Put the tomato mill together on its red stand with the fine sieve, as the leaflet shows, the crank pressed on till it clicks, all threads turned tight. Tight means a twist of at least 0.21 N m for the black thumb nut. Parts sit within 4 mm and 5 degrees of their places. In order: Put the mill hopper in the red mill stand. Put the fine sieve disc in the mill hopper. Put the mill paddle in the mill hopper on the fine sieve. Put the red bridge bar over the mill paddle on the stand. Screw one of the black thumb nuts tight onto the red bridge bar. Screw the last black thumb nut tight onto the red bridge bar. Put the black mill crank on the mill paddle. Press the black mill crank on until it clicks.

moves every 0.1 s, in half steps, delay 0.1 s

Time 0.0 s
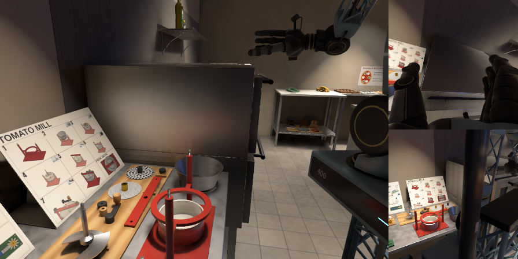C517 R561489500408507538535471589152t500408676i530590678m500590678r470590678e612412385

hold
B495500500
B483500500
B467500500
B454500500
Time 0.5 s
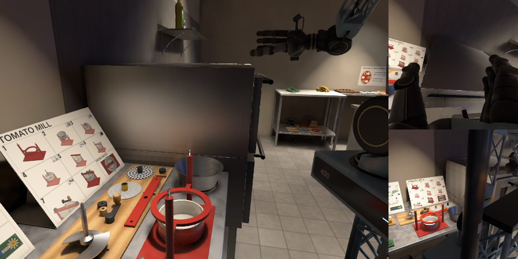C517 R565489501408507538535471589152t500408676i530590678m500590678r470590678e615412385

B446500500
B445500500
B450500500
B460500500
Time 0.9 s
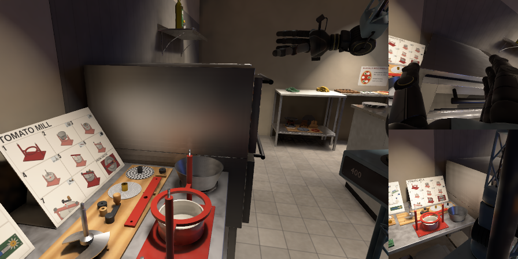C517 R588489502408507538535471589152t500408676i530590678m500590678r470590678e636412386

B474500500
hold
hold
hold
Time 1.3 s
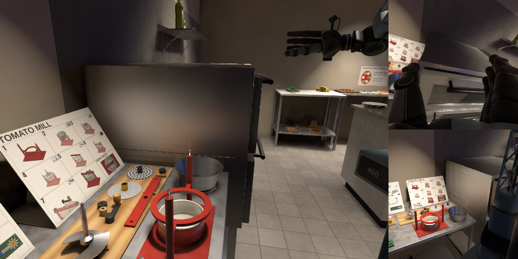C517 R597489503408507538535471589152t500408676i530590678m500590678r470590678e648412387

hold
hold
hold
R496486495500498500500t500501500i500499500m500499500r500499500
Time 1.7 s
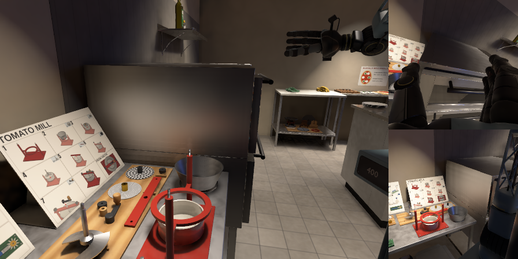C517 R596489503408507538535471589152t500408676i530590678m500590678r470590678e647412387

R493474488501494498500t500504500i500496500m500496500r500496500
R471470474500486496500t500507500i500492500m500492500r500492500
R449474460502478494500t500510500i500490500m500490500r500490500
R434484451501474491500t500510499i500490499m500490499r500490499
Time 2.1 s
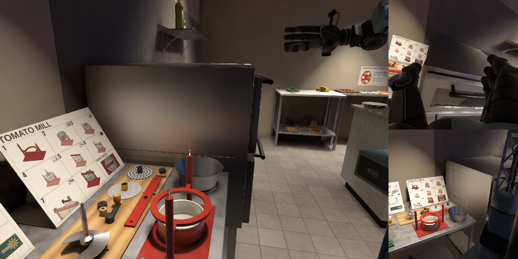C517 R592484499406509532528470591147t500413676i530584679m500584679r470584679e648412384

R430492443500472488500t500509499i500490499m500490499r500490499
R429498437500470488500t500507500i500490500m500490500r500490500
R432506435500470488500t500506500i500490500m500490500r500490500
R436514433500470486500t500507500i500489500m500489500r500489500
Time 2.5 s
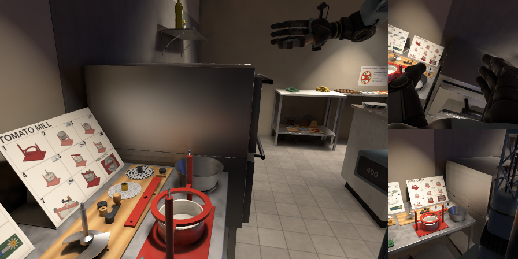C517 R577483487402516513507468595124t500424676i530571678m500571678r470571678e648411380

R439518432500470486500t500507500i500489500m500489500r500489500
R440522430500470486500t500508499i500489500m500489500r500489500
R443528433499470483500t500508499i500489500m500489500r500489500
R446534432500470481500t500509499i500488500m500488500r500488500
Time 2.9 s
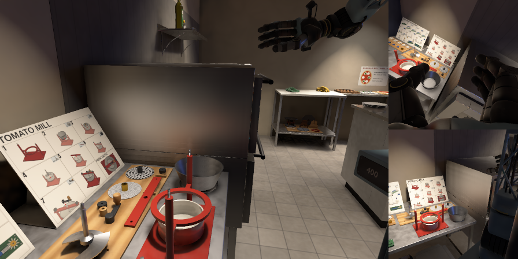C517 R565488472404527492484469594102t500432676i530558678m500558678r470558678e647411379

R452540431499472480500t500509500i500488500m500488500r500488500
R453546432499474480500t500510500i500488500m500488500r500488500
R456552436498476477500t500511500i500488500m500488500r500488500
R457560441499478476500t500511500i500488500m500488500r500488500
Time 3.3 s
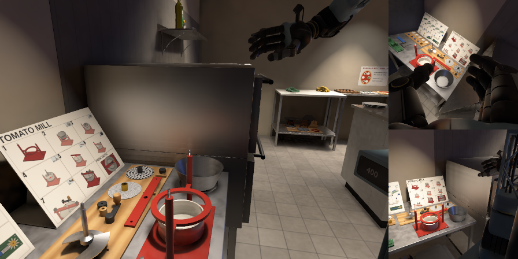C517 R554497457412539474462473588078t500442676i530543678m500543678r470543678e646411380

R461566446500482474500t500510500i500488500m500488500r500488500
R464572453502486471500t500511500i500488500m500488500r500488500
R463574457503490469500t500511500i500490500m500490500r500490500
R464578463504496467500t500512500i500495500m500495500r500495500
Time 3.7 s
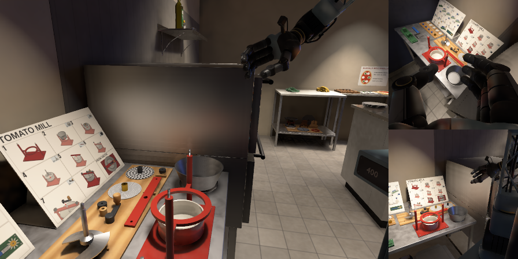C517 R546512446425556464447483583052t500454676i530529678m500529678r470529678e643412384

R467582469507500467500t500512500i500497500m500497500r500497500
R468584472509504468500t500512500
R466584476511508469500t500508500i500499500m500499500r500499500
R466586476515510469500t500506498i500496499m500496499r500496499
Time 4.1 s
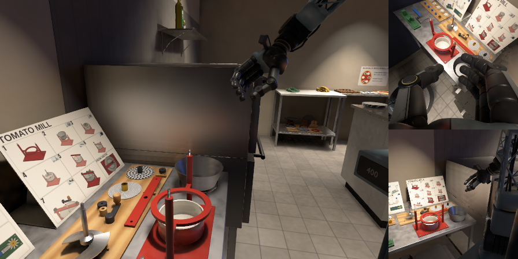C517 R539529440440573466444492582035t500467676i530525678m500525678r470525678e639412388

R466584476518512471500t500501500i500499500m500499500r500499500
R461582475521512475500t500503500
R460582474523514479500t500504500i500498500m500498500r500498500
R458580473525514483500t500514496i500493498m500493498r500493498e463508521
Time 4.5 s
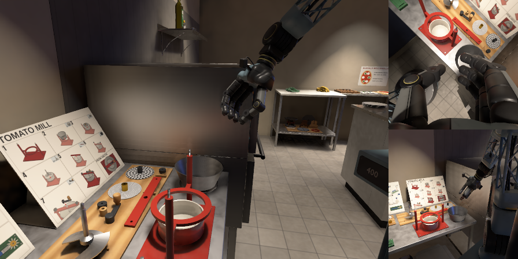C517 R532548436454586480449493586029t500471675i530524678m500524678r470524678e632413392

R458574473526514486500t500501500i500501500m500501500r500501500
R465554480523512494500t500499501
R474536488517508499500
R484526492513506501500
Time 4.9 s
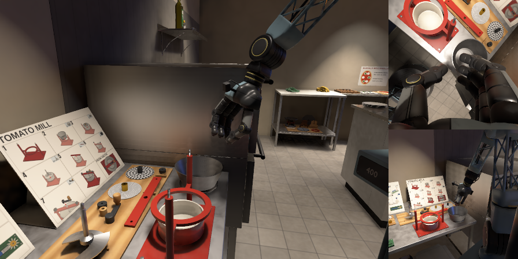C517 R524562431460592498455483588025t500475675i530523678m500523678r470523678e624415396

R484526495512506500500
R483526494512506500500
R483526494511506502500
R485524497511508505500
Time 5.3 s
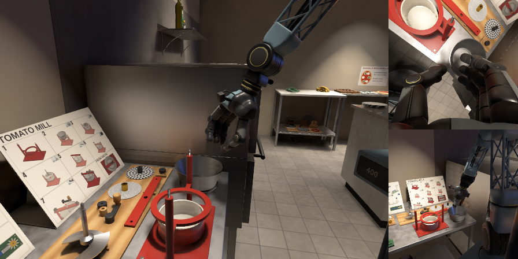C517 R520567430460591507459476588027t500474676i530524678m500524678r470524678e618416397

R486524500510508507500
R486524500512508508500
R486524503512508508500
R484522502512508508500
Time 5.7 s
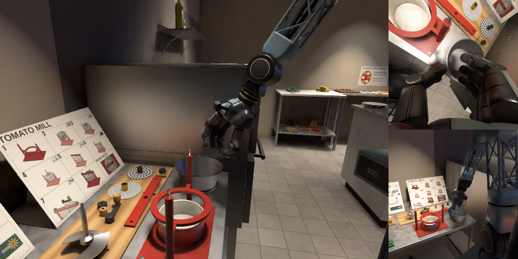C517 R517572431456589515465467588027t500474676i530524678m500524678r470524678e611417395

R484522502509508508500
R484524502511508509500
R480532501512512518500
R470542495515514529500
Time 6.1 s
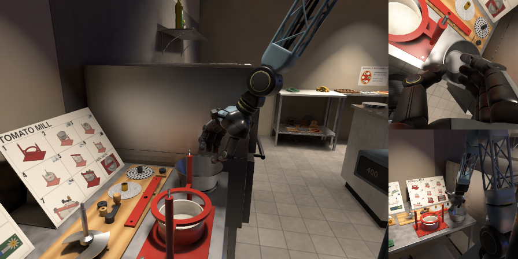C517 R513577431452584524473459587027t500474676i530524678m500524678r470524678e603419391

R468544491512514536500e418538513
R470538480506512539500e417542518
R477530469501506536500
R487524468498502525500
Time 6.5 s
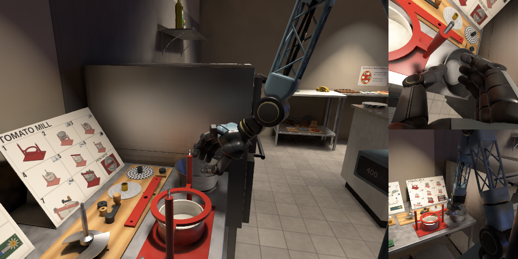C517 R507585429436569535492449586027t500474676i530524678m500524678r470524678e588427392

R496518476499498513500
R499508487500498507500
hold
R500502500
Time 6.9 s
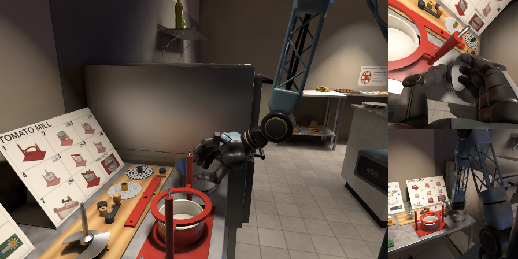C517 R505587425430562534497449586027t500474676i530524678m500524678r470524678e580431395

hold
hold
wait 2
R503520509
R507540519498500499500
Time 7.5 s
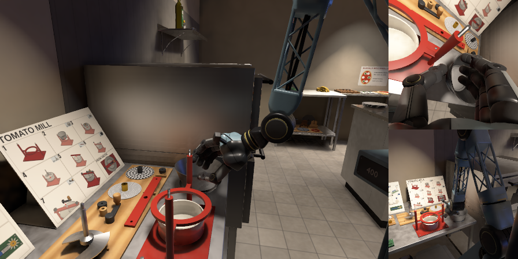C517 R505588425430562534497449586027t500474676i530524678m500524678r470524678e579432395

R504560527
R505566529
R504558524
R500544519
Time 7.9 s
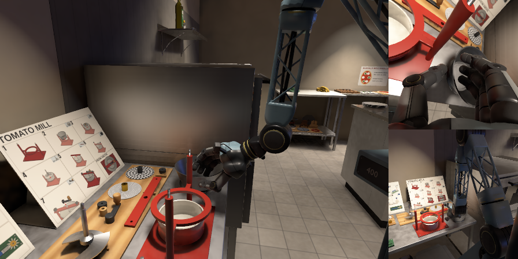C517 R506598429430563534496450586027t500474676i530524678m500524678r470524678e569440402

R501522510
hold
hold
hold
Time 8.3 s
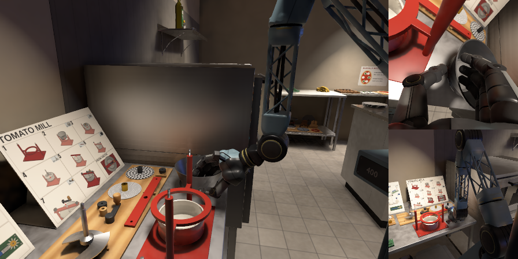C517 R506604432430563533496450586027t500474676i530524678m500524678r470524678e564446405

Rt500501500i500499500m500499500r500499500
R500500500t500504500i500496500m500496500r500496500
hold
Rt500504500i500496500m500496500r500496500
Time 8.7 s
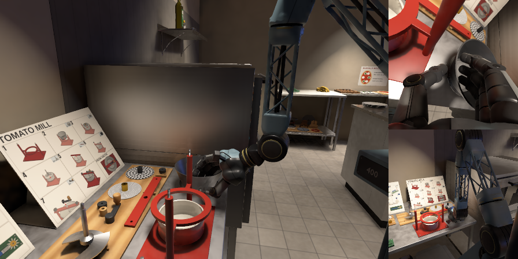C517 R507604432430563534496450586023t500476676i530522678m500522678r470522678e564445405

Rt500504500i500496500m500496500r500496500
Rt500504500i500496500m500496500r500496500
Rt500504500i500496500m500496500r500496500
Rt500504500i500496500m500496500r500496500
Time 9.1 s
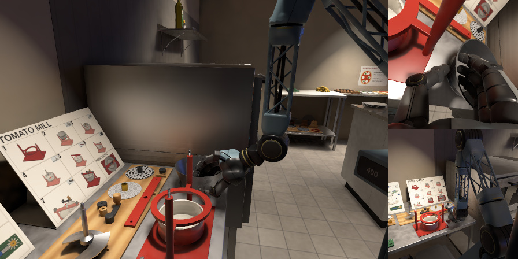C517 R507604432430563534496450586014t500480676i530518678m500518678r470518678e564445405

Rt500504500i500501500m500496500r500496500
Rt500504500i500501500m500496500r500496500
Rt500504500m500496500r500496500
Rt500504500m500496500r500496500
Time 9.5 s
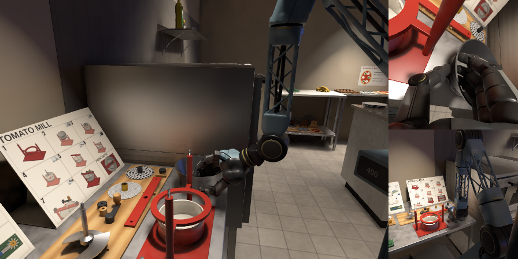C517 R507604432430563534496450586005t500484675i530518678m500513678r470513678e564445405

Rt500504500m500496500r500495500
Rt500504500m500495500r500501500
Rt500504498i500497499m500498499r500497499
Rt500514493i500492497m500493496r500492496
Rt500523488i500487495m500488494r500486494
Rt500525486i500486495m500486493r500485493
R500496500m500486494
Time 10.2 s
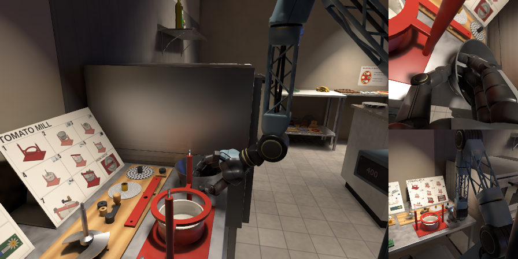C517 R506604432430563534496450586000t500489675i530516677m500510677r470510678e564446405

R500478500r500485494
R500456500
R501434498
R502418497
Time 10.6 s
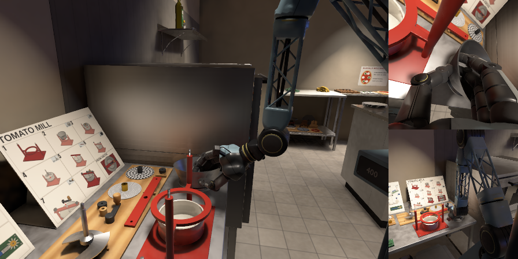C517 R506599432430563533496450587000t500489675i530517678m500510678r470509678e568442404

R499404494503498499500i500484493r500487494
R498396489503496499500
R496394483502496501500
R497394479500494500500
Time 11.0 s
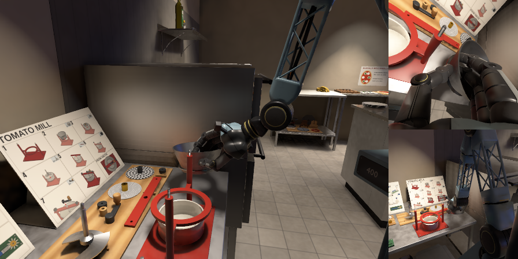C517 R506579430430563532495450586000t500489675i530517678m500510678r470509678e587428397

R495396471500494500500
R495396463503494499500
R492398454503494499500
R491402447502494501500
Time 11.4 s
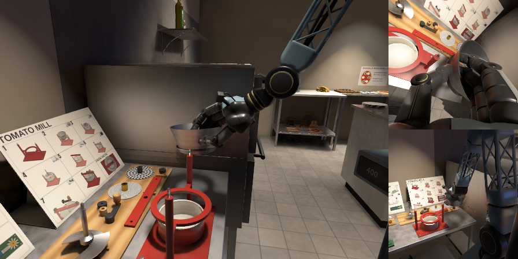C517 R505558423429564529491450586000t500489674i530517678m500510678r470509678e611417388

R492416442502494501500
R490430441502494501500
R487440439
R489450436502496501500
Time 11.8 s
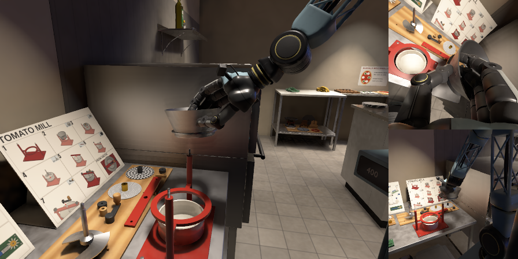C517 R503541411427563527488450586000t500489674i530517678m500510678r470509678e629412381

R490458431502494501500
R488468423
R484480406502494501500
R485506398501494498500
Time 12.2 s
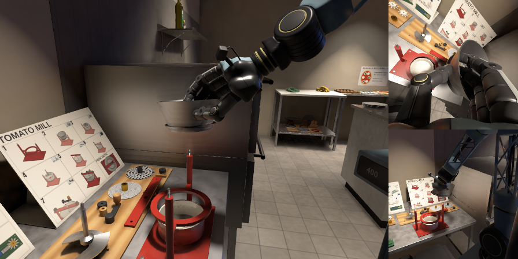C517 R500533396426563525486450585000t500489674i530517678m500510678r470509678e636412379

R485532402501494498500
R485558416502494501500
R488580433502494501500
R494594451502494501500
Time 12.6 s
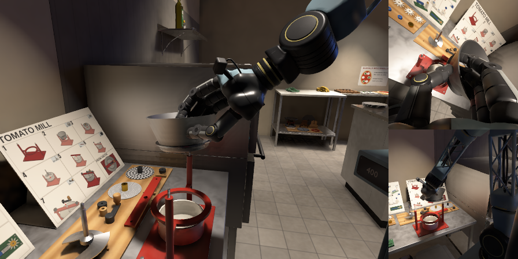C517 R497542377426564522482450585000t500489674i530517678m500510678r470509678e628413376

R497602467502494501500t500523488i500483493
R499598483
R500588493
R501570498499498502500
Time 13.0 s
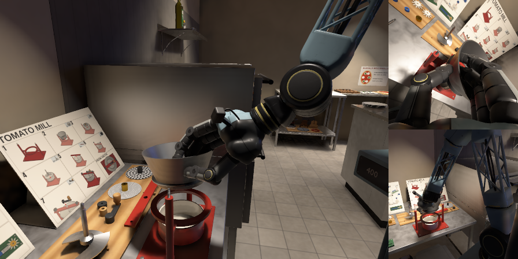C517 R496562371425563520479450584000t500489675i530517678m500510678r470509678e606418374

R503554499
R503534502
R502516501
hold
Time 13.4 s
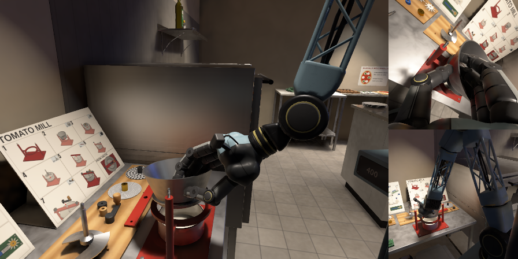C517 R496573370425563518479451584000t500489675i530517678m500510678r470509678e593423374

R502498501504500500500
hold
hold
hold
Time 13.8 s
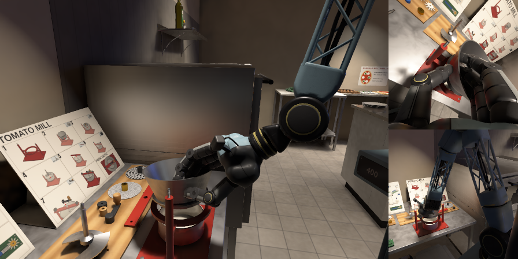C517 R496573370425563519479450584000t500489675i530517678m500510678r470509678e592424374

hold
R500498500
R500500500
R506510499506500506500
R511518498509500513500
R511524498509500513500
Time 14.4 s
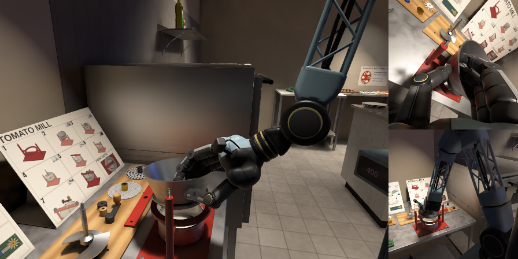C517 R497574370424561520480448583000t500489675i530517678m500510678r470509678e590424373

R508522498506500509500
R503520502
R501518503i500482492m500485493r500488494
R499516502506500502500
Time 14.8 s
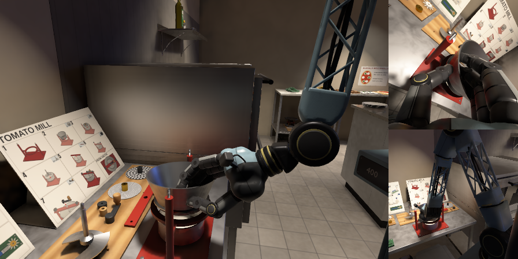C517 R498579371421557522483445581000t500489675i530517678m500510678r470509678e582429372

R501516498508500503500
R503514495509500504500
R503516495509500504500
R503516495509500504500
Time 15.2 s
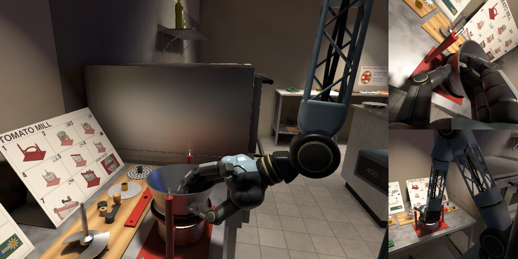C517 R498583370420555524483441579000t500489675i530517678m500510678r470509677e577432370

R503514495509500504500
R502508497
hold
hold
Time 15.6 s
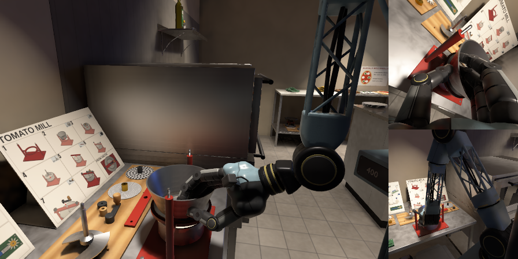C517 R498585369419552526484437576000t500490674i530517678m500510678r470510678e572436367

R500502500500500500500t500511495i500491497m500492497r500493498
Rt500499500i500499500m500499500r500500501
Ri500501500m500501500r500501500
hold
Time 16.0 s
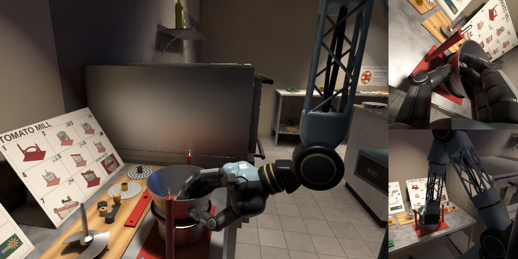C517 R498585369419553526484437576000t500488675i530518679m500511678r470511679e573436367

Rt500499500i500500499m500501499r500500499
Ri500500499r500501499
Rt500494500i500504500m500505500r500505500
Rt500488501i500508500m500511500r500511500
R502500501t500488501i500509500r500513500
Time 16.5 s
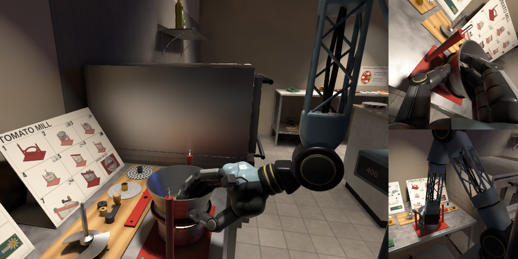C517 R498585369419553526484437576004t500486675i530520678m500513678r470513678e572436367

Rt500492501i500505500m500506500r500508500
Ri500500499r500502500
Rt500499500i500497500
Ri500497500
Ri500497500
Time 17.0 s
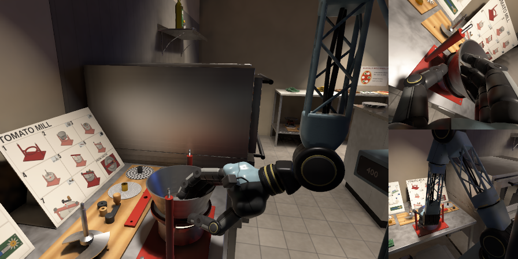C517 R498585369419552526484437576024t500475676i530525678m500522678r470523678e572436367

Ri500497500
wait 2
R503480492t500496500i500503500m500504500r500504500
R505458484t500493500i500507500m500507500r500507500
R510440478
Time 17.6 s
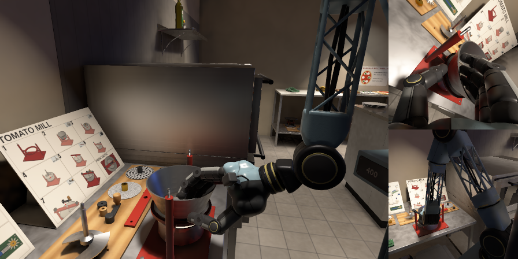C517 R498583368419552526484437576027t500474676i530524678m500524678r470525678e573435367

R508434477
R500428486496502502500
R491426499492504509500
R470438528486506517500
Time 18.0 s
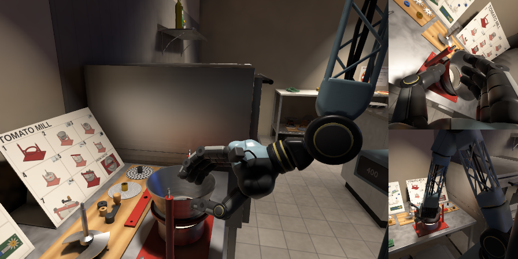C517 R499569365418551526486438577037t500469676i530530678m500529678r470530678e589426367

R447456556480508527500
R430480579473510535500
R428498587468512542500
R426512588469512544500e392562561
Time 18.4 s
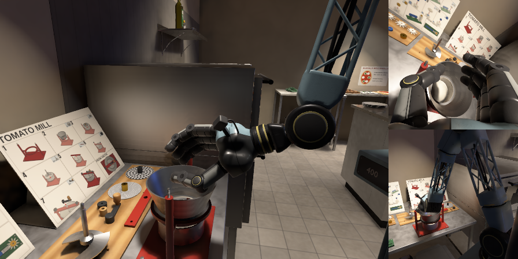C517 R488560377411538525503450587037t500469676i530530678m500529678r470530678e590425373

R425522587470512540500
R425526587466504519500
R430526583466492497500
R445520574473486480500
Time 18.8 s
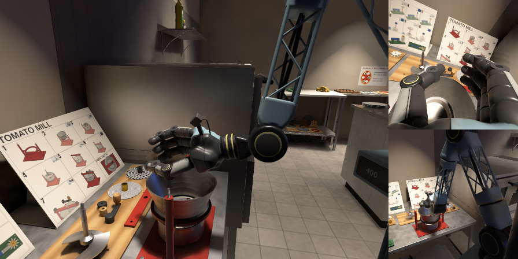C517 R472564394406526523516473595037t500469676i530530678m500529678r470530678e572436386

R455518562478486467500
R459516549483486460500
R461516549486490460500
R461518549487494458500
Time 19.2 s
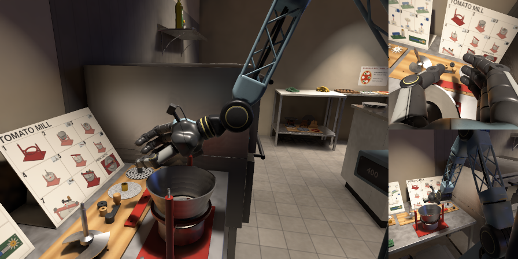C517 R463568406413549509503486599037t500469676i530530678m500529678r470530678e577434399

R460518548489498455500
R458518547492502454500
R458520547492506454500
R457524544493508452500
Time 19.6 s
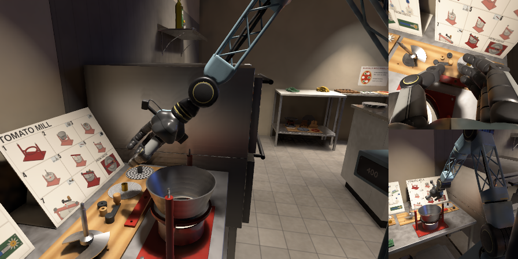C517 R455573416432573504500494600037t500469676i530530678m500529678r470530678e578435406

R457528544495512452500
R457528541497516453500
R458530539499520454500e416566475
R461532539500522455500e410580480
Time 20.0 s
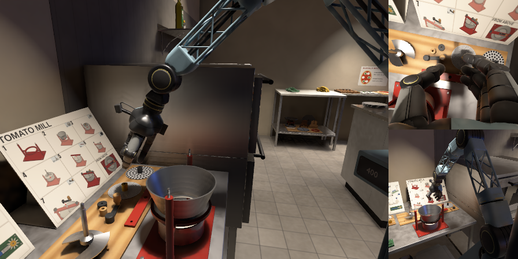C517 R446579426461592506508497600037t500469676i530530678m500529678r470530678e566444406

R463536538502522456500e410592485
R465540532503520462500
R468542532504518467500
R472544529506516473500
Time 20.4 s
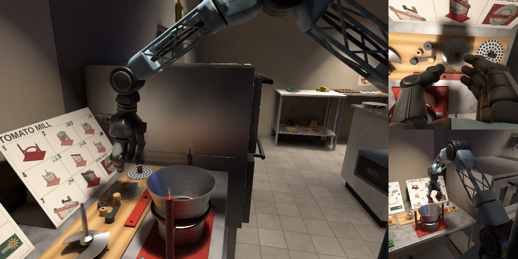C517 R440587434490599509521493597037t500469676i530530678m500529678r470530678e548462403

R477546521505512482500
R487542513502508489500
R496524507
R499508502
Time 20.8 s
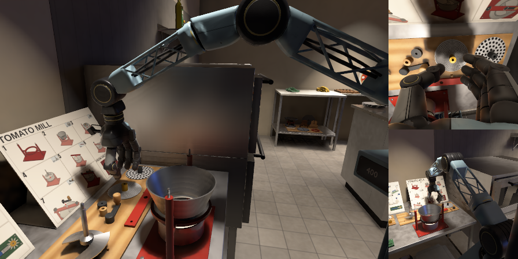C517 R436595438504599511528488595037t500469676i530530678m500529678r470530678e537480403

hold
hold
hold
hold
hold
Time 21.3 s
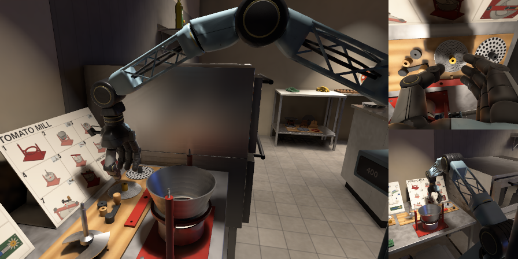C517 R436596438503599512528488595037t500469676i530530678m500529678r470530678e536481403

R500520500t500502500i500498500m500499500r500499500
R500540500t500503499i500499500
R502556501t500509498i500496499m500496499r500496499
R500554500t500501500i500499500m500499500r500498500
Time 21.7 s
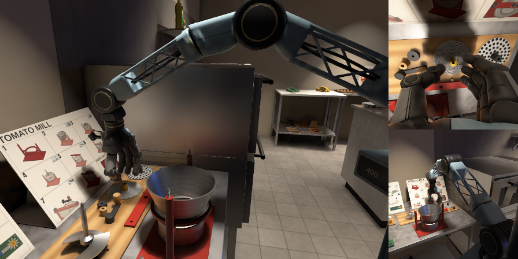C517 R436601438503599512528488595035t500470676i530529678m500529678r470529678e535483403

R502548501t500505499i500497500m500498500r500498500
R500538500t500497501i500500501m500500501r500500501
R500520500t500497501
R500508500i500501500
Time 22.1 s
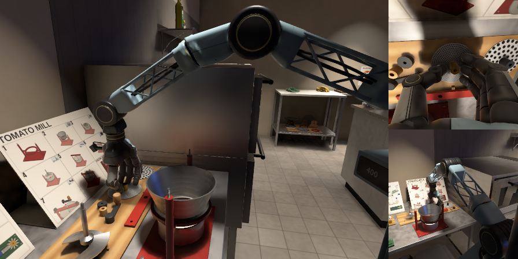C517 R436610438503599512528488595030t500473675i530527678m500527678r470527678e533488403

hold
Rt500496501
R500502500501500498500t500500501i500498500m500498500r500498500
Rt500503501i500495500m500494500r500495500
Rr500495500
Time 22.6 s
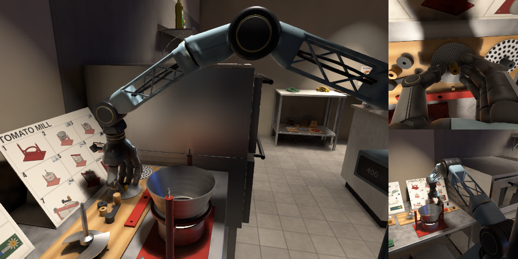C517 R436610438503599512528488595030t500473675i530527678m500526678r470527678e533489403

R502504501t500504500i500495500m500494500r500495500
Rt500505500i500495500m500500499r500495500
Rt500505500i500495500r500495500
Rt500505500i500495500r500495500
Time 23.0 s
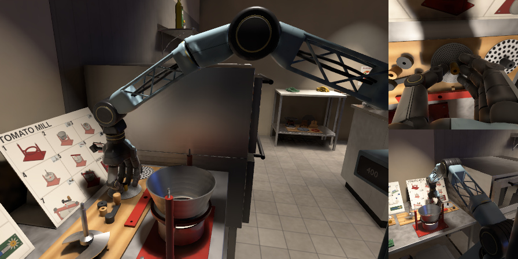C517 R436610438503599512528488595023t500477676i530520678m500524678r470521678e533489403

Rt500504500i500495500r500494500
Rt500504500i500495500r500494500
Rt500504500i500495500r500494500
Rt500499500i500495500r500494500
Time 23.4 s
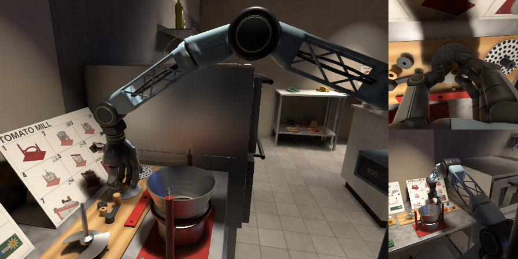C517 R436610438503599512528488595020t500482676i530515678m500525678r470514678e533489403

Ri500495500r500494500
Ri500495500r500495500
Rt500502500i500499499r500499499
Rt500508498i500498498m500496499r500498498
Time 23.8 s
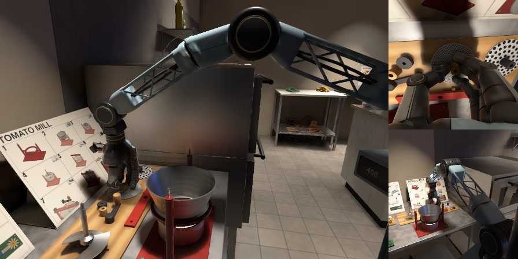C517 R436610438503599512528488595020t500481675i530509678m500525678r470508678e533489403

Rt500513495i500496497m500493498r500496497
R502498501t500513495i500495498m500492498r500495498
R500478500m500491498
R500454500r500497499
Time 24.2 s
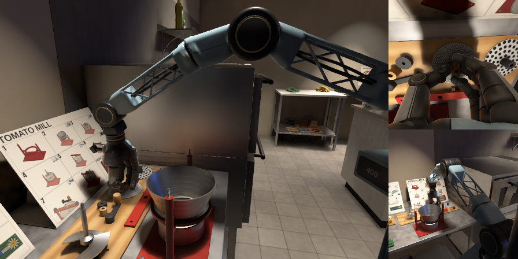C517 R436610438504599512528488595017t500486674i530505675m500526678r470504676e533489403

R502426497i500498500m500488497
R510410492500498500500m500487496r500498500e527444498
R520398480t500508497
R534398470500496500500r500499500
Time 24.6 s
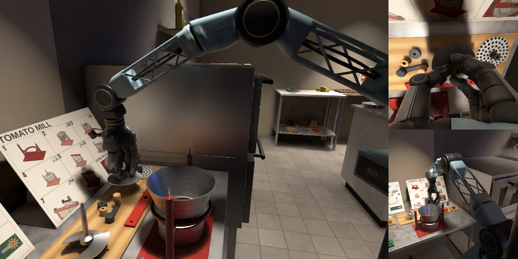C517 R437595437503599512527488595016t500487674i530503675m500527679r470502675e536481402

R545404455i500499500m500486496
R556414446499496497500
R565426440499496497500t500509497r500499500
R571436434499496497500
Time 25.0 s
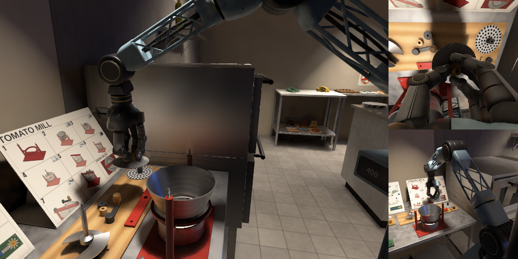C517 R447576427503599512524488596016t500487674i530502675m500526679r470501675e547462397

R574446429500496500500
R577454428498496499500i500499500m500485496r500499500e567428470
R581464426499496497500e566436471
R582470424499496497500e564442470
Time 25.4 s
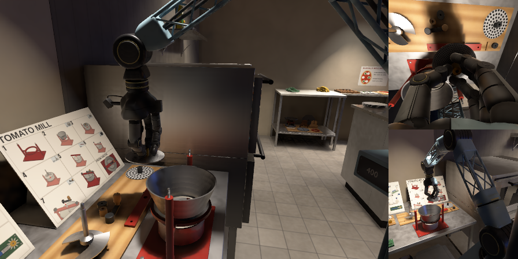C517 R463566413502599512521488597016t500487675i530502675m500526679r470500675e561445390

R583478423499496497500
R583486423499496497500
R580498428
R571506434499498497500
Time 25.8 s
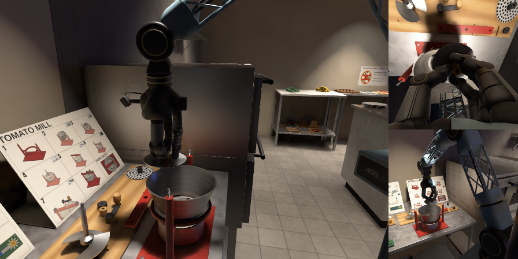C517 R480562397502599512518488598016t500487675i530501675m500526679r470500675e575433383

R553516451
R532522468500498500500
R513518487
R505506496
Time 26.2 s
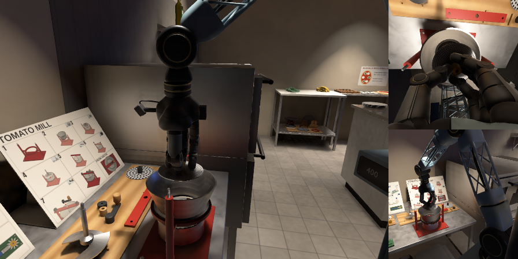C517 R489566387502599513517487598016t500487675i530501675m500526679r470500675e582429378

hold
hold
hold
hold
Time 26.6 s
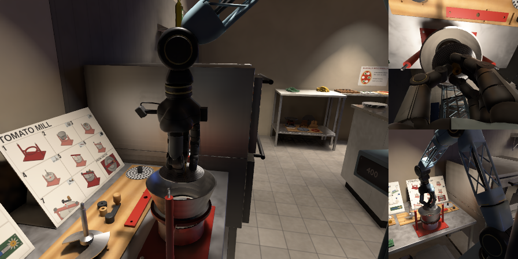C517 R490566387502599512517487598016t500487675i530501675m500526679r470500675e582429378

Ri500499500m500484495r500499500
hold
hold
R499518497501500498500
R499538494504500498500
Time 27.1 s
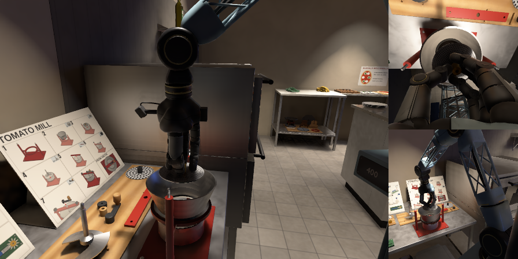C517 R490566387502599512517487598016t500487675i530501675m500526679r470499675e581429378

R497560493504500498500
R499568494504500498500
R501570498e460528496
R499566497502500501500e463526498
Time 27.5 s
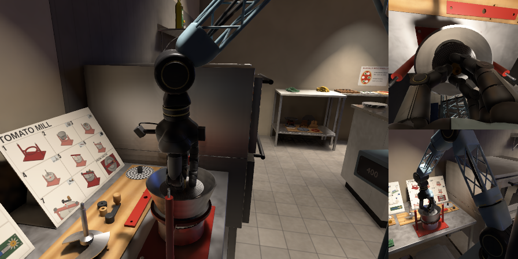C517 R489579386504599515517485597016t500487675i530500675m500526679r470499675e574434376

R501552498e472520499
R503538499
R502526501
R502522501
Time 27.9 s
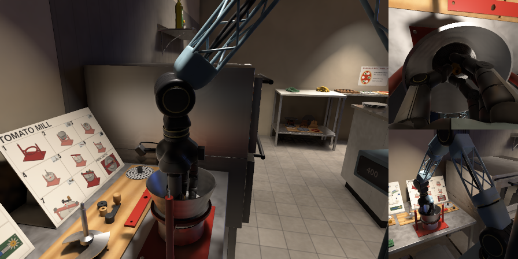C517 R489590386504599515517484597016t500487675i530500675m500526679r470499675e568438376

hold
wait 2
R501502498t500505499m500491498
Rt500499500m500499500
R501502498500500500500i500501500m500501500r500501500
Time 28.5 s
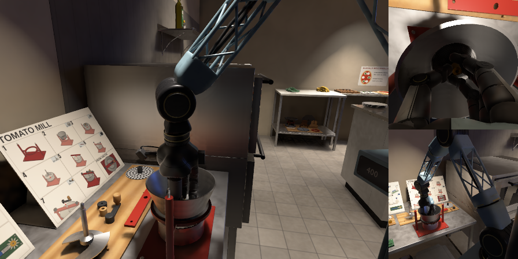C517 R489592386503599515517485597016t500487675i530500675m500527679r470499675e566440376

R500502500
R502500501497500501500t500498500i500502500m500501500r500502500
R501500503494500501500i500502500r500502500
R501500506494500501500t500494500i500506501m500504500r500506501
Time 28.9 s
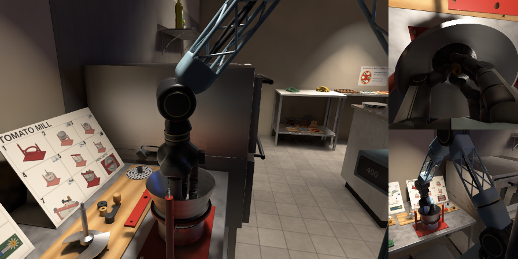C517 R489592386503599513517487598019t500486675i530502675m500528679r470500675e567439377

R501498506493500503500t500489500i500515502m500507499r500515502
R501498506492500502500t500484500i500519502m500509499r500522502
R503496507492500502500i500519502r500519502
R501488506492500502500t500494500m500503499r500514501
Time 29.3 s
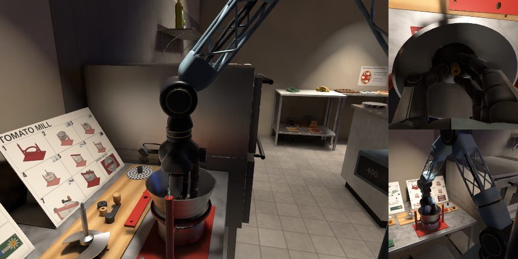C517 R489591387502600508517492598038t500474675i530517677m500535679r470516677e568439381

R502474501m500499500
R502452501m500498500
R500432500m500497500
R500414500m500497500
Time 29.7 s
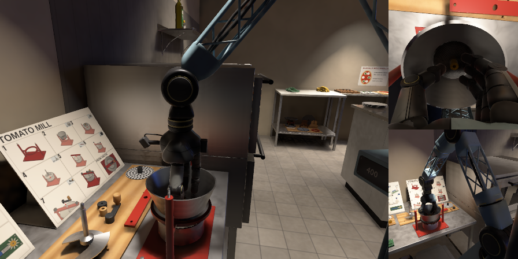C517 R490584388501600505517495598042t500470675i530526678m500536678r470526678e571436383

R500410500m500497500
R500424500m500497500
R499444502m500497500e526484507
R499472502m500497500e513494509
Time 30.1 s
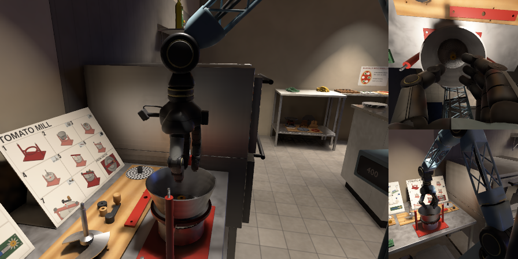C517 R490568388500600505517495598039t500470675i530526678m500532678r470526678e581429383

Rm500497500
R498500499m500497500
Rm500497500
Rm500497500
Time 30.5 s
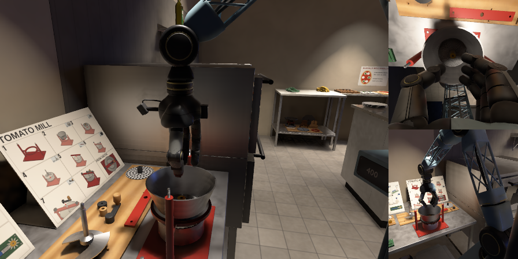C517 R490565388501600505517495598035t500470675i530526678m500529678r470526678e583429384

hold
hold
Rt500498502i500506502m500503501r500505502
Rt500484506i500523504m500518505r500521504
Rt500459506i500563499m500539505r500555501
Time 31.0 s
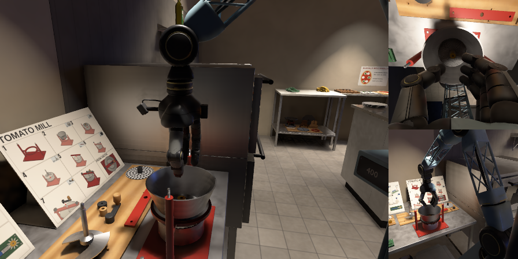C517 R490565388501600505517495598036t500469676i530529679m500528679r470529679e583429384

Rt500444500i500576488m500549501r500582485
Rt500451495i500566480m500546495r500567481
Rt500468493i500541478m500529494
Rt500486495i500520486r500516489
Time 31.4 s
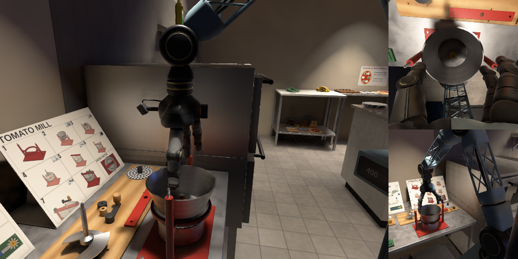C517 R490565388501600505517495598143t500416679i530609669m500582681r470609669e583429384

Ri500511491r500511492
Rr500508494
R500492500499498502500t500502499m500497500r500506495
R497478498498496506500t500506500m500493500
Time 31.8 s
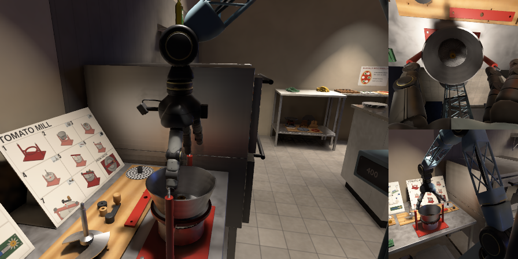C517 R490565388501600505517495598152t500408676i530624657m500590678r470622659e583429384

R492466495499490513500t500509500m500490500
R483464489500480522500t500510500m500490500
R475468484500472529500t500510499m500490499
R467476481501468536500t500508499m500490499
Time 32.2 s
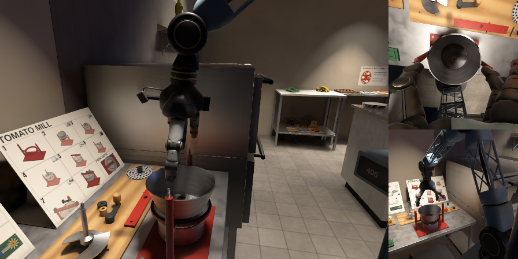C517 R487559386489599504507497600136t500419676i530624657m500578679r470625657e588425384

R464484479500470540500t500507500m500490500
R461492480499472542500t500506500m500489500
R457498477499474542500t500507500m500489500
R457506477500476545500t500508500m500488500
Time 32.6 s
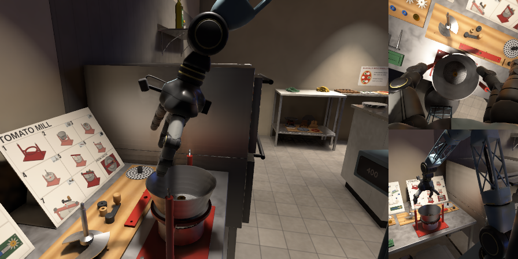C517 R478556382462592499486495599114t500427676i530624657m500565678r470625657e596422385

R456510476499482547500t500508499m500489500
R456514476497490548500t500508499m500489500
R454518475495496549500t500508500m500488500
R455522471495504549500t500509500m500488500e449524498
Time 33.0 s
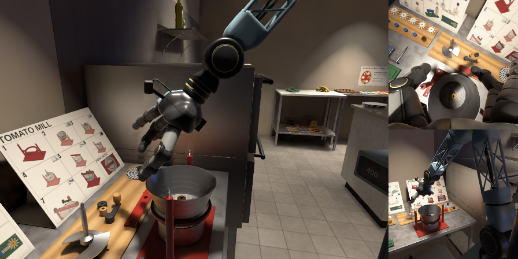C517 R468557377435576493478490597092t500436676i530624657m500551678r470625657e595423388

R456524472497514546500t500510500m500488500e435532479
R458528473501524543500t500510500m500488500e421540468
R459532476501532536500t500509500m500488500e416548453
R461534480500538526500t500510500m500489500e422548436
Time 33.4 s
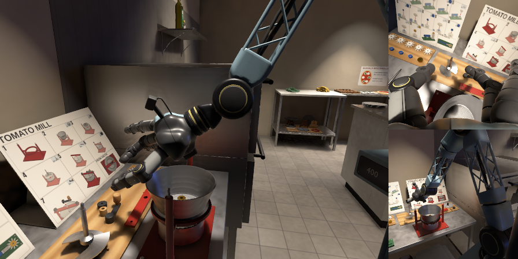C517 R458562371415552501492486599067t500446676i530624657m500537678r470625657e583429386

R463532476501540517500t500511500m500495500e433548423
R467532477497542505500t500512500m500496500e446542425
R468534479489542495500t500512500e461536432
R469536482483540489500t500512500e470532433
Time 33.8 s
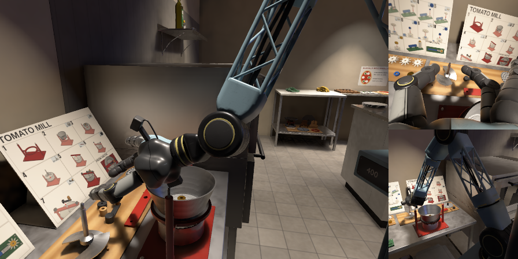C517 R450568368414546524520488597048t500458676i530624657m500529678r470625657e569438373

R473542483484536487500t500501500m500498500e469532444
R479544484486528489500t500508498i500497503m500486496r500496503e469532463
R488540490491518492500t500502500i500501500m500499500r500500501
R495532497t500505500m500503501r500501499
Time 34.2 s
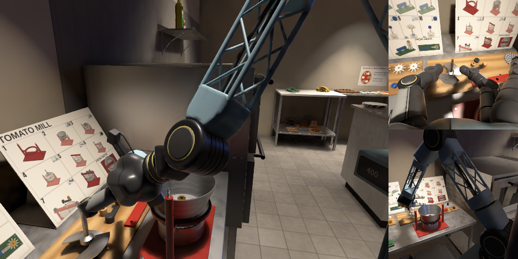C517 R445576365425555536541496591032t500466675i530623658m500521676r470622659e563444362

Rt500501500i500501499m500504501
R507512500496504502500t500503501m500504501r500505496
Rt500502500
R507508500r500505496
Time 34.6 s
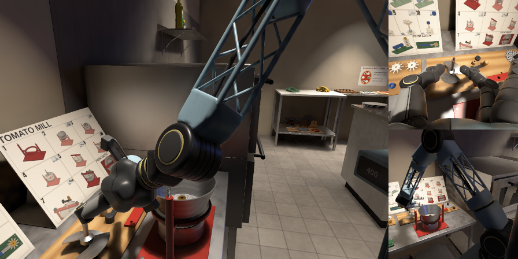C517 R444578365427557537541494591034t500469676i530624657m500526678r470621660e560446361

Rt500501500m500501500r500505495
Rr500504496
R506504502r500502498
Rr500501499
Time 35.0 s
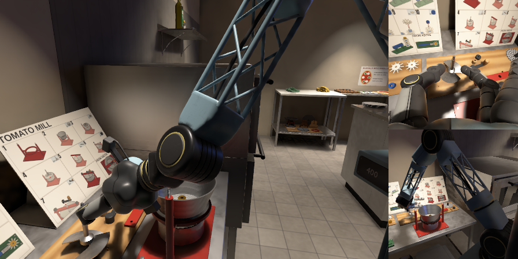C517 R445579365426557537542495591034t500470676i530624657m500528678r470621660e560447361

Rr500503498
Rr500504496
hold
Rr500509492
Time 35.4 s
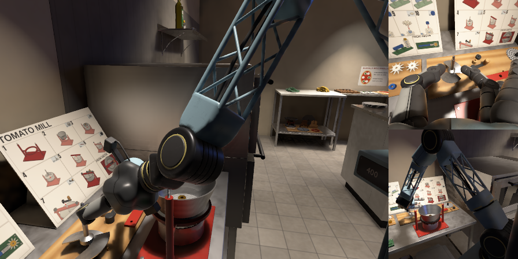C517 R445579365426556537543497590034t500470676i530624657m500528678r470619662e560447361

Rr500512489
R503500502r500512489
Rr500509490
Rr500508491
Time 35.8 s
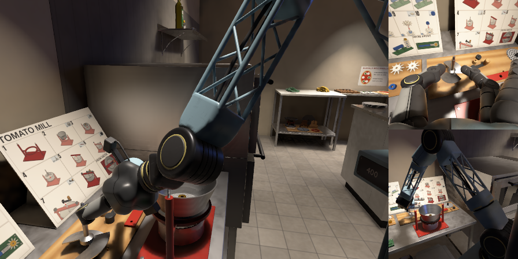C517 R444579365426556537543497590034t500470676i530624657m500528678r470626656e560447361

Rr500506493
R500504504t500503500m500497500r500501500
R486514510497500501500t500502499m500497499r500498502
R472524518t500510497i500496503m500485495r500496504
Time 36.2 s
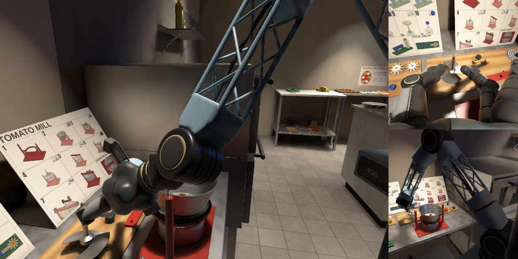C517 R444580365426556537543497590032t500471676i530624657m500527678r470627654e560447361

R462532523497500501500t500520493i500493506m500471488r500493506
R460534522t500526489i500492506m500462481r500493506
R465530518t500496503i500504497m500510505r500501499
R475520513t500489505i500506495
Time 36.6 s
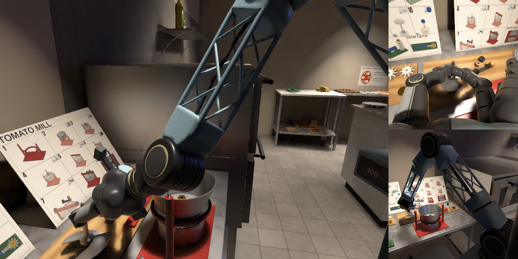C517 R436587369426556536543498590000t500486671i530618663m500503669r470620661e554453363

R488510507t500489504m500520508
Rt500494502m500509503
hold
Rm500501500
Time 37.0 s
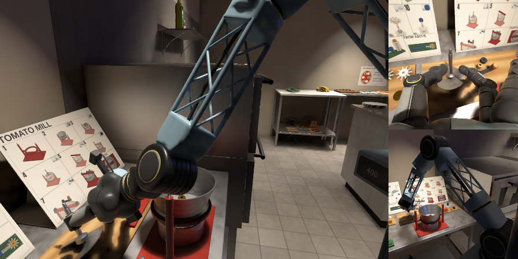C517 R434589370426556536543499590025t500475676i530624657m500523678r470624657e551456364

hold
Rt500501500m500498500
Rt500505500m500495500
hold
Rt500505500m500495500
Rt500505500m500495500
Rt500505500m500495500
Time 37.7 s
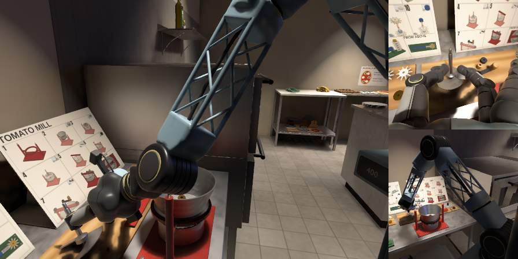C517 R434589370426556536543499590016t500479676i530624657m500519678r470624657e551456364

Rt500505500m500495500
Rt500505500m500495500
Rt500505500m500495500
Rt500505500m500495500
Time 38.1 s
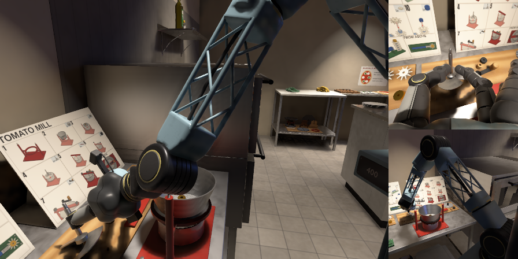C517 R434589370426556536543499590005t500484676i530624657m500513678r470624657e551456364

R500498500t500505500m500495500
R500482500t500502500m500497499
R500462500t500508497i500496503m500487494r500497503
R502442501t500507497i500493506m500489495r500493506
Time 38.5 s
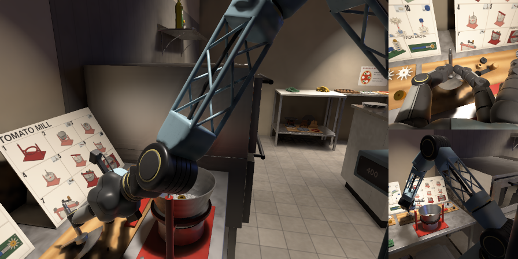C517 R434588370426556536543499590000t500488676i530624657m500509679r470624657e551455364

R502434501t500503499i500492506m500495498r500493506
R505418503500498500500t500503499i500492506r500492506
R513404506500496500500t500502499i500492506r500492506
R525396513500494500500r500492505
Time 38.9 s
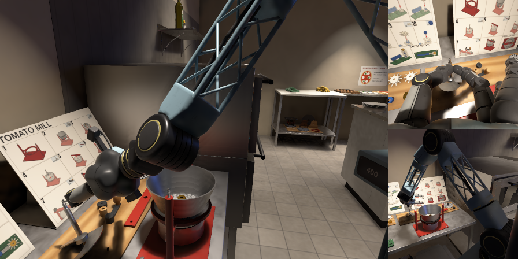C517 R434574370425556536542499591000t500489676i530616664m500508678r470617663e559447364

R535400520501492498500i500496503
R549410527501490498500m500496498r500498501
R562418533501490498500
R574430540501492498500r500501500
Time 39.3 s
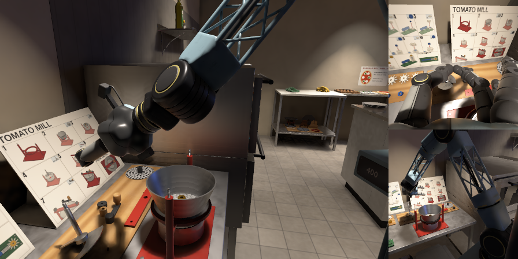C517 R442553374424556532537498593000t500489676i530611668m500508678r470609668e575433369

R582442546501492498500
R588460547501492498500
R593472551501492498500
R590492549501492498500t500502499
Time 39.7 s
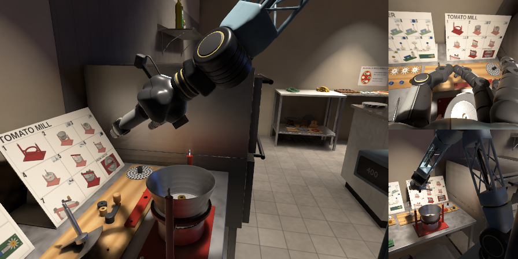C517 R458541383422556527531497595000t500489676i530610668m500508678r470611668e595422375

R582508546498494499500
R559522533498496499500
R536528521
R516522508m500497499
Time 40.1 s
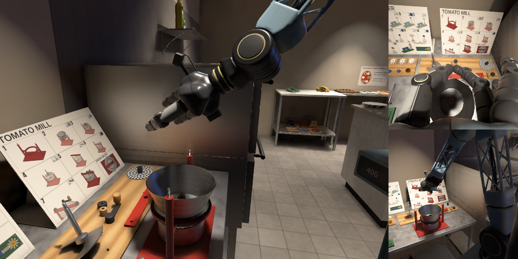C517 R475541391421556523526497596000t500489676i530610668m500508678r470610668e608417380

R505510503t500502499
hold
hold
hold
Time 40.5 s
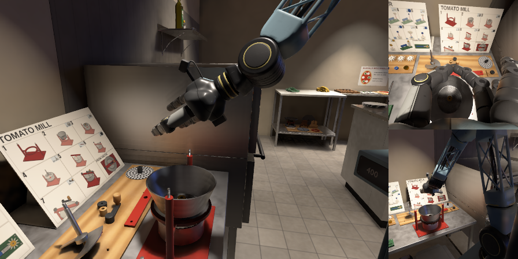C517 R477544393421557523526497596000t500489676i530610668m500509678r470610668e608417381

R500502500
hold
Rt500501499
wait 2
R482508491501500498500t500501499i500501499m500498499r500501499
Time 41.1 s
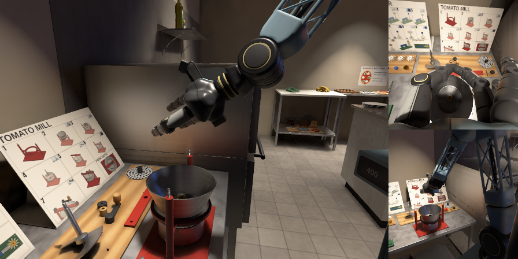C517 R477544393421557523526497596000t500488676i530610668m500508678r470610668e607417381

R464516482500502496500t500494500i500506496m500506500r500505496
R445528471501504491500t500485500i500512491m500516500r500511492
R436532466499508487500t500481500i500512490m500520500r500512491
R434532462499508487500t500485500i500509493r500510492
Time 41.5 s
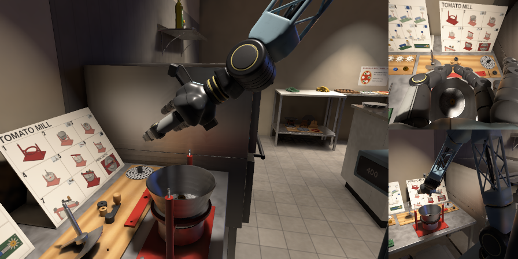C517 R471547389423559525528496596007t500483675i530616664m500514678r470615664e600420379

R436532463499508487500t500492500r500505496
R440532468500508486500m500503500e436534473
R436532466498508484500e430538498
R433536467498510484500e424544522
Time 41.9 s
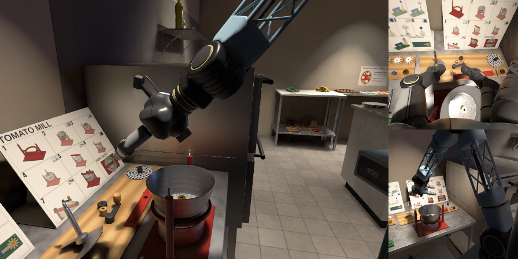C517 R457554382431567528533494594036t500469676i530625657m500529678r470625657e586427371

R430542464498510484500m500499500e417554522
R423548460496510483500t500501500
R421554456495510482500
R427558462495510482500
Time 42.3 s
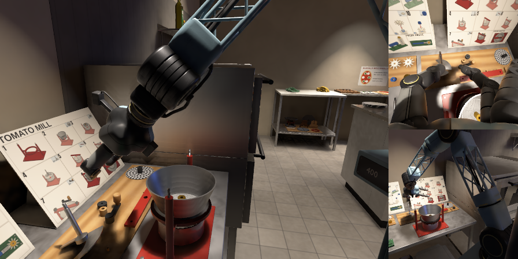C517 R443563375442575532539491592036t500469676i530624657m500528678r470625657e569438375

R441554469496508488500
R464544479497504493500
R482532488
R492516497500500500500
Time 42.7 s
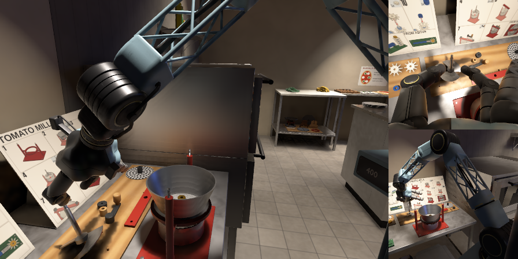C517 R431575368452581533544490589034t500470676i530624657m500528678r470625657e553452375

hold
hold
R502500501
hold
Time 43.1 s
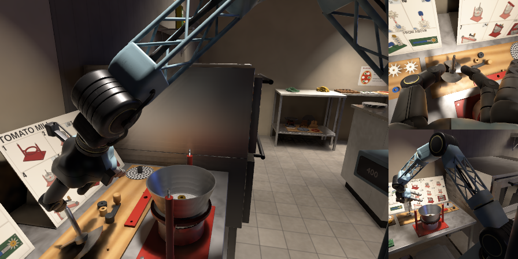C517 R429577368452581533544489589034t500470676i530624657m500528678r470625657e552454375

hold
hold
R493516507t500502500m500498500
R485534516t500501500m500499500
R476550523t500507498i500499501m500489497r500498502
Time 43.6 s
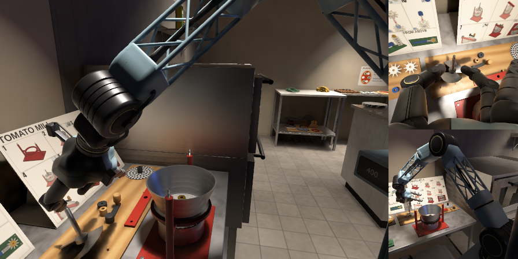C517 R429578368452581533544490589034t500470676i530624657m500528678r470625657e551454375

R474552521t500501500i500500499m500499500r500499500
R478546516
R481534514t500509498i500499501m500487496r500499501
R490518508t500500501i500503497m500500501r500504497
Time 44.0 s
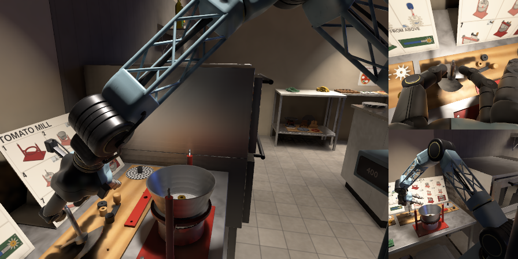C517 R424588372453582533544489589027t500473675i530621660m500524677r470621660e545462376

R498506503t500503499m500496499
Rt500497502i500504496m500507503r500504496
Rt500498501i500503497
Rt500499501i500504496m500501501
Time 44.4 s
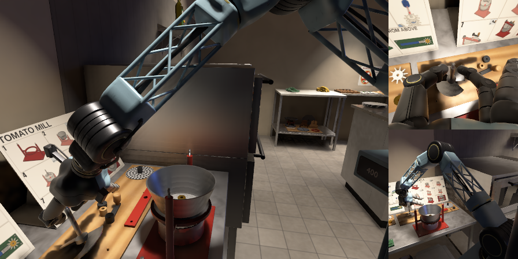C517 R423590373452581533543489589020t500476675i530620661m500520677r470622659e544464377

R499500502t500504500m500496500
R496500502t500505500m500495500
Rt500505500m500495500
R499500502t500505500m500495500
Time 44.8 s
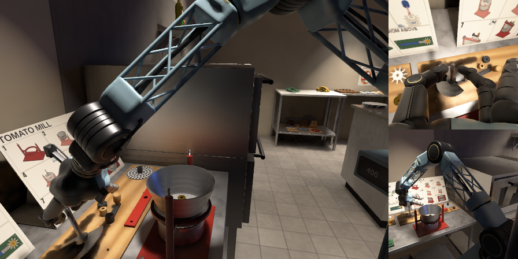C517 R422590374452581533543490589019t500477676i530620661m500519678r470621660e544464377

Rt500505500m500495500
R500498500t500505500m500495500
R500484500t500505500m500495500
R500464500t500504498m500494497r500504497
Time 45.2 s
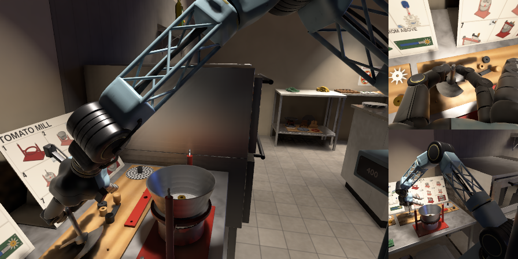C517 R422590374452581533544490589009t500482676i530620661m500514678r470621661e544464377

R502446501t500511495i500502499m500481491r500501499
R500438500t500521490i500498502m500469483r500496503
R500446500t500520490i500494505m500472484r500492506e519474503
R500460500t500519491i500492506r500492506
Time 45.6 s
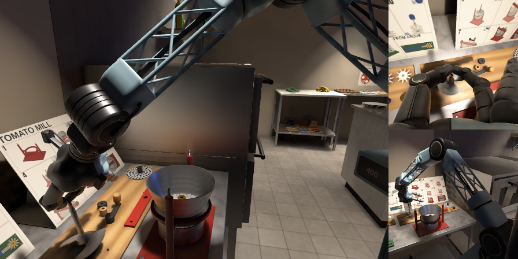C517 R422581374452581533543490589000t500488674i530620661m500505675r470621660e547460379

R500478500t500497502i500507494m500506504r500507494
Rt500500502m500502503
Rt500501502m500501503
Rt500504501
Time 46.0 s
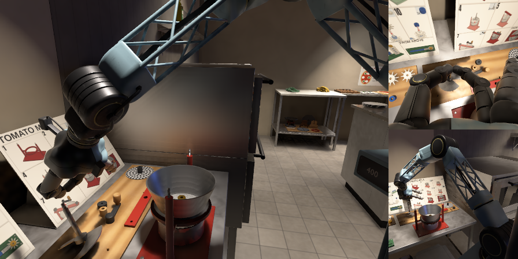C517 R422575374452581533544490589000t500487675i530621660m500508677r470622659e549457379

Rt500503499i500501499m500497499r500501500
Rt500512495i500497502m500482492r500495504
Rt500509496i500491507m500486494r500493506
Rt500503498m500495498r500489509
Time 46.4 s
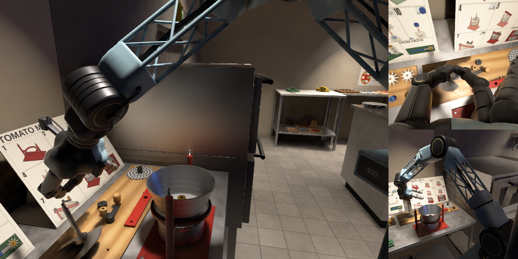C517 R422576374452581533544490589000t500489676i530622659m500507678r470621660e549457379

Rt500501499i500496504m500498499
Rt500495500i500502499m500505500r500503498
Rt500488500i500506495m500514500
Rt500486500i500506494m500517500r500513489
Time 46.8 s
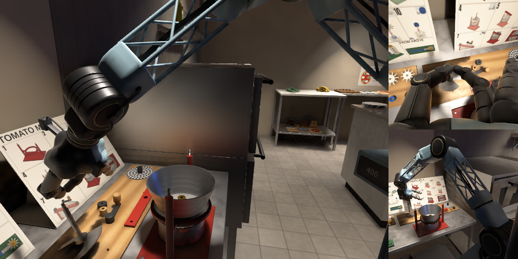C517 R422576374452581533544490589000t500486676i530619662m500509678r470613667e549457379

Rm500513500
Ri500505496r500509492
Rt500498500m500502500r500505496
Rr500505496
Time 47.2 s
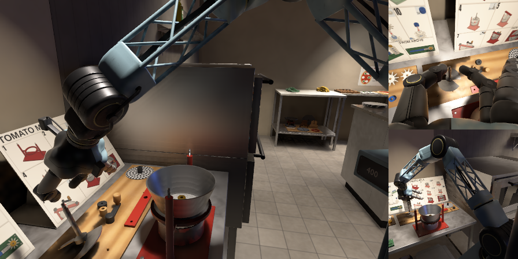C517 R422576374452581533544490589027t500474676i530620661m500524678r470621660e549457379

Ri500504496
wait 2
Ri500504496r500502498
R500506500
R500522500
R499536497
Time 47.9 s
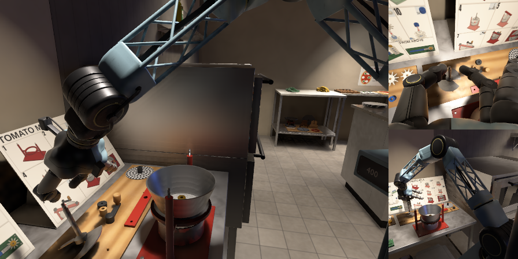C517 R422576374452581533544490589027t500474676i530621660m500524678r470623659e549457379

R499540497
R499538497
R500536500
R500534500
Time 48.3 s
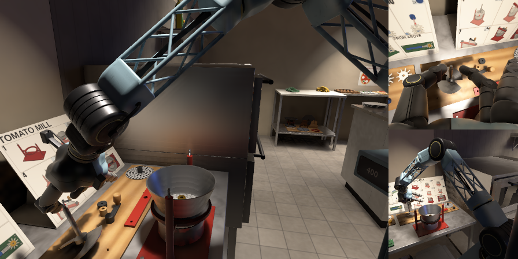C517 R422584373452581533544489589027t500474676i530622660m500524678r470623659e546461377

R500530500
R502522501
R502512501
hold
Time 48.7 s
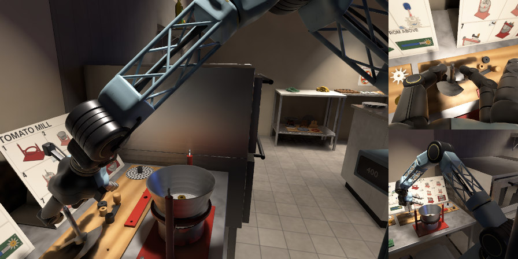C517 R422590373452581533544489589027t500474676i530622660m500524678r470623659e544464376

R500500500
hold
hold
hold
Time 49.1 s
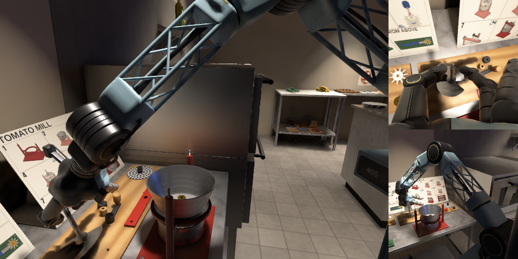C517 R422591373452581533543489589027t500474676i530622660m500524678r470623659e543464376

hold
Rt500504500i500503497m500497500r500502498
Rt500506500m500496500
R501500498m500496500
Rt500505500m500496500
Rt500505500m500496500
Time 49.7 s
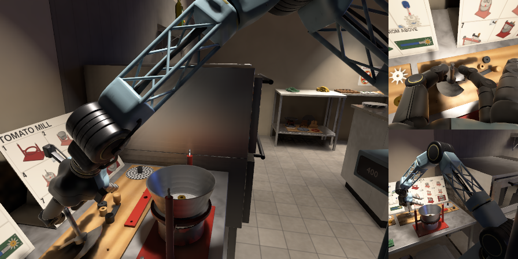C517 R422591373452581533544490589020t500478676i530621660m500521678r470622659e543464376

Rt500505500m500496500
Rt500505500m500496500
Rt500506500m500496500
Rt500501500m500495500
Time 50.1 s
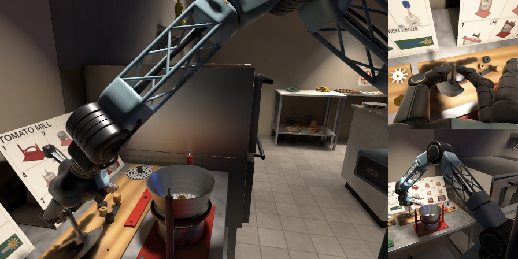C517 R422591373452581533544490589010t500483676i530621661m500517678r470622659e543464376

Rt500504498i500503497m500494498r500502498
R499500502t500508496i500499500m500488495r500498501
Rt500512494i500496503m500483492r500494505
Ri500494505r500492506
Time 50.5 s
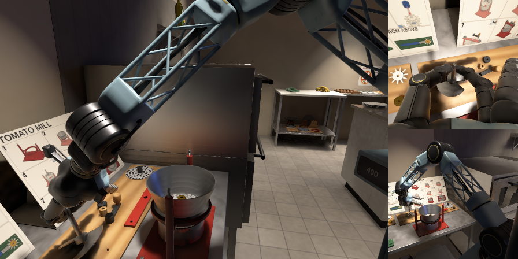C517 R422591373452581533544490589007t500485676i530617663m500515678r470619662e543464376

Rt500512495i500495504m500483493r500494504
Ri500496502r500496503
Ri500497502r500499501
hold
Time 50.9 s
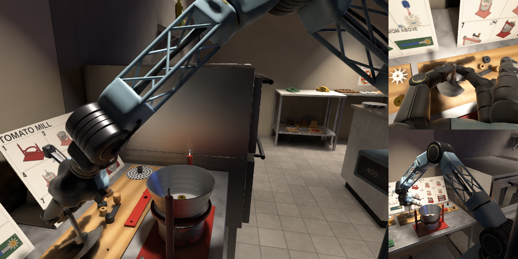C517 R422591373452581533544489589006t500485675i530609669m500514678r470607671e543464376

Ri500494503
Ri500496503
Ri500496502r500499500
Ri500496502
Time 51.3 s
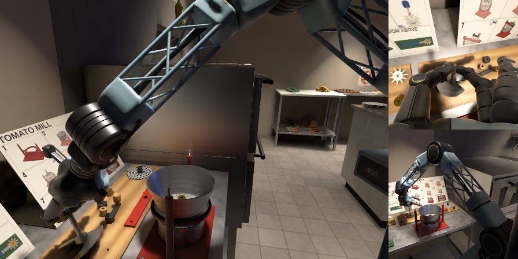C517 R422591373452581533544489589006t500485675i530606671m500514678r470608670e543464376

Ri500501499r500499500
Rr500495503
R500492500r500493504
R500478500
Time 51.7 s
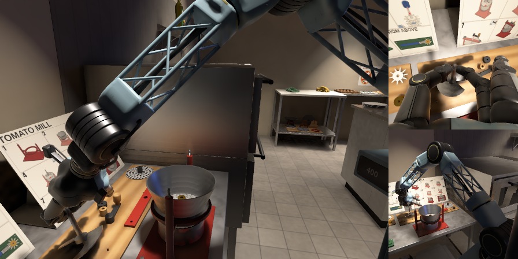C517 R422591373452581533543489589006t500485675i530602674m500514678r470605672e543464376

R500466500
R503460499
R503458499t500511496r500498501
R501456498
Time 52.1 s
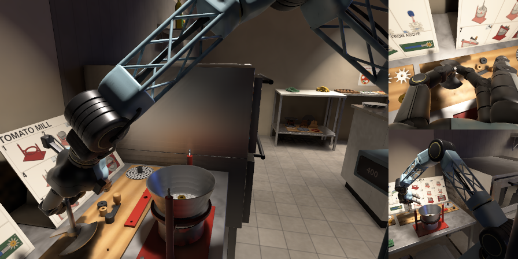C517 R422584373452581533544490589006t500485675i530603674m500515678r470600674e545462377

R500458500
R500464500
R500472500
hold
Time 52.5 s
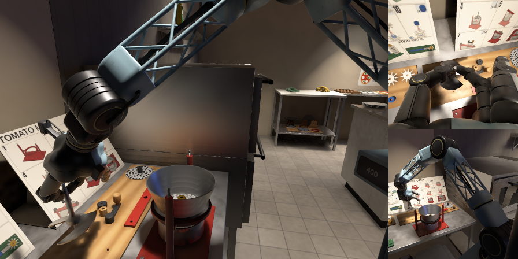C517 R422576373452581533543490589006t500486676i530603674m500515678r470599675e548458379

hold
hold
hold
hold
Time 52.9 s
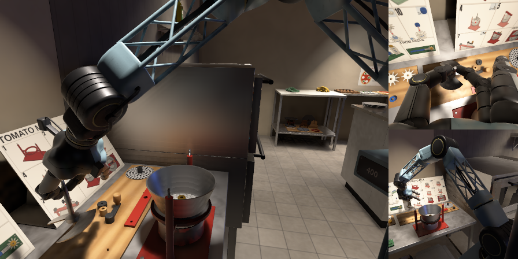C517 R422576373452581533544490589006t500486676i530603674m500515678r470599675e548458379

hold
hold
R500484500
R500468500
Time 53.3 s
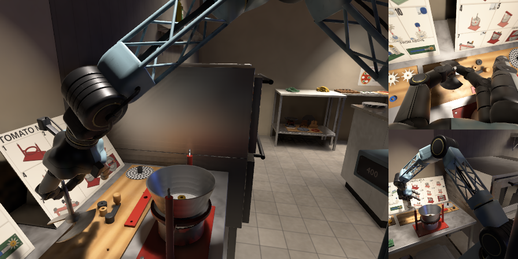C517 R422575373452581533544489589006t500486676i530603674m500515678r470599675e548458379

R504450500e520476499
R511442502500498500500
R522436507501496503500
R534434514501494503500
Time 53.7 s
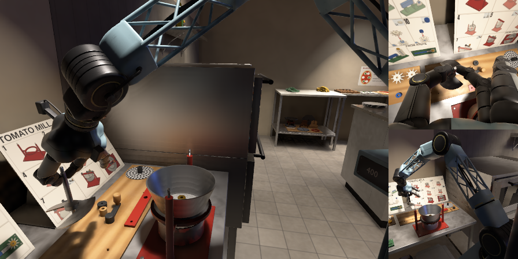C517 R423565373451581532543490590006t500486676i530603674m500515678r470599675e552453380

R549436520501492503500
R559440524501490506500
R566450526501490506500
R570456528500490504500
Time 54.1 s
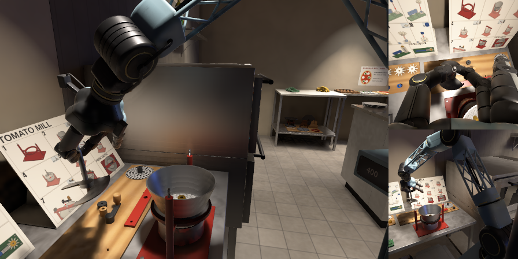C517 R434553378446579530537490592006t500486676i530603674m500515678r470599675e564441383

R571462529501490503500
R573464530501490503500
R576470530502490504500
R578474531501490506500
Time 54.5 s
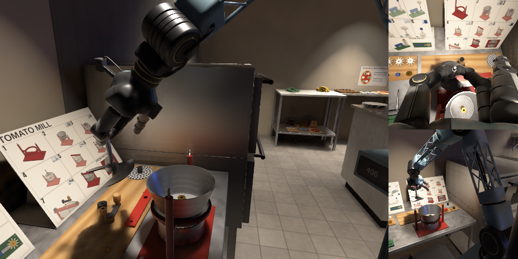C517 R448545383441577526531491595006t500486676i530603674m500515678r470599675e581430386

R578480531500490504500
R576486530501492503500
R567496529501494503500m500482492r500499500
R557506522499494502500
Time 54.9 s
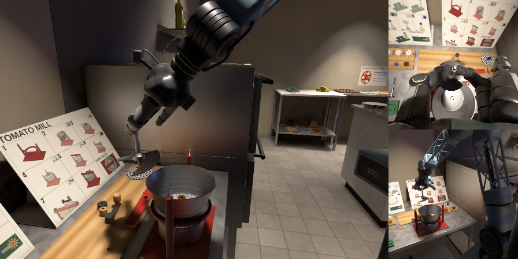C517 R464542390437574523524491597006t500486676i530603674m500515678r470599675e598421385

R540514516500496500500r500498500
R524518511500498500500r500497501
R509514501
hold
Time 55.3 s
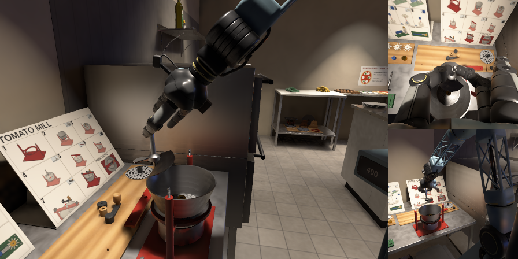C517 R472545392435574520522492597006t500486676i530603674m500515678r470596676e604419384

hold
hold
hold
hold
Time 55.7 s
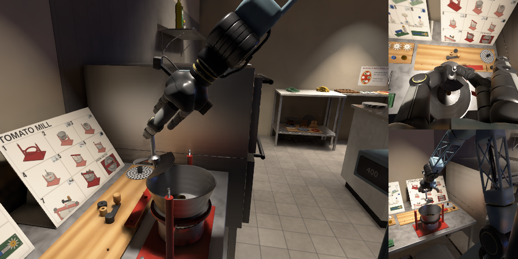C517 R472545392435574520522492597006t500486676i530603674m500515678r470595676e604419384

hold
R519500496
R539502492
R553500489
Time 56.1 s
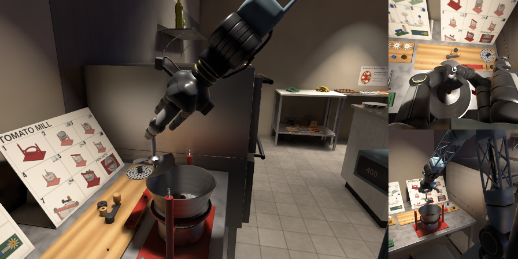C517 R474545392436574520522492597006t500486676i530603674m500515678r470595676e605418384

R553502489
R553508489
R550514489
R541524491
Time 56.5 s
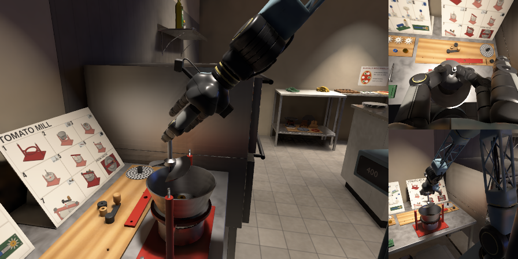C517 R485546389435573520522492597006t500486676i530603674m500515678r470595676e612416382

R529536492
R515546495
R507548500
R502544501
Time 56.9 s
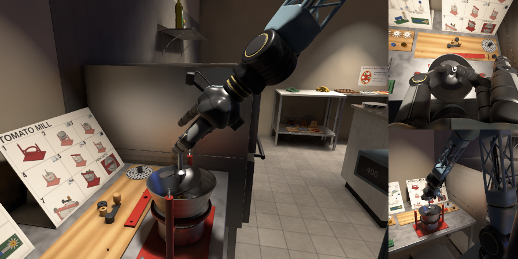C517 R490554388435574520522492597006t500486676i530603674m500515678r470595676e611416382

R502538501
R501524498
hold
R502498501
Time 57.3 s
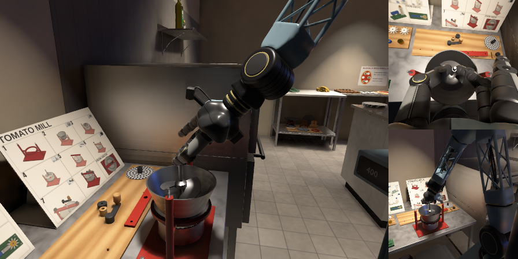C517 R490561388436574520522492597006t500486676i530603674m500515678r470595676e604418384

hold
hold
hold
hold
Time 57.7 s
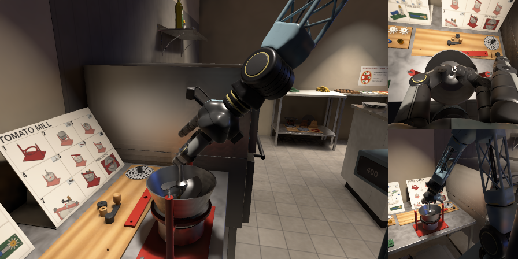C517 R490561388436574520522492597006t500486676i530603674m500515678r470595676e604418384

R500502500
R500508500
R500512500
R500512500
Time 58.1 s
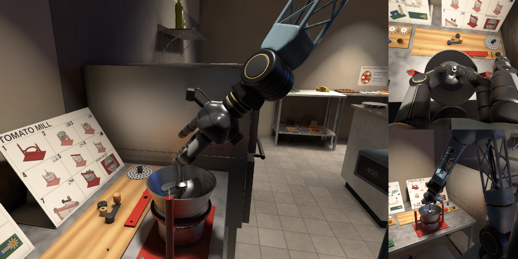C517 R490562388435574520522492597006t500486676i530603674m500515678r470595676e604419384

R500512500
R500510500
R500506500
hold
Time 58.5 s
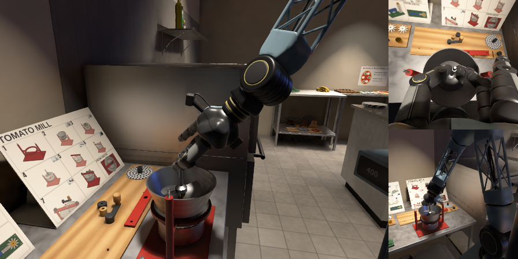C517 R490565388436574520522492597006t500486676i530603674m500515678r470595676e601420385

hold
hold
R503508499
R506516499
R507522500
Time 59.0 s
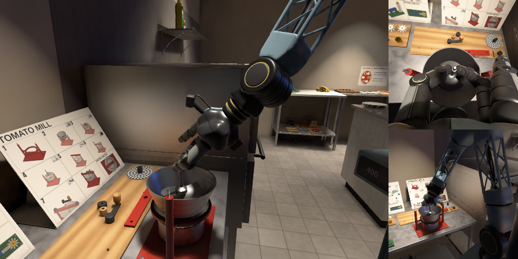C517 R490566388436574520522492597006t500486676i530603674m500515678r470595676e600420386

R506520502
R504510500
R503502499
hold
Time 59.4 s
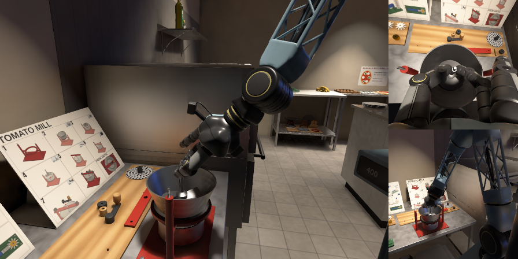C517 R491569388435574520522492597006t500486676i530603674m500515678r470595676e597421387

hold
R500500500t500508497i500504497m500486494
Rt500503499i500502499m500495498
Rt500499500i500501500m500501500
hold
Rt500499500
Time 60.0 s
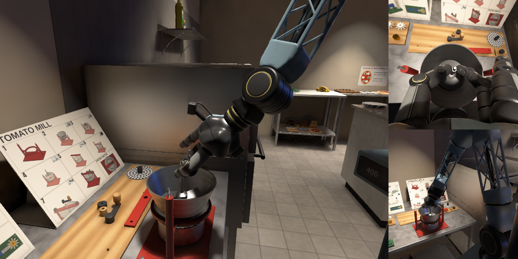C517 R491569388435574520522492597008t500485676i530603674m500516678r470595676e597421387

Ri500499500m500500499
Rt500496500i500504498m500503500r500505497
Rt500491500i500510493m500507500r500513493
Rt500490500i500515490m500509500r500520489
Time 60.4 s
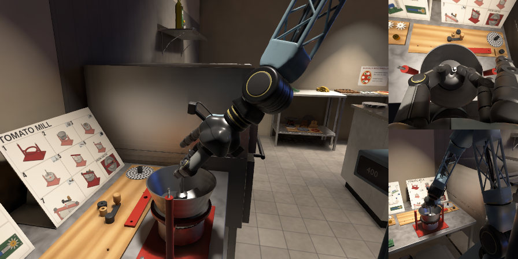C517 R491569388435574520522492597013t500482676i530604673m500518678r470597675e597421387

Ri500515489m500506500r500519488
Ri500512491m500502500r500514490
Ri500507494r500510492
Ri500505496r500507494
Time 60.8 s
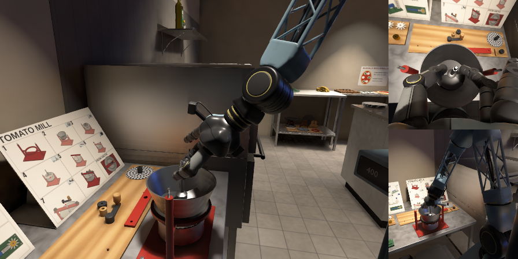C517 R491569388435574520522492597028t500474676i530620661m500525678r470619662e597421387

Ri500504496
Rr500502498
hold
hold
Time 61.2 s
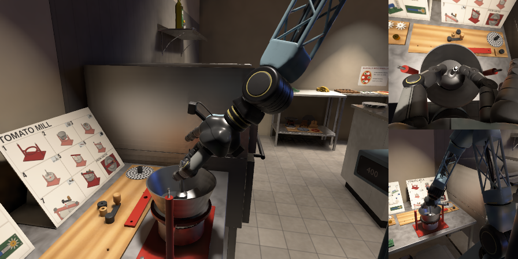C517 R491569388435574520522492597028t500473676i530624657m500524678r470624657e597421387

R503484499
R504464498
R507446497
R507442500
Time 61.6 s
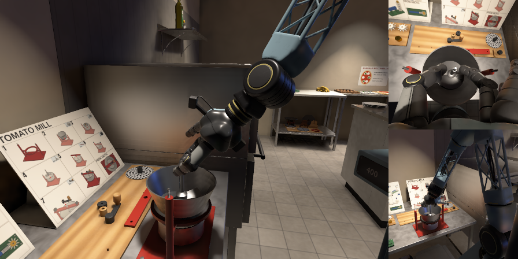C517 R492565388435574520522492597028t500473676i530625657m500524678r470624657e601420386

R504448500
R503460499
R501478498
hold
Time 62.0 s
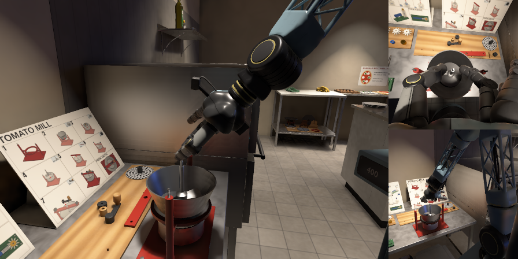C517 R493555387435574520522492597028t500473676i530625657m500524678r470624657e611416382

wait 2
Rm500501500
Rt500491503i500495504m500510503r500496504
Rt500469507i500485512m500529506r500485512
Rt500448504i500474518m500551503r500474518
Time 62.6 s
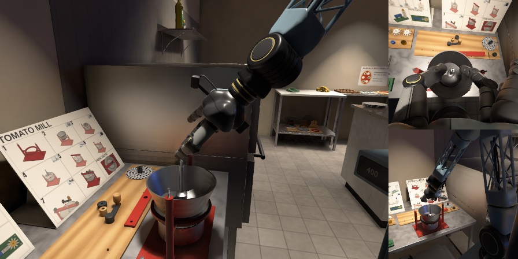C517 R493555388435574520522492597031t500472677i530624657m500527679r470624658e612416381

Rt500443497i500471517m500551498r500474516
Rt500461494r500479510
Rt500478494m500520495
Rt500489496r500495502
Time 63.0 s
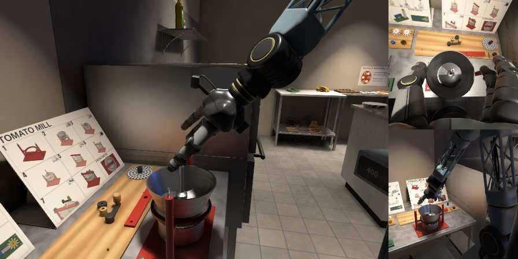C517 R493555388435574520522492597141t500417680i530594677m500581681r470596676e612416381

hold
R499498502t500500498i500497500m500500499r500497500
R490492512500496500500t500506499i500494500m500495499r500493500
R479484525500490500500t500509500i500492500m500492500r500491500
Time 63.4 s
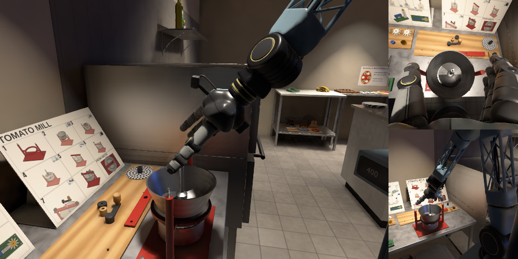C517 R493554388435574520522492597152t500407676i530590678m500590678r470590678e612416381

R468480539499478497500t500509499i500491500m500491500r500490500
R459480545500468496500t500510500i500490500m500490500r500490500
R453480555503456492500t500509500i500489500m500489500r500490500
R447484561506444487500t500507500i500489500m500489500r500490500
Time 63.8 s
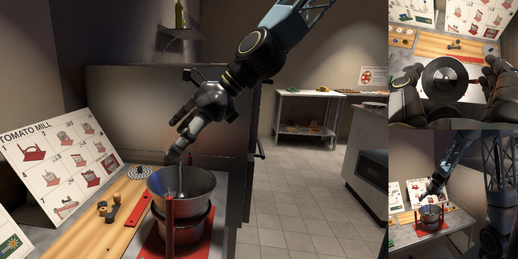C517 R486551394434575511508491599136t500419676i530579678m500578679r470577678e612416385

R444490564510438485500t500506500i500489500m500489500r500489500
R447500561514438483500t500506500i500489500m500489500r500489500
R449512557517440480500t500507500i500489500m500489500r500489500
R452522552519442479500t500508499i500489500m500489500r500489500e421540542
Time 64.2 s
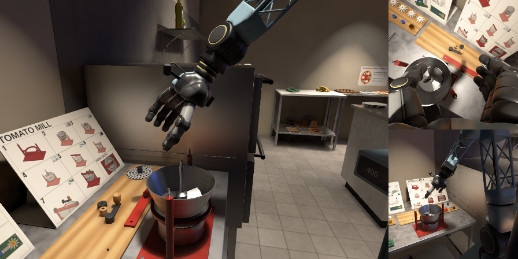C517 R476549406443581491465486593115t500427677i530565678m500565678r470564678e603420393

R454534549520444477500t500509499i500489500m500489500r500488500
R458544547520448477500t500509499i500488500m500489500r500488500
R460554536519450474500t500510500i500488500m500488500r500488500
R464564529518450471500t500510500i500488500m500488500r500488500
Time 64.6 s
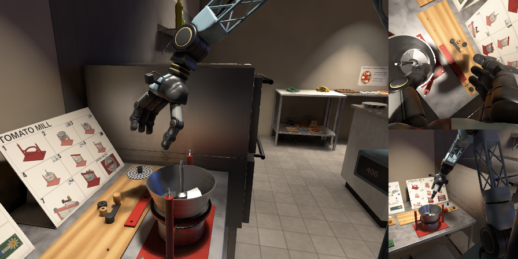C517 R467556417463591483429484568092t500436676i530552678m500552678r470551678e585429401

R468574527518452469500t500511500i500488500m500488500r500488500
R473580523519454467500t500511500i500489500m500489500r500495500
R480586513518458471500t500510500i500495500m500495500r500495500
R484592506521462482500t500511500i500496500m500496500r500496500
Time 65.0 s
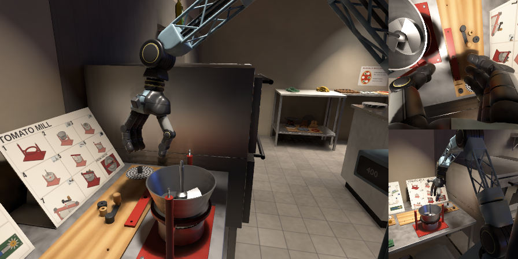C517 R461571423490599486407496537067t500447676i530537678m500538678r470538678e564445404

R491588506519470493500t500511500
R494580501514478500500t500507500i500499500m500499500r500499500
R497564501511488502500t500507499i500495499m500495499r500495499
R498548499505494503500t500501500i500499500m500499500r500499500
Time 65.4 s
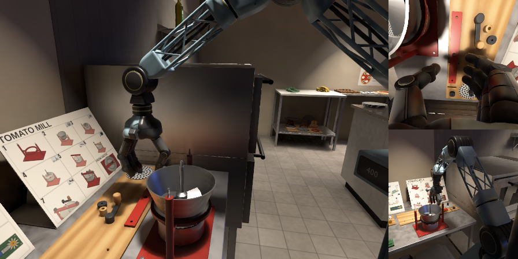C517 R459589425501600497401501515052t500459676i530534678m500534678r470534678e552457402

R501526498t500504500
R503510499t500506500i500499500m500498500r500498500
Rt500515496i500494498m500493498r500493498
Rt500502500i500501500m500501500r500501500
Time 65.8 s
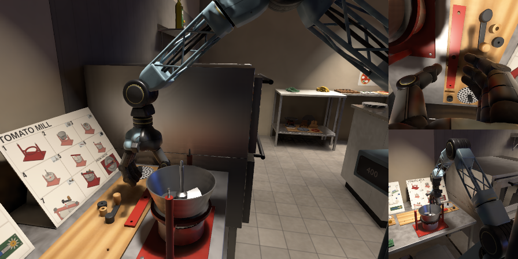C517 R459596425500600500401500512046t500463676i530532678m500532678r470533678e550459401

hold
hold
hold
hold
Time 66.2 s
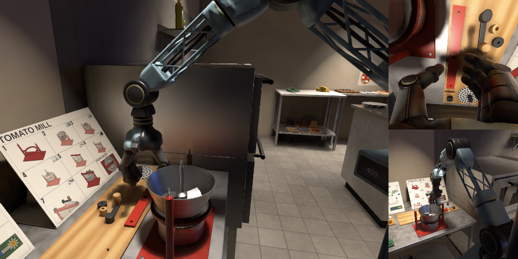C517 R459596425500600500401500512044t500466676i530533678m500533678r470533678e550459401

R500522504500504500500t500499500
R499544509500508500500
R501562510501508498500
R500562507500506500500
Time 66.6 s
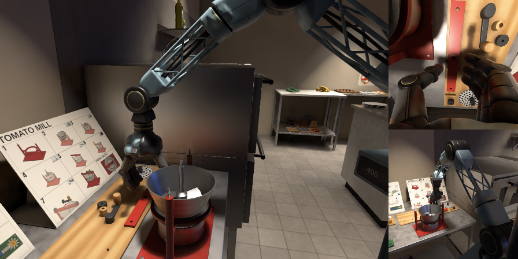C517 R459602426500600500401500516045t500465676i530533678m500533678r470533678e548462402

R501552503
R502540501
R500522500
hold
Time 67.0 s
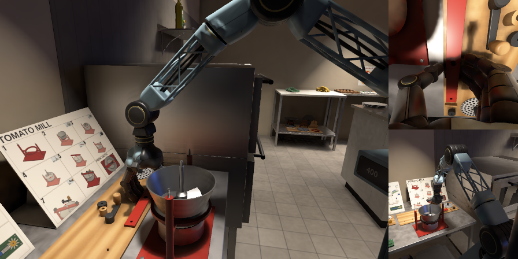C517 R459612427500600500402500518045t500465676i530533678m500533678r470533678e544468403

hold
Rt500503500i500497500m500497500
Rt500505500i500495500m500495500
hold
Rt500504500i500495500m500495500
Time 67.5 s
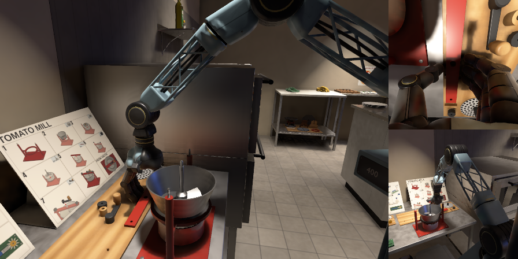C517 R458612427499600500402499518041t500467676i530531678m500531678r470533678e544468403

Rt500504500i500495500m500495500
Rt500504500
Rt500504500i500495500m500496500
Rt500499500i500496500m500496500
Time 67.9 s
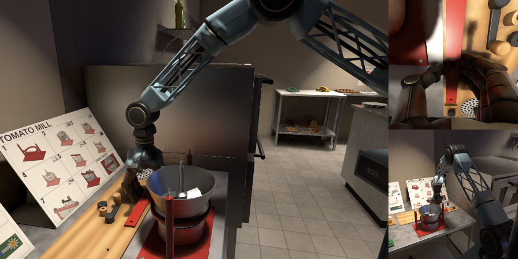C517 R458612427499600500402499518032t500471676i530525678m500526678r470533678e544468403

Ri500501500m500496500
Rt500501500i500499500m500501500
Rt500511497i500496499m500497499r500496499
Rt500519494i500491497m500492497r500491498
Rt500523491i500487496m500488496r500487497
Rt500520492m500487496
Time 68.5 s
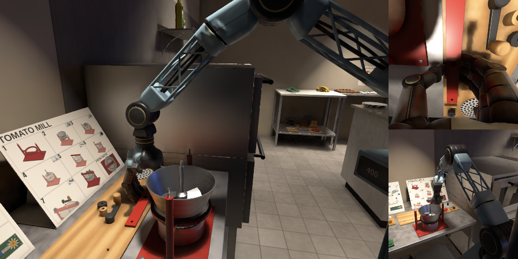C517 R458612427499600500402499518027t500474675i530524678m500525678r470532677e544468403

R501492498i500487496m500485496
R497472501t500519493
R489452502i500487496r500493499
R479440503m500485495r500495499
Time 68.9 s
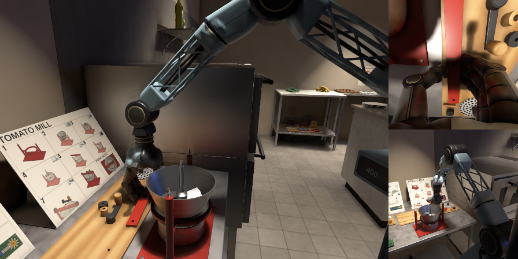C517 R458610427500600500402500518026t500476675i530524678m500525678r470527677e544467403

R477432499
R480422494
R495412482
R512408467497500501500
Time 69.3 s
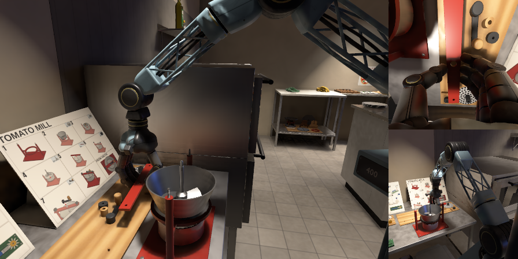C517 R454596427500600500402500518026t500475675i530523678m500525678r470527677e547463402

R524408451
R532410442496500500500
R538418437
R542424434496500500500
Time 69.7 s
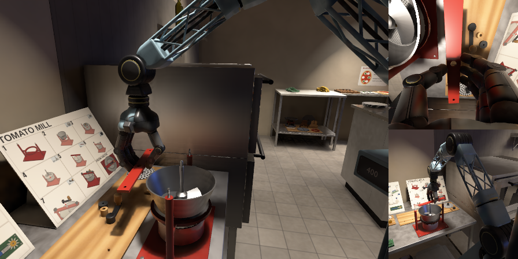C517 R458577418499600498402499518026t500475675i530523678m500525678r470527677e556451397

R547428430496500500500
R551432428496500500500
R551442428
R549454432497500498500
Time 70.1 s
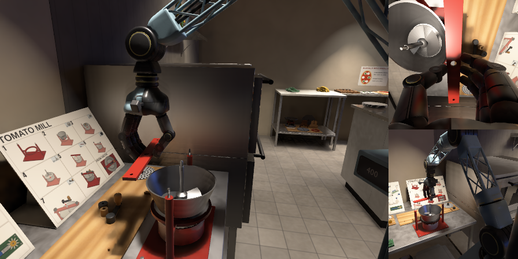C517 R467562403498600496402499518026t500475675i530523678m500525678r470527677e569438390

R541472441
R529494459
R518508476
R508508491498500499500
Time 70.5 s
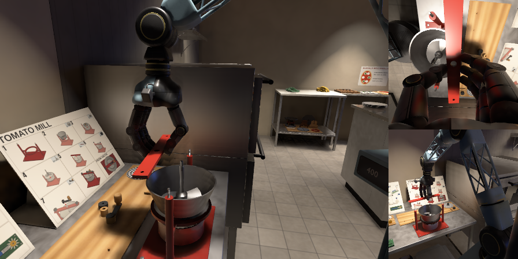C517 R476556391498600495402499518026t500475675i530523678m500525678r470527677e578432385

hold
R499498502
hold
hold
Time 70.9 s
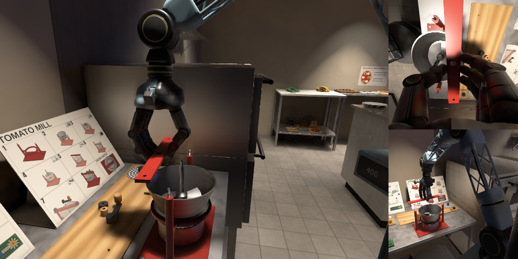C517 R477557390499600494402500518026t500475675i530523678m500525678r470527677e578432385

hold
hold
R518500505498502499500
R540502509498504499500
R555502511499506502500
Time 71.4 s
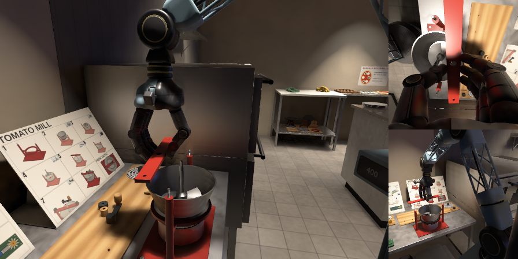C517 R478558390499600494402500518026t500475675i530523678m500525678r470527677e578431385

R555502511499508502500
R544508509500506500500
R533516507500504500500
R518522502
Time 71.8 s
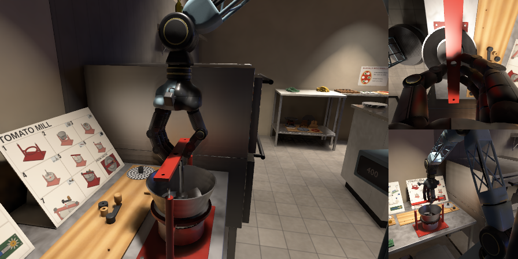C517 R488559392498600493403500523026t500475675i530523678m500525678r470527677e586427386

R507524500
R500522500
R500520500
R500516500
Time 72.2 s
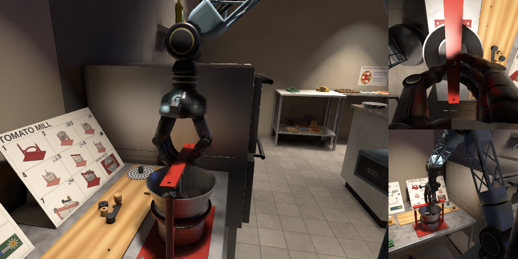C517 R490564393498600493403500524026t500475675i530523678m500525678r470527677e585427386

R500518500
R500524500
R502530501
R500530500t500520492i500489497m500488497r500493498
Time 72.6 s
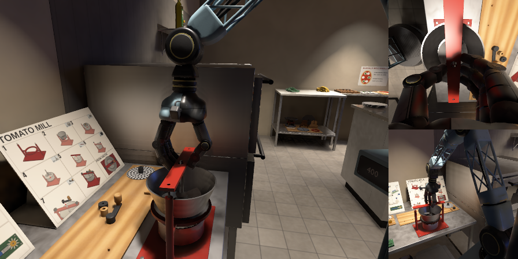C517 R490566393497600493403499524026t500475675i530523677m500524677r470527677e584428386

Rt500520493m500488497r500491498
Rt500512496i500494499m500492499r500493499
R500496500500500500500i500493499m500493499
Rt500509497i500492498m500492498r500496499
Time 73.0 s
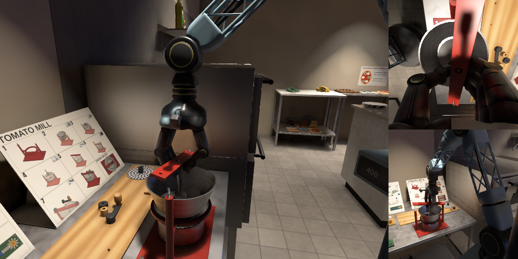C517 R491570393498600493403500524002t500489671i530514675m500515675r470519675e582429386

Rt500511496i500492498m500492498r500496499
R499488502t500512496i500494499
R499474502
R499460502t500513495i500495499m500493498r500496499
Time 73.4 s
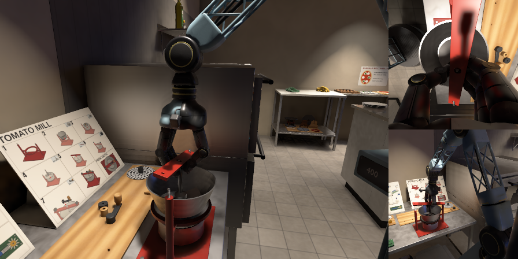C517 R491570393499600493403500524000t500489672i530510675m500512675r470517675e582429386

R498450499i500495499m500492498r500494499
R491438499t500515493i500493498
R483430496502498504500
R466430494504496505500t500519490m500488495
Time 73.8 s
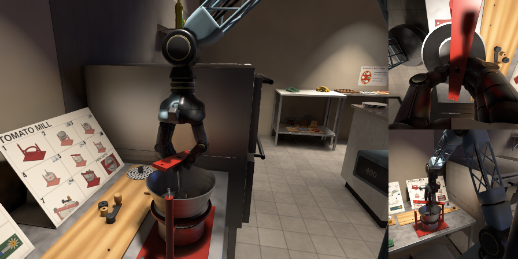C517 R490566392501600492403503524006t500486675i530511677m500515678r470521678e583429386

R448438488503492507500
R440448485502490508500
R445458486502492508500
R456468491502494508500t500534485i500483493
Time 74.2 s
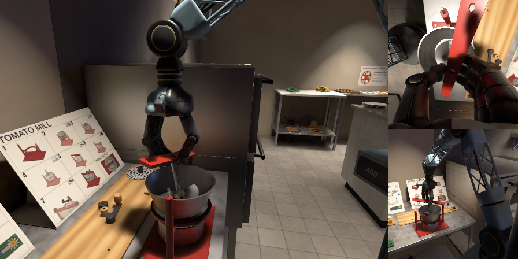C517 R482561391502600493402504520024t500472679i530518680m500519680r470517676e579431386

R474476493
Rt500525489
R503508499t500513494i500494498m500492498r500498500
Rt500492504i500508504m500503502r500507504
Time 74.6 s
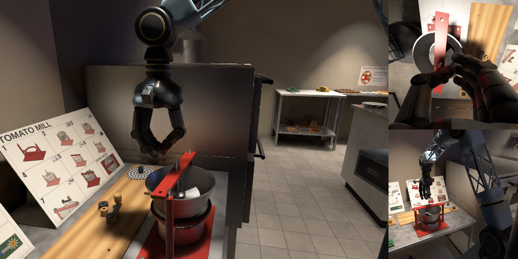C517 R476557390500600494402501518000t500493671i530503674m500511676r470511674e577432385

Rt500495505i500505505m500499502r500504504
R502500501t500497504m500497501r500501503
Rt500501502i500499501m500496500r500497501
Rm500495500r500495500
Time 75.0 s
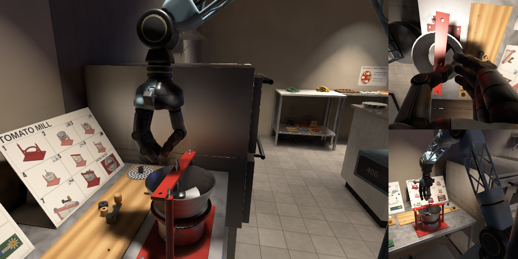C517 R477557390499600494402500518000t500489676i530508678m500511678r470515678e578432385

Rt500498500i500503500m500500499r500497500
Rt500494500i500507500m500504500r500502500
R501498498t500491499i500510500m500507499r500506500
R504498493502502501500t500489500i500512500m500510500r500510500
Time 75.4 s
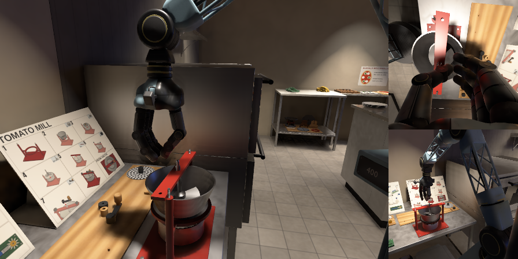C517 R477557390499600494402500518000t500488676i530509678m500511678r470511678e578432385

R508498488t500488500i500512500m500511500r500511500
R513496484502504501500t500488500i500512500m500512500r500512500
R515496481504506500500t500488500i500512500m500512500r500512500
R517494478504506500500t500489500i500510500m500511500r500510500
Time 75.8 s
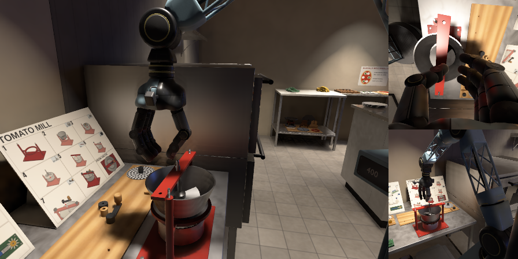C517 R478557388498600495402499519024t500475676i530523678m500523678r470523678e579430384

R517494473504506500500i500507500m500507500r500507500
R519494474504506500500
R518494476505506503500
R514494478503506502500
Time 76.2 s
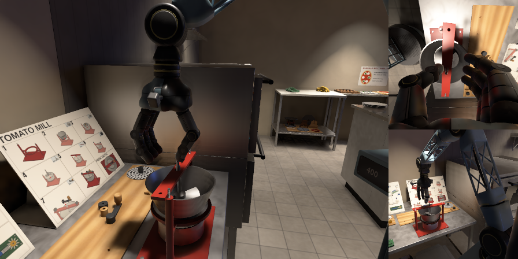C517 R482556383497600498403498524045t500465676i530533678m500533678r470533678e583428380

R513496484504504500500
R507512490503502499500
R504528493
R502538497
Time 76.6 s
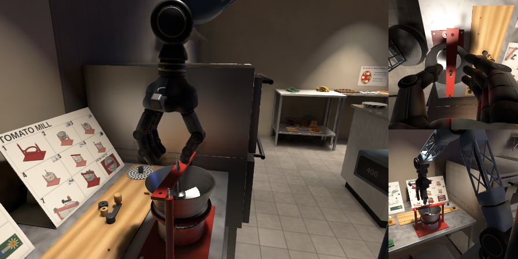C517 R484556379496600501404496527046t500464676i530534678m500533678r470534678e585427377

R501540498
R501536498
R500532500
R500528500
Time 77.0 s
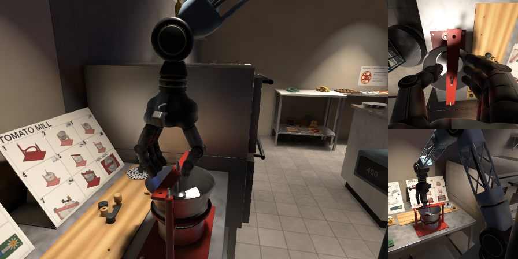C517 R484564379496600501404496527046t500464676i530534678m500533678r470534678e582429377

R500528500
R502518501
hold
hold
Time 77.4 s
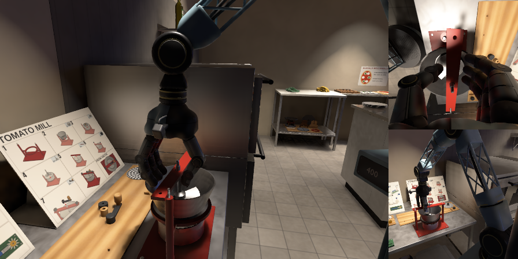C517 R484570379497600501404496527046t500464676i530534678m500533678r470534678e579431377

hold
R498500499
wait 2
Rt500502500i500499500m500499500r500499500
Rt500505500i500496500m500496500r500495500
Rt500506500i500495500m500495500
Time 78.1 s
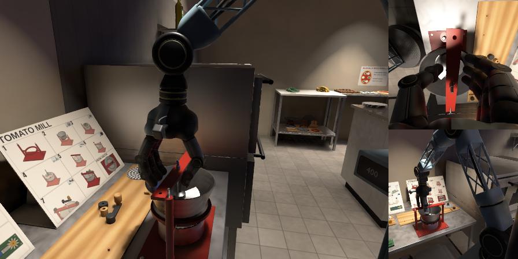C517 R484570379496600501404496527045t500465676i530533678m500533678r470533678e579431377

R502502501t500506500i500495500m500495500r500495500
Rt500506500i500495500m500495500r500495500
R500500500t500506500i500495500m500495500r500495500
Rt500506500i500495500m500495500r500495500
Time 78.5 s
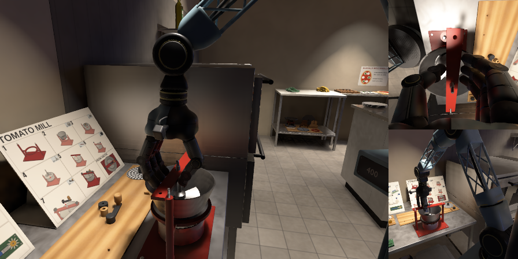C517 R484570379496600501404496527032t500471676i530527678m500527678r470527678e579431377

Rt500500499i500495500m500495500r500495500
Rt500503499i500499500m500499500r500499500
Rt500511497i500496499m500496499r500496499
Rt500519494i500493498m500494498r500493498
Rt500522492i500491497m500491497r500491497
Rr500490497
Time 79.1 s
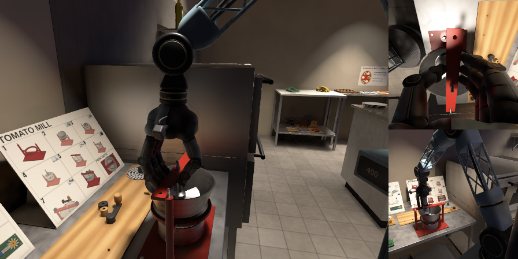C517 R484570379496600501404496527027t500474676i530524678m500524678r470524678e579431377

Rt500521492i500489496m500490496r500489496
Rm500490497
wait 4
R500496500499500502500
R500492500496500502500
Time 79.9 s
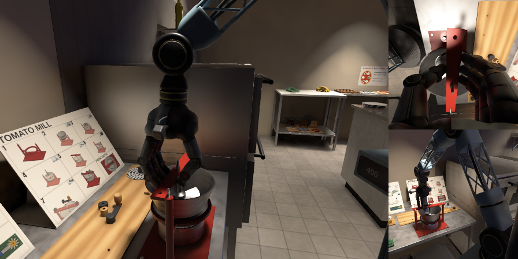C517 R484570379496600501404496527026t500474676i530524678m500524678r470523678e579431377

R501486503493500503500
R501482503492500502500
R501482503490500501500
R501484503489500502500
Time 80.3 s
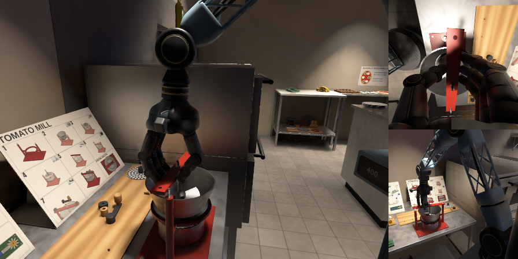C517 R484567379495600496404496527026t500474676i530524678m500524678r470524678e581429379

R503488502
R506490502496496502500
R508496498497492501500
R511498498498490499500
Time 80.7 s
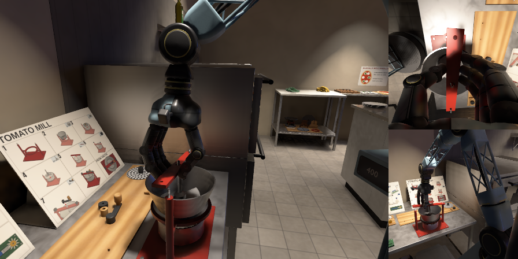C517 R485565379493599491403495526026t500474676i530524678m500524678r470524678e583428382

R514498497501490498500
R512498496500492500500
R507498500500496500500
hold
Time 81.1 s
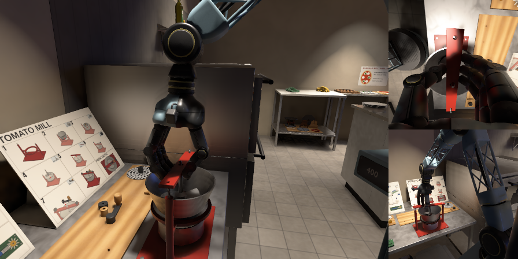C517 R488565378494599490402496520026t500474676i530524678m500524678r470524678e584427383

hold
R501500498
hold
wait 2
R500500500
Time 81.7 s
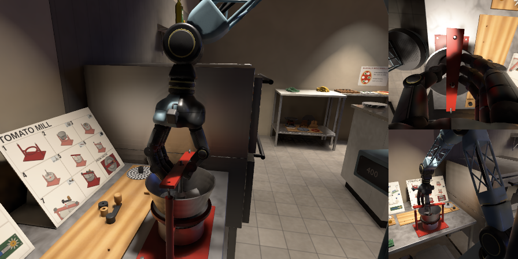C517 R488565378494599490402496519026t500474676i530524678m500524678r470524678e584427383

hold
R501502498503500499500
R501504498506500499500
R499506497
R499506497504500500500
R501506498506500499500
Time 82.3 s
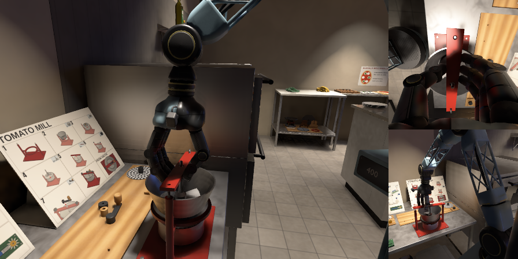C517 R488566378495600493402496519026t500474676i530524678m500524678r470524678e584428382

R501508498507500500500
R499510497508500498500
R499510497508500498500
R499508497506500499500
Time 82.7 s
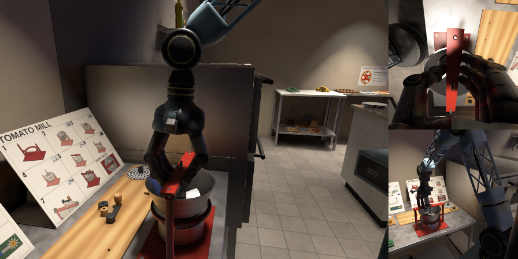C517 R488568378495600497402496519026t500474676i530524678m500524678r470524678e582428379

R500508500504500500500
R500504500503500499500
hold
R500500500
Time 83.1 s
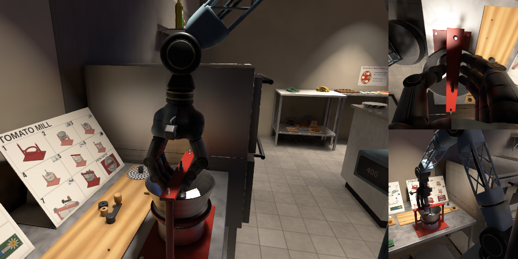C517 R488570378496600500402496519026t500474676i530524678m500524678r470524678e581429378

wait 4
Rt500510497i500495499m500495499r500494499
Rt500499500i500499500m500499500r500499500
Ri500501500m500501500r500501500
hold
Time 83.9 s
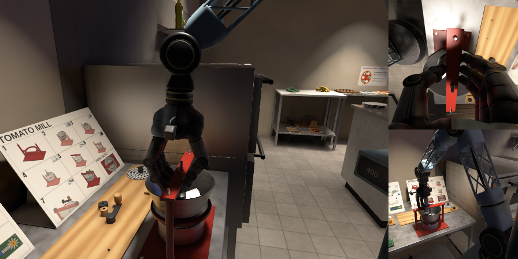C517 R488570378496600501402496519029t500472676i530524678m500524678r470524678e581429378

Rt500500499i500501500m500501500r500501500
Ri500501500m500502500r500501500
Rt500495500i500505500m500505500r500505500
Rt500492500i500507500m500507500r500507500
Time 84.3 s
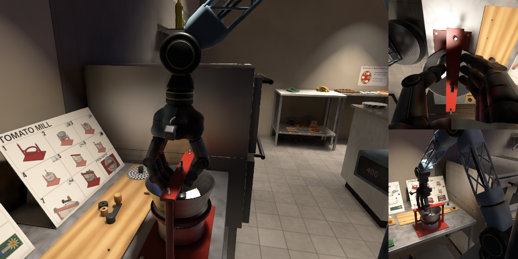C517 R488570378496600501402496519031t500471676i530526678m500526678r470526678e581429378

Rt500493500
Rt500497500
hold
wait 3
R500478500t500501500m500499500r500499500
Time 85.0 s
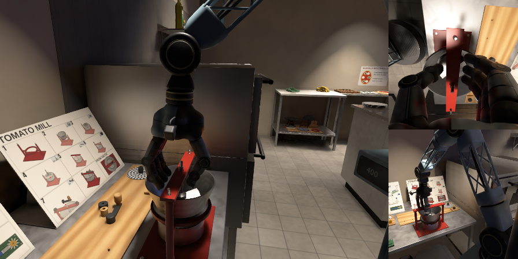C517 R488570378496600501402496519044t500465676i530532678m500532678r470532678e581429378

R500456500t500507498i500497499m500496499r500496499
R500440500t500502500i500499500m500498500r500498500
R500438504500502500500t500504499i500498500m500498500r500497500
R495446523500508500500t500511497i500494499m500494499r500494499
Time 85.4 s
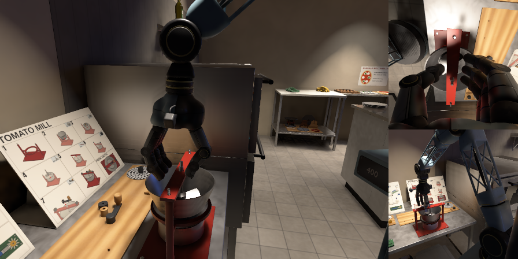C517 R488562378496600501402496519038t500468675i530531678m500530678r470530678e585427378

R489456547500518500500t500500501i500501500m500499500r500499500
R482478576501536498500t500498501i500500501r500501500
R476498596499556497500
R474514607499568497500
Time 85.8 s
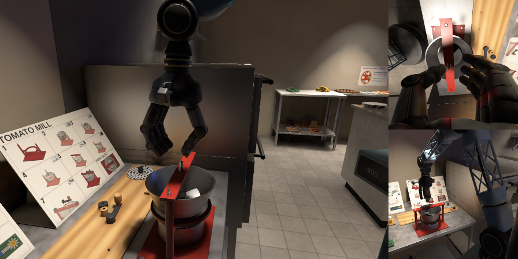C517 R486553387496600501405496532033t500471675i530530678m500528678r470528678e588426379

R474522607500572500500
R476528604500572500500
R474532602500574500500
R476536604500574500500
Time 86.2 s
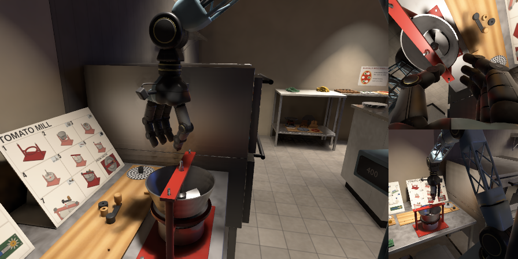C517 R480557409498600502433498574036t500469676i530530679m500529678r470529678e579431383

R477538602500572500500
R477540599500572500500
R475544601500574500500
R477548599502574501500
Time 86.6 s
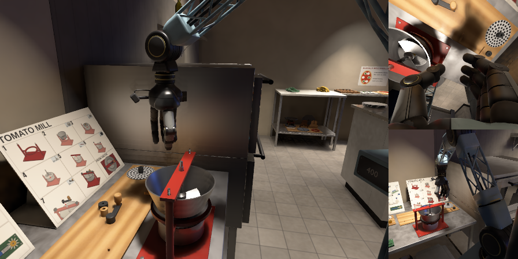C517 R476565430500600501481499598036t500469676i530530679m500529678r470529678e567439387

R478548597502572501500
R477550595501572503500
R477556595501572503500
R479560591499572502500
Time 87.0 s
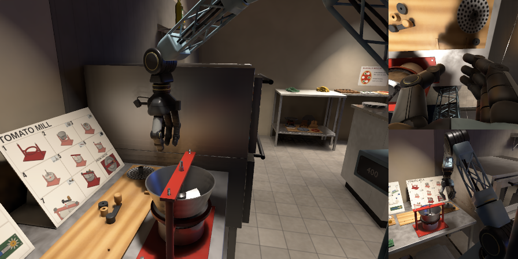C517 R471575451501600501534499594036t500469676i530530679m500529678r470529678e555451393

R481564585499570502500
R483568577501560503500
R486568562501546503500
R491558540502528501500
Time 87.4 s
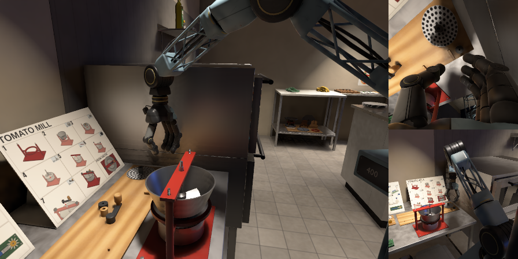C517 R467588469501600499575500567037t500469676i530530679m500529678r470529678e544467401

R494544520502512501500
R498524506
hold
hold
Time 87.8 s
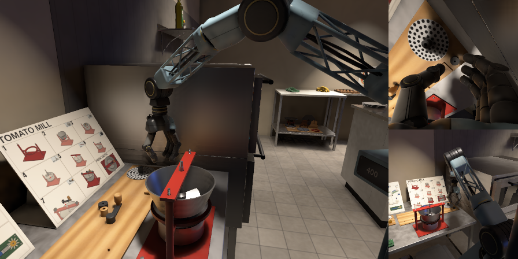C517 R465598474501600500583500556037t500469676i530530679m500529678r470529678e540475405

R500498500
R500500500
hold
hold
hold
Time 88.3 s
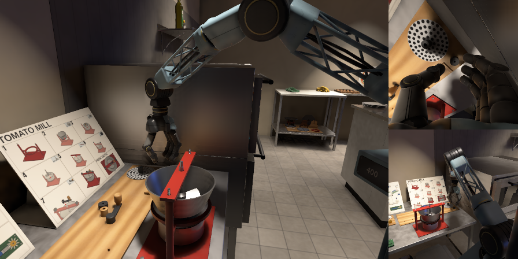C517 R465598475500600500583500556037t500469676i530530679m500529678r470529678e540474405

R504516500500506500500
R509534501500512500500
R512546500500512500500
R509546501502508501500
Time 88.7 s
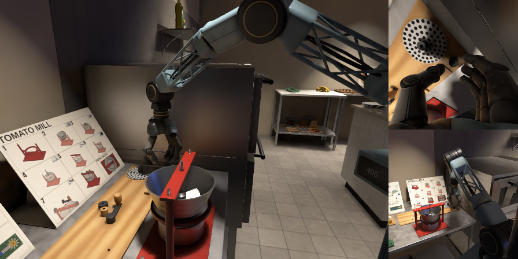C517 R467603475501600500585500552037t500469676i530530679m500529678r470529678e540476405

R504540500
R501532498500502500500
R500524500
R500520500
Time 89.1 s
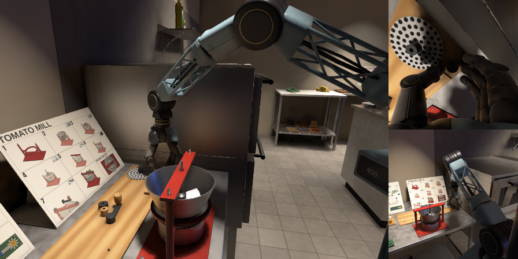C517 R467610475500600500587500549037t500469676i530530679m500529678r470529678e538479406

R500512500
hold
Rt500499500
hold
Rt500501500i500498500m500499500r500499500
R501502498t500504500i500495500m500495500r500495500
R501500498
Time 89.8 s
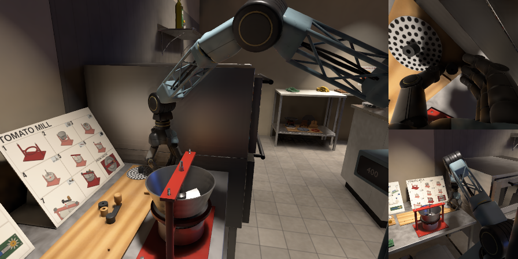C517 R467612475500600500587500549037t500469676i530529678m500529678r470529678e537481406

R498498499t500504500i500495500m500495500r500495500
Rt500504500i500495500m500496500r500496500
R500500500t500499500i500499500m500501500r500501500
R502496501t500510497i500495498m500495498r500495498
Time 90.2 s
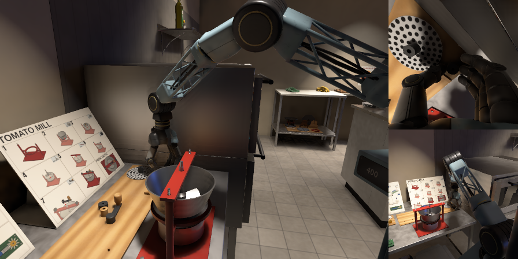C517 R467612475500600500587500549027t500473676i530524678m500524678r470523678e537480406

R500482500t500520493i500490497m500490497r500490497
R501464498500498500500t500527488i500486495m500485495r500486495
R503444492500484500500t500522491m500484495r500490497
R506432487500466500500t500514495i500495499m500482495r500495499
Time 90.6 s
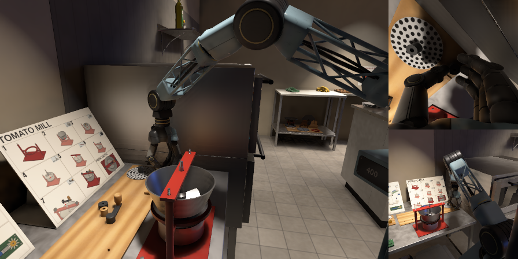C517 R467608475500600500587500550022t500481673i530515675m500527679r470515675e538478405

R508436484500446500500t500506499i500501501m500482495r500501501
R510450480500428500500t500501501i500504503m500483496r500504503
R510462478498420499500t500499501i500506502m500486496r500506502
R510466478498418499500t500498501i500506502m500488497r500506502
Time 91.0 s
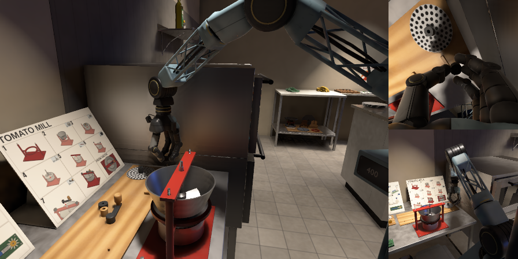C517 R469596471500600500563500577023t500482674i530511675m500528679r470512675e544468405

R511468476500418500500t500499500i500505501m500491497r500505501
R511470476500420500500t500499500i500504501r500504501
R512470474498420499500i500503501m500494498r500503501
R511472476498420499500t500500499m500495499
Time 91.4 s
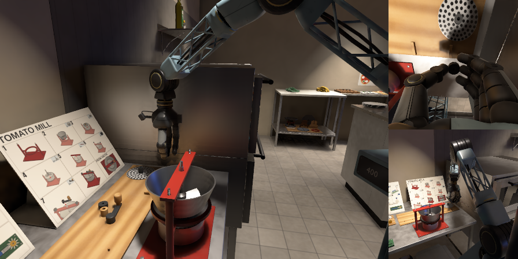C517 R471589466500600500509500600024t500476676i530517677m500524678r470518677e551460407

R512472474498418499500t500502499m500494498
R513472473500418500500t500504499i500499500m500493498r500499500
R513472473500420500500t500507498m500493498r500498499
R513474473500420500500t500509497i500497499m500492498r500497499
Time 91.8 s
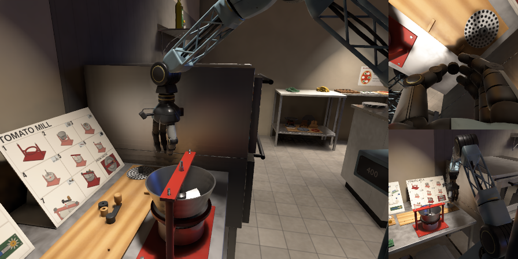C517 R473583461500600500451500587024t500475675i530519677m500523678r470519677e558453410

R513476473498420499500t500508498
R511474472498418499500t500506499i500499500r500499500
R513474473498418499500t500504499m500493498
R513474473500420500500t500503499i500501500r500501500
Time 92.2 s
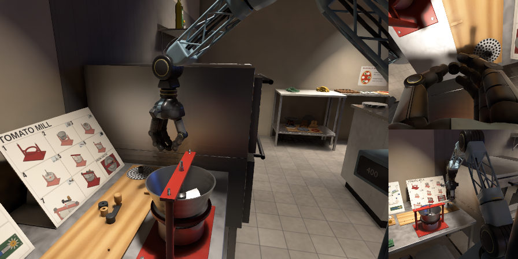C517 R476578455500600500411500546023t500477675i530517677m500524678r470517676e564448412

R514476471500420500500t500501500i500502501m500494499r500502501
R514476471500418500500
R512476470498418499500t500501500i500502501m500495499r500502501
R514478471498420499500t500501500i500502500m500496499r500502501
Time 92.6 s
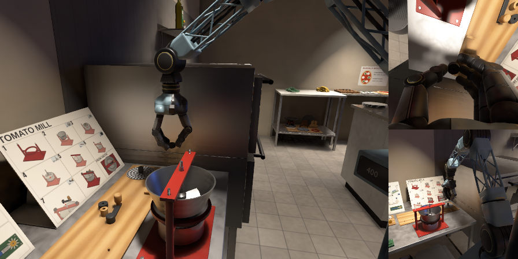C517 R479573449500600500401500488024t500476676i530518678m500524679r470518677e571443414

R512478470500420500500
R515476469500420500500t500501499m500497499
R515478469498418499500r500501500e529486518
R512478470498418499500i500501500e529488518
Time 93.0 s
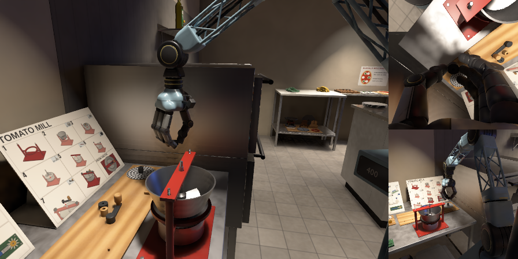C517 R482568443500600500424500435025t500475676i530520678m500523679r470520678e577439416

R514480471500420500500t500501500e526488515
R513478468500420500500t500503499i500499500m500496499r500499500
R514478466500418500500t500506498i500498499m500494498r500498499
R513480468498418499500
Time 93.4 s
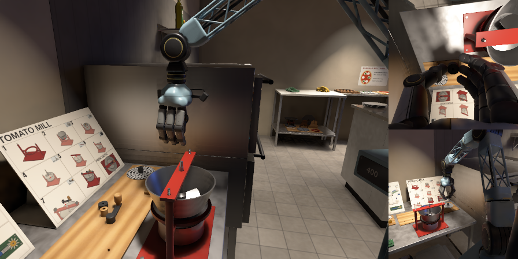C517 R484564436500600500474500403025t500474676i530521678m500523679r470520678e583436419

R515482469498420499500
R515482469500420500500i500499500
R514482466500420500500t500505499m500493498r500499500
R514480466500418500500t500506499i500499500
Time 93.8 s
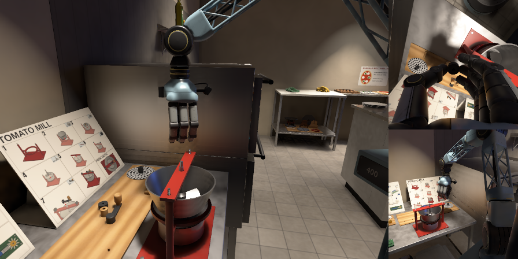C517 R487560430500600500532500405024t500476675i530519677m500523679r470519677e588434421

R514484466498418499500
R516484468498420499500t500505499m500494498
R517484463498424499500t500503499r500501500
R519486460500432500500t500501499i500501500m500495498
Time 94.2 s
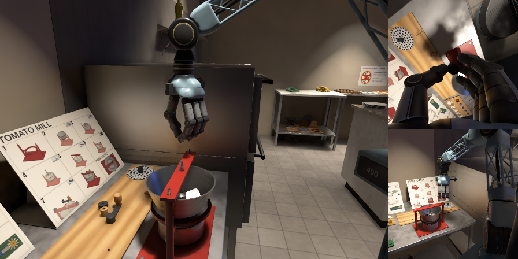C517 R490556422500600500580500440024t500476676i530518677m500524679r470518677e592433423

R519496460500452500500t500501500i500502501m500495499
R516508468500472500500t500501500m500496499r500501501
R507508481498486499500m500495499
Rt500503499
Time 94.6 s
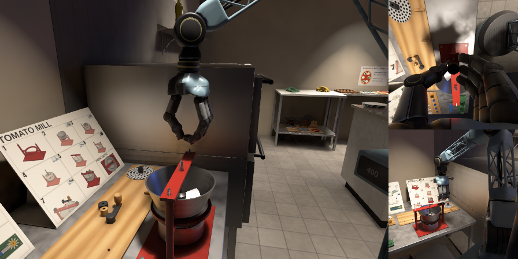C517 R494555415500600500596500473025t500475676i530519678m500523679r470519677e595431423

R500500500t500502499m500496499
hold
Rm500497499r500501500
Rt500501500
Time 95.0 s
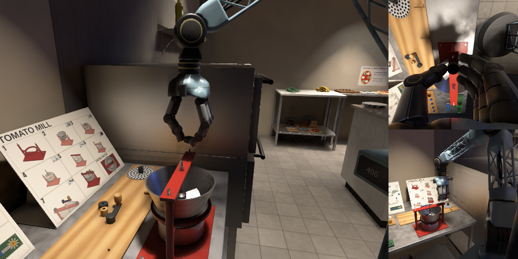C517 R494556414500600500597500475025t500475676i530520678m500523679r470520678e595431424

hold
Rt500502500m500496499
hold
Rm500497499
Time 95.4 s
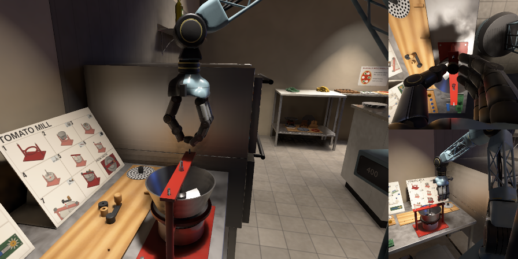C517 R494556414500600500597499475025t500474676i530520678m500523679r470521678e595431424

R502502501
R502512511t500502499
R505522522501500498500i500501500
R503526521
R501522510
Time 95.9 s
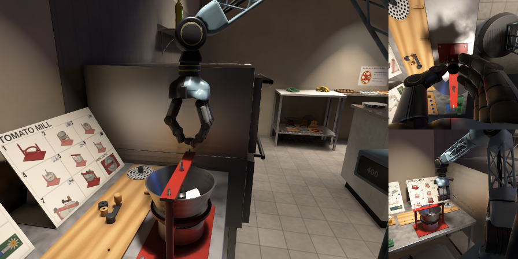C517 R495558416501600500597499475025t500475676i530520678m500523679r470521678e594432425

R500516500
R500514496t500503499i500499500m500496499r500499500
R501516498501500503500t500504499
R500516500
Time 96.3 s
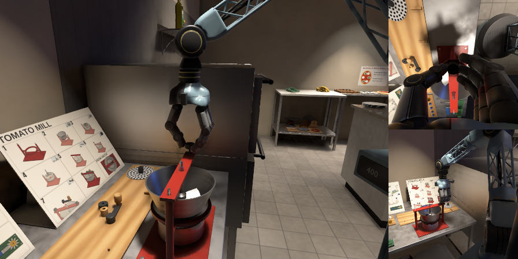C517 R495562417501600500597499475025t500475676i530520678m500523679r470521678e592434426

R502510501
hold
Rt500502500
Rm500497499
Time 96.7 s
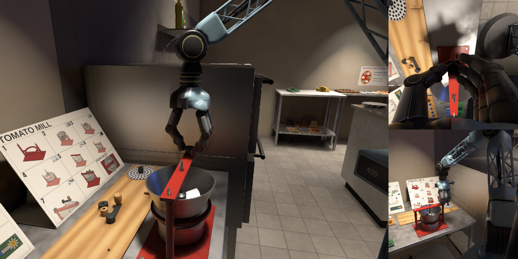C517 R495564417500600500597500475024t500475676i530520678m500523679r470520678e592434427

R500500500500502500500t500503499m500496499
R500502500500510500500t500506498i500498499m500495498r500498499
R500502500500522500500t500508497m500494498
R501502498500542500500r500498499
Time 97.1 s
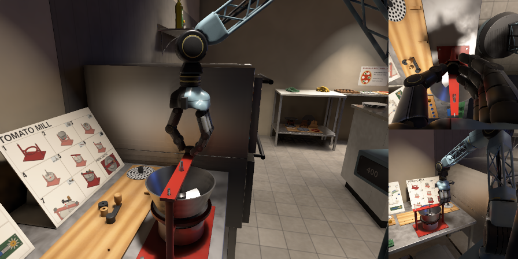C517 R495564417500600500596500472024t500475676i530519678m500523678r470520678e592434426

R501502498500562500500t500509497i500498499m500493498r500498499
R503500499500580500500t500510497i500497499m500492498r500497499
R502500501500594500500t500511496
R503502499500598500500
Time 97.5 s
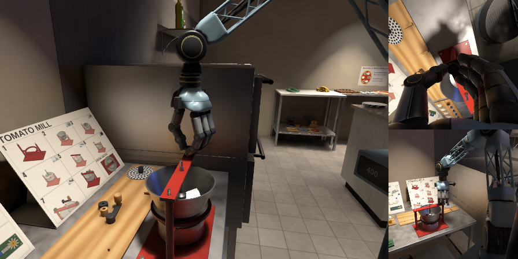C517 R495565417500600500577500436023t500476676i530517676m500522678r470517677e591432421

R503502499500596500500
R503500499500596500500t500509497
R503500499501596498500
R504502498501594498500t500508497
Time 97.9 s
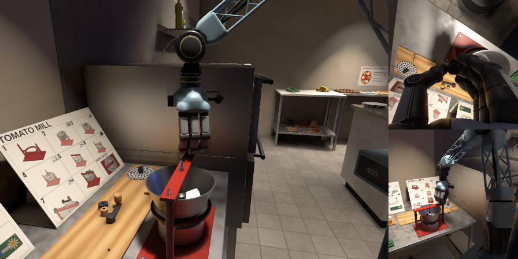C517 R495565417500600500517500401023t500477675i530515676m500523678r470516676e590430414

R504502498500594500500r500501500
R504500498500596500500t500508498i500501501e496496473
R502502497501596498500
R501502498501594498500
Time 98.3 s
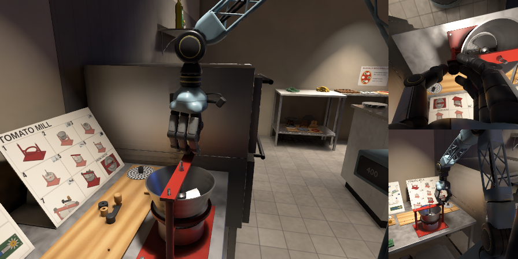C517 R495565417500600500451500413023t500477675i530516676m500523678r470516676e589429407

R502500497500594500500i500499500
R502502497500596500500
R501502498500596500500t500505498i500501500m500493498
R501502498501594498500t500504499m500493498r500501501
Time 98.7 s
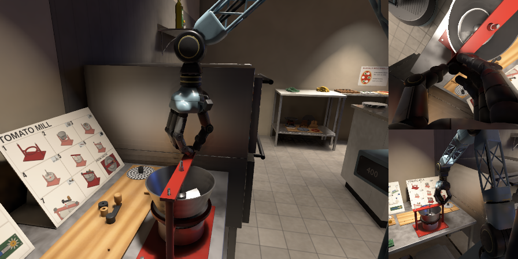C517 R495565417500600500407500464023t500477676i530516677m500524679r470516676e588428401

R501502498501594498500t500503499r500502501
R501502498500594500500i500501500m500493498
R501502498500594500500t500503499
R501502498500596500500m500492498
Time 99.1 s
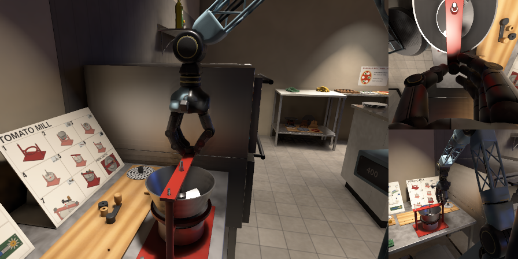C517 R495565417500600500405500531024t500477676i530517677m500524678r470518677e586428395

R501502498501596498500t500504499r500499500
R501502498501594498500t500505499i500499500m500491498
R501502498500594500500
R500502500500594500500m500492498
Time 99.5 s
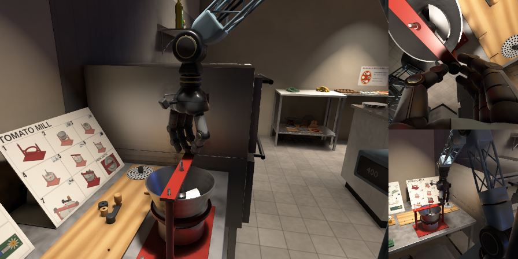C517 R495565417500600500446500584024t500477676i530517677m500524678r470518677e584428389

R500502500500594500500t500504499m500493498e492502478
R500502500500594500500t500502499i500502500r500501500
R500502500500594500500t500501499m500494498r500502500
R501502498500594500500i500502501m500495499
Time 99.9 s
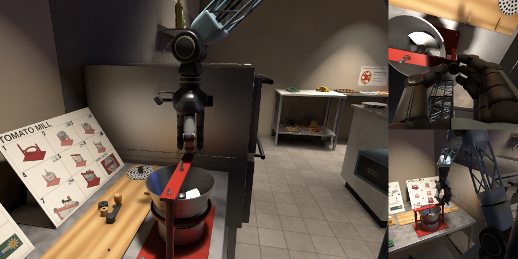C517 R495565417500600500512500599024t500476676i530517677m500524678r470517677e583428384

R501502498500594500500t500504499m500494499r500501500
R501502498500594500500t500507498i500498500m500492498r500498500
R500502500501594498500t500511496i500495498m500490497r500496499
R500502500501594498500i500496498
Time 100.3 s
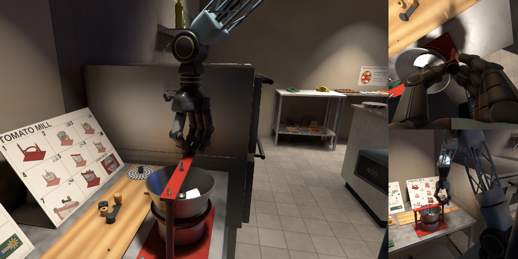C517 R495565417500600500572501569024t500476676i530519678m500523678r470519677e581429378

R500502500500594500500t500509497i500498499
R502500501500596500500t500508498m500491498
R503502499500598500500t500507498i500501501r500501500
R503502499500580500500m500492498e492508476
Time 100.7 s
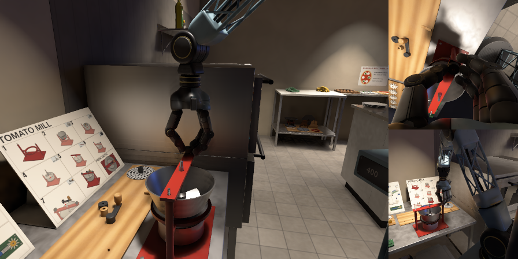C517 R495565417500600500600500507023t500476676i530515676m500523678r470515676e579431371

R502500501500554500500t500507498m500493498
R502502501501536498500t500506498i500501500
R501502498501530498500
R503502499500530500500r500501500e484516459
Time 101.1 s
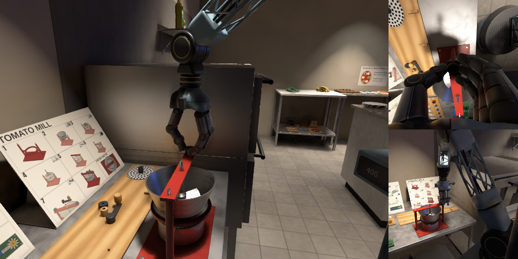C517 R495565417500600500593500463023t500476676i530516677m500523678r470516677e577432366

R502502501500532500500e473532428
R501502498501530498500t500508498m500493498e464544408
R503502499501528498500i500499500m500492498r500499500e463550410
R502502501500526500500t500509497e464554415
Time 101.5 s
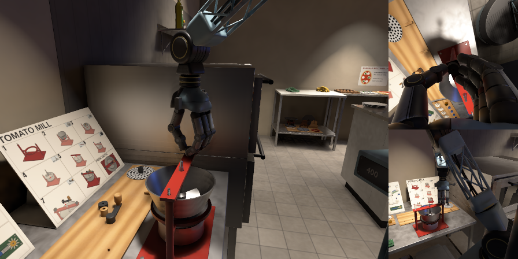C517 R495565417500600500582500443023t500476676i530517677m500522678r470517677e573438354

R502502501500524500500e464560420
R502502501500522500500e462570418
R503502499500522500500t500507498e459580419
R503502499501522498500t500506498i500501500m500493498r500501500e457590420
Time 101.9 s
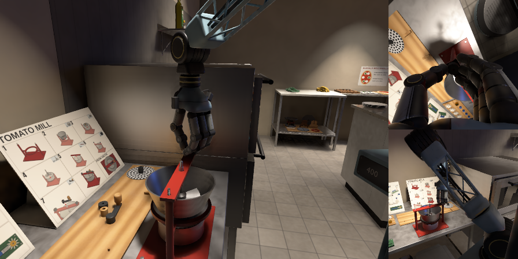C517 R495565417500600500570500429023t500476676i530516677m500523678r470516677e565450337

R503502499501520498500e457594430
R502502501500518500500t500506498e459596438
R502502501500516500500e459602445
R502502501500510500500t500507498e469578463
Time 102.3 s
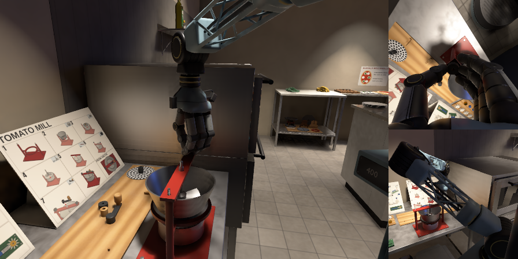C517 R495565417500600500558500419024t500475676i530517677m500522678r470517677e557468322

Rt500508498i500499500m500493498
R502502501
hold
Rt500507498
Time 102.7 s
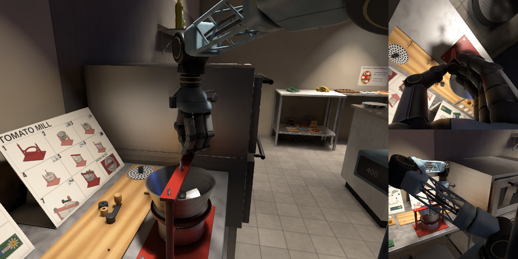C517 R495565417500600500554500416023t500476676i530516677m500522678r470517677e553478318

R503500499t500503499m500497499
R503498499t500499500m500501500
Ri500501500r500501500
Ri500502500m500501500
R500500500500492500500t500499500i500503500m500501500r500502500
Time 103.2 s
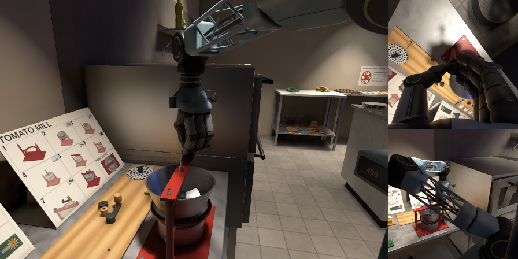C517 R495565417500600500555500416026t500474676i530516677m500523679r470517677e553478318

R500500500500482500500t500498500i500503500m500502500r500503500
R500500500500464500500t500494500i500507501m500505500r500507501
R500500500500444500500t500491499i500511501m500507500r500511501e510476511
R500498500500426500500t500494500i500510501r500510501
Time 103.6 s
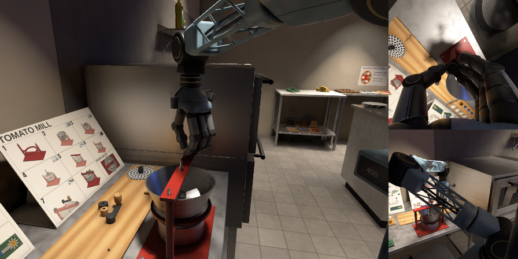C517 R495565417500600500569500428033t500470676i530521677m500527679r470522677e554476318

R500498500500414500500t500498500i500507501
R500498500500408500500i500504500e518456521
R501500498500408500500r500502500
R499500497500408500500
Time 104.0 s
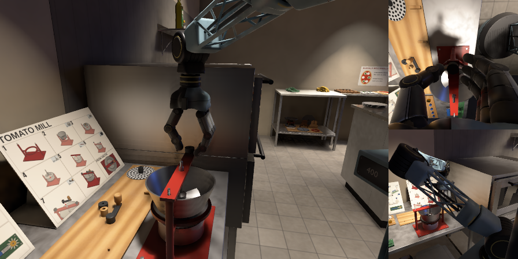C517 R495565417500600500598500482041t500467676i530530678m500531679r470530678e557468323

R500498500500408500500
R500498500500406500500e521458530
R499500497500404500500
R499500497500404500500
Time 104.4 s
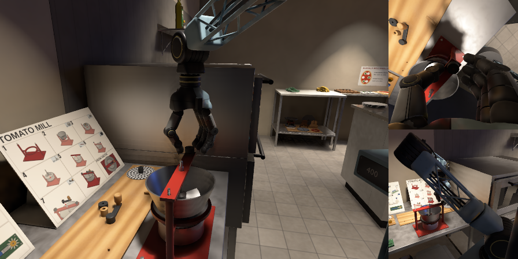C517 R495565417500600500588500548041t500467676i530531678m500531679r470531678e561458329

R502498501500404500500e524456537
R502498501500404500500
R502500497500404500500
R501500498500402500500e522462543
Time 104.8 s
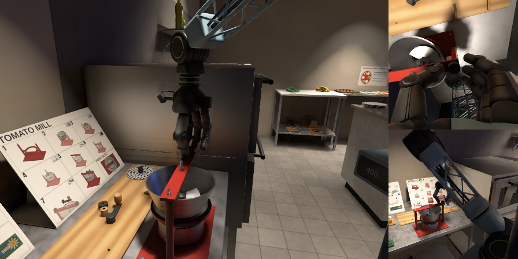C517 R495565416501600500535500594041t500467676i530531678m500531679r470531678e566449337

R502500501500402500500
R500500500500400500500e521468545
R501498498499400502500
R500498500499400502500
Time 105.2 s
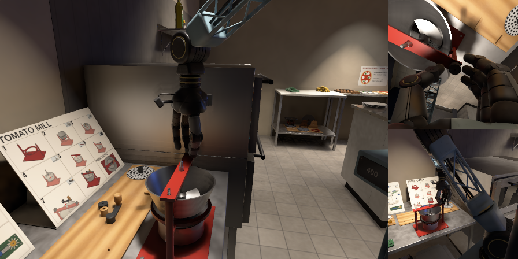C517 R495565416500600500465500594041t500467676i530531678m500531679r470531678e571441347

R500498500500400500500e517474544
R500500500501400498500
R501500498500400500500
R502500501498402499500e515482543
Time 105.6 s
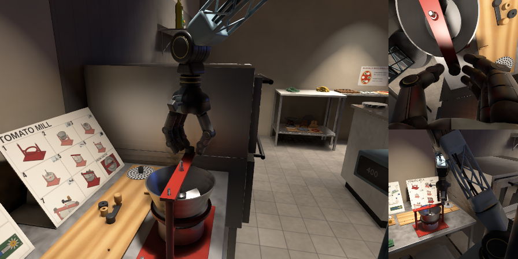C517 R495565416500600501411500546041t500467676i530531678m500531679r470531678e575436356

R501498503498402499500
R498500499500404500500
R500498500500404500500e513486535
R503500499500404500500
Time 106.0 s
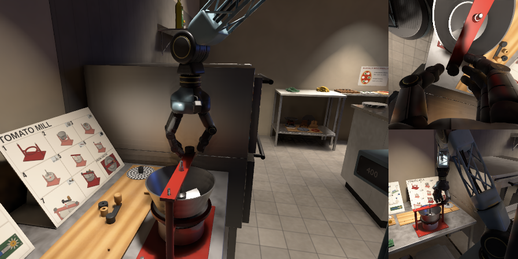C517 R495565416500600500403500477041t500467676i530531678m500531679r470531678e578432365

R498500499500404500500
R500500500500404500500
R500498500498404499500e508494531
R500500500498406499500
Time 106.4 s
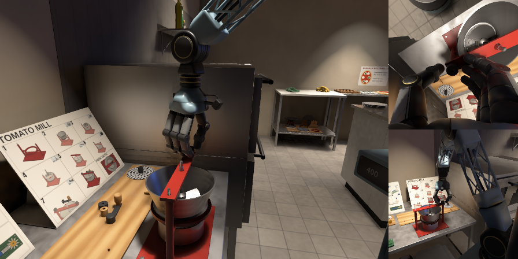C517 R495565416500600501441501419041t500467676i530531678m500531679r470531678e580430373

R500500500500406500500
R500500500500404500500
R500500500500404500500
R498500499500404500500e507496526
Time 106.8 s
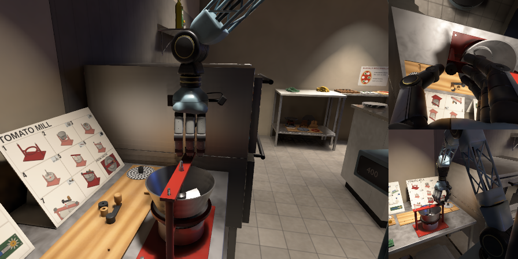C517 R495565416500600501507500400041t500467676i530531678m500531679r470531678e582429379

R500500500498404499500
R500498500498404499500
R500500500499404502500
R498500499499412502500e508498522
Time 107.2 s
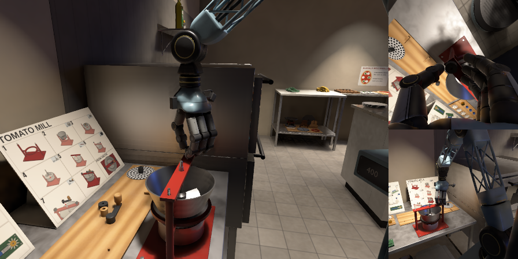C517 R495565416501600500569500428041t500467676i530531678m500531679r470531678e583428386

R501500498500438500500
R499500497500464500500e504500517
R501500498500478500500e508498536
R502500501500480500500
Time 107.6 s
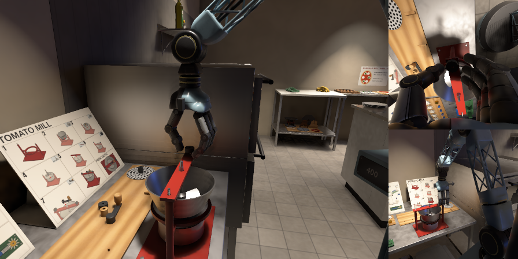C517 R495565415500600500592500462041t500467676i530531678m500531679r470531678e585428390

R501500503500480500500
R500502500498480499500e514506564
R500500500498480499500e515508569
R499500502499480502500e514508566
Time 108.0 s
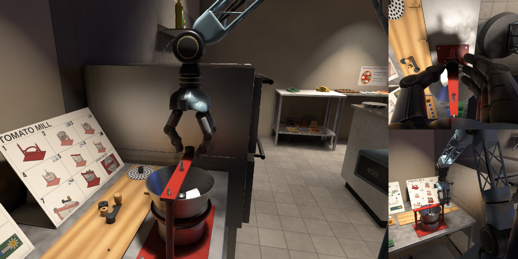C517 R495565415501600500597499476041t500467676i530531678m500531679r470531678e587428400

R498498499499480502500e513508561
R501500498500480500500e512512563
R500500500498478499500e512518567
R500500500498476499500e512522574
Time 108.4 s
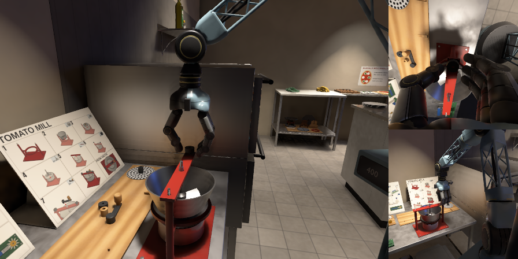C517 R495565415500600501600500490041t500467676i530531678m500531679r470531678e590430413

R500500500498474499500e512528581
R500500500500474500500e511534586
R500502500499474502500e511540590
R501502498499472502500e509548594
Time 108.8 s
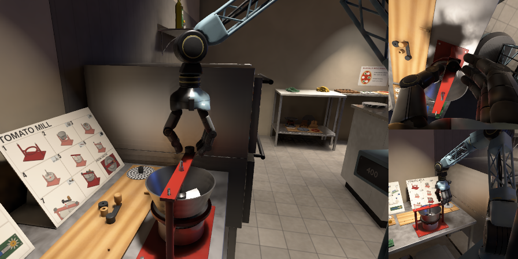C517 R495565415500600501600500509041t500467676i530531678m500531679r470531678e592436429

R503502499498472499500e506558597
R500500500498478499500e505556581
R499500502500488500500
hold
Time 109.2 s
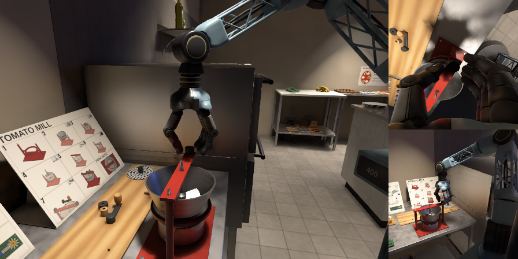C517 R495565416500600500596500527041t500467676i530531678m500531679r470531678e594446448

hold
hold
R499500502t500504499i500497500m500496499r500497500e500512514
R498500499t500507499i500494500m500492499r500494500e498518522
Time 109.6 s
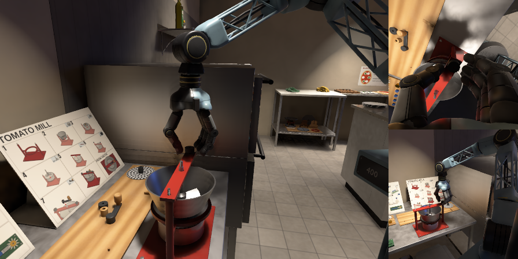C517 R495565416500600500596500527041t500467676i530531678m500531679r470531678e594447449

Rt500510500i500491500m500489500r500491500e498518522
R498500499500504500500t500505500i500490500m500495500r500490500
R498500499500512500500t500504500i500495500m500501500r500496500e500506504
R498500499500522500500t500501500i500499500m500498499
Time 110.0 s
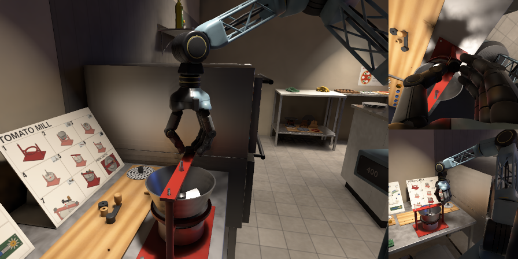C517 R495565416500600500597500525026t500475676i530522678m500524679r470522678e593450453

R497500501500542500500t500507498i500499499m500494498r500499499
R497500501500562500500t500515494i500494497m500489497r500494497e498468458
R496500500500582500500t500524489i500488496m500484495r500488496
R496498502500594500500t500525488i500489496m500483494r500489496
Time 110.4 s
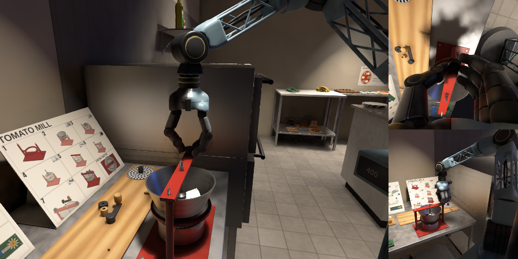C517 R494565416500600500600500490022t500478675i530518676m500524678r470518676e593447448

R498498503500598500500t500524489i500492497m500481494r500492497
R500498504500600500500t500522490i500496499r500496499
R501496503502600501500t500521491
R502496504502600501500t500519492i500500501r500500501
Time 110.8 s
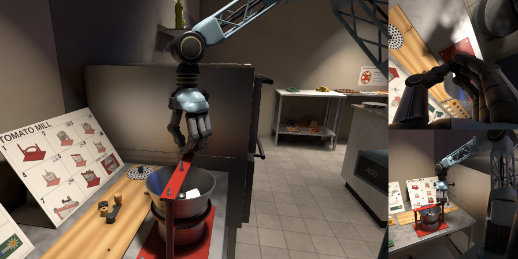C517 R493565417500600500569499427021t500481674i530508673m500525678r470509673e592441438

R503498502500600500500t500517493i500502501m500482495r500502501
R503498502500600500500t500515494i500503501m500483495r500503501
R503498502503600499500t500513495i500504501m500485495r500504501
R504498500503600499500t500511496m500485496r500504501e497482460
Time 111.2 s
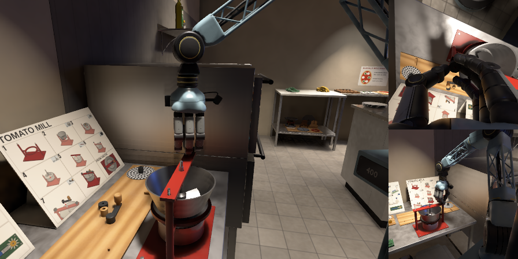C517 R493565418500600499503499400021t500480674i530510674m500525678r470510674e591436428

R504498500500600500500i500503501r500503501
R506498502500598500500m500486496
R506498499500596500500i500500501m500485496r500500501
R506498499501596498500
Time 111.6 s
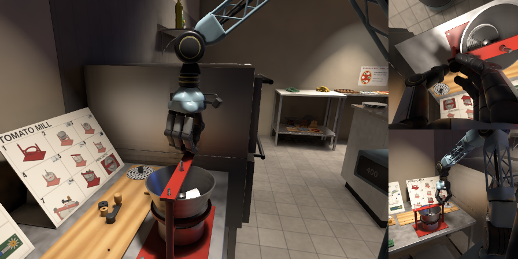C517 R494565419500600500437500423022t500479675i530513675m500524679r470513675e590432420

R506498499501596498500
R505500496500596500500t500512496
R505498496502596501500t500511496m500486496
R505498496501596498500t500510497i500501501m500488497r500501501
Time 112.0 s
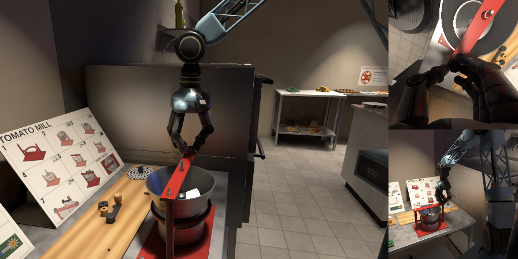C517 R495565419500600500402500481022t500479675i530512676m500524679r470513676e589430412

R503500495501594498500t500509498i500502501r500502501e497494472
R503500495500594500500t500507498i500503501m500489497
R503500495500594500500t500506498m500490497r500502500
R502500494500592500500t500504499i500503501m500491498r500503501
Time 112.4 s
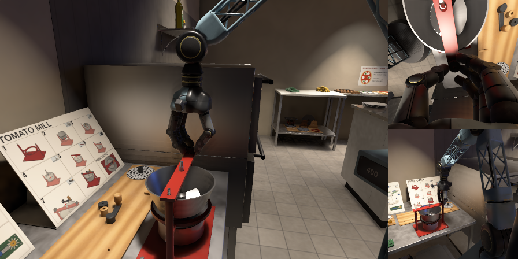C517 R496565418500600500412500548022t500479676i530514677m500524679r470515676e589428405

R502500494500592500500t500503499i500503501m500492498r500503501
R502500494500592500500t500503499
R500500493501592498500t500502499r500502500
R499500494501590498500i500501500
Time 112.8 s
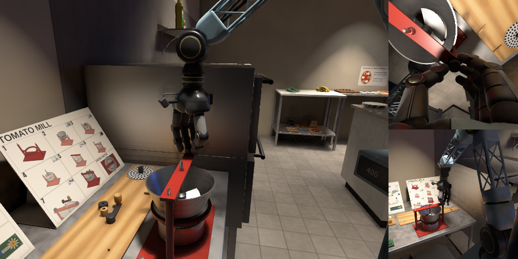C517 R497565417500600500461500592023t500478676i530517678m500524679r470517677e588427399

R499500494500590500500t500503499e494500477
R497500493500592500500t500505498i500500499m500491497r500499500
R496500495500592500500t500507498i500498500m500490497r500498500
R496500495500592500500t500509497i500498499m500489496r500497499
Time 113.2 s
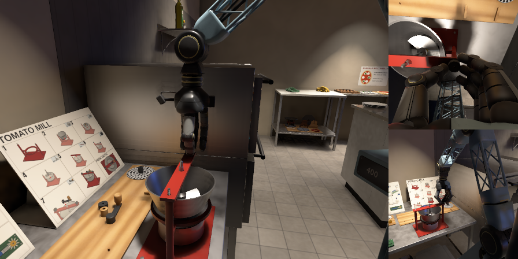C517 R496565416500600500527500596023t500478676i530518677m500524679r470518677e586427393

R495500497502590501500i500498499
R495500497501590498500t500507498m500489497
R494500498500592500500m500490497e491504477
R496500500500594500500t500506498m500489497r500501501
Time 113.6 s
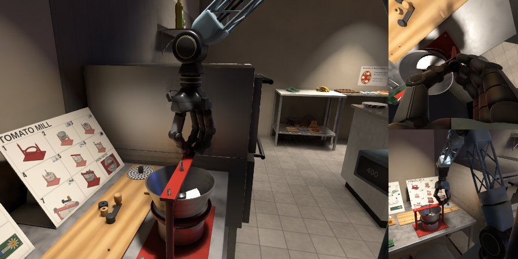C517 R495565415500600500580500560022t500479676i530515676m500524679r470516676e584428387

R494498501500596500500t500505498i500501501m500490497
R494500501501596498500m500489497
R496500502503588499500t500505498m500491497
R498500503502562501500i500501500
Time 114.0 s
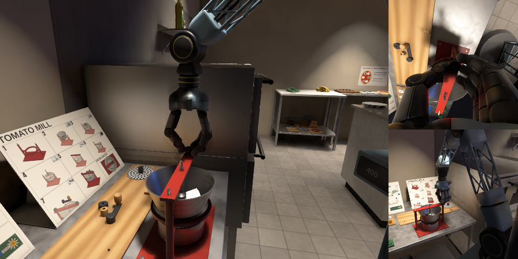C517 R494565416500600500600500495022t500478676i530516677m500524679r470517677e582429381

R499500502500536500500t500504499r500501500
R501500503500526500500e489506469
R499500502500524500500t500505498m500490497e482512443
R500500500500524500500t500506498i500499500r500499500e476518430
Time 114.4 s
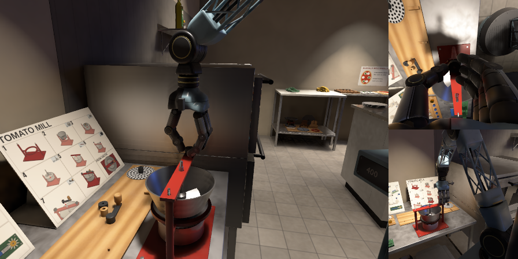C517 R494565416500600500594500466023t500478676i530517677m500524679r470517677e580430376

R499500502500524500500t500507498e476524427
R499500502501524498500m500490497e474526426
R499500502501524498500e472532425
R501500503500526500500e472536422
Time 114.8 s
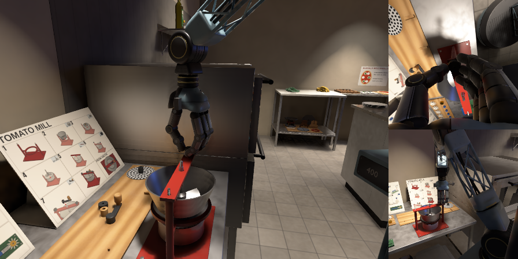C517 R493565416500600500587499451022t500478676i530516677m500524679r470517677e575434362

R501500503502526501500t500506498m500491497e471544419
R501500503503526499500t500505498i500501500r500501500e466552416
R501500503501526498500t500504498e462562416
R501500503500526500500e457574415
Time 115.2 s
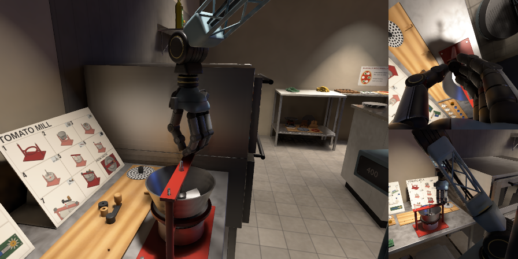C517 R493565416500600500576500435023t500478676i530516677m500524679r470517677e569443346

R501500503500524500500e457586415
R501500503500522500500t500507498i500499500m500490497r500499500e456590424
R501500503501520498500t500510497i500498500m500489497r500498499e458592432
R501500503501518498500t500511496i500497499m500488496r500497499e460590443
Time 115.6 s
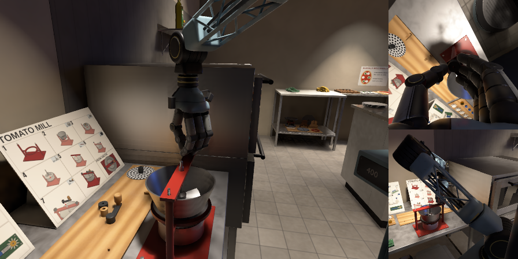C517 R493565417500600500564500423023t500478676i530517677m500524679r470517677e560460329

R500500500500510500500e476558468
Rt500509498i500499500r500499500e490522489
Rt500507498i500501500m500489497
Rt500506498r500501500
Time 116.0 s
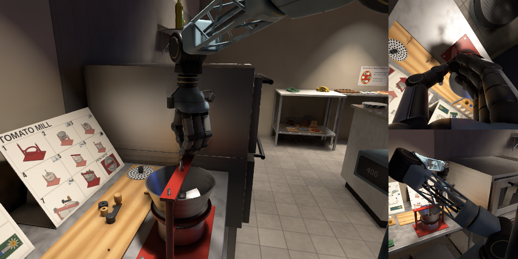C517 R493565417500600500559500419022t500478676i530514676m500524679r470515677e555472321

Rt500504498i500501500m500493498
Rt500501499i500499500m500498499
Rt500500499i500499500m500501500
Rt500499500i500501500
R502500501500498500500m500501500r500501500
R500500500500488500500t500499500i500502500m500501500r500502500
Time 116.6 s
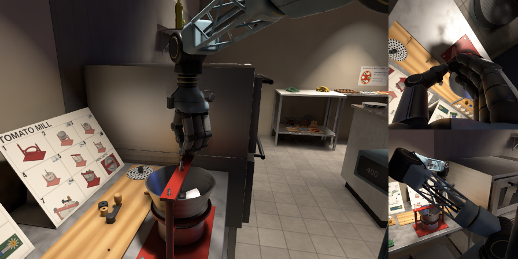C517 R493565417500600500559500419025t500476676i530515676m500525679r470516677e555472321

R501498498500476500500t500497500i500504500m500504500r500504500
R501498498500456500500t500493500i500509501m500506500r500509501
R502498497500436500500t500491500i500513501m500508499r500512501
R504500498500420500500i500511501m500504499r500511501e518464521
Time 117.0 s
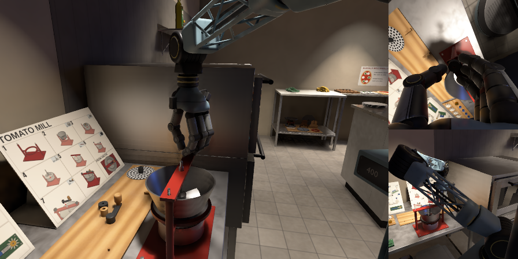C517 R493565416500600500576500435034t500472676i530521677m500529679r470522677e557469322

R504500498500412500500i500507501m500501499
R505500496500408500500
R504498498500406500500m500499500
R506498499500404500500i500501500e522454533
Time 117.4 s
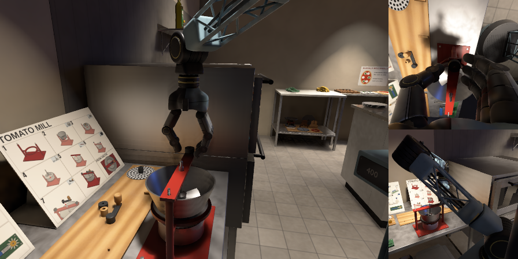C517 R494565415500600500600500494042t500467676i530530678m500532678r470530678e561460328

R504500500500404500500
R506500502500404500500
R506498502500404500500
R506498502500404500500e526462541
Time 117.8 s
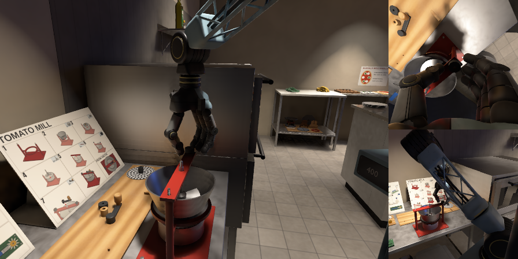C517 R495565416500600500580500560041t500467676i530531678m500531678r470531678e566450336

R505498503500404500500
R503500502500406500500
R504498505500406500500
R502500504500404500500e517470544
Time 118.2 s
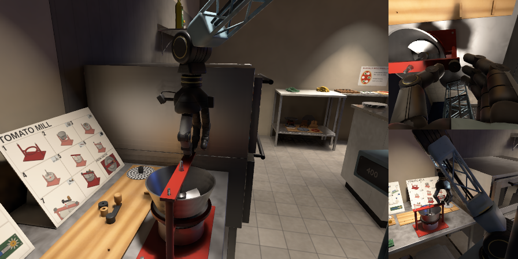C517 R496565416500600500523500597041t500467676i530531678m500531678r470531678e571442345

R501500506500404500500
R500500507500404500500
R501498506498404499500
R500498504498404499500e515482543
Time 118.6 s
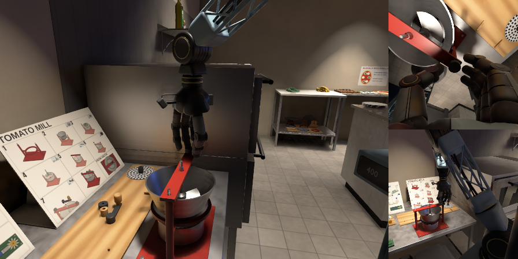C517 R496565417500600501454500589041t500467676i530531678m500531678r470531678e574436355

R498500506500404500500
R497500505499404502500
R497498505499406502500
R497498505500406500500e507490533
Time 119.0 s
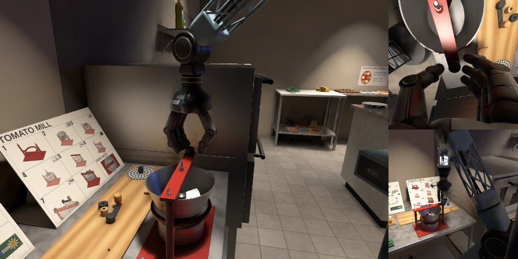C517 R496565418500600500408500538041t500467676i530531678m500531678r470531678e577433364

R494500501500404500500
R494500498500404500500
R496500502500404500500
R497500501500404500500
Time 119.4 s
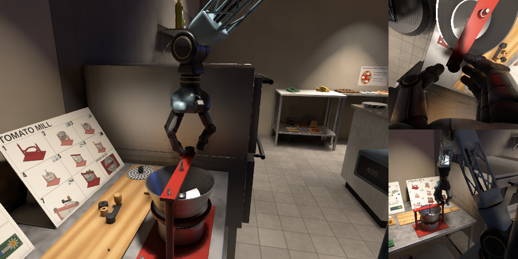C517 R495565419500600500405500470041t500467676i530531678m500531678r470531678e579431372

R494500498498404499500
R494500498498404499500e504498527
R497500498500404500500
R496500495500404500500
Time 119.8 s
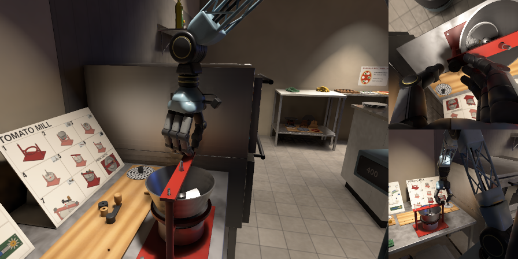C517 R494565418500600500446500416041t500467676i530531678m500531678r470531678e580430379

R498498496500406500500
R498500496500406500500
R499500494500404500500
R499500494500404500500
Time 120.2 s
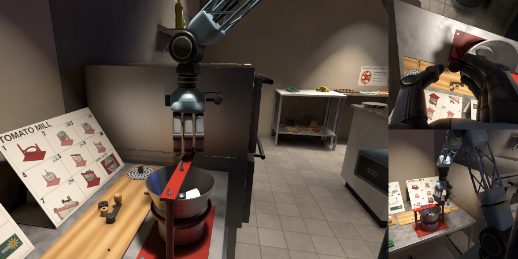C517 R493565417500600500513500401041t500467676i530531678m500531678r470531678e582429385

R500500496500404500500e508498522
R502500494497404501500
R502498494497404501500
R502498497500414500500
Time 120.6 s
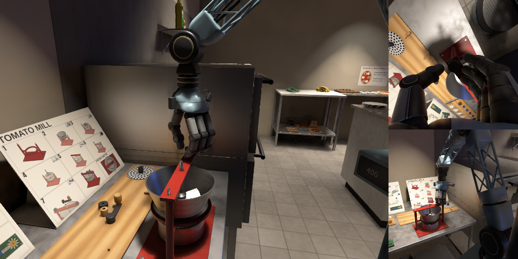C517 R493565416500600500574500433041t500467676i530531678m500531678r470531678e584429390

R501500498500440500500
R502502497500466500500
R503502499500478500500e509500534
R502500501500480500500
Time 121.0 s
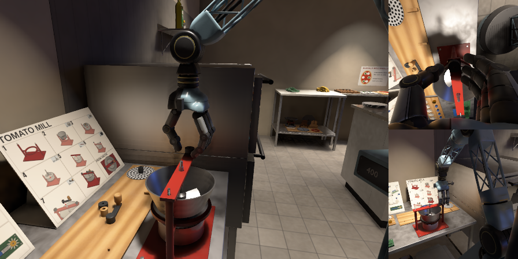C517 R494565416500600500594500467041t500467676i530531678m500531678r470531678e585428394

R501498503500480500500e514504564
R501500498498478499500e515508569
R501500498497478501500e516510572
R502500501499478502500e514512566
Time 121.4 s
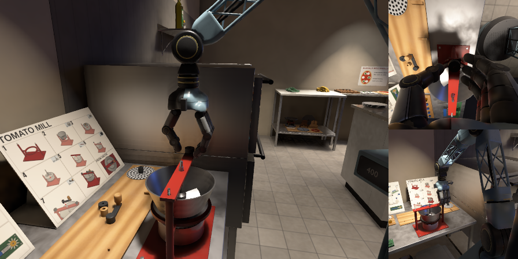C517 R494565416501600500598499482041t500467676i530531678m500531678r470531678e587429406

R501500498500478500500e513514565
R502500497500478500500e510520569
R502502501498476499500e512526577
R502500501498472499500e513534587
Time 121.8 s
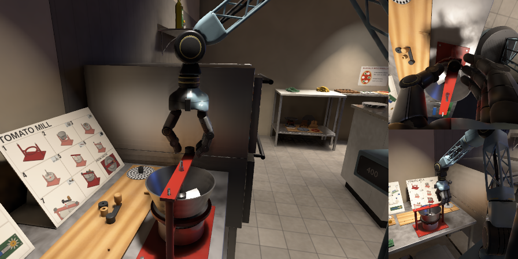C517 R494565415500600501600500498041t500467676i530531678m500531678r470531678e590432420

R501500498500470500500e512542596
R501500498500472500500e512550600
R503502499497472501500e509560601
R502502501497472501500e507572604
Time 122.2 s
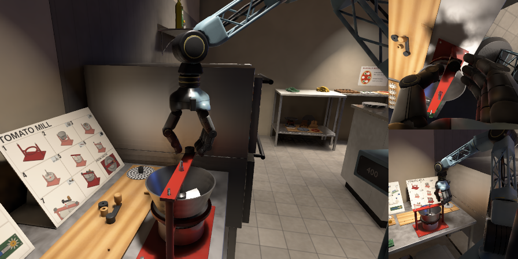C517 R494565415500600501598500519041t500467676i530531678m500531678r470531678e592440438

R502500501500476500500e503566588
R500500500500488500500
hold
hold
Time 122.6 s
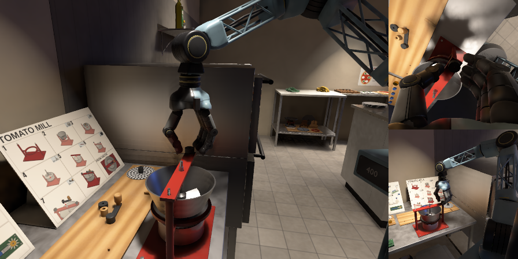C517 R494565416500600500595500532041t500467676i530531678m500531678r470531678e594452455

hold
R502502501t500504500i500497500m500497500r500498500e501510510
R503500499t500507500i500493500m500493500r500494500e501516517
R503500499t500510500i500490500m500490500r500491500e500518519
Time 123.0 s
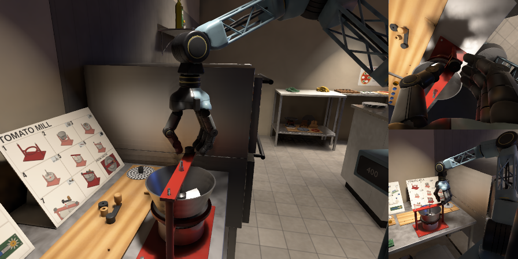C517 R495565415500600500595500532039t500468676i530529678m500530678r470530678e594453455

R500500500500502500500t500501500i500499500m500499500r500500501e499516516
R499500497500512500500t500508498i500497499m500496499r500497499e498508506
R498500499500522500500t500516494i500493498m500492497r500493498
R497500501500540500500t500527488i500486495m500485495r500485495
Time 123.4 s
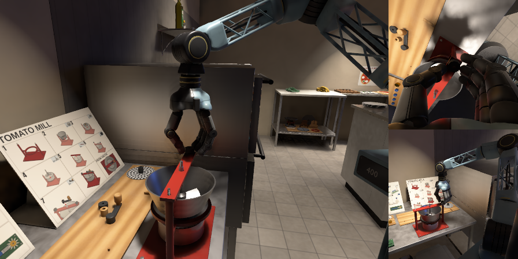C517 R495565415500600500596500527026t500475675i530524678m500525678r470525678e594456459

R497500501500560500500t500524489i500487496m500484495r500487496e497464460
R498498503500580500500t500523490i500490497m500483495r500490497
R500498504500592500500m500481494
R501498506500600500500
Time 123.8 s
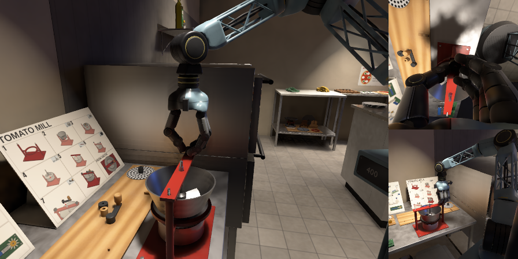C517 R493565415500600500598500480018t500482673i530511674m500524678r470510673e593450452

R503498507501602498500t500520492i500498500
R503498507501602498500t500517493i500499500m500483495r500501501
R506498506500600500500t500516494i500500501m500485496r500503502
R506498506500602500500t500513495i500501501m500486496r500504502
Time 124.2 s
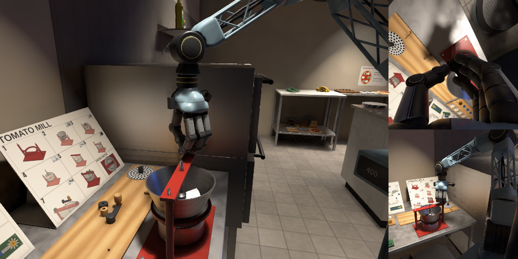C517 R493565417500600500560500420019t500482674i530511675m500524678r470509674e592442441

R507500504501602498500t500511496i500502501m500487496r500504502e499474454
R507500504501602498500t500510496i500502500m500489497r500504501e498478456
R509500504501600498500t500508497i500503500m500490497e499478454
R511500502500600500500t500506498i500503501r500503501e499478454
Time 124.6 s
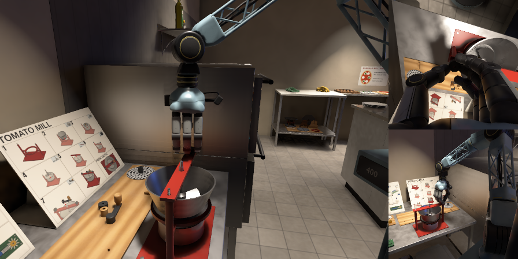C517 R493565418500600500492500400019t500481674i530513675m500524678r470514676e591437432

R509500501500602500500e499478454
R510500499500602500500t500509497i500500501m500489497r500501500e498482456
R511500498501600498500e498484458
R509500497501598498500i500498500m500488497r500499500
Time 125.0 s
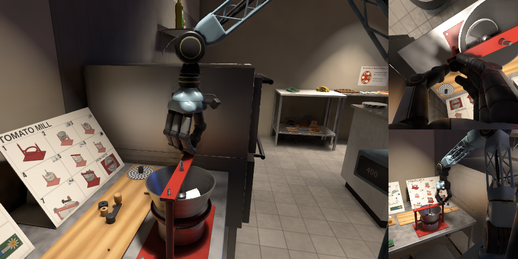C517 R494565419500600500428500431020t500481675i530515676m500524678r470516676e591433422

R508500495500596500500
R509500494500596500500t500508498
R507500493500596500500t500507498i500501500m500489497
R505500492500596500500t500505498i500502500m500490497r500501500
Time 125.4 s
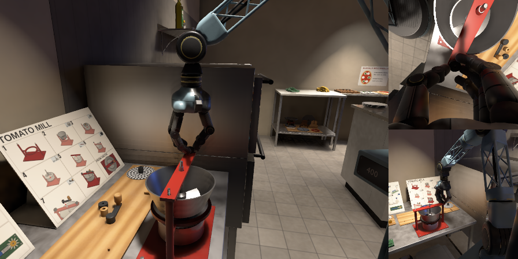C517 R496565419500600500400500493020t500481675i530513676m500524679r470515676e590430414

R505500492500596500500t500502499i500503501m500492498r500503501
R504500491500596500500t500501500i500503501e495494471
R501500491500596500500
R501500491500596500500t500502499m500491497
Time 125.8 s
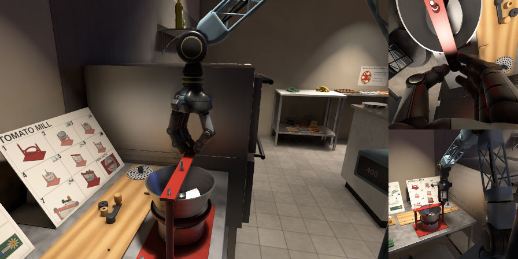C517 R497565418500600500419500559021t500480675i530516677m500524679r470517677e590428407

R501500491500594500500t500503499
R499500490500592500500m500493498
R498500492500592500500m500492498
R497500493500592500500t500504499m500491498
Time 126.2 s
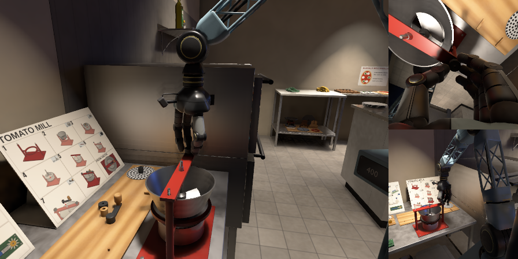C517 R497565417500600500473500596021t500480675i530517677m500524679r470518677e588427400

R495500492500592500500e494500477
R494500494500592500500i500499500r500499500
R495500497500592500500
R493500496502592501500t500503499m500492498r500500501
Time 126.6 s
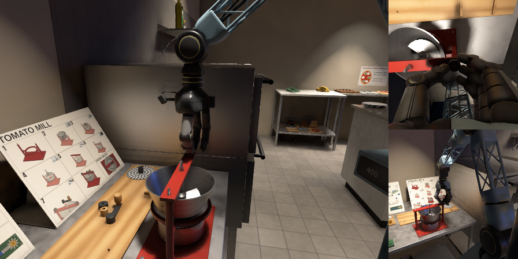C517 R496565416500600500538500592020t500480675i530516677m500523679r470517677e587427395

R494500498502592501500i500501500m500493498r500501500
R494500498500594500500t500501500
R493500500500596500500i500502501m500494498r500502500
R494500501501596498500e488504478
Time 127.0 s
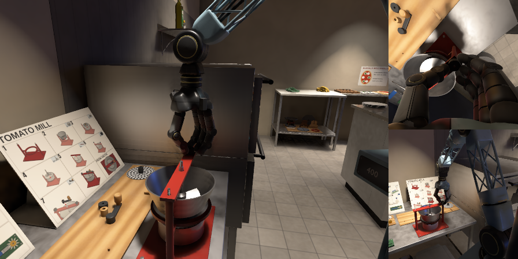C517 R495565415500600500588500548021t500479676i530517677m500523679r470518677e585427389

R493500503501596498500i500501500
R495502504500584500500
R498502503502558501500
R500500504502534501500e494504480
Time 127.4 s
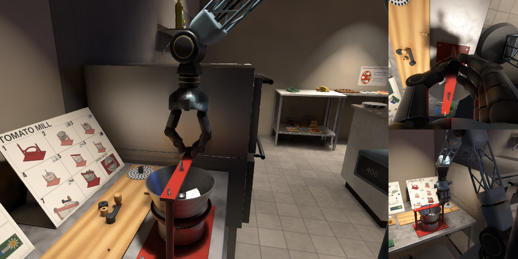C517 R494565415500600500599500486021t500479676i530518677m500523679r470519677e583428384

R500502504500524500500t500504499m500494498r500499500e489506469
R501502503500522500500i500499500e483510453
R501502503501522498500e480514439
R501502503501522498500e478518434
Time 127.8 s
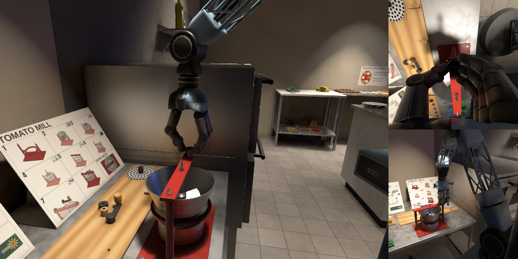C517 R494565415500600500595500468020t500479676i530518677m500522679r470518677e581429377

R501502506501522498500e477520433
R501502506500524500500t500503499i500501500m500495499r500501500e475524432
R502502504500524500500e474528429
R502502504501524498500t500502499e471536419
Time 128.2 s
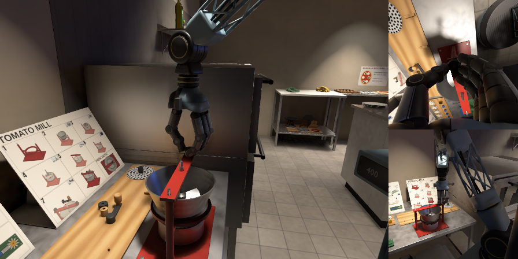C517 R493565416500600499588500452020t500479676i530517677m500523679r470519677e576433364

R502502504501528498500e465548411
R501502506501530498500t500504498e459558405
R501502506501530498500t500506498i500499500m500494498r500499500e456570402
R501502506500528500500t500508498i500498500r500498500e455582404
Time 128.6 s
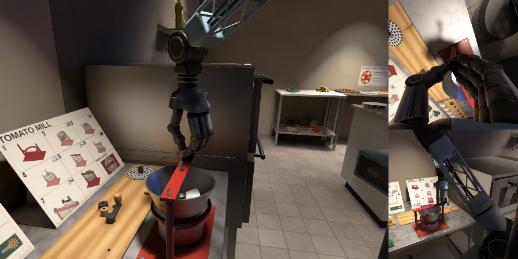C517 R493565416500600500576500435021t500478676i530518677m500522679r470519677e570442347

R504500505500524500500t500509497i500497499m500492497r500497499e456586412
R504500505501522498500t500507498m500493498e457590420
R502500504501514498500t500506498i500499500r500499500e468568443
R503500502500506500500t500505498i500501500m500494498r500501500
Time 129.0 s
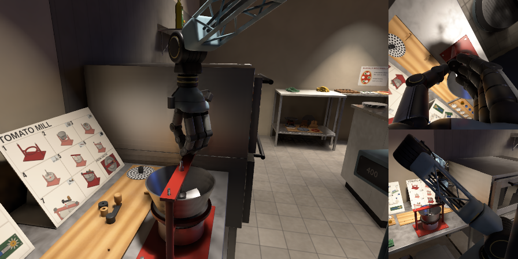C517 R493565416500600500563500423020t500479676i530516677m500522679r470517677e561459329

Rt500504499i500502501
Rt500503499r500502500
Rm500495498
Rt500502499m500498499r500500501
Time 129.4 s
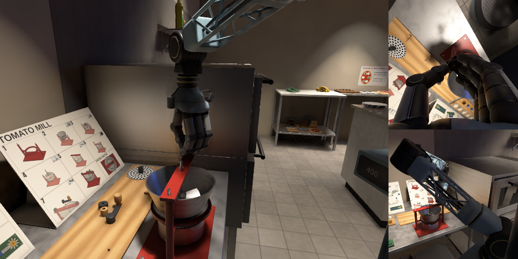C517 R493565416500600500562500422020t500478676i530517677m500522679r470518677e559463326

Rt500501500i500499499m500501500r500499500
Rt500499500i500500499r500499500
R503500502501498498500i500501500m500501500r500501500
R503500502500490500500t500499500i500502500m500501500
R502502501500482500500t500498500i500503500m500502500r500503500
R503502499500464500500t500494500i500507501m500506500r500506500
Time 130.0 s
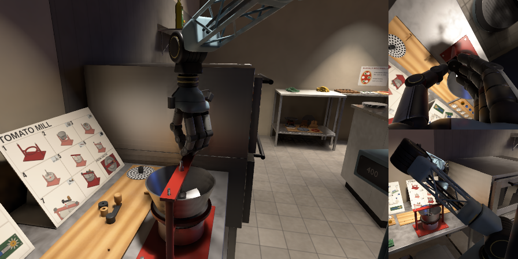C517 R493565416500600500566500425024t500477676i530518677m500524679r470519677e559463326

R502500497500442500500t500489499i500511501m500509499r500510500
R502498497500424500500i500511501r500510501e519466522
R505498496500414500500t500495499m500503499
R505500496500408500500t500498500m500499500
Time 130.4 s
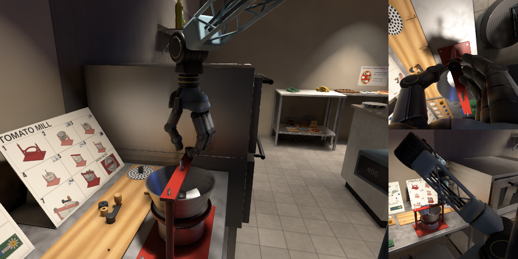C517 R494565416500600500592500460042t500467676i530529678m500533678r470528678e562457330

R507500497500404500500
R507500500500402500500r500501500
R506500499500402500500e523462538
R504498500500402500500
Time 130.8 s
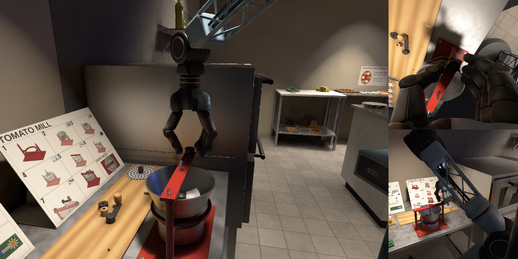C517 R495565415500600500596500529041t500467676i530531678m500531678r470531678e567448338

R504498500500402500500
R505498503500404500500
R505500503500404500500
R503500502500402500500
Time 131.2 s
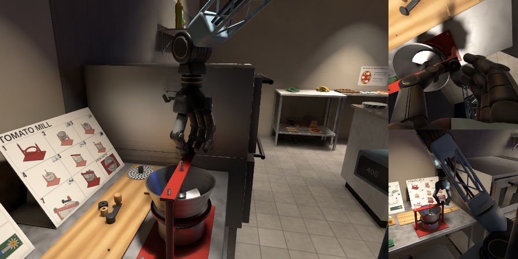C517 R496565416500600500554500584041t500466676i530531678m500531678r470531678e572440347

R504498505500402500500
R503498507500402500500e515480543
R501500506500404500500
R500500504498404499500
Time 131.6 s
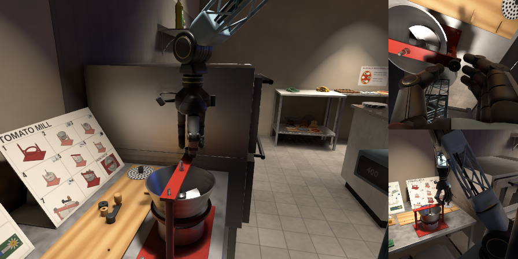C517 R497565417500600501485499599041t500466676i530531678m500531678r470531678e576435357

R501498506498402499500
R500498507500402500500
R498500506500402500500
R498500503500402500500e506492535
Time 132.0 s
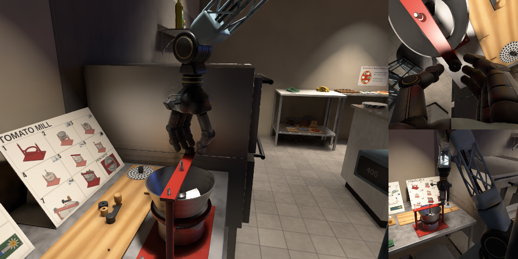C517 R497565418500600501424500565041t500466676i530531678m500531678r470531678e578432366

R495500504500402500500
R496500502498404499500
R496500502498406499500
R495500504499406502500
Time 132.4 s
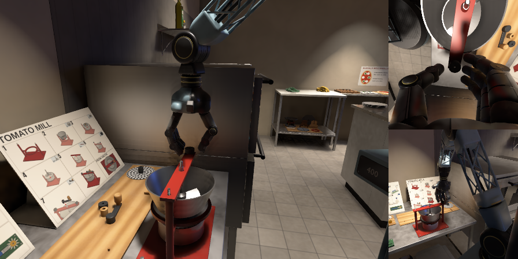C517 R496565418501600500400501500041t500466676i530531678m500531678r470531678e580430374

R494498501499406502500
R496498500500406500500
R494500498500406500500e502500523
R495502497500406500500
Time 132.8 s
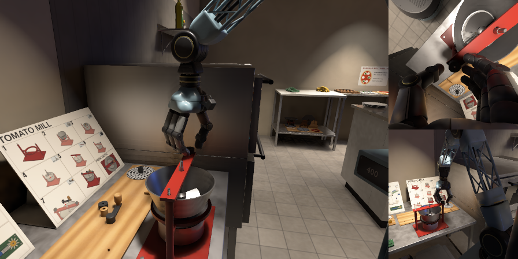C517 R495565419500600500422500437041t500466676i530531678m500531678r470531678e582429381

R498500496500408500500
R497500498500408500500
R497500498500406500500
R496500495500406500500
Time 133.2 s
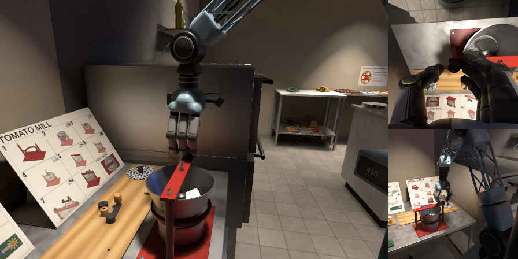C517 R494565418500600500479500402041t500466676i530531678m500531678r470531678e583429386

R499498494500406500500
R500498496498408499500
R500500496498408499500
R500500496500406500500e506500520
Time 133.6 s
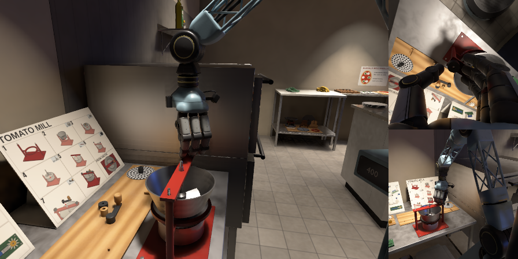C517 R494565417501600500546500411041t500466676i530531678m500531678r470531678e584428392

R502500494500418500500
R502500497499442502500
R501500498499458502500
R502500501500464500500
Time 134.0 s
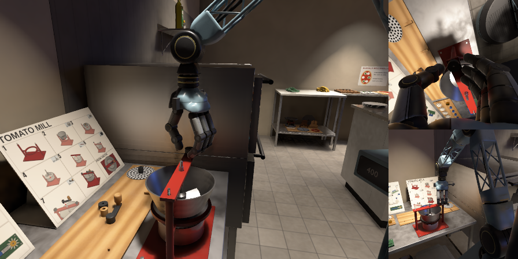C517 R494565416500600500584500446041t500466676i530531678m500531678r470531678e585428396

R502500497500464500500
R501500498500466500500
R503500499500468500500e507502533
R503500499500472500500e512506555
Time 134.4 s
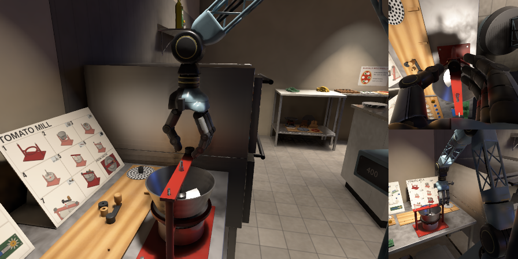C517 R494565416500600500595500470041t500466676i530531678m500531678r470531678e586428398

R502500501498476499500e513510565
R501500498498478499500e513512565
R501500498500478500500e513514565
R503500499500478500500e512516567
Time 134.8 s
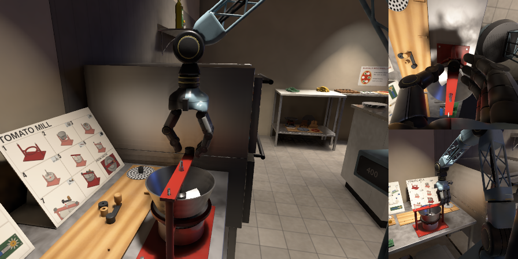C517 R494565415500600500599500487041t500466676i530531678m500531678r470531678e589430411

R502500501500478500500e512520570
R500502500497476501500e511526579
R501500498497476501500e511530579
R502500501500484500500
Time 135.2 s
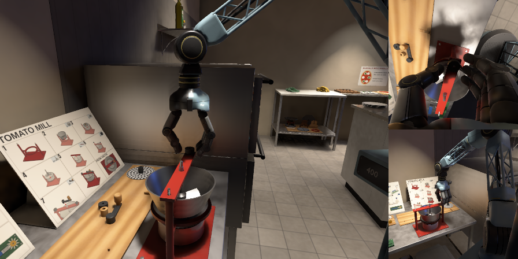C517 R494565415500600500600500504041t500466676i530531678m500531678r470531678e591434425

R500500500500494500500
hold
hold
R502500501t500502500i500498500m500498500r500497500e501506513
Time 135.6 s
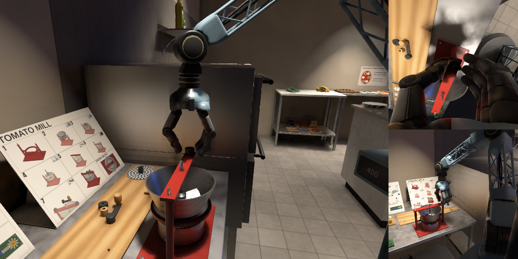C517 R494565415500600500600500509041t500466676i530531678m500531678r470531678e592436431

Rt500505500i500494500m500494500r500494500e503510518
Rt500508500i500491500m500491500r500491500
R500500500500504500500t500511500i500489500m500489500r500489500
R500500500500512500500t500511500i500495500m500495500r500494500
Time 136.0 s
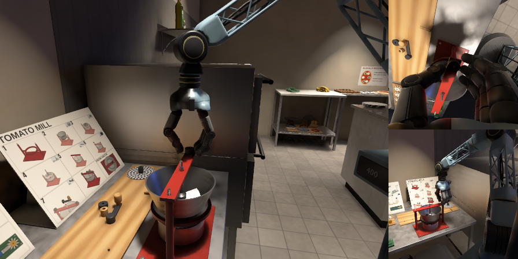C517 R495565416500600500600500509030t500472676i530524678m500525678r470524678e592437433

R500500500500522500500t500505500i500495500m500500499r500494500
R497500501500542500500t500500499i500499500m500497499r500499500
R496500502500562500500t500509496i500494498m500491497r500495498
R497500505500582500500t500519492i500490496m500486496r500490496
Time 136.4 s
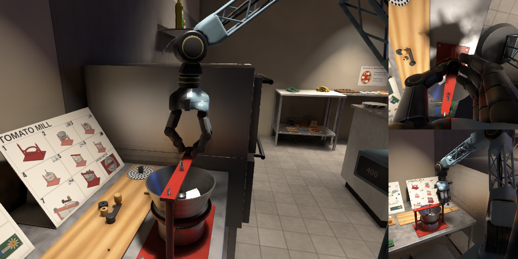C517 R494565415500600500599500486023t500477676i530519678m500523678r470518678e592436431

R497500505500594500500t500527488i500486495m500483495r500487495
R498498506501598498500t500525488i500490496m500483494r500490496
R501498506501600498500t500524489i500493498m500481494r500493498
R504498505500600500500i500497499m500479493
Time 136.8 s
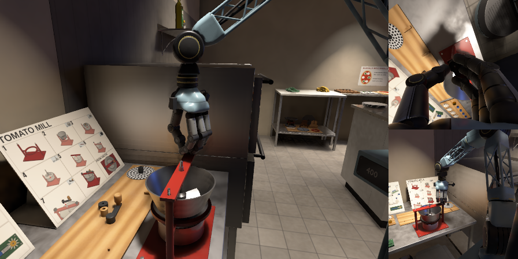C517 R493565416500600500569499428019t500481674i530507674m500523678r470506673e590434423

R506498506502600501500t500522490i500498500r500499500
R507500504501598498500t500520491i500499500m500480493r500501500
R508498503501596498500t500519492i500500501m500480494r500502501
R508498503501596498500t500517493m500481494r500502501
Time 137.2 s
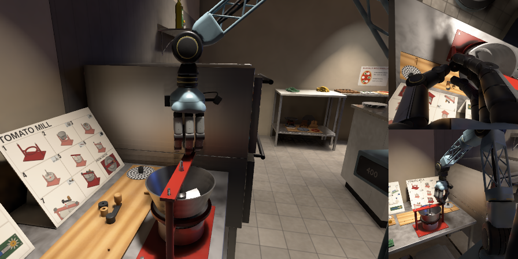C517 R493565418500600499504499400019t500481674i530507674m500524679r470504673e589431415

R509498501502596501500i500501500r500502501
R509500501500596500500t500515494m500482494r500503501
R510500499501596498500t500514494i500502500
R508500498501594498500t500513495m500483495
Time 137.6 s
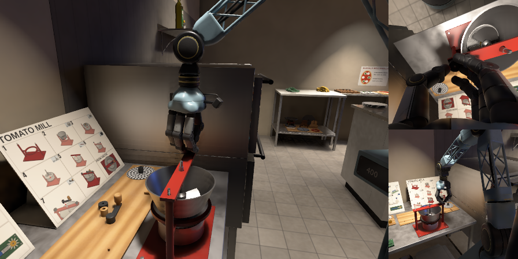C517 R494565419500600500439499421019t500482675i530508675m500524679r470507674e588430408

R508500495501594498500t500512495e497494475
R508500495500596500500
R508500495500596500500t500513495i500500501m500482495
R507498493501594498500
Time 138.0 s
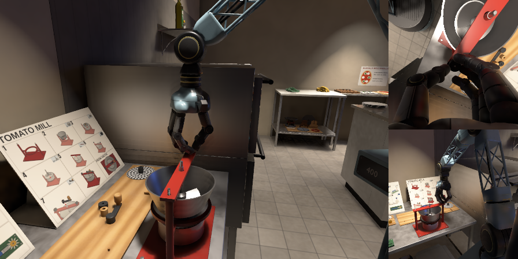C517 R495565419500600500402500478019t500481675i530509675m500524679r470508674e588428403

R504500493501594498500
R504500493500594500500
R504500493500594500500t500512495m500485495r500501501
R503500492500596500500t500511496i500501500m500486496
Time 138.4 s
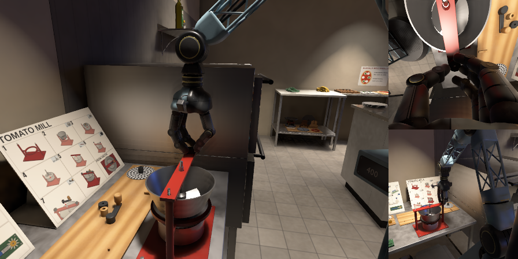C517 R496565418499600500411499545019t500481675i530509675m500524679r470508675e587427396

R501500491500596500500t500509497r500502501
R500500493500594500500t500508497i500502501m500487496
R500500493498594499500r500502501
R497500493498596499500t500507498m500486496
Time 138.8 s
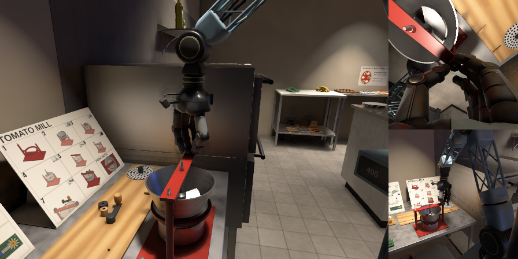C517 R497565417500600500459500591020t500481675i530509675m500524679r470510676e586427390

R497500493500596500500
R496500495501594498500m500488496
R496500495501594498500t500506498i500502500m500489497r500501501
R493500496500596500500t500505498m500490497r500502501e490504475
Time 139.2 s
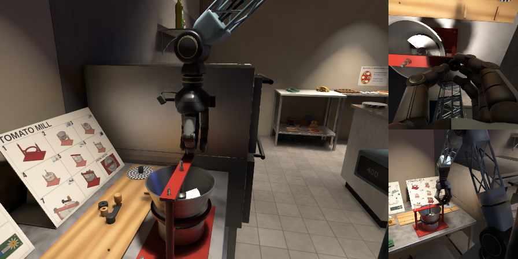C517 R497565416500600500527500596020t500480676i530510676m500523679r470511676e584428384

R492500497502596501500e492504476
R493500500502596501500t500504498i500503501m500490497
R493500500500596500500r500501500
R494502501500596500500t500507498m500487496r500500499
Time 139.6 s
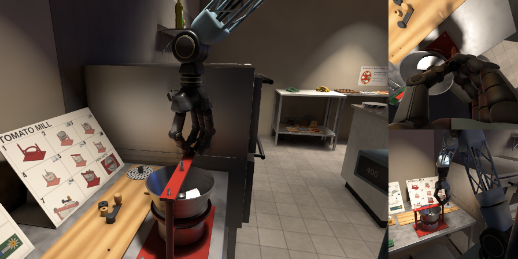C517 R496565415500600500582500557021t500479676i530511676m500524679r470512677e582428378

R493502503500596500500t500509497i500498499m500487496r500498499
R494502506500588500500t500510497i500498500
R496502507501576498500m500487496
R497502508501558498500i500500501
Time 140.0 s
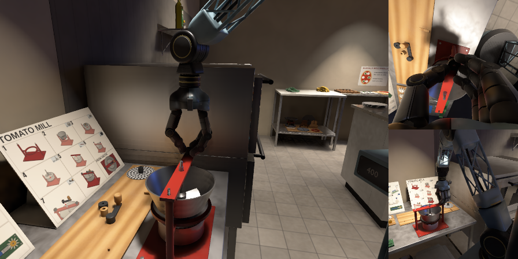C517 R494565415500600499600500496019t500481676i530511676m500523679r470511676e580430372

R500502507503542499500t500508497i500501500m500488496
R500502507502524501500t500506498m500489497r500501501
R503502507500510500500i500502501m500490497
Rt500505498i500503501
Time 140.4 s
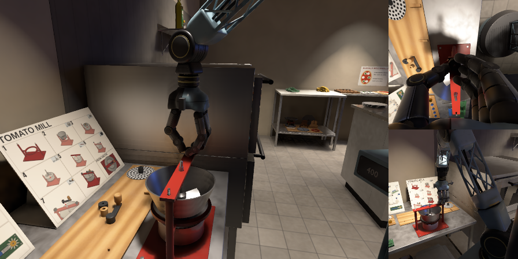C517 R494564415500600500596500472020t500480676i530511676m500524680r470511677e578432368

Rr500501500
Rt500504499m500491497
Rt500502499i500501500m500496499
Rt500501500i500499500m500501500
Rt500499500i500501500
Rm500501500r500501500
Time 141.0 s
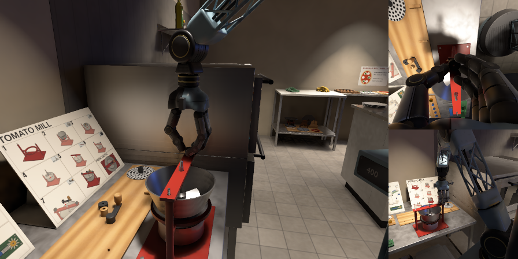C517 R494564415500600500596500471023t500479676i530511676m500525680r470512677e578431368

Rt500499500i500502500r500502500
Rt500498499i500504500m500502499r500503500
Rt500494500i500509501m500505499r500508501
Rt500490500i500514502m500507499r500513501
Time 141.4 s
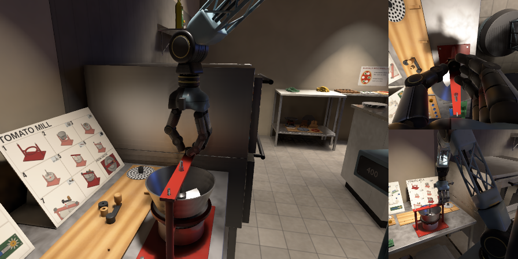C517 R494565416500600500596500470027t500476676i530513676m500526679r470514677e578432368

Rt500487500i500516502m500508499r500515501
Rt500492500m500504499r500512500
Rt500497500m500500499r500507500
Ri500503500
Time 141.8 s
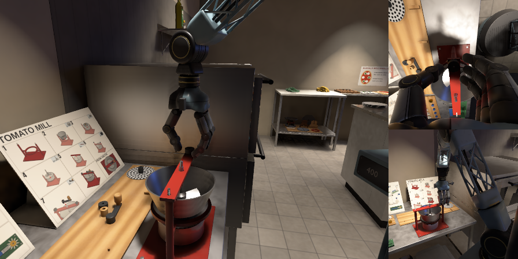C517 R494565416500600500596500471045t500465676i530529678m500533678r470530678e578432368

hold
Rm500499500
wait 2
R500480500t500503500i500498500m500498500r500498500
R500458500t500503499m500499500r500499500
R500442500t500511497i500494499m500495499r500495499
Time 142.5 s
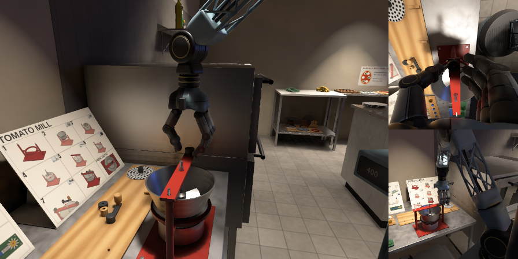C517 R494564416500600500596500471042t500466676i530531678m500532678r470531678e579431368

R496444500t500501500i500499500m500498500r500499500
R475464498500490500500t500507498i500497499m500497499r500497499
R454488497500476500500t500497502i500502501m500500501r500501501
R439510499501454498500t500497501
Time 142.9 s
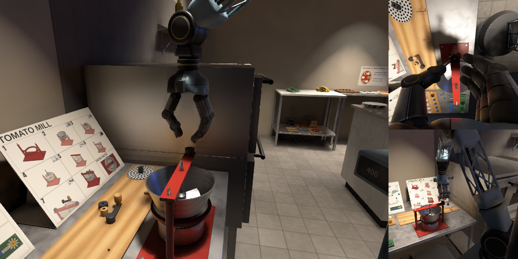C517 R492553416499600500596500473033t500472675i530528678m500528677r470528677e583429368

R436522497501436498500m500501501
R437528498500424500500
R440530497499422502500
R442532498499422502500
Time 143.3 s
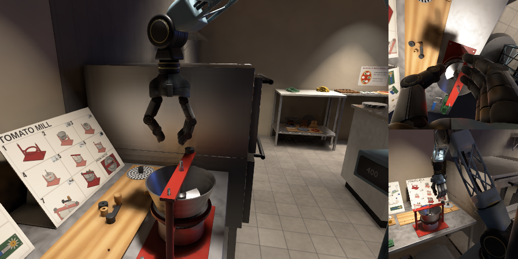C517 R479556415501600501599499515036t500469676i530529678m500529678r470529678e573435371

R440534497499420502500
R440536497499420502500
R442536498499422502500
R443534496499422502500
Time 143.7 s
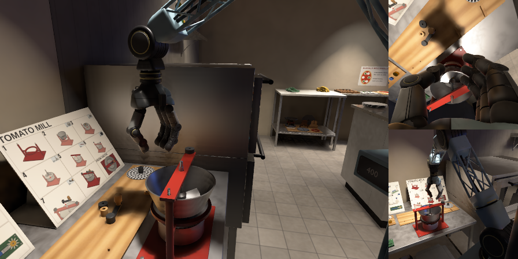C517 R467563415501600500574499567036t500469676i530529679m500529678r470529678e563442377

R443536496499422502500e462538540
R443538496499422502500
R444538498499422502500
R444538498499420502500
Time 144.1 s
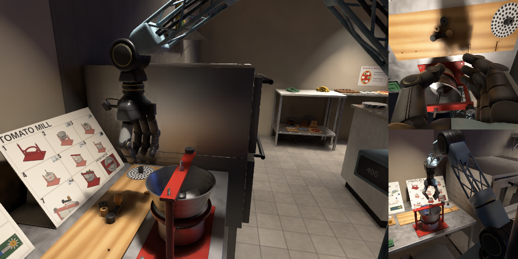C517 R455571414501600500526499596036t500469676i530529679m500529678r470529678e554451385

R446540496499420502500
R446542499499422502500
R446542499499422502500
R447542497499422502500
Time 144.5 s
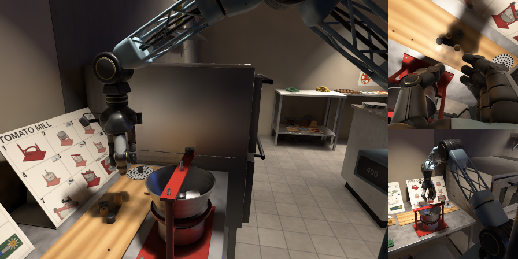C517 R443579414501600500469500595036t500469676i530529679m500529678r470529678e546462392

R447544497499422502500
R450546496499426502500
R453548499501436503500
R463546498501456503500
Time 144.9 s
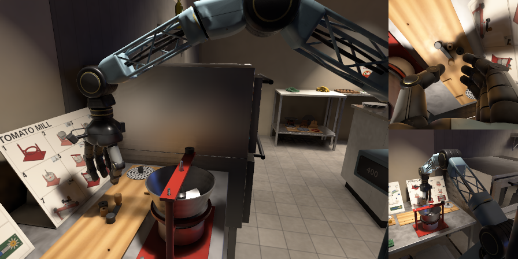C517 R432588413501600500423501564036t500469676i530529679m500529678r470529678e537476397

R476538496499478502500
R488522500
R497508501
R500500500502500501500
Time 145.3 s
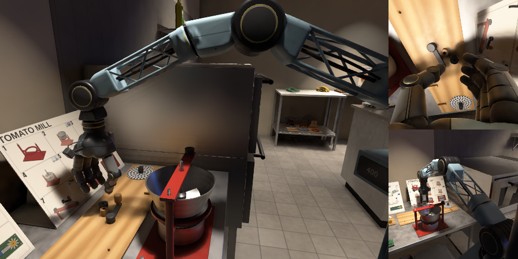C517 R426596413501600500411501546036t500469676i530529679m500529678r470529678e533486399

hold
hold
hold
hold
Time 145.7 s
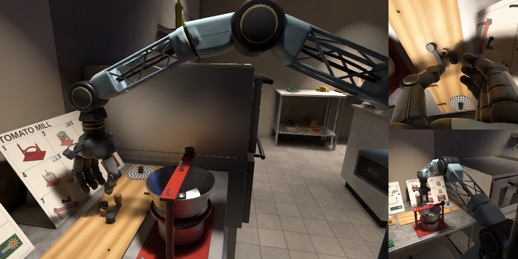C517 R426596413500600500411500546036t500469676i530529679m500529678r470529678e533486399

hold
R498516503500498500500
R496532507500496500500
R497540505
R501538503
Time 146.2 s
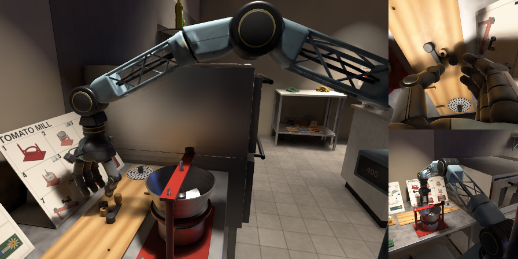C517 R426601414500600500411500545036t500469676i530529679m500529678r470529678e532488399

R502532501
R500530500
R500528500
R501526498
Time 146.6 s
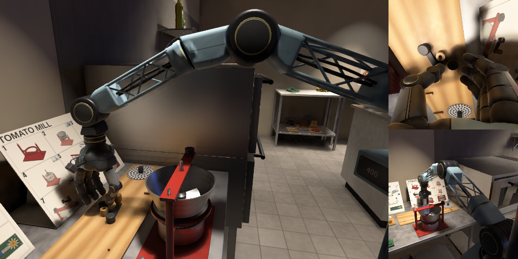C517 R426607414500600500411500545036t500469676i530529679m500529678r470529678e531492400

R500522500
R500520500
R500512500
hold
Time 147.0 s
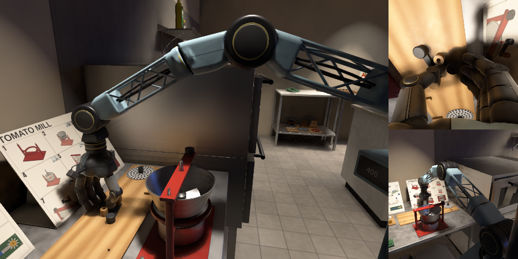C517 R426612414500600500411500545036t500469676i530529678m500529678r470529678e530494400

hold
R502502501t500503500i500496500m500496500r500496500
R502500501t500504500i500495500m500495500r500495500
Rt500504500i500495500m500495500r500494500
R501500498t500504500i500495500m500495500r500495500
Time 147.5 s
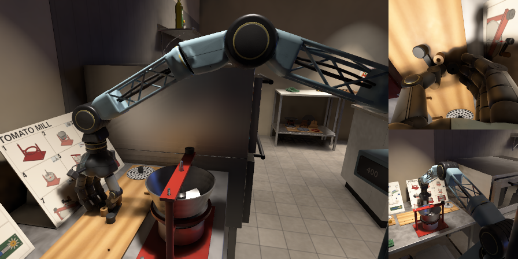C517 R426612414500600500411500545030t500472676i530526678m500525678r470526678e530494400

Rt500501500i500499500m500499500r500499500
R500496500t500510497i500494498m500494498r500495498
R500480500t500520492i500490496m500489496r500490496
R500462500t500524490i500488496m500486495r500488496
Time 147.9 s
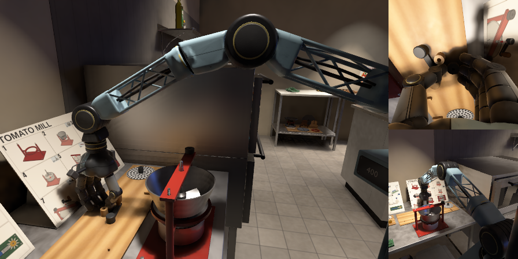C517 R426611414500600500411500545025t500475675i530521677m500524678r470521677e530494400

R500444500t500518492i500492497r500492497
R501436498500498500500t500513495i500496499m500480494r500496499
R512436489500488500500t500507499i500500501m500483496r500500501
R524440477498472499500t500504500i500502502m500484496r500502502
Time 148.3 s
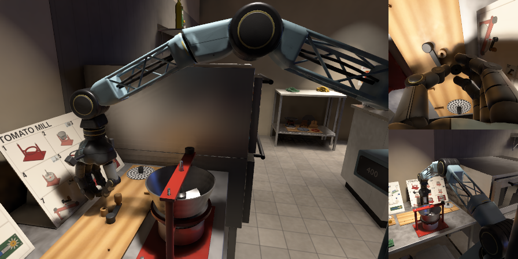C517 R426600414500600500410500544022t500482672i530512674m500528679r470511674e532488399

R535448468498448499500t500502500i500503502m500486496r500503502e531442508
R536456466500430500500t500501500i500504502m500488497r500504502e532444516
R538460467500420500500t500499500i500505501m500490497r500505501e534446514
R537462464499418497500t500499500i500505501m500491498e530454512
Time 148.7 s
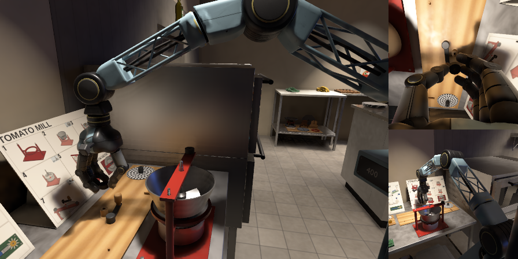C517 R433589407499600500400499505024t500478675i530515676m500526679r470515677e538476400

R537466464499418497500m500493498r500504501
R537468464498418499500t500501500i500503501
R539466466500418500500t500503500i500501501m500493498r500501501
R537466464500418500500t500505499i500499500m500492498r500499500
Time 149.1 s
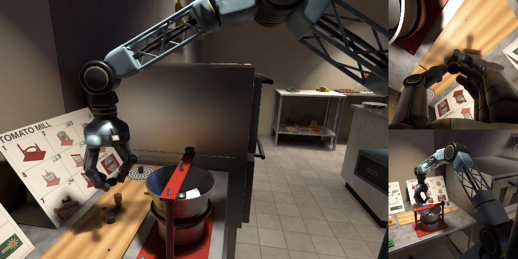C517 R441582400500600500415500447025t500475676i530519677m500524679r470519677e545466403

R537468464499418497500
R539470466499420497500m500493498
R537468464498420499500t500503499m500494498
R537470464500418500500t500502499i500501500r500501500
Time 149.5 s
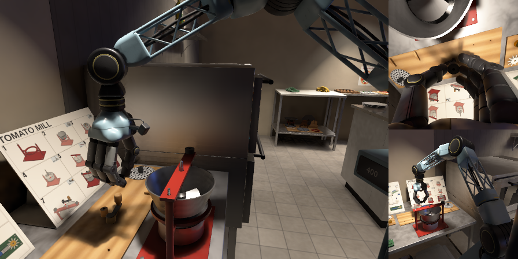C517 R449576392500600500459500409024t500476676i530518677m500523679r470518677e551459406

R537470464500418500500m500495498
R540472464499418497500t500501500m500496499e525482523
R540470464499418497500t500503499m500496499
R540474464498418499500t500505499i500499500m500494499r500499500
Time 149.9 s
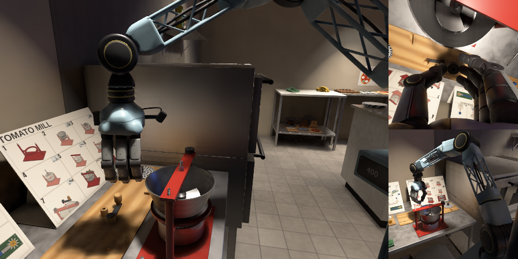C517 R457569384500600500518500402025t500474676i530519677m500523678r470519678e558453410

R538472463500418500500
R538472463500418500500
R539474461499420497500t500503499m500494498
R540476464499420497500t500502499i500501500m500495498r500501500
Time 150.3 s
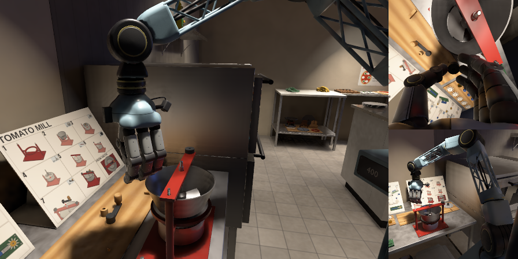C517 R465564377500600501570501429025t500476676i530518677m500524679r470518678e563449413

R541474462498418499500
R541474462500418500500t500501500m500496499e519494526
R541476462498418499500e517498525
R541480462498420499500t500504499m500495499e515498521
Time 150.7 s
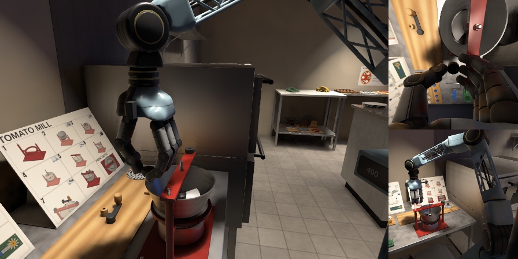C517 R473558369500600501598501481025t500475676i530519677m500523679r470519678e568447417

R543480459498424499500e514496519
R548482455500430500500e512496515
R541494462501452498500t500503499
R531504470499476497500t500502499
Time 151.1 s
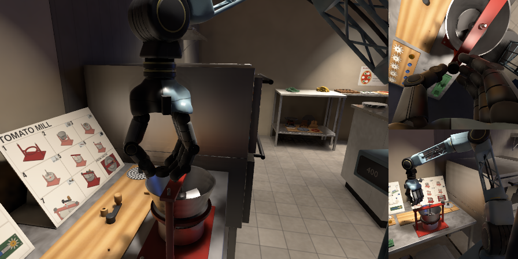C517 R482555360499600500594500533025t500475676i530519677m500523679r470519678e571445421

R515508484498492499500
R505504496
R502500501t500503499
Rt500505499i500499500m500494498r500499500
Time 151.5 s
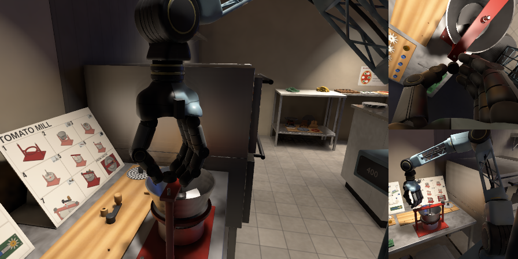C517 R485556357500600500592500539025t500475676i530519677m500523679r470519678e571445421

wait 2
Rt500504499
Rt500503499i500501500m500495498r500501500
Rt500502499
Rt500501500m500496499
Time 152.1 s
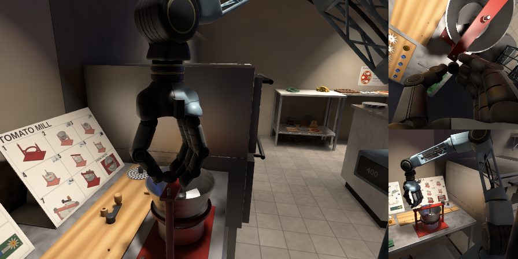C517 R485556357500600500592500539025t500475676i530519677m500523679r470519678e571445421

R499502502
R495512511503500499500t500504499m500495499
R491522521504500498500i500499500r500499500
R494526517504500498500
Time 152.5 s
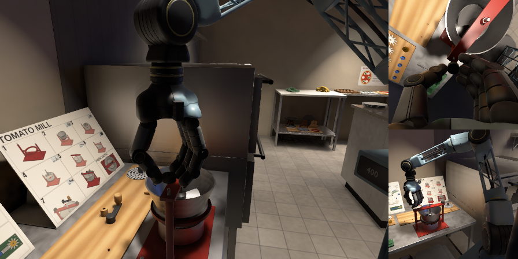C517 R485557359500600501592499539025t500475676i530520677m500523679r470519678e571446421

R498522511t500503499
R502518501i500501500r500501500
R501516498499500502500t500502499
R501516498m500496499
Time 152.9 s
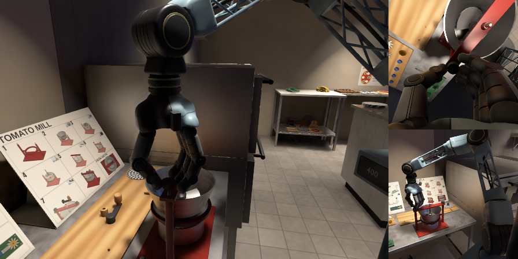C517 R484562360501600502592498539025t500475676i530519677m500523679r470519678e569448422

R502516501496500502500
Rt500504499m500495498r500499500
Rt500506499i500499500m500494498
R500500500t500507498i500498499m500494498r500498499
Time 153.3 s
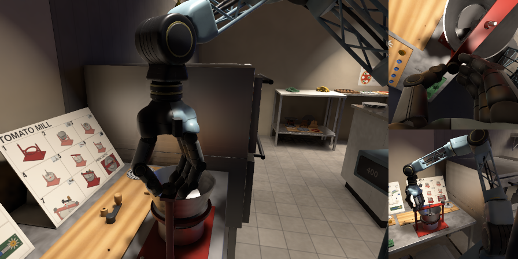C517 R484564360500600500592500539025t500475676i530520677m500523678r470519678e569448423

hold
Ri500498500m500493498
R500502500500510500500t500510497i500497500m500491498r500497500
R500502500500522500500t500513496i500496499m500490497r500496499
R500502500500542500500t500512496
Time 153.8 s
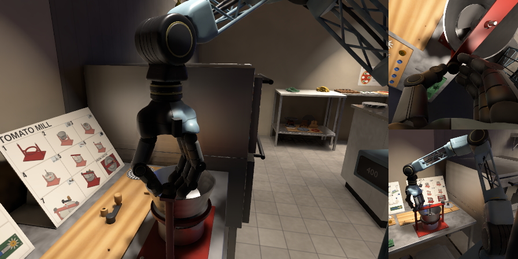C517 R484565360500600500593500536024t500476676i530517677m500523678r470517677e569448423

R502502501500562500500t500510497
R502502501500582500500t500507498i500501501m500491498r500501501
R502502501500594500500t500505498i500502501m500493498r500502501
R503502499500598500500t500504499i500503501r500503501
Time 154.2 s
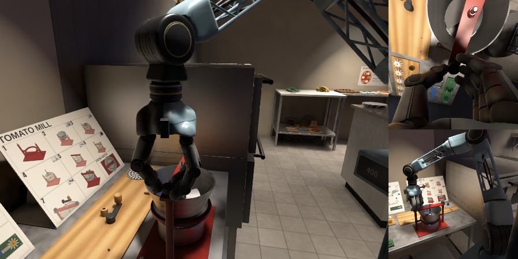C517 R484565360500600500600500496023t500477676i530515676m500523678r470514676e570444417

R503502499500598500500t500503499m500494499
R502502501500600500500
R502502501500600500500t500505498m500493498
R503502499501600498500t500507498e508484462
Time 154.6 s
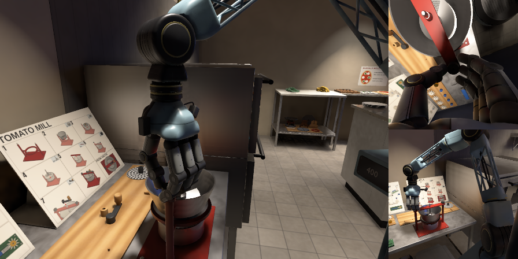C517 R484565361500600500573500432024t500476676i530517677m500523679r470517677e573439407

R503502499501598498500i500499500r500499500
R503502499500598500500t500509498i500498500m500492498
R503502499500600500500
R503502499500600500500t500508498i500499500
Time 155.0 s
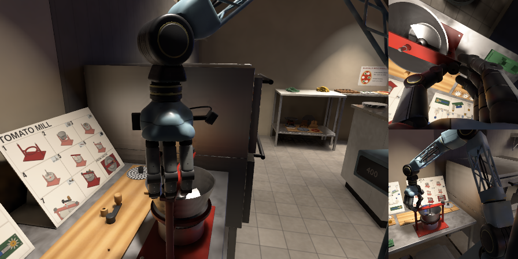C517 R484565361500600500510500401023t500476676i530517677m500523678r470517677e575435399

R503502499500598500500t500506498i500501500m500493498
R504502498500596500500t500504498i500502500m500494498r500501500
R502502497501594498500t500503499r500502500
R502502497501594498500t500502500i500502501m500495499r500502501
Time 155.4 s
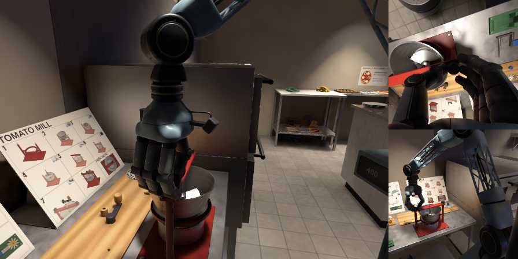C517 R484565361500600500443500418024t500476676i530517677m500523679r470516677e577433391

R502502497500594500500t500503499i500501500m500493498r500501500
R503502499500594500500t500507498i500499500m500492498r500499500
R502502501500594500500
R501502498500594500500t500506498e503496473
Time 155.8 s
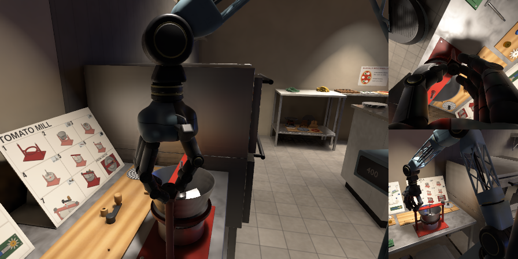C517 R485565360500600500404500473024t500476676i530518677m500523678r470518677e578432384

R501502498500594500500t500505499m500493499
R500502500501594498500t500504499i500501500m500494499r500501500
R501502498501594498500t500503499
R501502498501594498500t500502499i500502500
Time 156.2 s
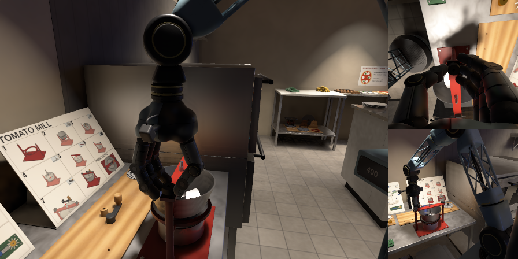C517 R485565360500600500408500540023t500477676i530517677m500523679r470517677e578431378

R503502499500594500500m500495499r500501501
R501502498500594500500
R501502498500594500500t500503499m500493498
R501502498501594498500t500504499i500499500m500492498r500499499
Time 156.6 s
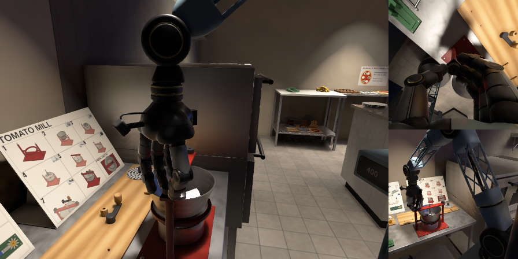C517 R484565360500600500454500589024t500476676i530519677m500524679r470519678e579430371

R503502499501594498500
R501502498500594500500e503502473
R501502498500594500500
R503502499500594500500
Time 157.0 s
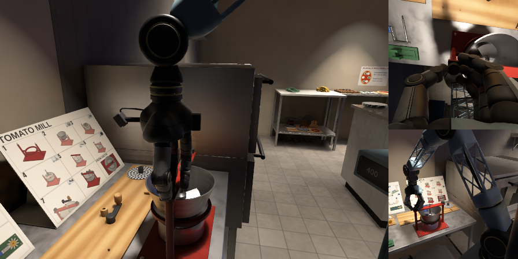C517 R484565360500600500521500598023t500476676i530518677m500523679r470517677e580431365

R501502498501594498500
R501502498501594498500m500494498
R501502498500594500500
R501502498502594501500
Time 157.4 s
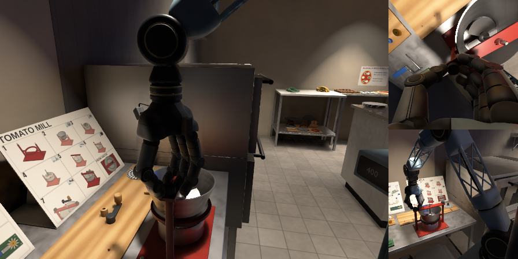C517 R484565361500600500578500562023t500476676i530518677m500523679r470517677e580432358

R501502498500580500500m500493498
R501502498500554500500
R501502498500534500500
R501502498501528498500e500508474
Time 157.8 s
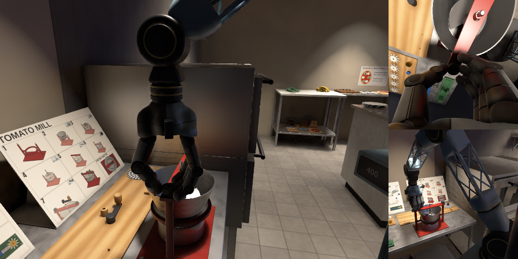C517 R484565361500600500599500511023t500476676i530518677m500523678r470517677e581433352

R501502498501528498500t500505498e501516446
R501502498500526500500e502524423
R501502498500526500500e503530411
R501502498500528500500t500506498i500499500m500493498r500499500e500538407
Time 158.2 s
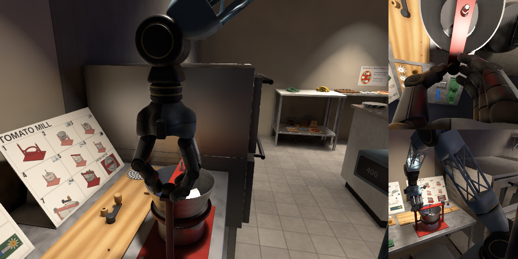C517 R484565361500600500600500491023t500476676i530518677m500523678r470517677e581435342

R501502498501526498500t500508498i500498500m500492498r500498500e500544407
R501502498501524498500t500509498e498550411
R501502498500524500500e498556411
R501502498500524500500t500507498m500493498e496564410
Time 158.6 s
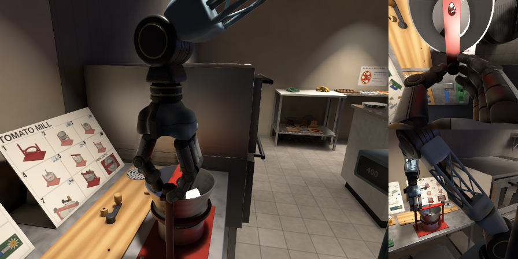C517 R484565361500600500596499471023t500476676i530516677m500522678r470516677e581444324

R501502498500524500500t500505498i500501500m500494498r500502500e493576407
R501502498501522498500t500503499i500503501m500495499e489588407
R501502498501520498500t500502499r500503501e487594413
R500502500500518500500m500496499e485596424
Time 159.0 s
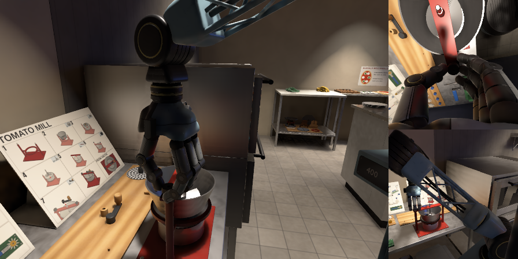C517 R484565361500600500589500455024t500476676i530517677m500523678r470517677e580459306

R500502500500518500500i500501500m500495499e482600431
R500502500500514500500t500504499e484592444
hold
R500502500
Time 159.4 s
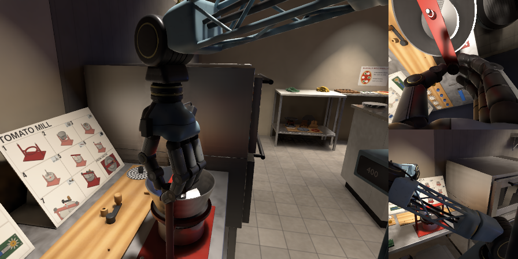C517 R484565360500600500583500444024t500475676i530519678m500522679r470518678e577478292

hold
hold
R500500500t500503499m500497499
R500498500t500501500m500499500
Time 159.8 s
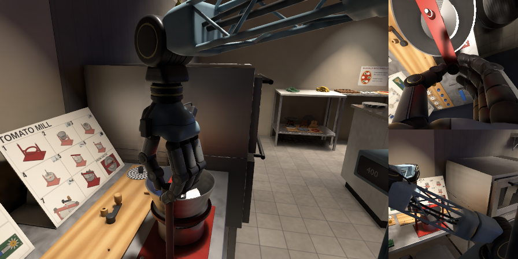C517 R484565360500600500582500443024t500475676i530519678m500522679r470518678e576480291

Rt500499500m500501500
R500498500500498500500i500501500r500501500
R500500500500490500500t500499500i500502500m500501500r500502500
R500500500500478500500t500499500m500501500r500503500e502496501
R500500500500456500500t500495500i500505500m500504500r500505500
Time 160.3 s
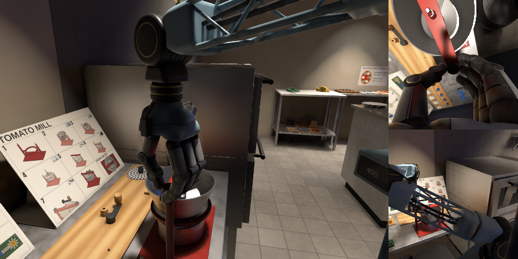C517 R484565360500600500584500446027t500474676i530520678m500524679r470519678e577479291

R500500500500436500500t500493499i500509500m500507499r500510500
R500498500500422500500i500510500m500507499r500509500e509464520
R502498501500414500500r500507500
R501500498500408500500m500502500e508460524
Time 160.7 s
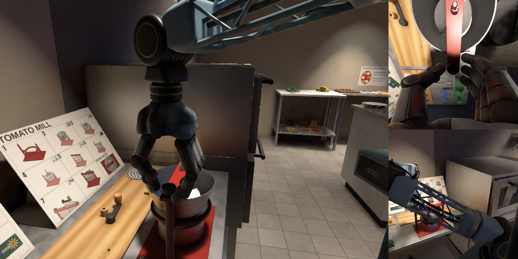C517 R484565360500600500599500485038t500468676i530527678m500529678r470528678e577474294

R501500498500406500500
R501498498500408500500
R501498498500408500500e509458530
R500498500500408500500
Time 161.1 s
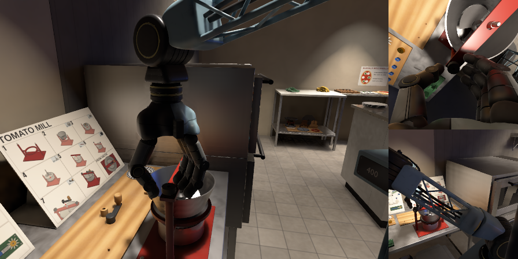C517 R485565360500600500587500550041t500466676i530531678m500531678r470531678e579465300

R500500500500406500500
R500500500500406500500e508458539
R503498499500404500500
R501500498500404500500e507462540
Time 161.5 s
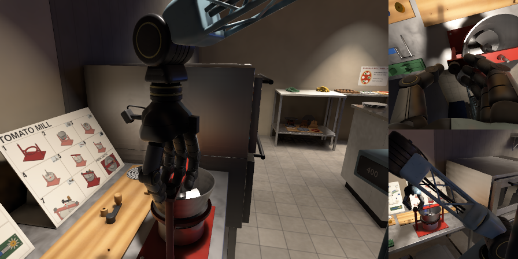C517 R485565360500600500536500593042t500466676i530531678m500531678r470531678e580456308

R503498499500404500500
R502500501500404500500e505466541
R500498500500404500500
R500500500500404500500
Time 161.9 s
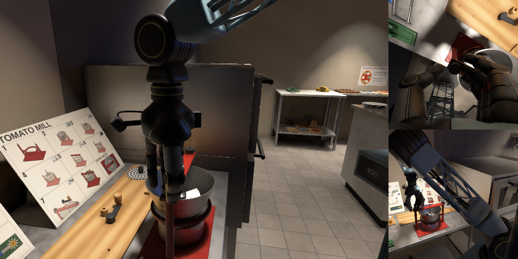C517 R485565360500600500467500594042t500466676i530531678m500531678r470531678e582448317

R502500501498404499500e503470547
R502498501498404499500
R501498498500404500500
R500498500500404500500e501476543
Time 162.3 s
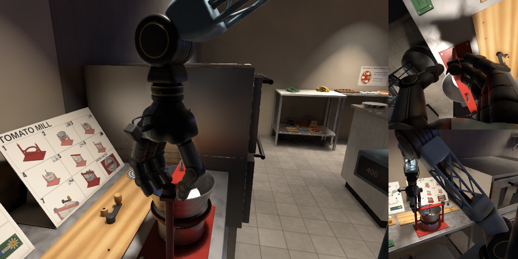C517 R485565360500600500414500551042t500466676i530531678m500531678r470531678e582442326

R502500501500404500500
R500500500500404500500
R502500501500404500500e499484542
R502498501498404499500
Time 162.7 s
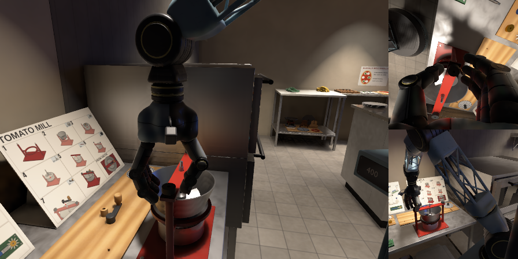C517 R485565359500600500401500483042t500466676i530531678m500531678r470531678e582437336

R500500500498404499500
R499500502500406500500e498488537
R500500500500406500500
R501500498500404500500
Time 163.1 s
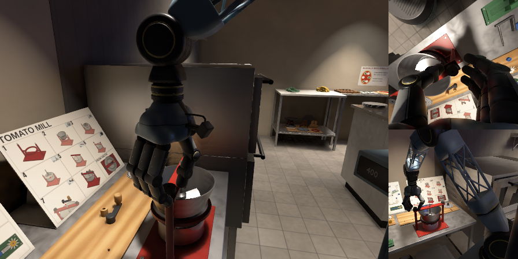C517 R485565360500600500435500424042t500466676i530531678m500531678r470531678e582434345

R499498502500404500500
R501500503500404500500e498492532
R501500498498404499500
R499500497498404499500
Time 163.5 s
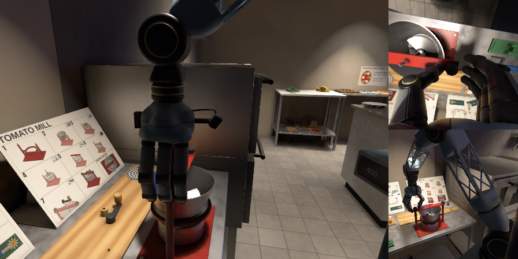C517 R485565360500600501500501400042t500466676i530531678m500531678r470531678e581432352

R499498502500404500500
R500500500500404500500e499496528
R499500497500404500500
R499500497498404499500
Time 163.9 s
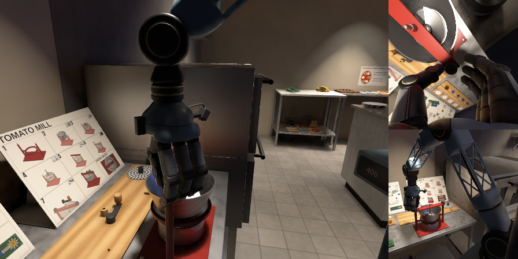C517 R485565360500600501565500424042t500466676i530531678m500531678r470531678e581431359

R500500500497404501500
R502500501499408502500
R500500500500432500500
R500500500500458500500e493500541
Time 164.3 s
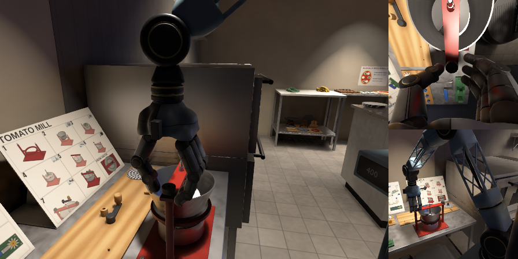C517 R485565359500600500598500483042t500466676i530531678m500531678r470531678e580431366

R500500500500474500500e491500558
R501500503500478500500e490502567
R502500501498480499500e490506567
R501500498498478499500e490508567
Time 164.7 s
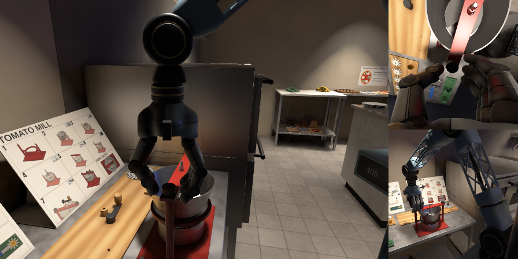C517 R485565359500600501600500508042t500466676i530531678m500531678r470531678e579431376

R500500500498478499500e488512566
R500500500500478500500e487514568
R500500500500478500500e487518568
R500500500498478499500e487520572
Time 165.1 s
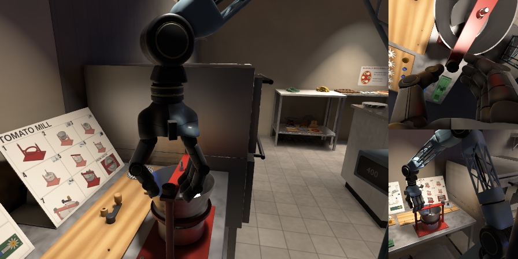C517 R485565359500600501597499524042t500466676i530531678m500531678r470531678e576433390

R500500500497474501500e484528580
R500502500500472500500e479536591
R500502500500470500500e476548596
R500500500498470499500e472558599
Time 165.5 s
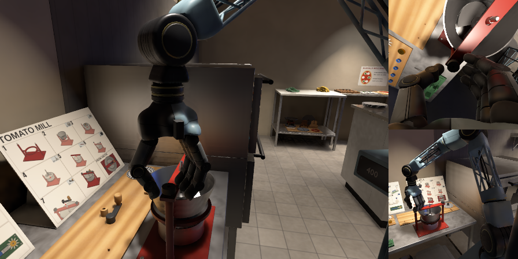C517 R485565359500600501591500541042t500466676i530531678m500531678r470531678e573439406

R501500498498472499500e471568600
R501500498498474499500e467576595
R500502500500478500500e471572579
R500502500500488500500
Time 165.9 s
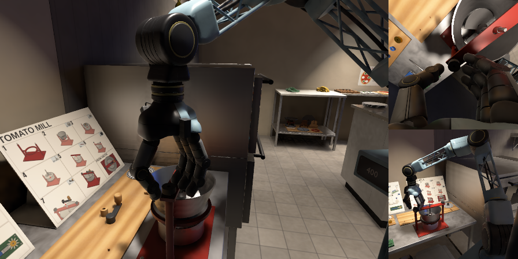C517 R485565359500600500581500559042t500466676i530531678m500531678r470531678e567452426

hold
hold
hold
R499502502t500502500i500498500m500497500r500498500
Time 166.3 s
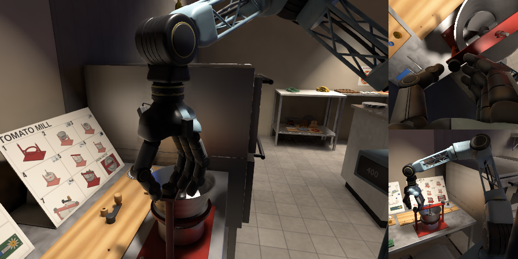C517 R485565359500600500577500564042t500466676i530531678m500531678r470531678e565457432

R499502502t500506500i500494500m500493500r500494500
Rt500509500i500491500m500490500r500491500
R500500500500502500500t500511500i500490500m500495500r500490500e500504504
R500500500500510500500t500504500i500495500m500494500r500495500
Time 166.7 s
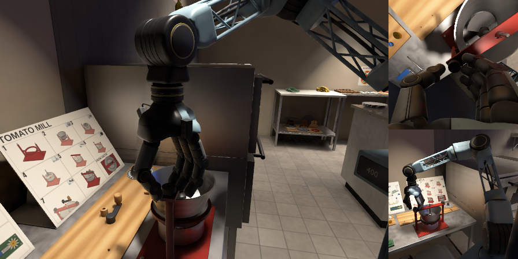C517 R485565359500600500577500563031t500471676i530526678m500526678r470526678e565457432

R498500499500522500500t500504500i500496500m500500499r500496500
R498500499500544500500t500503499i500499500m500496499
R496500500500564500500t500511496i500495498m500492497r500495498
R496498500500580500500t500518492i500491496m500488496r500491496
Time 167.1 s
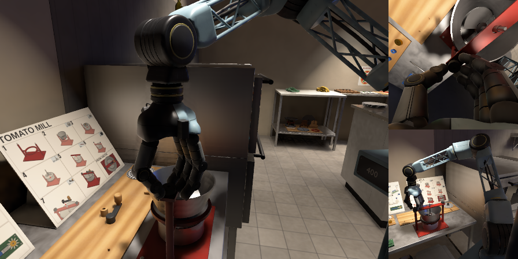C517 R485565359500600500587500549024t500477675i530520678m500524678r470520678e565456430

R494498501500590500500t500524489i500489495m500485495r500489495
R495498504500596500500t500521490i500492497r500492497e512468463
R497498505502598501500t500520491i500495499m500484495r500495499
R500498504502600501500t500519492i500498500m500483494r500498500
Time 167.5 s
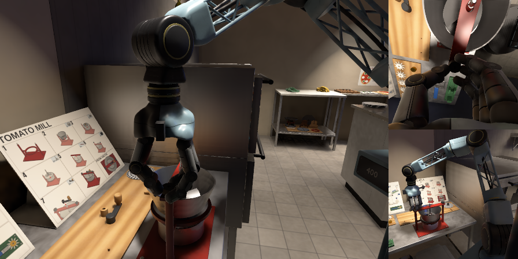C517 R483566359500600500599500489020t500481674i530511674m500524678r470510673e567449422

R501496506500600500500t500517493i500499501m500483495r500500501
R503496507500600500500t500514494i500501501m500484495r500502501
R503498507500600500500t500513495i500502501m500486496r500503501e514474459
R504498505503600499500t500511496i500503501m500488497r500503501
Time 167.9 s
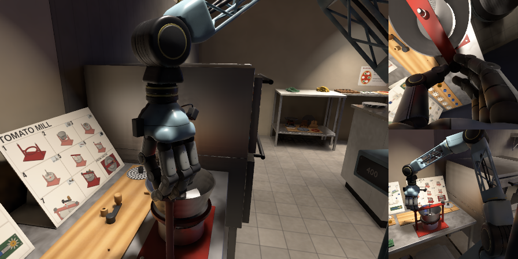C517 R482565360500600499567499426020t500481674i530510674m500524678r470509674e570443413

R506498506503600499500t500509497m500487497r500503502
R507498504500600500500t500507497i500503501m500488497r500503501
R508498503500600500500t500507498m500489497r500503501
R507498504501600498500t500507498i500503501m500491497e512482463
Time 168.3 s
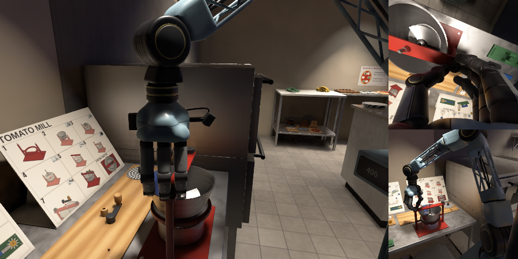C517 R483565361500600500501500400021t500480675i530512675m500524679r470512676e573438404

R508498503501598498500t500506498r500502501e511484464
R509500501500596500500e511484464
R509500501502596501500t500507498i500500501e512486463
R508500498501596498500m500490497
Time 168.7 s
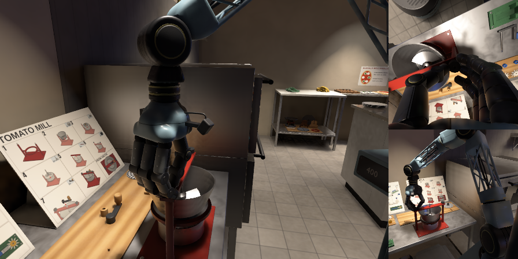C517 R483565362500600500435500424021t500479675i530515676m500524679r470514676e575435397

R508498498501596498500
R507498497500594500500t500506498m500491498
R508500495500594500500t500504498i500501500m500492498
R506500494500596500500t500503499m500493498r500501500
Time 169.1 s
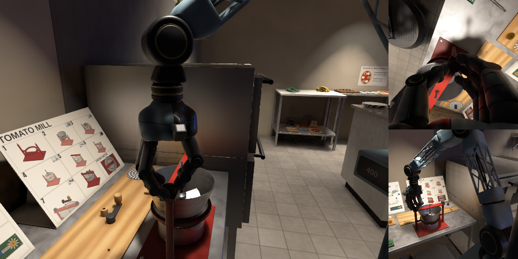C517 R485565363500600500401500483021t500479676i530515677m500524679r470515677e577432389

R504500493500596500500i500502500m500493498
R504500493500596500500t500503499m500493498r500502500
R504500493501594498500t500505498m500492498r500501500
R503500492501594498500t500506498i500499500r500499500
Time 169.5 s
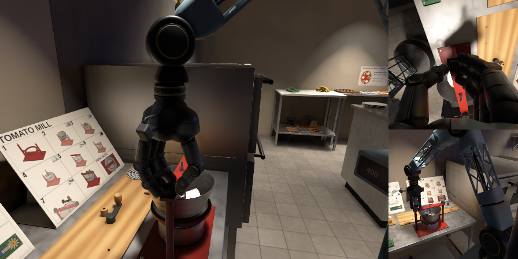C517 R486565362500600500414500551022t500478676i530516677m500523679r470515677e579431381

R501500491500596500500t500507498m500491498e504496472
R501498491502596501500t500508498i500498500r500498500e504498472
R500500493500594500500t500507498m500490497
R497500493500594500500t500506498m500491497
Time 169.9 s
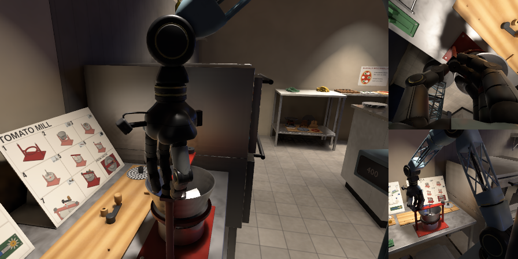C517 R486565361500600500466500594021t500479676i530515677m500524679r470515677e580430375

R496500495500596500500t500503499i500501500m500492498r500501501
R496500495500596500500t500502499i500502500m500493498r500502501
R495500497500596500500t500501500i500503501r500503501
R495500497500596500500
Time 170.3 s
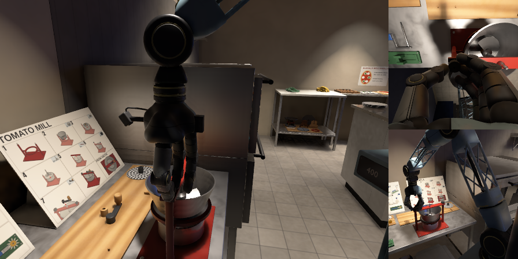C517 R486565359500600500534500594022t500479676i530515677m500524679r470515677e580430368

R494500498501596498500m500494498
R494500498503594499500t500501499
R493500500502594501500i500501500r500501500e500506471
R494500501502576501500m500495499
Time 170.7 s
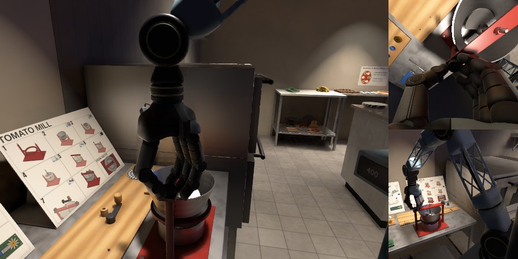C517 R485565359500600500586500551022t500478676i530517678m500523679r470517678e580431361

R496500502500548500500t500502499
R499500502500528500500t500505498i500498499m500493498r500499499
R499500502500524500500t500508498i500497499m500491497r500497499e500506467
R499500502500524500500t500509497i500497499r500497499e501512439
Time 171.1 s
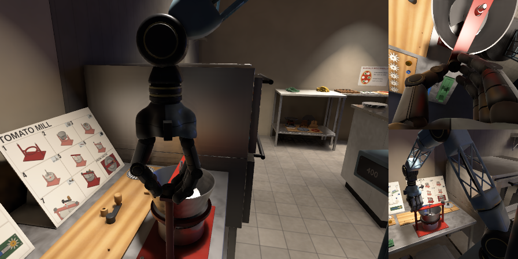C517 R484565359500600500599500512022t500478676i530518678m500523679r470517678e580432358

R499500502501524498500i500497499e503518426
R501500503501524498500t500507498i500499500e503522426
R501500503502524501500t500506498m500492498e504524424
R501500503502524501500t500505499i500501501r500501501e503528421
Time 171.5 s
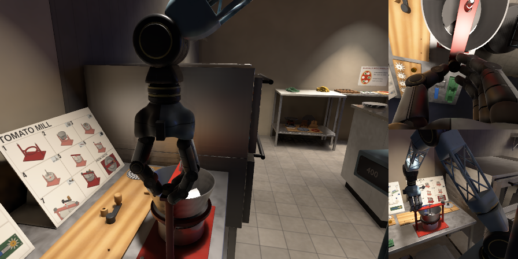C517 R484565359501600499600499494021t500479676i530515677m500523679r470515677e581435344

R501500503500524500500t500504499m500493498e500538415
R500500504501526498500t500504499i500502500e497548408
R500500504501528498500t500503499m500494498r500501500e496558402
R501502503503528499500t500502499i500502500r500501500e494568399
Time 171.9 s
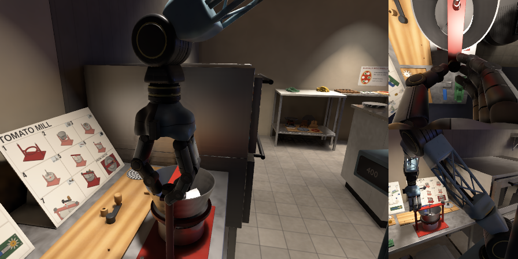C517 R483565359500600499597500476022t500478676i530516678m500523679r470516678e581442327

R500500504502528501500m500495498e492580397
R500500504500526500500r500501500e491588404
R500502504500522500500t500504499m500494498e486592415
R501500503501518498500t500505499i500499500m500493498r500499500e486588426
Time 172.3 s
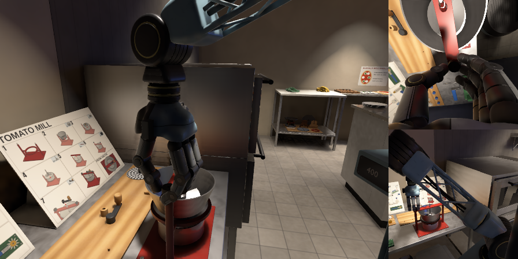C517 R483565359500600500590500457023t500478676i530517677m500523679r470517678e580458307

R501500503501510498500t500506498m500492498e490558456
Ri500498500
Rt500505498i500499500m500493498
R503500502500500500500t500503499
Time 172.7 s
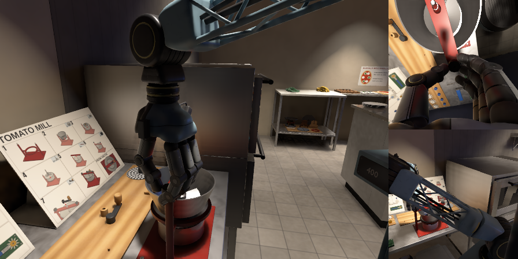C517 R483565359500600500586500449022t500478676i530517677m500523679r470516678e578470297

Rt500502499i500501500m500494498r500501500
Rt500501499m500496499
R501500503t500501500m500499500r500501500
Rt500501500m500501500
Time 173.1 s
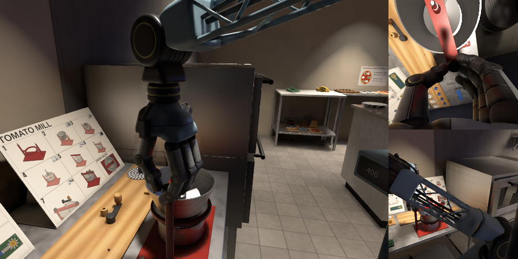C517 R483565359500600500586500449023t500477676i530517677m500524679r470517678e578469297

Rt500501500m500501500
R502500501500496500500t500499500i500501500m500501500r500501500
R502500501500488500500i500502500m500501500r500502500
R503500499500476500500t500496500i500504500m500504500r500504500
R503500499500456500500t500492499i500509500m500506499r500509500
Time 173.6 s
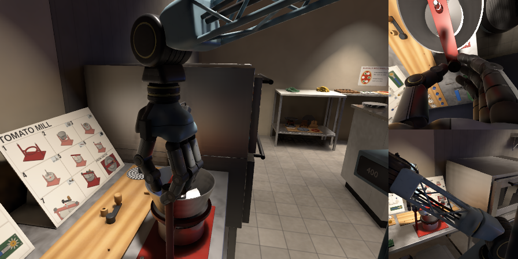C517 R483565359500600500589500455026t500476676i530518677m500525679r470518678e578469298

R504500498500436500500t500490499i500512500m500508499r500512500e505474518
R504500498500420500500m500505499
R504500498500412500500t500496500m500501499
R504498500500408500500i500503501m500499500
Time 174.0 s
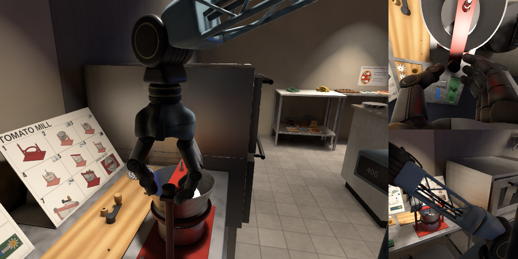C517 R484565359500600500600500502042t500467676i530529677m500532678r470529678e579463301

R506498502500406500500m500499500e509458537
R506498499500404500500
R504500500500404500500
R505498503500404500500e508460543
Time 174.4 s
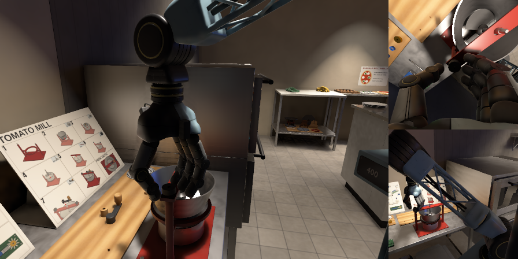C517 R485565359500600500576500565042t500466676i530532678m500531678r470530678e581454309

R507500504500404500500
R505500503500404500500
R502498504500404500500
R503498507500404500500e501470546
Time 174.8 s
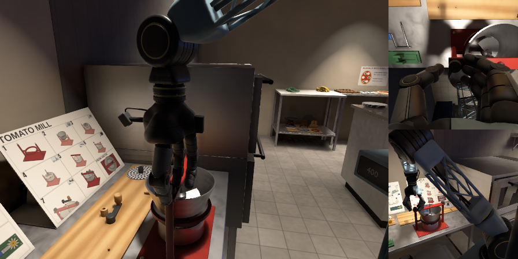C517 R486565360500600500516500599042t500466676i530532678m500531678r470530678e582446319

R503500507500404500500
R501500506500404500500
R498498506498406499500
R498498506498406499500e498482544
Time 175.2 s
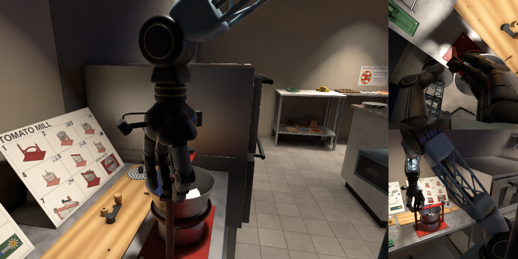C517 R486565361500600500449500586042t500466676i530532678m500531678r470530678e583440329

R497500505500404500500
R498500503500404500500
R497498505500404500500
R497500505500404500500
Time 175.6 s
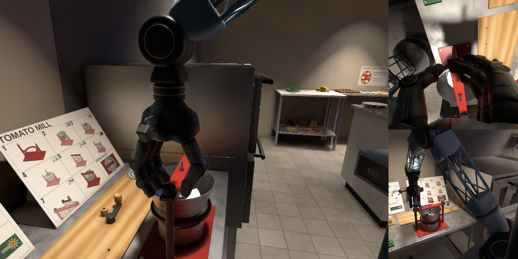C517 R486565362500600500406500533042t500466676i530532678m500531678r470530678e582436339

R496500502500404500500e495490537
R494500501500404500500
R494500501498404499500
R496498500498406499500
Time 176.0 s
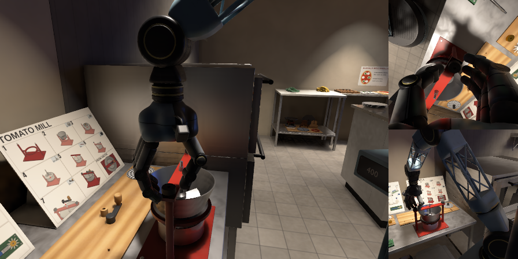C517 R485565362500600501407500464042t500466676i530532678m500531678r470530678e581434347

R496498500500406500500e495496530
R495500497500404500500
R496502495500404500500
R495500497500404500500
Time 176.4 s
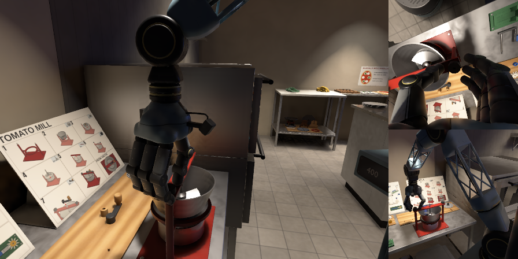C517 R484565362500600501452501412042t500466676i530532678m500531678r470530678e580433354

R497498498498404499500
R498498496498404499500e496498528
R499500494500404500500
R502500494499404502500
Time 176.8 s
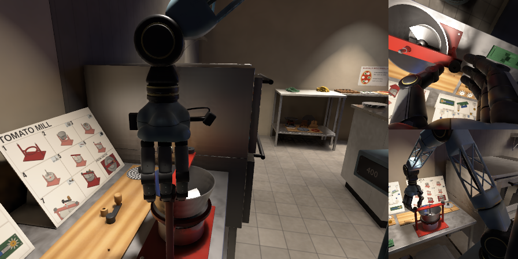C517 R483565361501600500520500402042t500466676i530532678m500531678r470530678e579432361

R502500494500404500500
R501500498498406499500
R502500494498406499500
R503500495500404500500e498498525
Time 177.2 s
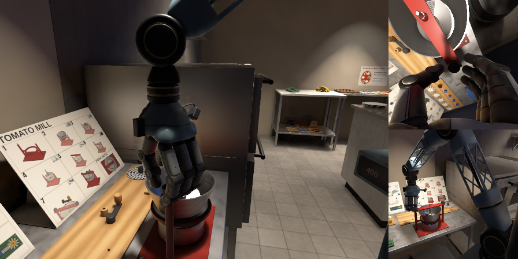C517 R483565360500600500578500437042t500466676i530532678m500531678r470530678e578432368

R504500498500404500500
R504500498500414500500
R503500499497440501500
R503500499498464499500e497500527
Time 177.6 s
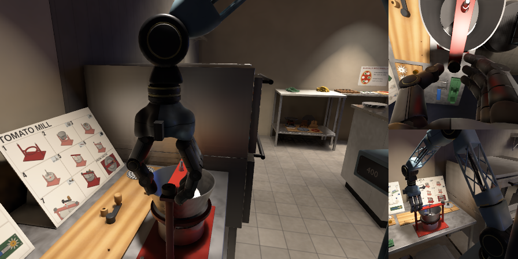C517 R484565359500600501600500497042t500466676i530532678m500531678r470530678e578431374

R503500499500476500500e493504543
R500502500500478500500e492508561
R502500501500478500500e490510567
R502498501500478500500e489512569
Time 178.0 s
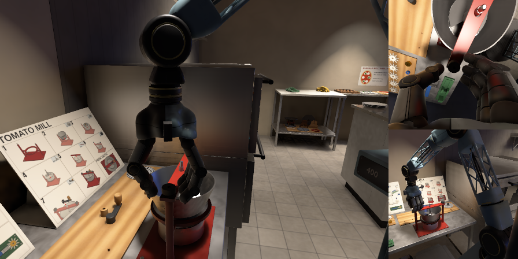C517 R484565359500600501599500516042t500466676i530532678m500531678r470530678e577432382

R501500498498476499500e488516571
R503502499498476499500e487520572
R500500500497478501500e487524572
R503500499500476500500e483530582
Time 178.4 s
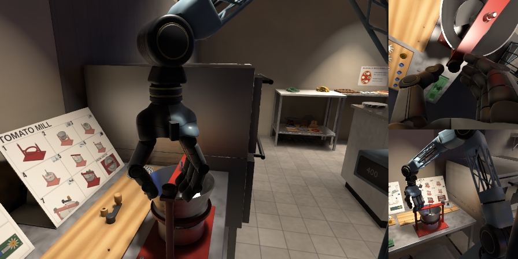C517 R484565359500600501594500533042t500466676i530532678m500531678r470530678e574435396

R502500501500472500500e478542593
R502502501498470499500e473554601
R502502501498468499500e471568605
R503500499500470500500e468580605
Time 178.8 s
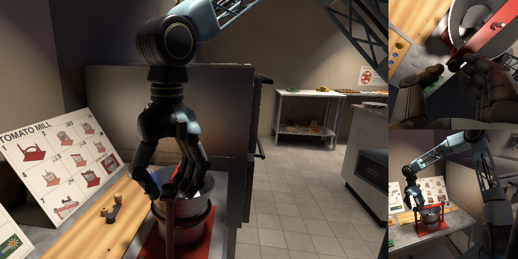C517 R485565359500600500586500551042t500466676i530532678m500531678r470530678e570443415

R502500501500474500500e467586595
R502502501498476499500e467588584
R500502500498484499500e476564556
hold
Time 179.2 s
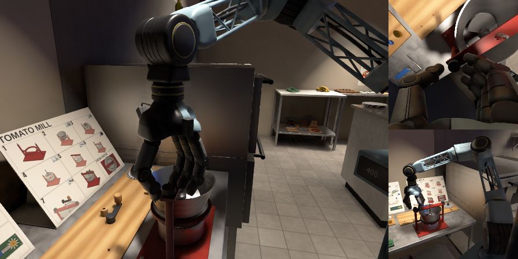C517 R485565359500600500574500567042t500466676i530532678m500531678r470530678e564460435

hold
hold
hold
hold
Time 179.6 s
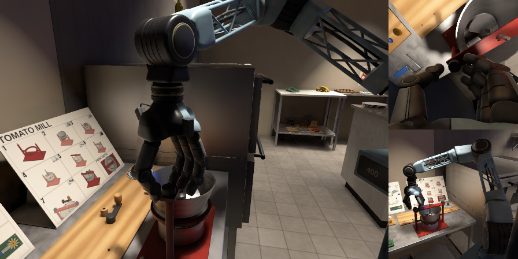C517 R485565359500600500574500567042t500466676i530532678m500531678r470530678e563464437

R504500498t500502500i500497500m500497500r500498500
R504502498t500506500i500493500m500493500r500495500
Rt500509500i500490500m500490500r500491500
R500500500500504500500t500511500i500494500m500495500r500490501
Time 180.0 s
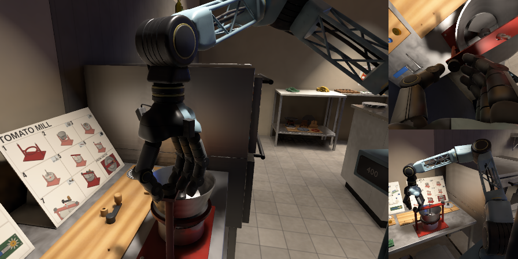C517 R485565359500600500574500567035t500469676i530527678m500527678r470528678e563463437

R500500500500512500500t500505500i500494500m500495500r500496500
R500500500500522500500t500505500i500496500m500500499r500496500
R498500499500542500500t500505498i500496499m500495499r500498499e504486486
R497500498500562500500t500512495i500494497m500492497r500494498
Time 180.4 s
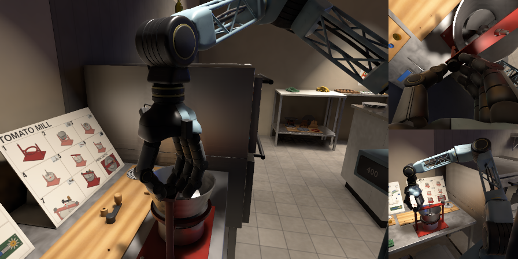C517 R485565359500600500581500558024t500477676i530520678m500524678r470520678e563462436

R496500500500580500500t500519492i500491496m500488497r500491497
R496498502500590500500t500519492i500491497m500489497r500491497e511464464
R496498507502596501500m500489496
R497498508503596499500t500515493i500498499r500498499
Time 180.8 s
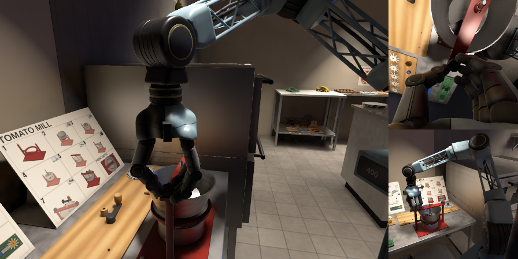C517 R484566358500600500600500504018t500480674i530513675m500521678r470512675e565456430

R499498509501598498500t500513495i500501500m500491497r500502500
R501498510500598500500t500511496m500492498r500503501e517466463
R503496509500600500500t500510496i500502501m500493498r500503501e518466464
R505498510500602500500r500502501e519466460
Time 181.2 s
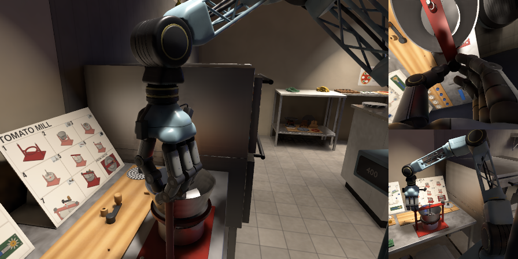C517 R483566359500600500579500438018t500480675i530514675m500522678r470513675e567449422

R506498509501602498500t500509496e518466457
R509498508501600498500e517468456
R510498507501600498500e517470456
R513498506501600498500r500501500e518472457
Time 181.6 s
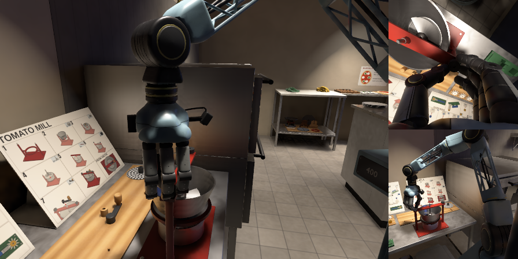C517 R482566361500600500517500401019t500480674i530515676m500522678r470514676e570443413

R514498504501600498500t500511496i500497499m500490497r500498500e518474457
R513498501501600498500m500489497e518474457
R514498500501600498500t500512496i500497499e517476456
R513498499503600499500t500511496e515478458
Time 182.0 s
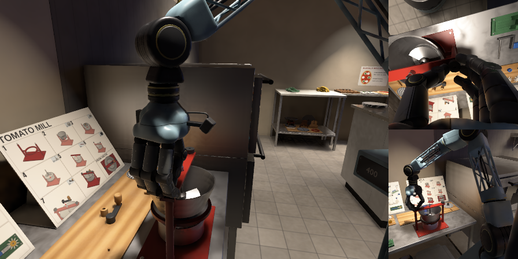C517 R483566362500600499447500415021t500480675i530513675m500525679r470512676e573438405

R511500498503598499500t500510496m500487496
R511500498501596498500t500508497i500501501m500487496r500501500
R509500497501596498500t500507498r500501501
R509498494501596498500t500505498i500502501m500489497r500502501
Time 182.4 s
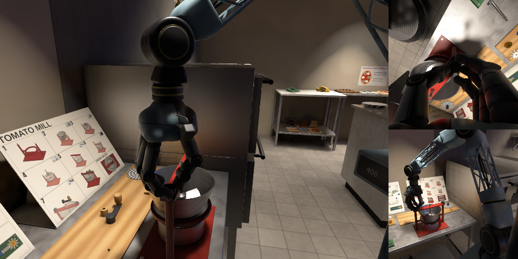C517 R485566363500600500405500469021t500481675i530512676m500525679r470512676e576434396

R509498494500596500500t500504499r500502501
R507500493500596500500t500503499i500502501m500490498r500502501
R507498493500596500500r500502501e507494467
R505498492501596498500t500502500i500502501e506494468
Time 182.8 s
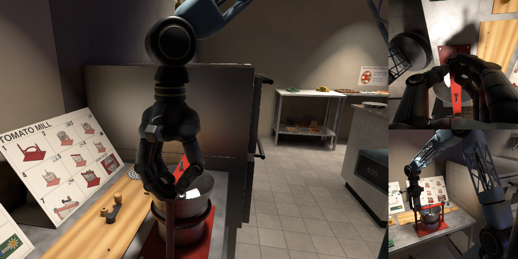C517 R486565362500600500407500538022t500480675i530514677m500525679r470514677e578432388

R505500492500596500500t500501500m500491498r500502501e504496467
R504500493501596498500i500502500m500491497r500502500
R508502495501596498500t500499500i500504501m500488497r500504501
R509502497499598497500m500483496
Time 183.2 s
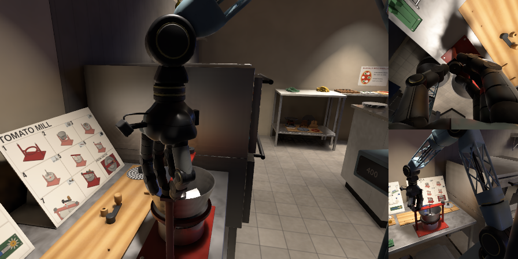C517 R485565360499600500452500588032t500478676i530516677m500534681r470516678e579431381

R516502498499600497500t500501500m500478495
R524502499499602494500m500474493r500501500
R534504496498604492500m500473492
R543504489498606489500m500473491e502500468
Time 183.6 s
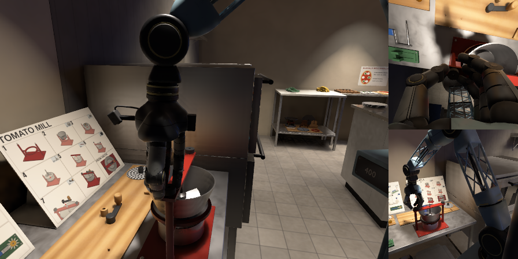C517 R480565361495600500516501599028t500479676i530519678m500530682r470520678e579430374

R510492495500492500500m500475490e501500503 B500500500
R494490494503452507500m500489495r500499500
R483494501
R493494500t500504499
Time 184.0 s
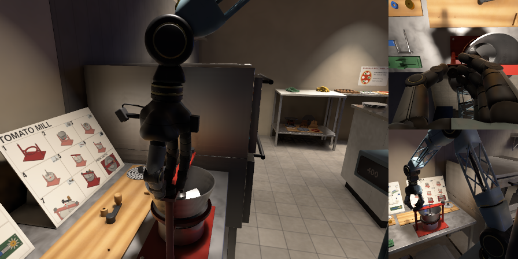C517 R481565362494600500521501598016t500477677i530519678m500516677r470519678e580430373

Rt500503499m500493497
Rt500500499i500502500m500496498r500502500
Rt500496499i500506500m500501498r500506500
Rt500491499i500509500m500507499r500511500
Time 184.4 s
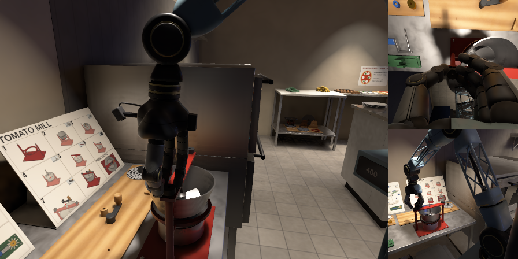C517 R481564362494600500521501598014t500478676i530520678m500515676r470520678e580430373

Rt500488499i500511500m500512499r500511500
Rt500491500m500513501r500507500
Rm500511502
hold
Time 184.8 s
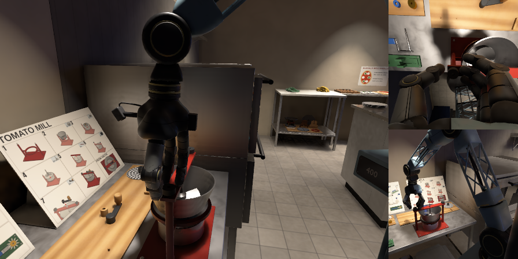C517 R481564361494600500521501598036t500467675i530531678m500527676r470531678e580430373

Rm500503502
hold
R500498500
hold
R500498500
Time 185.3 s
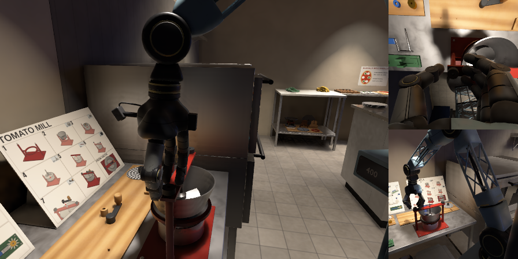C517 R481564361494600500521501598042t500467675i530532678m500532678r470531678e580430373

R500498500
R503498499
R506498499499500497500
R507500497499500494500
R508500495499500494500
R509500497500500493500
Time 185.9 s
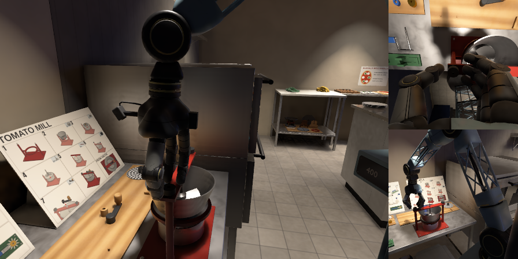C517 R482564361496600500521501598042t500467675i530532678m500532678r470531678e580430373

R510498495
R507500497500500496500
R506500499
hold
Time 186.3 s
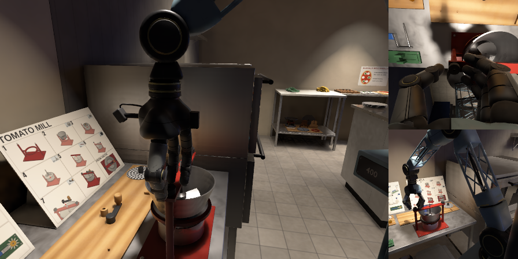C517 R483564360500600500521500598042t500467675i530532678m500532678r470531678e579431373

hold
hold
R508500498
R518500497500498500500
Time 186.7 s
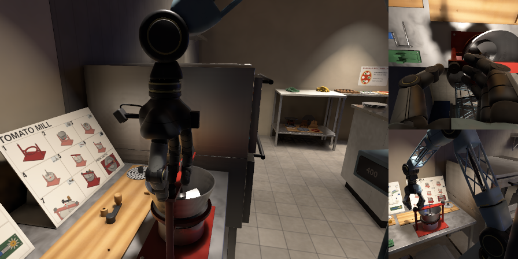C517 R484564360500600500521500598042t500467675i530532678m500532678r470531678e579431373

R516498498500492500500
R507500500500484500500
R502502501498468499500
R501502503498450499500
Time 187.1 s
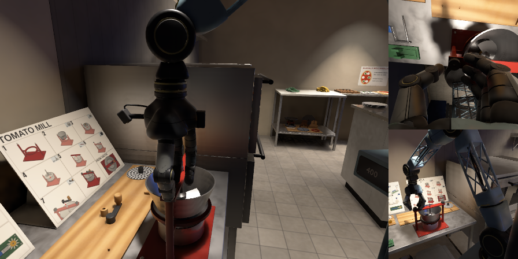C517 R486564360500600500512500599042t500467675i530532678m500532678r470531678e581429373

R501498506500430500500
R501500506500416500500
R501500506500408500500
R500500504500406500500e493504536
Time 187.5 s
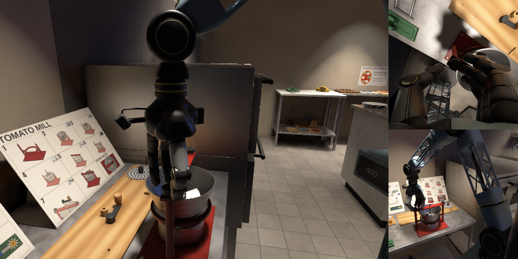C517 R487564361500600500460500592042t500467675i530532678m500532678r470531678e580430377

R497500505500406500500
R497500505498408499500
R497500505498408499500
R498500503497406501500
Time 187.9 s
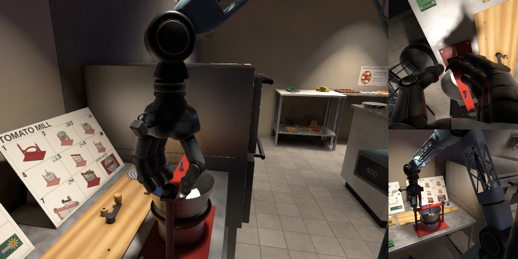C517 R486564361501600500411501546042t500467675i530532678m500532678r470531678e579431384

R498502503499406502500
R496502502500406500500
R494500501500404500500e488514540
R494500501500402500500
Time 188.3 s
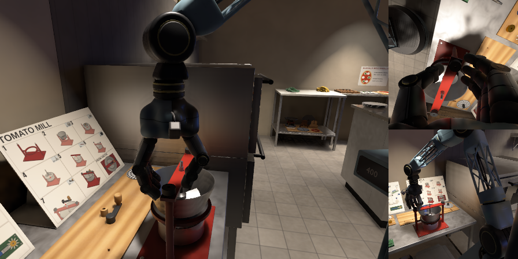C517 R485564362500600500402500479042t500467675i530532678m500532678r470531678e578432391

R494500501498404499500
R495500497498404499500
R495500497500402500500
R497500498499402502500e486518543
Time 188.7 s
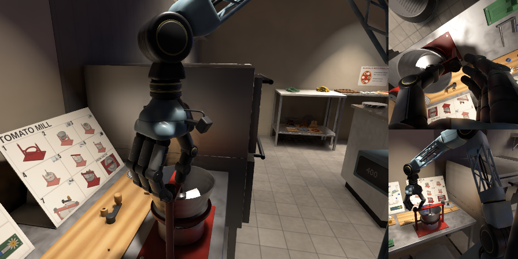C517 R484564362501600500439500421042t500467675i530532678m500532678r470531678e575435399

R495500497499402502500
R495502497500404500500
R499502494500404500500
R500500493498402499500
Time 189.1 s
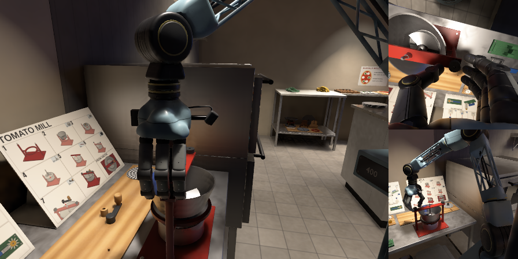C517 R483564361500600500506500400042t500466675i530532678m500532678r470531678e573439408

R500500496498402499500e487528546
R499502497500402500500
R503502495499404502500
R504500493499404502500e487532546
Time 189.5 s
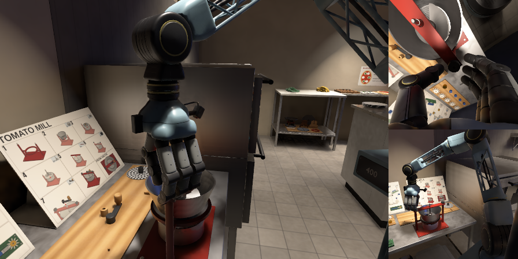C517 R483564360501600500570500429042t500466675i530532678m500532678r470531678e570445417

R505500496500402500500
R501500498500402500500
R504500498500402500500
R507502497500404500500
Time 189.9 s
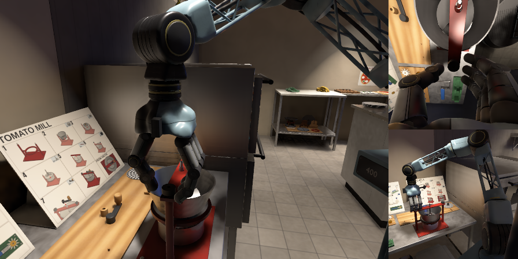C517 R484564359500600500600500491042t500466675i530532678m500532678r470531678e567451426

R506502499498406499500e486542543
R504500500498414499500
R503500502499428502500
R503500499499450502500e489532528
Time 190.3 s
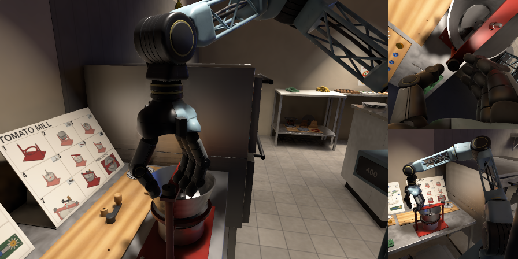C517 R485564359501600500584499554042t500466675i530532678m500532678r470531678e564459434

R504502498500470500500e481552537
R502502501501482498500e474572548
R501502503500490500500e480556535
R500500500
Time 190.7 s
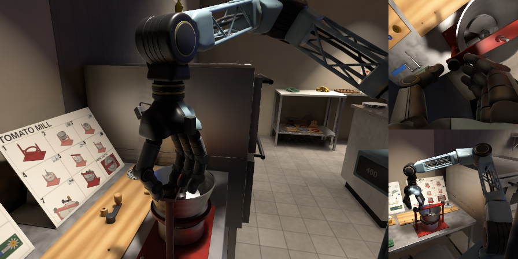C517 R485564359501600500570500571042t500466675i530532678m500532678r470531678e561469442

hold
hold
R498502499t500501500i500498500m500498500r500498500
Rt500504500i500495500m500495500r500495500
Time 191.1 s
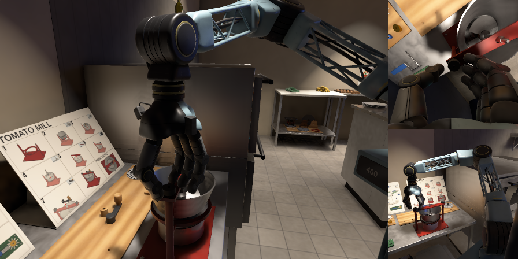C517 R485564359500600500570500571042t500466675i530532678m500532678r470531678e560472444

Rt500508500i500491500m500491500r500491500
R500500500500502500500t500511500i500489500m500489500r500489500
R499500502500512500500t500502500i500499500m500498500r500498500
R498500499500522500500t500509497i500496498m500495498r500495498
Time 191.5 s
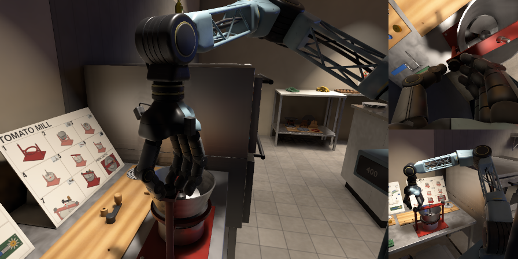C517 R485565359500600500571500570026t500474676i530522678m500524679r470522678e560472443

R497500498500542500500t500517493i500492497m500490496r500492497
R497500498501562498500t500524489i500487495m500486495r500487495e505478482
R496498500501580498500m500486495
R496498502500590500500t500520491i500491497m500482494r500492497
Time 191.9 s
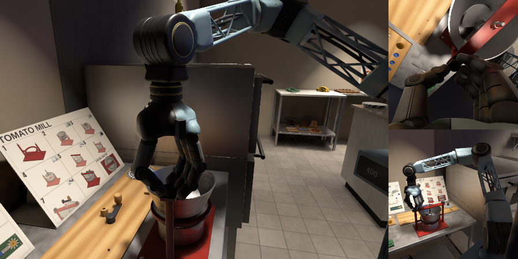C517 R484565359501600500591499542019t500481673i530514674m500524678r470513674e560469441

R498498503502596501500t500519492i500495499m500481494e515456469
R498498503500596500500i500497500r500497500
R498498506500596500500t500520492i500498500m500480494
R501498506501596498500i500498500r500498500
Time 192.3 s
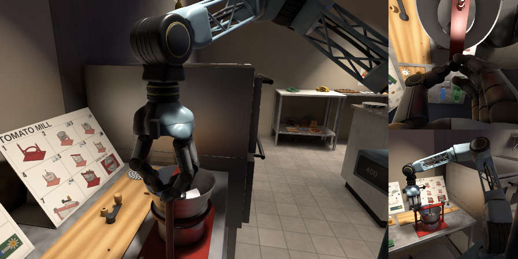C517 R483565359500600499597500475018t500482673i530508673m500524678r470507673e563461434

R501498506501596498500t500519492m500479493r500499500e517462463
R501500506500596500500t500518492
R504500505500598500500t500514495i500501501m500482495r500502502
R505500503501598498500t500512496i500502501m500484496r500503502e516464460
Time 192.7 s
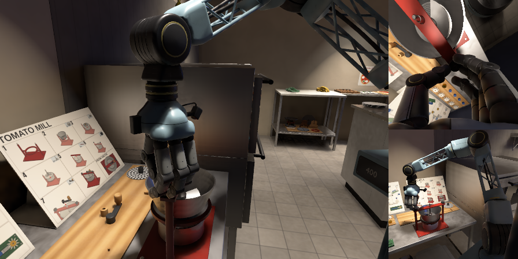C517 R482565360500600500558500419018t500482673i530507673m500524679r470506673e566452426

R507500504501598498500t500510497i500503502r500504502
R507500504501600498500t500509497i500504502m500487496
R507500504500600500500t500506498i500504502m500488496r500504501e515468458
R508502503500600500500t500503499i500505502m500490497r500504502e516472460
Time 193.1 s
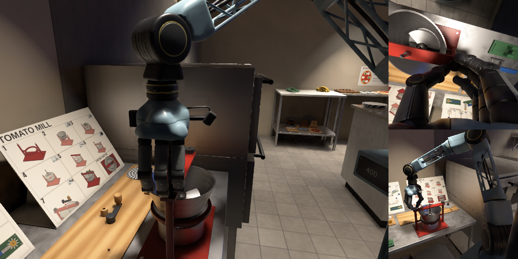C517 R483564362500600500490500401019t500481675i530511675m500524679r470510675e570445417

R509502501500600500500t500502499r500504501e515474458
R507500500501600498500t500502500i500503501m500491497r500503501e515474455
R509500501501600498500m500490497
R508502498500600500500t500506498i500500499m500489496r500500501
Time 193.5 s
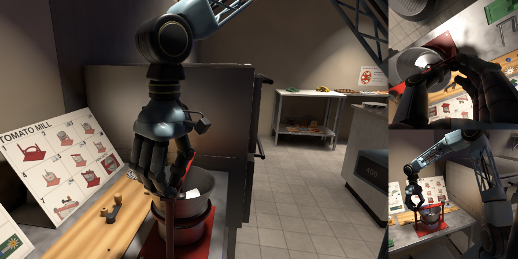C517 R483564362501600500427500432021t500479675i530515677m500523679r470514677e573439409

R509502497500600500500r500499500
R509502497500598500500t500506498i500499500m500489497e512484463
R508500495500596500500e510486466
R506500494500596500500
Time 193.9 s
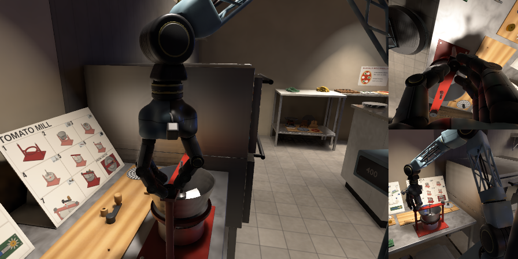C517 R485564363500600500400500497020t500480675i530514676m500523679r470514677e575435400

R505502492500596500500
R505502492500594500500
R503502492500594500500t500505499m500490497
R501500491501596498500t500504499e506494466
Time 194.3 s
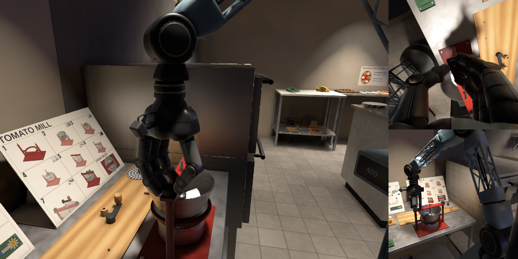C517 R486564362500600500421501561020t500480675i530514677m500523679r470514677e577432392

R501500491501596498500t500503499i500501500r500501500e504496467
R500502493500596500500m500491497e504496467
R498502492502596501500t500502499
R498502492502596501500m500490497
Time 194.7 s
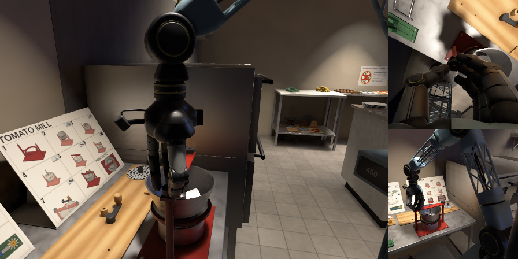C517 R486564361501600499479501598020t500479675i530515677m500523679r470514677e579431385

R495502492502596501500t500504499
R494500494500594500500t500506499i500499500m500489497r500499500
R494500494500594500500t500507498m500488496e498500473
R495502497501596498500e497500475
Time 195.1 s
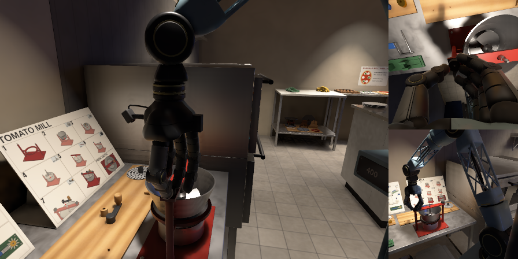C517 R486564359500600499546500589020t500480675i530515677m500523679r470514677e579430377

R494502498501596498500t500504499m500489497
R494502498503596499500t500502499i500501500m500490497r500501500
R496500500502578501500t500501500m500491498
R497502501500548500500t500501500i500502501r500502501
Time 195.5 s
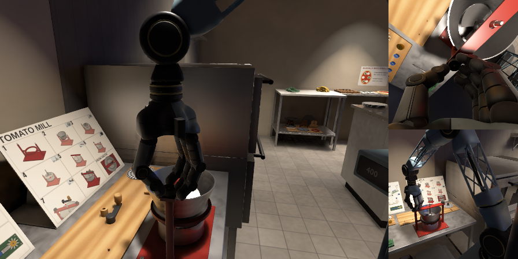C517 R485564359501600500592500539020t500480675i530514677m500523679r470514677e579430371

R499502502500528500500e500504481
R499502502501524498500m500491497e501504465
R497502501501522498500m500492497e504506446
R497502501500522500500i500501500m500493498e503508436
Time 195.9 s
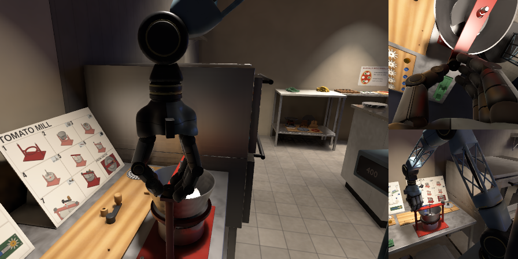C517 R484564359501600499599499517020t500479676i530516678m500522679r470516678e580431366

R499502502502522501500t500501500m500494498r500501500e504510431
R499502502503522499500e503514428
R498502503501522498500e503518428
R498502503500522500500e502522427
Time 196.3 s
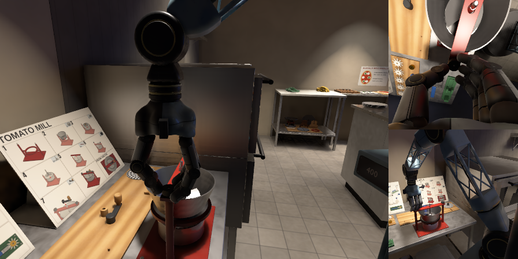C517 R484564359501600500600499501021t500478676i530517678m500523679r470516678e581433352

R498502503500526500500t500502499m500493498e502526420
R498502503503528499500e499534409
R498504503503528499500e499544402
R500502504501528498500t500503499i500499499m500492497r500499499e497554398
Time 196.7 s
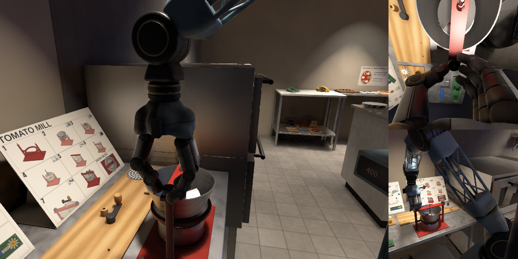C517 R484564359500600500598499482021t500479675i530517678m500523679r470516678e581438336

R500502504500530500500t500505498i500498499m500491497r500498499e495564397
R500502504501528498500t500507498m500491497e492574397
R501500503501524498500t500508498i500497500m500489497r500497500e492574409
R499502502500514500500t500509497i500497499m500489496
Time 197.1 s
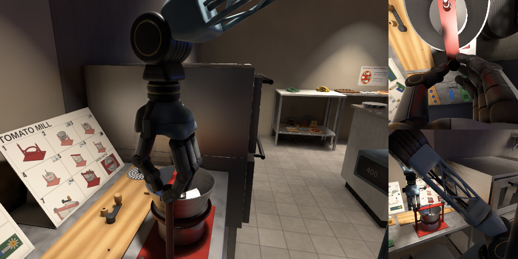C517 R483564359501600499593499463020t500479675i530515677m500522679r470515677e581450315

Rt500508498i500498500
Rt500506498i500501500m500490497r500500499
R501502503501500498500t500503499m500491497r500502500
Rt500502499m500494498r500501500e498510492
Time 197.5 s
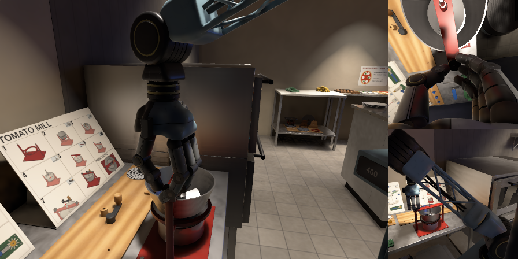C517 R483564359500600499591500459019t500480675i530514677m500523679r470513676e580455309

Rt500501500i500499500m500499500r500500501e498514484
Rt500500499i500499500m500501500e497518482
Rt500499500i500500499r500501500e497518482
R502502504500496500500i500501500m500501500
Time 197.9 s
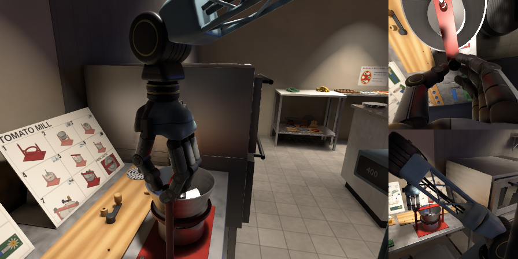C517 R483564359500600500591500459022t500479675i530514677m500524679r470514677e580457307

R503500502500488500500t500499500i500502500r500502500e500504496
R503500502500474500500t500496500i500504500m500504499r500504500
R503502499500454500500t500491500i500511501m500507499r500511500
R503502499500436500500t500486500i500514501m500508499r500514501e507462538
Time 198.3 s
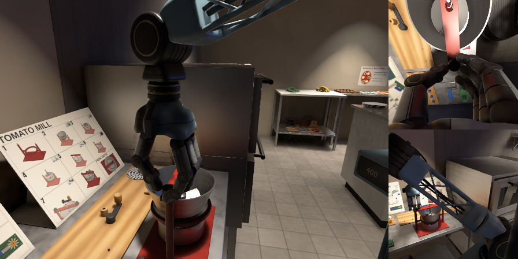C517 R483564359500600500596500471026t500476675i530516676m500526679r470517677e580458306

R503500499500420500500t500491500i500512501m500504499
R506498499500410500500t500496501i500507501m500501500r500507501
R507498497500406500500m500499500
R506500499500404500500
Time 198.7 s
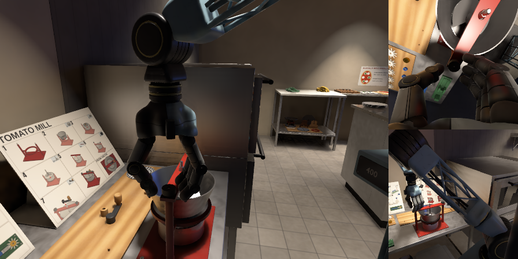C517 R484565359500600500595500530042t500466676i530529678m500532678r470529678e581450314

R506500502500404500500t500501500
R505500503498404499500
R505498503498404499500
R504500505499404502500e502474544
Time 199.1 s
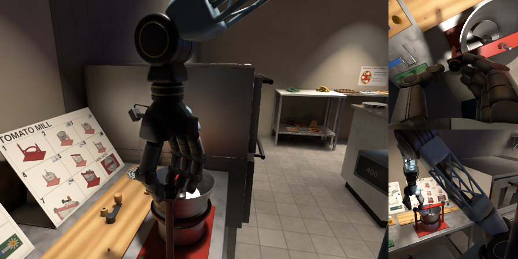C517 R485565359501600500553500585041t500467676i530530678m500531678r470530678e582443325

R502500504499412502500
R502500504500424500500
R501498503500442500500
R502500504500460500500
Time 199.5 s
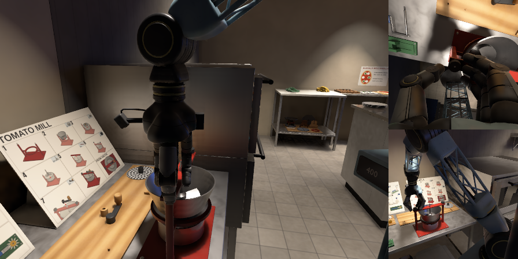C517 R486565360500600500496500600041t500467676i530530678m500531678r470530678e583438333

R502500501500478500500
R500500500
hold
hold
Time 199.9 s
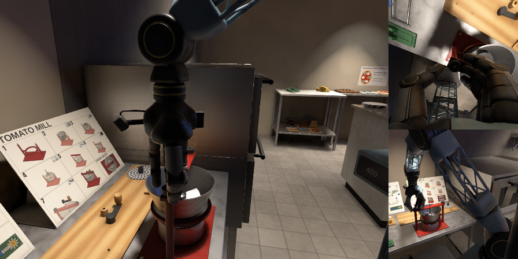C517 R486565360500600500482500598041t500467676i530530678m500531678r470530678e583437336

R502500501t500503500i500498500m500497500r500497500
Rt500506500i500494500m500494500r500494500
R502500501t500509500i500491500m500491500r500491500
Rt500511500i500489500m500489500r500489500
Rt500502499i500500499m500499499r500499499
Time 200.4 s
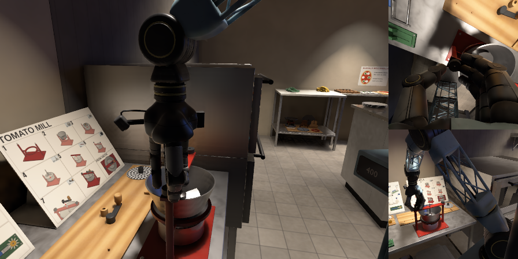C517 R486565360500600500482500598029t500473676i530524678m500526679r470524678e583437336

R500500500498502499500t500508496i500498498m500496497r500498498
R501500498500510500500t500517492i500495497m500491496r500495497
R500500500500524500500t500523489i500489496m500486495r500490496
R499498497500552500500
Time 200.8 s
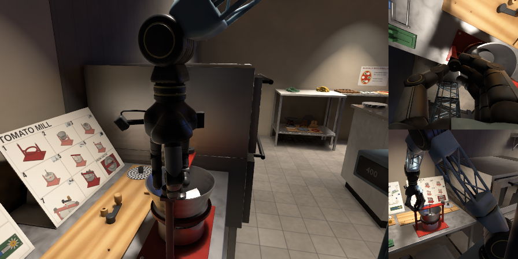C517 R486565360501600500487500599022t500480674i530518676m500525678r470518676e583437336

R497498498500578500500t500521491i500492498m500481495r500492498
R496496500500590500500m500480494e500524452
R494496501502592501500i500495499m500480494r500496500
R493498503502594501500t500518492i500495499m500479493r500497500
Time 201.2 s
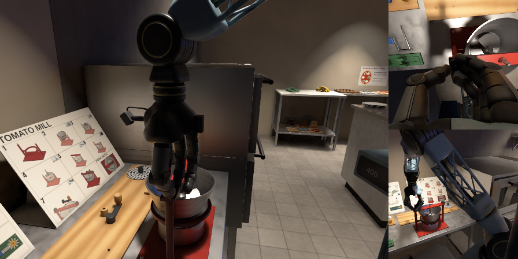C517 R486565359501600499540500592016t500485672i530511674m500524678r470509673e583440329

R495500504502592501500m500478493r500497500
R494500506500582500500t500518493i500496499m500477493
R497504505501566498500t500515494m500481494r500498500
R496506507501548498500
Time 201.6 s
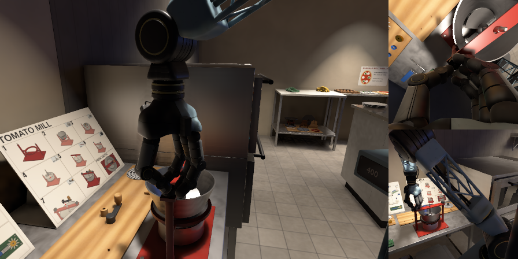C517 R485564358500600499585501553009t500490671i530506673m500522678r470506673e583445320

R497508508501532498500t500510496i500501501m500485496r500501501
R499508509501518498500t500507497i500503501m500486496r500503501
Rt500504499i500505502m500488497r500505502
Rt500502500i500506503m500489497r500505502
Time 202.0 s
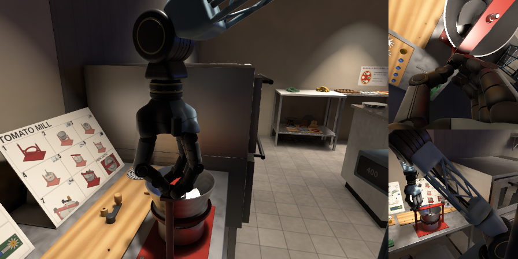C517 R484564358500600499593500536009t500490671i530506673m500523679r470507674e582447317

Rt500500501i500507503m500490497r500505502
R500508507503504499500t500498501i500508503m500491497r500504501
R500510507503510499500t500497502i500508503m500492498r500504501
R500510507500518500500t500497502m500493498
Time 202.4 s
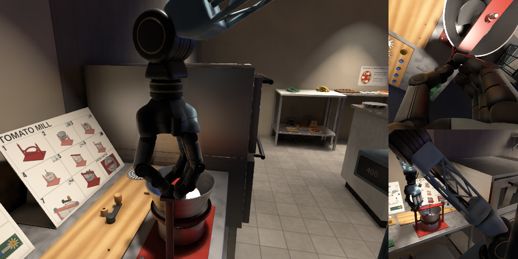C517 R485564358500600500594500535010t500489672i530509675m500522679r470513676e582448317

R497510508500528500500t500498501m500493498r500501500
R497510508501534498500t500500501i500502501m500492498
R497510508501524498500t500501500r500499500
Rt500502500i500499499m500493498r500498500
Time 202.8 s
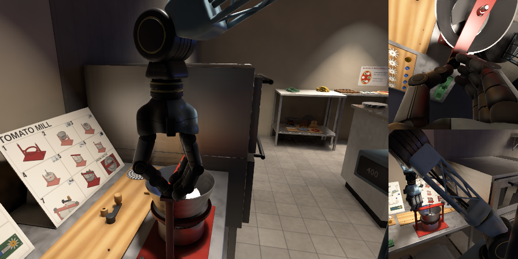C517 R484563358500600499599500517008t500489672i530514677m500520678r470514676e582449315

hold
Rt500501500r500499500
Rm500494498
Rt500495502i500505501m500498499r500505501
Rt500486504i500512502m500505500r500512502
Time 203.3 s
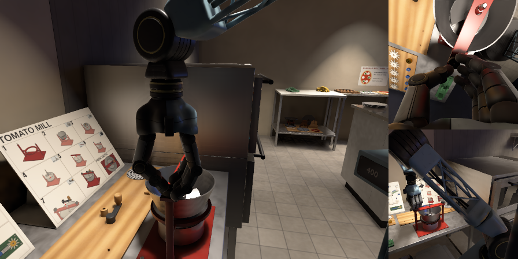C517 R484563358500600499599500516007t500489672i530513676m500520678r470513676e582449315

Rt500479504i500516502m500510500r500517501
R499510509503498499500t500478504i500513501m500511500r500514501
R499508502501490498500t500480503
R503502499501478498500t500491501m500503500e499498502
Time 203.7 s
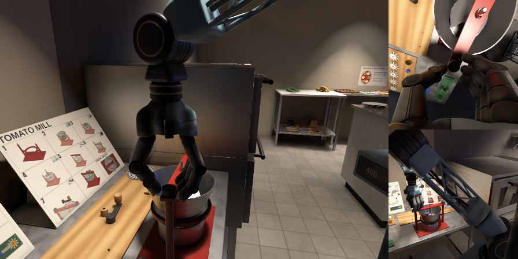C517 R484565359500600500599500517035t500471675i530528678m500529678r470529678e581450315

R503498499500458500500t500498500
R504500498500438500500
R504500500500426500500t500502500
R505500503500422500500
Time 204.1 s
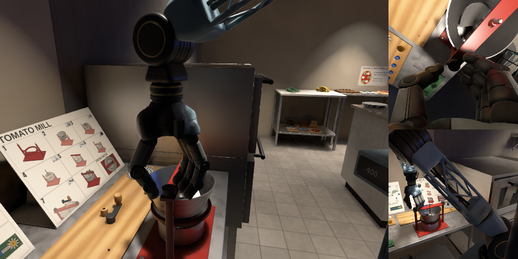C517 R485565359501600500587499550041t500466676i530530678m500531678r470530678e582447318

R505498503500420500500
R504498505500426500500
R503500502498452499500e501488520
hold
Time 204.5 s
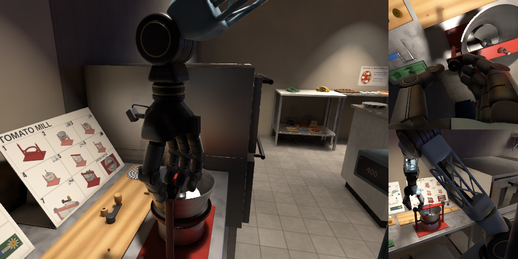C517 R486565360501600500549499587040t500467676i530530678m500531678r470530678e583442326

hold
hold
Rt500502500i500499500m500498500r500498500
R499500502t500505500i500495500m500495500r500495500
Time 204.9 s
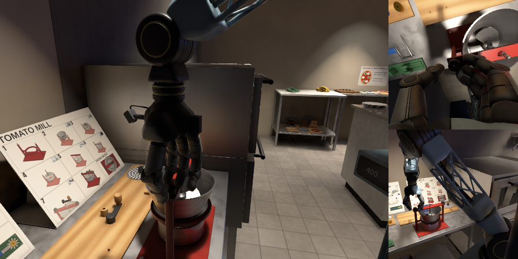C517 R486565359501600500546500589040t500467676i530530678m500531678r470530678e582441327

Rt500508500i500492500m500492500r500491500
Rt500510500i500490500m500490500r500489500
Rt500502500i500501500m500499500r500499500
R498500499499504502500t500505498i500499499m500498499r500499499
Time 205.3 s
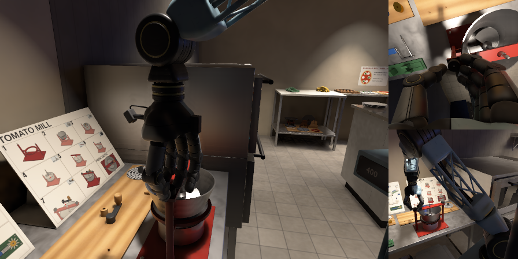C517 R486565360501600500546500589026t500475676i530522678m500524679r470521678e582442327

R499500497499512502500t500512495i500496498m500493497r500496498
R498500499500522500500t500518492i500491497m500489496r500491496
R498500499501544498500t500518492i500491497m500488496r500491497
R496500500502566501500i500493498m500487496
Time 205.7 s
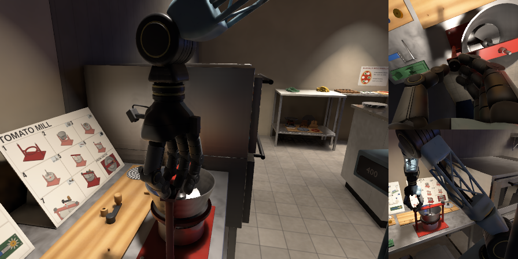C517 R486565359501600499556500583020t500481673i530518676m500524678r470516675e582442326

R496498502502576501500t500517492i500495498m500485495r500496498
R495498504500578500500t500515493r500497499
R496498507500580500500t500518493i500495499m500480494r500494499
R496500507501576498500e493534460
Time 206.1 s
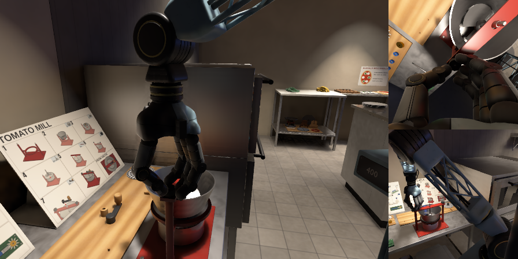C517 R485565358500600499590500543016t500485671i530512674m500524678r470511674e582446319

R498502506501548498500t500515494m500483495r500497500
R498508506501520498500t500514494i500497500m500485495r500498500
Rm500484495
Rt500512494i500498500m500485495
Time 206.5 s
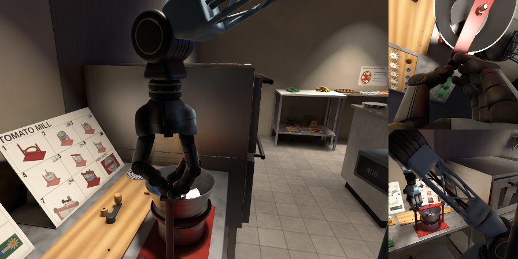C517 R484564358500600499599500516008t500490671i530509674m500521678r470507673e581450314

Rt500510495i500499500m500486496r500501500
R500508507501510498500t500509496i500500501m500487496r500502501
R500508507501518498500t500508497i500501500m500488496
R500510507501528498500t500507497r500502501
R500510507500534500500t500506498i500503501m500489497r500502501
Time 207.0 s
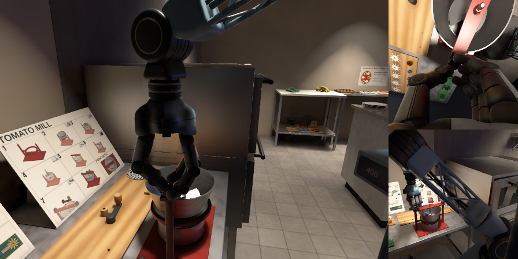C517 R484564358500600500599500510008t500490671i530508674m500521678r470508674e581451313

R502510508501524498500t500505499
R503510507501512498500
R503510507t500505498r500501500
Rm500490497
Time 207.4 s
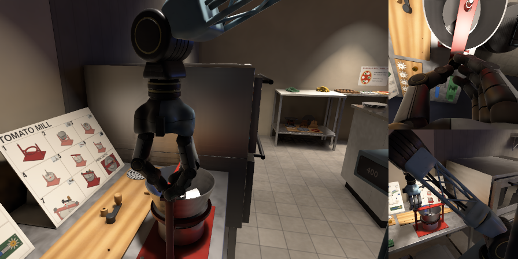C517 R484563358500600499600500495009t500489671i530510675m500521678r470509675e581452312

Rt500504498i500502500r500502500
Rt500498500i500506501m500495498r500506501
R503510507501500498500t500487504i500513503m500503500r500514503
Rt500480505i500517503m500509500r500518503
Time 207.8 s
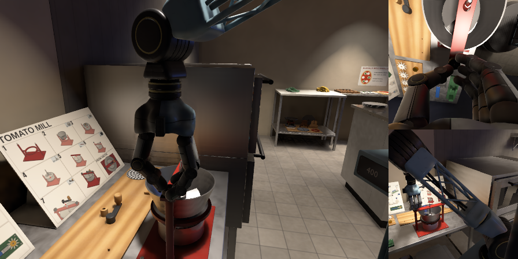C517 R484564358500600499600500494009t500488671i530514675m500521678r470513675e581452311

R501510506501498498500t500478505i500514502m500510500r500515502
R499508502501490498500t500479504m500508500
R500502500500478500500t500488501
R503498499500458500500t500497500m500501500
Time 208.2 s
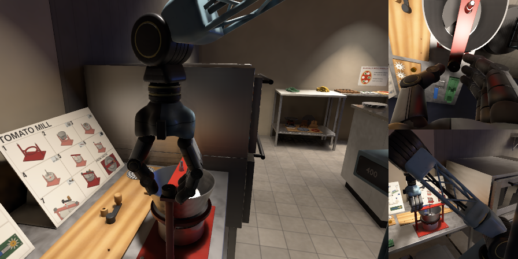C517 R484565359501600500600499500040t500467676i530530678m500530678r470530678e581453312

R504500500500438500500t500502500
R504500500500420500500e506470535
R506500502500408500500
R503498502500430500500
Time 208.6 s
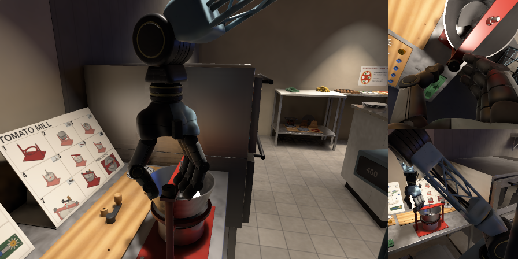C517 R485565359501600500589499546041t500466676i530530678m500531678r470530678e582448317

hold
R500500500500494500500
hold
hold
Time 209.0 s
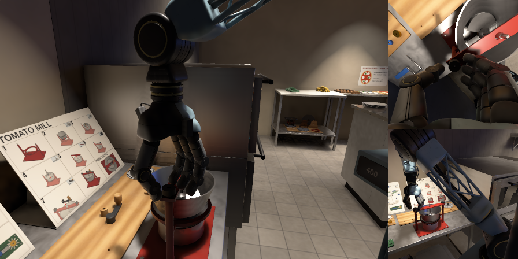C517 R485565359501600500576499565040t500467676i530530678m500531678r470530678e582445322

R502502501t500501500i500499500
R501504498t500504500i500496500m500496500r500496500
R501504498t500508500i500492500m500493500r500493500
Rt500510500i500490500m500490500r500490500
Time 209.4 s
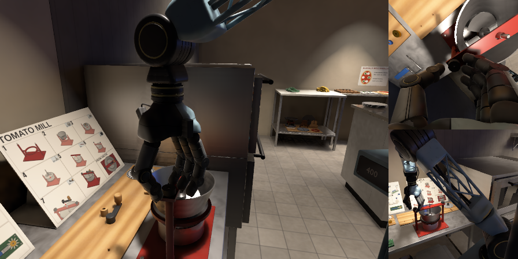C517 R485565359501600500576500565037t500469676i530528678m500529678r470529678e582445322

R500502500500502500500t500511500i500490500m500489500r500489500
R500500500500504500500t500505500i500495500m500495500r500495500
R500500500500510500500t500505500i500496500m500501500r500495500
R497500501500522500500t500509496i500496498m500494497r500497498
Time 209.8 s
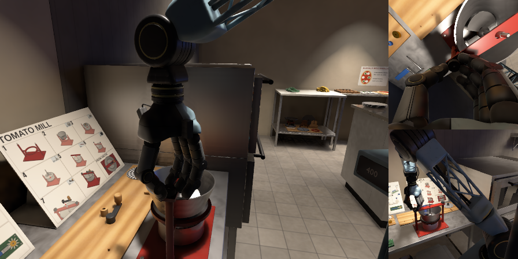C517 R485565359501600500577500564022t500477676i530518678m500523679r470519678e582445321

R497500501500540500500t500519491i500491496m500488495r500492496
R497500501500554500500t500525488i500489495m500483494r500489495e496524469
R498500503500562500500
R497498505500564500500t500523489m500482494
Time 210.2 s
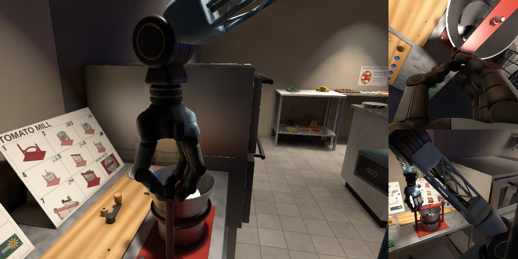C517 R485566358501600500593499538019t500481675i530512675m500524678r470510674e581448317

R498498506500566500500
R498498506502566501500
R500498507502566501500i500495498
R502498508500562500500
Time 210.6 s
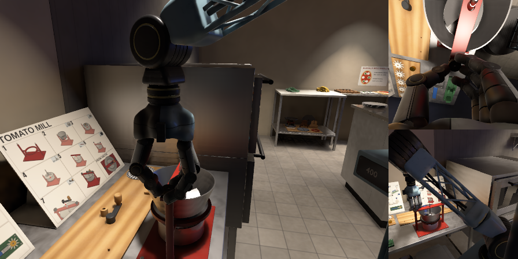C517 R483566358500600500600500494019t500481675i530511675m500524678r470507673e580453311

R503498507500542500500
Rt500521490i500499500r500501501
hold
Rt500519491i500501500
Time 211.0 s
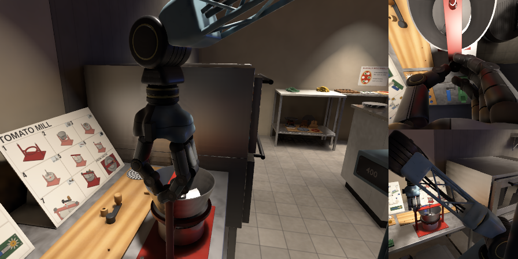C517 R483566359500600500596500471019t500482674i530508675m500524678r470507674e579456308

R506498502500504500500
R505498503500510500500t500518492r500501500
R505498503500516500500i500502500
R505498503500520500500t500517492e500512486
R507498504500524500500i500502501e499524476
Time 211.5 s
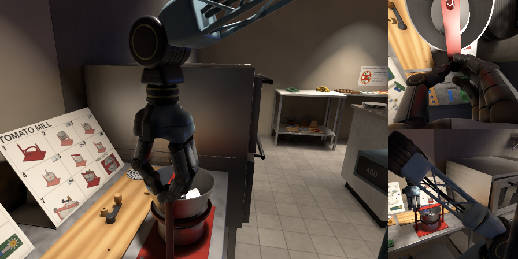C517 R483566359500600500594500466019t500482674i530508674m500525678r470508674e579457308

R507498504500524500500e495544459
R507498504501524498500e492568442
Re495558452
R508498503502508501500i500504501m500479492e499528476
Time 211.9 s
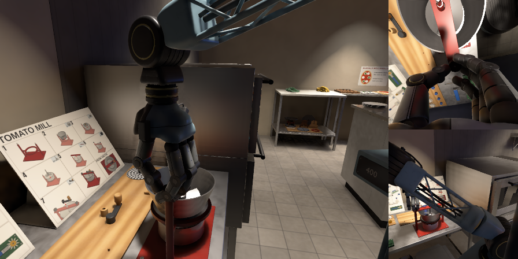C517 R483566359501600499588499453020t500482674i530507674m500526679r470508674e578466300

hold
hold
Rt500515494i500505502m500479493r500501501
Rt500507499i500512504m500488497r500514506
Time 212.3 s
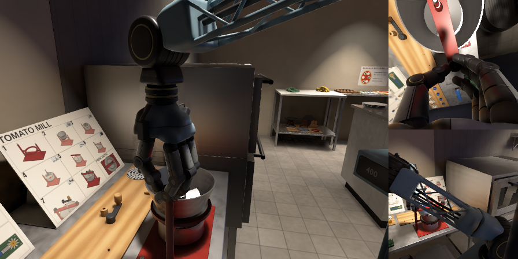C517 R483566359501600500587499451020t500482674i530507674m500526679r470508674e577469298

Rt500480509i500542510m500514505r500543511
Rt500448509i500593499m500537505r500591497
R505500503500504500500t500434502i500594486m500559500r500595481
Rt500449497i500565480m500545497r500571474
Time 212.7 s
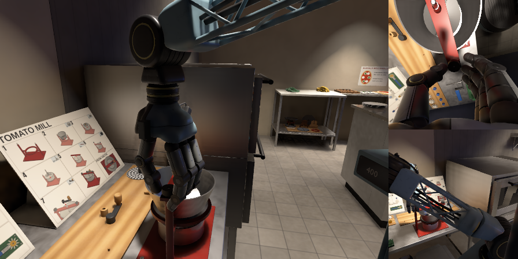C517 R483566359501600500587499450049t500466682i530549685m500538684r470552685e578469297

Rt500467492i500528485m500530494
Rt500482494i500516489m500515496r500514489
Rt500488495i500511492m500509497
R499498502t500495497i500510492m500502498
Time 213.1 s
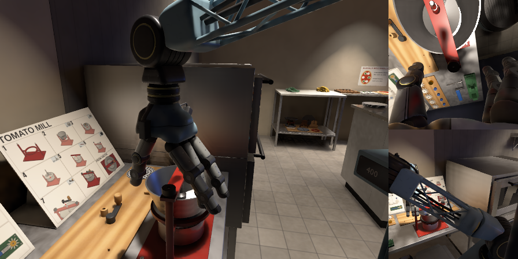C517 R483566359501600500586499449150t500413679i530615665m500586680r470622660e578469297

R502480501t500502498m500496499e504500498
R502460501t500507499m500492499e509500494
R500446500t500509500m500491500e509500494
R496442502500498500500t500510500m500490500e504498498
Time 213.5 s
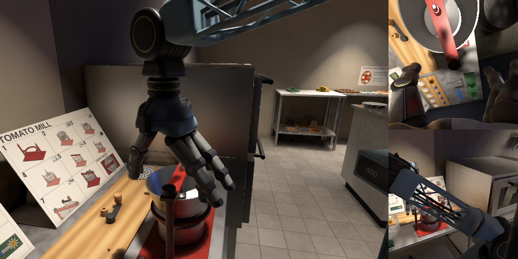C517 R483561360500600500586500449149t500412676i530624657m500584678r470624657e578469297

R484456514500486500500t500510500m500490500e490494512
R469472525500472500500t500508500m500489500e473490530
R459492533498452499500t500506500m500489500e464486546
R458502535498434499500t500506499m500489500e463484550
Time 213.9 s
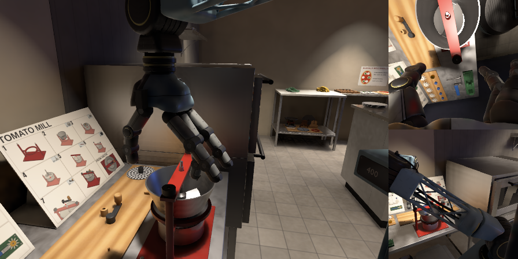C517 R480552362500600500591500458125t500424676i530624657m500572678r470624657e577468299

R461508532500424500500t500507499m500489500
R463512531500422500500t500508499m500488500
R463516528500420500500t500508500m500488500
R463516531500420500500t500508500m500488500e468492546
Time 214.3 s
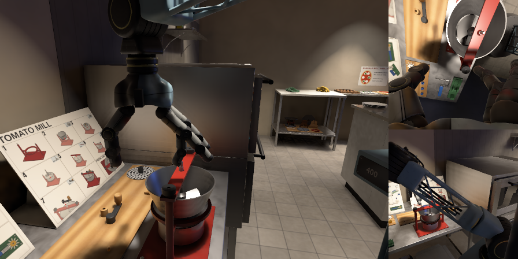C517 R472554369502600500600498509104t500431676i530624657m500558678r470624657e569465310

R464518529500422500500t500509500m500489500e470496543
R464520529499422502500t500509500m500489500e470496543
R465520528499422502500t500510500m500488500e472496544
R465520528500422500500t500510500m500488500e475498543
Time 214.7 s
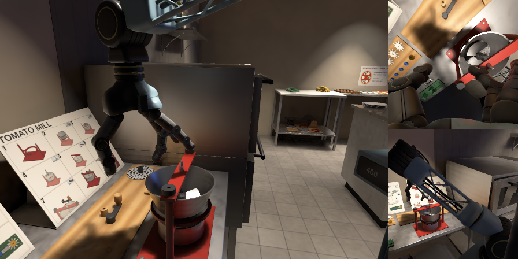C517 R464558375502600501578498563081t500440676i530624657m500545678r470624657e562464319

R467522526502422501500t500509500m500488500e475500543
R467524526499420502500t500510500m500495500e476500541
R468524527499420502500t500511500m500496500
R468528527502422501500t500512500m500498500
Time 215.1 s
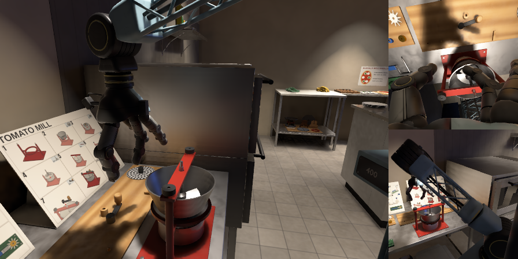C517 R457562381502600502531498595057t500451676i530624657m500532678r470624657e557464329

R468528527502422501500t500512500
R469530525499422502500t500504500
R469530525499422502500t500506498i500498502m500489497r500498502e478506541
R472532525501422503500t500501500i500501500m500499500r500501500e478510538
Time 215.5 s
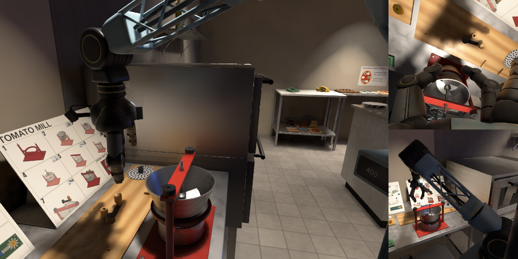C517 R450568386500600503474498596044t500463676i530624657m500530678r470624657e551465338

R474534521501420503500t500504500m500502500e480508539
R476536523499420502500t500504501i500501500
R476538523499422502500t500503499i500499501m500497499r500499501
R476540518501422503500t500510497i500496504m500482494r500495504
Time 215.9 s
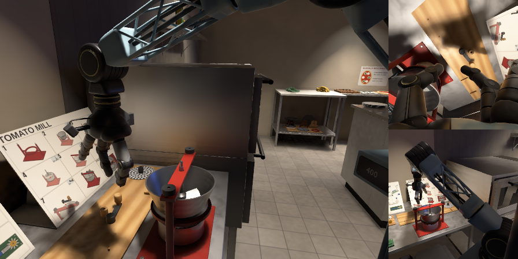C517 R445575391498600502425497566039t500466676i530626656m500529678r470625656e546467347

R479540518501422503500t500501500i500499500m500500501r500499500
R482542517499422502500i500501499m500506502r500501499e481514540
R485548516499426502500
R488552511499432502500
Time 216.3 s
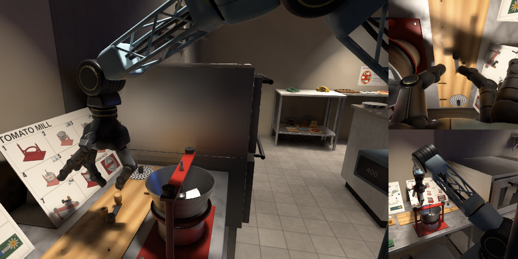C517 R440584395497600500401497514031t500470675i530623658m500524677r470623658e542469357

R491546506499452502500
R495540504499472502500
R499528502501488503500
hold
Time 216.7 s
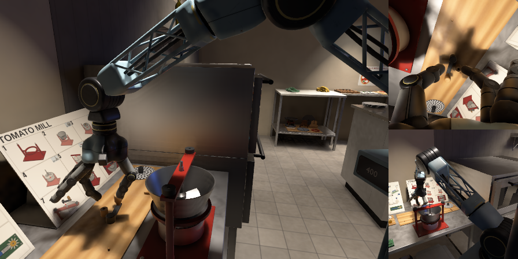C517 R438594397496600499403496478037t500468676i530625657m500529678r470625657e538473363

hold
hold
hold
R500500500
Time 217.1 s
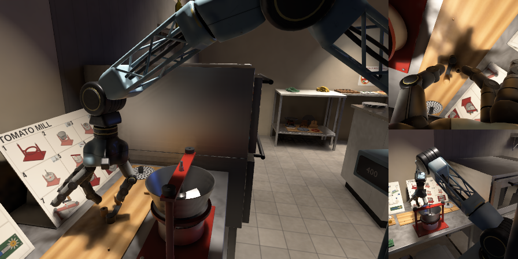C517 R438595397495600499403495476037t500468676i530624657m500529678r470625657e538473363

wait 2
R499522502
R498544503500502500500
R497562505
R497562505500502500500
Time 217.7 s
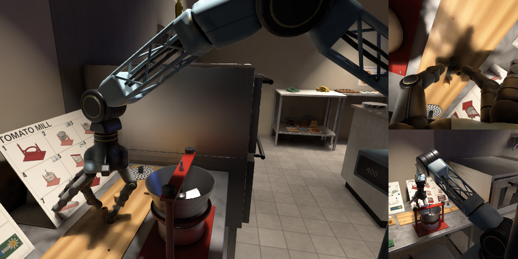C517 R438601397496600499403496477037t500468676i530624657m500529678r470625657e537476363

R499554502e484532499
R500542500e488526497
R500522500e494514498
hold
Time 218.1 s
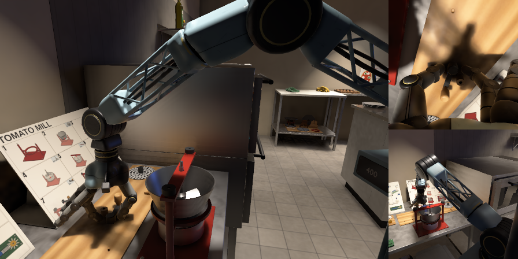C517 R437611397496600499403496478037t500469675i530624657m500529678r470625657e533482363

R502504501
hold
Rt500501500m500499500
Rt500504500m500495500
hold
Rm500495500
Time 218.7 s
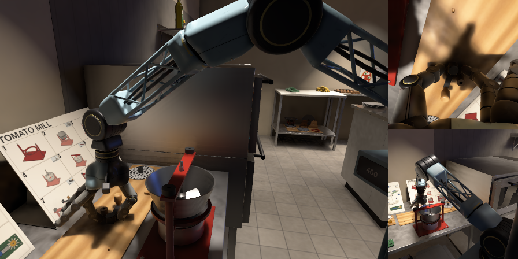C517 R438611397496600499403496478035t500469675i530624657m500528678r470625657e533483363

Rt500504500m500495500
Rm500495500
Rt500504500m500495500
Rm500495500
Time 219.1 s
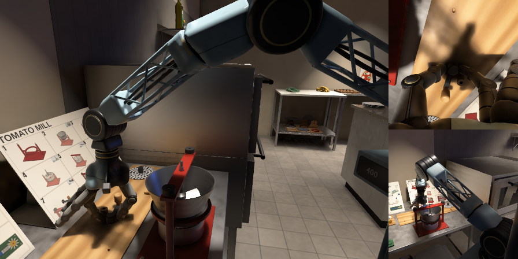C517 R438611397496600499403496478026t500472675i530624657m500521678r470625657e533483363

Rt500504500m500495500
Rt500503499i500499501m500494498r500499501
Rt500511497i500496504m500483493r500494505
Rt500518493i500493506m500473487r500493506
R500502500t500519493i500491507m500473487r500492506
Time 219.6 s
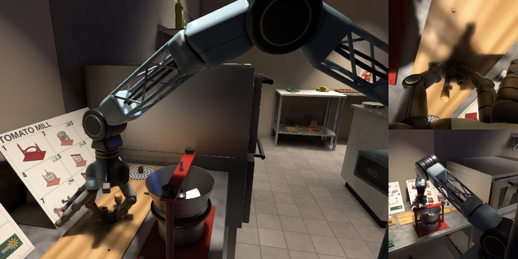C517 R438611397496600499403496478021t500474675i530624658m500518678r470623658e533483363

R500488500t500520493i500491507m500472487r500492506
R500474500i500494505r500492506
R499460502i500497502r500492505
R499456502r500492505
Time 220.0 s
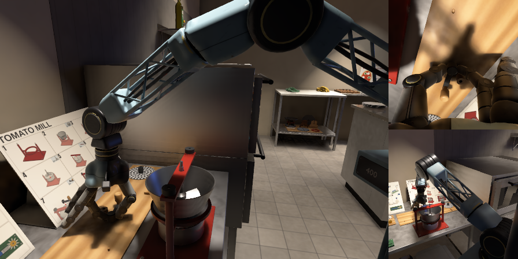C517 R438609397496600499403496478018t500475675i530610669m500517677r470613666e534481363

R500460500i500498501r500492505
R501470498i500497502r500492505
R498482499i500496502r500492505
Ri500496502r500493504
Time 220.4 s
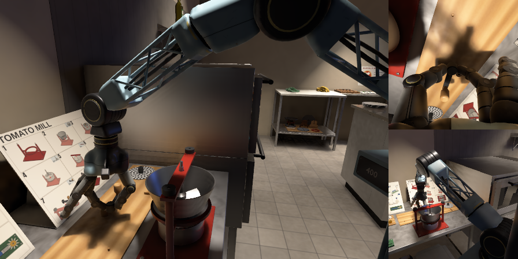C517 R438601397496600499403495478018t500475675i530607670m500517677r470604672e536477363

hold
R502500501i500496502
hold
Ri500496502r500499500
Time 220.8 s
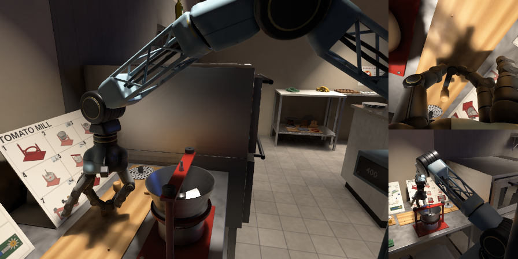C517 R437601397496600499403496478018t500475675i530603673m500517677r470597676e536477364

hold
Ri500497501r500499500
Ri500497501r500498500
hold
R500496500i500497501
R500478500
R503454499
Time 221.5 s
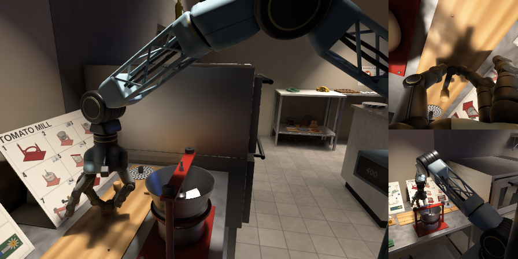C517 R437600398496600499403496478018t500475675i530596676m500517677r470594676e537477364

R511430498500502500500
R523416498e532448487
R541408495500506500500e546434480
R560408491501508498500
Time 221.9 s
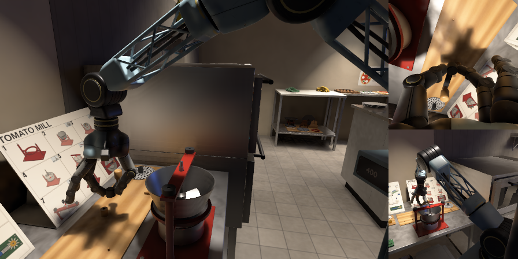C517 R440588397495600499402495478018t500475675i530595676m500517677r470594676e541469363

R575412491501508498500
R582416491499508497500
R586424491499508497500
R589428491499510497500
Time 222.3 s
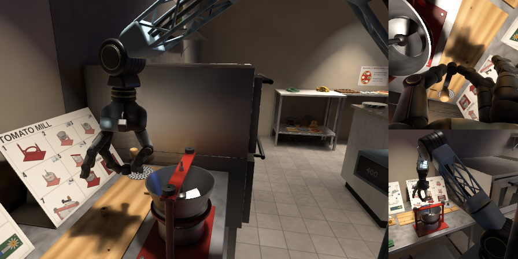C517 R454570395495600499401495484018t500475675i530595676m500517678r470594676e556452359

R593434489501510498500e586430484
R596440488501508498500e590434486
R596450488499506497500e587440494
R589462491499506497500
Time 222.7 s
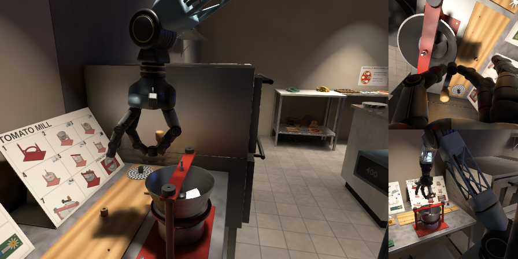C517 R473556393494600499401494491018t500475675i530595676m500517678r470594676e574436357

R568484494
R545504496502502497500
R521510497
hold
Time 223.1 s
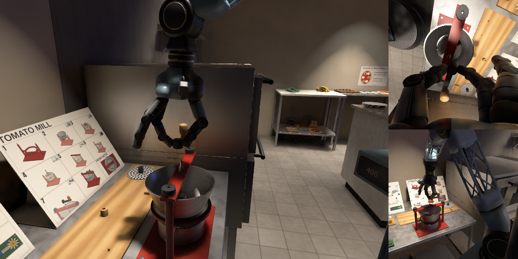C517 R488551391495600499400495493018t500475675i530595676m500517678r470594676e587428357

hold
hold
R500502500
hold
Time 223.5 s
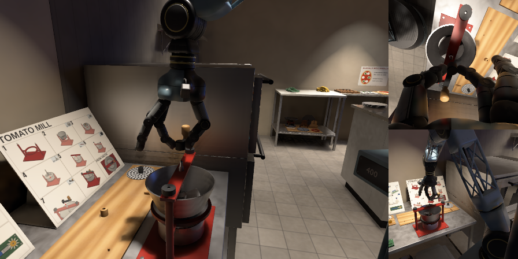C517 R488552391496600500400496494018t500475675i530595676m500517678r470594676e587428357

hold
hold
R501514491503502499500
R505528482507504500500
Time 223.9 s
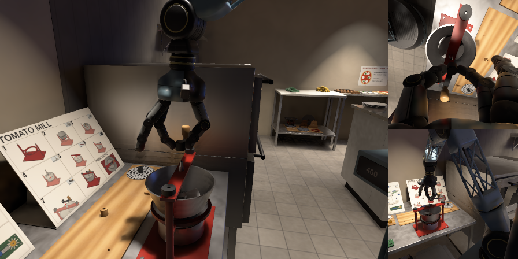C517 R489552391496600500400496494018t500475675i530595676m500517678r470594676e587428357

R505532482
R504524491504502500500
R502518504
R500516504
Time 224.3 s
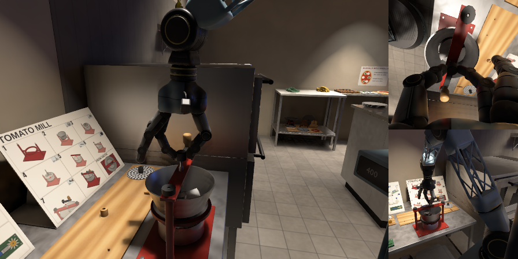C517 R489558388496600504400496496018t500475675i530595676m500517678r470594676e586429353

R499516502
R500516500
hold
R500504500
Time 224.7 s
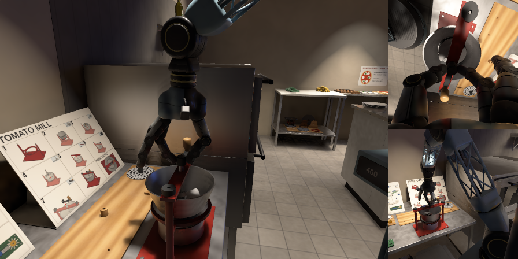C517 R489562389496600504400496496018t500475675i530595676m500517678r470594676e584430353

hold
hold
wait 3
Rt500510497m500485494
Rt500499500m500499500
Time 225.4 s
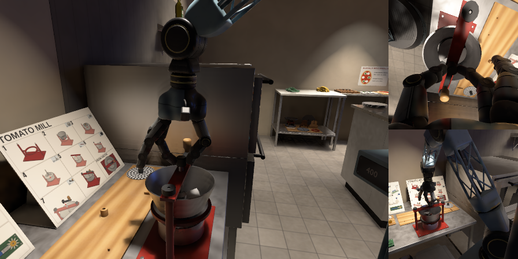C517 R489562389496600504400496496018t500475675i530595676m500517678r470594676e584430353

Rm500501500
hold
Rt500500499
Rt500499500i500502499m500501500r500502499
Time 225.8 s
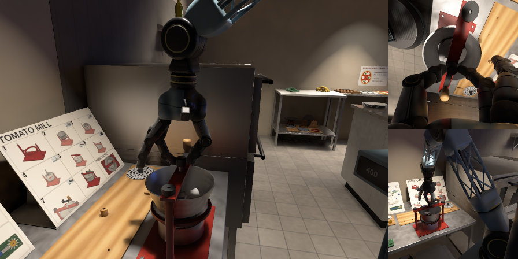C517 R489562389496600504400496496023t500473675i530595676m500519678r470594676e584430353

Rt500497500i500504498m500504500r500504498
Rt500496500
Rt500497500
Rt500499500i500513493m500504500r500514493
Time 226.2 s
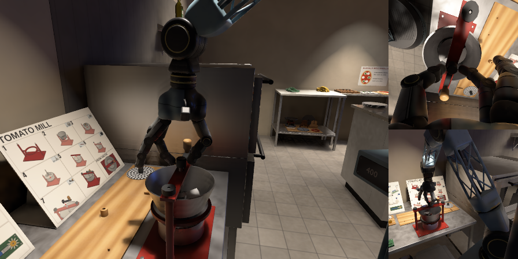C517 R489562389496600504400496496029t500470675i530598675m500523678r470597674e584430353

R502492501i500516491r500518490
R503480499498500496500t500502501i500516490r500516490
R503472499494500494500i500514490r500514490
R502472501493500493500i500511491r500510492
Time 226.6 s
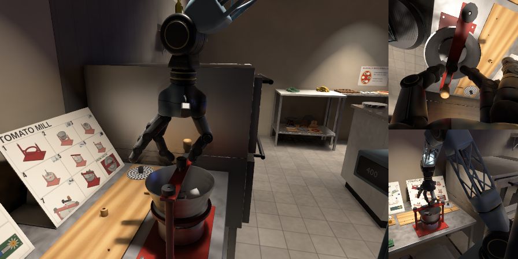C517 R490559389497600503400498496032t500470676i530614665m500526678r470615665e585430354

R503478502494500494500t500501500i500508493r500508494
Ri500505496
hold
hold
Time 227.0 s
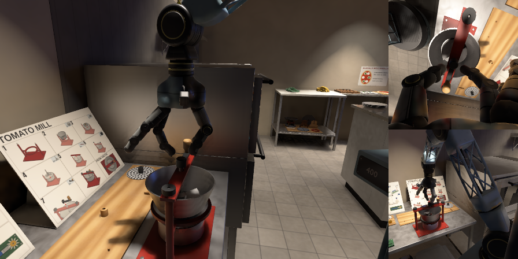C517 R490556389500600500400500496031t500472676i530624657m500526678r470625657e585429356

hold
Rt500504500m500496500
Rt500505500m500495500
Rt500505500m500495500
Rt500505500m500495500
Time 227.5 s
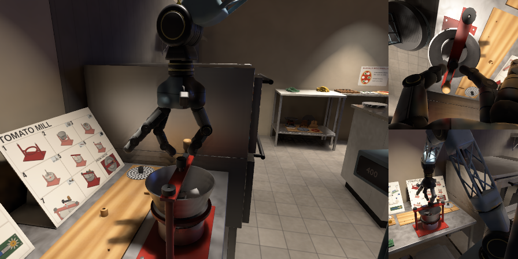C517 R490556389500600500400500496026t500474676i530625657m500523678r470625657e585429356

Rt500505500m500495500
Rt500505500m500495500
Rt500505500m500495500
Rt500505500m500495500
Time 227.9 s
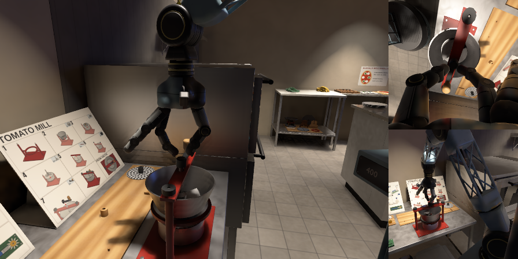C517 R490556389500600500400500496015t500480676i530625657m500518678r470625657e585429356

Rt500505500m500495500
Rt500505500m500495500
Rt500505500m500495500
Rt500505500m500495500
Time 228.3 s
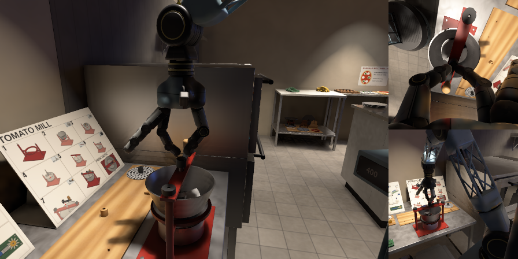C517 R490556389500600500400500496004t500485676i530625657m500512678r470625657e585429356

Rt500502500m500499500
Rt500507497i500497502m500489495r500499501
R500504500t500516492i500494505m500475486r500496504
R500512500t500519490i500493506m500470483r500491508
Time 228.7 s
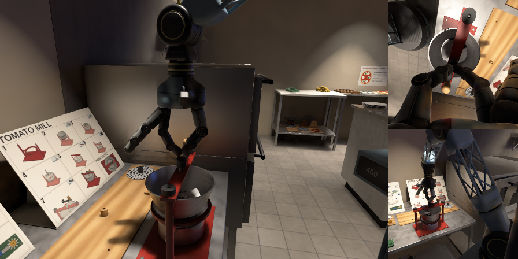C517 R490556389500600500400500496000t500489676i530623658m500508678r470624658e585429356

R500520500t500513494i500492506m500480490r500491507
R500522500t500506497i500492506m500490495r500492506
R502524501t500500499i500492506m500499500r500492506
R500532500t500500499i500492505r500492505e485512490
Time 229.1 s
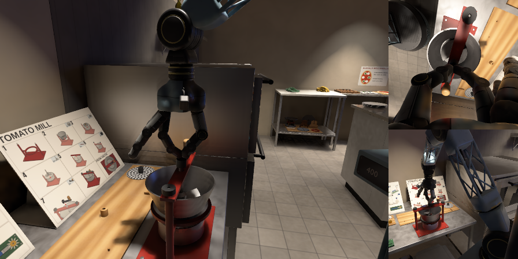C517 R490558389500600500400500496000t500489675i530614666m500507676r470614666e584430355

R500526500t500500499i500492505m500500501r500495503
R502510501t500511495i500497502m500486495r500501499
R502498501t500521490i500498501m500473485r500499500
R502486501t500527486i500495503m500465478r500495502
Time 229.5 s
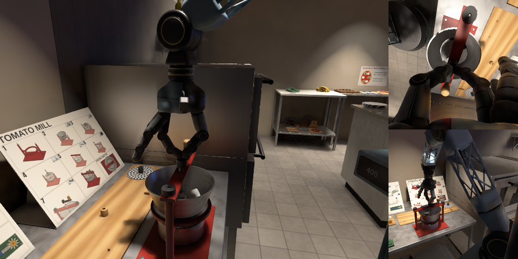C517 R490558389500600500400500496000t500488674i530607670m500506675r470609669e583430355

R500484500i500494503m500464477r500493504
R500488500t500525487i500493504r500492505
Rt500498502i500522484m500502503r500521486
Rt500500502m500501502
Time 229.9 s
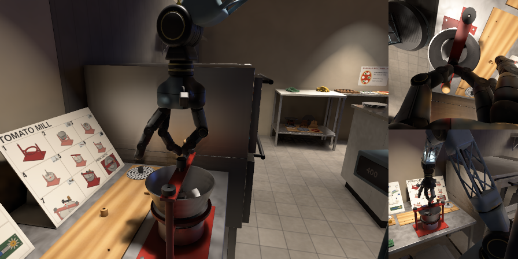C517 R490556389500600500400500496000t500490674i530601673m500506676r470602673e585430355

Rt500502502i500520485m500500502
Rt500496500m500506500
Rt500492500m500509500
Rt500488499m500511499
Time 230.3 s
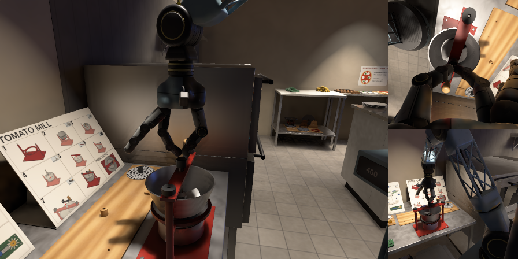C517 R490556389500600500400500496000t500487676i530624657m500511678r470624657e585430355

Rt500487500m500512500
Rt500488500m500511500
Rt500492500
hold
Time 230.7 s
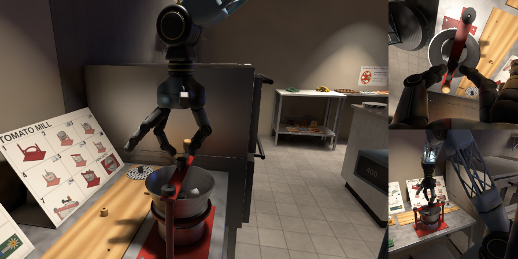C517 R490556389500600500400500496028t500474676i530624657m500525678r470624657e585430355

hold
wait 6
R500508500
R500522500
R500532500
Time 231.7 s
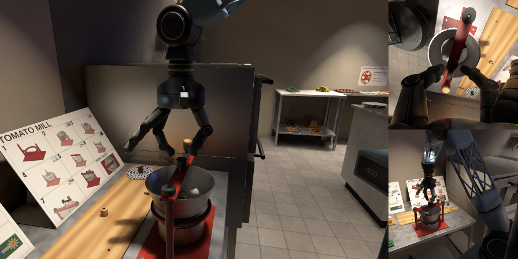C517 R490556389500600500400500496033t500471676i530624657m500527678r470624657e584430355

R500532500
R500524500
hold
R500502500
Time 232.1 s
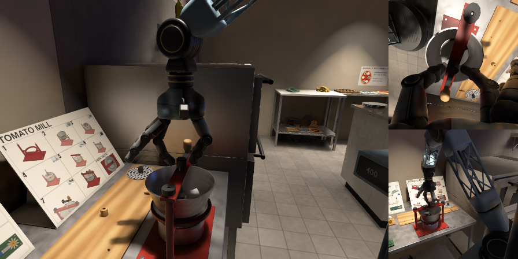C517 R490563389501600500400501496033t500471676i530624657m500527678r470624657e581432355

hold
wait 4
Rt500504500m500496500
Rt500505500m500495500
Rt500505500m500495500
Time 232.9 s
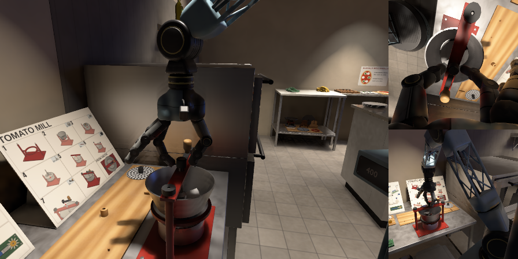C517 R490563389500600500400500496030t500472676i530624657m500525678r470624657e581432355

Rt500505500m500495500
Rt500505500m500495500
Rt500502500m500499500
Rt500508497i500499502m500486495r500497502
Rt500516493i500496504m500473488r500493506
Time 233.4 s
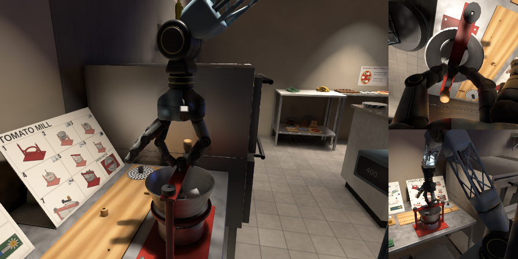C517 R490563389500600500400500496022t500477676i530624657m500522679r470624657e581432355

Rt500523489i500493506m500464481r500492506
Rt500522490i500493506m500465482r500492506
R502494501t500523490i500492506r500492506
R502488501i500492506m500465483r500492505
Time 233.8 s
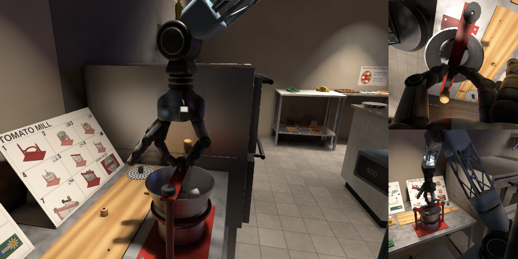C517 R490563389500600500400500496018t500479675i530619662m500520678r470616663e581432355

R500486500t500522491i500492506r500492505
R500490500i500492505r500492505
R500492500i500492505r500492505
Ri500492505r500492504
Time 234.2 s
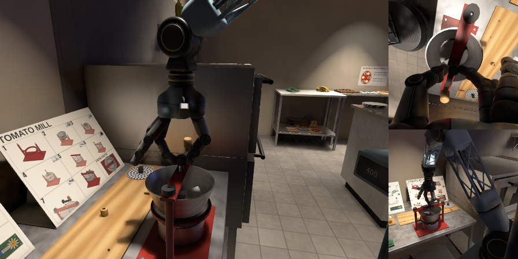C517 R490561389500600500400500496018t500479675i530610669m500520678r470607669e582431355

Ri500492505r500492504
R500500500r500493504
hold
hold
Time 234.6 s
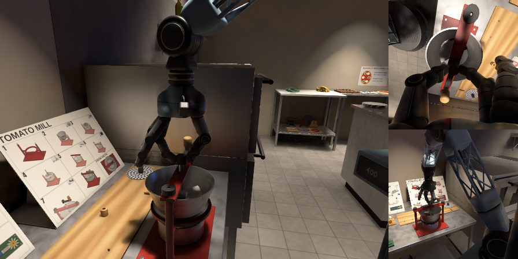C517 R490561389500600500400500496018t500479675i530600674m500520678r470598675e582431355

hold
R502504501
R502510501
R500508500
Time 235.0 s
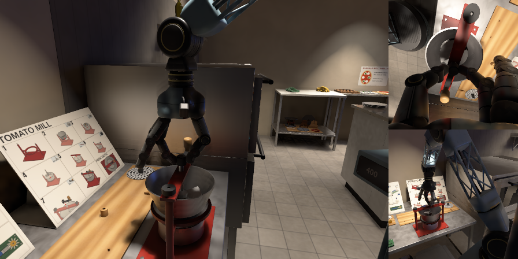C517 R490562389500600500400500496018t500479675i530599675m500520678r470595676e582431355

R500502500
hold
hold
R500500500t500517493m500473488
Rt500506498m500490497
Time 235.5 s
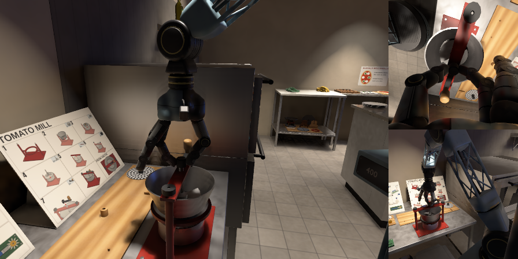C517 R490563389500600500400500496018t500479675i530599675m500520678r470595676e581432355

Rt500499500m500500501
Rm500501500
Rt500499500
Rm500500499
Rt500497499m500502499
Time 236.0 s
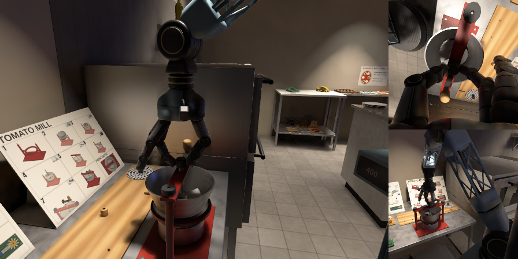C517 R490563389500600500400500496023t500477675i530599675m500523678r470595676e581432355

Rt500493500i500508495m500506499r500510495
Rt500492500i500514491m500507500r500517491
Rt500495500i500519487m500504500r500517490
Rt500498500i500515489r500515490
Ri500512491r500512491
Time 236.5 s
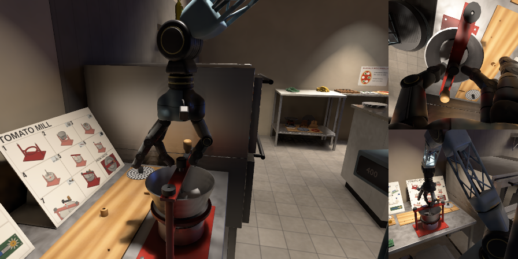C517 R490563389500600500400500496035t500470675i530611667m500529678r470610669e581432355

Ri500508494r500511491
hold
hold
R500478500t500495500i500501499m500504500r500502498
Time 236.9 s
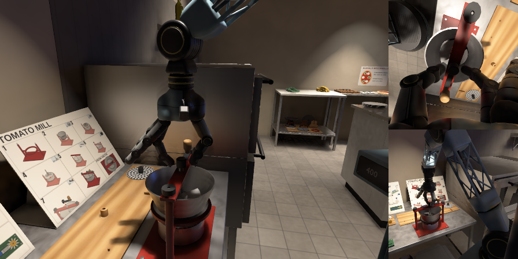C517 R490563389500600500400500496036t500470675i530624658m500529678r470623659e581432355

R500454500t500492500m500508500
R502438501501504503500t500489500m500511500e532482499
R503438502504512505500t500488500m500512500
R504452498507526514500t500488500i500502498m500512500
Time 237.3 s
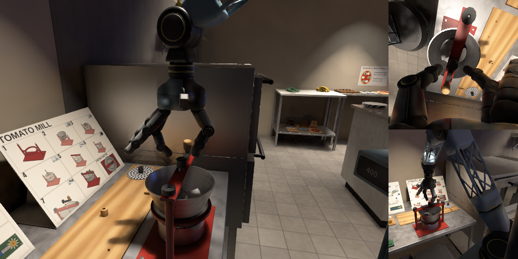C517 R490555389499600500400499497049t500463675i530623658m500535678r470624657e585429355

R507470497512538522500t500487500m500512500e563472491
R509482497513540528500t500487500m500512500e566472490
R507486497511534531500t500487500m500511500
R507490497509530534500t500487500m500511500
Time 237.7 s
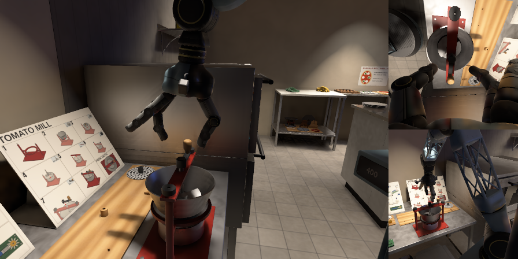C517 R491548389487599509403485519077t500449675i530623659m500550678r470624657e597424353

R507490497507528533500t500488500m500511500
R507492497504524531500t500488500m500512500
R507494497501520532500t500488500m500512500
R507494500501518532500t500486500m500512500
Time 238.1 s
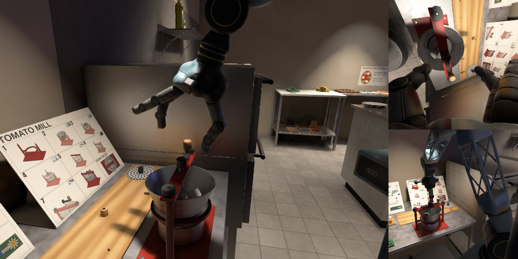C517 R492545388467593518415463537105t500435676i530623659m500563678r470624657e609420352

R507494500497518534500t500488500m500511500
R507492497493518536500t500488500m500511500
R507492500491518540500t500488500m500511500
R509492501485520545500t500487500m500511500
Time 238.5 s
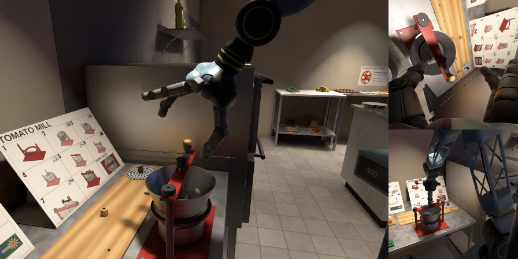C517 R492544388448583521432445549133t500421676i530623659m500578678r470624657e619418350

R510492499477520550500t500494501m500509500
R511490502469520544500
R511488505463520536500t500497500
R508486503458522525500
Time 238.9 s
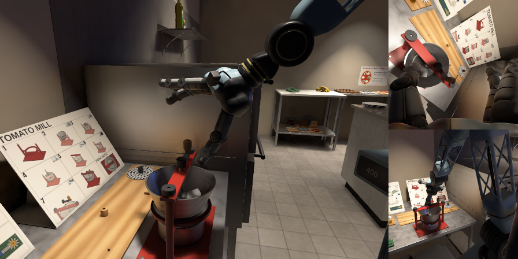C517 R494541388427566519460437566152t500411676i530623659m500591678r470624657e625415355

R510484499450526518500
R516476498449524510500
R522464500453518503500
R526458500458514499500
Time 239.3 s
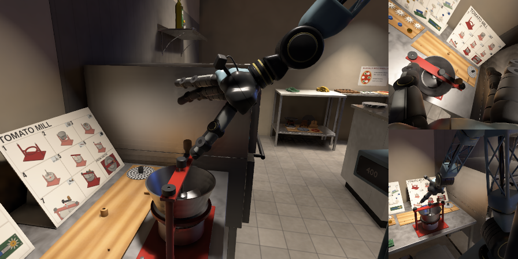C517 R496538388421560512483459590152t500407676i530623659m500591678r470624657e630413371

R529462500462516499500e564498582
R525470497468518501500
R525476495468522501500
R524488496473522502500
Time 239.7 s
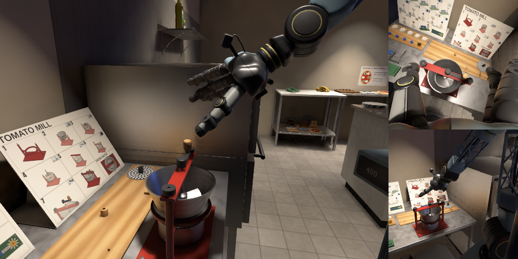C517 R501531388421562505494484599152t500407676i530623659m500591678r470624657e642412388

R520510499481518500500
R512516496488510500500
hold
hold
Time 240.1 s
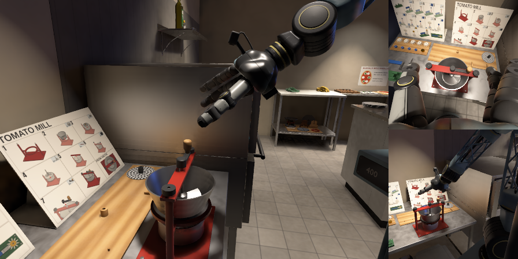C517 R505531387422562506507500600152t500407676i530623659m500591678r470624657e646412390

hold
hold
hold
hold
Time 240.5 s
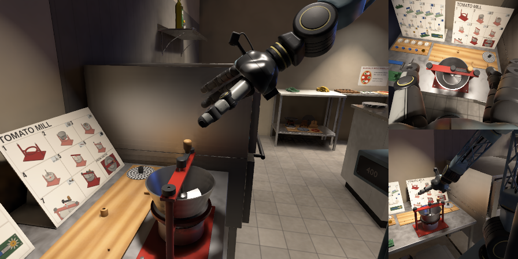C517 R506531387422562506507500600152t500407676i530623659m500591678r470624657e646412391

hold
hold
hold
hold
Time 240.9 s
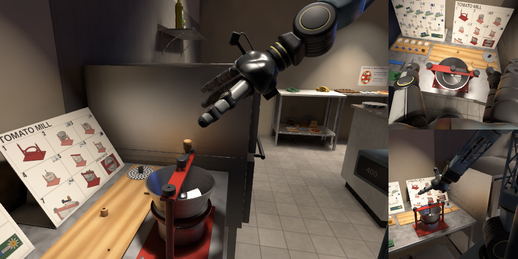C517 R506531387422562506507500600152t500407676i530623659m500591678r470624657e646412391

hold
hold
hold
hold
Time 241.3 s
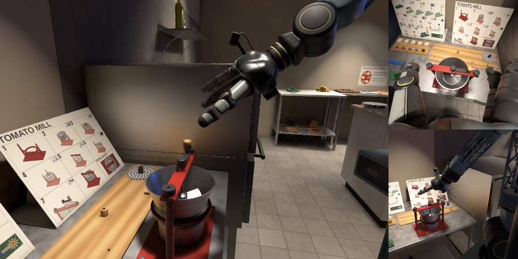C517 R506531387422562506507500600152t500407676i530623659m500591678r470624657e646412391

done
